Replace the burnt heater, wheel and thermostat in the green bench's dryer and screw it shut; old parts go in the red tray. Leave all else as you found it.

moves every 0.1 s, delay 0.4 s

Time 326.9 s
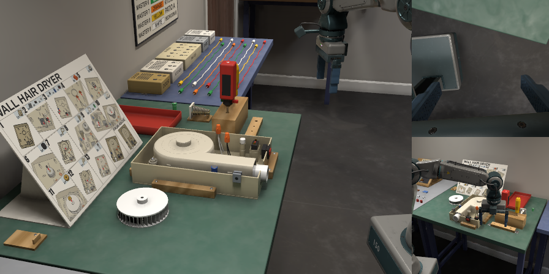C527 R583619568500600500492500600110e607547485

hold
R500498500
R500494500e500494500
R500488500e500487500
R500482500e500481500
R500477500e500479500
R500472500e501478499
R500474500e501478499
R500478500e500478500
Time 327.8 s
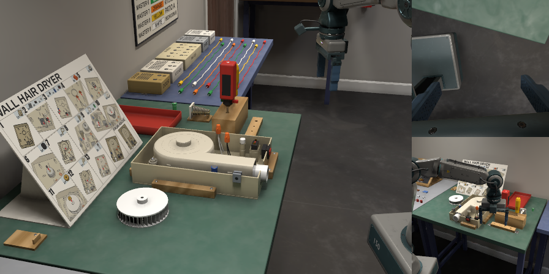C527 R583617568500600500492500600110e607544485

R500478500e500478500
R500478500e500478500
R500478500e500478500
R500478500e500478500
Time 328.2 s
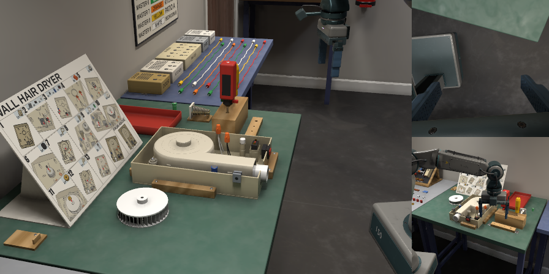C527 R583606568500600500492500600110e608536485

R500479500e500478500
R500478500e500478500
R500478500e500478500
R500478500e500478500
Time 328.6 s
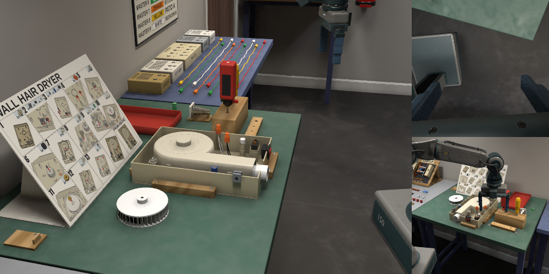C527 R584597568500600500492500600110e608527485

R500478500e500478500
R500478500e500478500
R500478500e500478500
R500479500e500478500
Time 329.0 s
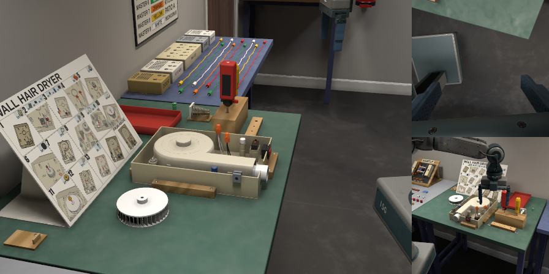C527 R583588569500600500492500600110e608518485

R500480500e500478500
R500484500e499478500
R500489500e499484500
hold
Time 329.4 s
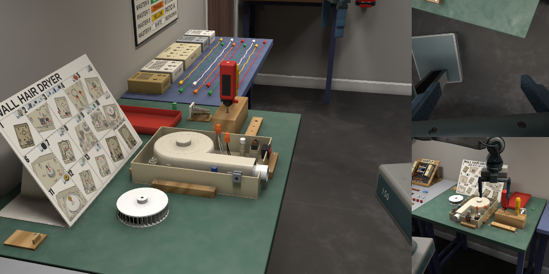C527 R583579569500600500492500600110e608509485

hold
hold
B500500497
B500500491
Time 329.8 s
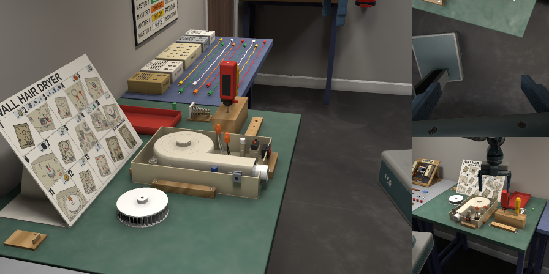C527 R583573569500600500492500600110e607500485

B500500481
R501500500 B500500469
B500500459
B500500451
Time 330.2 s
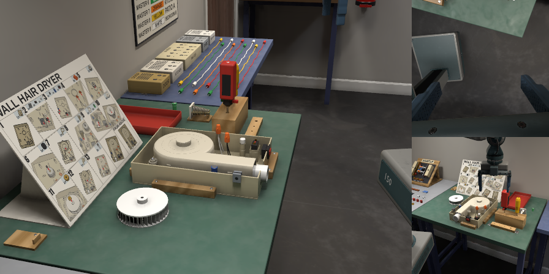C527 R584573569500600500492500600110e607500485

B500500443
B500500436
R501499500 B500500429
B500500424
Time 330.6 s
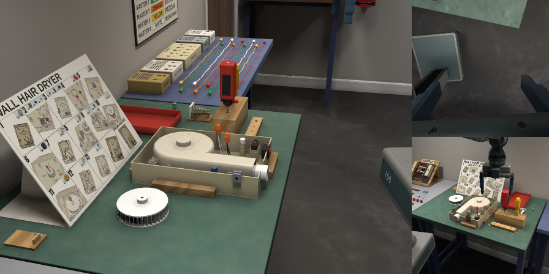C527 R592573573500600500500500600110e609500488

B500500419
B500500415
B500500413
R501500500 B500500412
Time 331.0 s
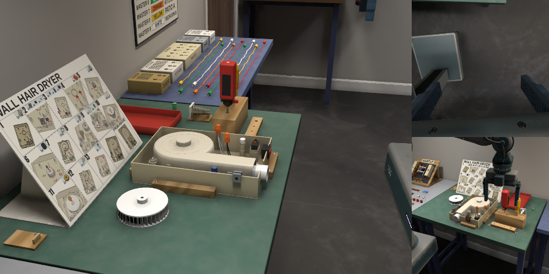C527 R612573580500600500517500599110e614500493

B500500412
B500500413
B500500415
B500500419
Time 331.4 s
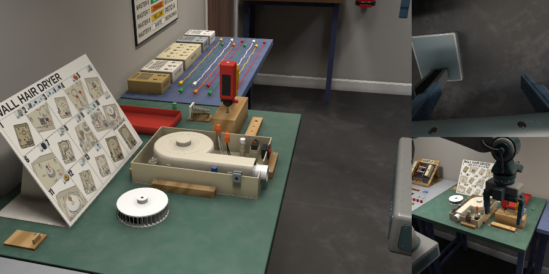C527 R640572584500600500539500592110e622500499

B500500424
B500500430
R499500500 B500500437
B500500445
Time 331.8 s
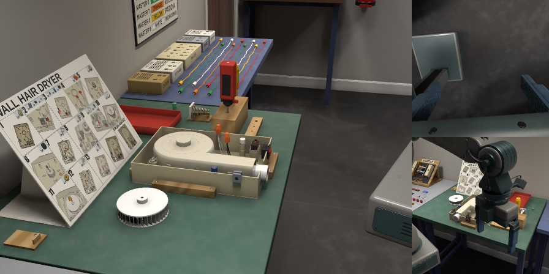C527 R670573581500600500560500580110e632500503

R499500501 B500500453
B500500462
B500500472
B500500483
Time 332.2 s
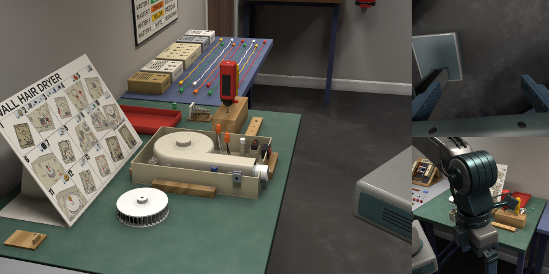C527 R693573573500600500575500566110e640500505

R499500500
B505500505
B514500520
R498500502 B525501537
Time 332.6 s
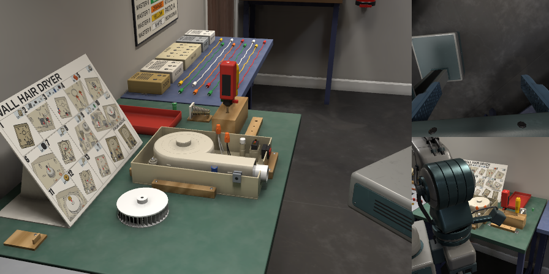C527 R705573567500600500582500557110e645500505

R497500503 B535502553
B544503564
B550503571
R498500501 B553504575
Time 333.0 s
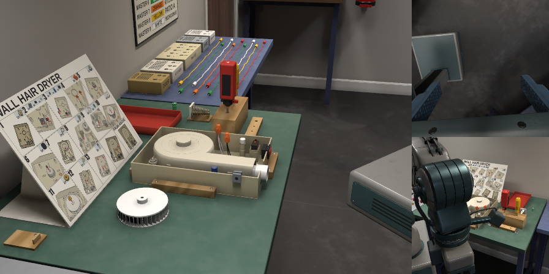C527 R704573569500600500582500557110e643500507

B554504577
B553504575
B549503567
B542502558
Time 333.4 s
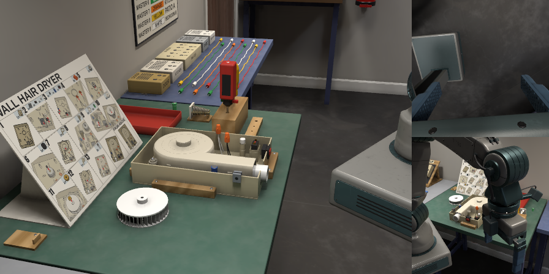C527 R674573591500600500571500570110e625500519

B533502546
R502499499 B522501533
R502499499 B511501516
R504500499
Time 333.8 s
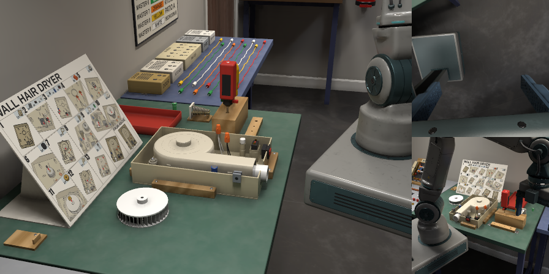C527 R631573611500600500555500584110e600500530

hold
hold
hold
hold
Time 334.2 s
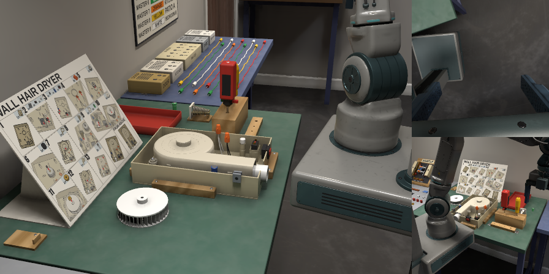C527 R610573617501600500546500589110e587500534

hold
R489508495503494501500 B500500500
R477518489506486502500
R463527481509479503500
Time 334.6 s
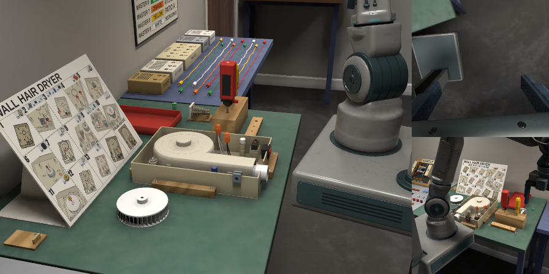C527 R612573617500600500546500589110e588500534

R459530479510476503500
R470522485508483503500
Re507498490
hold
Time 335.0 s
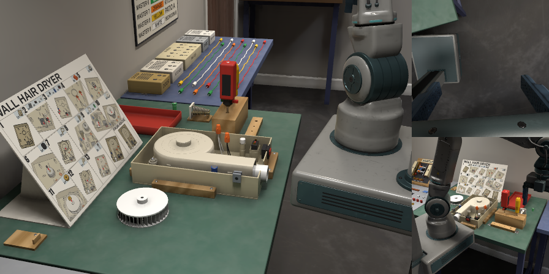C527 R607576615499600504538497592110e588499530

R502499501499500500500e506500501
R499500500e506500501
R500500500500500500500e506500500
Re505500499
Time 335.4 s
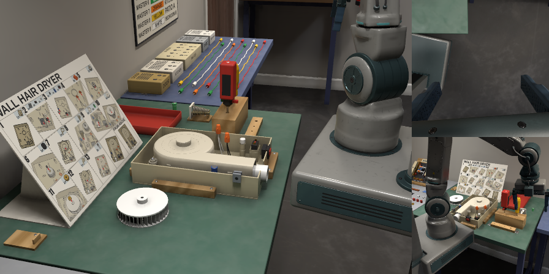C527 R596585609493599514516487598110e591496520

hold
hold
Re505500500
hold
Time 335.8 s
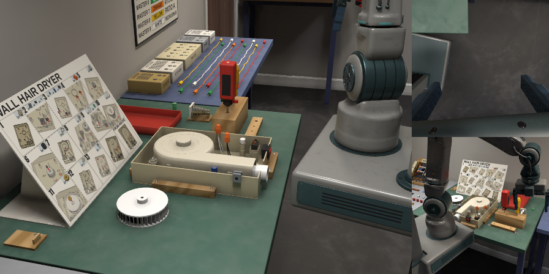C527 R596585610494599513516488598110e593496520

Re507500500
hold
Re507500500
hold
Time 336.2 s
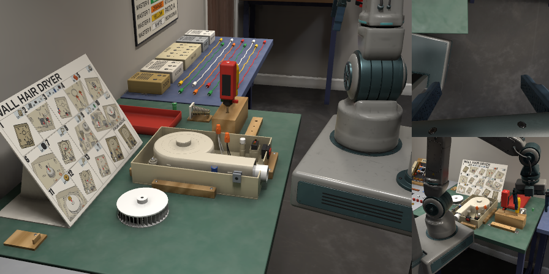C527 R596585610494599513516488598110e594496520

Re507500499
hold
Re508501499
hold
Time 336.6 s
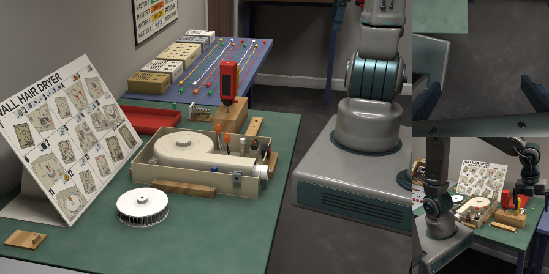C527 R596585610494599513516488598110e597496520

Re510501500
hold
Re512501500
Re514501500
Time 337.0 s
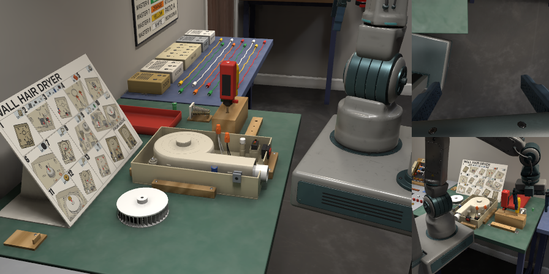C527 R596585610494599513516488598110e599496520

Re517502500
R494504497502496501460e510501497
R476517488506486503460e496498488
R457529479511476504460e480495481
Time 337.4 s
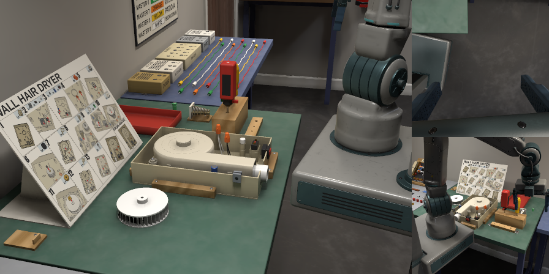C527 R596585610494599513516488598110e603497520

R448536474513471504500
R448538474513471505500e501499492
R449538474511471507460e532505506
R448537473510471509460e549511522
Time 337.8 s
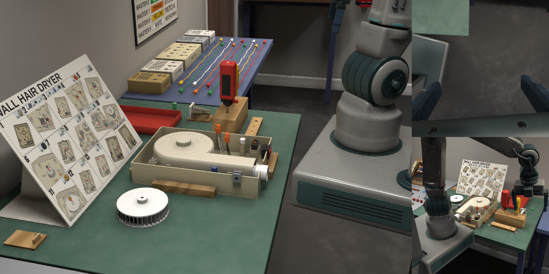C527 R592587608491598516509485598110e606497518

R446537472508471511460e551517539
R444538471506471513470e548525554
R445538470504471513500
R447538469504471513500
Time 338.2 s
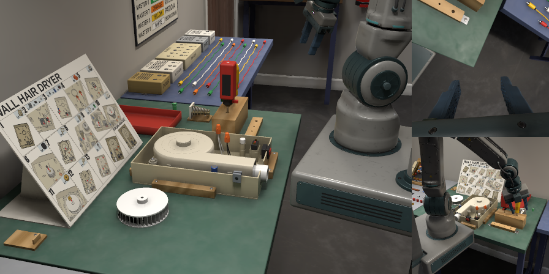C527 R571603598476594526471468590043e606496514

R447538469504471513500
R450536470504473512500
R459530475503478510500
R470522481502484507500
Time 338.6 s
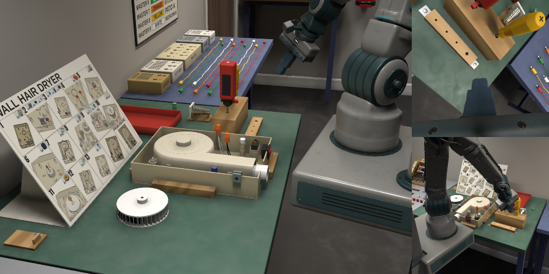C527 R550618586452585520445453569000e624505533

R485512489501492504500
hold
R500500499500500500500
hold
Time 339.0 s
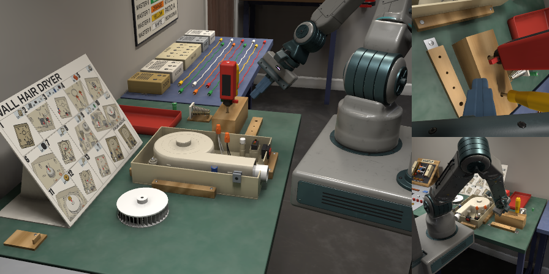C527 R530631575434575504433439543000e628524561

R498500501
R494500503
R490500504
R489500504
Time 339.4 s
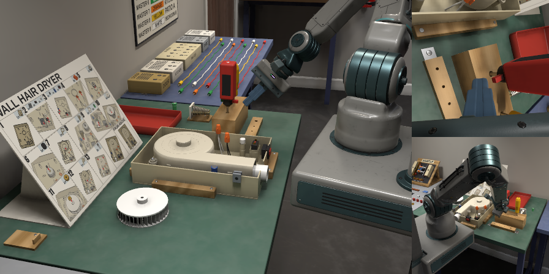C527 R526634572431573499432436537000e627529567

R491500503
R492500502
R493500502
hold
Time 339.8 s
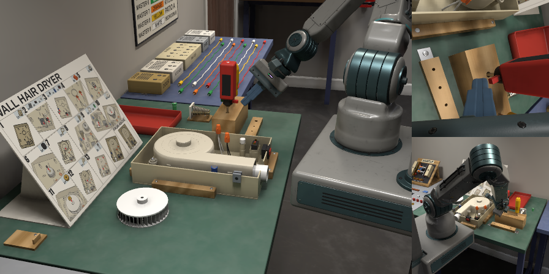C527 R524634573431573499432437537000e625529568

hold
hold
hold
R508498498
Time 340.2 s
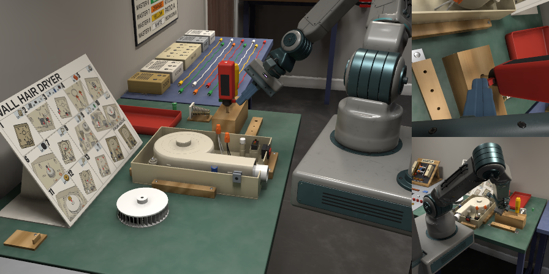C527 R520634574431573499432437537000e621528570

R515493496
R514477496
R506459498
R501444499
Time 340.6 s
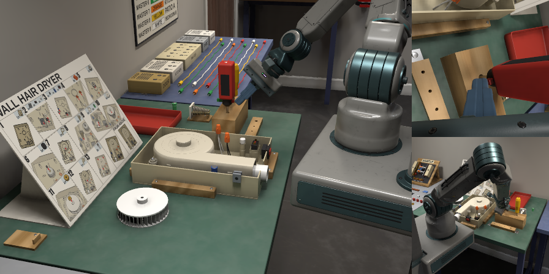C527 R520634575431573499432437537000e621528570

R500436500e520476454
R499435502e517480456
R498439504500501501500e512484462
R497453507498508499500e499481464
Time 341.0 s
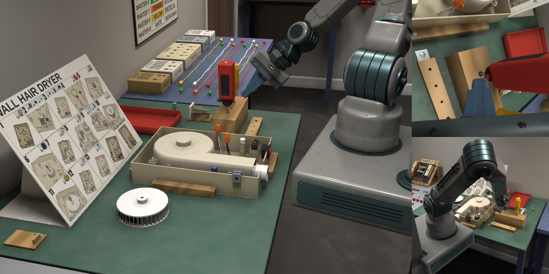C527 R525625573432573500432437537000e629524561

R497469510496517497500e481473462
R497482513494529494500
R498489516494538492540
R499496516493542491540
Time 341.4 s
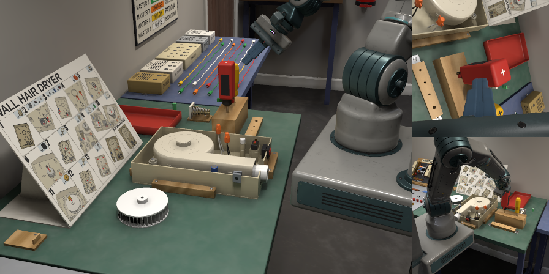C527 R525600574432573500432437538000e635515543

R499502515493541492540e434479456
R499505514493538492531e445490473
R500505513493537493500e455495486
R500505511493538492500e457498495
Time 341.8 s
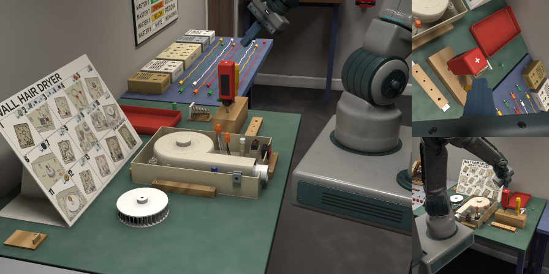C527 R524591579441579518447445564010e620501523

R499506508493540491500
R498506506492543492500e442504492
R497506502491545497500e439508486
R494504498490545503500
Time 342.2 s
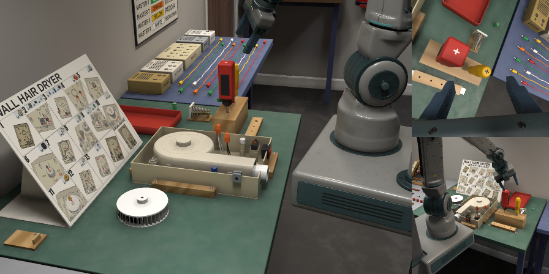C527 R524593584467587536484457589070e596495510

R494504495490545507500
R493505493490545508500
R490505490490545508500e469511497
R489505488490545508500e474510499
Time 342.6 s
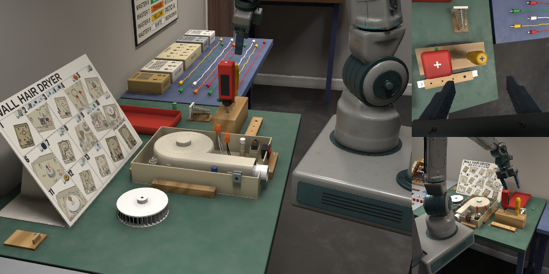C527 R523595587497593536534467588070e575497507

R489505487490545508500e478509500
R489505487490544508500e480509499
R488505487491544508500e483508499
R489504488492539507500e487506499
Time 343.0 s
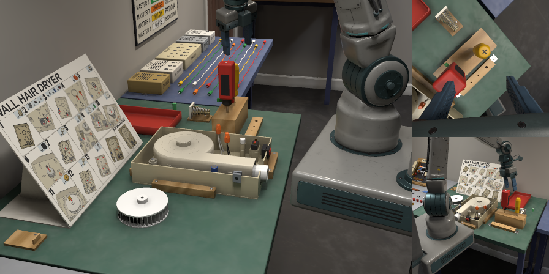C527 R520597584506597522584483552070e559501504

R494502493495524504500
hold
R500500500
hold
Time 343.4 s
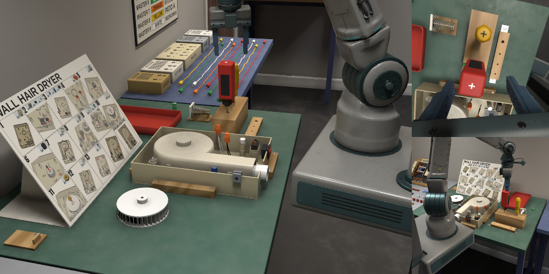C527 R515599578504600505600497493070e550505503

R500502500
R501510499
R501518498500500501500
R501523499
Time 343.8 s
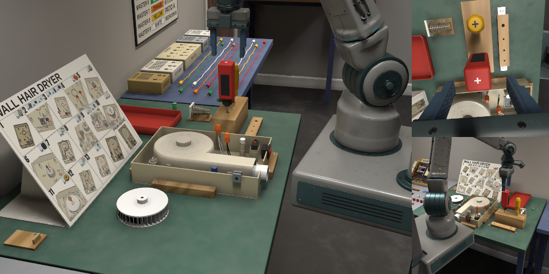C527 R514600577501600500596500472070e548506503

R501525500
R501528500
R499529500
R500527500e479514502
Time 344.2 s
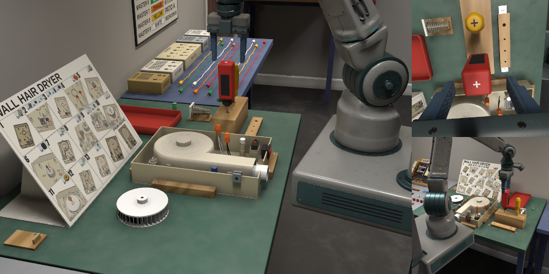C527 R514605576500600500596500472070e547507503

R500524500
R500518500
R500512500
hold
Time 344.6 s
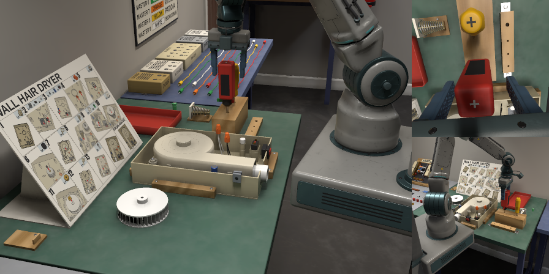C527 R514616576500600500596500472070e541510505

hold
R500500500500500500460
R500500500500500500460
R500500500500500500460
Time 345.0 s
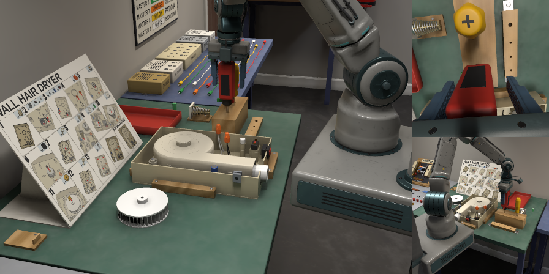C527 R514623576500600500596500472070e535514506

R500500500500500500490
R500500500500500500490
R500500500500500500490
hold
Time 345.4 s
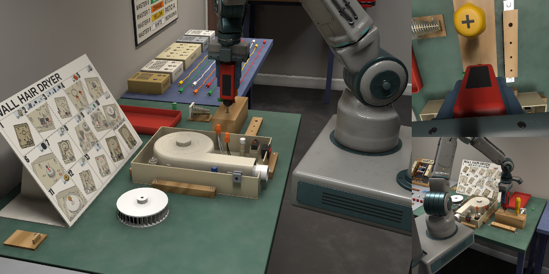C527 R514623576500600500596500472042e535514506

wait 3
R500486500
R500471500
R501457500
R500452499500499500500e525484492
R496454497499498500500
R491461493499494500500
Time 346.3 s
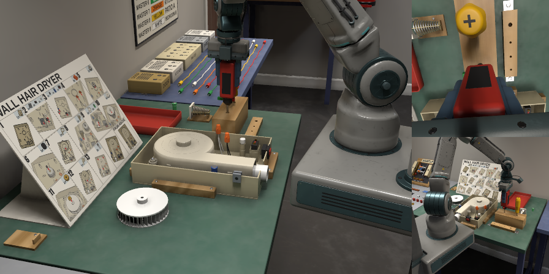C527 R514620576500600500596500472042e536514506

R480477485500480500500
R469491478501464500500
R461501473500455500500e501500498
R458504471500454500500
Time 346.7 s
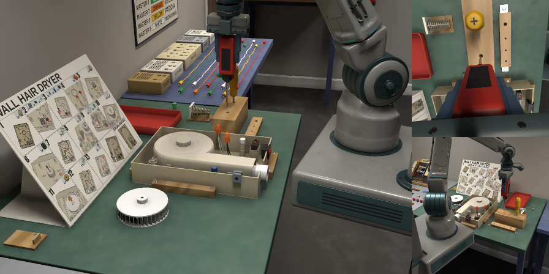C527 R513602575500600500597500474042e545508502

R458505470500454500500e487507492
R457505469501454500500e480512485
R456505468501454500500e479514484
R457505469500455501500e480515486
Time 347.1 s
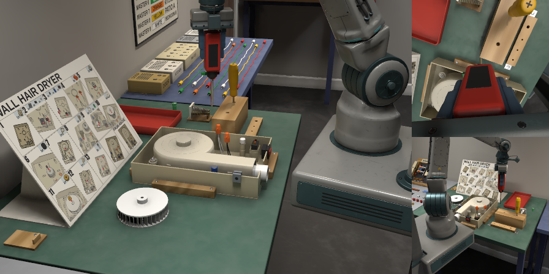C527 R500598566500600500597500524042e548506500

R462504473500459501500e482515487
R469504478500466500500e484513489
R482502486500479500500e491508494
R494500495
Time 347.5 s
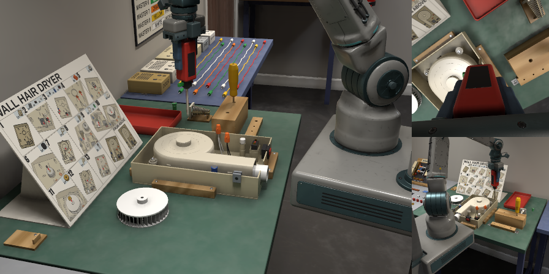C527 R482601554500600500563499578042e541510495

hold
R501498501
R500500500
R500506501
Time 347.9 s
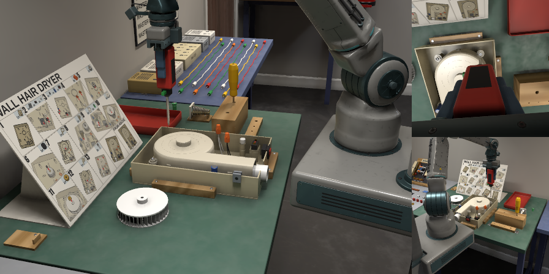C527 R471603546500600500527500596042e534516491

R500512501
R500516501e490508495
R500516500e489511491
R500510500
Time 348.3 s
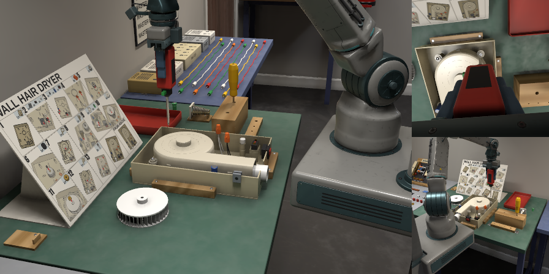C527 R472603546500600500527500596042e534516491

hold
R501498501
hold
hold
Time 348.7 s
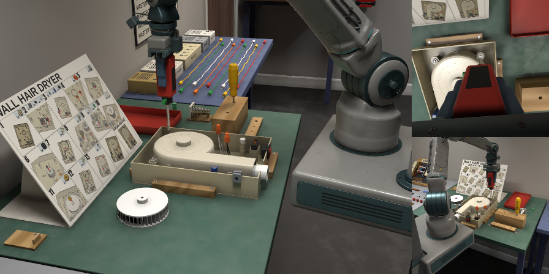C527 R472610547500600500527500596042e531519489

hold
R500502500
R500505499
R500506499
R500505500
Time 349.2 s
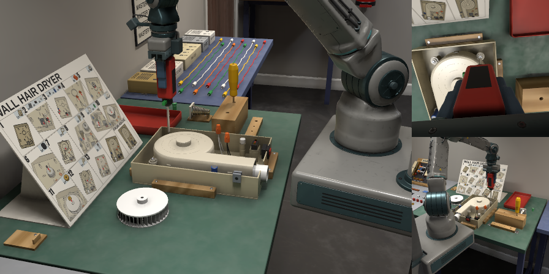C527 R472610547500600500527500596042e530520488

R500506500
R500508500
R500507500
R500507500500500499500
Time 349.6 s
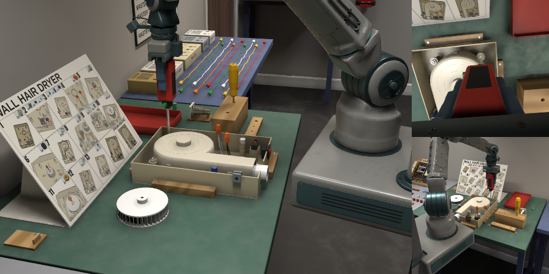C527 R472612546500600500527500596042e530520488

hold
R500507499
hold
hold
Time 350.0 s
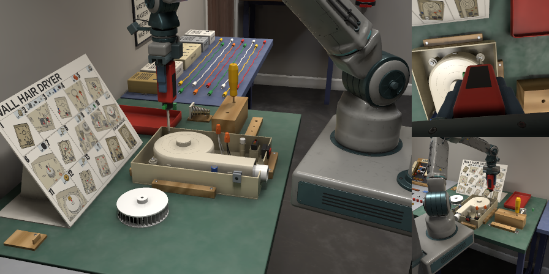C527 R472613547500600500528500596042e529521488

hold
hold
hold
hold
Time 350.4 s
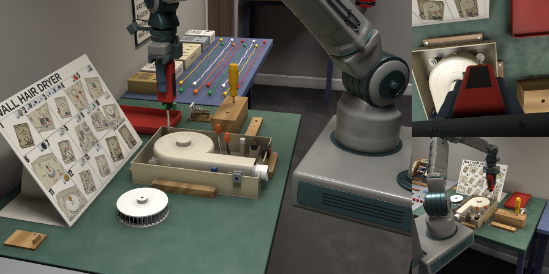C527 R472613547500600500528500596042e529521488

hold
hold
hold
hold
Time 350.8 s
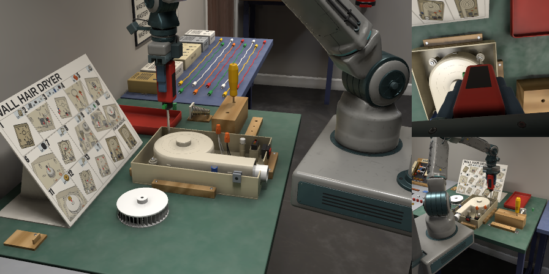C527 R472612547500600500528500596042e529521488

hold
hold
hold
hold
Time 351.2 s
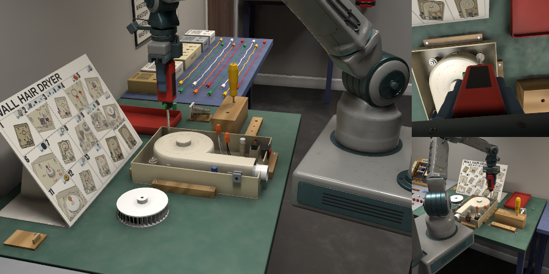C527 R472612547500600500528500596042e529521488

hold
hold
hold
hold
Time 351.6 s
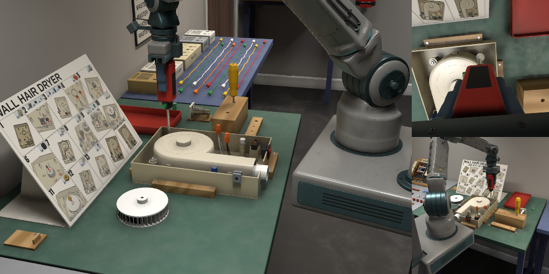C527 R472612547500600500528500596042e529521488

hold
hold
hold
hold
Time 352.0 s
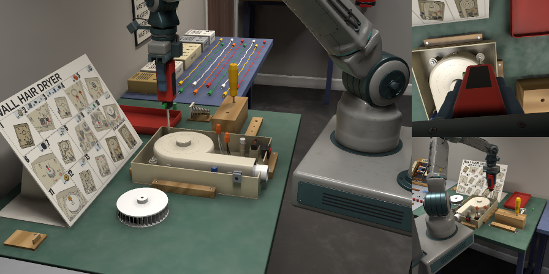C527 R472612547500600500528500596042e529521488

hold
hold
hold
hold
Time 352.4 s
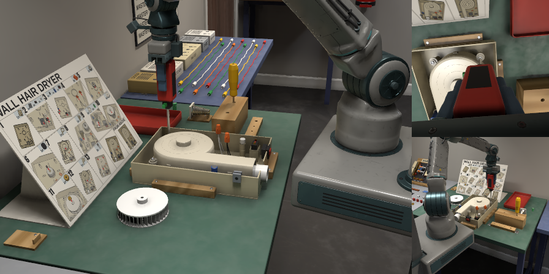C527 R472612547500600500528500596042e529521488

hold
hold
R500500500
R500489498
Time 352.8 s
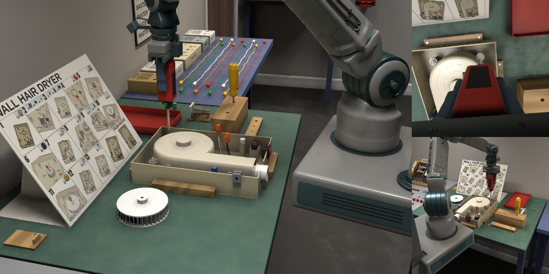C527 R472612547500600500528500596042e529521488

R499474493
R497464484
R490472462
R484487443e514495475
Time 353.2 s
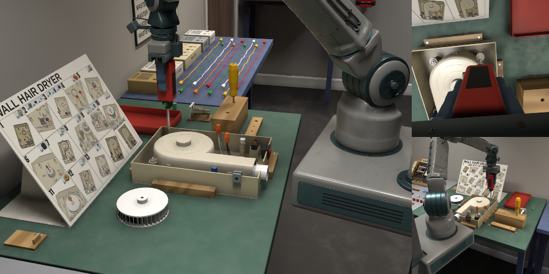C527 R472612547500600500527500596042e529521488

R482500433e510500472
R484508439e505504474
R490521462
R496528484
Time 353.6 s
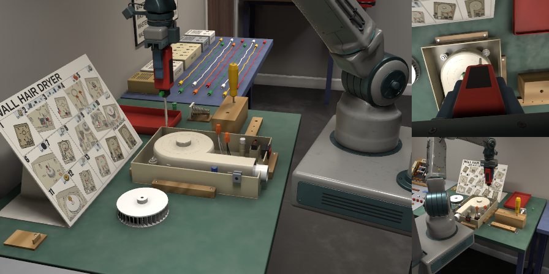C527 R470601540501600500528500596042e534518484

R500522499
R501508501
hold
hold
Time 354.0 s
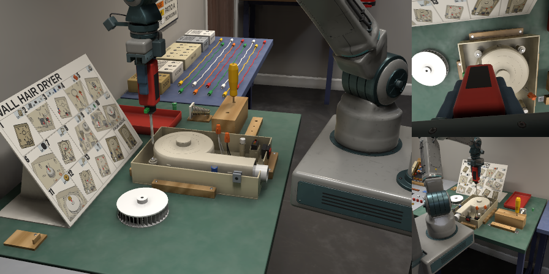C527 R463604516501600501527499596042e536519474

R500504501
R500508501
R500511500
R500509500
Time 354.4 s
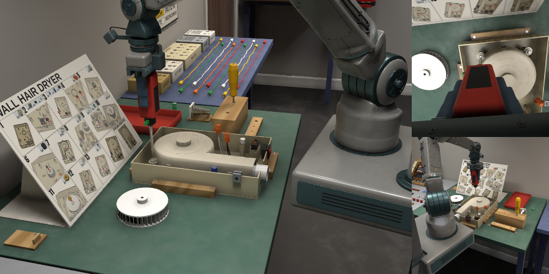C527 R463610516501600500527500596042e534521473

R501507500
hold
hold
hold
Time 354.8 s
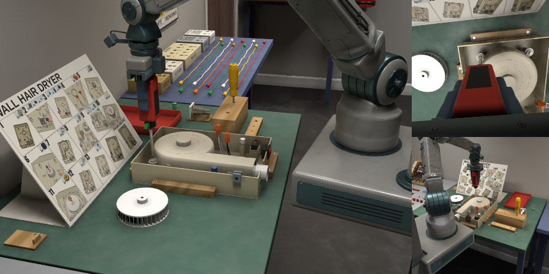C527 R463613516501600500528500596042e533522473

hold
hold
hold
hold
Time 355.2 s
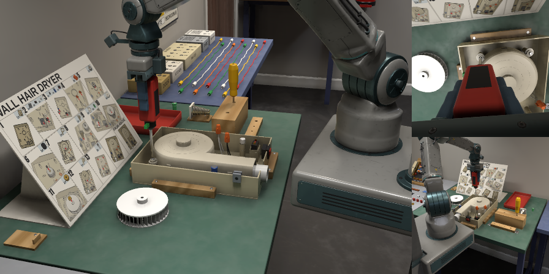C527 R463612516500600500528500596042e533522473

hold
hold
hold
hold
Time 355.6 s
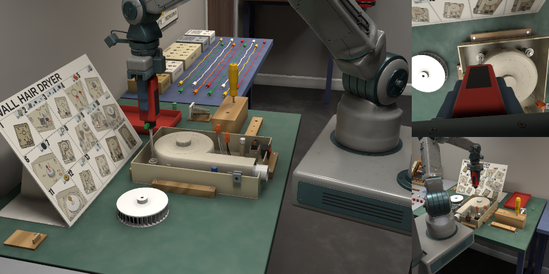C527 R463612516500600500528500596042e533522473

hold
hold
hold
hold
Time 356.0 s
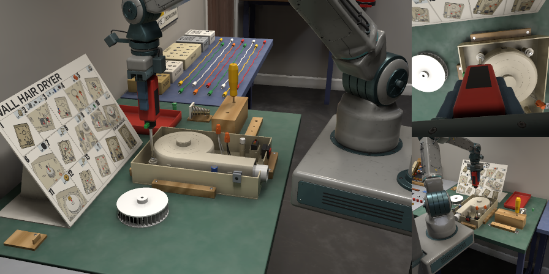C527 R463612516500600500528500596042e533522473

hold
hold
hold
hold
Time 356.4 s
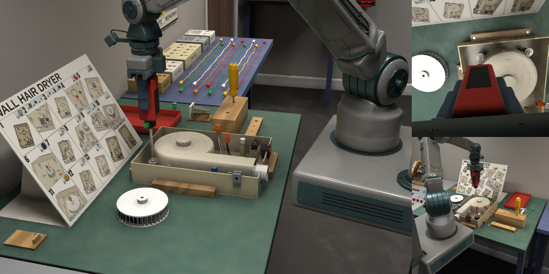C527 R463612516500600500528500596042e533522473

hold
hold
R500511499
hold
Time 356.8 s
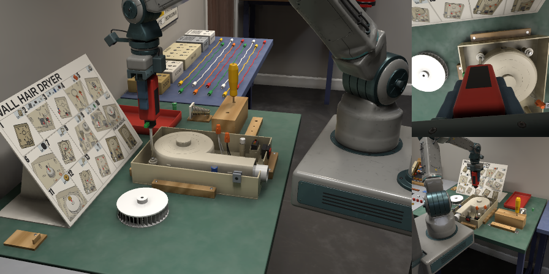C527 R463612516500600500528500596042e533522473

hold
hold
hold
hold
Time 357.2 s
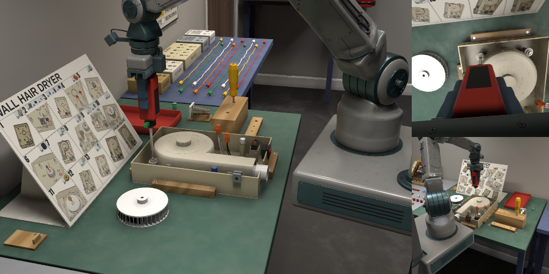C527 R463612516500600500528500596042e533522473

hold
hold
R500502500
R501492500
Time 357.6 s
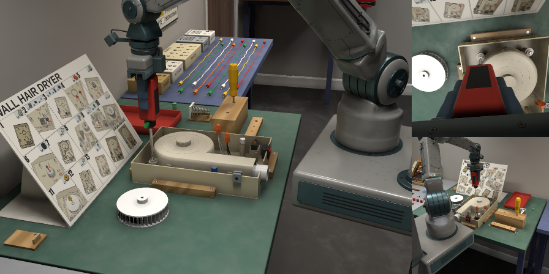C527 R463612516500600500528500596042e533522473

R501478500
R506467500500501500500
R524470500500507500500e527479501
R544480499500514500500e541472499
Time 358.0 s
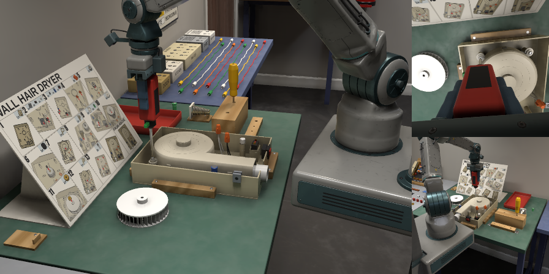C527 R463612516500600500528500596042e534522473

R559488498500519500500
R564493499500520500500
R563497499500520500500
R562499499500520499500
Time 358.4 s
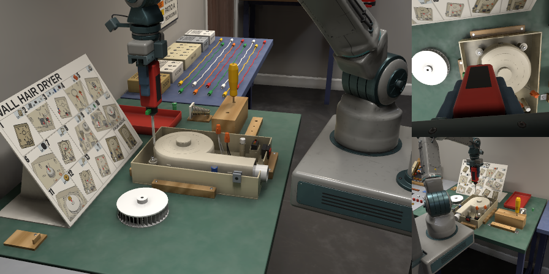C527 R466602516501600500531499595042e539517473

R556508499499518499500
R547518499500515499500
R529526500500509499500
R512527500
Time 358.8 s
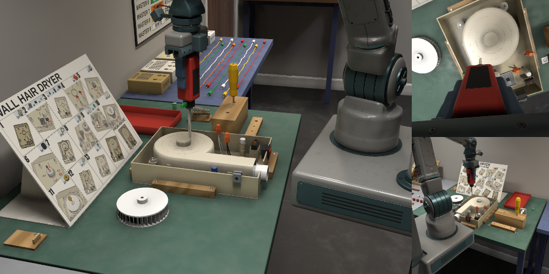C527 R491599515500600501555500584042e561505473

R501519501500501500500
hold
hold
R501499499
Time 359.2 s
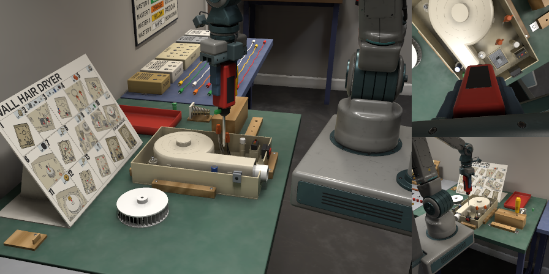C527 R510605515500600500571500571042e574502473

hold
R500503500
R500507500
R500511500
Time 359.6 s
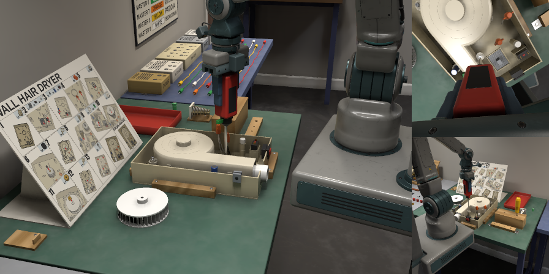C527 R510610515500600500572500570042e571502473

R500510500
R501508500
hold
R500508499
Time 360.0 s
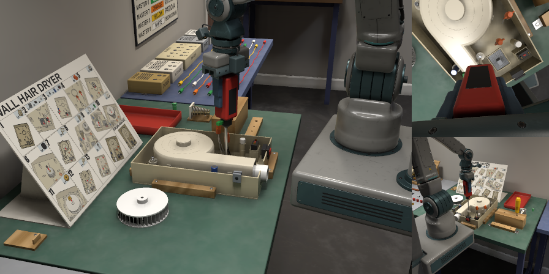C527 R510611515500600500571500570042e570502473

hold
hold
hold
hold
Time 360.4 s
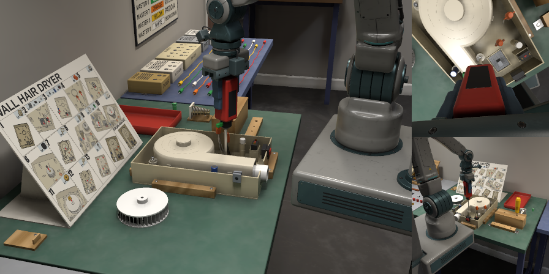C527 R510612515500600500572500570042e569502473

hold
hold
hold
hold
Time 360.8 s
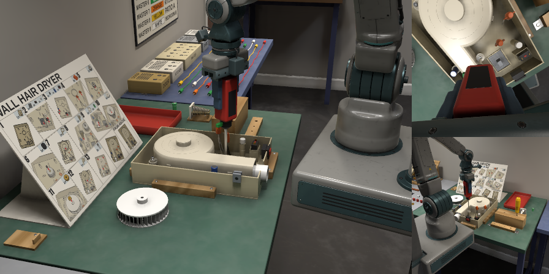C527 R510612515500600501572499570042e569503473

hold
hold
hold
hold
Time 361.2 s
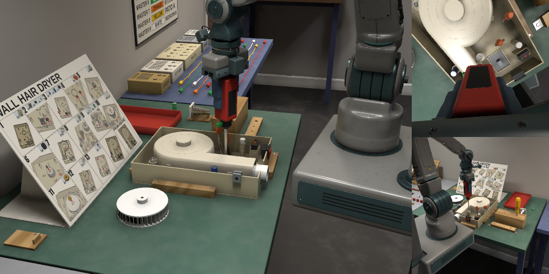C527 R510612515500600501572499570042e569503473

hold
hold
hold
hold
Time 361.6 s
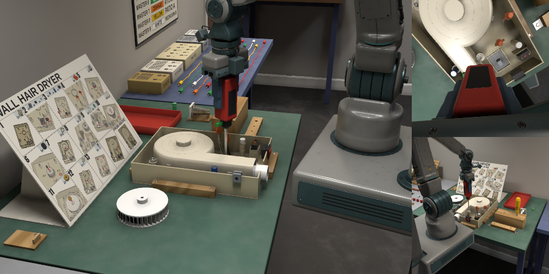C527 R510612515500600500572499570042e569503473

hold
hold
hold
hold
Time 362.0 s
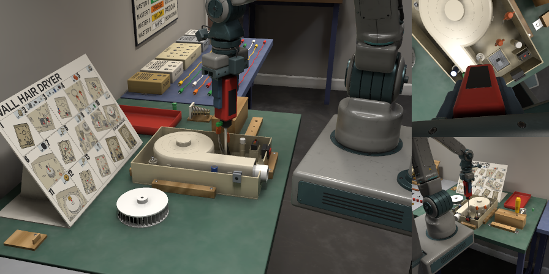C527 R510611515500600500572499570042e569503473

hold
hold
hold
hold
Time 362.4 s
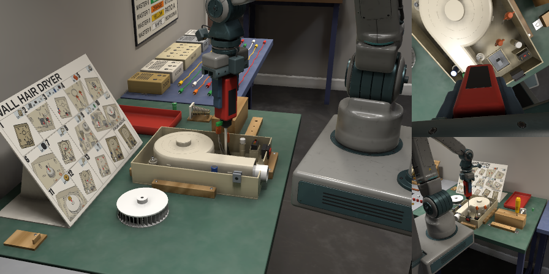C527 R510611515500600500572499570042e569503473

hold
hold
hold
hold
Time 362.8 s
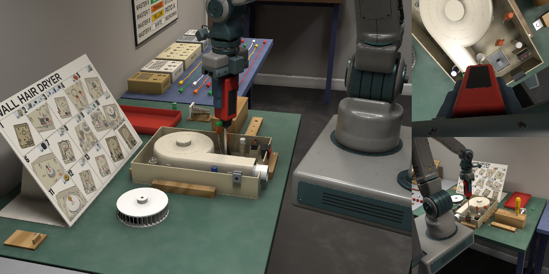C527 R510611515500600500572500570042e569503473

hold
hold
hold
R501501499
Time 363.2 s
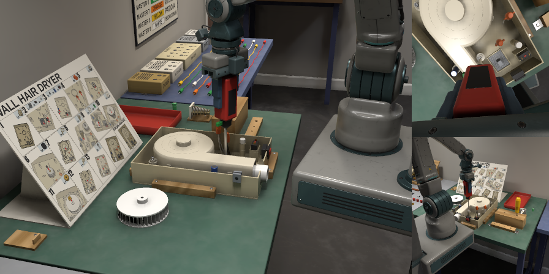C527 R510611515500600500572500570042e569503473

R501490500
R501475502
R502463509500502500500
R502465529500513500500
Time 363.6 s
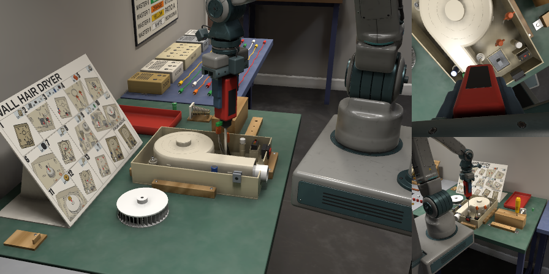C527 R510611515500600500572500570042e569503473

R502473550500526500500
R503482564500533500500
R504488568500533500500e465504518
R504497567500532500500e458508520
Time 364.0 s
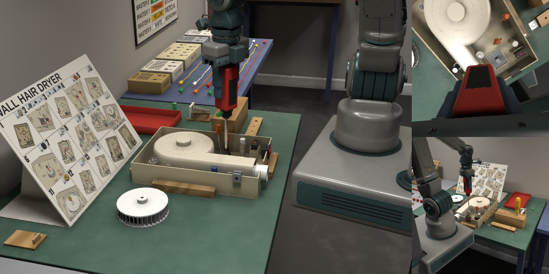C527 R510603516500600501572500569042e575501474

R504505564500531500500
R504513563501531500500
R504518563501531500500
R503520555501526500500
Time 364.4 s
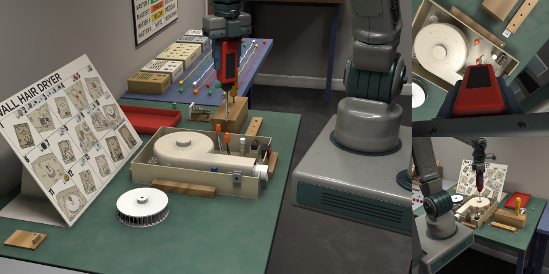C527 R512595539500600500594500535042e566502479

R502517543501520500500
R502509524501512500500
R501503509
hold
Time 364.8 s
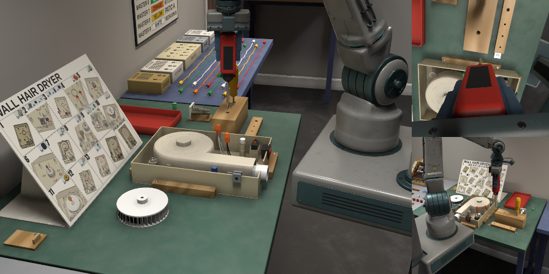C527 R513599564501600500600499492042e546508490

R500499499
hold
hold
R500506500
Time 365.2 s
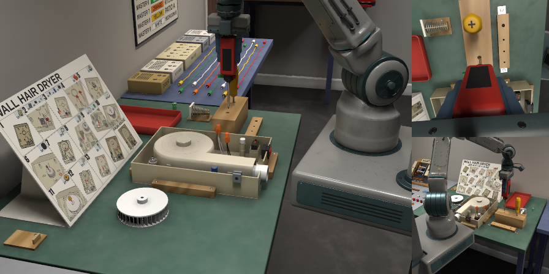C527 R514604577501600500596499472042e536514497

R500513501
R500516501
R501513500
R501507500
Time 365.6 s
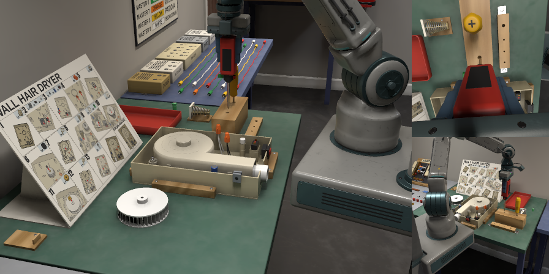C527 R514604576501600500596499473042e536513497

R501504500500500500500
hold
hold
hold
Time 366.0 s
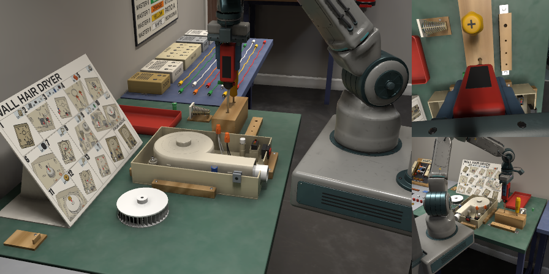C527 R514609576500600500596500473042e534515498

hold
R500506500
R500515500
R500521500
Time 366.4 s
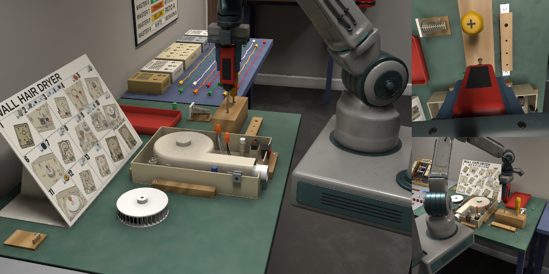C527 R514611576500600500596500473042e534515498

R501521500
R501519500
R501516500
R501510500
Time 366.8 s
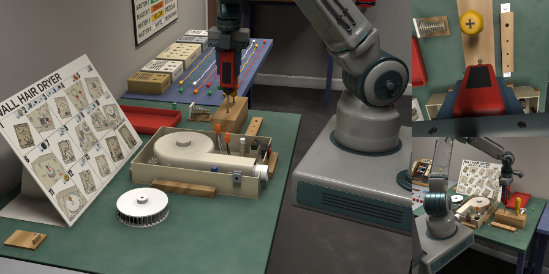C527 R514615576500600500596500473042e532516499

hold
hold
R501500500500500499528
hold
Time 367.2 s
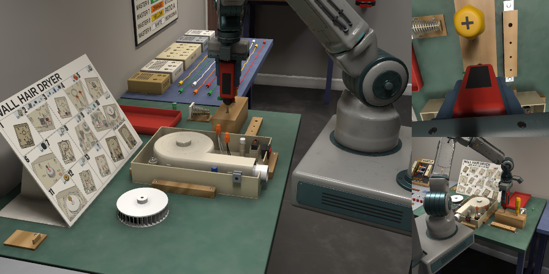C527 R514623576500600500596500473042e529519501

hold
hold
hold
hold
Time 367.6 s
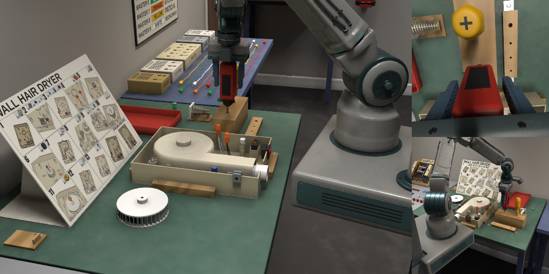C527 R514623576500600500596500473070e529520501

R500487500
R500473500
R500458500
R499451499
R494450495500497500500e523483489
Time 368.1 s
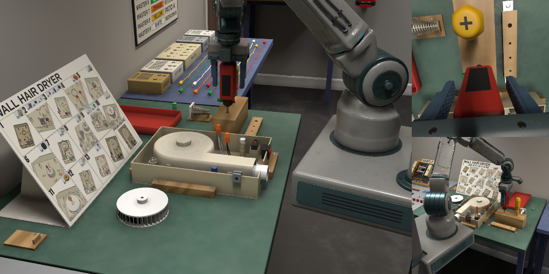C527 R514623576501600500596499473070e528520501

R486458489500493500500
R470480479500485500500
R456504470500477500500
R450522466500473500500
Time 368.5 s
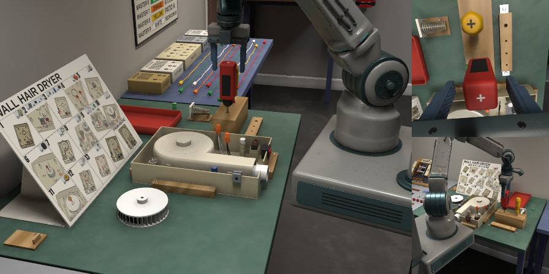C527 R514608576501600500596499473070e534515497

R452530467500473500460
R456536469500475500460
R457541470500477500460
R460546472500479500488e477521498
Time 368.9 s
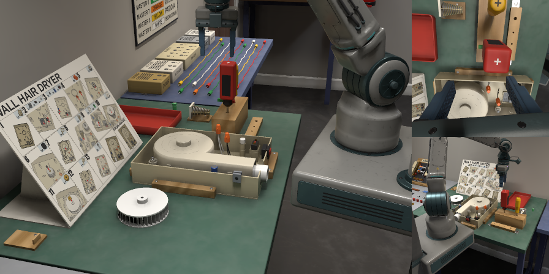C527 R503599569500600501600500492070e538512492

R464548475500480500500
R472550481499484501500e474528496
R479550486499489501500e473533492
R488544493500495501500e477530492
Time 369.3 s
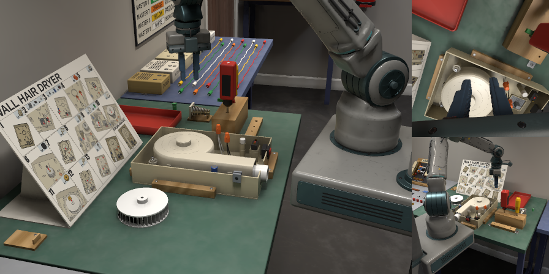C527 R485613556501600501596499527024e531519489

R496535497e482526491
R500519500e490516493
R501507500
hold
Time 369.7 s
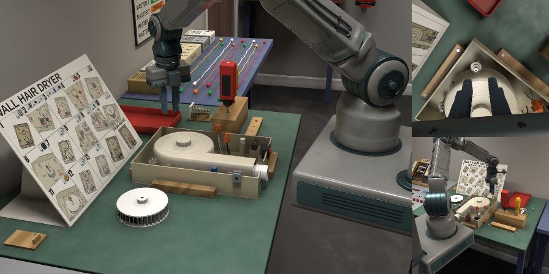C527 R473633548501600500587499549022e520531487

R501499501500500500500
R500501500
R500509500
R500516500
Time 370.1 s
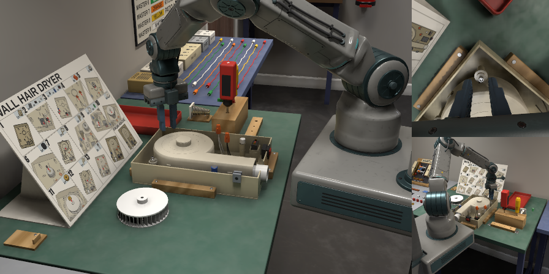C527 R471642547501600500587499550022e515538485

R501517501
R500513501
R500506500
R500502500
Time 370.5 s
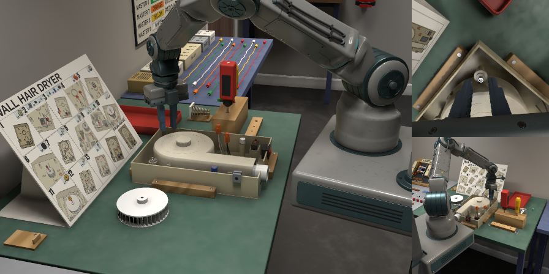C527 R472643547501600500587499550022e515539485

hold
R501500500500500500486
hold
R500500500
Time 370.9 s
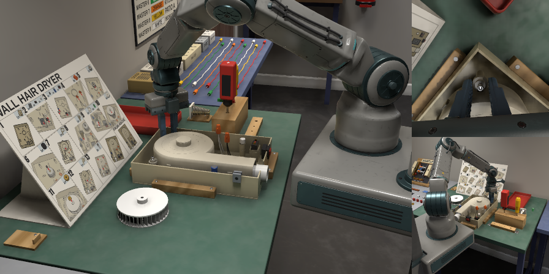C527 R472649547501600500587499550022e513541485

hold
hold
R500500500500500500497
hold
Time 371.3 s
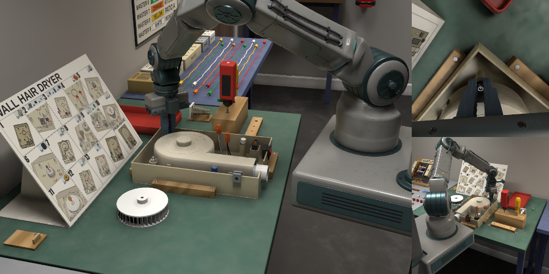C527 R472649547501600500587499550008e513541485

hold
R500490500
R500480500
R500474500
R501472500
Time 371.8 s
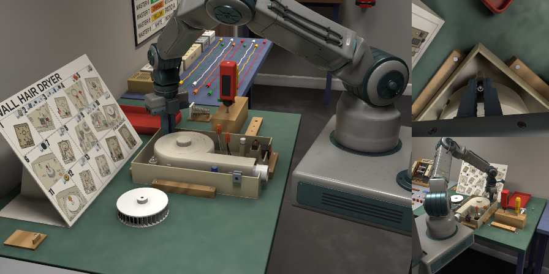C527 R472649547501600500587499550008e513541485

R505467502
R513461503500499500500
R530461508500496500500
R547466513500493500500e532463506
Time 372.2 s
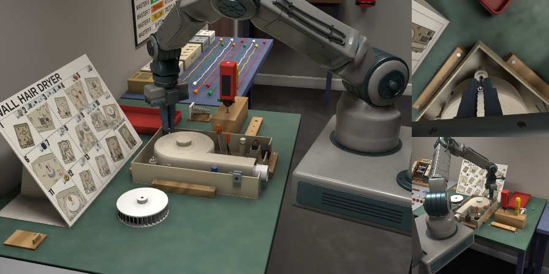C527 R472641547501600500587499550008e515538484

R557472517500492500500e535462510
R561477518500492499500e536465512
R562485517500492499500e534470513
R563494518500492499500
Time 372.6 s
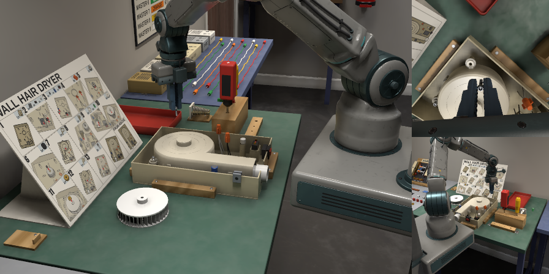C527 R480626549500600500585500553008e522529483

R563506519500492499500
R560516518500492499500
R548530514500493499500
R534541510500496500500
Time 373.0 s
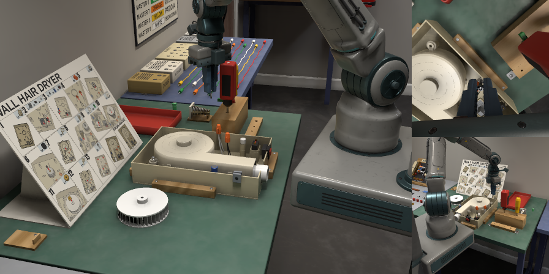C527 R504618556500600500578500562008e537514488

R518550505e472517525
R507552502e459529517
R502547500e456535508
R500537500e463533503
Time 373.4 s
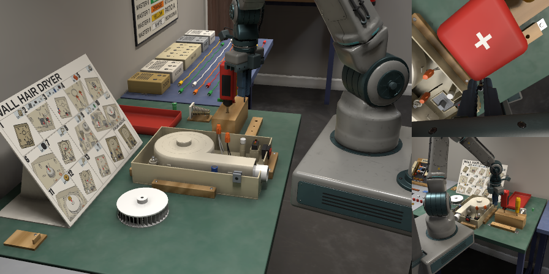C527 R526626562500600500571500570008e544509497

R500520501501499500500e479520500
R500507500
hold
hold
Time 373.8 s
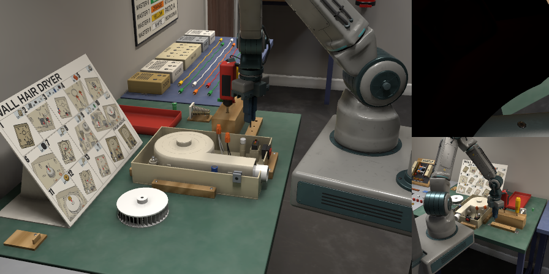C527 R529646563501600499571500570008e529519505

R499500500e497503497
R499501499500501500500e494506495
R499503498e493508494
R500505499e493509496
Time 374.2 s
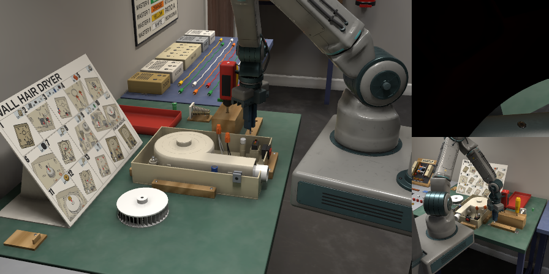C527 R529650563501600500571500571008e524524505

R500505500e492510497
R500505501e492510497
Re495506498
R500502500
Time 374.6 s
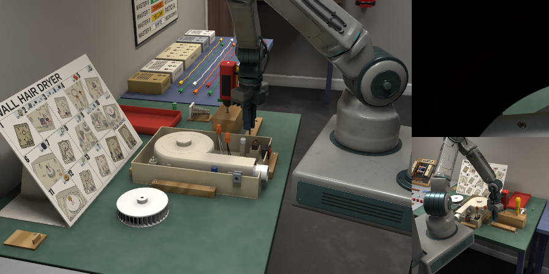C527 R529650562501600500571500570008e522526503

hold
hold
R501505500e495506500
R501509500e491511500
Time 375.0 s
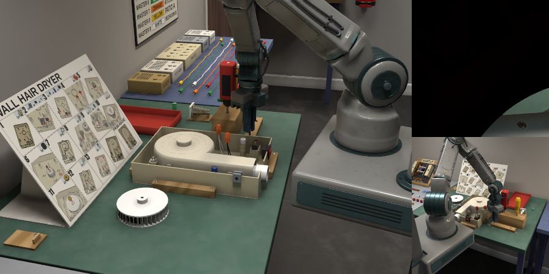C527 R529652562501600500571500570008e519530502

hold
R500503500
hold
hold
R500500500500500500514
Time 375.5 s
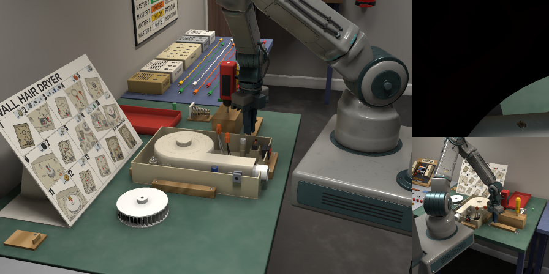C527 R529654562501600500571500570008e517532502

hold
hold
hold
hold
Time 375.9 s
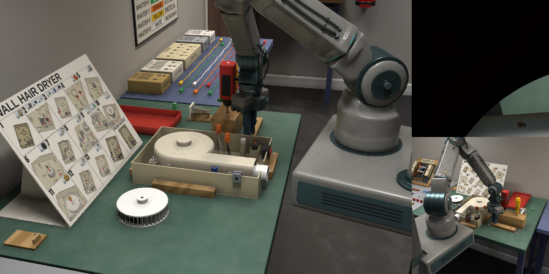C527 R529655562501600500571500570008e517533502

hold
R500498501
R500488500
R500478499500499500500
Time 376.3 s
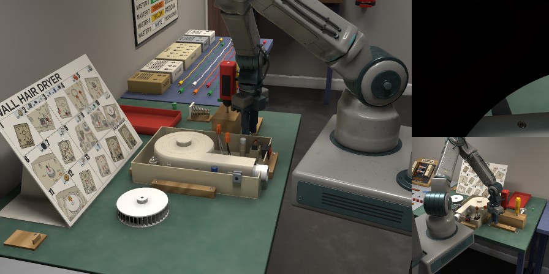C527 R529655562501600500571500570022e517533502

R501471493500495500500
R501472486500488500500
R502477476500475500500
R503484468500463500500
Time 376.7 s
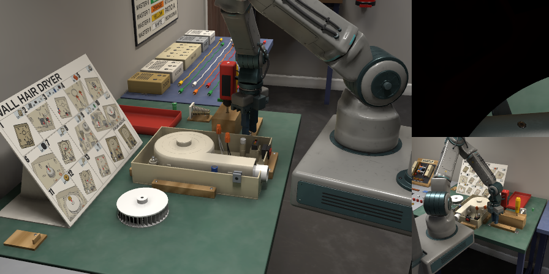C527 R529653562501600500571500570022e517532501

R503489462500457499500
R502490460500456499500
R498490460500455499500
R494490461500455500500
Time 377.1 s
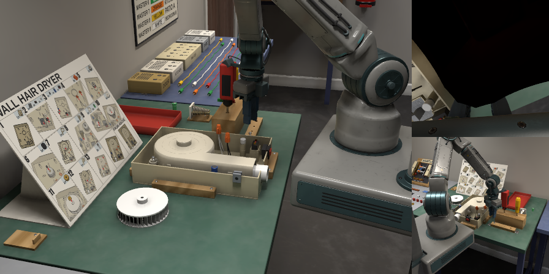C527 R529642557500600500558500582022e526522493

R488490464500455500500
R484490466499456500500
R478490468499456500500
R474490470500456500500
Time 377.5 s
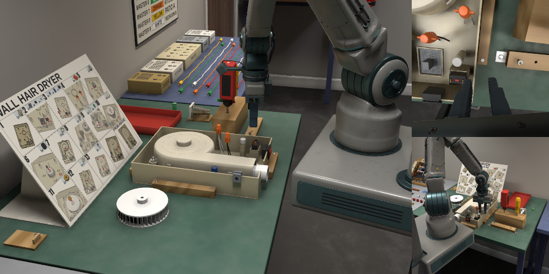C527 R530638541501600500499500600022e542511486

R473492473500455500500
R475496476500457500500
R479505480500468500500
R482514484500480500500
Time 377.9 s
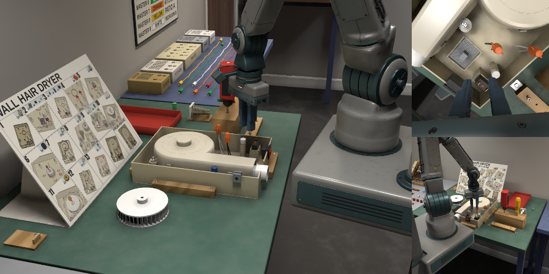C527 R523633527500600500440500580022e554505482

R489525490500490500500
R496529497e472516496
R501521501e481512497
Re492505498
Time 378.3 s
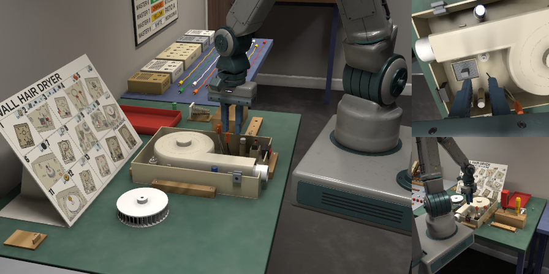C527 R513632517501600501406500534022e556505481

hold
R500499500
R500501500
R500508500e492506497
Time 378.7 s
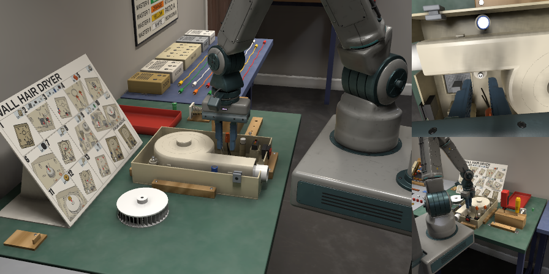C527 R511642515501600501403501526022e546511479

R500515500e485512494
R499517500e484514493
R499513500e488511495
Re493506498
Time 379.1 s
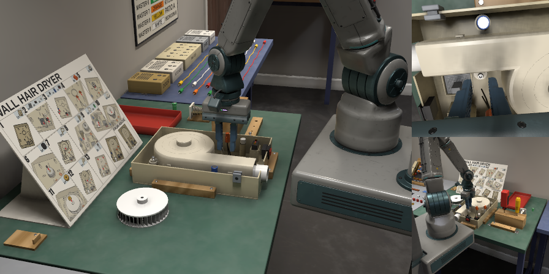C527 R511642515501600501403500526022e545511479

hold
hold
hold
R501500500500500500486
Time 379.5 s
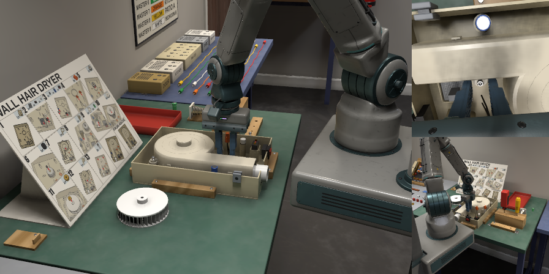C527 R510648515501600501403501526022e540515476

hold
hold
hold
R500500500500500500497
hold
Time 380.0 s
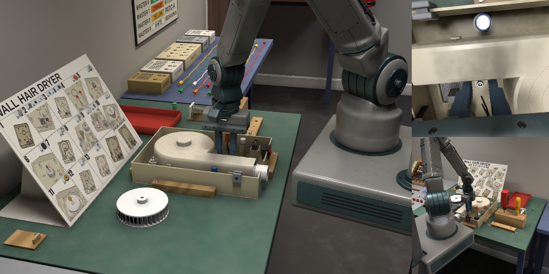C527 R511649515501600501403500526013e539515476

hold
R500490500
R500479500
R500472500
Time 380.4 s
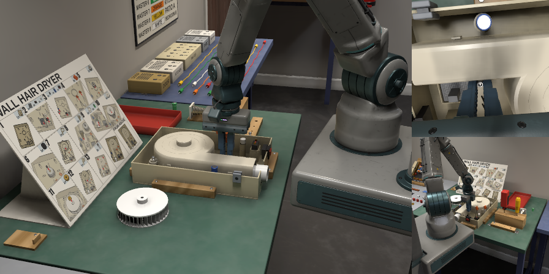C527 R511649515501600501403500526008e539515476

R501471502500501500500
R503465509499504500500
R507460519499508500500
R514461537500517500500
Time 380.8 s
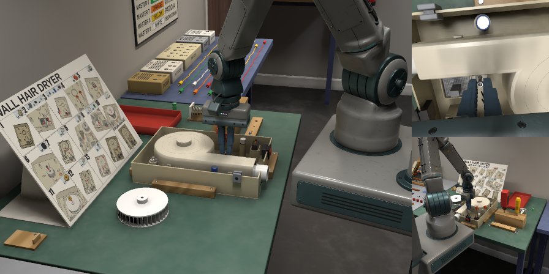C527 R511643515500600501403500526008e543513475

R520468552500525499500
R522475561500529499500
R523480564500530499500
R524487566501530500500
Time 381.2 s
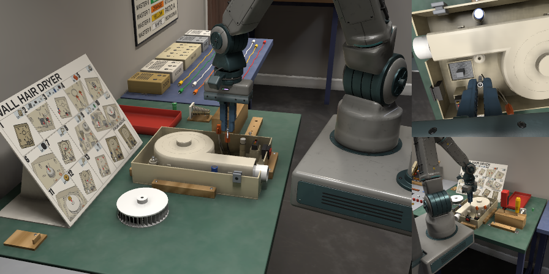C527 R512628520500600500406500533008e554507476

R525494566501531500500e469511525
R525504566500532500500e460517532
R523513563500531499500
R520527554500526499500
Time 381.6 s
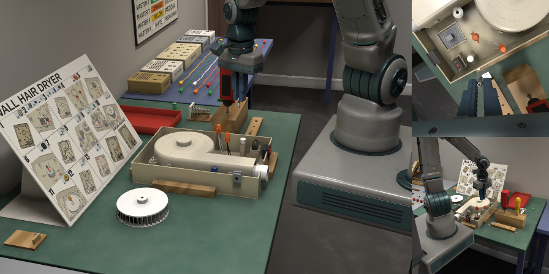C527 R521618544501600500427501568008e556504483

R516539542501519500500
R509550524501510500500
R504554510e469531530
R501550502e466535517
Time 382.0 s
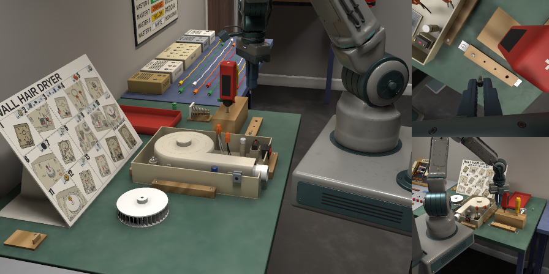C527 R531621570501600499462501593008e541510496

R500539500e468535507
R500522499e481523502
R500508499e493509500
hold
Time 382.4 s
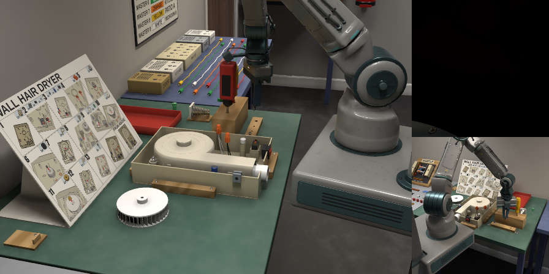C527 R535641579501600499475501597008e527522513

hold
R499501500e497503498
R499502500e494507497
R499504500e492510496
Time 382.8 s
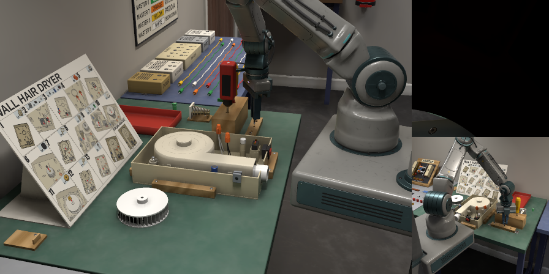C527 R535649579501600499474501597008e518532515

R500505500e493510497
R500505500e495508499
R500505500
hold
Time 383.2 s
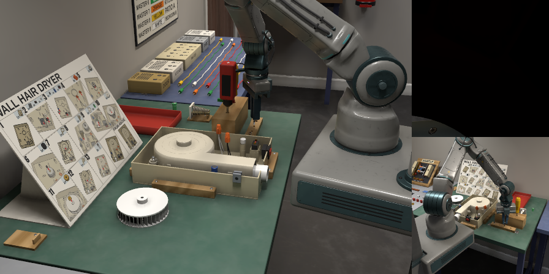C527 R535650579501600499474501597008e517533514

hold
hold
R501505500e496506501
R501509500e492511501
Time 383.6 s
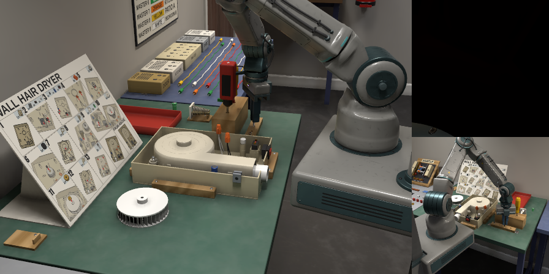C527 R535652579501600499474501597008e515536514

R500508500e494510501
R500503500e498504500
hold
hold
R500500500500500500514
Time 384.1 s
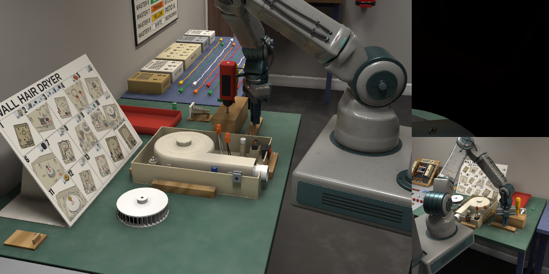C527 R535654579501600499474501597008e513539514

hold
hold
hold
hold
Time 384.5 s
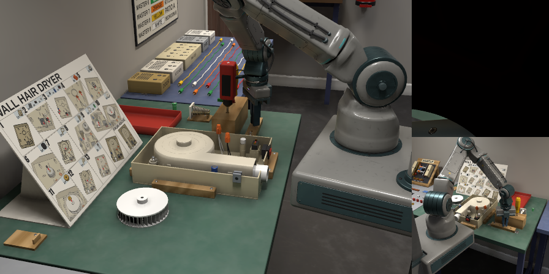C527 R535655579501600499474501597008e513540514

hold
Re505493505
Re513483512
Re521475518
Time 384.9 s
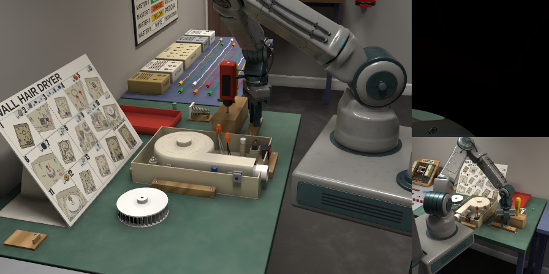C527 R535655579501600499474501597022e513540514

Re524475520
Re521479518
hold
hold
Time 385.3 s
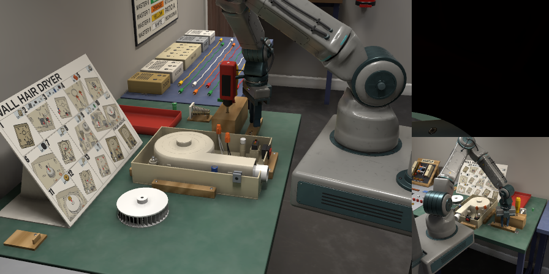C527 R535655579501600499474501597022e515536516

hold
hold
hold
R500489500e501497491
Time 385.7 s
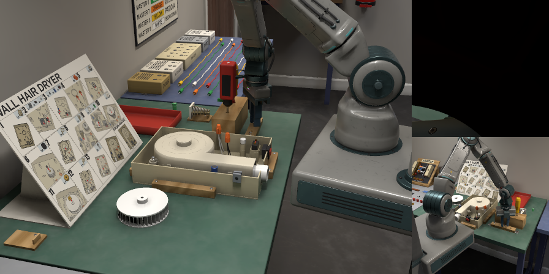C527 R535655579501600499474501597022e523528523

R500476500e500495480
R500459500e500492467
R500449499e507486464
R498442495e518478463
R496441488e525474461
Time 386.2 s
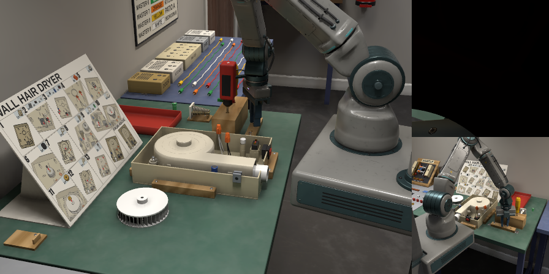C527 R535653579501600499474501597022e523528522

R489452471500498500500e526476453
R482467454500496500500e526482446
R478485441500495500500e524490443
R476497437500495500500
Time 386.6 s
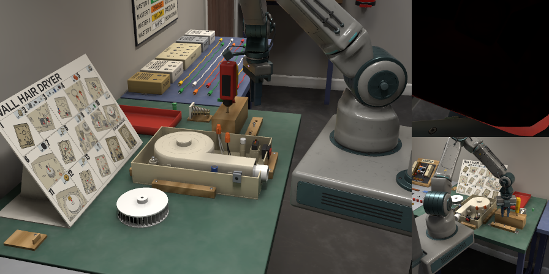C527 R534634578501600500474500597022e526522508

R472504437499495500500
R468506440499495500500e515507453
R462506445499495499500
R454506450500495500500
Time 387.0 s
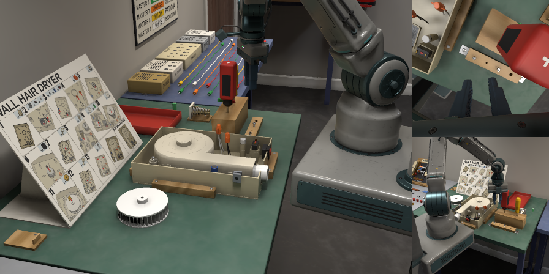C527 R528619562500600501470500595022e537514487

R447505457500495500500
R442505464499495500500e486521481
R437505473499495500500e477524489
R434506479499495501500e473526496
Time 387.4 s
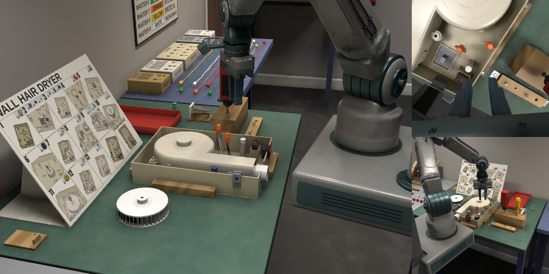C527 R515621538501600501464500593022e543517468

R433507483499495501500
R436512485500495501500
R448524488500496501500
R463536492
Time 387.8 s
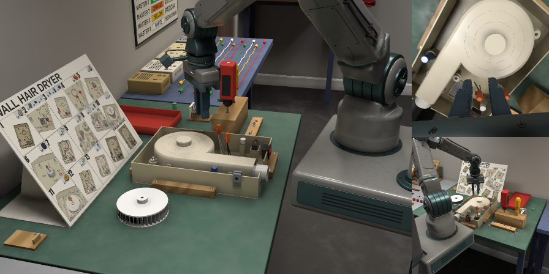C527 R492623523501600501457500590022e539525459

R481539497499499501500
R492535500
R499521501
hold
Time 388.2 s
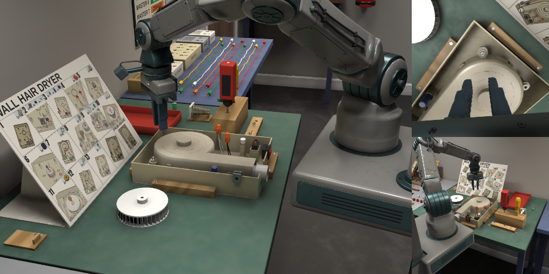C527 R468629517501600501451500587022e527537459

hold
R500500501
hold
hold
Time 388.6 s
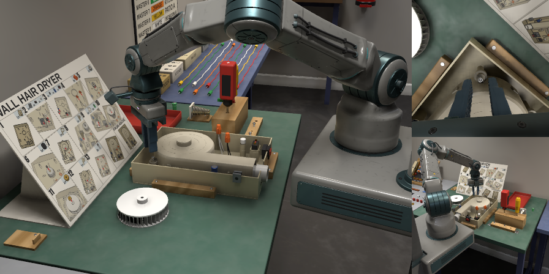C527 R463642515501600500451500587022e520545460

R501508500
R502517500
R501519500500500499500
R500513500
R500506500
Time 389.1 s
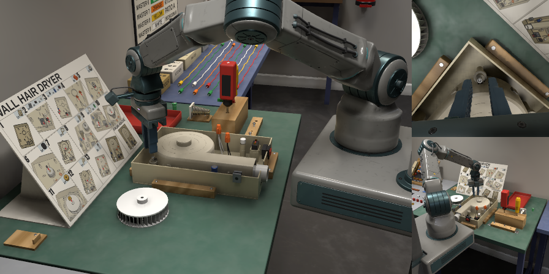C527 R463642516500600500451500587022e520545460

hold
hold
R500500500500500500486
hold
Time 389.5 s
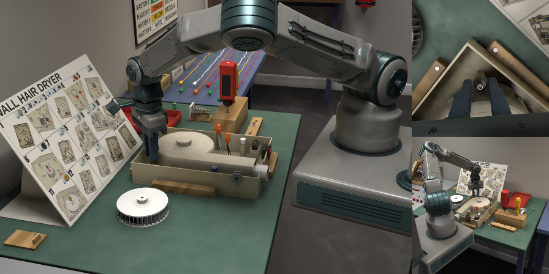C527 R463649516501600500451501587022e518548460

hold
hold
hold
R500500501500500500497
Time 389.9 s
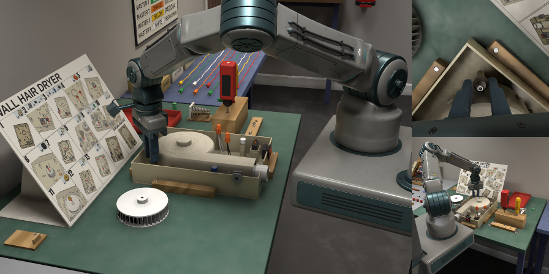C527 R463649516501600500451501587010e518548460

R500500501500500500506
hold
hold
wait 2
R500490500
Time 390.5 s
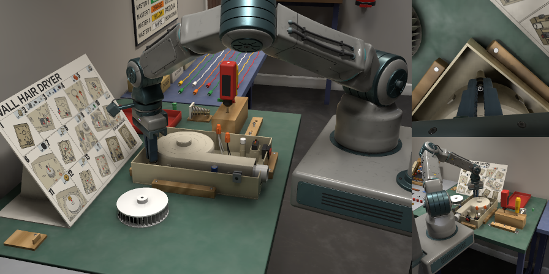C527 R463649516501600500451501587008e518549461

R500480500
R501473500
R501472501
R506468505500502500500
R513464511500504500500
R530470523500509500500
R543480535500514500500
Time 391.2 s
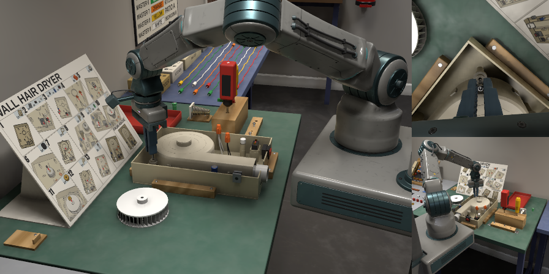C527 R463643516501600500451500587008e520545460

R550487542500517500500e508482510
R551488543500518499500e506485512
R552488542500518499500e505486514
R552489543500517499500e504486518
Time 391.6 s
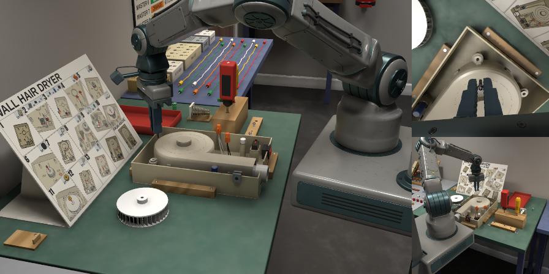C527 R469630520501600500456500590008e526537461

R552488543500517500500e502487520
R552488543500517500500e500488523
R552488542500517499500e498490525
R551490542500517499500e496492529
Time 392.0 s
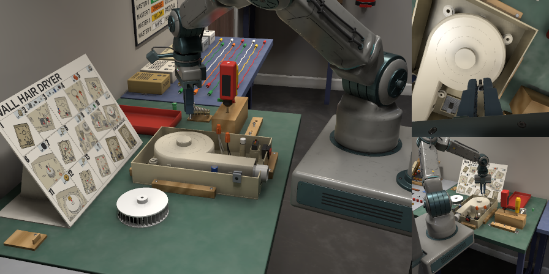C527 R490624537501600500479500598008e529530466

R550499542501518499500e492497532
R546510539501518499500e487502536
R534528528500513500500e483508536
R521543517
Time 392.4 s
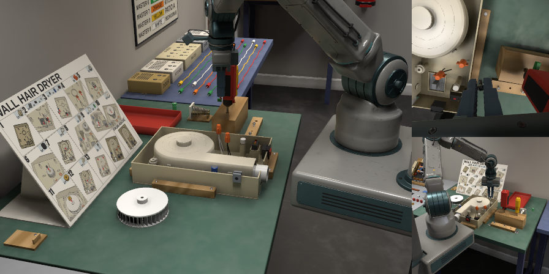C527 R511619554500600500503500600008e529524476

R510553508
R503554503
R500547500
R500537499501500500500
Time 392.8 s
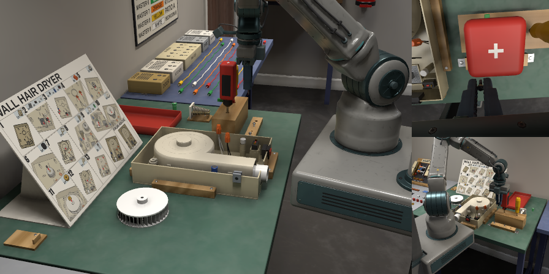C527 R529623569501600499526501597008e525524490

R500521500
R500507500
R500500500500500500500
hold
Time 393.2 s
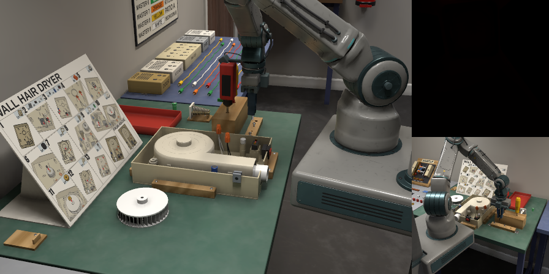C527 R531644571501600499527501596008e517532502

hold
hold
R499501500
R499503500
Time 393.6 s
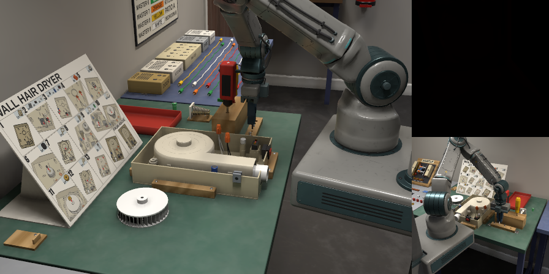C527 R532650571501600500527500596008e515535504

R500505500
R501506501
R500505500
R499503500
hold
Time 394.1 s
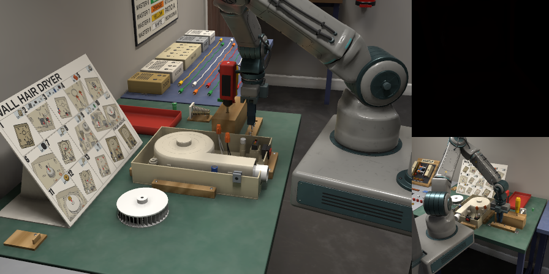C527 R531650570501600500527500596008e515536504

hold
R501505500
R501509500
R501508500
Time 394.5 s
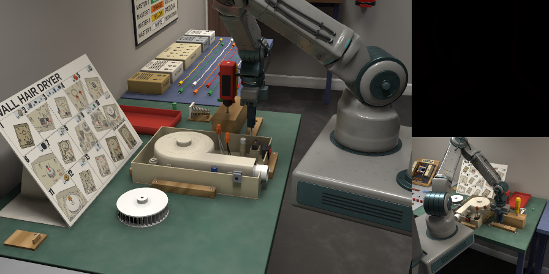C527 R531652571501600500527500596008e514537505

R500503500
hold
hold
R500500500500500500514
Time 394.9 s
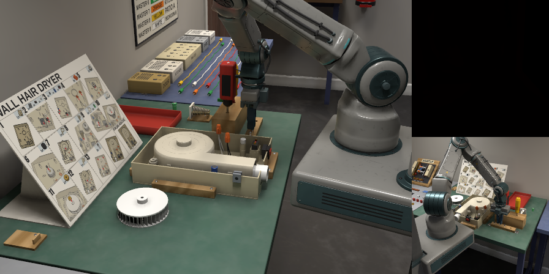C527 R531654570501600500527500596008e513538506

hold
hold
hold
hold
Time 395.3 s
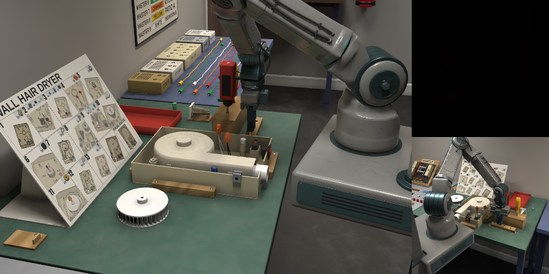C527 R531655570501600500527500596011e513538506

hold
R500491500
R500480499
R500468494
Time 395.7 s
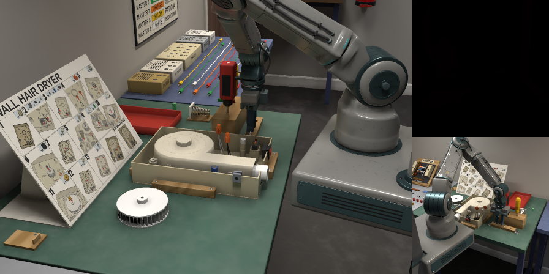C527 R531655570501600500527500596022e513538506

R500460488
R500453481e524474462
R501450475500500500538e529474455
R501450472e532477453
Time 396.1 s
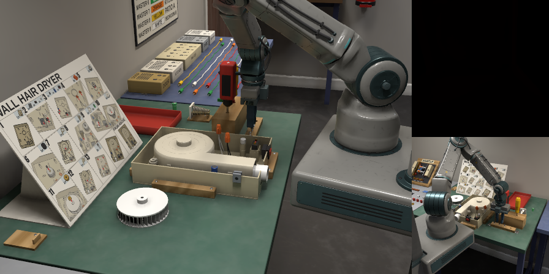C527 R531650570501600500527500596022e514536504

R501453473e532481456
R501462478
R501472484
R500485491
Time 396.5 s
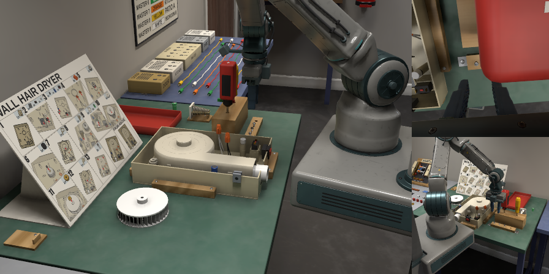C527 R531630562500600500527500596046e524525490

hold
hold
hold
hold
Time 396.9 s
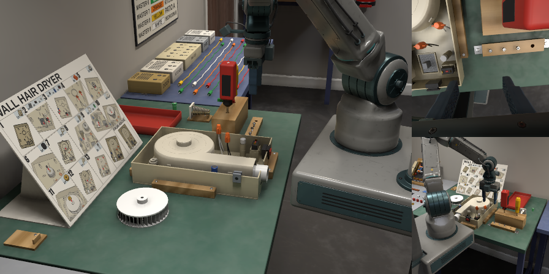C527 R532616554501600501527499596060e535519475

R500499500
R499498500
R497495499500499501500
R495493498501499501500
R494491497502499502500e511494494
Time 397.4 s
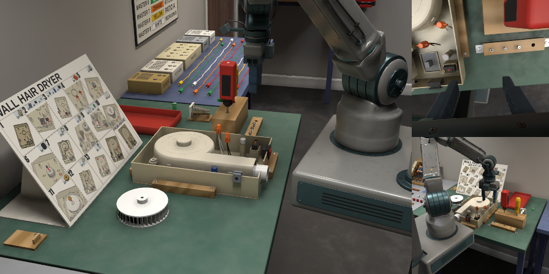C527 R532616554501600500527500596060e536519474

R492489497502499502500e515491494
R491487496501498503500e518490495
R490484496502498504500e520490493
R489483494502498504500e522489492
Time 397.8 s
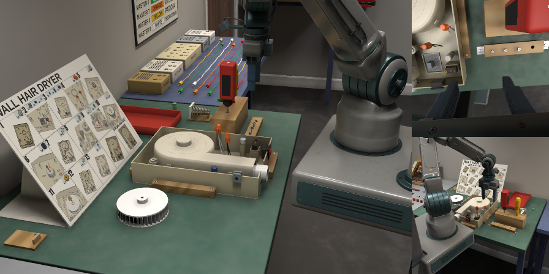C527 R530613553500600501526499597060e537519473

R488481493502498505500e525488494
R488480493502498505500e527488495
R488479493501499506500e530486497
R488478492501499506500e531486499
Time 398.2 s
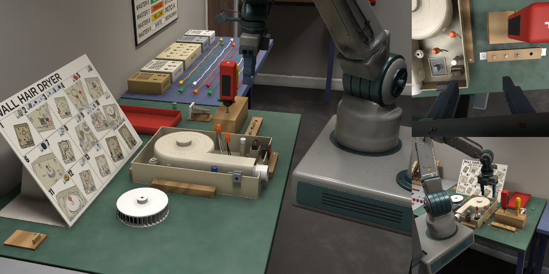C527 R526608552495600504523497597060e544515470

R488478492500498506500e533486502
R489478492500498506500e534486505
R489479492499499506500e534486508
R489479492499499506500e534486512
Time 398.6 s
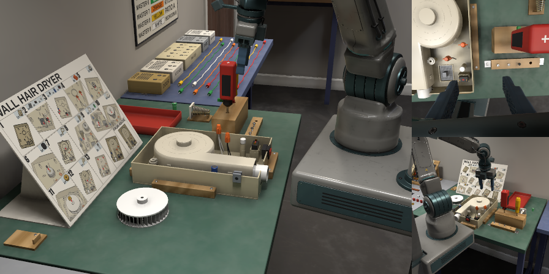C527 R521599548487599506522497598060e555510468

R489481493498499506500e533486516
R490483493497500505500e531487520
R490486494496500505500e528489523
R489489495495500504500e525490526
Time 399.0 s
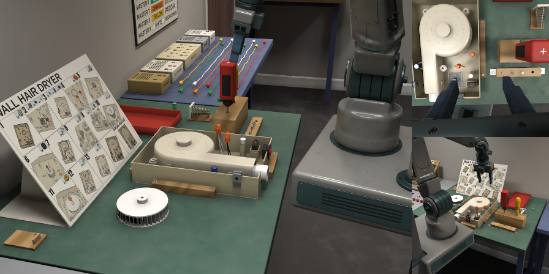C527 R516590545479598506520498598060e568504469

R489492496495500503500e521491529
R488495497495500502500e517492531
R488498497495501501500e512493532
R487502497495501500500e507495533
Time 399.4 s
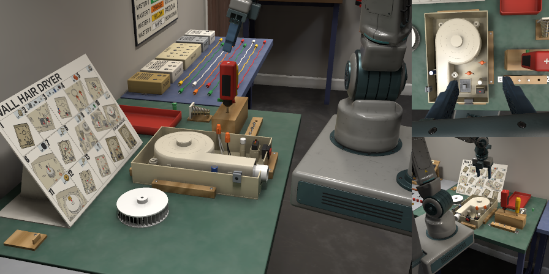C527 R512584542472596502519504598060e581499476

R486505497495501500500e502496533
R486510497495501499500e497498533
R485512496495501497500e492499531
R485515495496501496500
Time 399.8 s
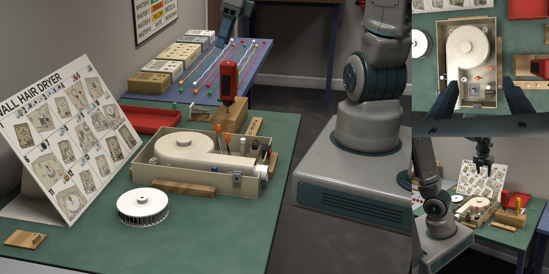C527 R507582541469595496520511597060e588496489

R484518495497501496500
R485520495498501495500e481503524
R485522494498501494500e477504520
R485523492499501494500e474505515
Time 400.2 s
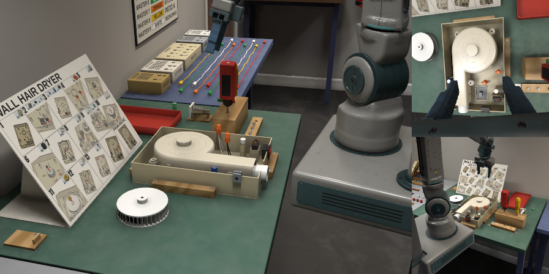C527 R502586540472595489522517596060e587495502

R485525491500501494500e474506512
R487524491501500494500e474507509
R488523491502500494500e474507506
R488523491503500494500e474507502
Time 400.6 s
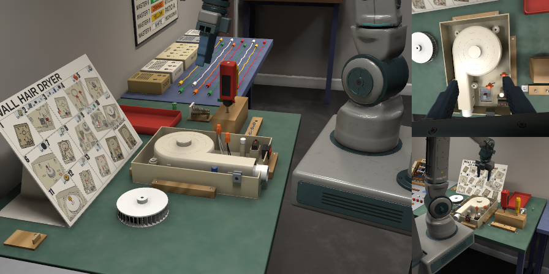C527 R495594537478597486524519595060e580496512

R490522491503500495500e475507500
R491521492503500495500e477508498
R492519493504500495500e478508496
R493518492504500496500e480507494
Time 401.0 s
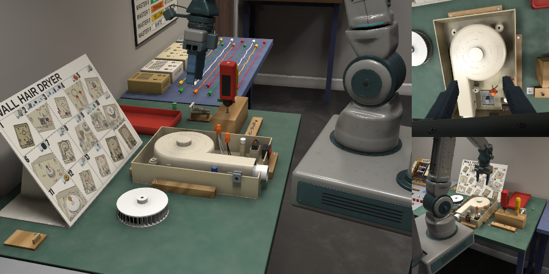C527 R490603534487598488526515595060e569499516

R494516493504500497500e482506493
R495514494504500497500e484506494
R495512495503499497500e486506494
R496510495503499498500e488505494
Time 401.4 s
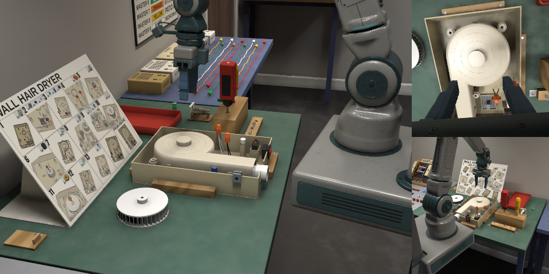C527 R486612531494600493527509596060e559502516

R497508496502499498500e491504494
R498506497502500499500
R499504498501500499500
R500502499
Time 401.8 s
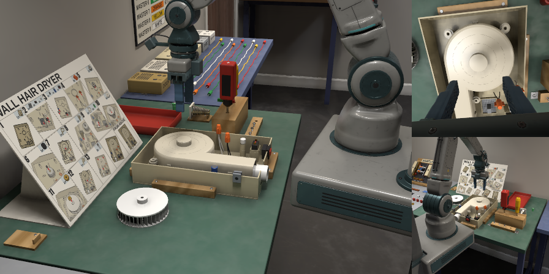C527 R484618528498600497527503596060e552505513

R500501500
hold
hold
R500501500
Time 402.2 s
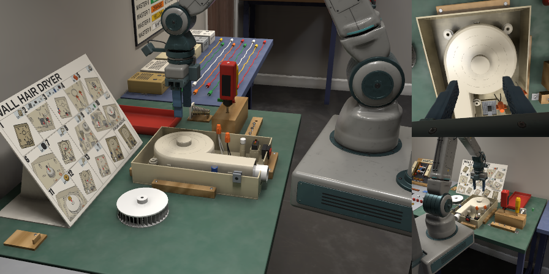C527 R483620527500600500526500596060e549506511

R500508500501500500500
R500518500
R499528500
R500534500500500501500
R500532500
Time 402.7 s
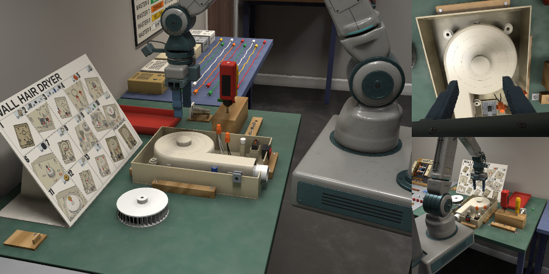C527 R483620527500600500526500596060e549506511

R500525500
R500513500
hold
hold
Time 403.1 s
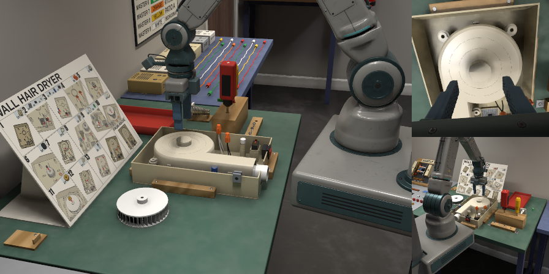C527 R483630527500600500526500596060e543510512

R500500500
hold
R500503500
R500508500
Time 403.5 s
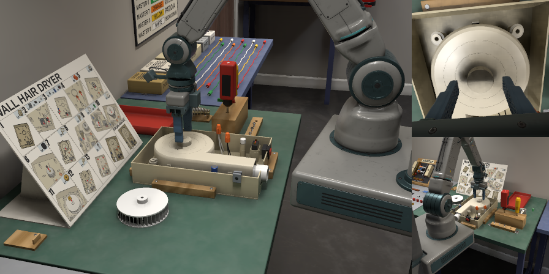C527 R483637527499600500526500596060e539512513

R500512500
R500512501
R500508501
hold
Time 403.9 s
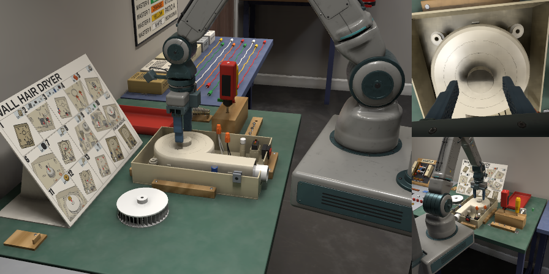C527 R483637527499600500526500596060e539512513

hold
hold
R500500500500500500460
R500500500500500500460
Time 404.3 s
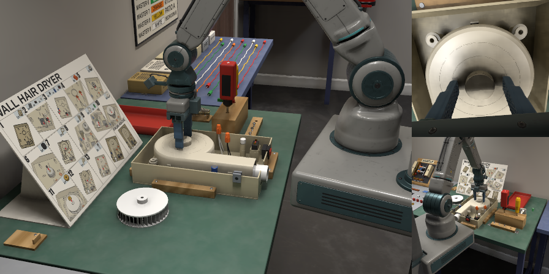C527 R483642527499600500526500596060e536514514

R500500500500500500460
R500500500500500500490
R500500500500500500490
R500500500500500500490
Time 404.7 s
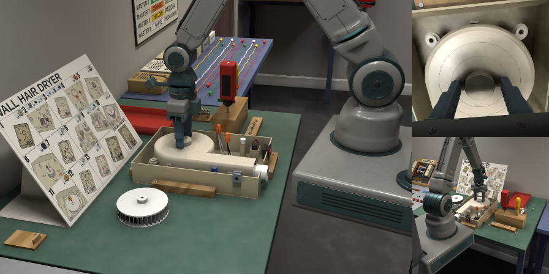C527 R483642527499600500526500596041e536515514

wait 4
R500492500
R500483500
R500478500
R500477500
R501473498
R502467492
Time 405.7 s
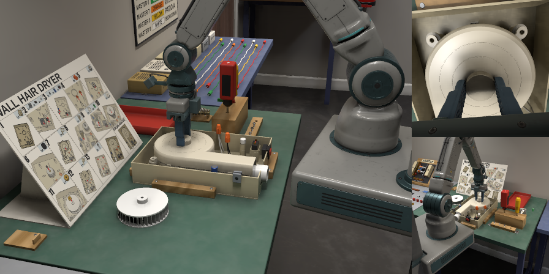C527 R482640527499600500526500596039e536514514

R507469472
R512476451
R516486436
R517492432
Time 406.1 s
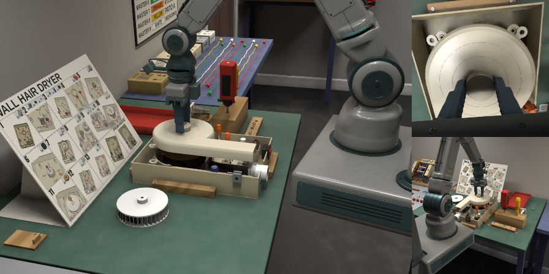C527 R483630526499600500527500596039e542510512

R517500432
R517507433
R517515434
R516522436
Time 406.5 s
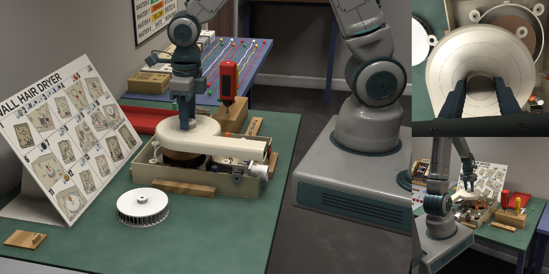C527 R487621506499600501527500596039e552504505

R515530441
R513537449
R508544467
R504547484
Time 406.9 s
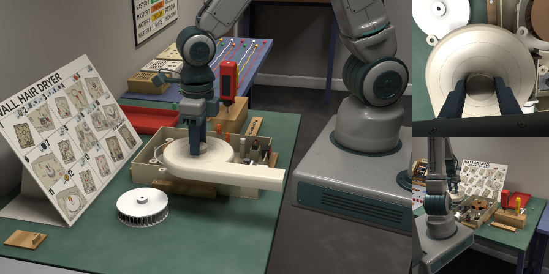C527 R494625479499600501527500596039e554503495

R501539496
R501527499
R500516500
R500511501
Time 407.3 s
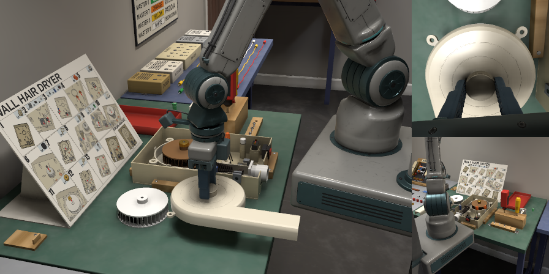C527 R498641461499600501526500596039e546509484

hold
hold
R500502500
hold
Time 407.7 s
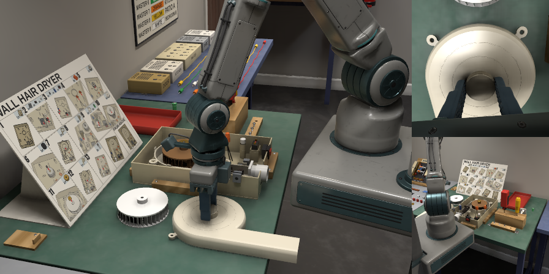C527 R499652460499600500527500596039e537516479

R500502500500499500521
hold
hold
hold
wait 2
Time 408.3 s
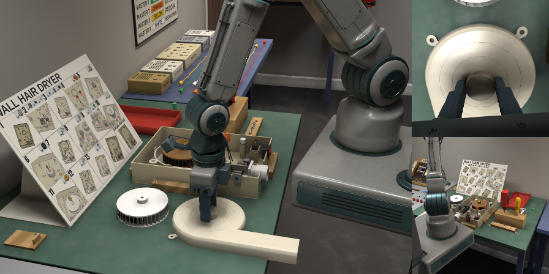C527 R499652460499600500526500596045e537517479

R500488500
R500476503
R500467517
R501468534
R500475550
R500483560500500499494
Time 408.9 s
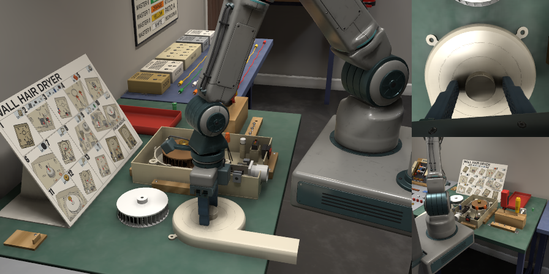C527 R498652460499600500526500597060e537516480

R500488565
R501490565
R501495563
R501502557
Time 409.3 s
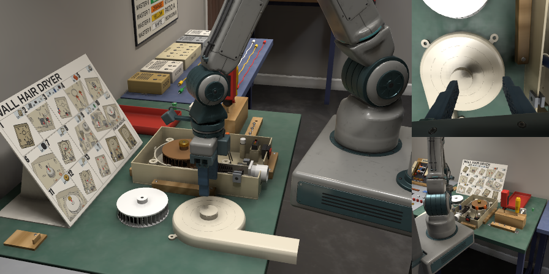C527 R499639472499600500526500597060e546508489

R500515537
R500523515
R500519502
hold
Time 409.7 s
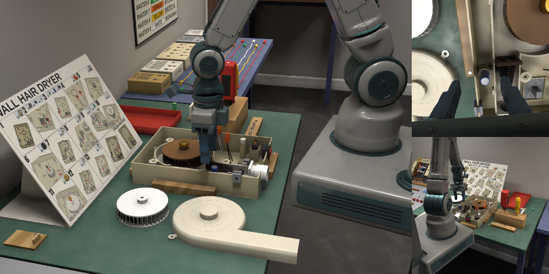C527 R499635499500600500526500597054e550505502

hold
hold
R500508500
R500515500500501501500
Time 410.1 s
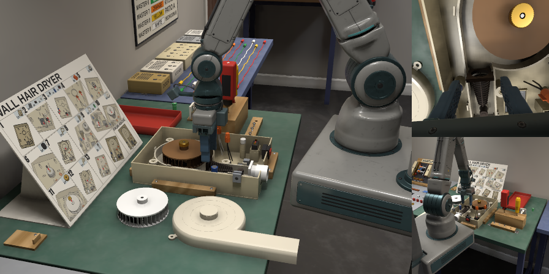C527 R499642508500600500526500597054e544508507

R500516500
R500512500
R500506500
hold
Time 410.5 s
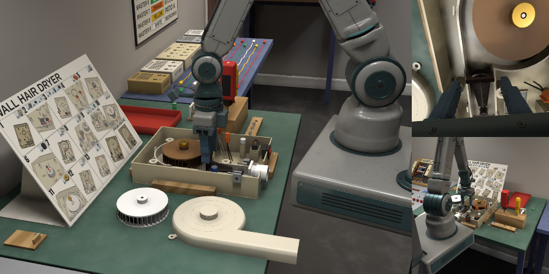C527 R499643508500600500526500597054e543509507

hold
R500500500500500500485
hold
hold
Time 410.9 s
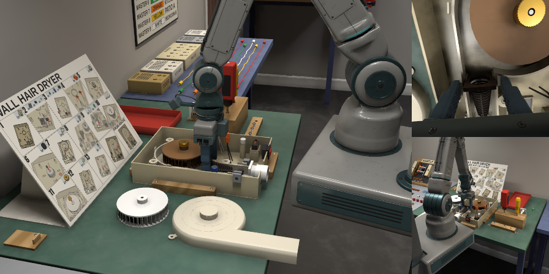C527 R499649508499600500526500596054e539512507

hold
hold
R500500500500500500497
hold
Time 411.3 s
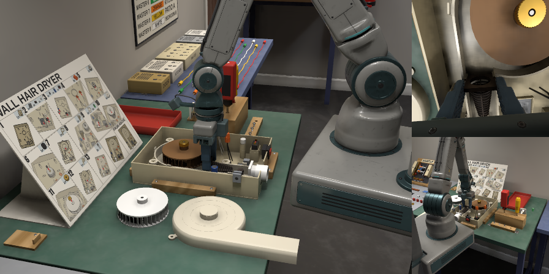C527 R499649508499600500526500596042e539512507

hold
R500491500
R500481500
R500474500
R499472503
R492470515500500501500
R485468530
R477474547501500502500
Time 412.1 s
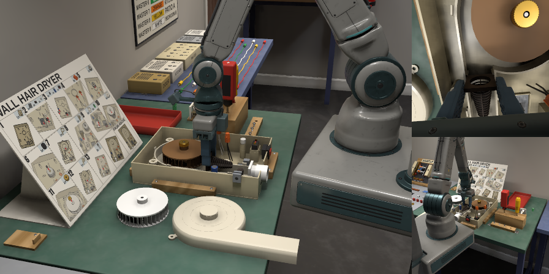C527 R499644508499600500526500596042e542510507

R471483558501500503500
R468490564501501504500
R467492565501501504500
R468495565501500504500
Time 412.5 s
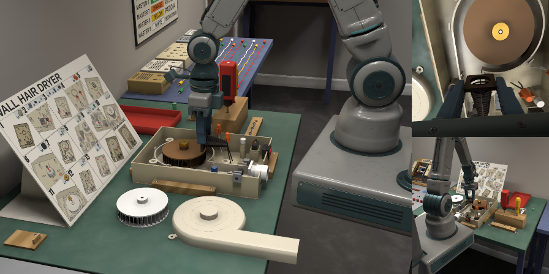C527 R495631516498600500526500596042e551505509

R468498564502500504500
R467503565502501504500
R467507564502501504500
R467511564501500505500
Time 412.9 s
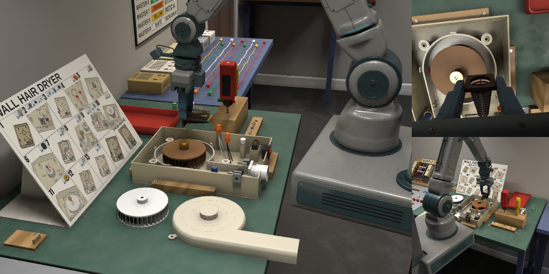C527 R482627542493600502527500596042e548508519

R468514563501500505500
R468517563501501505500
R470521559502501504500
R477532544
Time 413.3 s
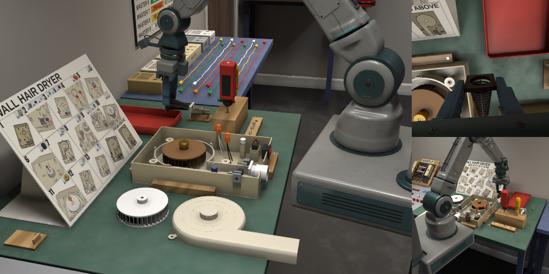C527 R469628568488599504528500596042e540516532

R486541527501500502500
R493538511
R498528503
R500517499
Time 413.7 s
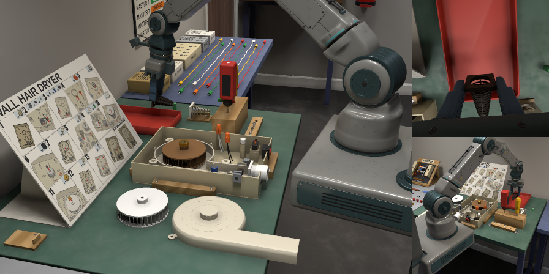C527 R457636593483598505529500596042e532532547

R500512498
hold
R500502499
hold
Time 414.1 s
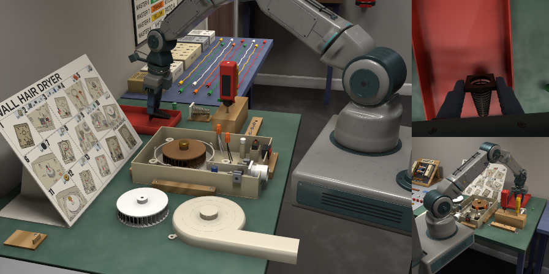C527 R455649598481598505528500596042e527544553

hold
R500501500500500500512
hold
hold
hold
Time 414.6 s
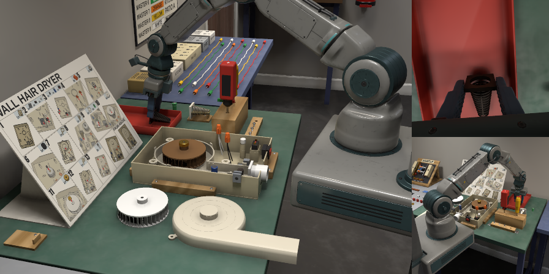C527 R454651598481598506528500596042e526545554

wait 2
R500489500
R502478501
R510468503499500497500
R522468506498500493500
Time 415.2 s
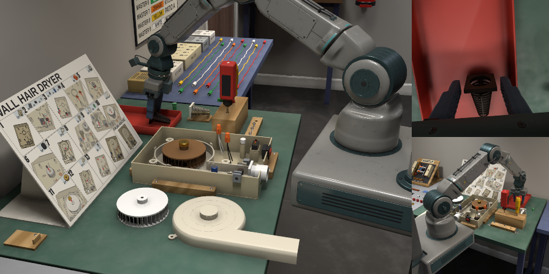C527 R454652598481598506528500596054e526545554

R539475512496499487500
R556487517495498481500
R562497519494498479500
R558504517494499480500
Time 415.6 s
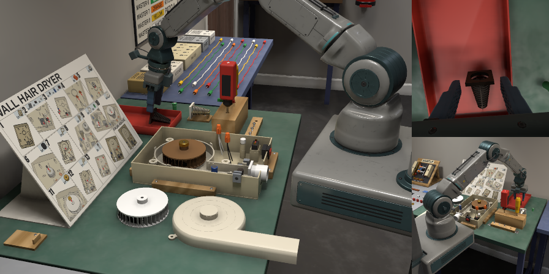C527 R456644598482598505528500596054e528541553

R538514510496499487500
R517522505
R504518501
hold
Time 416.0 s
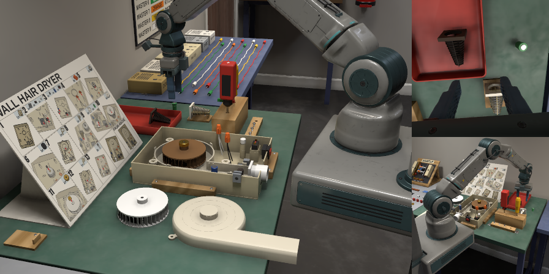C527 R476638604504600499527500596054e532538554

hold
hold
R499500500
hold
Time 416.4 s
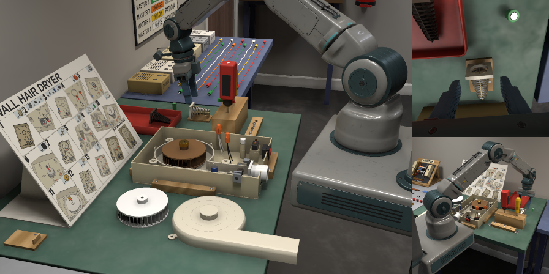C527 R486644607516599496526500597054e532542558

hold
R499500500
hold
hold
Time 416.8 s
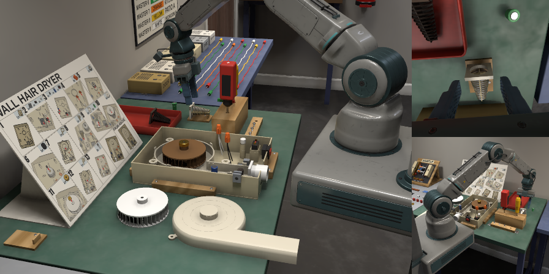C527 R486644607516599496526500597054e532542558

hold
R500507499
R499514499500501499500
R499516499
R500512500
R501506500
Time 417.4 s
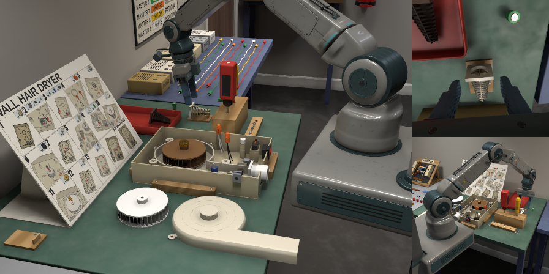C527 R485644607516599496526500597054e531542558

hold
hold
R500500499500500500485
hold
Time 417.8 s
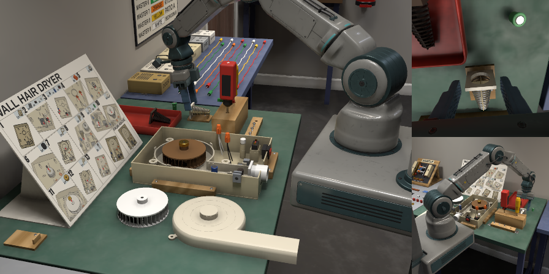C527 R485650607517599496527500596054e530545558

R500500500
hold
hold
hold
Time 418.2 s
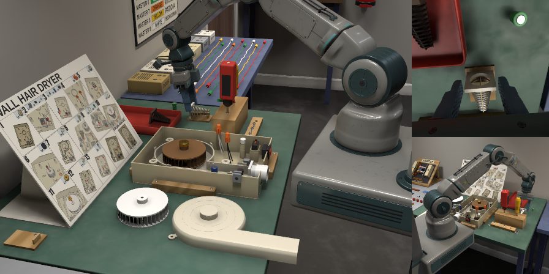C527 R485650607517599496527500596042e530546559

hold
hold
R501500500
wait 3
R500491500
R500482500
R500470500
R500464497
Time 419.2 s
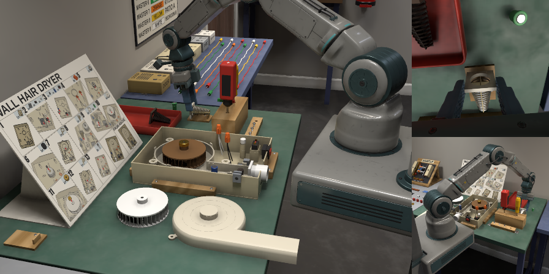C527 R485650607517599496527500596042e530546559

R498460484
R497461466501500500500
R495472448
R494486437502500499500
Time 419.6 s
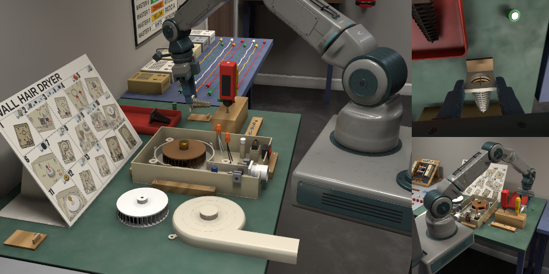C527 R485642607517599496527500596042e531542557

R494496433502500499500
R495497432502500499500
R499497432
R503498432501500499500
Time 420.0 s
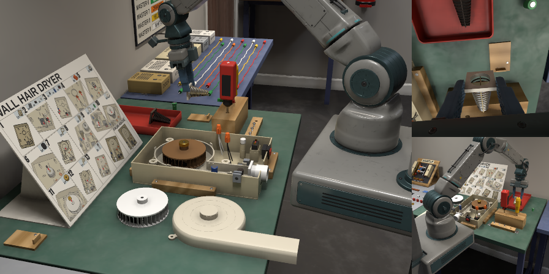C527 R484629591516599497527499596042e535530548

R508498433502500499500
R513497433502500499500
R518497434502500499500
R522498435
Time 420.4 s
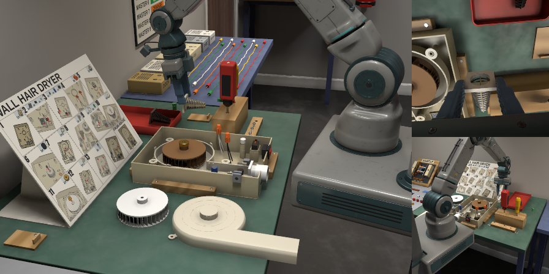C527 R482628564517599500526496596042e535520533

R524498436501500500500
R525500438502500499500
R523510445
R518523455501500499500
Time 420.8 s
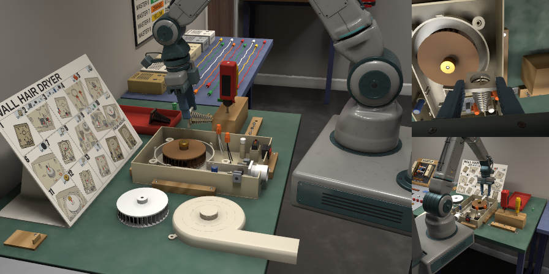C527 R488627536518598503526492596042e540512519

R510531474
R504531490
R501520500
hold
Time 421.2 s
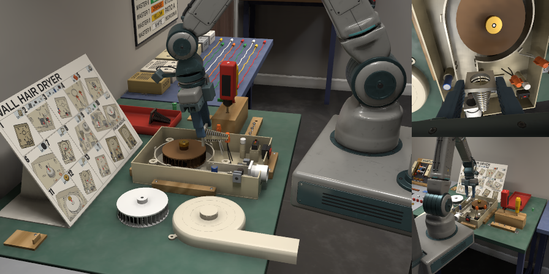C527 R497630512519598506526490596042e546507508

hold
hold
R499502500
R499504500
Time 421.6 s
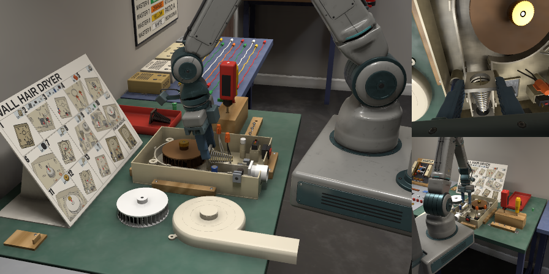C527 R499640508519598506526489596042e539511505

R499505499
R499505498
R499505498
R499504499
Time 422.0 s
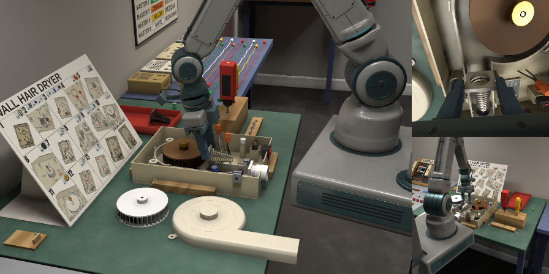C527 R499640508519598505526490596042e539511505

R500503500498501501500
R500502501497501501500
R501501502497500501500
hold
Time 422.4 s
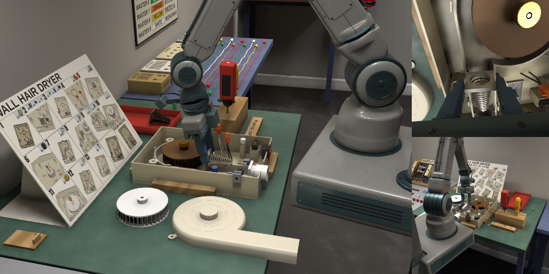C527 R499642507519598505526490596042e537513505

hold
hold
R500504501496500501500
R501507502493500502500
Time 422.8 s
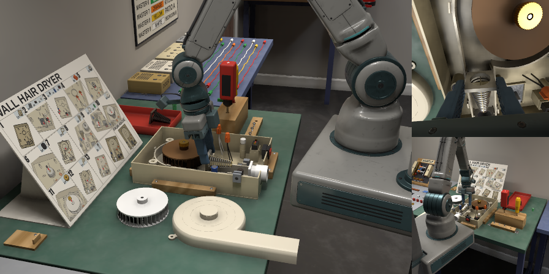C527 R499643508518598502527493596042e537513507

R501509503
R500509501
R500508499
R500507500
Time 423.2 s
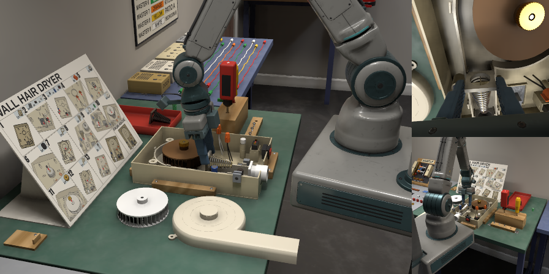C527 R499644508517599499527497596042e537513508

hold
hold
R500502500500500500512
hold
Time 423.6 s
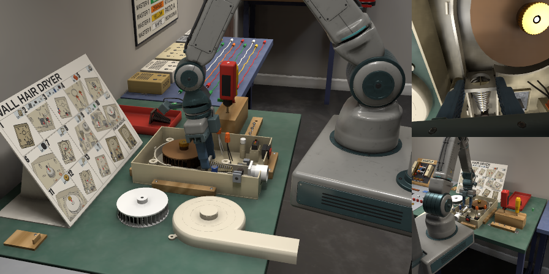C527 R499648508516599496527500596042e535515511

hold
hold
hold
hold
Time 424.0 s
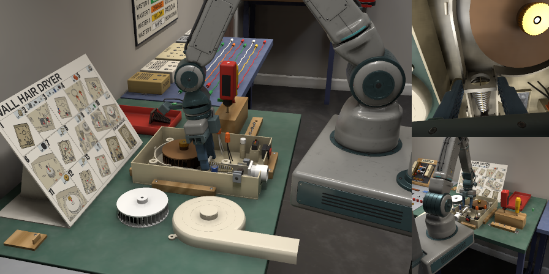C527 R499648508516599496527500596054e535515511

R500488500
R500477500
R499471502
R497474504500503500500
R495482505500516500500
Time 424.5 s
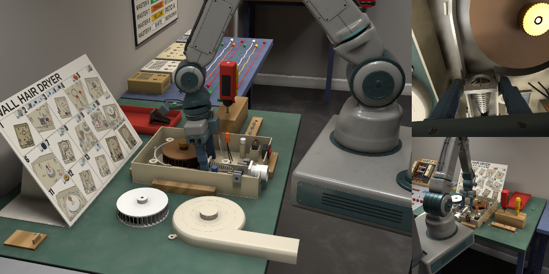C527 R499648508516599496527500596054e534515511

R495491505501531500500
R494496505502540501500
R493498506502543501484
R493498506502543501500
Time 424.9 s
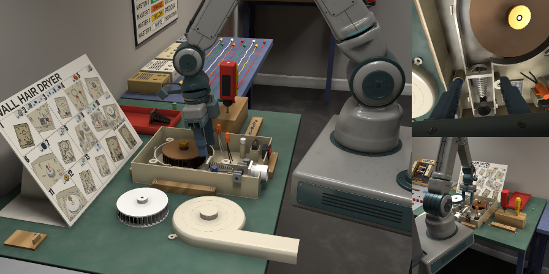C527 R498637509516599495530500595054e541510511

R493498508502543501500
R492498508503543502500
R492498509503544502500
R492498509502544501500
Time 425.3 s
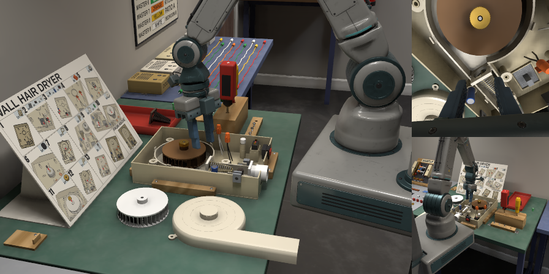C527 R495636511510599490576499565038e543509510

R492498509502544501500
R491498509502543500500
R492498509502543500500
R492498509502543499500
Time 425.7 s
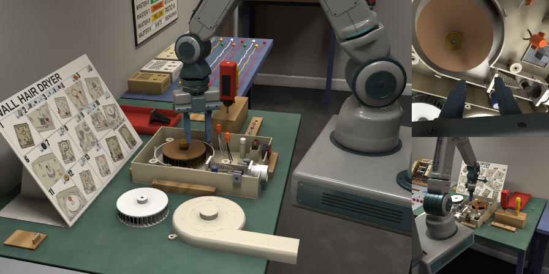C527 R492635515502599490600499509038e544508507

R493498509502544498500
R493498509501544497500
R493498509501544498500
R494499509501543498500
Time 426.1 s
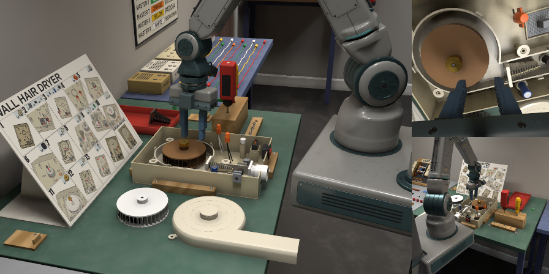C527 R489634518496600493586500450038e544508503

R494499508501543498500
R494500508501544497500
R495500507501543497500
R496502507502537498500
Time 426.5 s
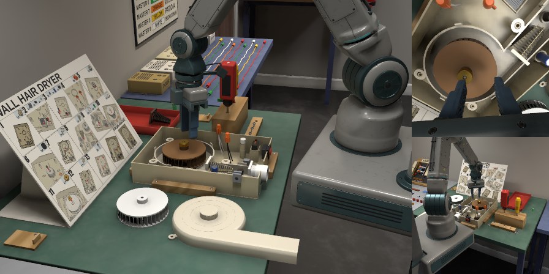C527 R486633522496600496541498409038e542510498

R496505507501530499500
R496513505501518499500
R497519504
R499515502
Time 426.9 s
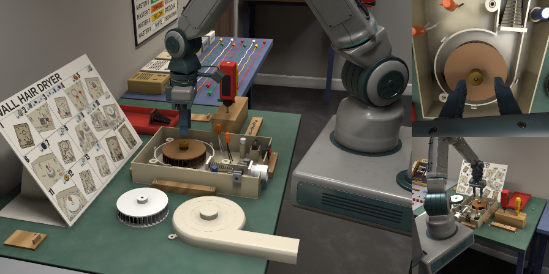C527 R484633525499600499482499402038e538513491

hold
R501500500
hold
R500501500
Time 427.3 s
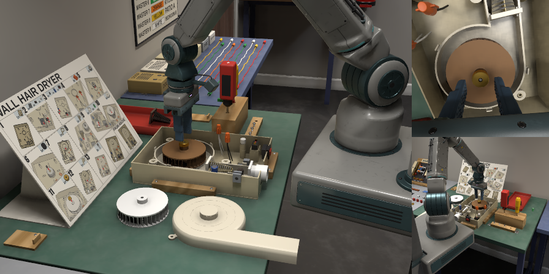C527 R483639527500600500461500408038e533518488

R500504500
R500508500
R500510500
R500510500
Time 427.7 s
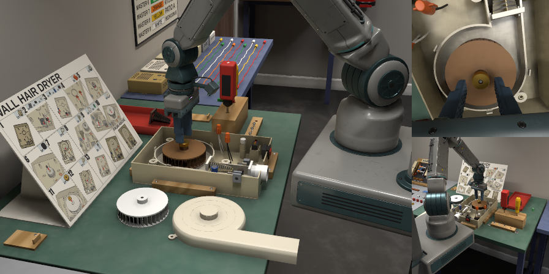C527 R483639527500600500461500408038e532518489

hold
hold
hold
R500500500500500500462
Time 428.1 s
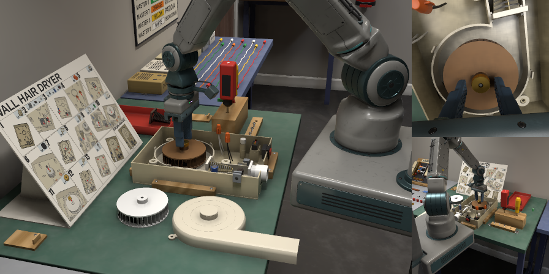C527 R483643527500600500461500408038e530520489

hold
hold
hold
hold
hold
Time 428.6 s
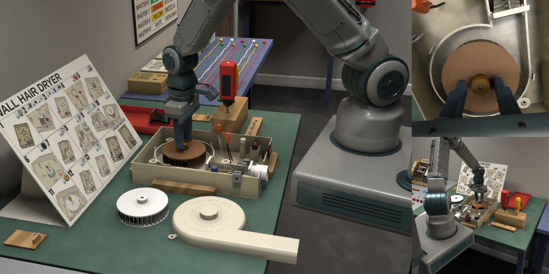C527 R483644527500600500461500408036e529520489

R500501500500489500500
R500502500500478500500
R500502500500471500500
R500502500500471500500
R500502500500471500500
R500502500500473500500
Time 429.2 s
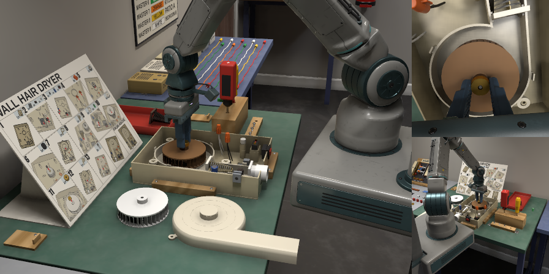C527 R483644527500600500465500406024e529520490

R500502500500482500500
hold
hold
hold
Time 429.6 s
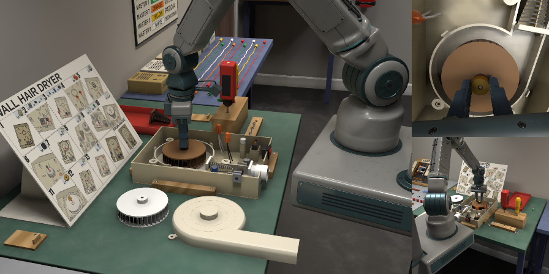C527 R483644527500600500504500400024e530519494

R500502500500500500508
hold
R500502500500487500500
R500502500500464500500
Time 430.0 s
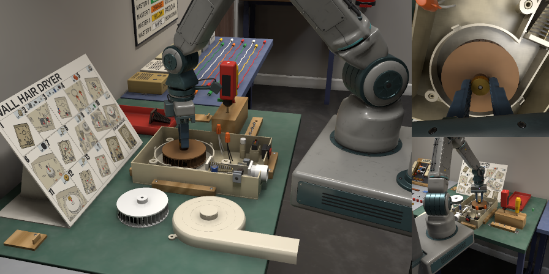C527 R483643527500600500519500402024e531518495

R500502500500446500500
R500502500499439500500
R500502500499438500500
R500502500500438500500
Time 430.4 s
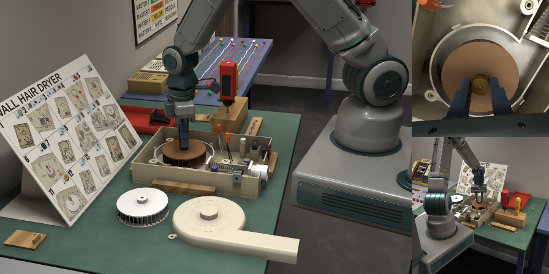C527 R483643527500600500525500403025e531518496

R500502500500438500500
R500502500500438500500
R500502500500438500500
R500502500500438500500
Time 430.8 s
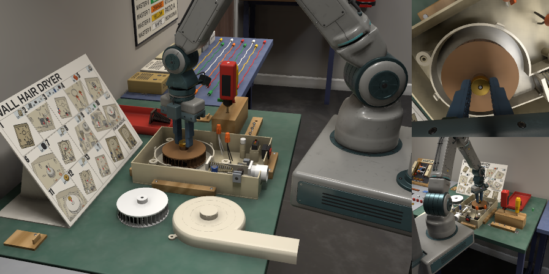C527 R483643527499600500587501450025e533516504

R500502500500438500500
R500502500500438500500
R500502500500438500500
R500502500500438500500
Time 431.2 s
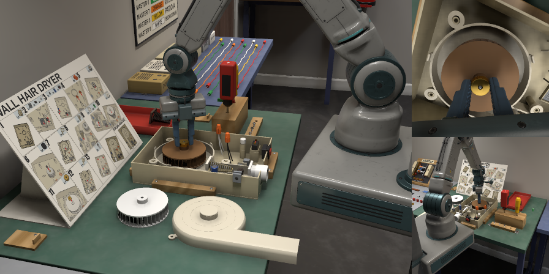C527 R482643527499600500594501533025e535515513

R500502500500438500500
R500502500500438500500
R500502500500438500500
R500502500500438500500
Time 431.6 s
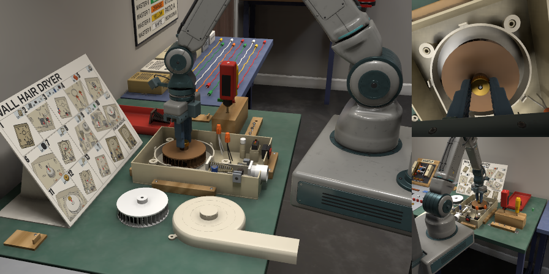C527 R482643527499600500536500593025e536515521

R500502500500438500500
R500502500500438500500
R500502500500438500500
R500502500500438500500
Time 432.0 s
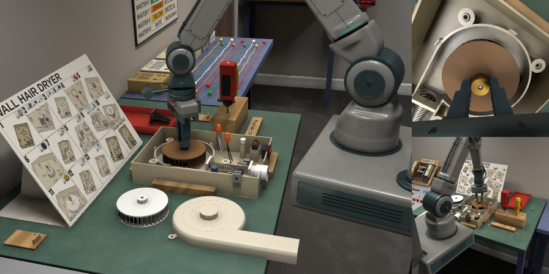C527 R482643527499600500452500588025e538517529

R500502500500438500500
R500502500500438500500
R500502500499438500500
R500502500499439500500
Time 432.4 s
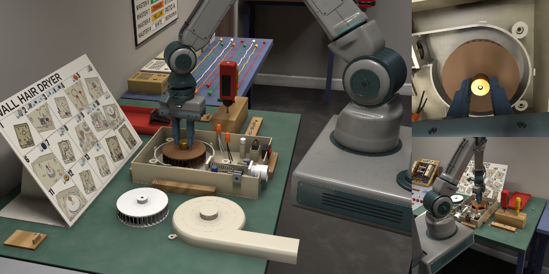C527 R482643527500600500402499521025e540519538

R500502500500438500500
R500502500500438501500
R500502500499451500500
R500502500499474500500
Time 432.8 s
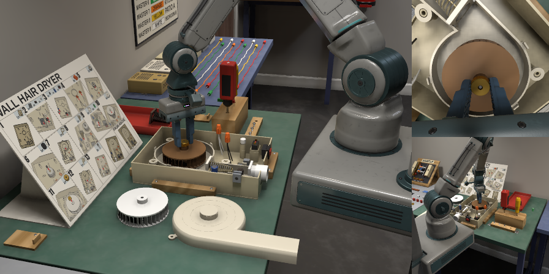C527 R482643527500600501420500439025e542523547

hold
hold
R500502500500500500510
R500502500500500500508
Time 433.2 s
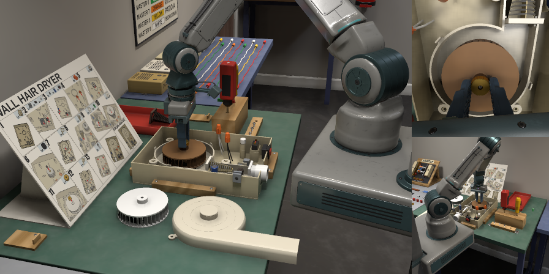C527 R482643527499600501488500401025e543529556

hold
hold
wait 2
R501500500500504500500
R501499500500525500500
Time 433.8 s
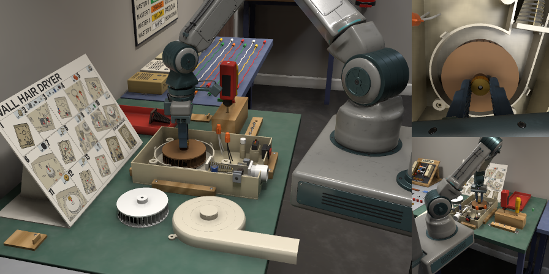C527 R482643527499600500496500400025e544529557

R500499500500547500500e497489485
R499499499500560500500
R500500500500562500500
R500500500500563500500
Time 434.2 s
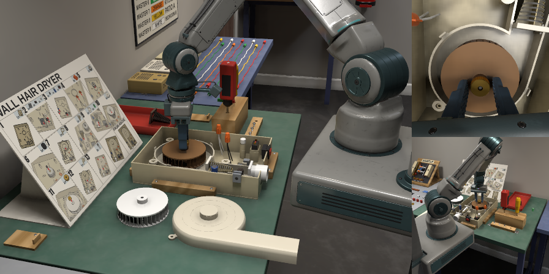C527 R482644527499600500494500400033e543529557

R500500500500563500500
R499499500500563500500
R500499500500563500500
R500499500500563499500
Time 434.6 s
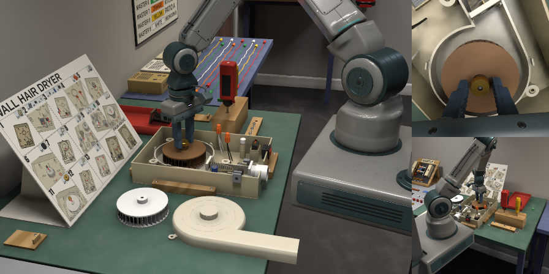C527 R482643527499600500428499431033e542524549

R500500500500562499500
R500500500500562500500
R500500500500562500500
R501500500500563500500
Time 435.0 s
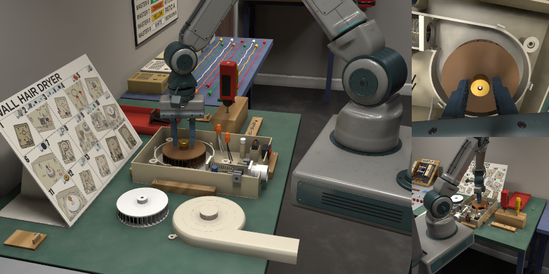C527 R482643527499600500401499513033e540519539

R500500500500563500500
R500499500500563500500
R500499500500562499500
R500500500500562499500
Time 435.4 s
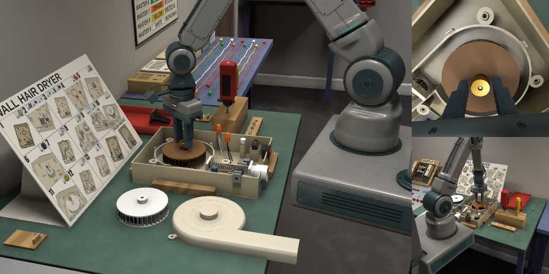C527 R482643527499600500446500584033e538517530

R500500500500562500500
R501500500500563500500
R501500500500563500500e497500482
R500500500500563500500
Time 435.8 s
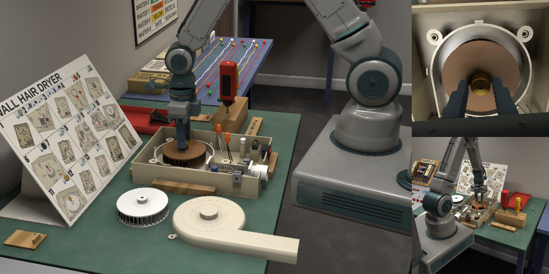C527 R482643527499600500532500595033e536515521

R500500500500562500500
R500500500500562500500
R500500501500562500500
R500500501500563500500
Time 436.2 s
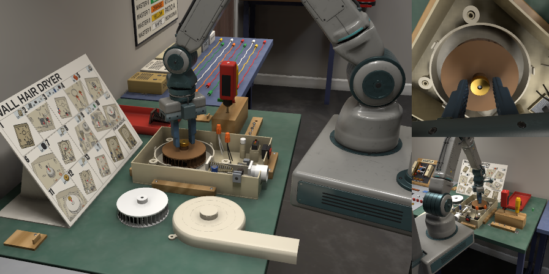C527 R483643527500600500594501535033e534515513

R500500500500563500500
R500500500500563500500
R500500500500562500500
R500500500500562499500
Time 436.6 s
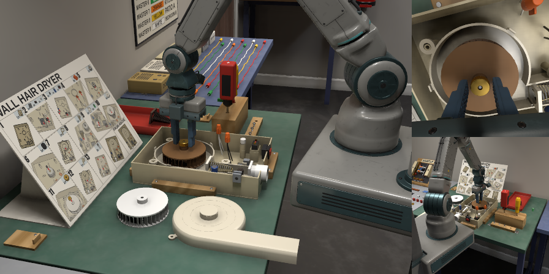C527 R483643527499600500587500451033e533516504

R500500500500558500500
R500500500500538500500
R500500500500516500500
hold
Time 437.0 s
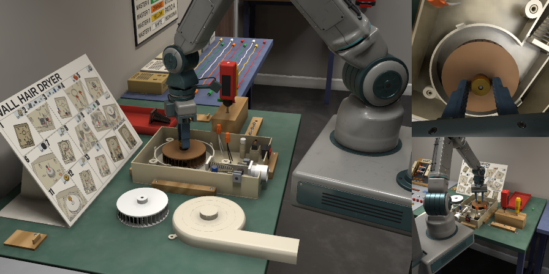C527 R483643527499600499516500401033e531518495

R500500500
R501500500501499500489
hold
hold
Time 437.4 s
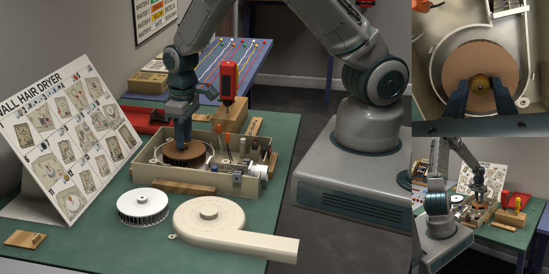C527 R483643527499600499461499408033e529520489

hold
R500500500500496500500
R500501500500476500500
R501502500500453499500
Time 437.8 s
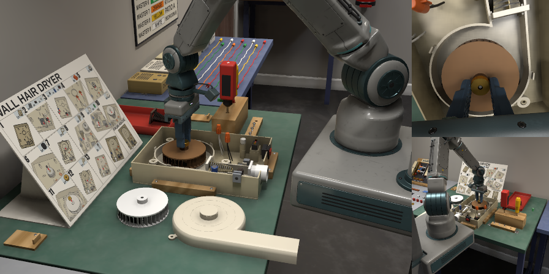C527 R483643527499600500462500408025e529520488

R501502500500440499500
R501502500500437500500
R500502500499436500500
R500502500499436499500
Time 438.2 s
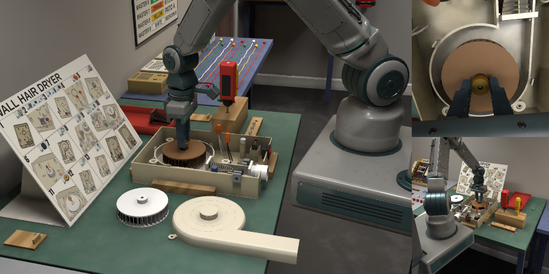C527 R483643527499600500482500402025e529520490

R500501500500436499500e505496527
R500501500500436500500
R500501500499437500500
R500501500500437500500
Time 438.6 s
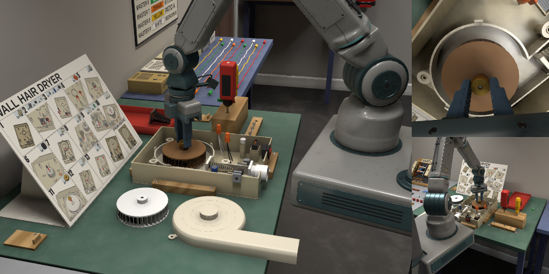C527 R483643527499600500564500423025e532517499

R500501500500437500500
R500501500500437500500
R500501500499437500500
R500501500500437500500
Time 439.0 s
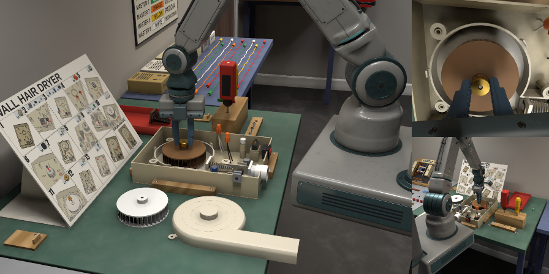C527 R483643527500600500600500501025e534516509

R500501500500436500500
R500501500500436500500
R500501500500437500500
R500501500500437500500
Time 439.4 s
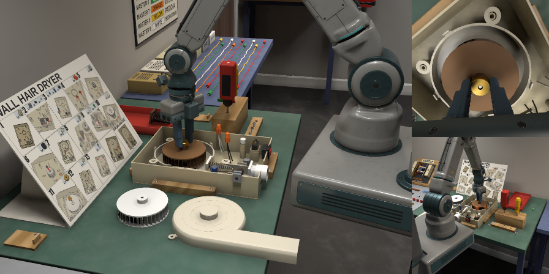C527 R483643527499600500563500578025e536515517

R500501500500437500500
R500501500500437500500
R500501500500437500500
R500501499500437500500
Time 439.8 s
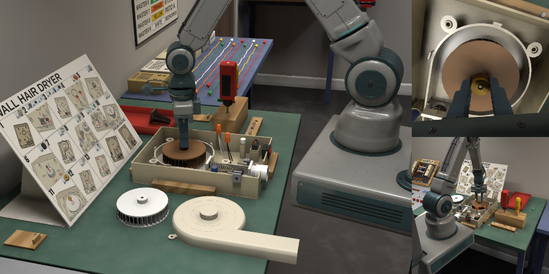C527 R483643527499600500479499598025e538516525

R500501499500437500500
R500501499500437500500
R500501499500437500500
R500501499500437500500
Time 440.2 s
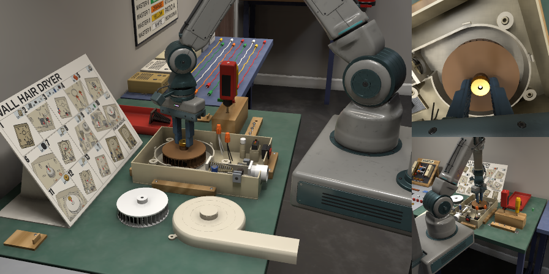C527 R482643527499600500411499546025e539518534

R500501499499437500500
R500501499499437500500
R500501499500437500500
R500501499500441500500
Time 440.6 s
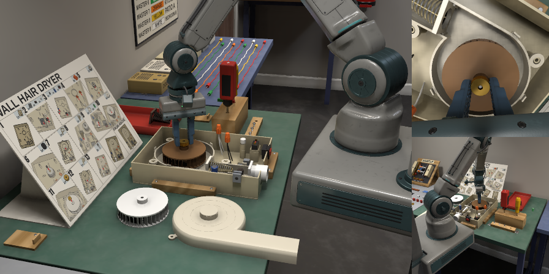C527 R482643527499600501408500460025e541521544

R500501499499462500500
R500501500499484500500
hold
hold
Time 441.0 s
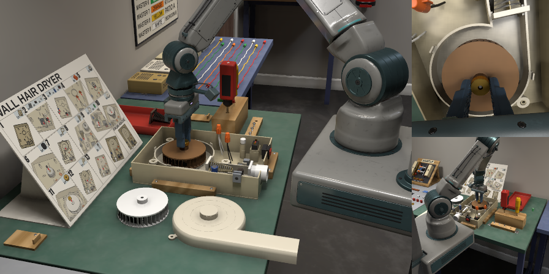C527 R482643527499600501472501404025e543527553

R500501499500501500510
R500501499500501500508
hold
hold
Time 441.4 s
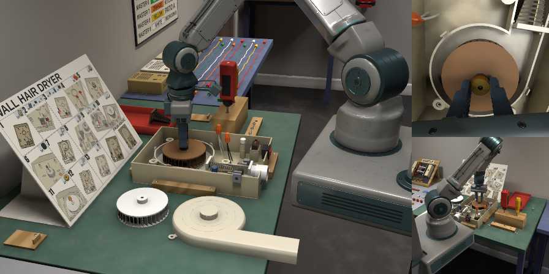C527 R482643527499600500496500400025e544529557

R501500501500504500500
R500500501500525500500
R500500500500547500500e497490485
R500500500500560500500
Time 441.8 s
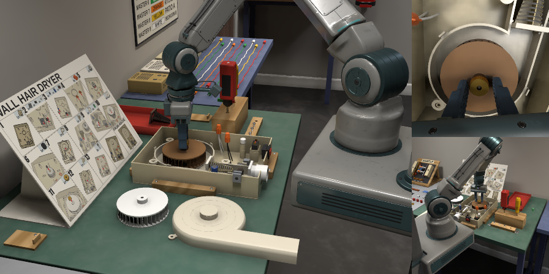C527 R482643527499600500496500400033e543529557

R501500500500563500500
R500499500500563500500
R500499499500563500500
R499499500500562500500
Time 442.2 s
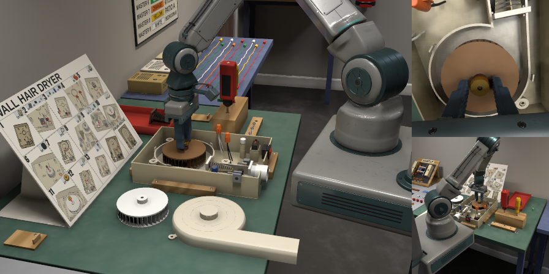C527 R482643527499600500454500411033e543527554

R500500500500562499500
R500500500500563499500
R500500500500563500500
R500499500500563500500
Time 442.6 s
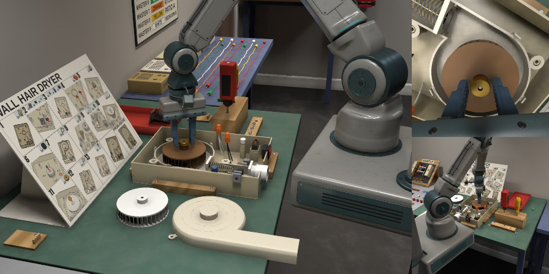C527 R482643527499600500402499480033e541522544

R500499500500562500500
R500500500500562500500
R500500500500563500500
R500500501500563500500
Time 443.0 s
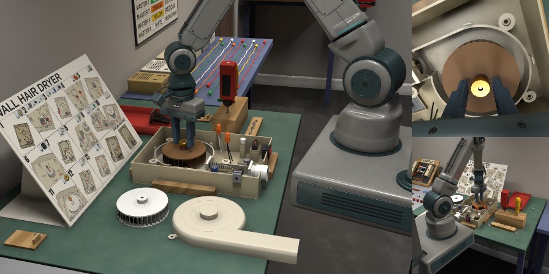C527 R482643527499600500422499563033e539518535

R500500500500562499500
R500500500500562499500
R500499500500563500500
R501499500500563500500
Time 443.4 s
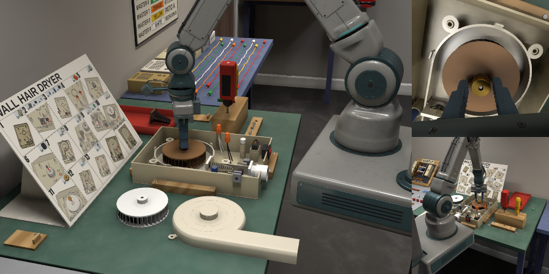C527 R482643527499600500499500600033e538516525

R501500500500562500500
R500500500500562500500e496501482
R500500500500563500500
R500500501500563500500
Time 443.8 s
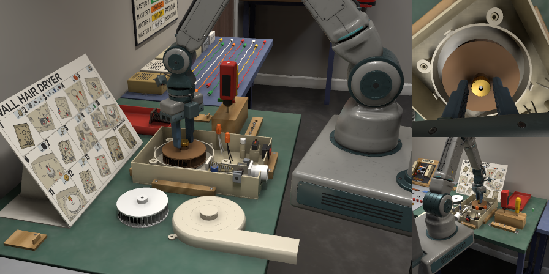C527 R482643527499600500577501564033e536515517

R500500500500562500500
R500500500500562500500
R500500500500563500500
R500500500500563500500
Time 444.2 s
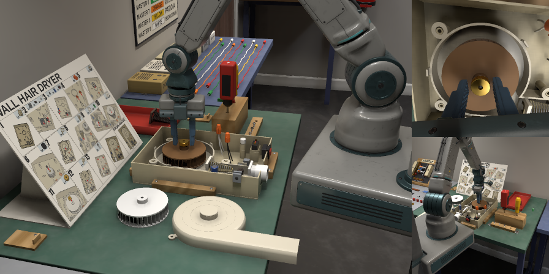C527 R483643527499600500598501481033e534515509

R500500500500562500500
R501500500500562499500
R500500500500559499500
R499500500500538500500
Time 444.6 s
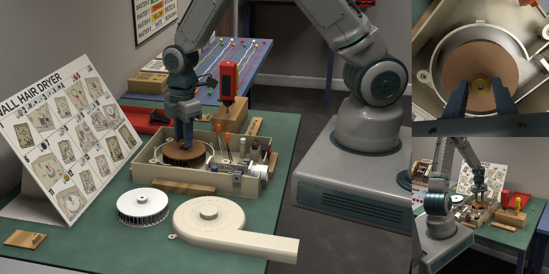C527 R482643527499600500547500412033e532517500

R500500500501515500500
hold
R500500500500500500500
R500500500
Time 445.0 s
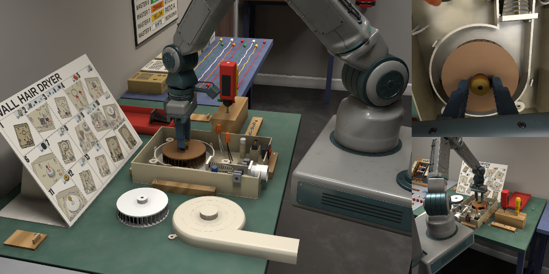C527 R483643527500600499466499406033e530520490

R500500501500500500489
hold
hold
hold
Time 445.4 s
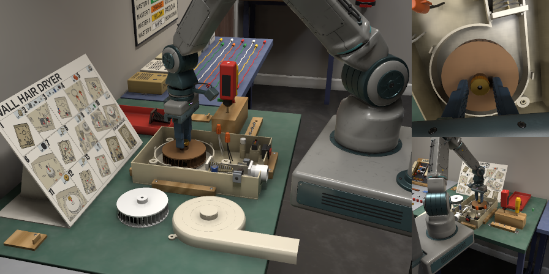C527 R482643527500600500461500408033e529520489

R500500500500496500500
R500501500500475500500
R500502500500452500500
R500502500500440500500e505492526
R500502500500437500500
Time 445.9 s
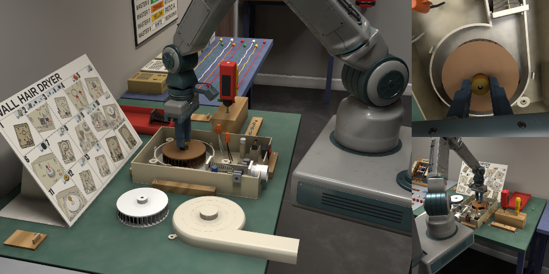C527 R483643527500600500461500408025e529520489

R500502500500437500500
R500502500500436500500
R500502500500436500500
R500502500500436500500
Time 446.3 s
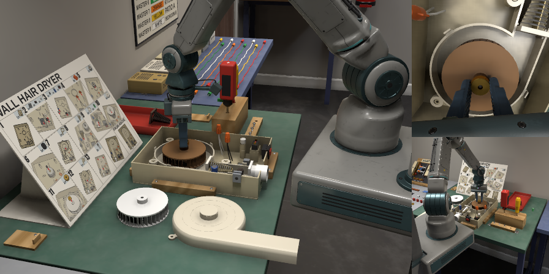C527 R482643527500600500514500401025e531518495

R500502500500437500500
R500502500500437499500
R500502500500437499500
R500502500500436500500
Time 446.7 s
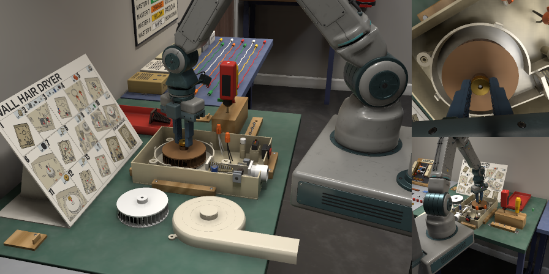C527 R482643527499600500586501448025e533516504

R500502500499436500500
R500502500499437500500
R499502500500437500500
R499502500500436500500
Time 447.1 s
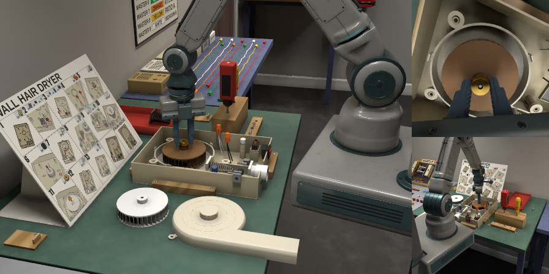C527 R483643527500600501594500533025e535515512

R499501500500436500500
R499501500500437500500
R499501500500437500500
R499501499500436500500
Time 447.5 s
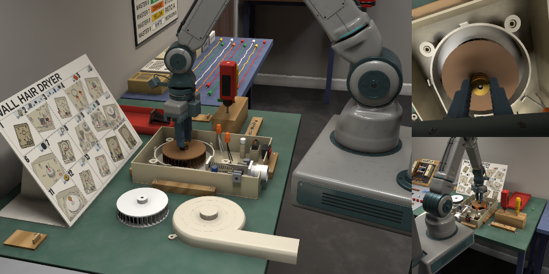C527 R483643527499600500534500594025e537515521

R499501499500436500500
R499501499499436500500
R500501499499437500500
R500501499499437500500
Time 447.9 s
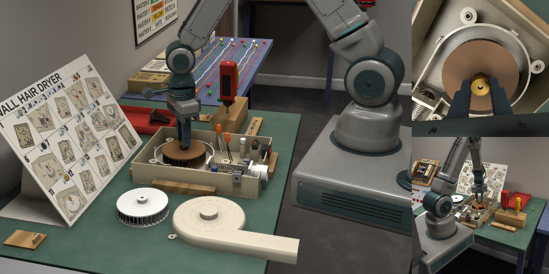C527 R483643527500600501449499586025e538517530

R500501499500437500500e505512528
R500501499500436500500
R500501500499436500500
R500501500499437500500
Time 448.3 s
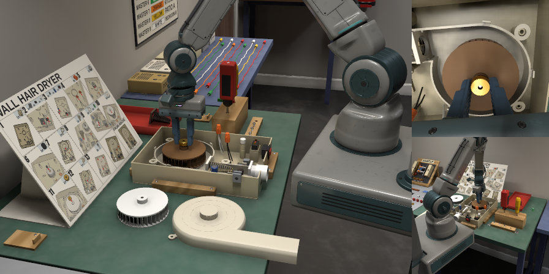C527 R482643527500600500401500515025e540519539

R500501500499437500500
R500501500500441500500
R500501500500462500500
R500501500499484500500
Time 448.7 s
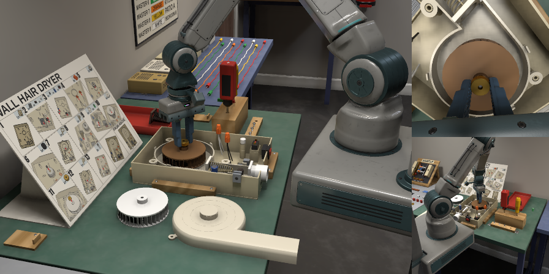C527 R482643527500600501426500432025e542524549

hold
hold
R500501500500501500508
hold
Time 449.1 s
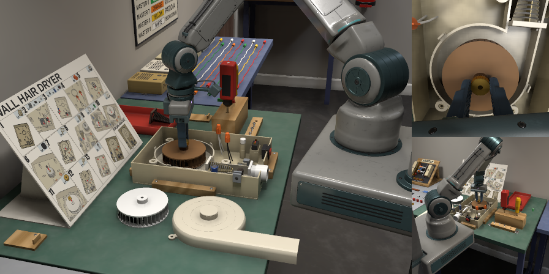C527 R482643527499600501493501400025e544530557

hold
hold
R501500500500504500500
R501500500500524500500
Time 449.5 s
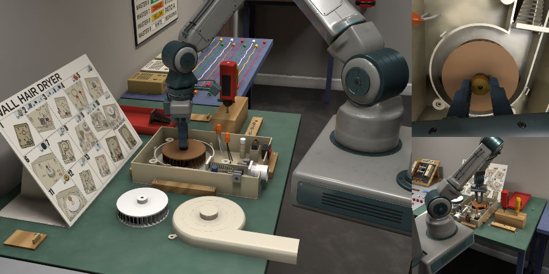C527 R482643527499600500496500400030e544530558

R500500500500547500500
R499499500500560500500
R500499500500563500500
R500500500501563500500
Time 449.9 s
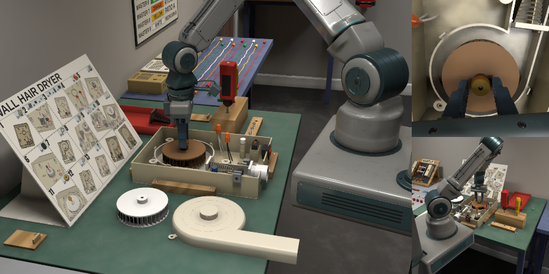C527 R482643527500600500491500400033e544530558

R500500500501563500500
R500499500500563500500
R500499500500563500500
R500500500500562500500
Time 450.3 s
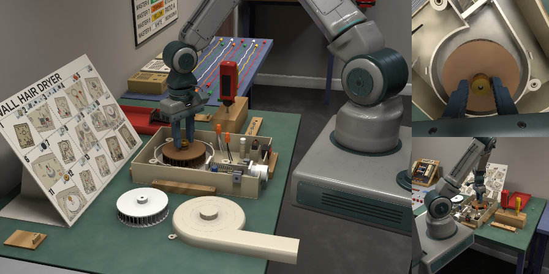C527 R482643527499600500420499439033e542524550

R500500500500562500500
R500500500500563500500
R500499500500563500500
R500499500500562499500
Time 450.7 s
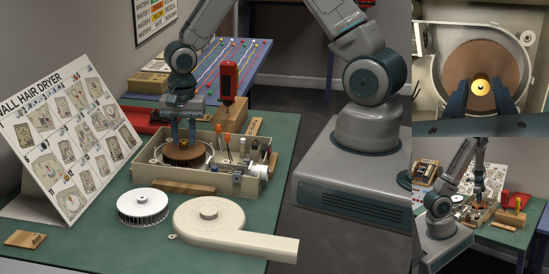C527 R482643527499600500403499523033e540519539

R500500500500562500500e496497482
R500500500500563500500
R501500500500563500500
R500499500500563500500
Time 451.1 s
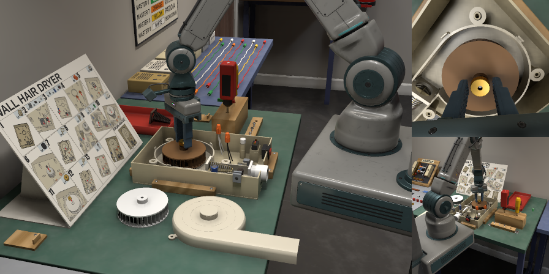C527 R482643527499600500456499590033e538517530

R500500500500562500500
R500500500500562500500
R500500500500563500500
R500499500500563500500
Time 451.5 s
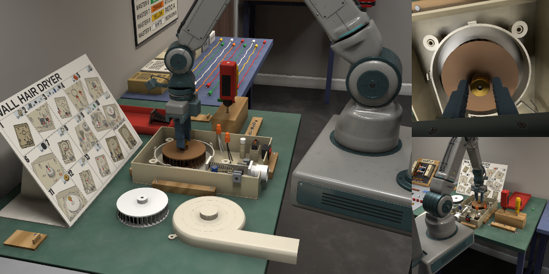C527 R482643527499600500542500591033e537515522

R500500500500562500500
R500500500500562500500
R500500500500563500500
R500500500500563500500
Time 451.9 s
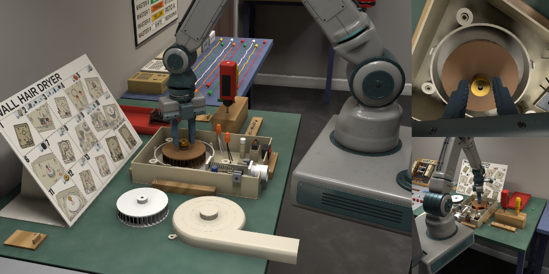C527 R482643527499600500597501525033e535515513

R500500500500562500500
R500500500500562500500
R501500500500563500500
R501500501500563500500e495506480
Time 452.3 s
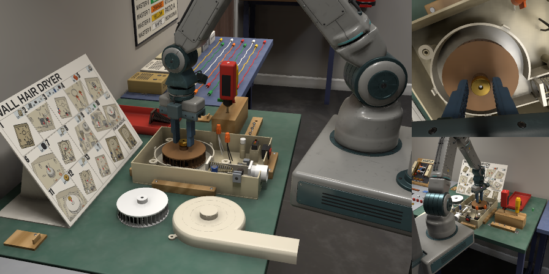C527 R482643527500600500581500441033e533516504

R500500500500558500500
R500500500500538500500
R500500500
hold
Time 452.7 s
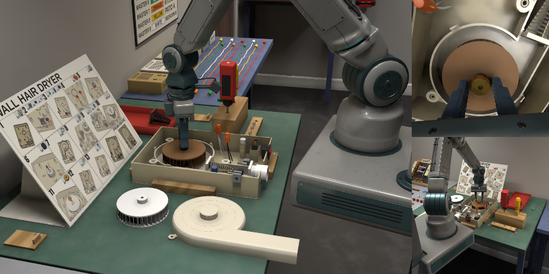C527 R483643527500600500505500400033e531518495

hold
hold
R500500500500500500490
hold
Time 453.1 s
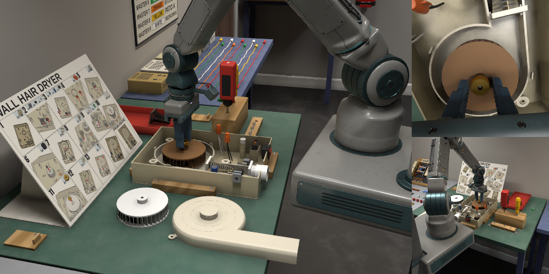C527 R483643527499600499461499408033e530520490

R500500500500496500500
R500501500500476500500
R500502500500453500497
R500502500500440500500
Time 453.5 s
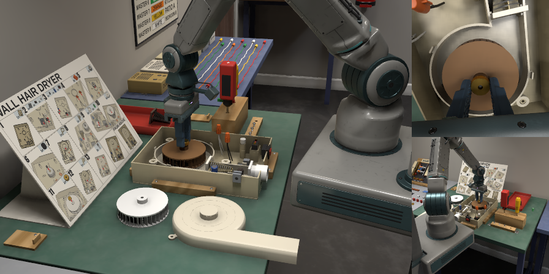C527 R483643527499600500462499408025e530520490

R500502500500437500500
R500502500500437500500
R500502500500437500500
R500502500500437500500
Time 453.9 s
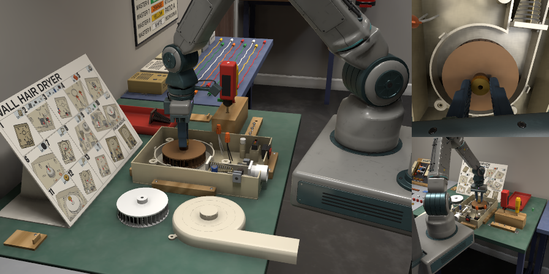C527 R482643527499600500503500400025e530519493

R500502500500436500500
R500502501500436500500
R500502501500437500500
R500502501500437500500
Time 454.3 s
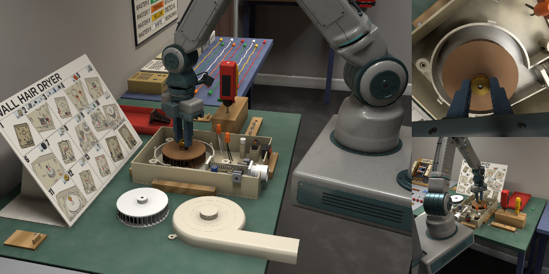C527 R482643527500600500579500439025e532516502

R500502500500437500500
R500502500500437500500
R500502500500437500500
R500502500500437500500
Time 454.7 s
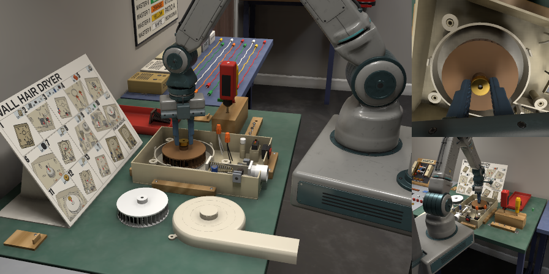C527 R482643527499600500597501523025e534515510

R499502500500437500500
R499502500500437500500e504505526
R499502500500437500500
R499502500500436500500
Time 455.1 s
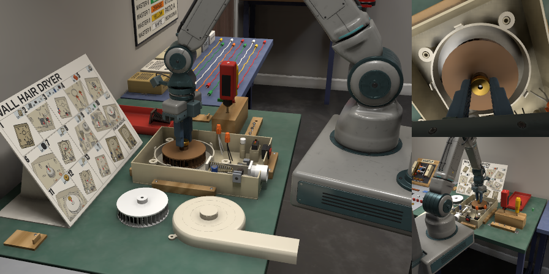C527 R483643527499600500544500590025e536515519

R499502500500436500500
R500502500500437500500
R500502500500437500500
R500502500500437500500
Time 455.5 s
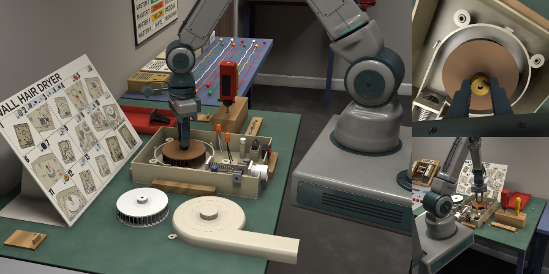C527 R482642527499600500459500591025e538516528

R500502499500437500500
R500502499500437500500
R500502499499437500500
R500502499499436500500
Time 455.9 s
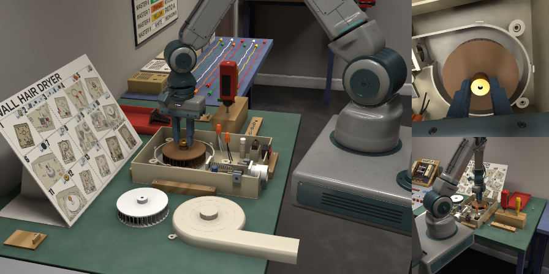C527 R482642527499600501403499525025e540519537

R500502500500437500500
R500502500500437500500
R500501500500441500500
R500501500499461500500
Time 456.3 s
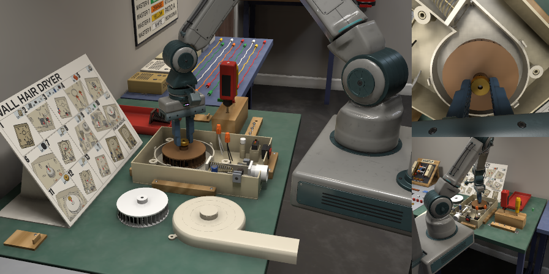C527 R482642527499600500419500442025e542523547

hold
R500501499500497500500
hold
hold
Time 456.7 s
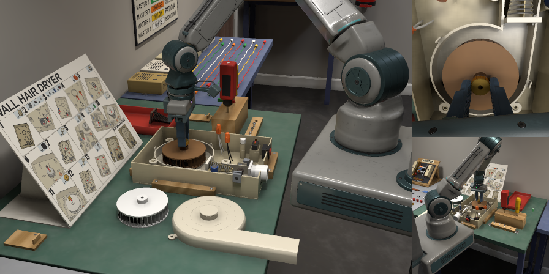C527 R482642527499600501489501401025e544528556

R500499500
R500497500
R500495500
R501495500
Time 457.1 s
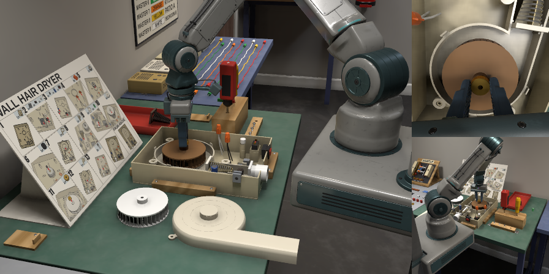C527 R482642527499600501496501400025e544529558

R501497500
R500498500
hold
hold
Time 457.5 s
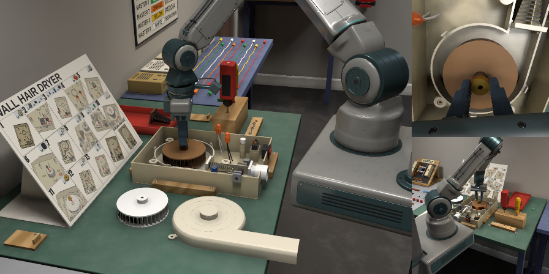C527 R482641527499600500496500400025e544529557

R500487501
R500475503500502500500
R500472511500511500500
R500479521500522500500
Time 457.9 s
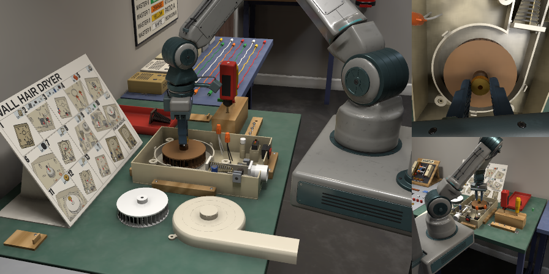C527 R482640527499600500496500400025e545528557

R499487531500534500500e514492501
R499491537500541500500e511494501
R499496540500544500500
R499501541500545500500
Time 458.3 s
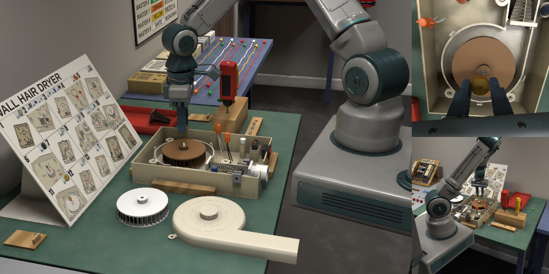C527 R482632530499600501486500401025e549525556

R499508541500545500500
R499513542500545500500
R499519542500545500500
R499523541500545500500
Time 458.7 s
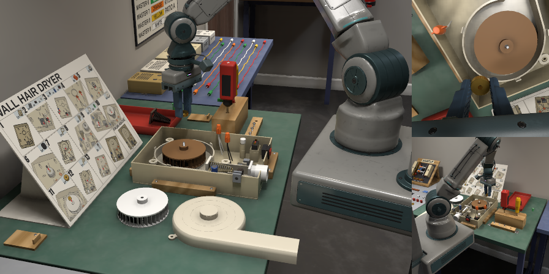C527 R482629545499600501435500424025e554521556

R499527538500544500500
R499530533500542500500
R500537523501527500500
R500542514501511500500
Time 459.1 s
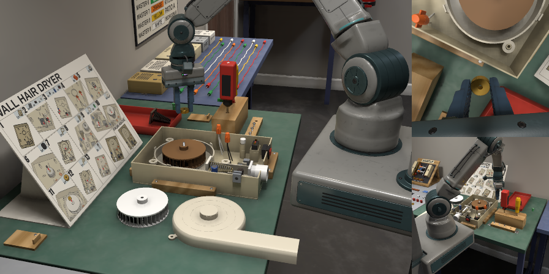C527 R482635562499600500402499479025e553523558

R500537506
R500526502500500500500
R500516500
R500510500
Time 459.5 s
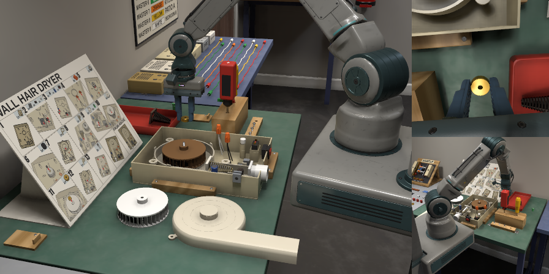C527 R481648574499600500403499526025e547530561

R500506500
hold
hold
R500501500500500500515
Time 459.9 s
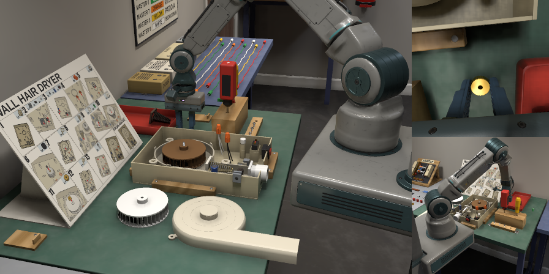C527 R481659575499600500404499527025e542537564

hold
hold
hold
hold
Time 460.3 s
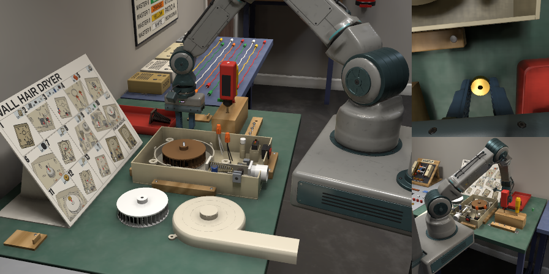C527 R481659575499600500404499527031e542538564

hold
R500489500
R500475499
R498460495
R495453488500502500500
R487459473498513501500
R480470456495525502500
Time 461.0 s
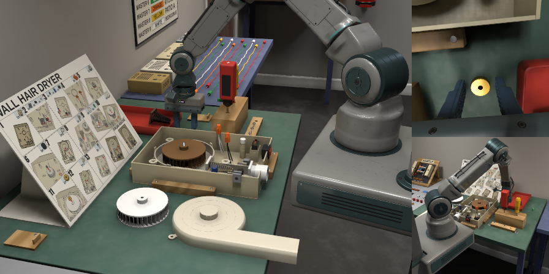C527 R481658575499600500404499527040e542537564

R480481443494531503500
R487486439494532503500
R502488438495532504500
R514489441495532505500
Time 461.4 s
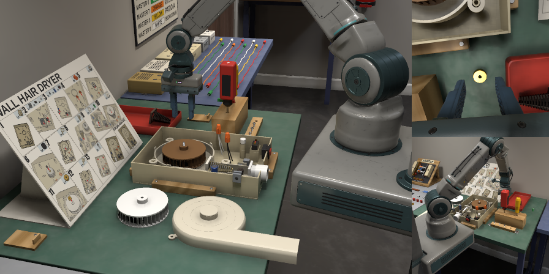C527 R479641570498600500406498533040e547527558

R523494447496530505500
R524502455496526504500
R516515472497516502500
R507523489
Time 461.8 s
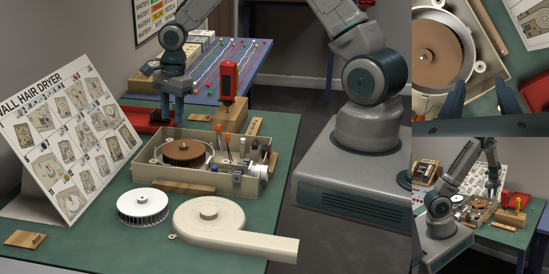C527 R474635546492599494429499570040e545519545

R501518499
R500507500
hold
R500500500
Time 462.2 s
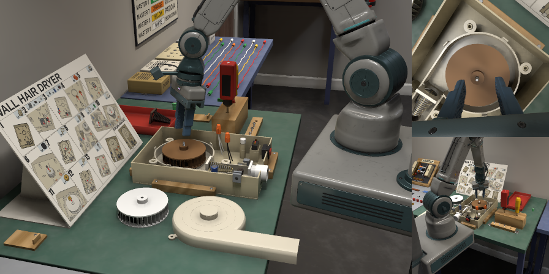C527 R482636527483598493458499591040e548511532

hold
hold
hold
R499500500
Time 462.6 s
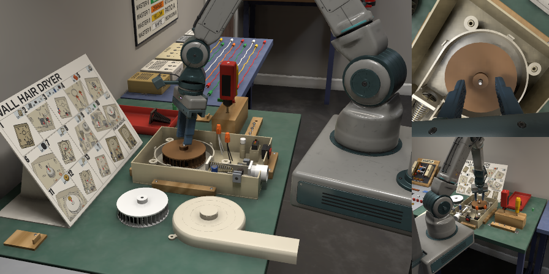C527 R482640527484598493458500591040e545513533

hold
hold
hold
R501505500
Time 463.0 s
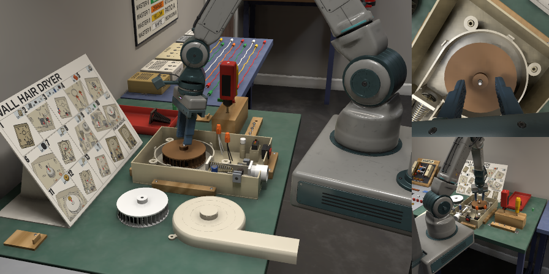C527 R482640527484598493458500591040e545513533

R502511500
R501514500
R500511500
R500506500
hold
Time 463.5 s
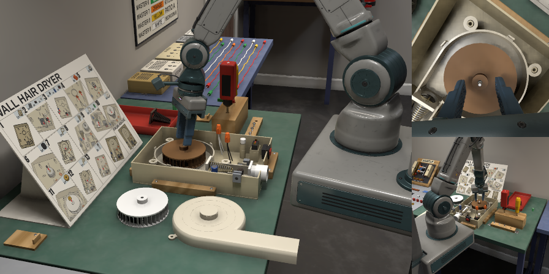C527 R482642527484598493458500591040e545514533

hold
R500500500500500500460
hold
hold
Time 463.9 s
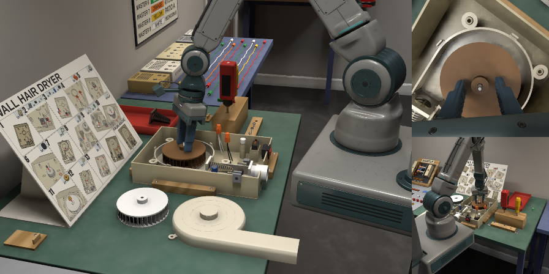C527 R482645527484598493458500591040e542516534

hold
hold
hold
R500491500
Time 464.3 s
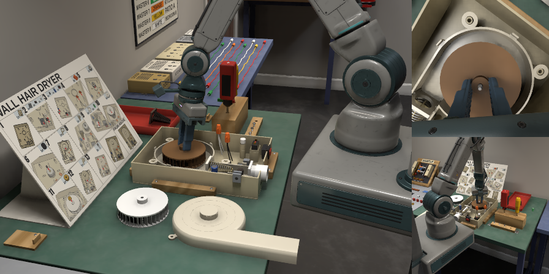C527 R482646527484598493458500591023e542516534

R500483500
R500476501
R500474503500501500500
R495471515500505500500
R490472530500510500500
R484481548500515500500
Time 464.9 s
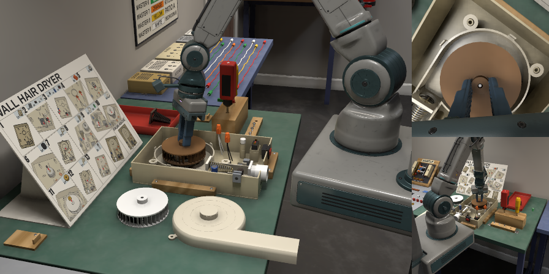C527 R482641527484598493458500591022e544514533

R480492560500519500500e497510520
R477497565500522500500
R474497565500522500500
R469497561501522500500
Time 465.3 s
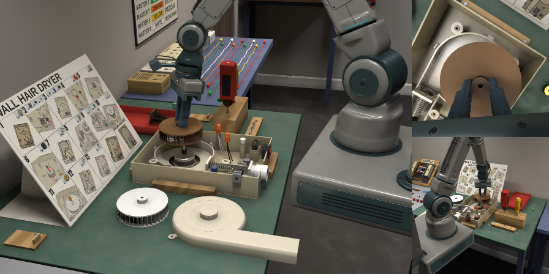C527 R480630535483598495467500594022e551510533

R464498558501522500500
R458498554501523501500
R454498551501523501500
R450498547501522501500
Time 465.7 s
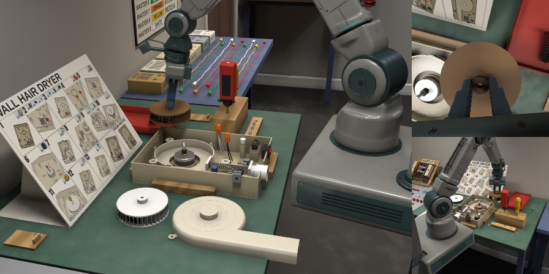C527 R470628561483598499496500600023e548515541

R449502543500522500500
R454514538500519500500
R462527531501515501500
R476540518501509501500
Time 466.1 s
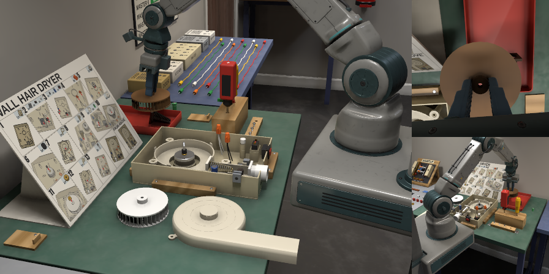C527 R454627583483598505528500596023e536528547

R489545507
R498538500
R500525499
R500515499
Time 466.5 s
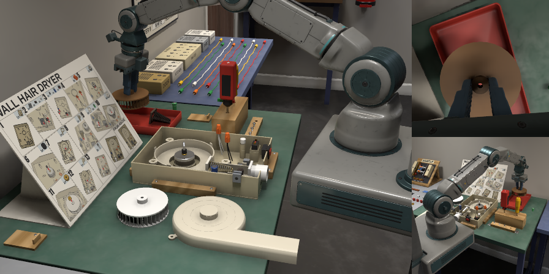C527 R437634598485598509551500586022e521551551

R500511500
R500506500
hold
hold
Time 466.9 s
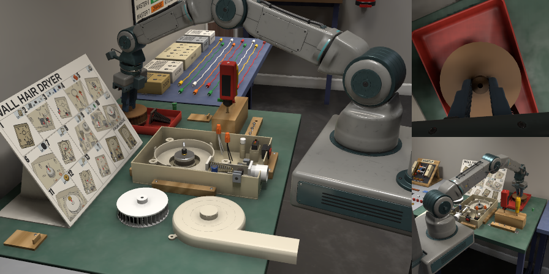C527 R435648599485598509552500585022e517561553

R500502500500500500518
hold
hold
hold
hold
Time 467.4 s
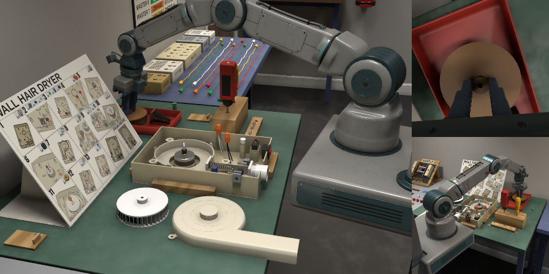C527 R435650599485598509552500585022e516563553

hold
R500488500
R502476498
R508465489500498500500
R516465476500495499500
R526475460499492498500
R534489447499490497500
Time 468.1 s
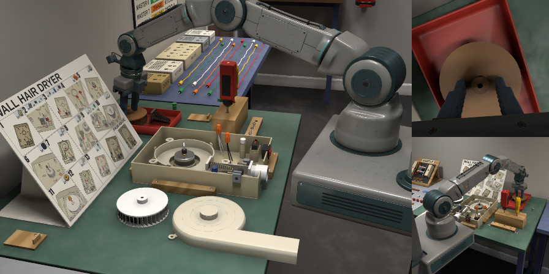C527 R435649599485598509552500585040e517562553

R539498441499489497500
R539499439499489497500e523458480
R537499438499488497500
R534498437499488497500
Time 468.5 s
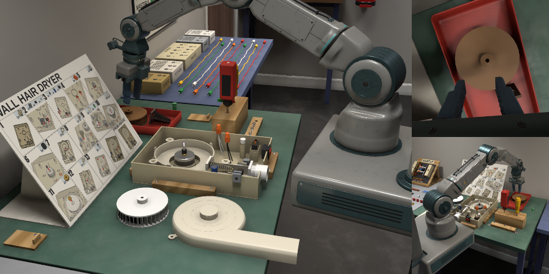C527 R441636590485599508547500588040e522545548

R529498435498488497500
R524498433498488497500
R518499432499488497500
R512499430500488496500
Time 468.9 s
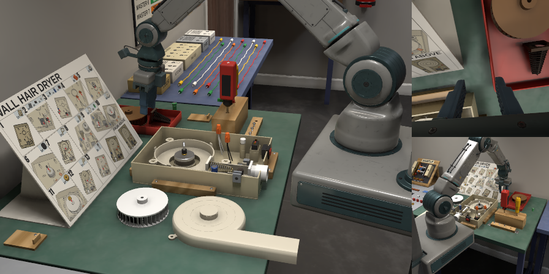C527 R456636565487599505532499595040e531527540

R506499429500488496500
R500499429499488497500
R495498430499488497500
R491498431500489497500
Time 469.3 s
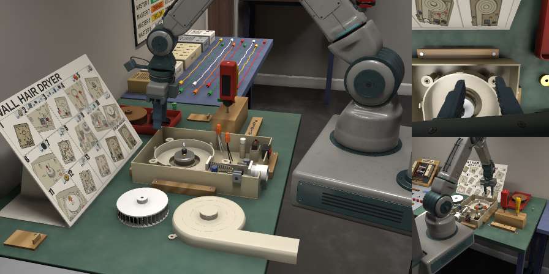C527 R466635538490600502516500599040e536518528

R489499430500489497500
R489501431500489497500
R490510438500490498500
R491521449500491498500
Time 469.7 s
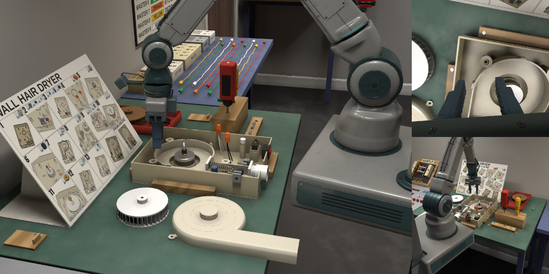C527 R467635509495600500499499600040e534517516

R494530469
R498531488
R500521500
hold
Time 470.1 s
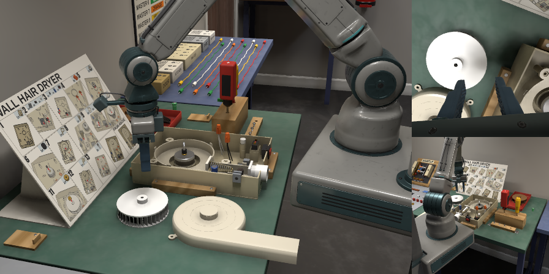C527 R462636482498600501484499599040e527521504

hold
hold
hold
hold
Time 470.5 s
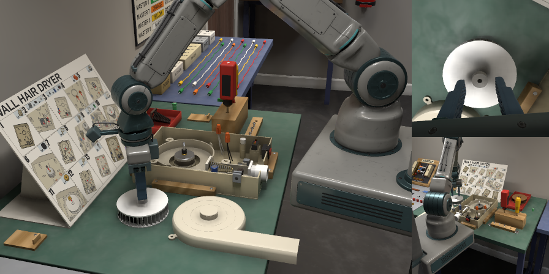C527 R461647474500600500479500598040e520529500

R501503499
R501506498500499500500
R501507499
R500507500
R500507500
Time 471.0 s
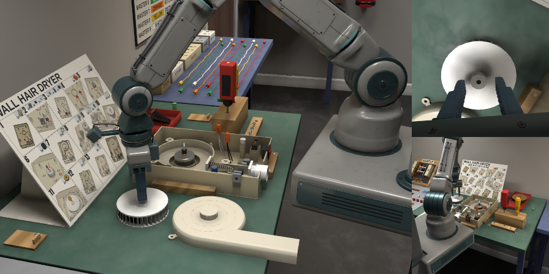C527 R461647474499600500479500598040e520529500

R500506500
R500504500
hold
hold
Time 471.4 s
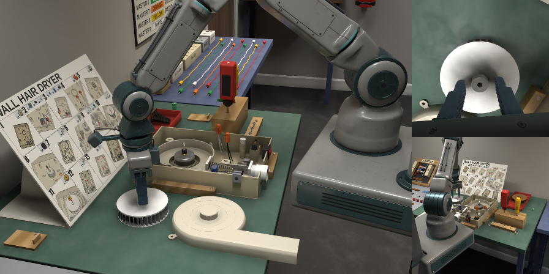C527 R461650474500600500478500598040e519530499

R500499500500500500460
hold
hold
hold
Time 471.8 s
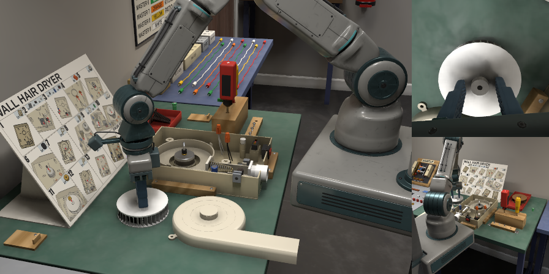C527 R461651474500600500478500598040e518531499

hold
R501500500
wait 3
R500487500
R501472502
R505458512500503500500
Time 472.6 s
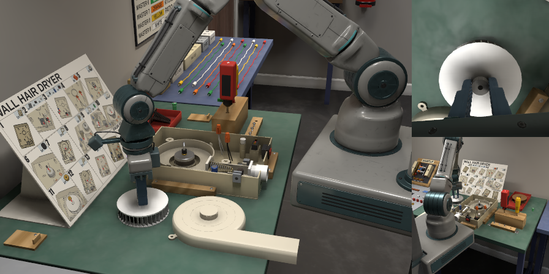C527 R461651474500600500478500598022e518531499

R510453525500506500500
R515456540499510500500
R520465551500513500500
R523475558500516500500
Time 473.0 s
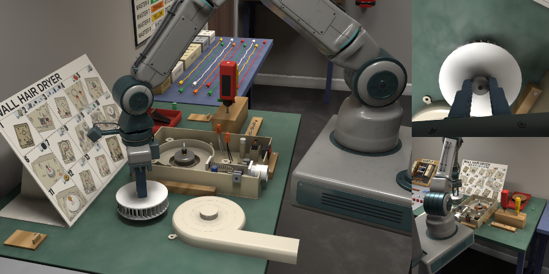C527 R461644474499600500478500598022e520528500

R524483560500516499500
R525494563500516499500
R525503563500516499500
R523514558500516500500
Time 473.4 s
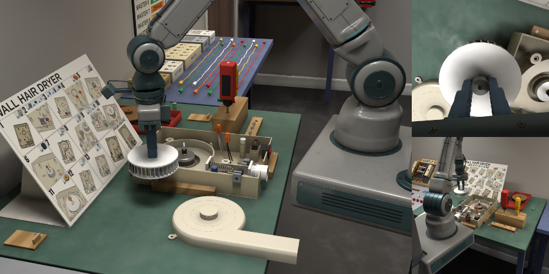C527 R468628491499600500494500600022e533516507

R520522550500513500500
R513529532501508500500
R505529513
R501519501
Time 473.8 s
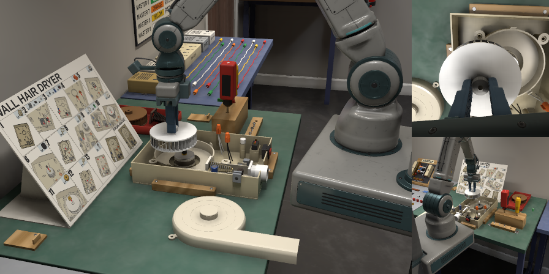C527 R478626516500600500517500599022e543510515

R500507499500500500500
hold
hold
R499502500
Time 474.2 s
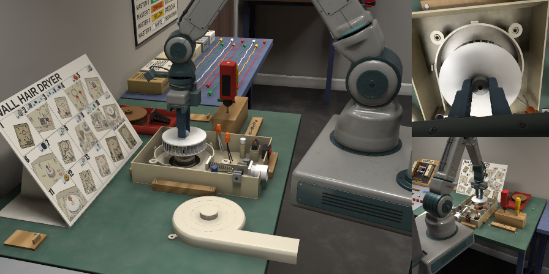C527 R483638527500600500526500597022e541512521

R499505500e496503504
R499507500e495505505
R500508500
hold
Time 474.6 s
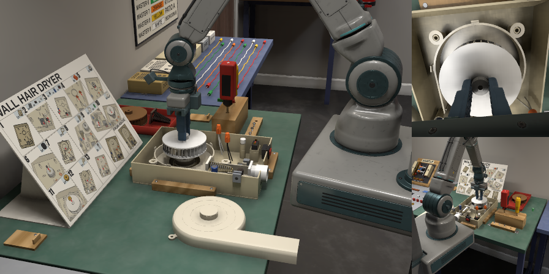C527 R483638527499600500526500596022e540513521

R501503500
hold
R500500500
R500500500500500499500
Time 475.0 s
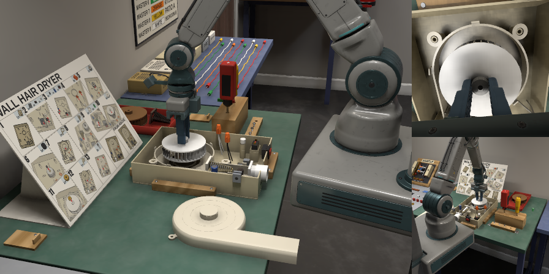C527 R483641527500600500526500596022e538515523

R500504500
R500509500
R500511500
R501510501
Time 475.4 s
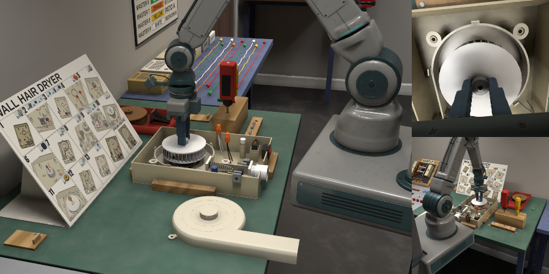C527 R483642527500600500526500596022e538515523

R500509501
R500509501
R500508500
hold
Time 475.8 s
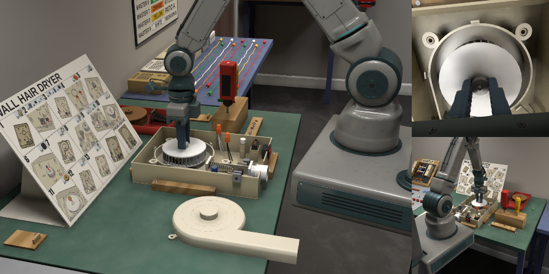C527 R482645527500600500526500597022e536516523

hold
R501504501
R501501501
R501500500
R501501500500500500518
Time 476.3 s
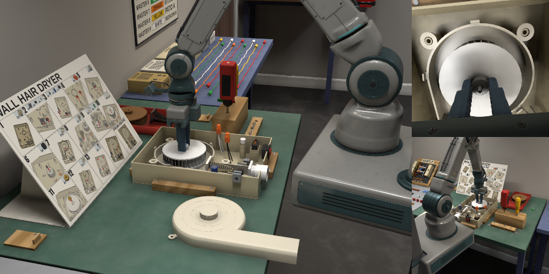C527 R482646527500600500526500597022e535517523

hold
R500500501
hold
hold
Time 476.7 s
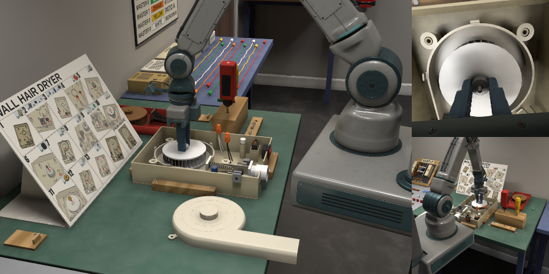C527 R482646527500600500526500597022e535517523

hold
hold
hold
R500488500
R500476500
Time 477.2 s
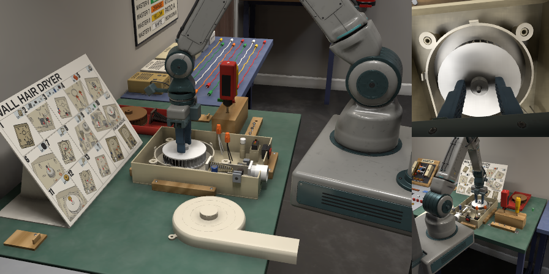C527 R483646527500600500526500597040e535517524

R500467503
R500468508500498500500
R499476514500484500500
R500486519500469500500
R500493524500460500500
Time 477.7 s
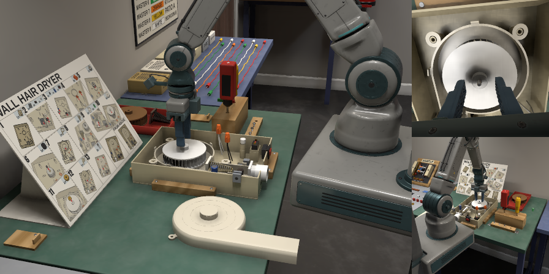C527 R483640527500600500526500597040e538515523

R499496528500457500500
R499498530500455500500
R499499531500455500500
R500502531500456500500
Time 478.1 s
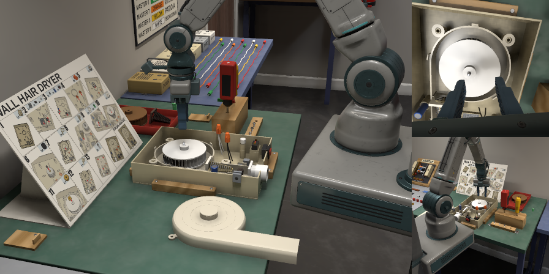C527 R482631533500600500498500600040e545511525

R499505531500456500500
R500510531500455500500
R499513531500455500500
R499516531500456501500
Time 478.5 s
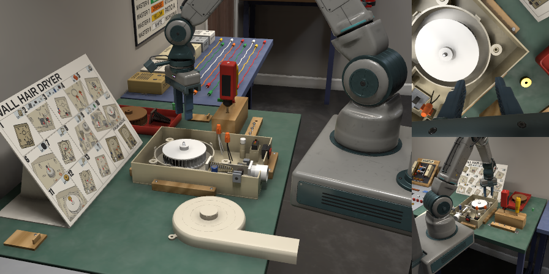C527 R482630545500600500440500580040e547513535

R499518531500456501500
R500521530500456500500
R499522529500457500500
R499523525500463501500
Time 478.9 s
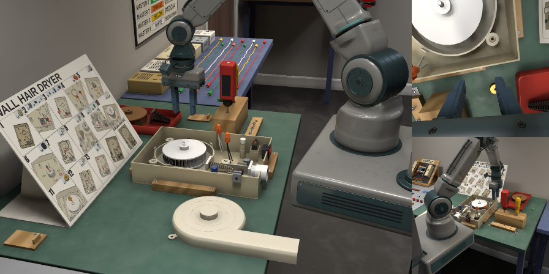C527 R482634558500600500404500529040e549519548

R500525520500471501500
R500528512501483500500
R499529505
R499520500500499500500
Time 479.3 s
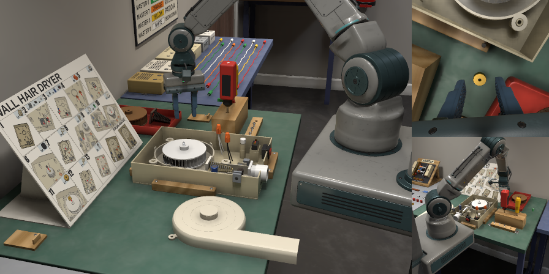C527 R482643570500600500405500470040e549528561

R501508500
hold
hold
hold
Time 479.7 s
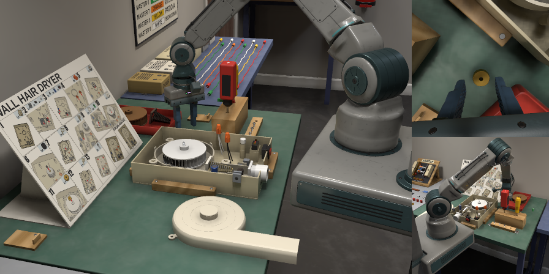C527 R481654575500600501413500450040e548537567

hold
hold
hold
hold
R499505499
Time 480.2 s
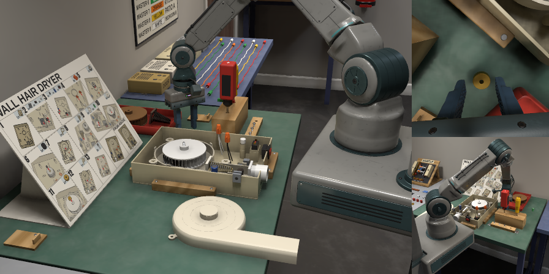C527 R482655575500600500413500451040e547538568

R499510499
R499513500
R499511500
R500507500
R500502500
R500500500500500500460
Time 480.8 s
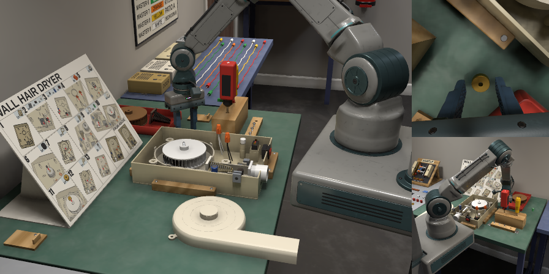C527 R481657575499600500413500451040e546539568

hold
hold
hold
hold
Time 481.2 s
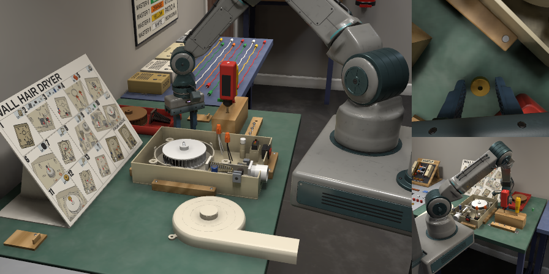C527 R481659575499600500413500451037e545541569

hold
R500486500
R500469497500498500500
R501453485500491501500
R502448469500482500500
R502450454500472500500
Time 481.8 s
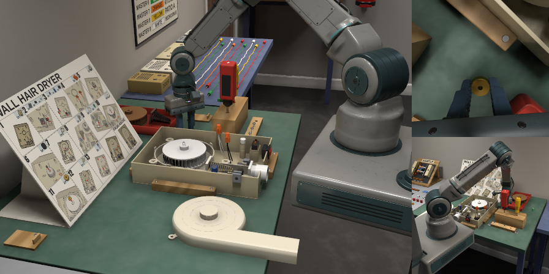C527 R481659575500600500413500451024e545541569

R502457443500465500500e513475482
R502469436500461500500
R503481432500458499500
R502496434500458499500
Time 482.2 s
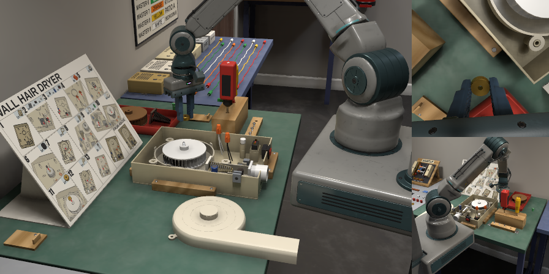C527 R482641567499600501423500437024e551531564

R502509442499463500500
R501523463499477500500
R501529483
R500522495
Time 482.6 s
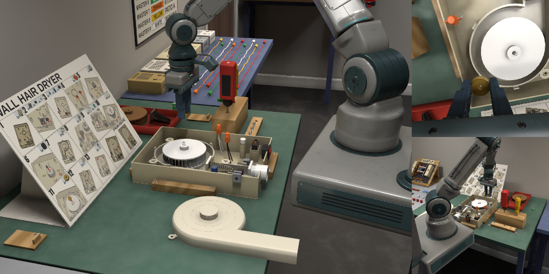C527 R482629540499600501468501405024e554522557

R500508499500500500500
R500500500
hold
hold
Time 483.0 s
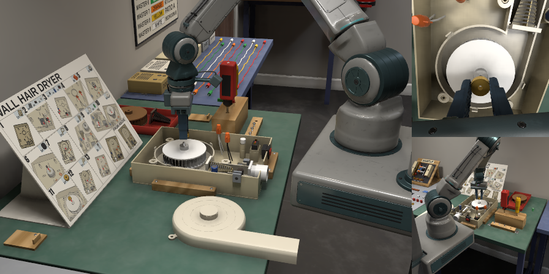C527 R483639527499600501496501400024e547525555

hold
R500504500
R500508500
R500509500
R500507501
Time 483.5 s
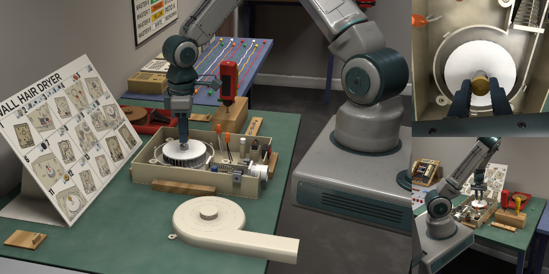C527 R483639527499600501496501400024e545526555

hold
hold
hold
R501501500500500500508
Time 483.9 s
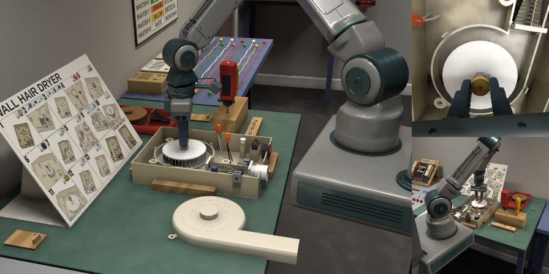C527 R482642527499600500496500400024e544527555

hold
R501501500500513500500
R501502500500537500500
R501503500500555500500
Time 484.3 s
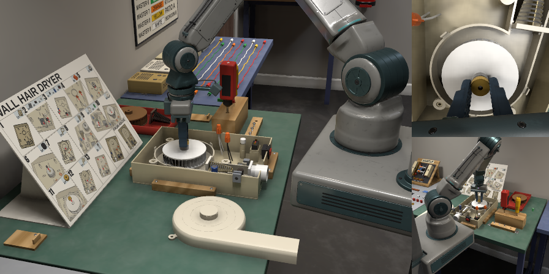C527 R482643527499600500496500400024e544528556

R501503500500562500500
R501502501500564499500
R501502501500564499500
R501502501500564499500
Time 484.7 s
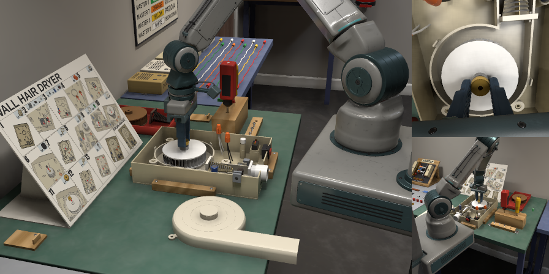C527 R482643527499600500465500407025e543526553

R501502501500563500500
R501502501500564500500
R501502501500564499500
R501502501500564499500
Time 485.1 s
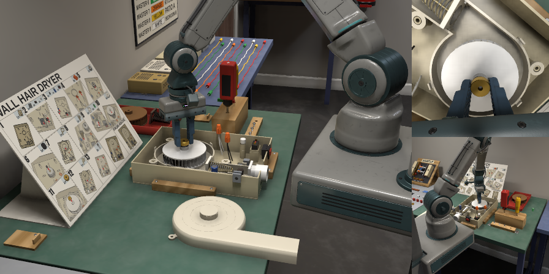C527 R482643527499600500405499468025e541521543

R501502501500563499500
R501502501500564499500
R501501501500564499500
R501501501500564500500
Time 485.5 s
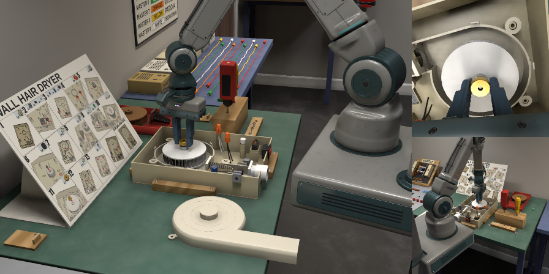C527 R482643527499600500415499553025e539518534

R501501501500563500500
R501501501500563500500
R501501501500564499500e495500482
R501501501500564499500
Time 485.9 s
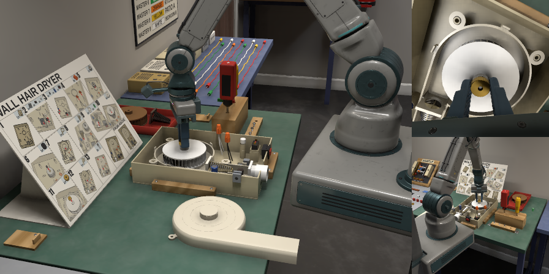C527 R482643527499600500487500599025e537516525

R501501501500563500500
R501501501500563500500
R501501501500564500500
R501501501500564500500
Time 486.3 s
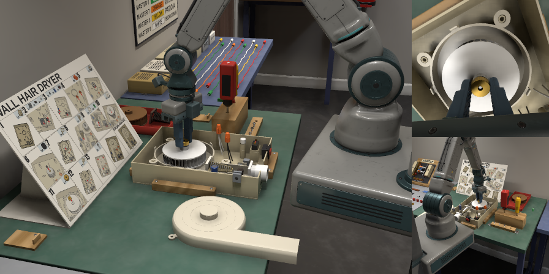C527 R482643527499600500569500573025e536515516

R501501501500563500500
R501501501500563500500
R501501501500564500500
R501501501500564499500
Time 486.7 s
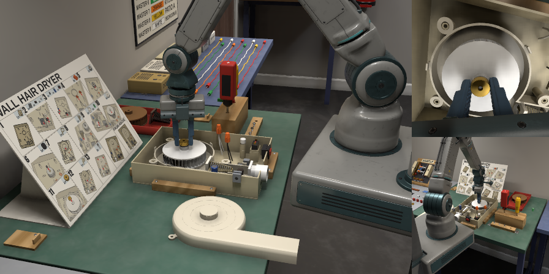C527 R483643527499600500600501493025e534515508

R501501501500563499500
R500501501500563500500
R500501501500564500500
R500501501500550500500
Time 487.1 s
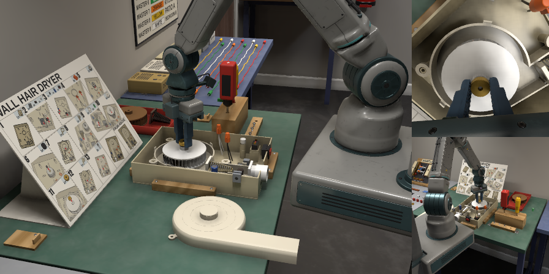C527 R483643527499600500558500418025e532517499

R500501501500526500500
R500501501500508500500
hold
hold
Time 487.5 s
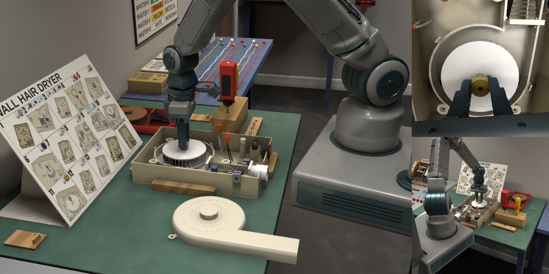C527 R483644527499600499474499403025e529520490

R500501501501500500510
R500501501501500500508
hold
R500500500
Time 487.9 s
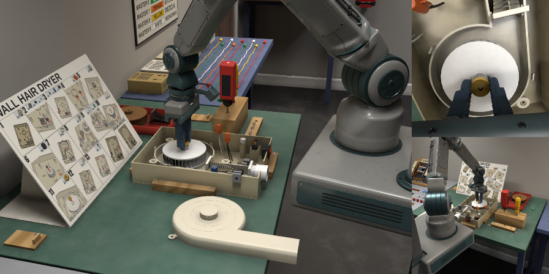C527 R483644527499600499462499408025e529521487

R500499500500486500500
R500499500500463500500
R500500500500445500500
R501500500500438500500
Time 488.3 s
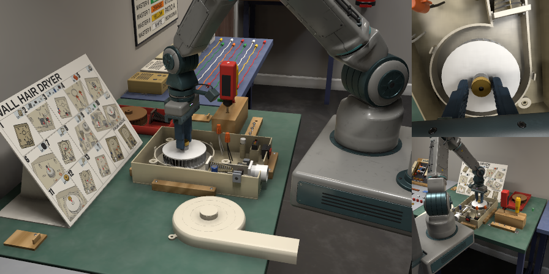C527 R483644527499600500461500408033e529521487

R500499500500437500500
R500499500500437500500
R500500500500438499500
R500500500500438499500
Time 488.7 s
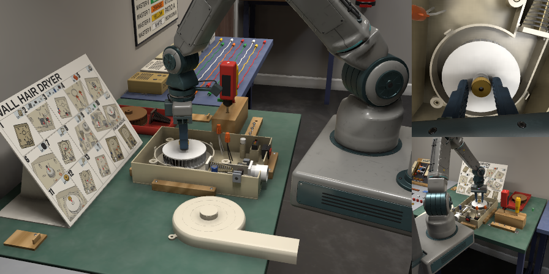C527 R483644527499600500515500401033e530519492

R500499500500437500500
R500499501499437500500
R501500500499437500500
R500500500500438500500
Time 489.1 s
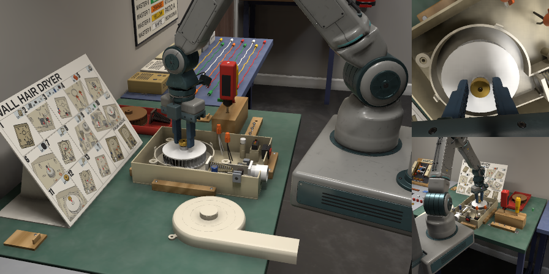C527 R483644527500600500586500449033e532517501

R500500500500438500500
R500499500500438500500
R500500500500437500500
R500500500500437500500
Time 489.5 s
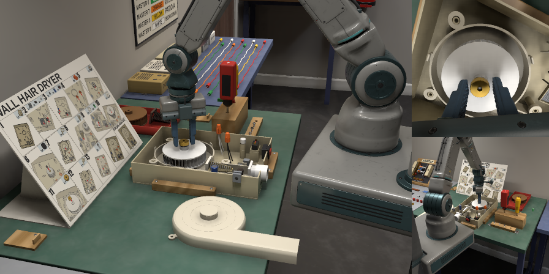C527 R483643527499600500594501535033e534515510

R500500500500437500500
R500499500500438500500
R500500500500438500500
R501500500500438500500
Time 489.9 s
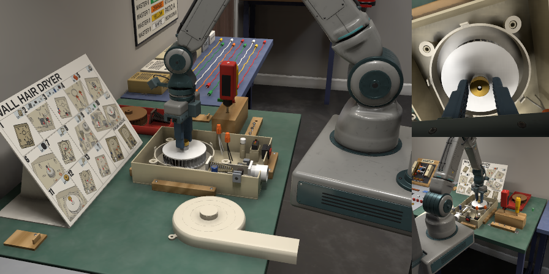C527 R483643527499600500533500595033e536515518

R500500500500437500500
R500499500500437500500e505506526
R500500500500437500500
R500500501500438500500
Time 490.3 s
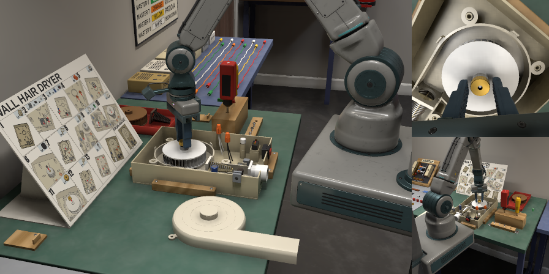C527 R482643527499600500448499585033e538516526

R500500500500438500500
R500500500500438500500
R500500500500437500500
R500500500500437500500
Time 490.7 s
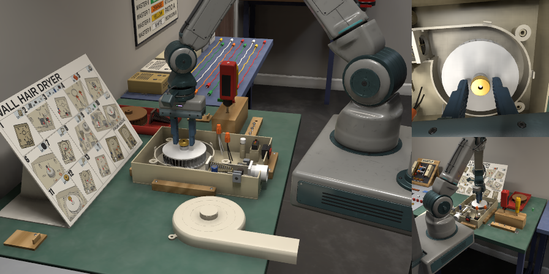C527 R482643527499600500401499513033e540518537

R500499500500437500500
R501500500500438500500
R500500500499451500500
R500500500499474500500
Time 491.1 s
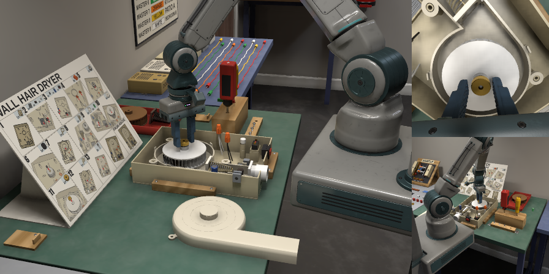C527 R482643527499600501427500432033e542522546

hold
hold
hold
R500500500500500500490
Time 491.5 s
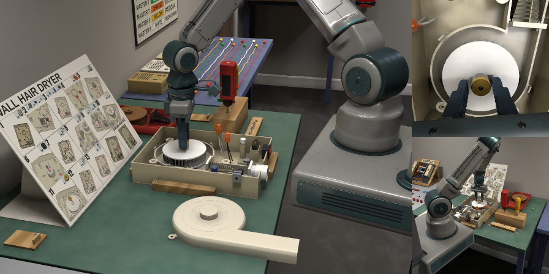C527 R482643527499600500494500400033e543527555

hold
hold
hold
R500500501500514500497
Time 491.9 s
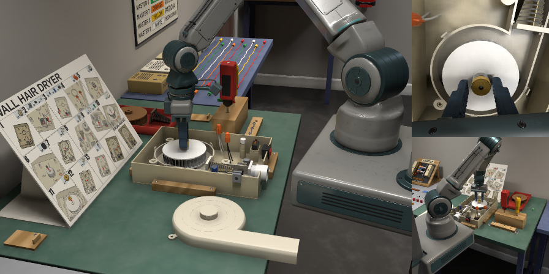C527 R482643527499600500496500400030e544528556

R500501500500537500500
R500502500501555500500
R501502500501562500500
R501502500500563500500
R501502500500563500500
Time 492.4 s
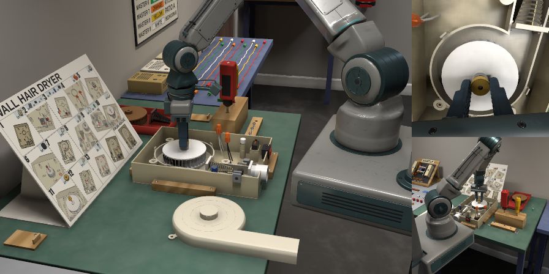C527 R482643527499600500490500401025e544528555

R501502500500563499500
R501502500500563499500
R501502500500563499500
R501502500500563500500
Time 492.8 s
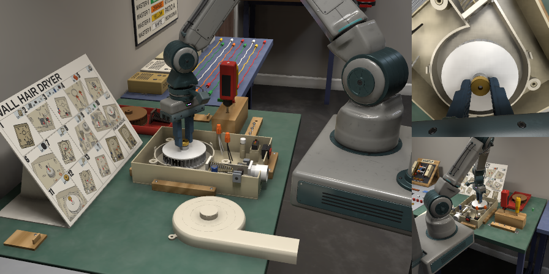C527 R482643527498600500421499439025e542522546

R501502500500563500500
R501502500500563500500
R501502500500563499500
R501501500500563499500
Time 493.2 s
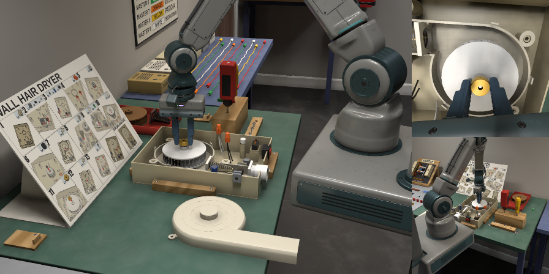C527 R482643527499600500403499523025e540518536

R501501500499563499500
R501502500500563500500
R501501500500563500500
R501501500500563500500
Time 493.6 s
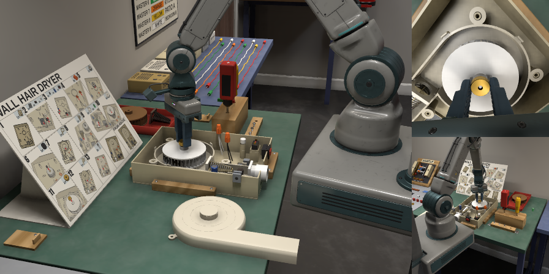C527 R482643527499600500456499590025e538516527

R501501500500563500500
R501501500500563500500e495502483
R500501500500562500500
R500501500499562500500
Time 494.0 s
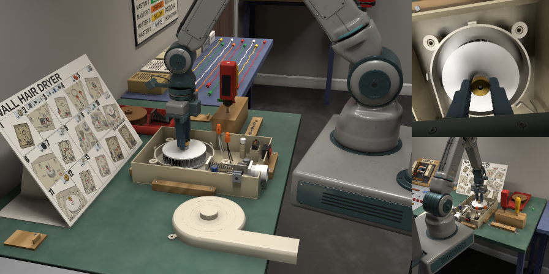C527 R482643527499600500542500591025e536515518

R500501500499563500500
R500501500500563500500
R500501500500563500500
R500501500500562500500
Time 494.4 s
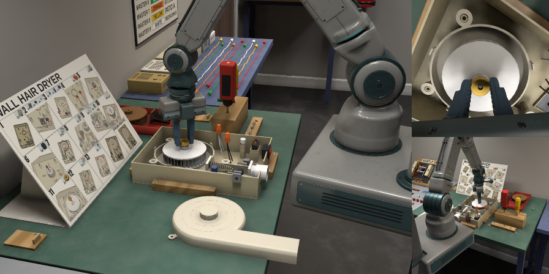C527 R483643527499600500597501526025e534515510

R500501500500562500500
R500501500500563500500
R500501500500563500500
R500502500500563500500
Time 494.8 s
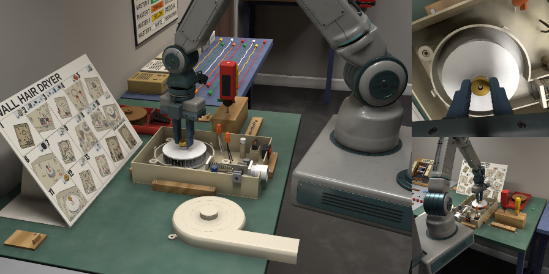C527 R483643527499600500581500441025e532516502

R500501500500549500500
R500501500500526500500
hold
hold
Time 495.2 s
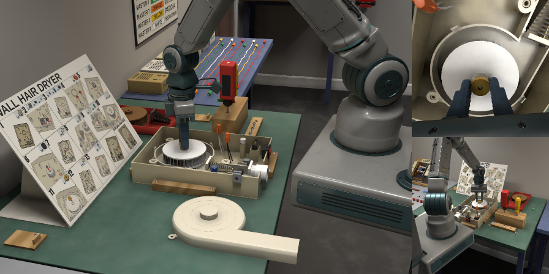C527 R483643527499600500506500400025e530519492

hold
R500501500500499500508
hold
hold
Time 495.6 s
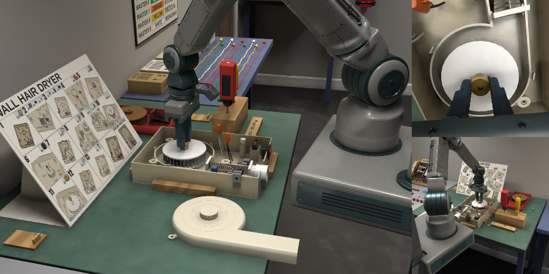C527 R483643527499600500461499408025e529521487

hold
R501500500500487500500
R500500500500464500500
R500500500500445500500
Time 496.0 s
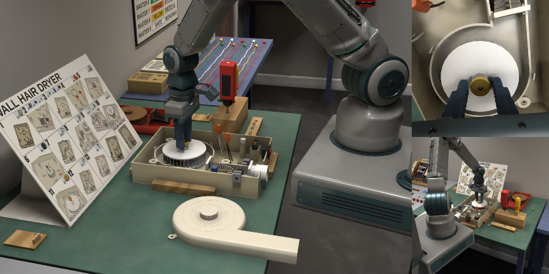C527 R483644527499600500462500408033e529521487

R500500500500438500500
R500499500500437500500
R500499500500437500500
R500499500500437500500
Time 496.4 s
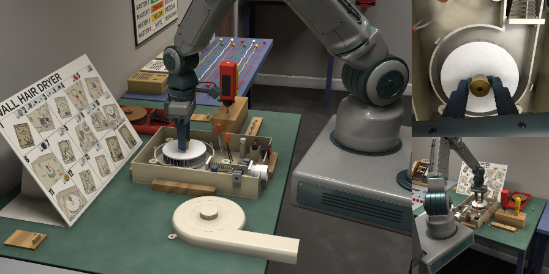C527 R483644527499600500493500400033e529520490

R501500500500437500500
R500500501500437500500
R500500501500438500500
R500500500500438500500
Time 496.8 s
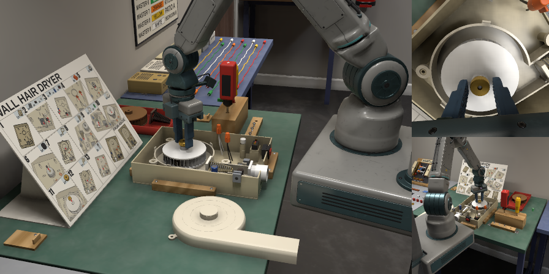C527 R483643527499600500573500432033e531517499

R500500499500438500500
R500499500500437500500
R500499501500437500500
R500500500500437500500
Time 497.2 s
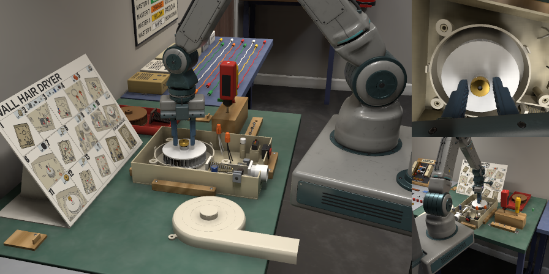C527 R483643527499600500599501513033e533516508

R500500500500438500500
R500500500500438500500
R500500500500438500500
R500500500500437500500
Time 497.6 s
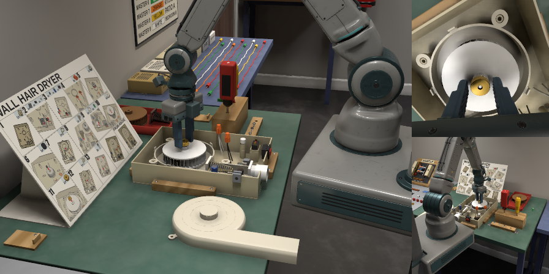C527 R483643527499600500553500585033e535515516

R500500500500437500500
R501500500500437500500
R500500500500438500500
R500500500500438500500
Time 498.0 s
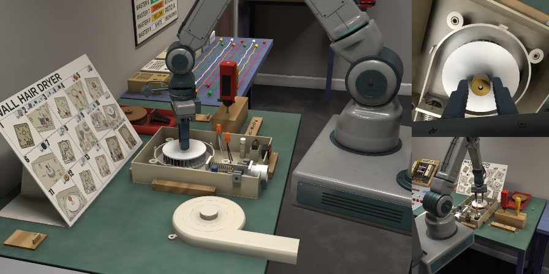C527 R482643527499600500468500595033e537516525

R500500500500438500500
R500500500500437500500
R501500500500437500500
R500500500500437500500
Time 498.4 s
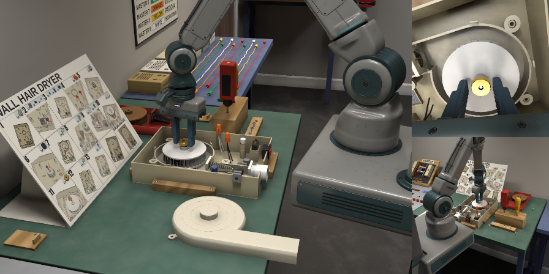C527 R482643527499600500406499535033e539518534

R500500500500438500500e506513527
R500500500500438500500
R500500500500438500500
R500500500500450500500
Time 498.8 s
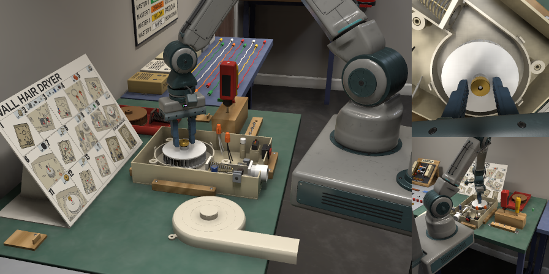C527 R482643527499600500414500450033e541521543

R500500500499474500500
hold
hold
R500500500500500500500
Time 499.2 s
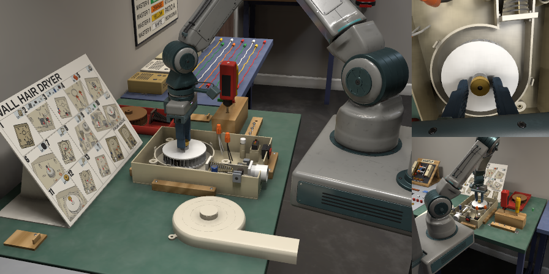C527 R482643527499600501482501402033e543527553

hold
hold
R501500500500500500489
hold
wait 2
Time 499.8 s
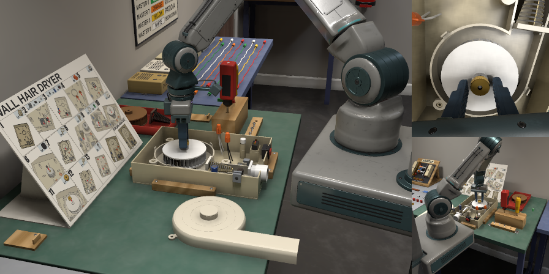C527 R482643527499600500496500400033e544528556

R500500500500514500500
R500501500500537500500
R500502500500555500500
R500502500500562500500
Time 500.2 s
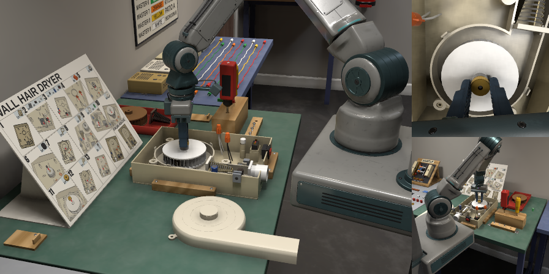C527 R482643527499600500496500400025e544528556

R500501500500563500500
R500501500500563500500
R500501500500563500500
R500501500500563499500
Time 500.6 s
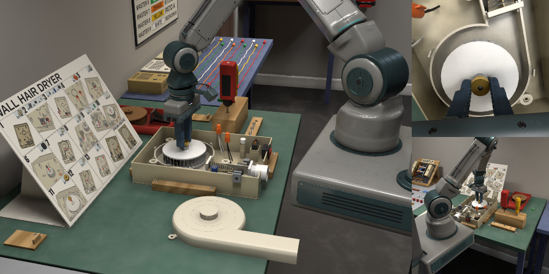C527 R482643527499600500445499416025e543525551

R500501500500563499500
R501501500500563499500
R501501500500563500500
R501501500500563500500
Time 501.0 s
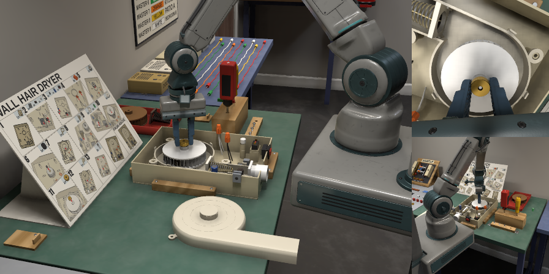C527 R482643527499600500401499490025e541520541

R501501500500563499500
R501501500500562499500
R501501500500562499500
R501501500500563500500
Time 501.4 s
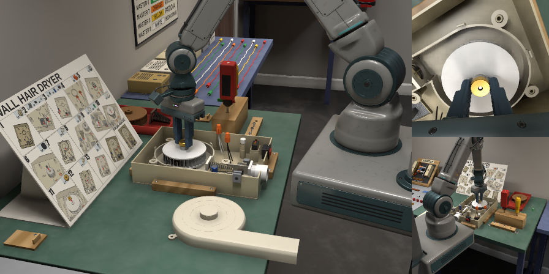C527 R482643527499600500429499571025e539517532

R501501500500563500500
R501501500500563500500
R501501500499562499500
R501501500499562500500
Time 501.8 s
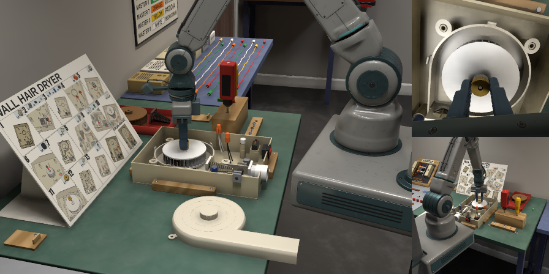C527 R482643527499600500510500600025e537516523

R501501500500563500500e496501482
R501501500500563500500
R501501500500563499500
R501501500500563500500
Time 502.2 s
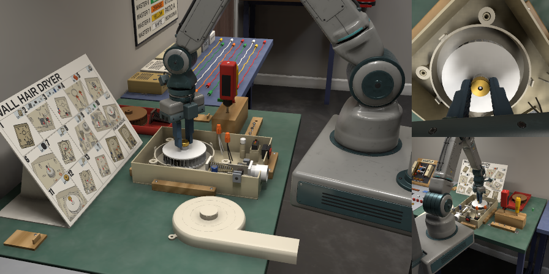C527 R482643527499600500583501556025e535515514

R500500500500562500500
R500500500500562500500
R500500500500563500500
R500500500500563500500
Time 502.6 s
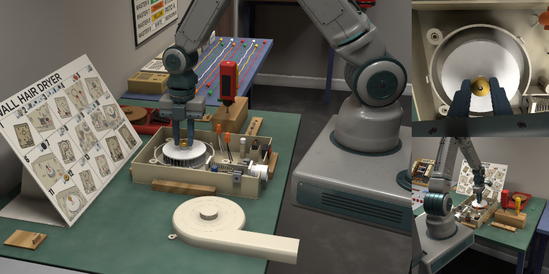C527 R483644527500600500596500471025e533516506

R500500500500562500500
R500501500500562500500
R500500500500550500500
R500500500500526500500
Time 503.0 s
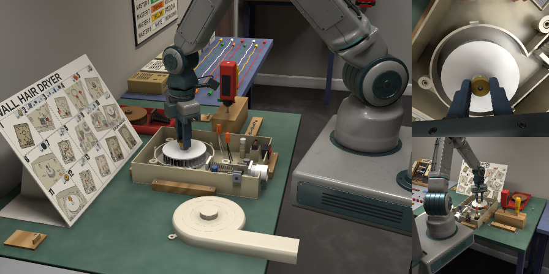C527 R483644527499600500538500407025e531518497

hold
R500500500500500500500
hold
R500500500500500500508
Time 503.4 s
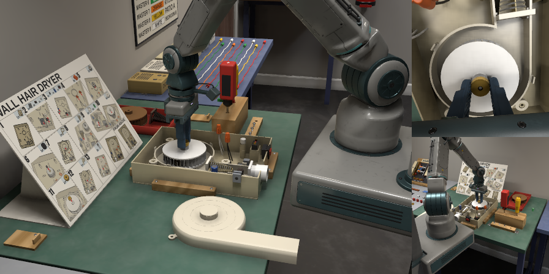C527 R483644527500600500464500407025e529521488

hold
hold
hold
R500500501500487500500
R500500501500465500500
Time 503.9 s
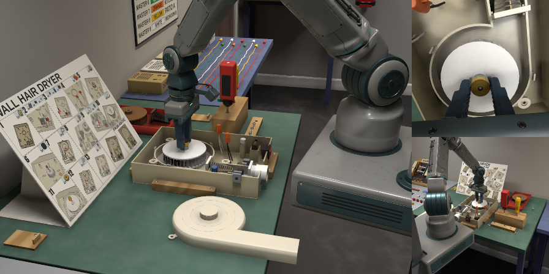C527 R483644527500600500462500408033e529521487

R500500501500448500500
R501500500500441500500
R500500500500440500500
R500500500500440500500
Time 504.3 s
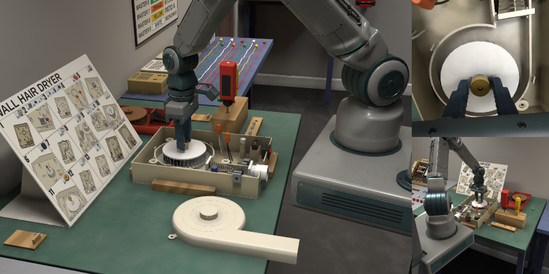C527 R483644527500600500473500404033e529521488

R500499500500440500500
R501499500500440500500
R500500500500441500500
R500500500500441500500
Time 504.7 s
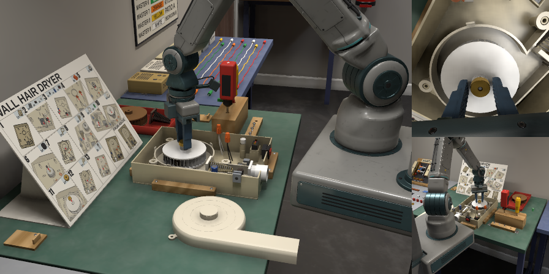C527 R483644527500600500552500415033e531518496

R500500500500441500500
R500499500500440500500
R500499500500440499500
R500500500500440499500
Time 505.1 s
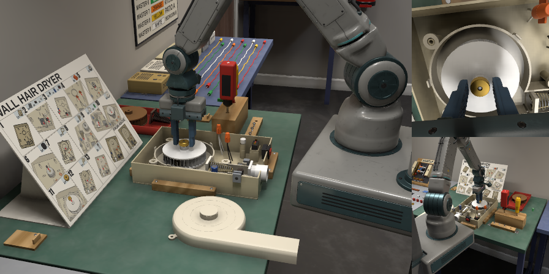C527 R483644527499600500598501482033e533516504

R500500500500441500500
R500500500500441500500
R500499500500441500500
R500500500500440500500
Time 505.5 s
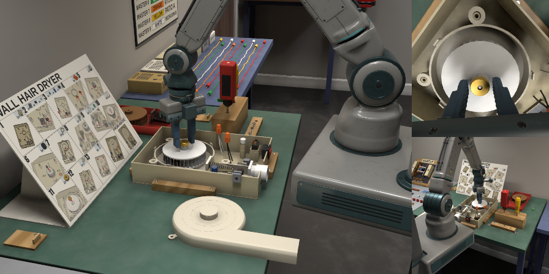C527 R483643527500600500579500562033e535515512

R500500500500440500500
R501500500500440500500
R500500500500441500500
R500500500500441500500
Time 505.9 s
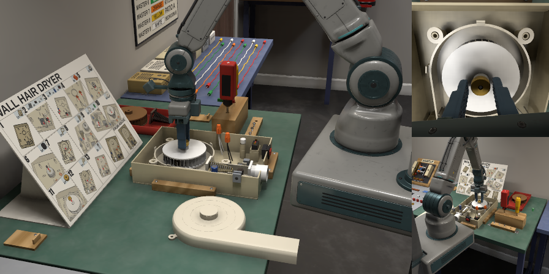C527 R482643527499600501507499600033e536515520

R500500500500441500500
R500500500500440500500
R501500500500440500500
R500500500500440500500e505509526
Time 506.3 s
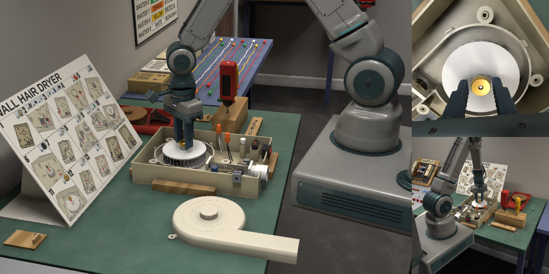C527 R482643527499600500430499571033e538517529

R500500500500441500500
R499500500500441500500
R500500500500441500500
R501500500500440500500
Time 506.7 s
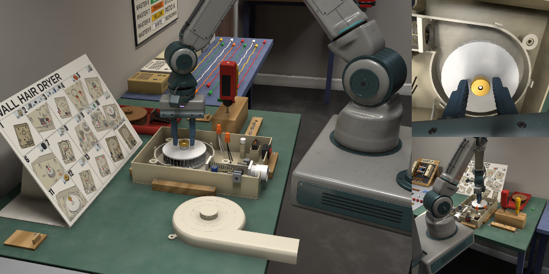C527 R482643527499600500400499495033e540519538

R501500501500453500500
R500500500500475500500
hold
hold
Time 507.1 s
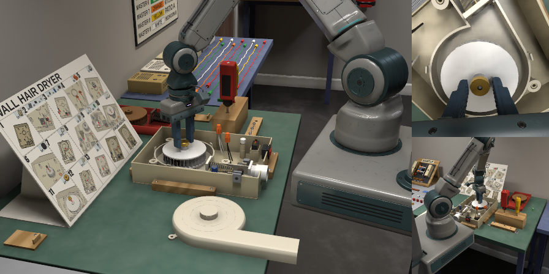C527 R482643527499600500437500422033e542523548

hold
R500500500500501500490
hold
hold
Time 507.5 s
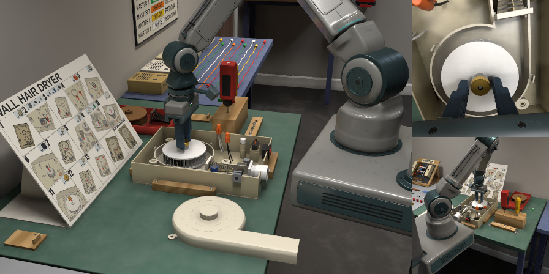C527 R482643527499600501466500406033e543526553

hold
R500500500500512500500
R500501500500535500500
R500502500500553500500
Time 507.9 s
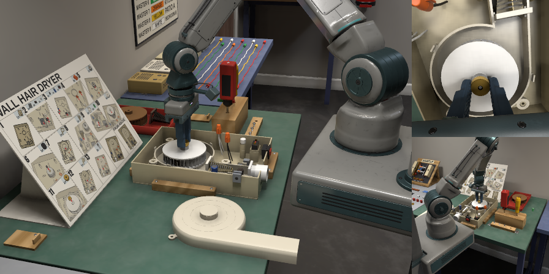C527 R482643527499600501465500406025e543526552

R500502500500560500500
R500502500500560500500
R500502500500560500500
R500501500500561500500
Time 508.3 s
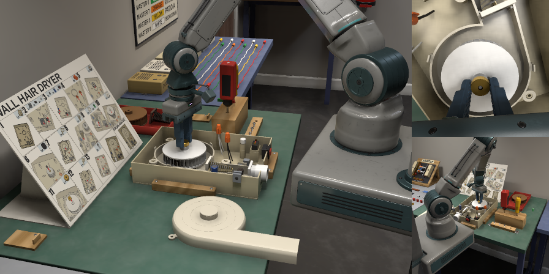C527 R482643527499600500438500421025e542525550

R500501501500561500500
R501501501500561500500
R501501500500560500500
R501501500500560499500
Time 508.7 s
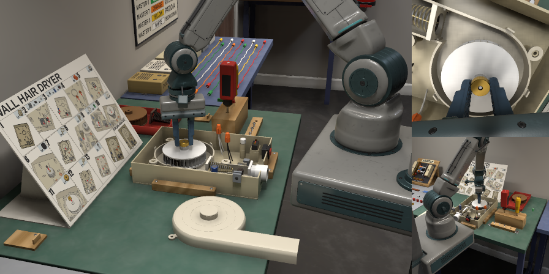C527 R482643527499600500400499494025e540520541

R501501500500560499500
R501501500500560500500
R501501500500560500500
R501501500500561500500
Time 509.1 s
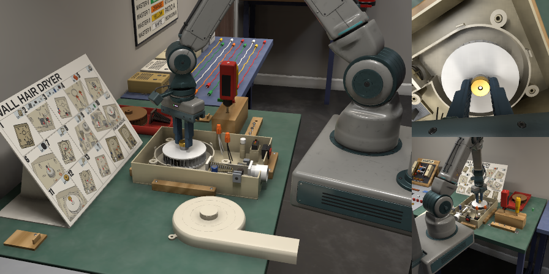C527 R482643527499600500430499571025e539517531

R501501500500561499500
R501501500499560500500
R501501500499560500500
R501501500500560500500
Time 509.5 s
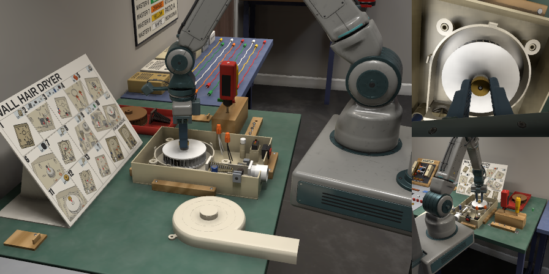C527 R482643527499600500507500600025e537516523

R501501500500560499500
R501501500500560499500
R501501500500560500500e495503483
R501501500500560500500
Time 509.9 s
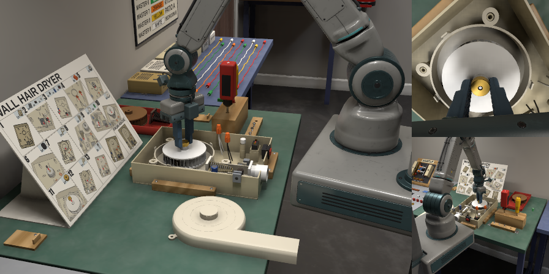C527 R482644527499600500580501560025e535515515

R500501500500560500500
R500501500500548500500
R500501500500525500500
hold
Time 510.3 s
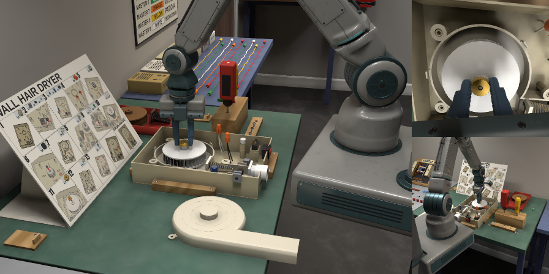C527 R483644527499600500598501480025e533516506

hold
R500501500500500500490
R500501500500500500490
R500501500500499500490
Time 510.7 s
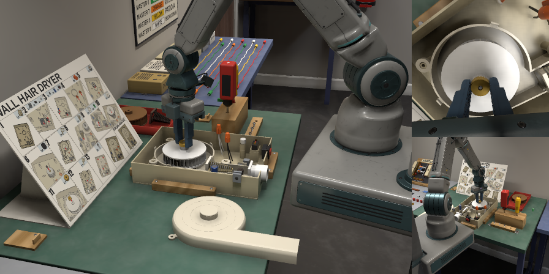C527 R483644527499600500574500432025e532517500

hold
R500501500500501500500
R500501500500507500500
R500501500500515500500
R500501500500519500500
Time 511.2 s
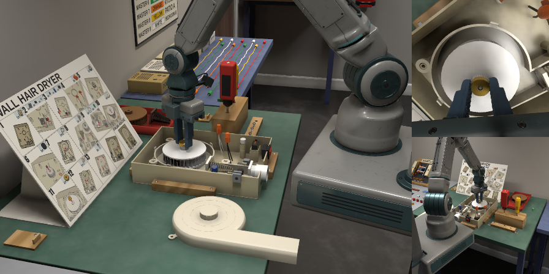C527 R483644527499600500573501432024e532517500

R500501500500520500500
R500501500500521500500
R500501500500520500500
R500501500500513500500
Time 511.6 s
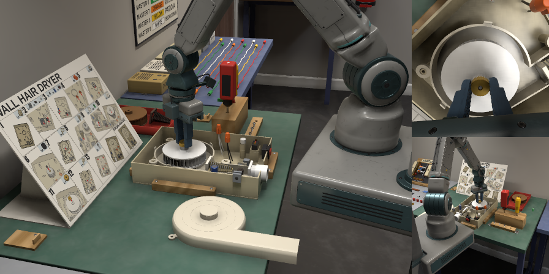C527 R483644527499600500563500423024e531517499

hold
R500501500500502500500
hold
R500501500500501500514
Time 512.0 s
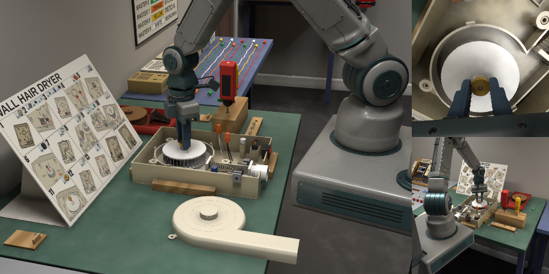C527 R483644527499600500541500409024e531518496

hold
hold
hold
hold
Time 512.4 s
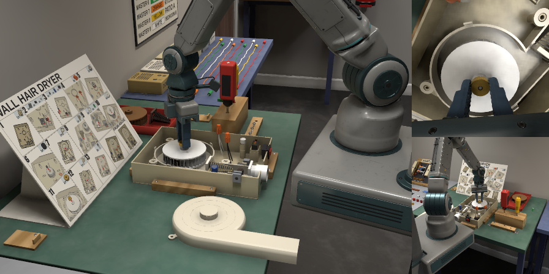C527 R483644527499600500539500408025e531518496

hold
R500486500
R501474499500499500500
R505471497499495501500
R509479494498489501500
R512488490496476502500
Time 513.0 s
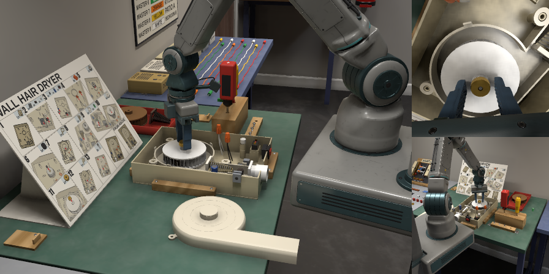C527 R483644527500600500538500408038e530518496

R514495488494463503482
R517500486493457504500
R519502485493455504500
R521502483493455504500
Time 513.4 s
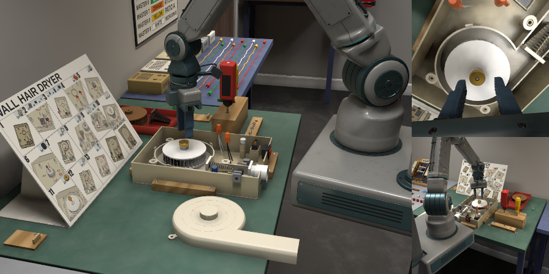C527 R484634526498600499545500411038e538512496

R521502483492455504500
R522502484492455503500
R522502484492455501500
R524502484493455498500
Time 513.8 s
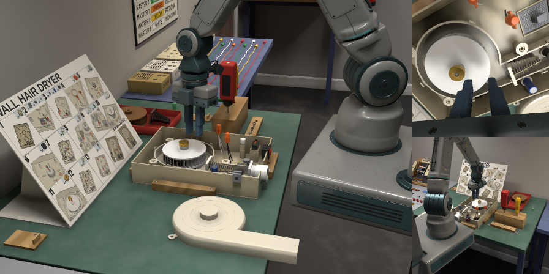C527 R491633520497599489586497448020e544508504

R524503485493456496500
R524503486493456495500
R524502486493455494500
R523503488493455494500
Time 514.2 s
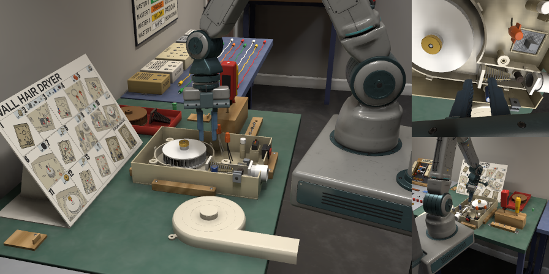C527 R500634513503598479600499510020e548506510

R521504490494457494500
R518507492495464495500
R515511492496472496500
R510520494498484498500
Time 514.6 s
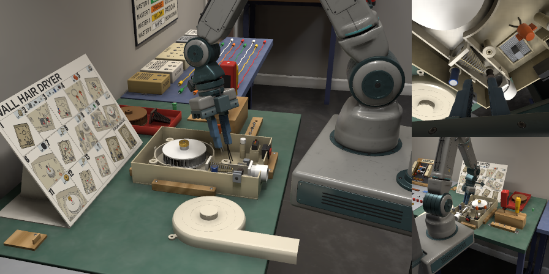C527 R509635507523595478574497567020e545508511

R505526497
R502519499
hold
hold
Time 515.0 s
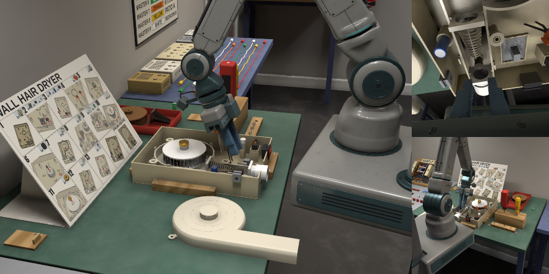C527 R517638504539591488531500595020e541511510

hold
R499506501
R499511501
R500513501
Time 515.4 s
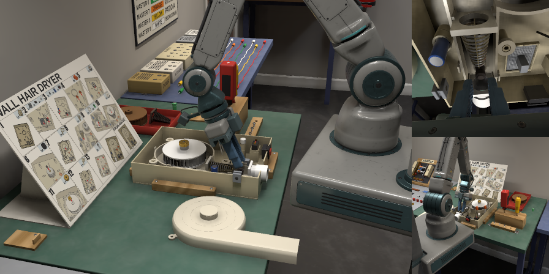C527 R518645503540591489526500597020e535514510

R500510500
R500506500
hold
hold
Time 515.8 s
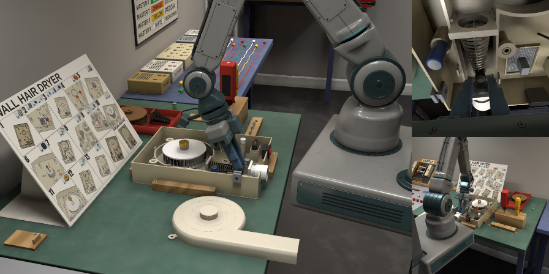C527 R518647503540591489526500597020e534516511

R501500500500500500492
hold
hold
hold
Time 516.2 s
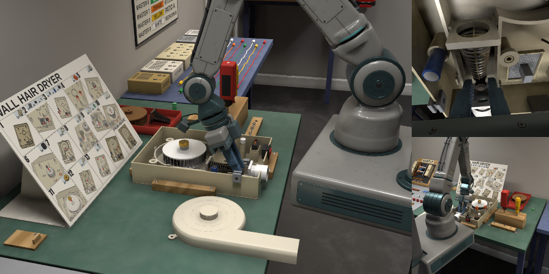C527 R518650503540591489526500596020e531517511

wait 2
R500492500
R500482500
R499472501
R497468504500501500500
R485469520500507500500
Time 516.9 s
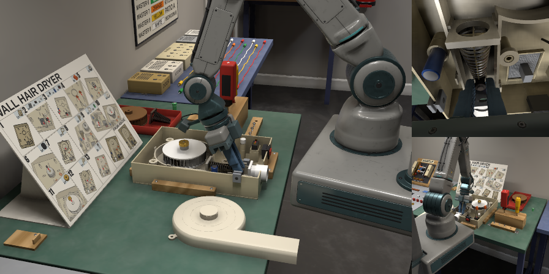C527 R518650503540591489526500596015e532517511

R472474537500515500500
R463481549499520500500
R460486552499521500500
R459490553500520500500
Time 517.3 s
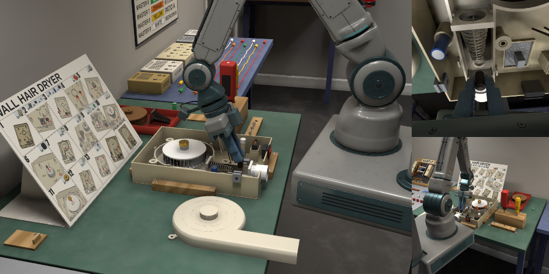C527 R518640503540591489527500596015e539512510

R459492554500520500500
R458496554500521500500
R458499555500521500500
R458504555500521500500
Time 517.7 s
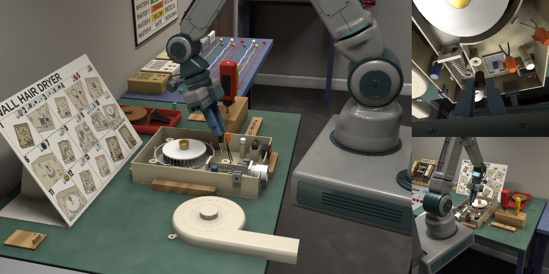C527 R505632521536591479549500587015e540512518

R458507555500521500500
R458511554500521500500
R458514553501521500500
R458518553501522501500
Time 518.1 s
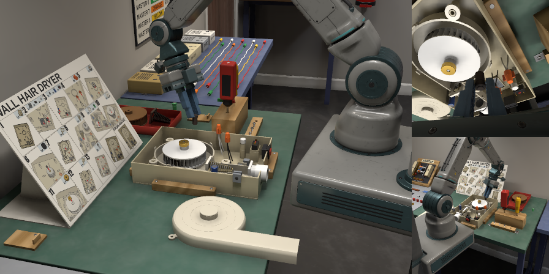C527 R488629543529591470572500569015e532522529

R461522550500521501500
R472532536500514501500
R484541519500507501500
R493537506
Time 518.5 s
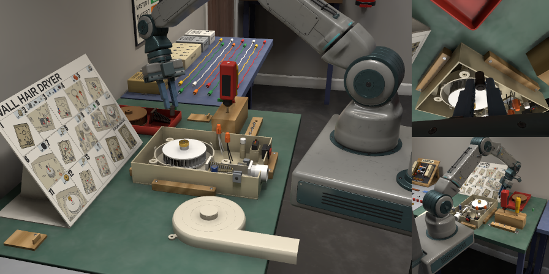C527 R471633566519591462589500545015e523539543

R497527501
R499516500
R500511499
R500506500
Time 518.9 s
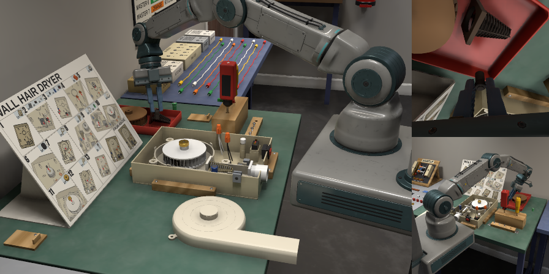C527 R459645581511591459597500526015e517561553

R500502500
hold
hold
R500501500500500500506
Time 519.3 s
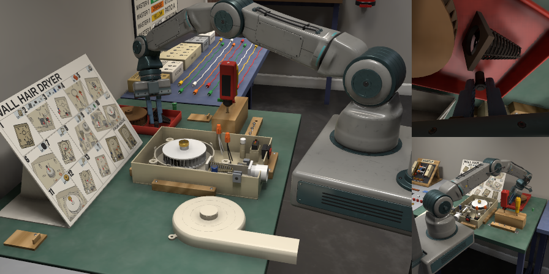C527 R459653582510591459597501525015e516567555

hold
hold
hold
hold
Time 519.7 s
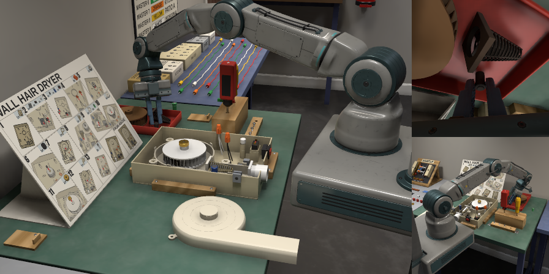C527 R458653582510591459597501525017e516567555

hold
R500488500
R501476500
R504468503
R508470506500496499500
R514478512500482499500
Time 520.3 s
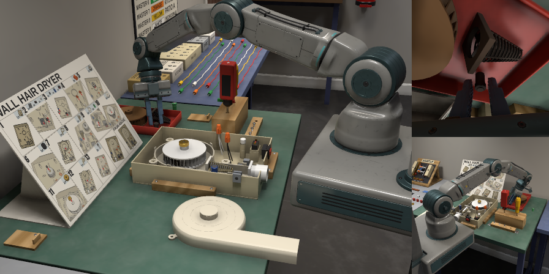C527 R458653582510591459597501525021e516567555

R519489516500466500500
R524497521500457500500
R526499524500455500508
R525500527500455499500
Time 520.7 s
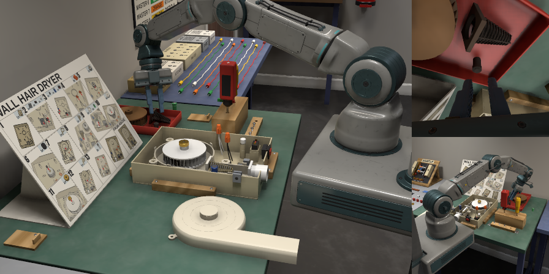C527 R460643583511591459596501527021e518561554

R520500529501455500500
R514501531501455500500
R508500532501455500500
R502500534501455499500
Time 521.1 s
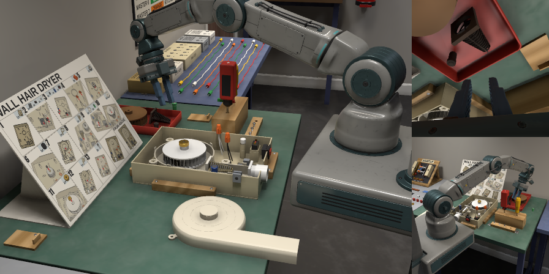C527 R469640591530591471569501572029e518563555

R496500536501455500500
R491501536500455500500
R489502534500456500500
R489506529501462500500
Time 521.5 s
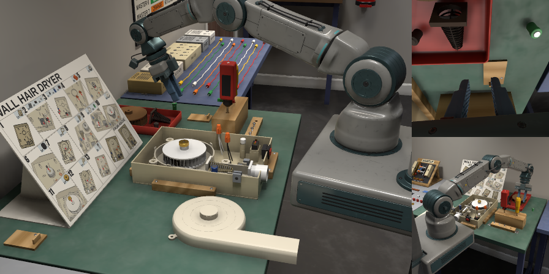C527 R475640603541591495513500599029e518562554

R491510524501470501500
R494519515500483501500
R497525507500493500500
R498520501
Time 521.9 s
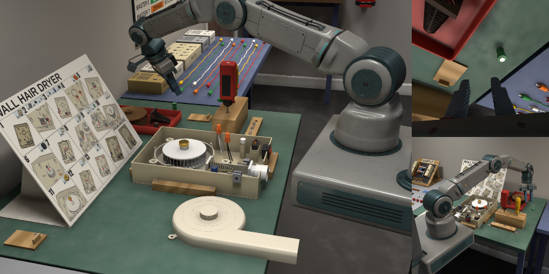C527 R473640617537591520453500588029e518561554

R499508500
hold
hold
R499495501500487501500
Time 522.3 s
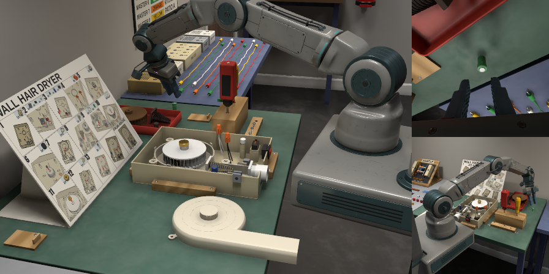C527 R470647624530591529430500571029e518564556

R498491502500476501500
R499495501500479500500
R500506501500489500500
R499509501
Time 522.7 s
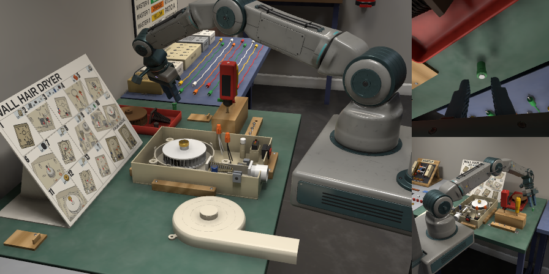C527 R470649624530591530430500571029e518565556

hold
hold
R500500500
hold
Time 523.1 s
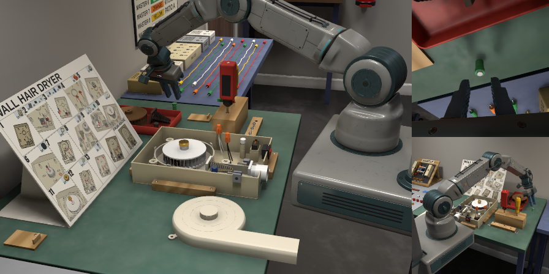C527 R469648624521591536414499551029e520557555

hold
R501494500
R501490500
R501496500
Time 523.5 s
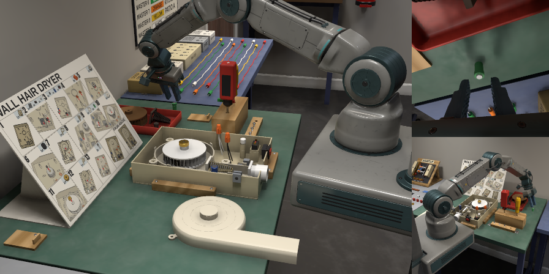C527 R469649625520591537414499551029e520557555

R500507499
R500509500
hold
hold
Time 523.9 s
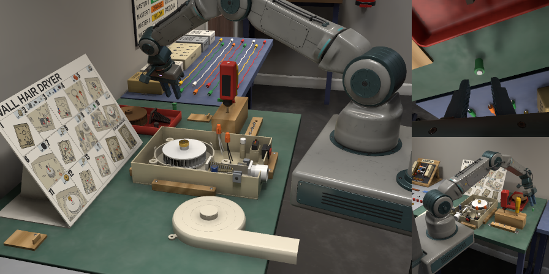C527 R470647625520591537414499551029e521556555

hold
R500495500
R500491500
R500496500
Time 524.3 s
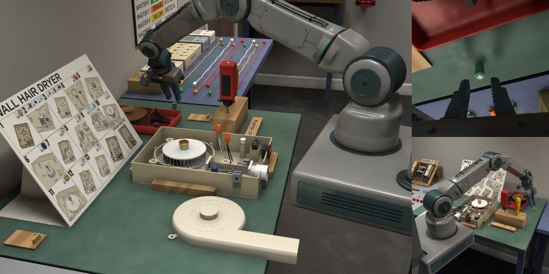C527 R470649625520591537414499551029e520557555

R500506500
R499508500
hold
hold
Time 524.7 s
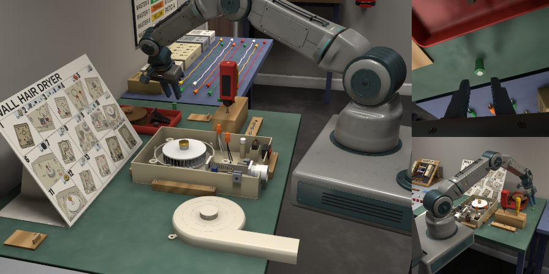C527 R470647625520591537414499551029e521556555

hold
R500495500
R500491500
R500496500
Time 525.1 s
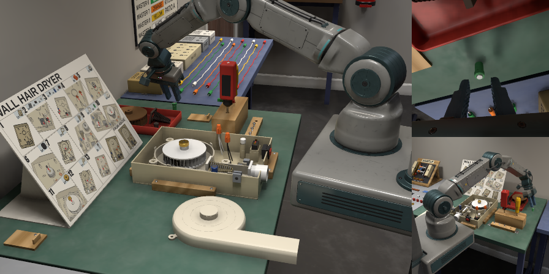C527 R470649625520591537414499551029e520557555

R500506500
R500508500
R500504500
hold
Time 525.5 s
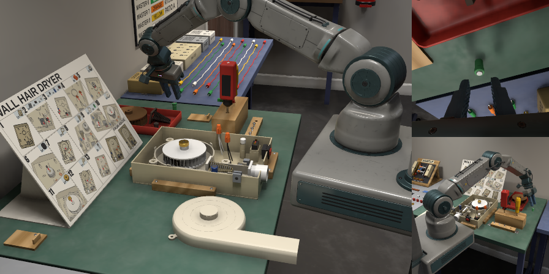C527 R470647625520591537414499551029e521556555

hold
R500505500
R501510500
R501513500500500499500
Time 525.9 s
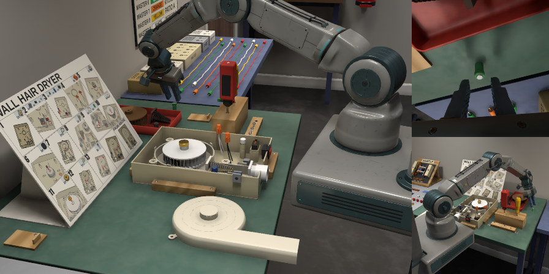C527 R470649625520591537414499551029e520557555

R500511500
hold
R500502500
hold
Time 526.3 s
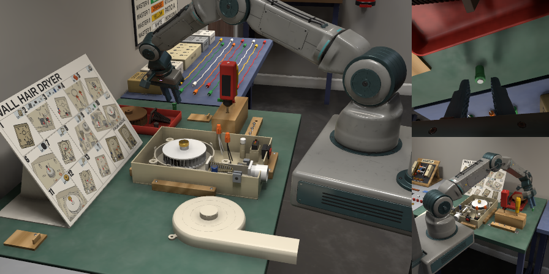C527 R470652625521591536414499551029e520558555

R500500500500500500484
hold
hold
hold
hold
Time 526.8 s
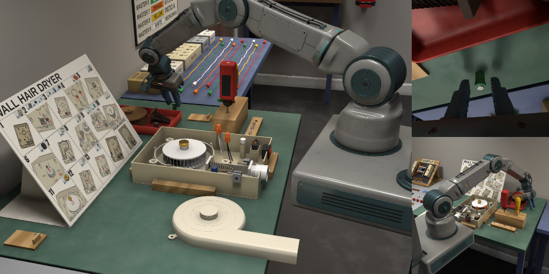C527 R470654625521591537414500551029e519561556

hold
R500487500
R502473497500501500500
R508462483500505500500
R515462465500510500500
R520465451500515500500
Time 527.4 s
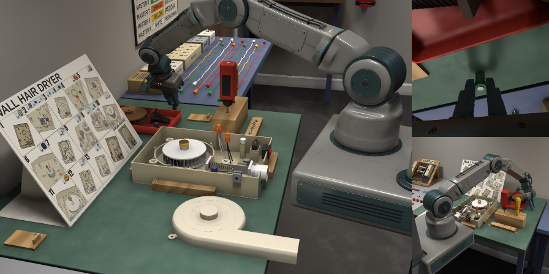C527 R470654625521591537414500551015e519561556

R524470443500518500500e508455464
R525474440500519500500
R525475439500520500500
R526477438500520499500
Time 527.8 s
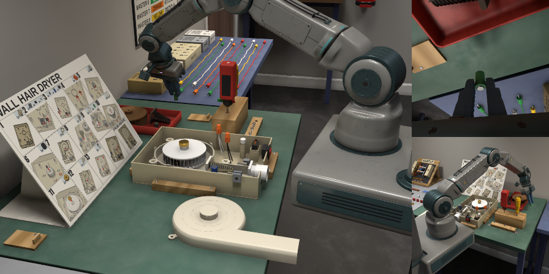C527 R473641618523591535417499556015e522548551

R527480438499520499500
R526484436499520499500
R527488435499520499500
R527494435499521499500
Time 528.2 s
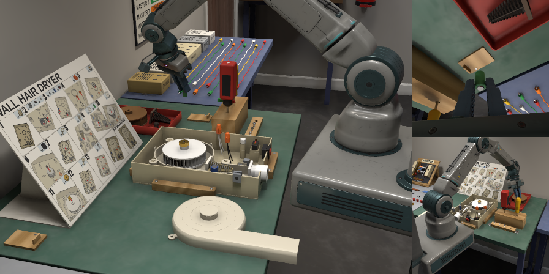C527 R482630594530591529434498575015e526531536

R527499435499521500500
R526505435500521500500
R526509434500520499500
R526514435499520499500
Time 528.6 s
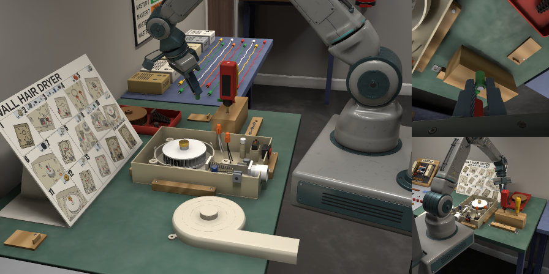C527 R492623569537591519457499590015e533519524

R525517436499520500500
R525519437499520500500
R524520437499520500500
R522524442500519500500
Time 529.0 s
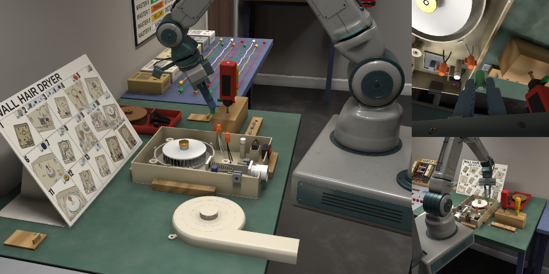C527 R503625543541591508484499599015e539512515

R519529450500516500500
R512532468499510500500
R505531487
R501520498499501500500
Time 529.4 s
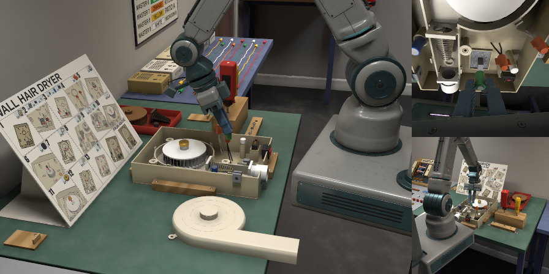C527 R513632517541591496511499599015e541510508

hold
hold
hold
R499503501
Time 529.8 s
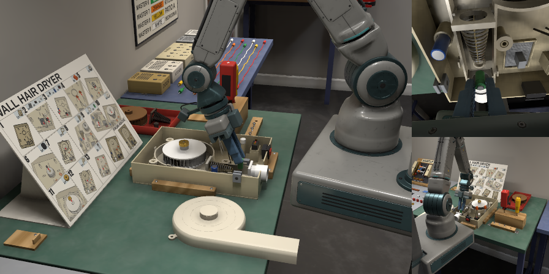C527 R518644503540591489526500597015e536514505

R500507500
R500508500
R500507500
R500507500
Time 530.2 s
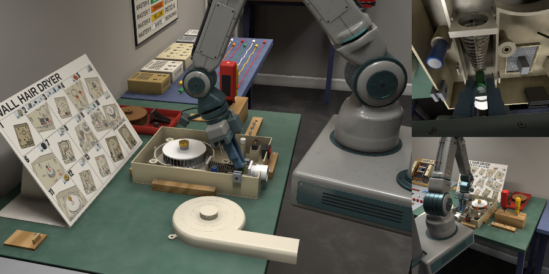C527 R518646503540591489526500597015e534515505

R500506500
R500504500
hold
hold
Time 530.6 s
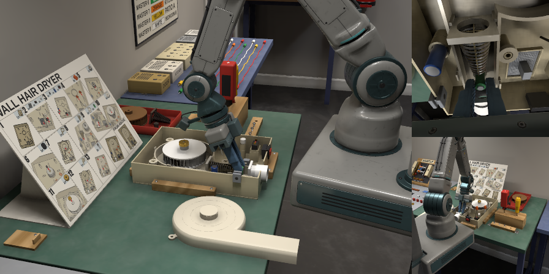C527 R518649503540591489526500597015e532517505

R500502500500500500506
hold
hold
hold
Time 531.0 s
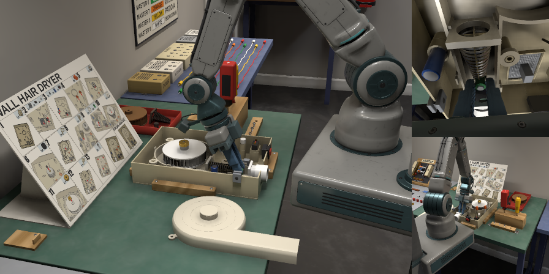C527 R518650503540591489526500597015e531518505

hold
hold
R500489500
R500476499
R496466491501500503500
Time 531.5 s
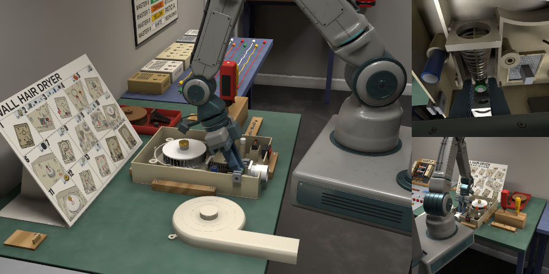C527 R518651503540591489526500597021e531518505

R491466480502500506500
R482478461503500511500
R475493446504500515539
R472501438505500517500
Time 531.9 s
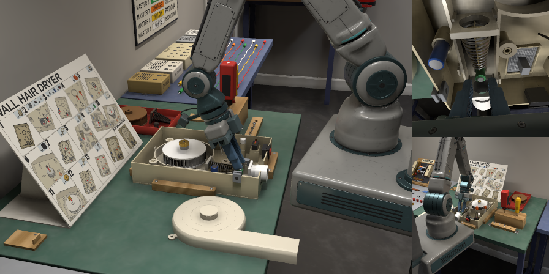C527 R518645502540591489526500597021e534515505

R471503437505500518500
R472506440504500518500
R475512446503500516500
R483521465502500511500
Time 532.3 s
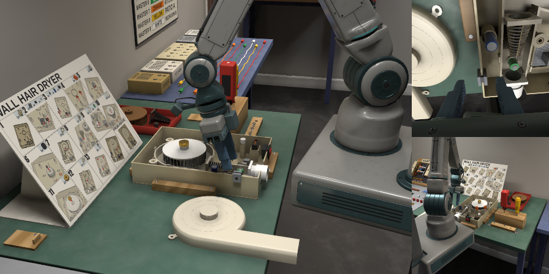C527 R510638486524597494526500597057e544508497

R493527485
R498520499
hold
hold
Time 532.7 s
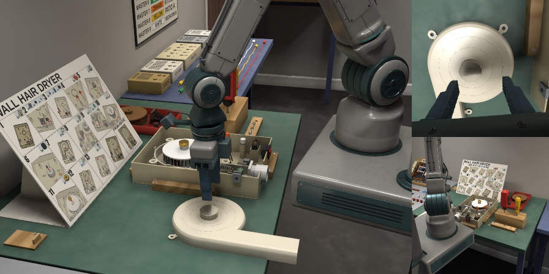C527 R499641462502600499526500597060e546510483

hold
R500506501500501500500
R501511500
R501513500
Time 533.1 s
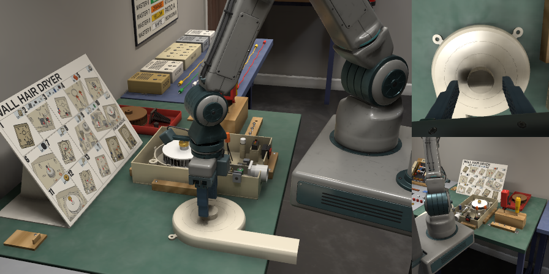C527 R498647460500600500526500597060e541514478

R501511500
hold
hold
R499500500
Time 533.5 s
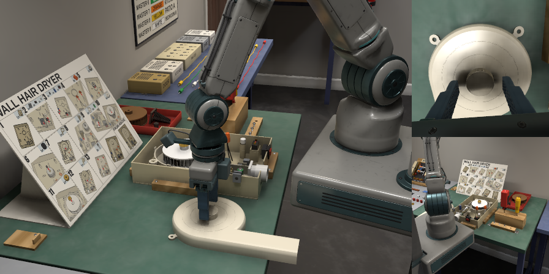C527 R499650460500600500527500596060e540515477

R500500500500500500460
R500500500500500500460
R500500500500500500460
R500500500500500500490
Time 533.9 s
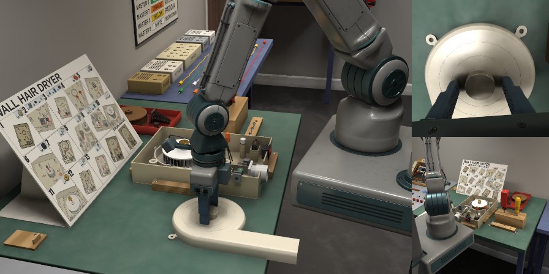C527 R499652460500600500527500596060e538517476

R500500500500500500490
R500500500500500500490
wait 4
R500486500
R500472501
R499456507
R496449516
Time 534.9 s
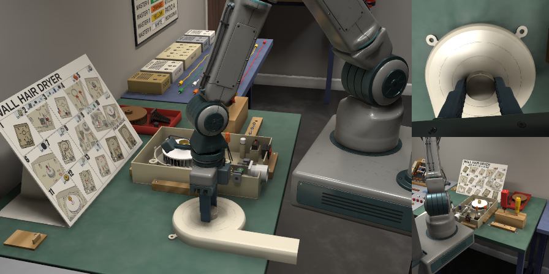C527 R499652460500600500527500596039e538517476

R491450532501500499500
R488457546502500499500
R486465555503500499500
R484471559503500499500
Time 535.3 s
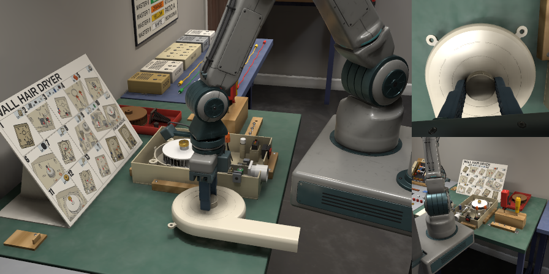C527 R499643461499600500527500596039e544511479

R484478562503500499500e504496516
R483484564503500499500
R483492565504500499500
R483500566504500499500
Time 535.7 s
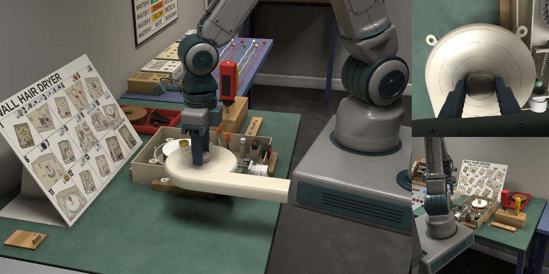C527 R494625478500600502527498596039e554504490

R484509562503500499500
R486517555503500500500
R491524534
R496527514
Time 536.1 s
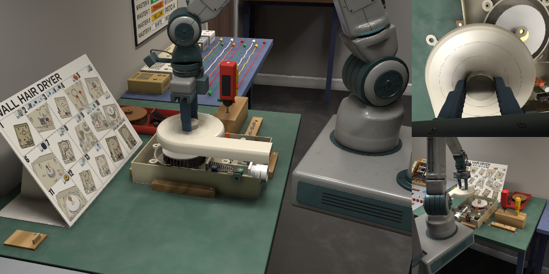C527 R488618504502600506526493596039e554503497

R500519501
hold
hold
R500499500
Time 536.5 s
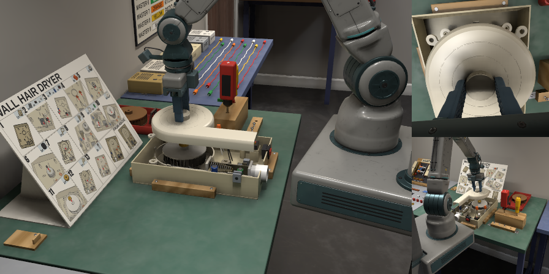C527 R482624525502599510526490596039e545508503

R500501500
R500506499
R500511499500500499500
R500514499
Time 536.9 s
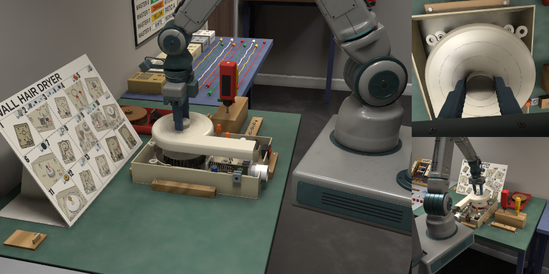C527 R482629526502599510526489596039e542509503

R499514500
R500510500
R501507500
R501504501
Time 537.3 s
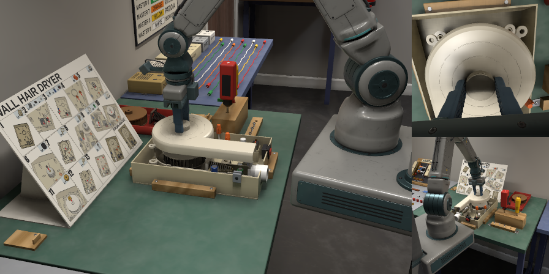C527 R482631526502599510526489596039e540510503

R501503503
R500503503
R500505501
hold
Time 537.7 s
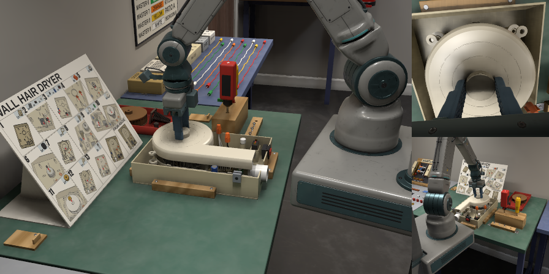C527 R482635526503599510526489596039e537512503

hold
hold
R501502501497500501500
R501504501494500502500
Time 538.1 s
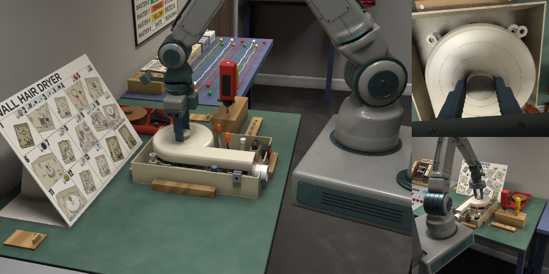C527 R482637526503599510526489596039e536513504

R501505503492501502500
R501505502493500502500
R500505501495500501500
R500505500
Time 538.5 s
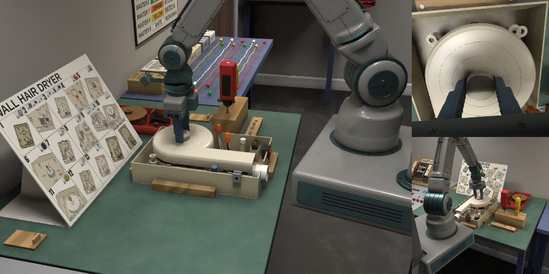C527 R482638526502600509526490596039e536513504

R500506500
R501507500
R501506500
hold
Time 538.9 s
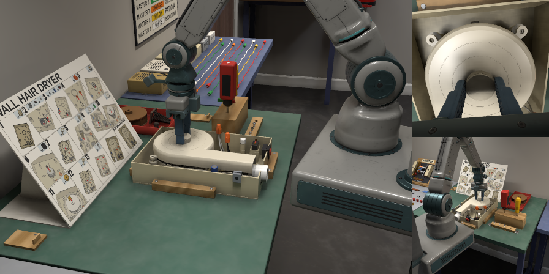C527 R482640527500600500526500596039e536514511

hold
R502503499500500498500
R503502499500500497500
R502504499
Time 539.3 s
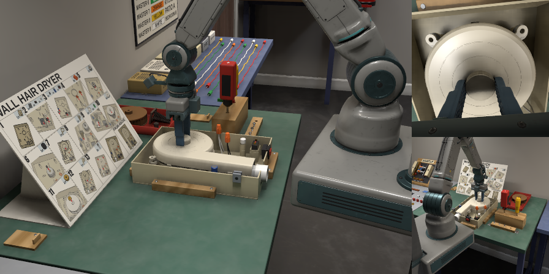C527 R482641527499600499527501596039e535514512

R502506500
R501507500
hold
hold
R501504500500498498500
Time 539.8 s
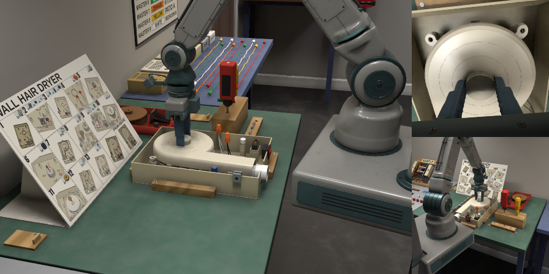C527 R482641527501600499527500596039e535515511

R501502500500497497500
R501504500
R500506500
hold
R500507500
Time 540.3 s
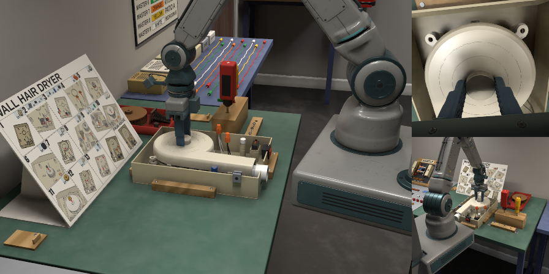C527 R482641527501600499526501596039e535515512

hold
hold
R501504499500504498500
R501502499500507497500
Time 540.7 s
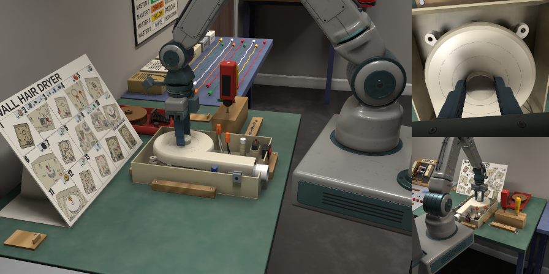C527 R483641527503600499525501597039e534515512

R501504500500507498500
R500506500500504499500
R500504499
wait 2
R500501499500499500500
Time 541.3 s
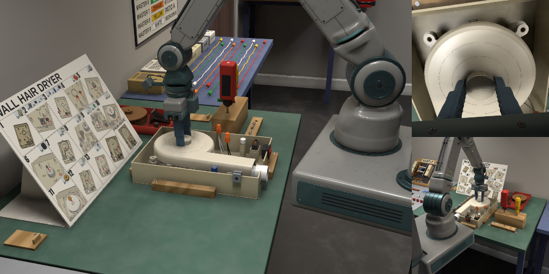C527 R483642527505600499530500596039e533516511

R499500499499497500500
R500500499499497500500
R500500500
R500500500500499500500
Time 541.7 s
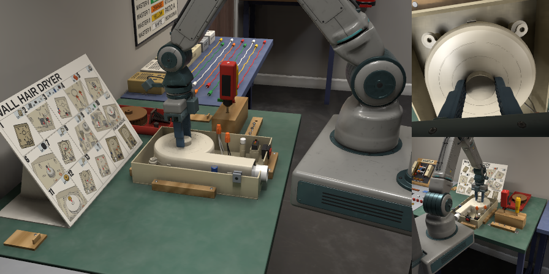C527 R483642527505600499530500595039e533516511

hold
hold
hold
hold
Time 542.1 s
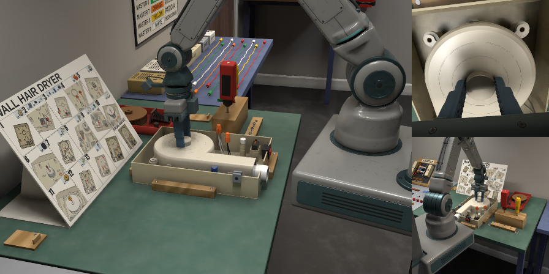C527 R483642527505600498528500596039e533516511

R501500501500501500500
hold
R500500500
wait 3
R500500500500500500521
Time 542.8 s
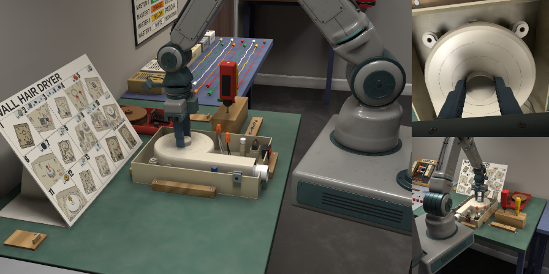C527 R483642527505600499528500596039e533516511

hold
hold
hold
hold
hold
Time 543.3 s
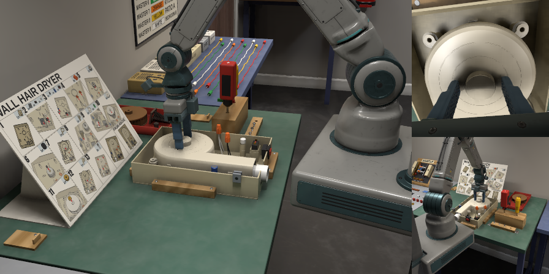C527 R483642527505600499528500596060e533516511

R500488500
R503476501
R514465506500502500500
R528462511500503501500
R543467518500505501500
R553474523500506501462
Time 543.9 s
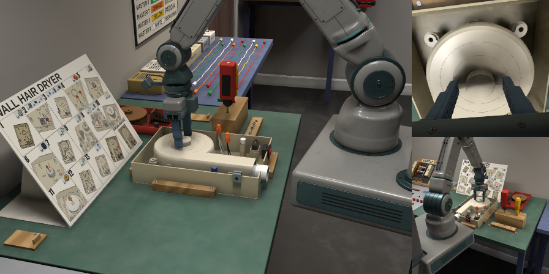C527 R482639527505600499528500596060e534516511

R556479529500506501500
R554480534501506501500
R549480541501507501500
R542480547501507501500
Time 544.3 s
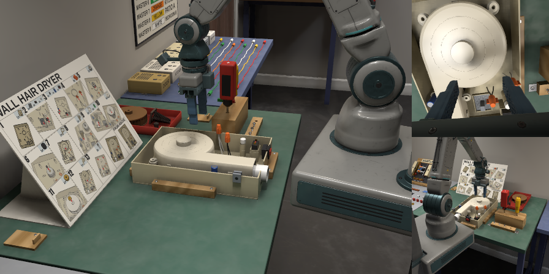C527 R496626532504600499533500594060e548506511

R536482553501507501500
R531488555501507501500
R525506549501506501500
R519527539501504500500
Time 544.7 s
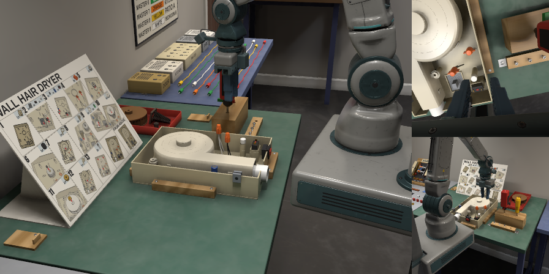C527 R516617547501600499542500591022e567499512

R511544524
R504553511e462518526
R501556502
R500555500
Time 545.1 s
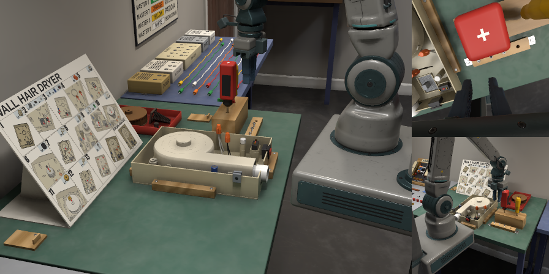C527 R529616567499600500549500587022e572498516

R500547500
R500537500
R500521499
R500508499
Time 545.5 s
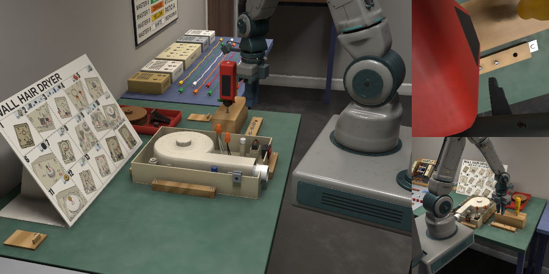C527 R530637571500600500550500587022e558505527

hold
hold
R500504500
R501508500
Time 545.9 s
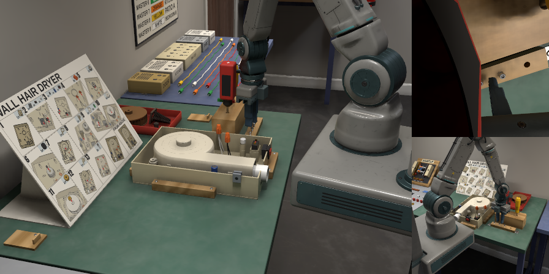C527 R530650571500600500550500587022e549513537

R501510499
R500508500
R500505500
hold
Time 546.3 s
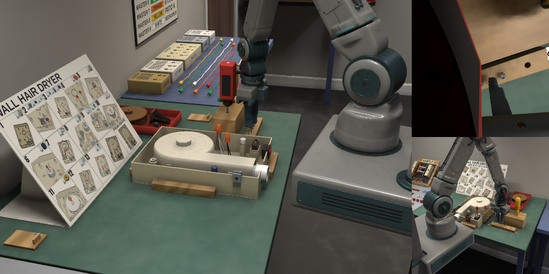C527 R530651571500600500550500587022e549513538

hold
R500500500500500500485
R500500500
hold
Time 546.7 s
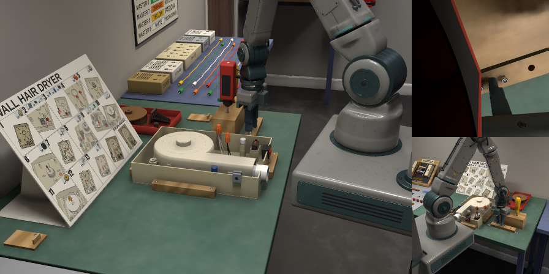C527 R530654571500600500550500587022e548515540

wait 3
R500490500
R500478500
R500464500
R500454499
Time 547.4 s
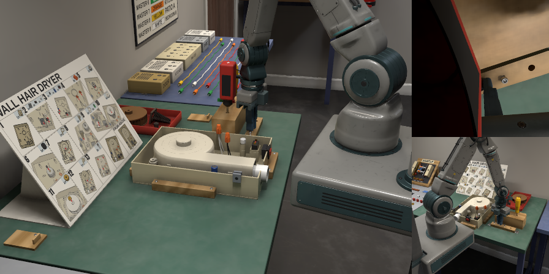C527 R530654571500600500550500587008e548515540

R498445499
R495441496
R484444487500494500500
R472453477499488500500
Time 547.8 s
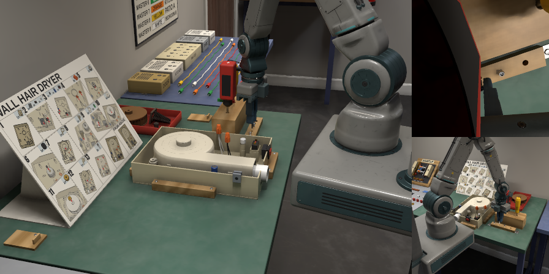C527 R531646571500600500550500587008e552510535

R459469467499482500500
R451485460500478499500
R447496457500476500500
R446502456500476500500
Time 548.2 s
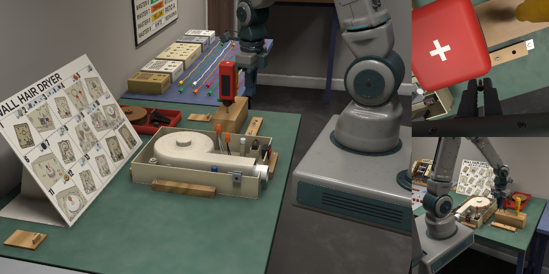C527 R528623569499600501548500588008e565501521

R447507457500476500500
R448512457500476500500
R449516457499477500500
R450519458499478501500
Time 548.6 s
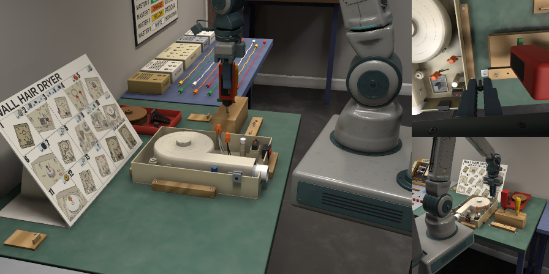C527 R510615554500600501521499598008e565500515

R450523459499478501500e460521491
R452526460500479501500
R455530463500480500500
R462533469500483501500
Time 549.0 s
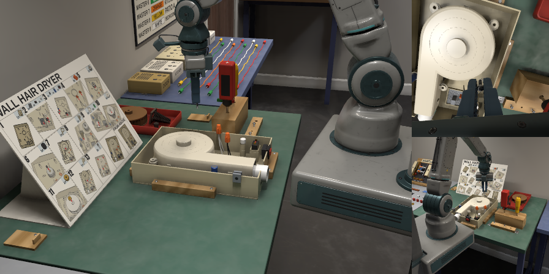C527 R488619537500600501488500599008e552505513

R476535481500489501500
R490532492
R499520499
hold
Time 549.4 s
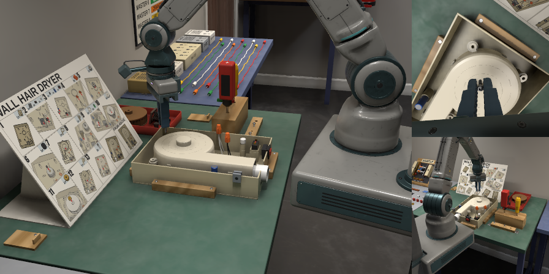C527 R469629520500600500459500591008e535514509

hold
hold
R499501502
R499502502
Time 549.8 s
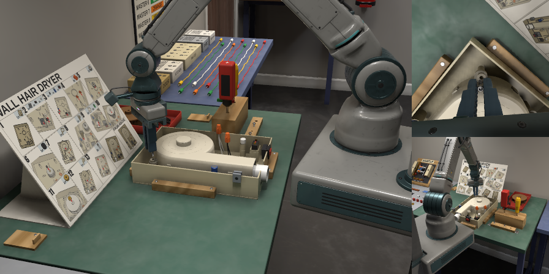C527 R462641515500600500450500587008e526522508

R499504501
R500505500
R500506500
R500506500
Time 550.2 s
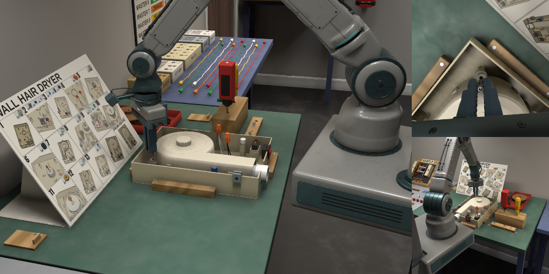C527 R462641515499600500450500587008e526522509

R500506500
R501506500
R501504500
hold
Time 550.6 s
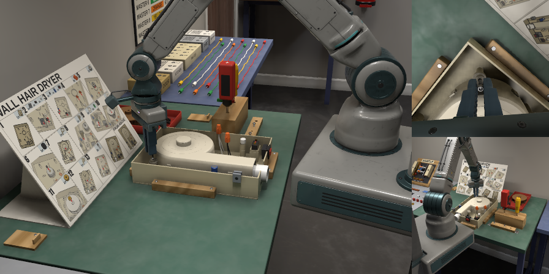C527 R462643516499600500450500587008e525523509

hold
hold
R500504500
R501508500
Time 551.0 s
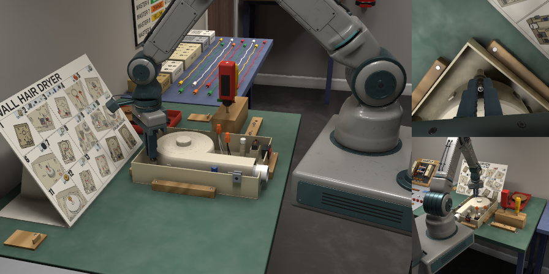C527 R462645515499600500450500587008e524525509

R501507500
hold
hold
R500500501500500500514
hold
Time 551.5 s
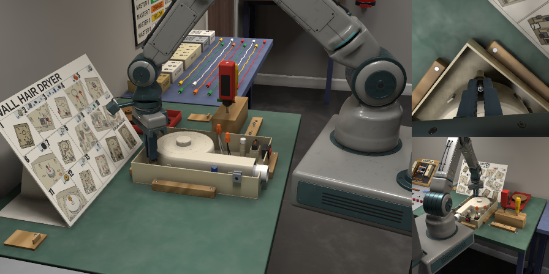C527 R462647515499600500450500587008e523525509

hold
hold
hold
hold
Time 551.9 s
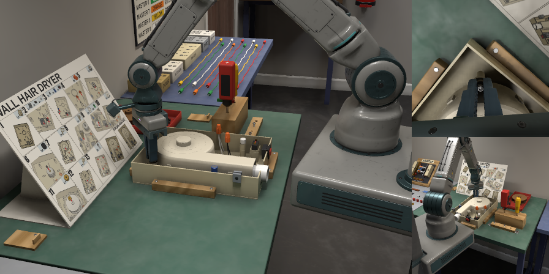C527 R462648515499600500450500587010e523526509

R501488500
R501475500
R503460501
R510456503
R530462508500502500500
R551473513500504500500
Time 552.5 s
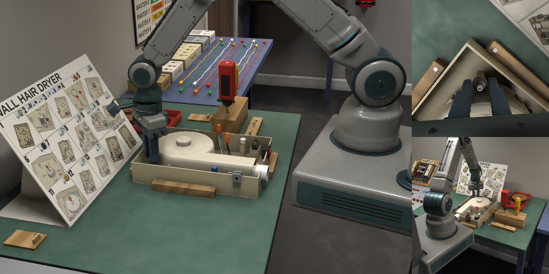C527 R462647516499600500450500587022e523525509

R564483516500505499500
R566488518500505499500
R566491521500505499500
R565491527500505500500
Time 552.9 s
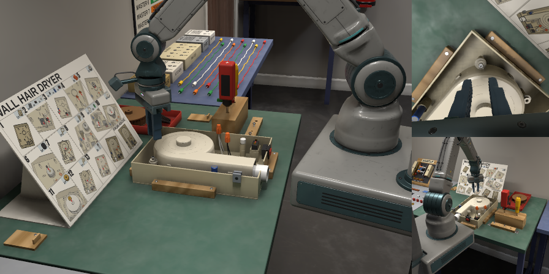C527 R467631517499600500451499587022e534515509

R561491534500505500500
R555491542500506499500
R547491549500506499500
R541490556500505499500
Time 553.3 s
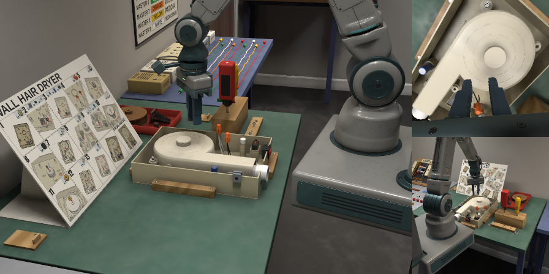C527 R494625524499600500457499590022e554503510

R534491561500505499500
R528492564500505500500
R524499565500505500500
R523508562501505499500
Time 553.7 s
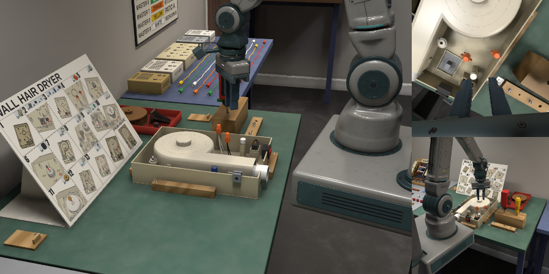C527 R516621540499600500465499593022e570498512

R518526548501504499500
R511542531e470518534
R505554515e467522534
R501556505
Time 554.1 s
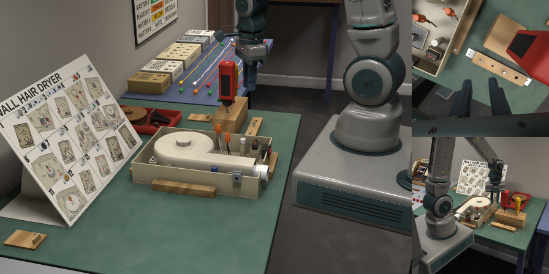C527 R529618565499600500471500596022e572498519

R500550500
R500539499
R500523499
hold
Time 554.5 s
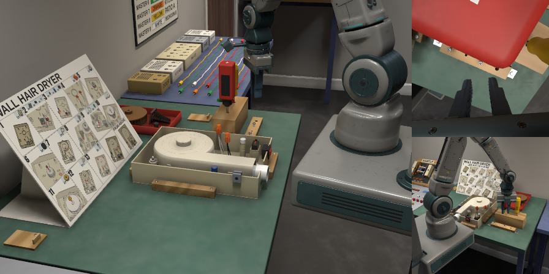C527 R534633580500600500474500597022e561505533

hold
hold
R500504500
R500508500
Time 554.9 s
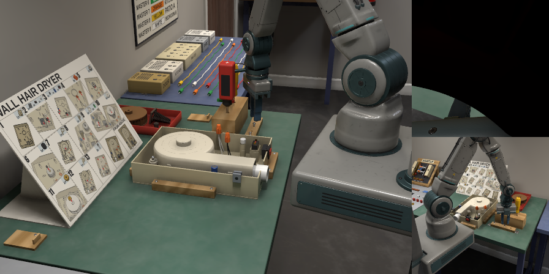C527 R534650580500600500474500597022e553513543

R500510500
R500509500
R500506500
hold
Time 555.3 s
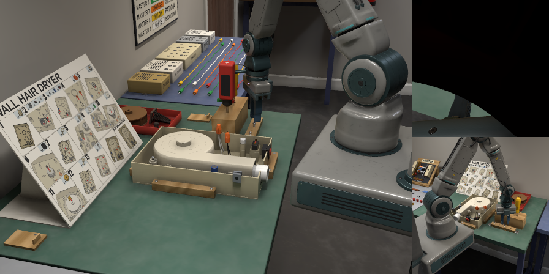C527 R534650580500600501474499597022e553514543

hold
R500499500500500500485
hold
R500500500
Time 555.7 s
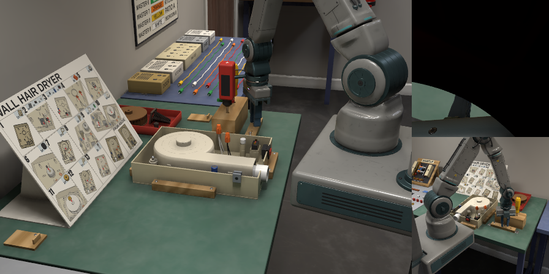C527 R534654579500600500474499597022e552516546

hold
hold
hold
R500489500
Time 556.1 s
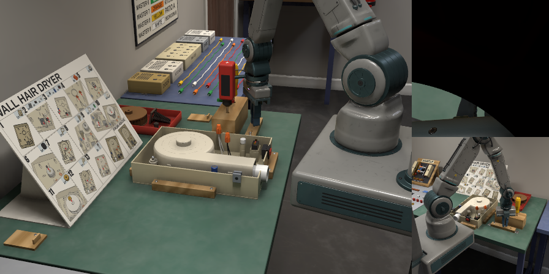C527 R534654580500600500474499597008e552516546

R500476500
R500459499
R500448499
R498439496
R496437490500498500500
R490445473499489500500
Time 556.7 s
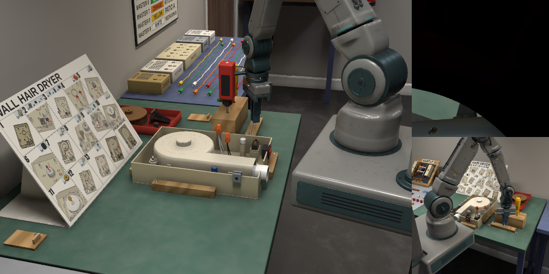C527 R534649580500600501474499597008e554513543

R483458455499478499500
R478477440500470499500
R475493434500468500500
R475507432499468500500
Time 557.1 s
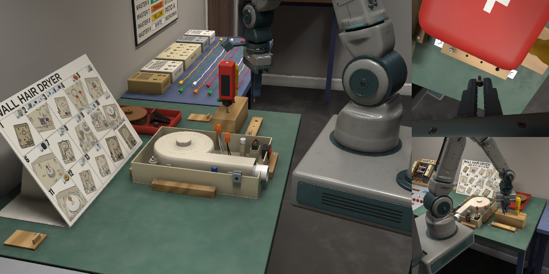C527 R534626578499600501473499596008e566502528

R475516433499468500500
R476524435500469500500
R477530437500470500500
R478536441499472500500
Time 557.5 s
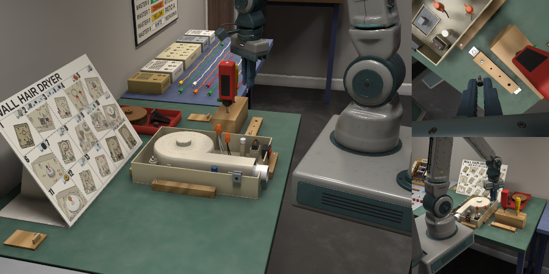C527 R526615556499600501441499581008e576497514

R480540449499476500500
R488540467499485500500
R495536486e463515500
R499523497
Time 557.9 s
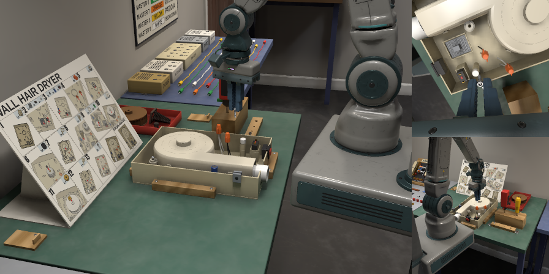C527 R516623530500600501412499548008e570498511

R500509500500500501500
hold
hold
R499501501
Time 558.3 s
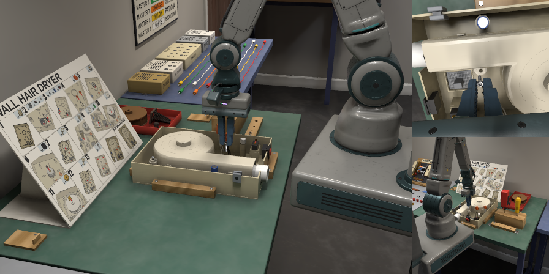C527 R510639515500600500404500526008e553504511

R498502501
R499504501
R500505501
R500506501
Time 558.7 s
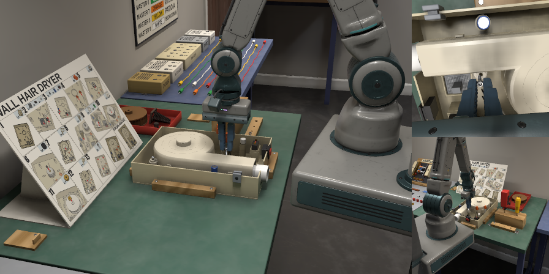C527 R510641515499600500403499526008e551505511

R500506500
R500506500
R501506500
R501504500
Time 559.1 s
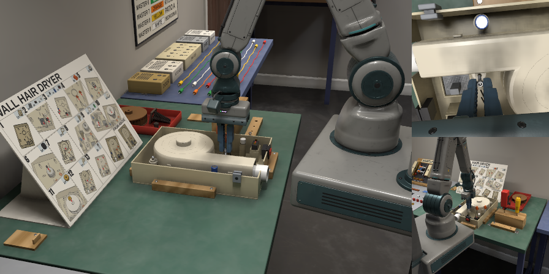C527 R510643515499600500404499526008e549506511

R500502500
hold
hold
R501504500
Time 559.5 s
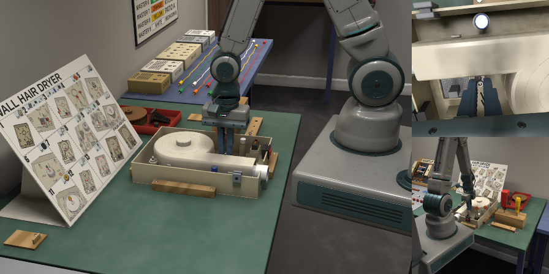C527 R510645515499600500404499526008e547507512

R501507499
R501506499
hold
R500500500
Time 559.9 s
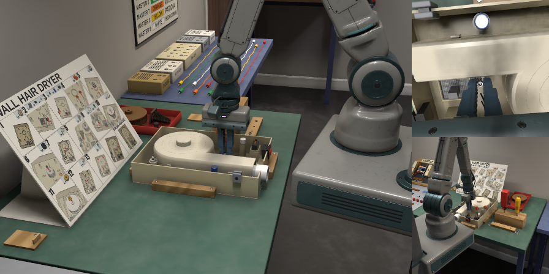C527 R510646515499600500404499526008e546507512

hold
R500500500500500500514
hold
hold
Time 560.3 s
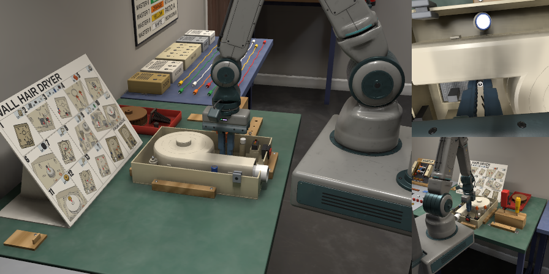C527 R510648515499600500404499526008e544508512

hold
hold
hold
R500488500
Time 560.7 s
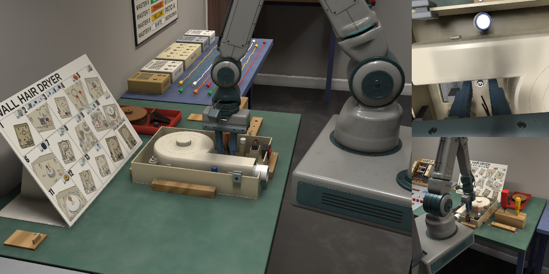C527 R510648515499600500404499526022e544508512

R500475500
R502462502
R505460505500502500500
R511470510500513500500
R518485516500525500500
R523498522499536499500
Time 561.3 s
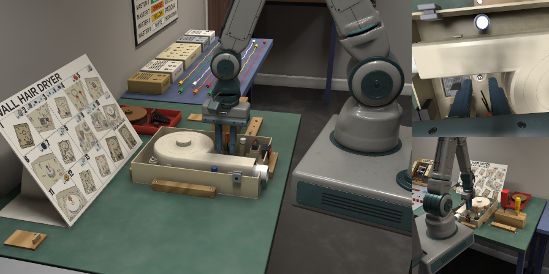C527 R510641515499600500404499526022e549506511

R526504526499543499500
R527507529500546500500
R526508531501546500500
R522509534500546500500
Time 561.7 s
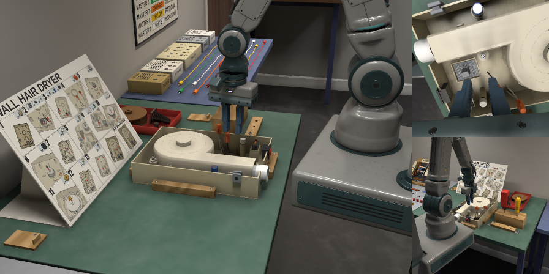C527 R515631520499600501412499548022e563500510

R516509536500546499500
R510509538500546499500
R505509540500546500500
R501509542500546500500
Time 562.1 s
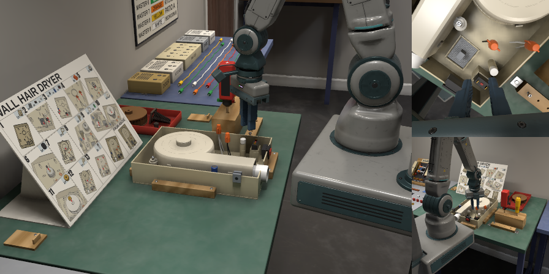C527 R526634532499600500458499591022e566499512

R498510542500545500500
R497512537501540500500
R497516530501533500500e474515514
R498523518500520500500
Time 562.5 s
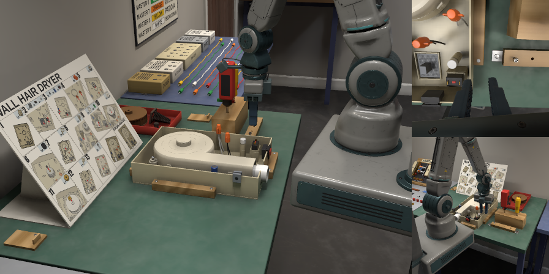C527 R530638548499600500523501597022e561501517

R499528508
R500520502500501500500
R500508501
hold
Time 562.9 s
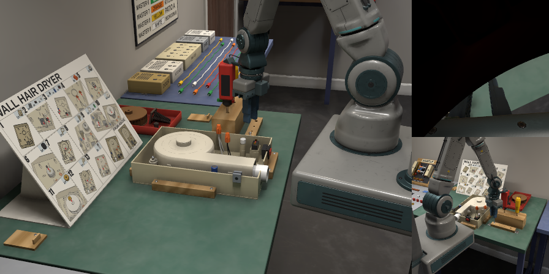C527 R529643562499600500569500572022e552507524

hold
R500504500
R500508500
R500510500
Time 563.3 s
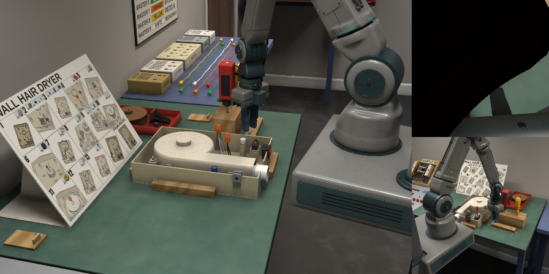C527 R528650563499600500571501570022e546512530

R500509501
hold
hold
R500500500
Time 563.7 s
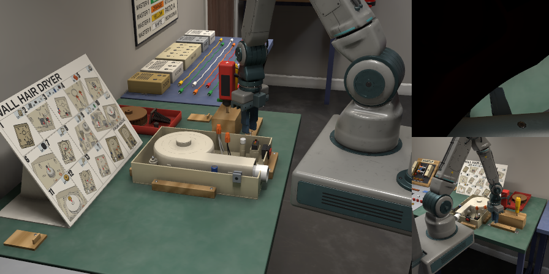C527 R528652563499600500571501570022e545513531

R500500500500500500485
hold
hold
hold
hold
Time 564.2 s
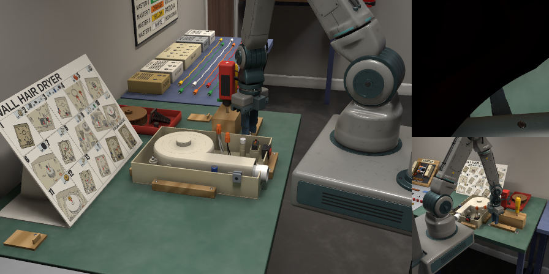C527 R528654563499600500571501570022e544514533

hold
R500489500
R500476500
R500459499
R499449499
R491441497
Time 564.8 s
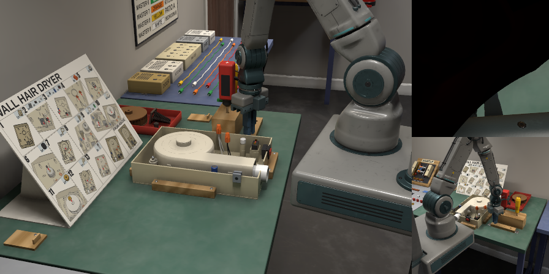C527 R528654563499600500571501570008e544514533

R480441495500501499500
R461453489500505499500
R444470485500508499500
R432488481500510500500
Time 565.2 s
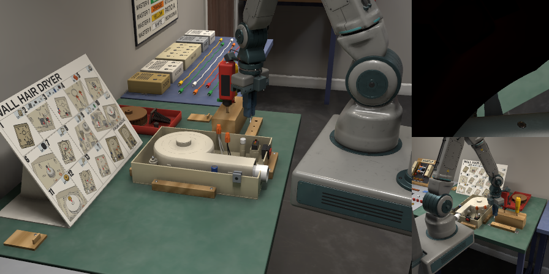C527 R528636563499600500571501570008e552506523

R429501480500510500500
R431514480500509500500
R433524481500508500500
R438533483500508501500
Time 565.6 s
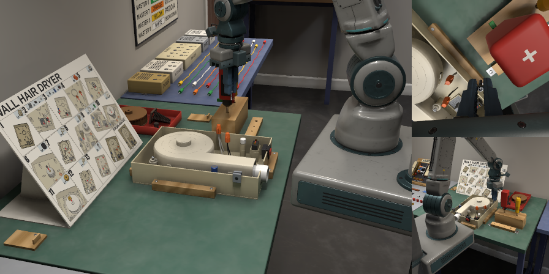C527 R511619558500600500576500565008e559501513

R446538485500507501500
R466540490500505501500
R485537496
R498523500
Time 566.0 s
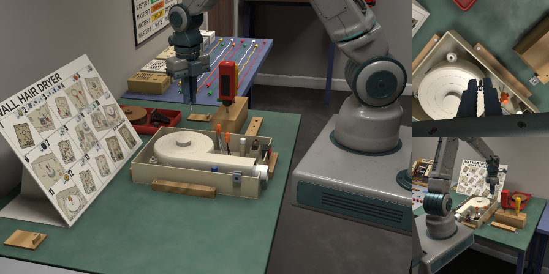C527 R483625550501600500584499554008e541510510

hold
hold
hold
R499501501
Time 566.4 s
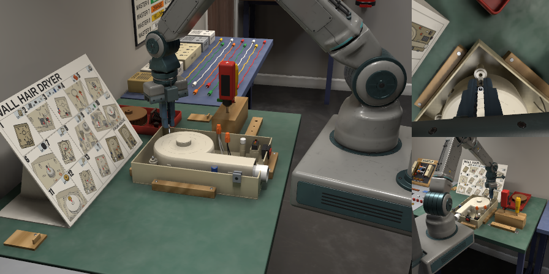C527 R471641547500600500587500549008e526523509

R498503502
R499504501
R500505501e497504499
R500506500e497504498
R500506500e496504500
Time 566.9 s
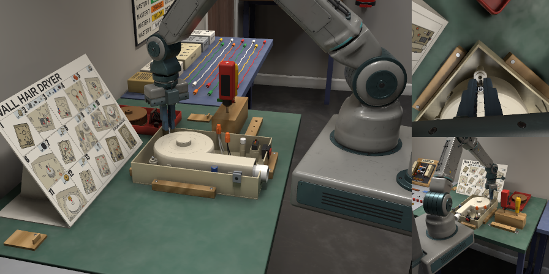C527 R471641547500600500587500549008e525524510

R500506500e497503501
R501506500e497503501
R501505499e498502501
R500502500e499501500
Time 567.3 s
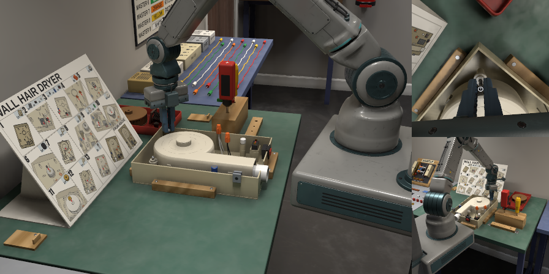C527 R471643547500600500587500549008e523525510

hold
hold
R500504499
R501507499
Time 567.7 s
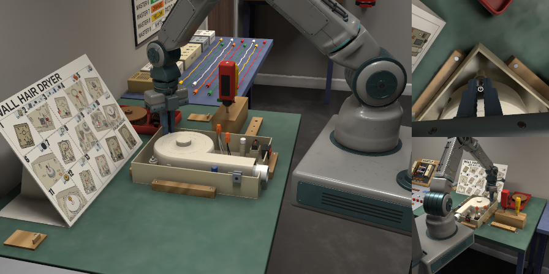C527 R471646547500600500587500549008e522526510

R501506500
R500502500
hold
hold
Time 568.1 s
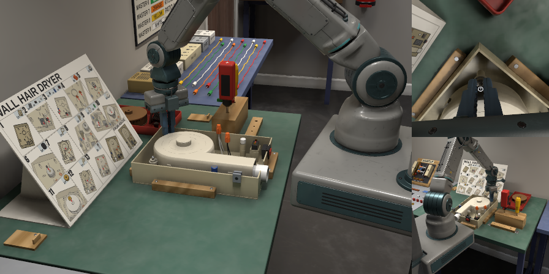C527 R471646547500600500587500549008e522527510

R500501500500500500514
hold
hold
hold
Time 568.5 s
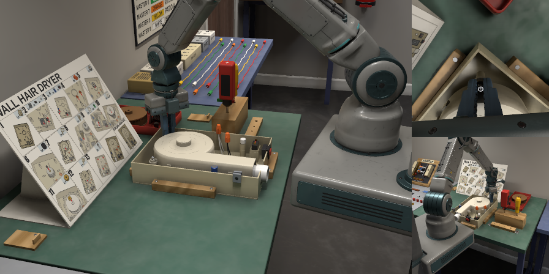C527 R471648547500600500587500549008e521527510

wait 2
R500488500
R501476500
R503466503
R507466508500502498500
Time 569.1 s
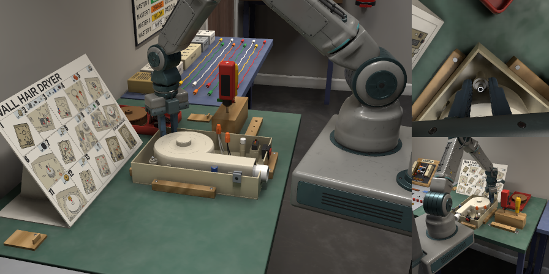C527 R471648547500600500587500549022e521527510

R517477521503512490500
R529490533506523480500
R538500542508529473500
R541502546507531471478
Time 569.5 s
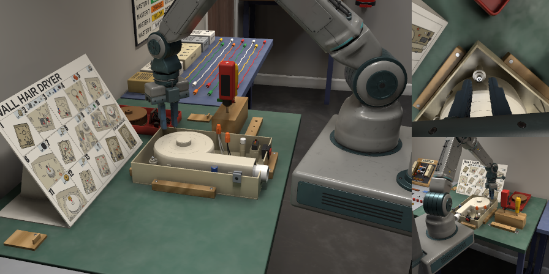C527 R472638548500600500587500549022e525523509

R544502546504532471500
R542502543500531472500
R535501536498526475500
R527501528498520481500
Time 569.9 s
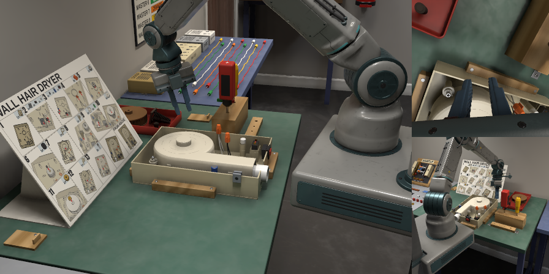C527 R484634561528596504594472519017e522527508

R515500515499511489500
R506500505500504496500
hold
hold
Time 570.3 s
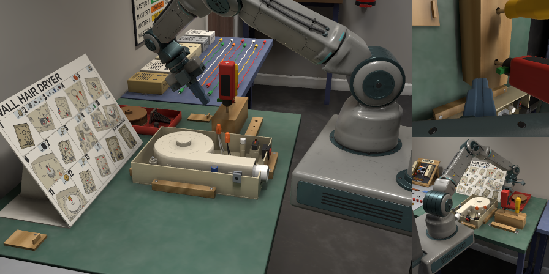C527 R499634577559579486578439484000e511544521

R506501499
R511500497e501495493
R512500496
R509500497
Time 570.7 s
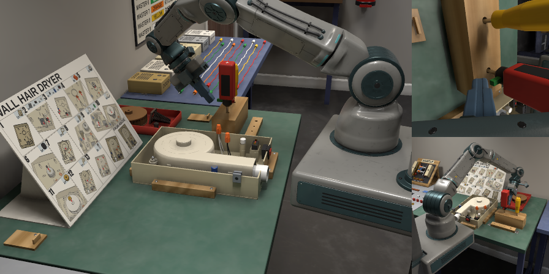C527 R502634580563576482573435479000e510550526

R508500498
R508500498
hold
hold
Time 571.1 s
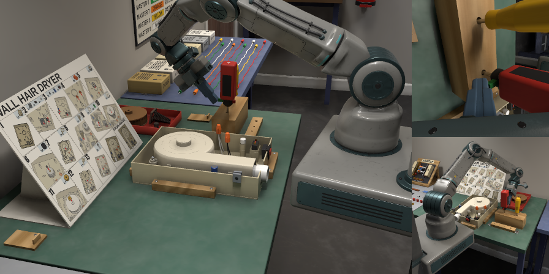C527 R505635579563576482573435479000e510548524

hold
hold
hold
R494498502
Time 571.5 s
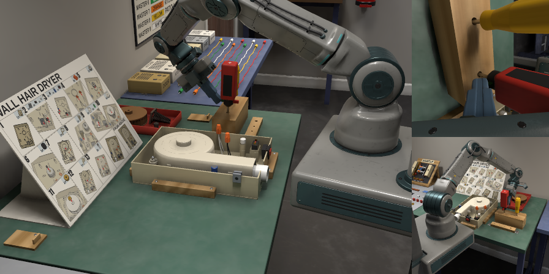C527 R507634578563576482573435479000e511546523

R486494504
R487478504
R493460502
R499442500
R501436500500500501500
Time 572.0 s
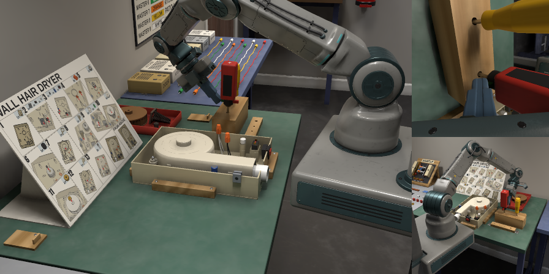C527 R507634578563576482573435479000e510547524

R504437499501500505500
R508445498504500512500
R515468495507500526500
R521490494510500537540e567433471
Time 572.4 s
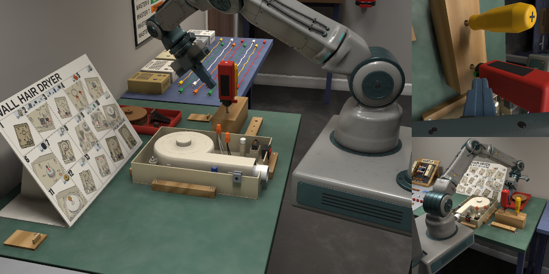C527 R503620580563576482573435479000e513542524

R524503493511501541540
R521504494511501537540
R512503496507500523536
R504501499503500509500
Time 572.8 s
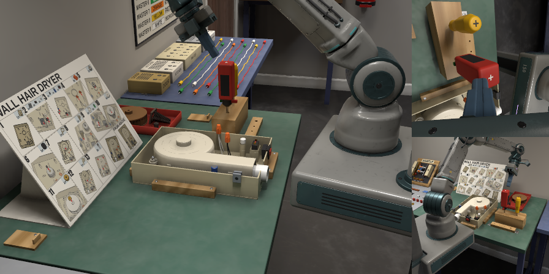C527 R506599579548587487584450476000e527523518

hold
R499500500500500500500
R501499500
hold
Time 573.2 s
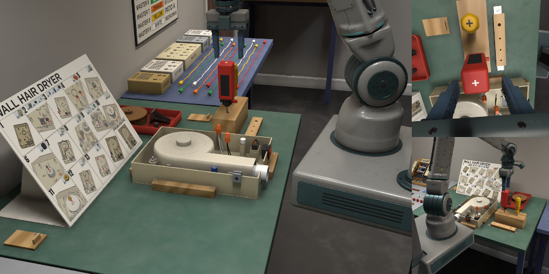C527 R515600576501600499596499472070e556502510

hold
hold
hold
R499506500
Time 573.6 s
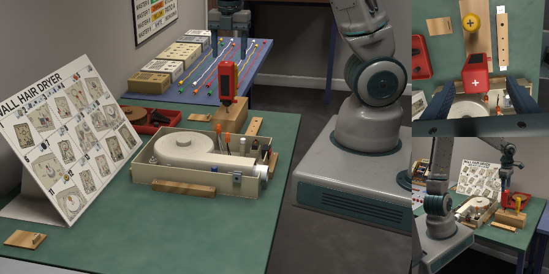C527 R514600576499600500596501472070e557502510

R498513500
R498520500
R499524500
R500527500
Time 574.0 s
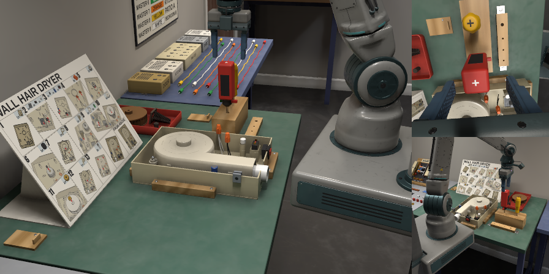C527 R514600576500600500596500472070e557502510

R500529500
R500528501
R500525501
R500519500
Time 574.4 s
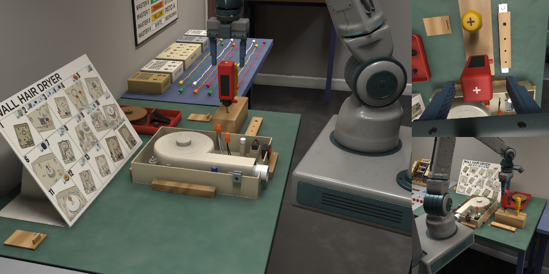C527 R514607576500600500596500472070e553504511

R500513500
hold
R500502500
hold
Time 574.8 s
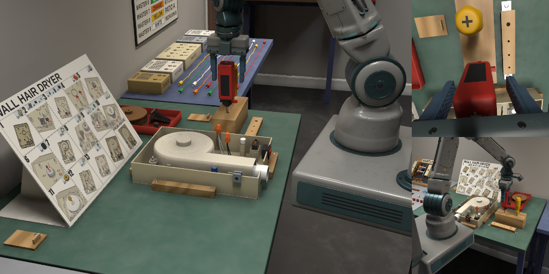C527 R514619576500600500596500472070e547507514

R501500500500500500460
R501500500500500500460
R500500500500500500460
R500500500500500500460
hold
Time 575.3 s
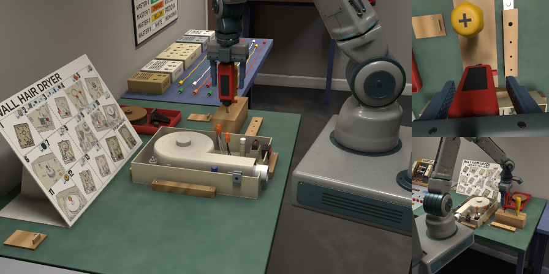C527 R513622576500600500596500472070e545509515

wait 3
R500487500
R500474500
R500461500
R500457500
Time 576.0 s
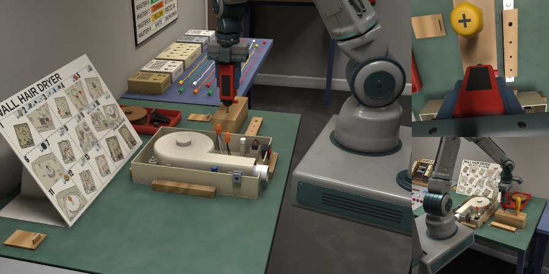C527 R514622576500600500596500472042e545509515

R498454499
R495457496500498500500
R487469490500487500500
R478484484500474500500
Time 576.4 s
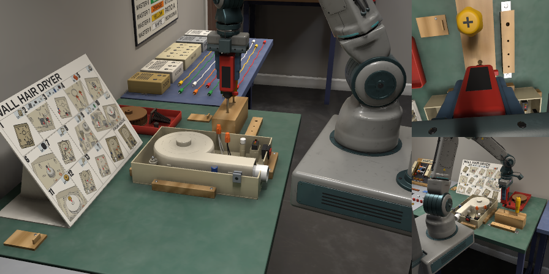C527 R514613576500600500596500472042e550506513

R468494478500464500500
R463498474500459500500e489504495
R461500472500458500500
R461500472500458500500
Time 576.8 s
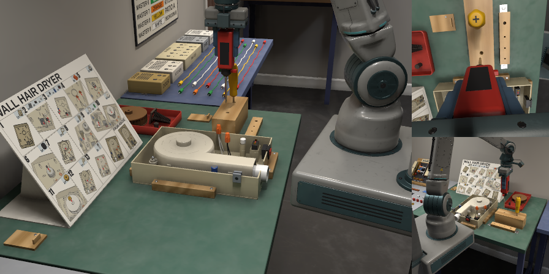C527 R511597574499600500598501479042e558502510

R461500472500458500500
R462499472500458500500
R462500472500458500500
R464502474500459501500
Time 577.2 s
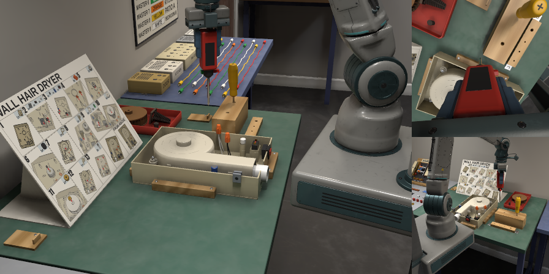C527 R497596565500600500595500533042e555503508

R471510479499467501500
R479518484499477500500
R488526491500488500500
R495527497
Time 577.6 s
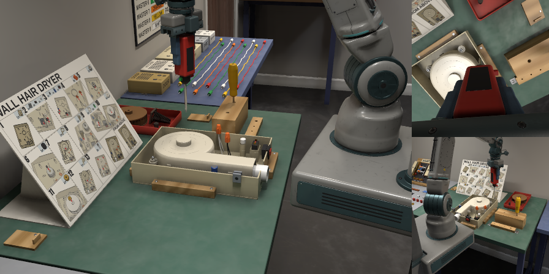C527 R481596553500600501560499580042e549506507

R501518500
R502506501
hold
hold
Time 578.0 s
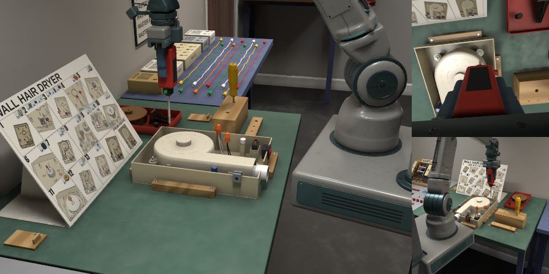C527 R472603546500600500528500596042e542509508

R500502500
R501505500
R501506500
R501505500
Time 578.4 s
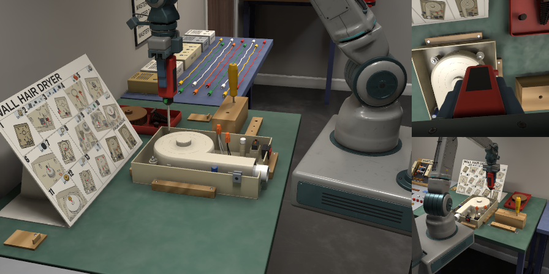C527 R472608546499600500528500596042e541510508

R500505500
R500506500
R500509500
R500511500e493504497
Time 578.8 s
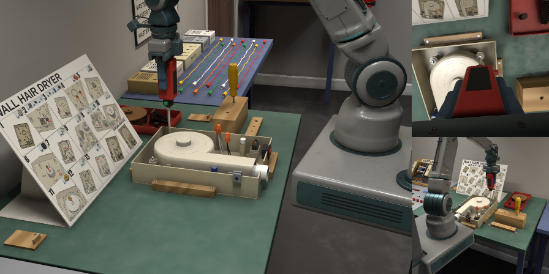C527 R472610546500600500528500596042e540511508

R500512500e494504497
hold
hold
hold
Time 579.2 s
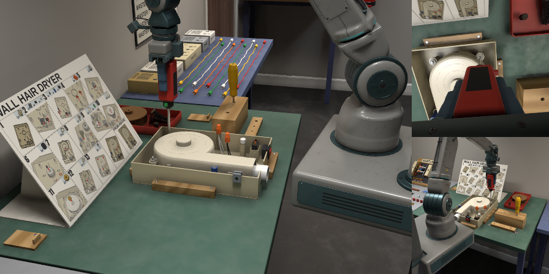C527 R472610547499600500528500596042e540511508

hold
hold
hold
hold
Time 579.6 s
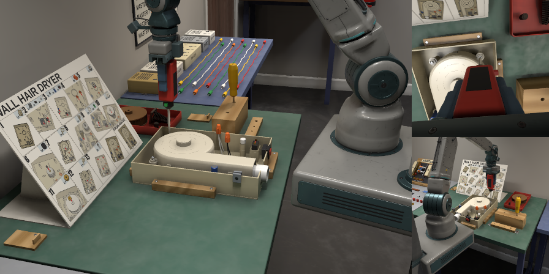C527 R472611547499600500528500596042e539511508

hold
hold
hold
hold
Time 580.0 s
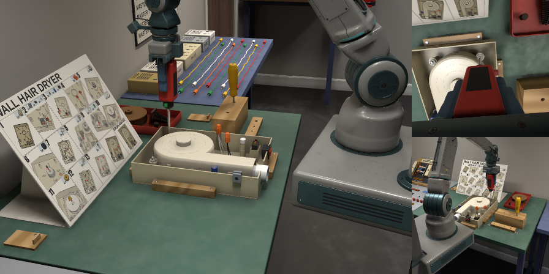C527 R472611547499600500528500596042e539511508

hold
hold
hold
hold
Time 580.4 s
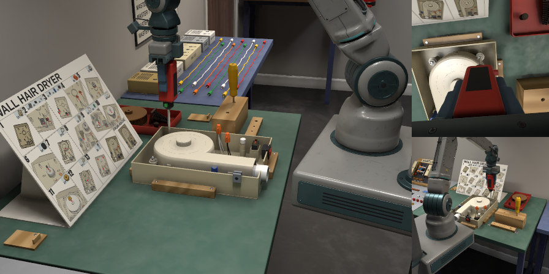C527 R472611547499600500528500596042e539511508

hold
hold
hold
hold
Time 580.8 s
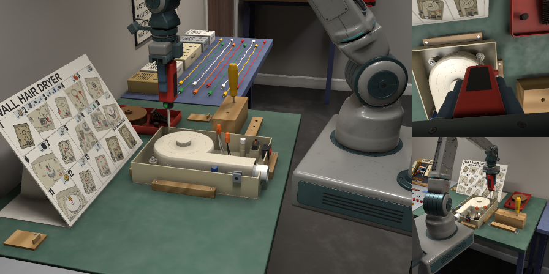C527 R472611547499600500528500596042e539512508

hold
hold
hold
hold
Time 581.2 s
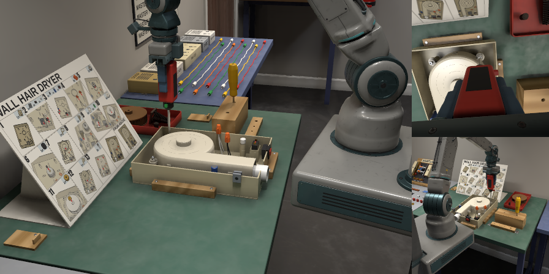C527 R472611547499600500528500596042e539512508

hold
hold
hold
hold
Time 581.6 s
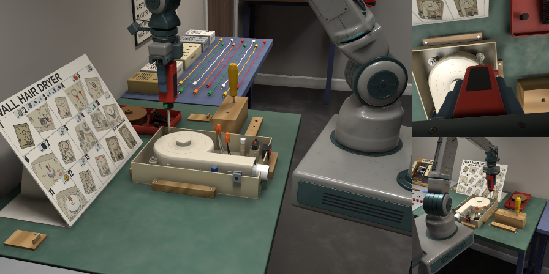C527 R472612547499600500528500596042e539512508

hold
hold
R501503500
R501500501
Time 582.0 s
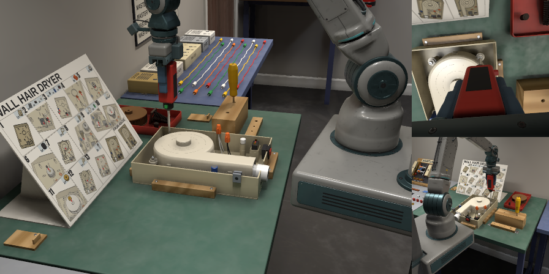C527 R472612546499600500527500596042e539512508

R501499501499501500500
R501499500499499500500
R500497500
R500496500
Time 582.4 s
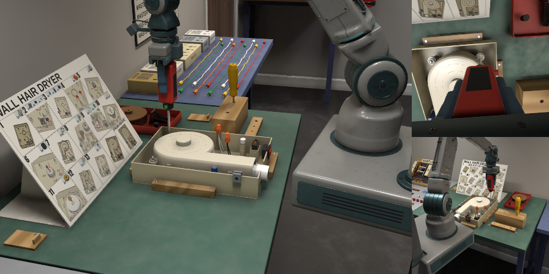C527 R472612546499600501525499597042e539512507

R500493500500501499500
R501491500500503500500
R501494500500503500500
hold
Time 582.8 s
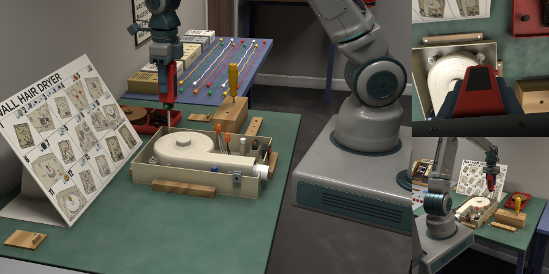C527 R472612547499600500525500597042e539511508

hold
hold
R500487500
R499476497
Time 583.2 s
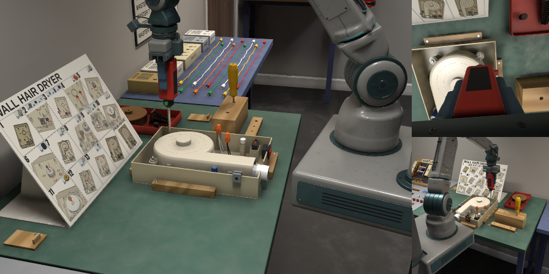C527 R472610547499600500528500596042e540511508

R497469485
R493471470
R487480453
R485493442
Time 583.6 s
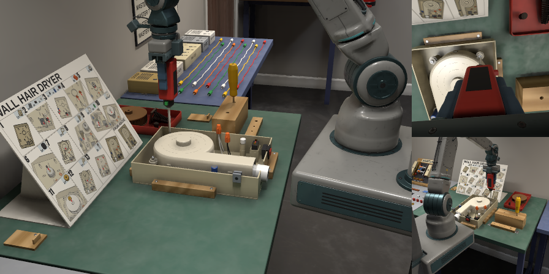C527 R472609547500600500528500596042e540511508

R485506442
R487515450
R492523470
R497527488
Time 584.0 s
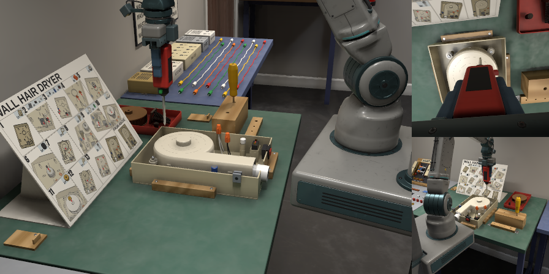C527 R469598536500600500528500596042e544508503

R500518500
R501507502
hold
hold
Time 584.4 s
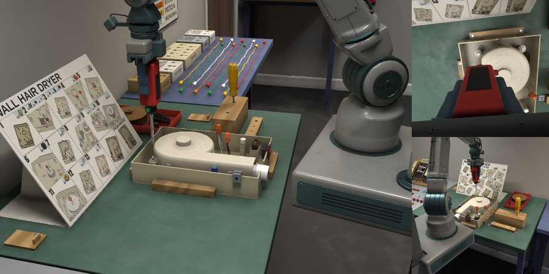C527 R463603516500600500528500596042e542510496

R500503500
R501507500
R501509500
R500508500
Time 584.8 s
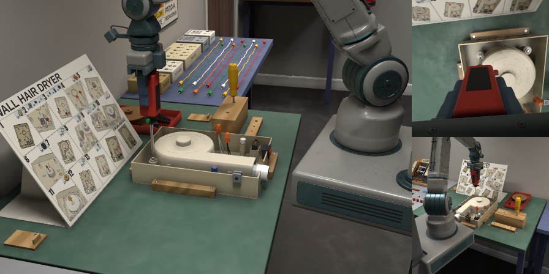C527 R463608516500600500528500596042e540511496

R501508500
R501511499e495504496
hold
R500511499
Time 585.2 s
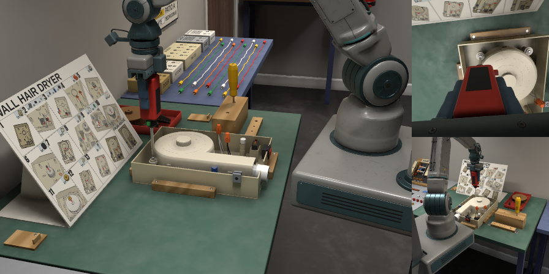C527 R463610516499600500528500596042e539511496

R500511500
hold
hold
hold
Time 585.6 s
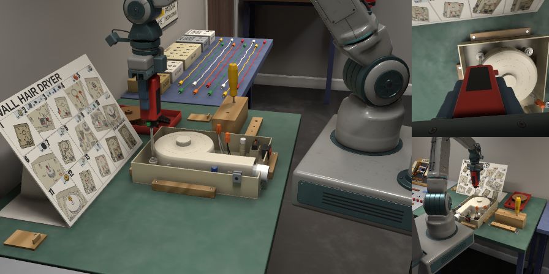C527 R464611516499600500528500596042e539512495

hold
hold
hold
hold
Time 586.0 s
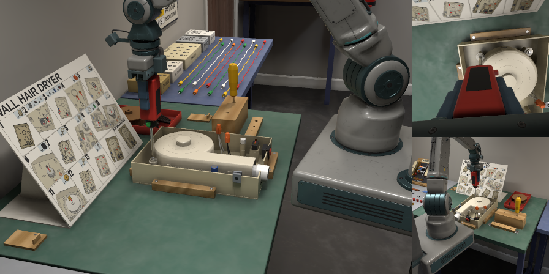C527 R463611516499600500528500596042e539512496

hold
hold
hold
hold
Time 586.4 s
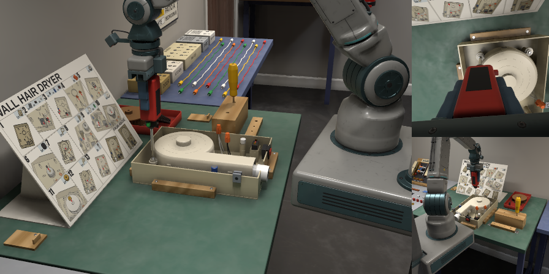C527 R463611516499600500528500596042e539512495

hold
hold
hold
hold
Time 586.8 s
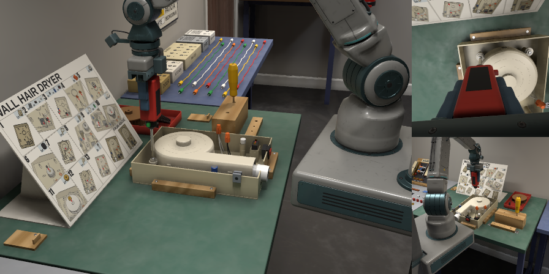C527 R463611516499600500528500596042e539512495

hold
hold
hold
hold
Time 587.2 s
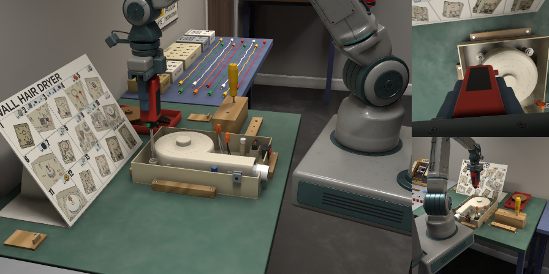C527 R463611516499600500528500596042e539512495

hold
hold
hold
hold
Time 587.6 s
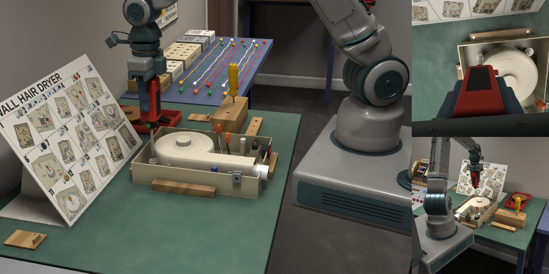C527 R463612516499600500528500596042e539512495

hold
hold
hold
hold
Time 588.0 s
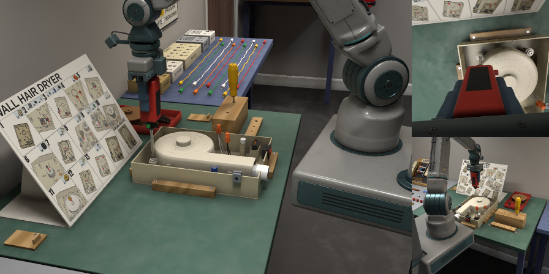C527 R463612516499600500527500596042e538512495

R501503500
R501499500
R501498500499500500500
R501498500499499500500
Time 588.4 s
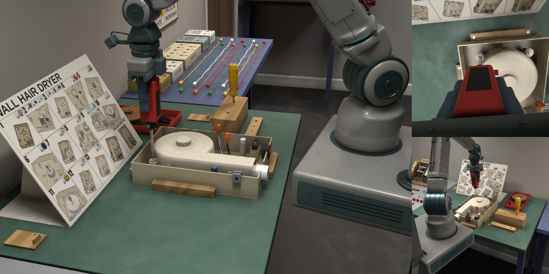C527 R463612516499600501526499597042e538512495

R501497500
R501495500
R501493500499502499500
R501491500499504499500
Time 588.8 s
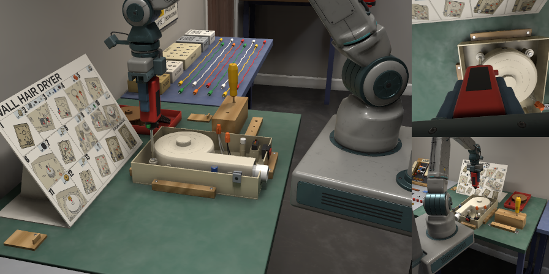C527 R463612516499600501525500597042e539512496

hold
R501494499
hold
hold
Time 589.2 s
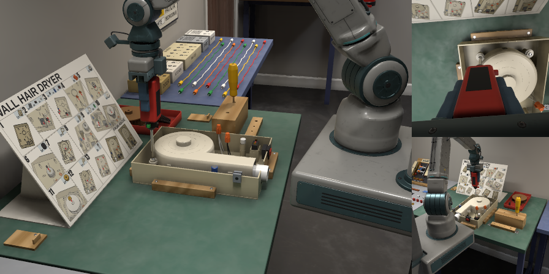C527 R463611516499600500525500597042e539512496

R501483500
R504471500499503499500
R517462499499508500500
R533463498499513500500
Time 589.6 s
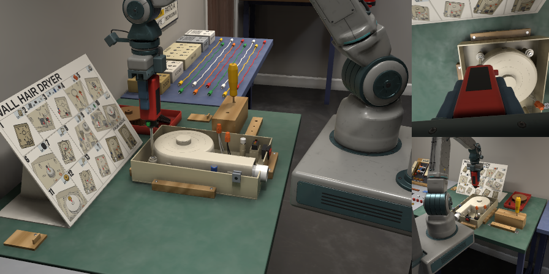C527 R463610516499600500526500597042e539511496

R551477499499517499500
R562491499500520499500
R569499499500522499500
R570500498500521499500
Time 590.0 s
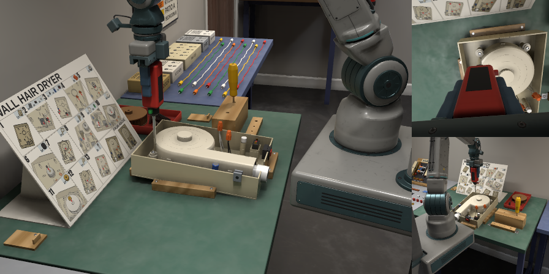C527 R467600515499600500532501595042e544508496

R564508499500520499500
R553518498500517499500
R532527499500510499500
R513529499
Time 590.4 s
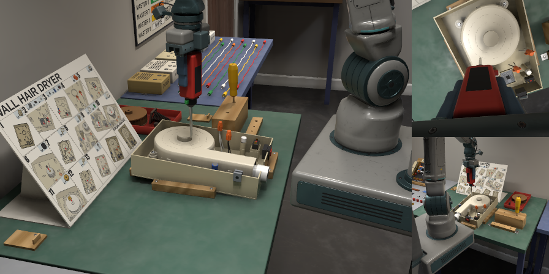C527 R492596515499600499557501582042e566499499

R502520500
R500507500500500500500
hold
hold
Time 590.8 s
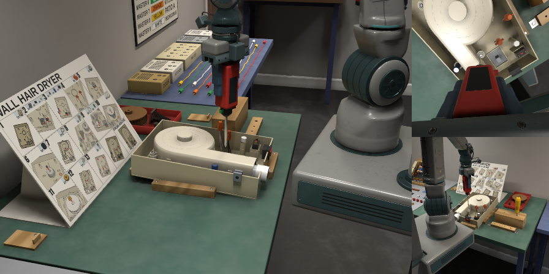C527 R510604514499600499572501569042e582495503

R500502499
R502504498
R502505498501499500500
R502505498500499500500
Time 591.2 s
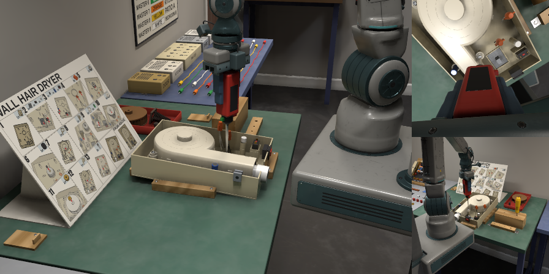C527 R510608514499600499572501569042e579496502

R501508499
R501511500
R501514499
R501517499
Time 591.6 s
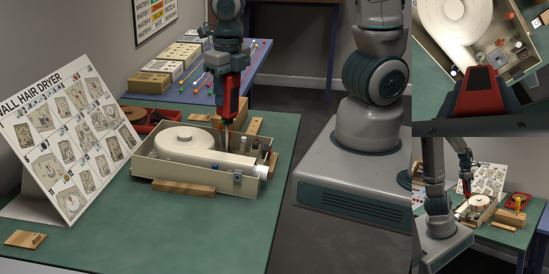C527 R511609514499600501572500570042e579496502

hold
R501517499
hold
hold
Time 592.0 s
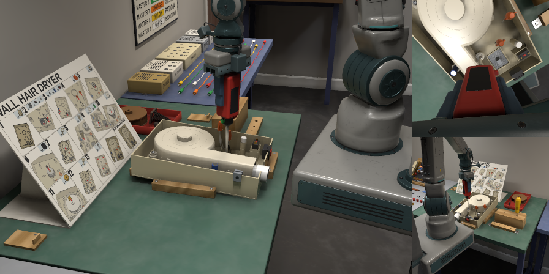C527 R511609514498600500572501570042e578496502

hold
hold
hold
hold
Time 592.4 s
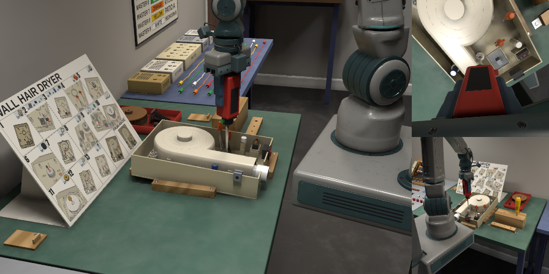C527 R511609514498600500571501570042e578496502

hold
hold
hold
hold
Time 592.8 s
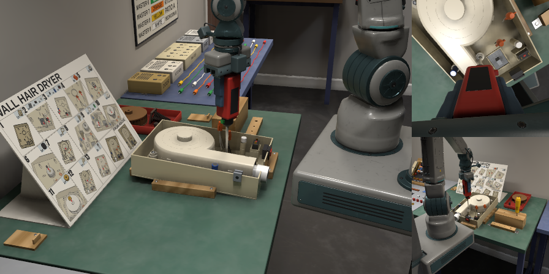C527 R511609514498600500571501570042e578496502

hold
hold
hold
hold
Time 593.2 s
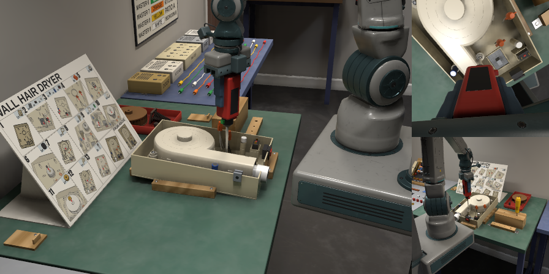C527 R511610514498600500571501570042e578496502

hold
hold
hold
hold
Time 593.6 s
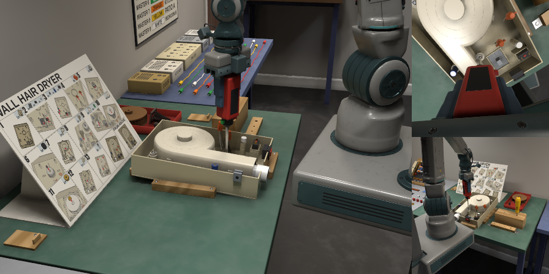C527 R511610514498600500571501570042e578496502

hold
hold
hold
hold
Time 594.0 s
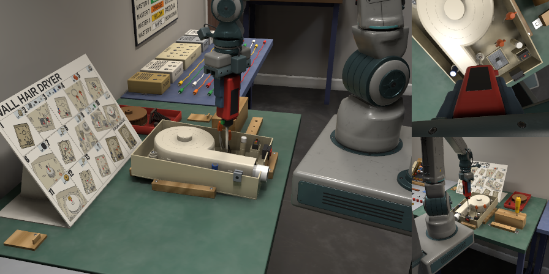C527 R511610514498600501571501570042e578496502

hold
hold
hold
hold
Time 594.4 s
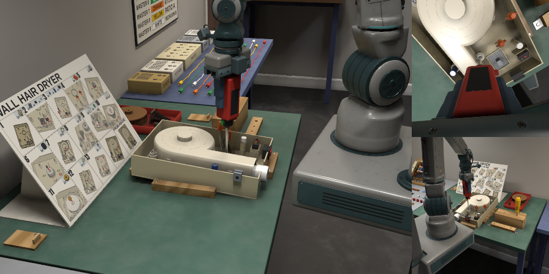C527 R511610514498600500570501571042e578496502

hold
R501506499
R501500499
R501499499499500499500
R501498500499498499500
R501497500
R501496499
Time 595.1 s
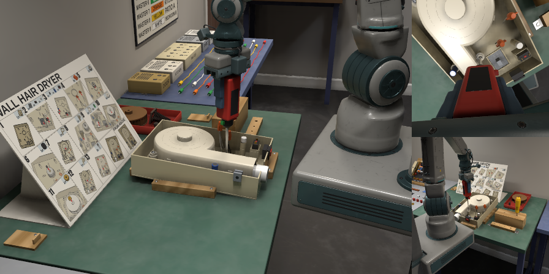C527 R511610514498600501570501571042e578496502

R501494499500502499500
R500494500500504500500
R500496500500503500500
R500498500
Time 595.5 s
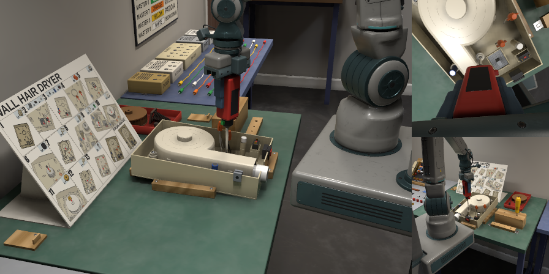C527 R511610514498600500569501572042e579496502

R500499500
hold
hold
hold
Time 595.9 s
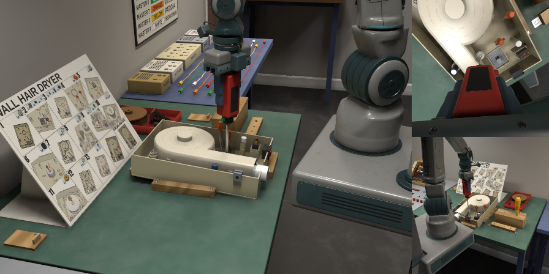C527 R511608514499600500572501570042e580496503

hold
R500500500
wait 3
R501488500
R501475502
R501461508500501500500
R501457519500505500500
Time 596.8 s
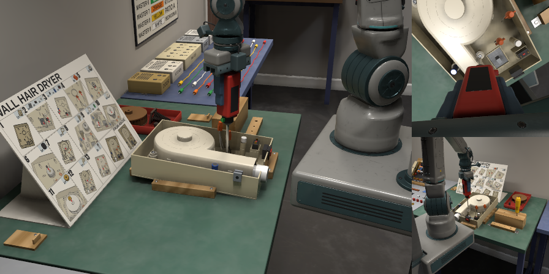C527 R511608514499600500572500570042e579496503

R501465537500517500500
R502478555500529500500
R502491565500534500500
R502500567500534500500
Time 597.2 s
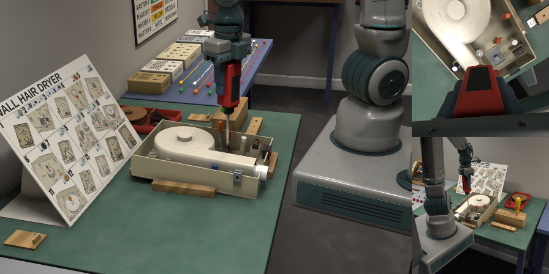C527 R511600515499600500572500569042e585495505

R503509566500533500500
R503516565500532500500e456507500
R502523563501530500500e448510503
R501526559501527500500
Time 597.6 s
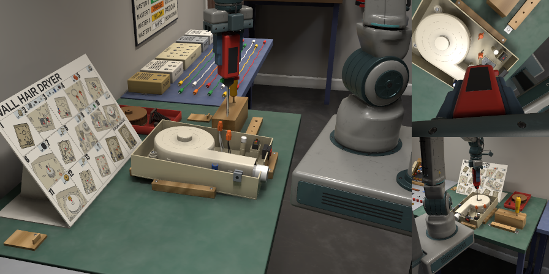C527 R512589534499600500591501542042e587495507

R502524549501523500500
R502518537501518500500
R501510520501510500500
hold
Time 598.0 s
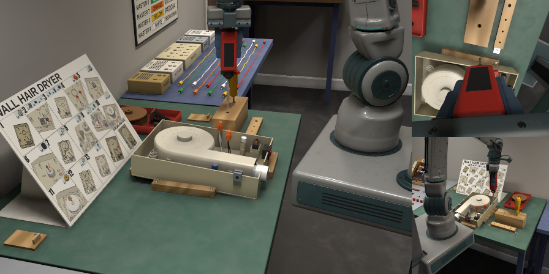C527 R513595560499600499600501498042e571497507

hold
hold
hold
R500506500
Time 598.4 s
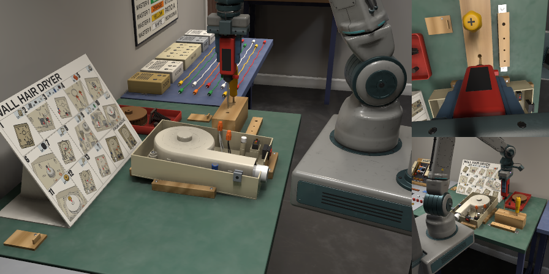C527 R514603576500600500596500473042e556502512

R500512500
R500516500
R499513499
R500508500
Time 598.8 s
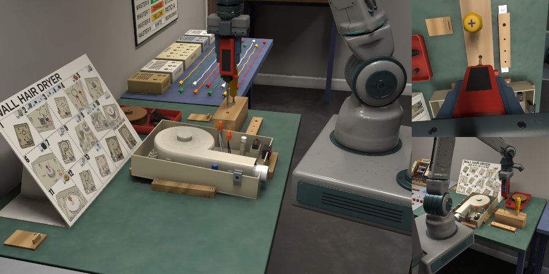C527 R514603576499600500596501473042e556502512

hold
hold
hold
hold
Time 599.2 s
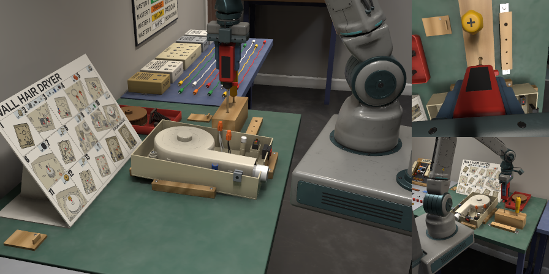C527 R513609576499600500596501473042e553504513

R500498500
hold
R500498500
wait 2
R500507500
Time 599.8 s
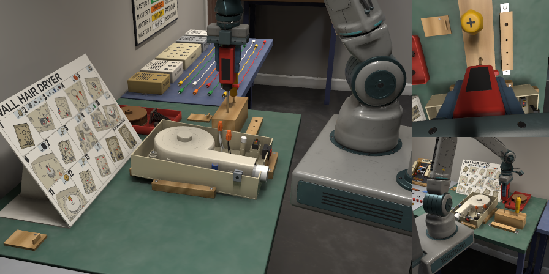C527 R513610576499600500596501473042e553504513

R500516500
R500521500
R500521500
R500519500
R500516500
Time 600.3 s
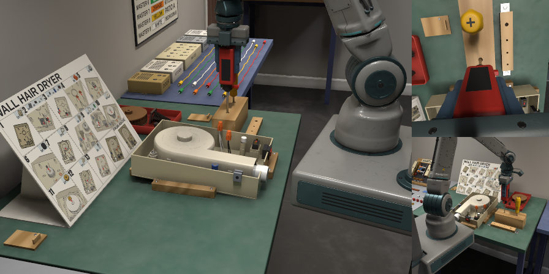C527 R513612576499600500596501473042e552504513

R500509500
hold
hold
hold
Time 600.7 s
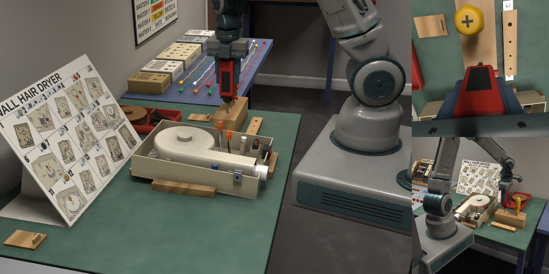C527 R513620576499600500596501473042e547507515

R500500500500500500528
hold
hold
hold
hold
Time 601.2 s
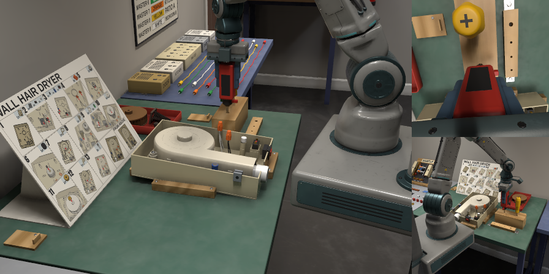C527 R513622576499600500596501473042e546508516

hold
R501486500
R501470500
R500453500
R500447499
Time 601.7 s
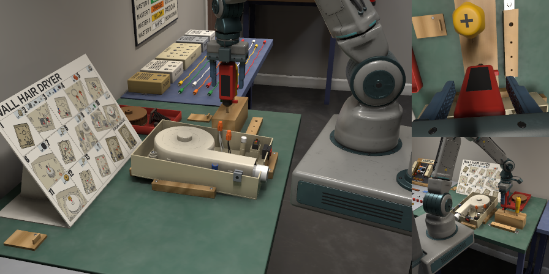C527 R513622576499600500596501473070e546508516

R499452494500497500500
R499465485500491500500
R496489468501478500500
R494511454501465500490
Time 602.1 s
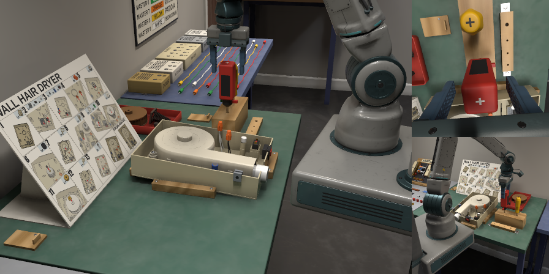C527 R513609576499600500596501473070e552504513

R490524445502457499500
R486528444502455500500
R478529446502455501500
R471529451501455501500
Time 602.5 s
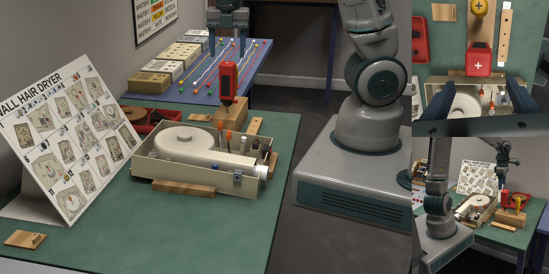C527 R512598567499600501600501493064e564499509

R462529455501455501500e469510488
R456530460501456501500e463514489
R456531465501459502500
R462532472501465502500
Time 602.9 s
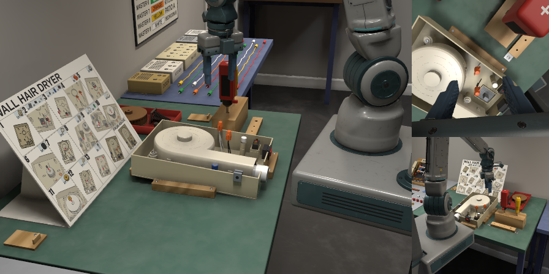C527 R505609545497600503584501554060e567498506

R476533483500478501500
R489532493
R498521499
R500508501500501501500
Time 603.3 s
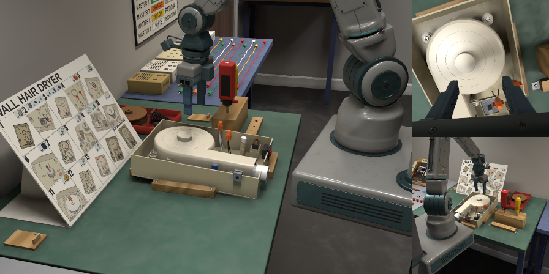C527 R488622530494600503539500592060e553503502

hold
hold
R500506501
R499513501
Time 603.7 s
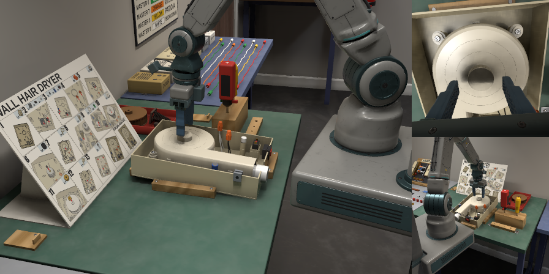C527 R484632526494600502527500596060e542509502

R499515501
R499512501
hold
R500502500
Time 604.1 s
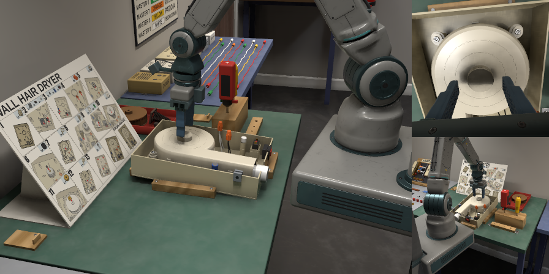C527 R484634527493600502527500596060e542509502

hold
R500500500500500500460
R500500500500500500460
R500500500500500500460
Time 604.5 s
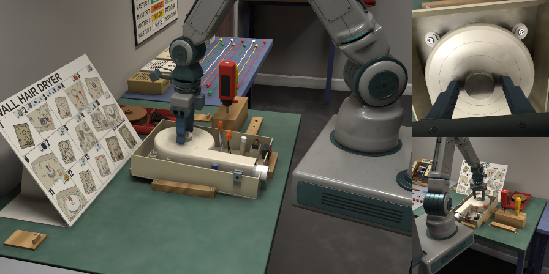C527 R483638527493600502527500596060e539512503

R500500500500500500490
R500500500500500500490
R500500500500500500490
hold
hold
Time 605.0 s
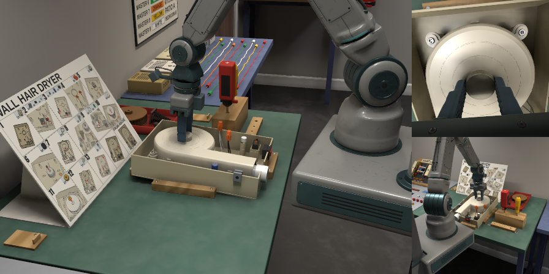C527 R483638527493600502527500596039e538512503

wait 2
R501498500500500501500
R502497499500499502500
R503497499
R504497499
R503499499499500499500
R502501500499500497500
R502503500
R501505500499500496500
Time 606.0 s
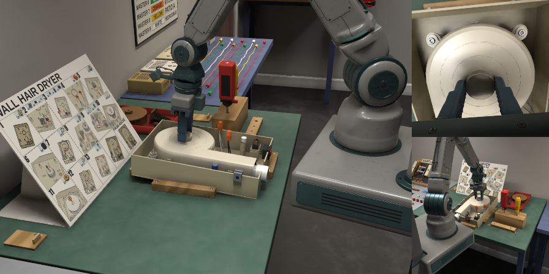C527 R483638527491600502527500596039e539511503

hold
hold
hold
R501502500500500501500
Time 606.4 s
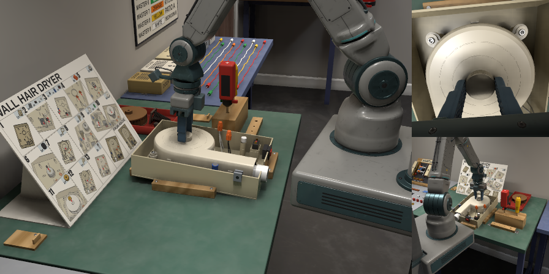C527 R483638527493600502527500596039e539512503

R502499500501500503500
R503496500501500504500
R504494499501500503500
R505493499
R505495499
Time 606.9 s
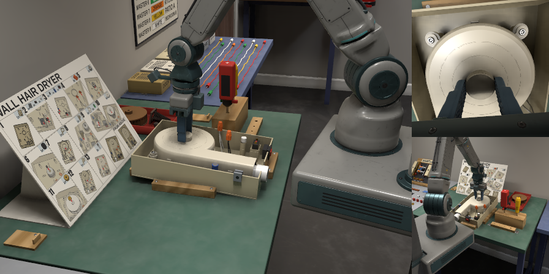C527 R483638527494600501526500596039e538512503

hold
hold
hold
R503499500499499499500
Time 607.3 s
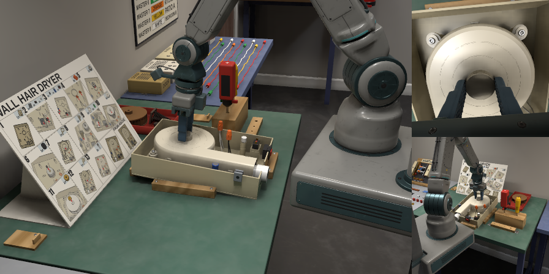C527 R484637526490599503526500596039e541510503

R503500500499498498500
R502501500
R502501501499499497500
R502501501
R501501501499499497500
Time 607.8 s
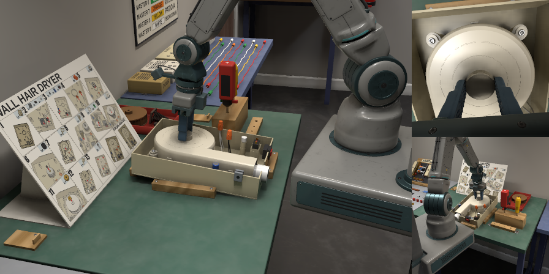C527 R484637526490599503526500597039e541510503

R501500501
R501500501499500498500
hold
R502498500500500499500
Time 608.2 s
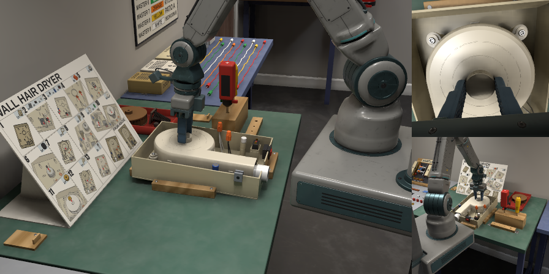C527 R483639526492600502525500597039e538512504

R502496500
hold
hold
R501498501500500499500
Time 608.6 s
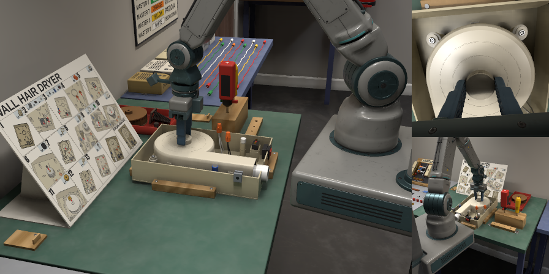C527 R483640527495600501525500597039e536513504

R500500501499500498500
R499501501499501497500
R499501501
R499500501499501499500
R499500500500500499500
hold
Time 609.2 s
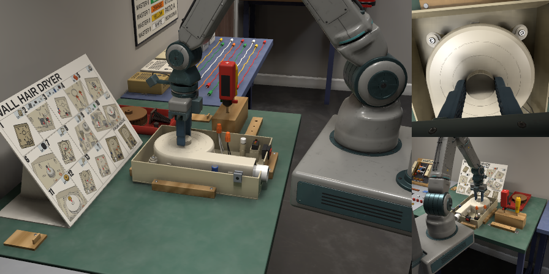C527 R483641527496600501525500597039e535514504

hold
R499500500500500500521
hold
hold
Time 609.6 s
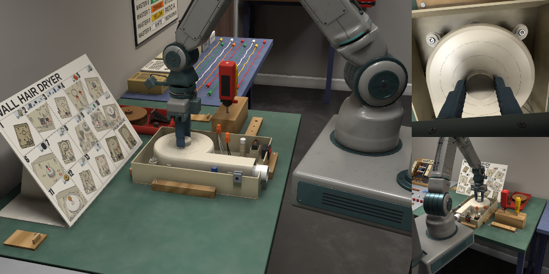C527 R482642527499600500526500597039e534515504

hold
hold
hold
R500489501
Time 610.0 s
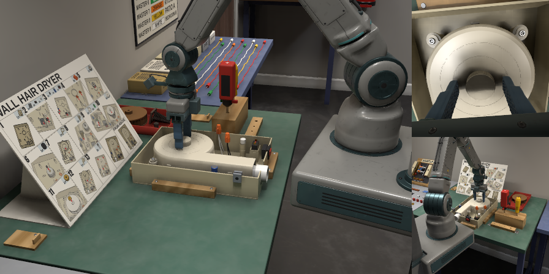C527 R482642527499600500526500597060e534515504

R501477500
R507463497
R514455492
R523451487
R530451483500500500510
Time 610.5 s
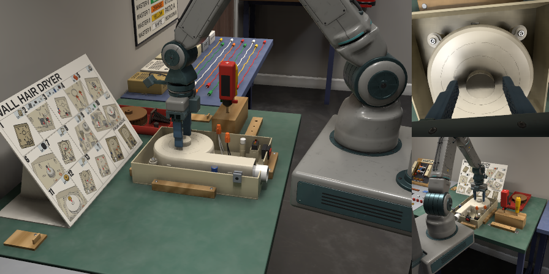C527 R482639527499600500526500597060e534515504

R534451482
R535451482
R534452482
R532455482
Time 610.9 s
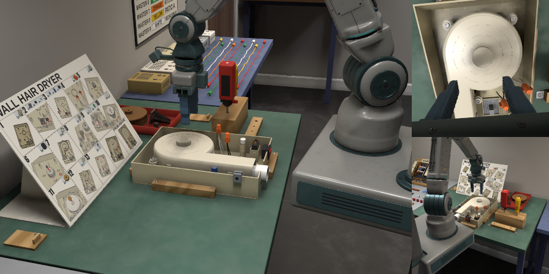C527 R489621523499600500526500597060e549506502

R526463485
R520473489
R510485494
hold
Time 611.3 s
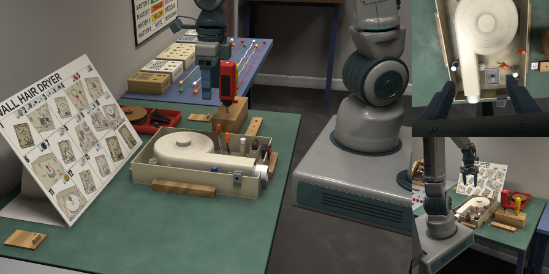C527 R503601516498600500526500597070e574497502

R500500500
hold
hold
hold
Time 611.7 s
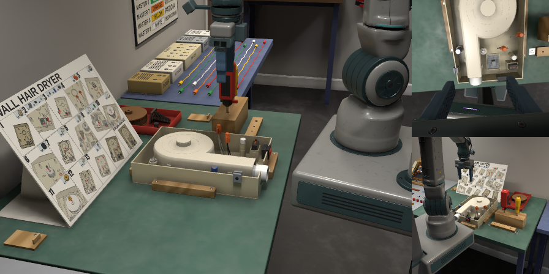C527 R510592512498600501526500597070e589495505

hold
hold
hold
hold
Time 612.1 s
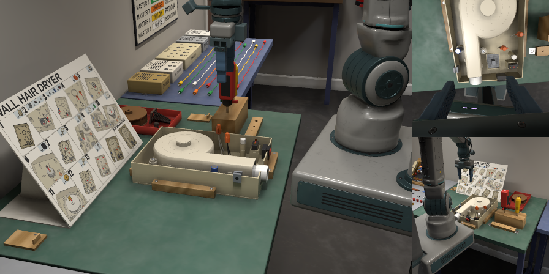C527 R510592512499600500526500597070e589495505

hold
hold
hold
hold
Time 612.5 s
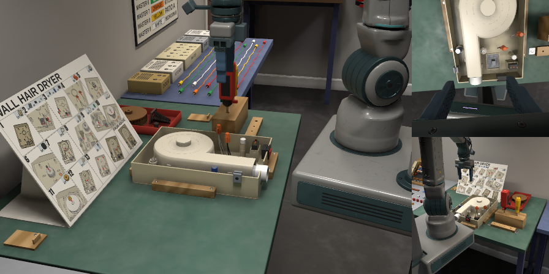C527 R510592512499600500526500597070e589495505

hold
hold
hold
hold
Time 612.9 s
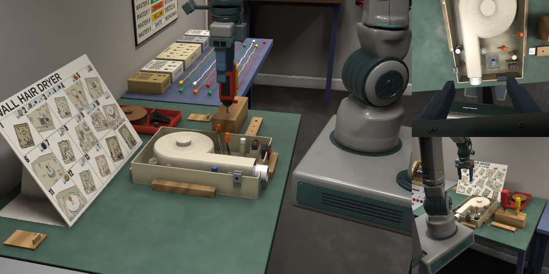C527 R510592512499600500526500597070e589495505

done
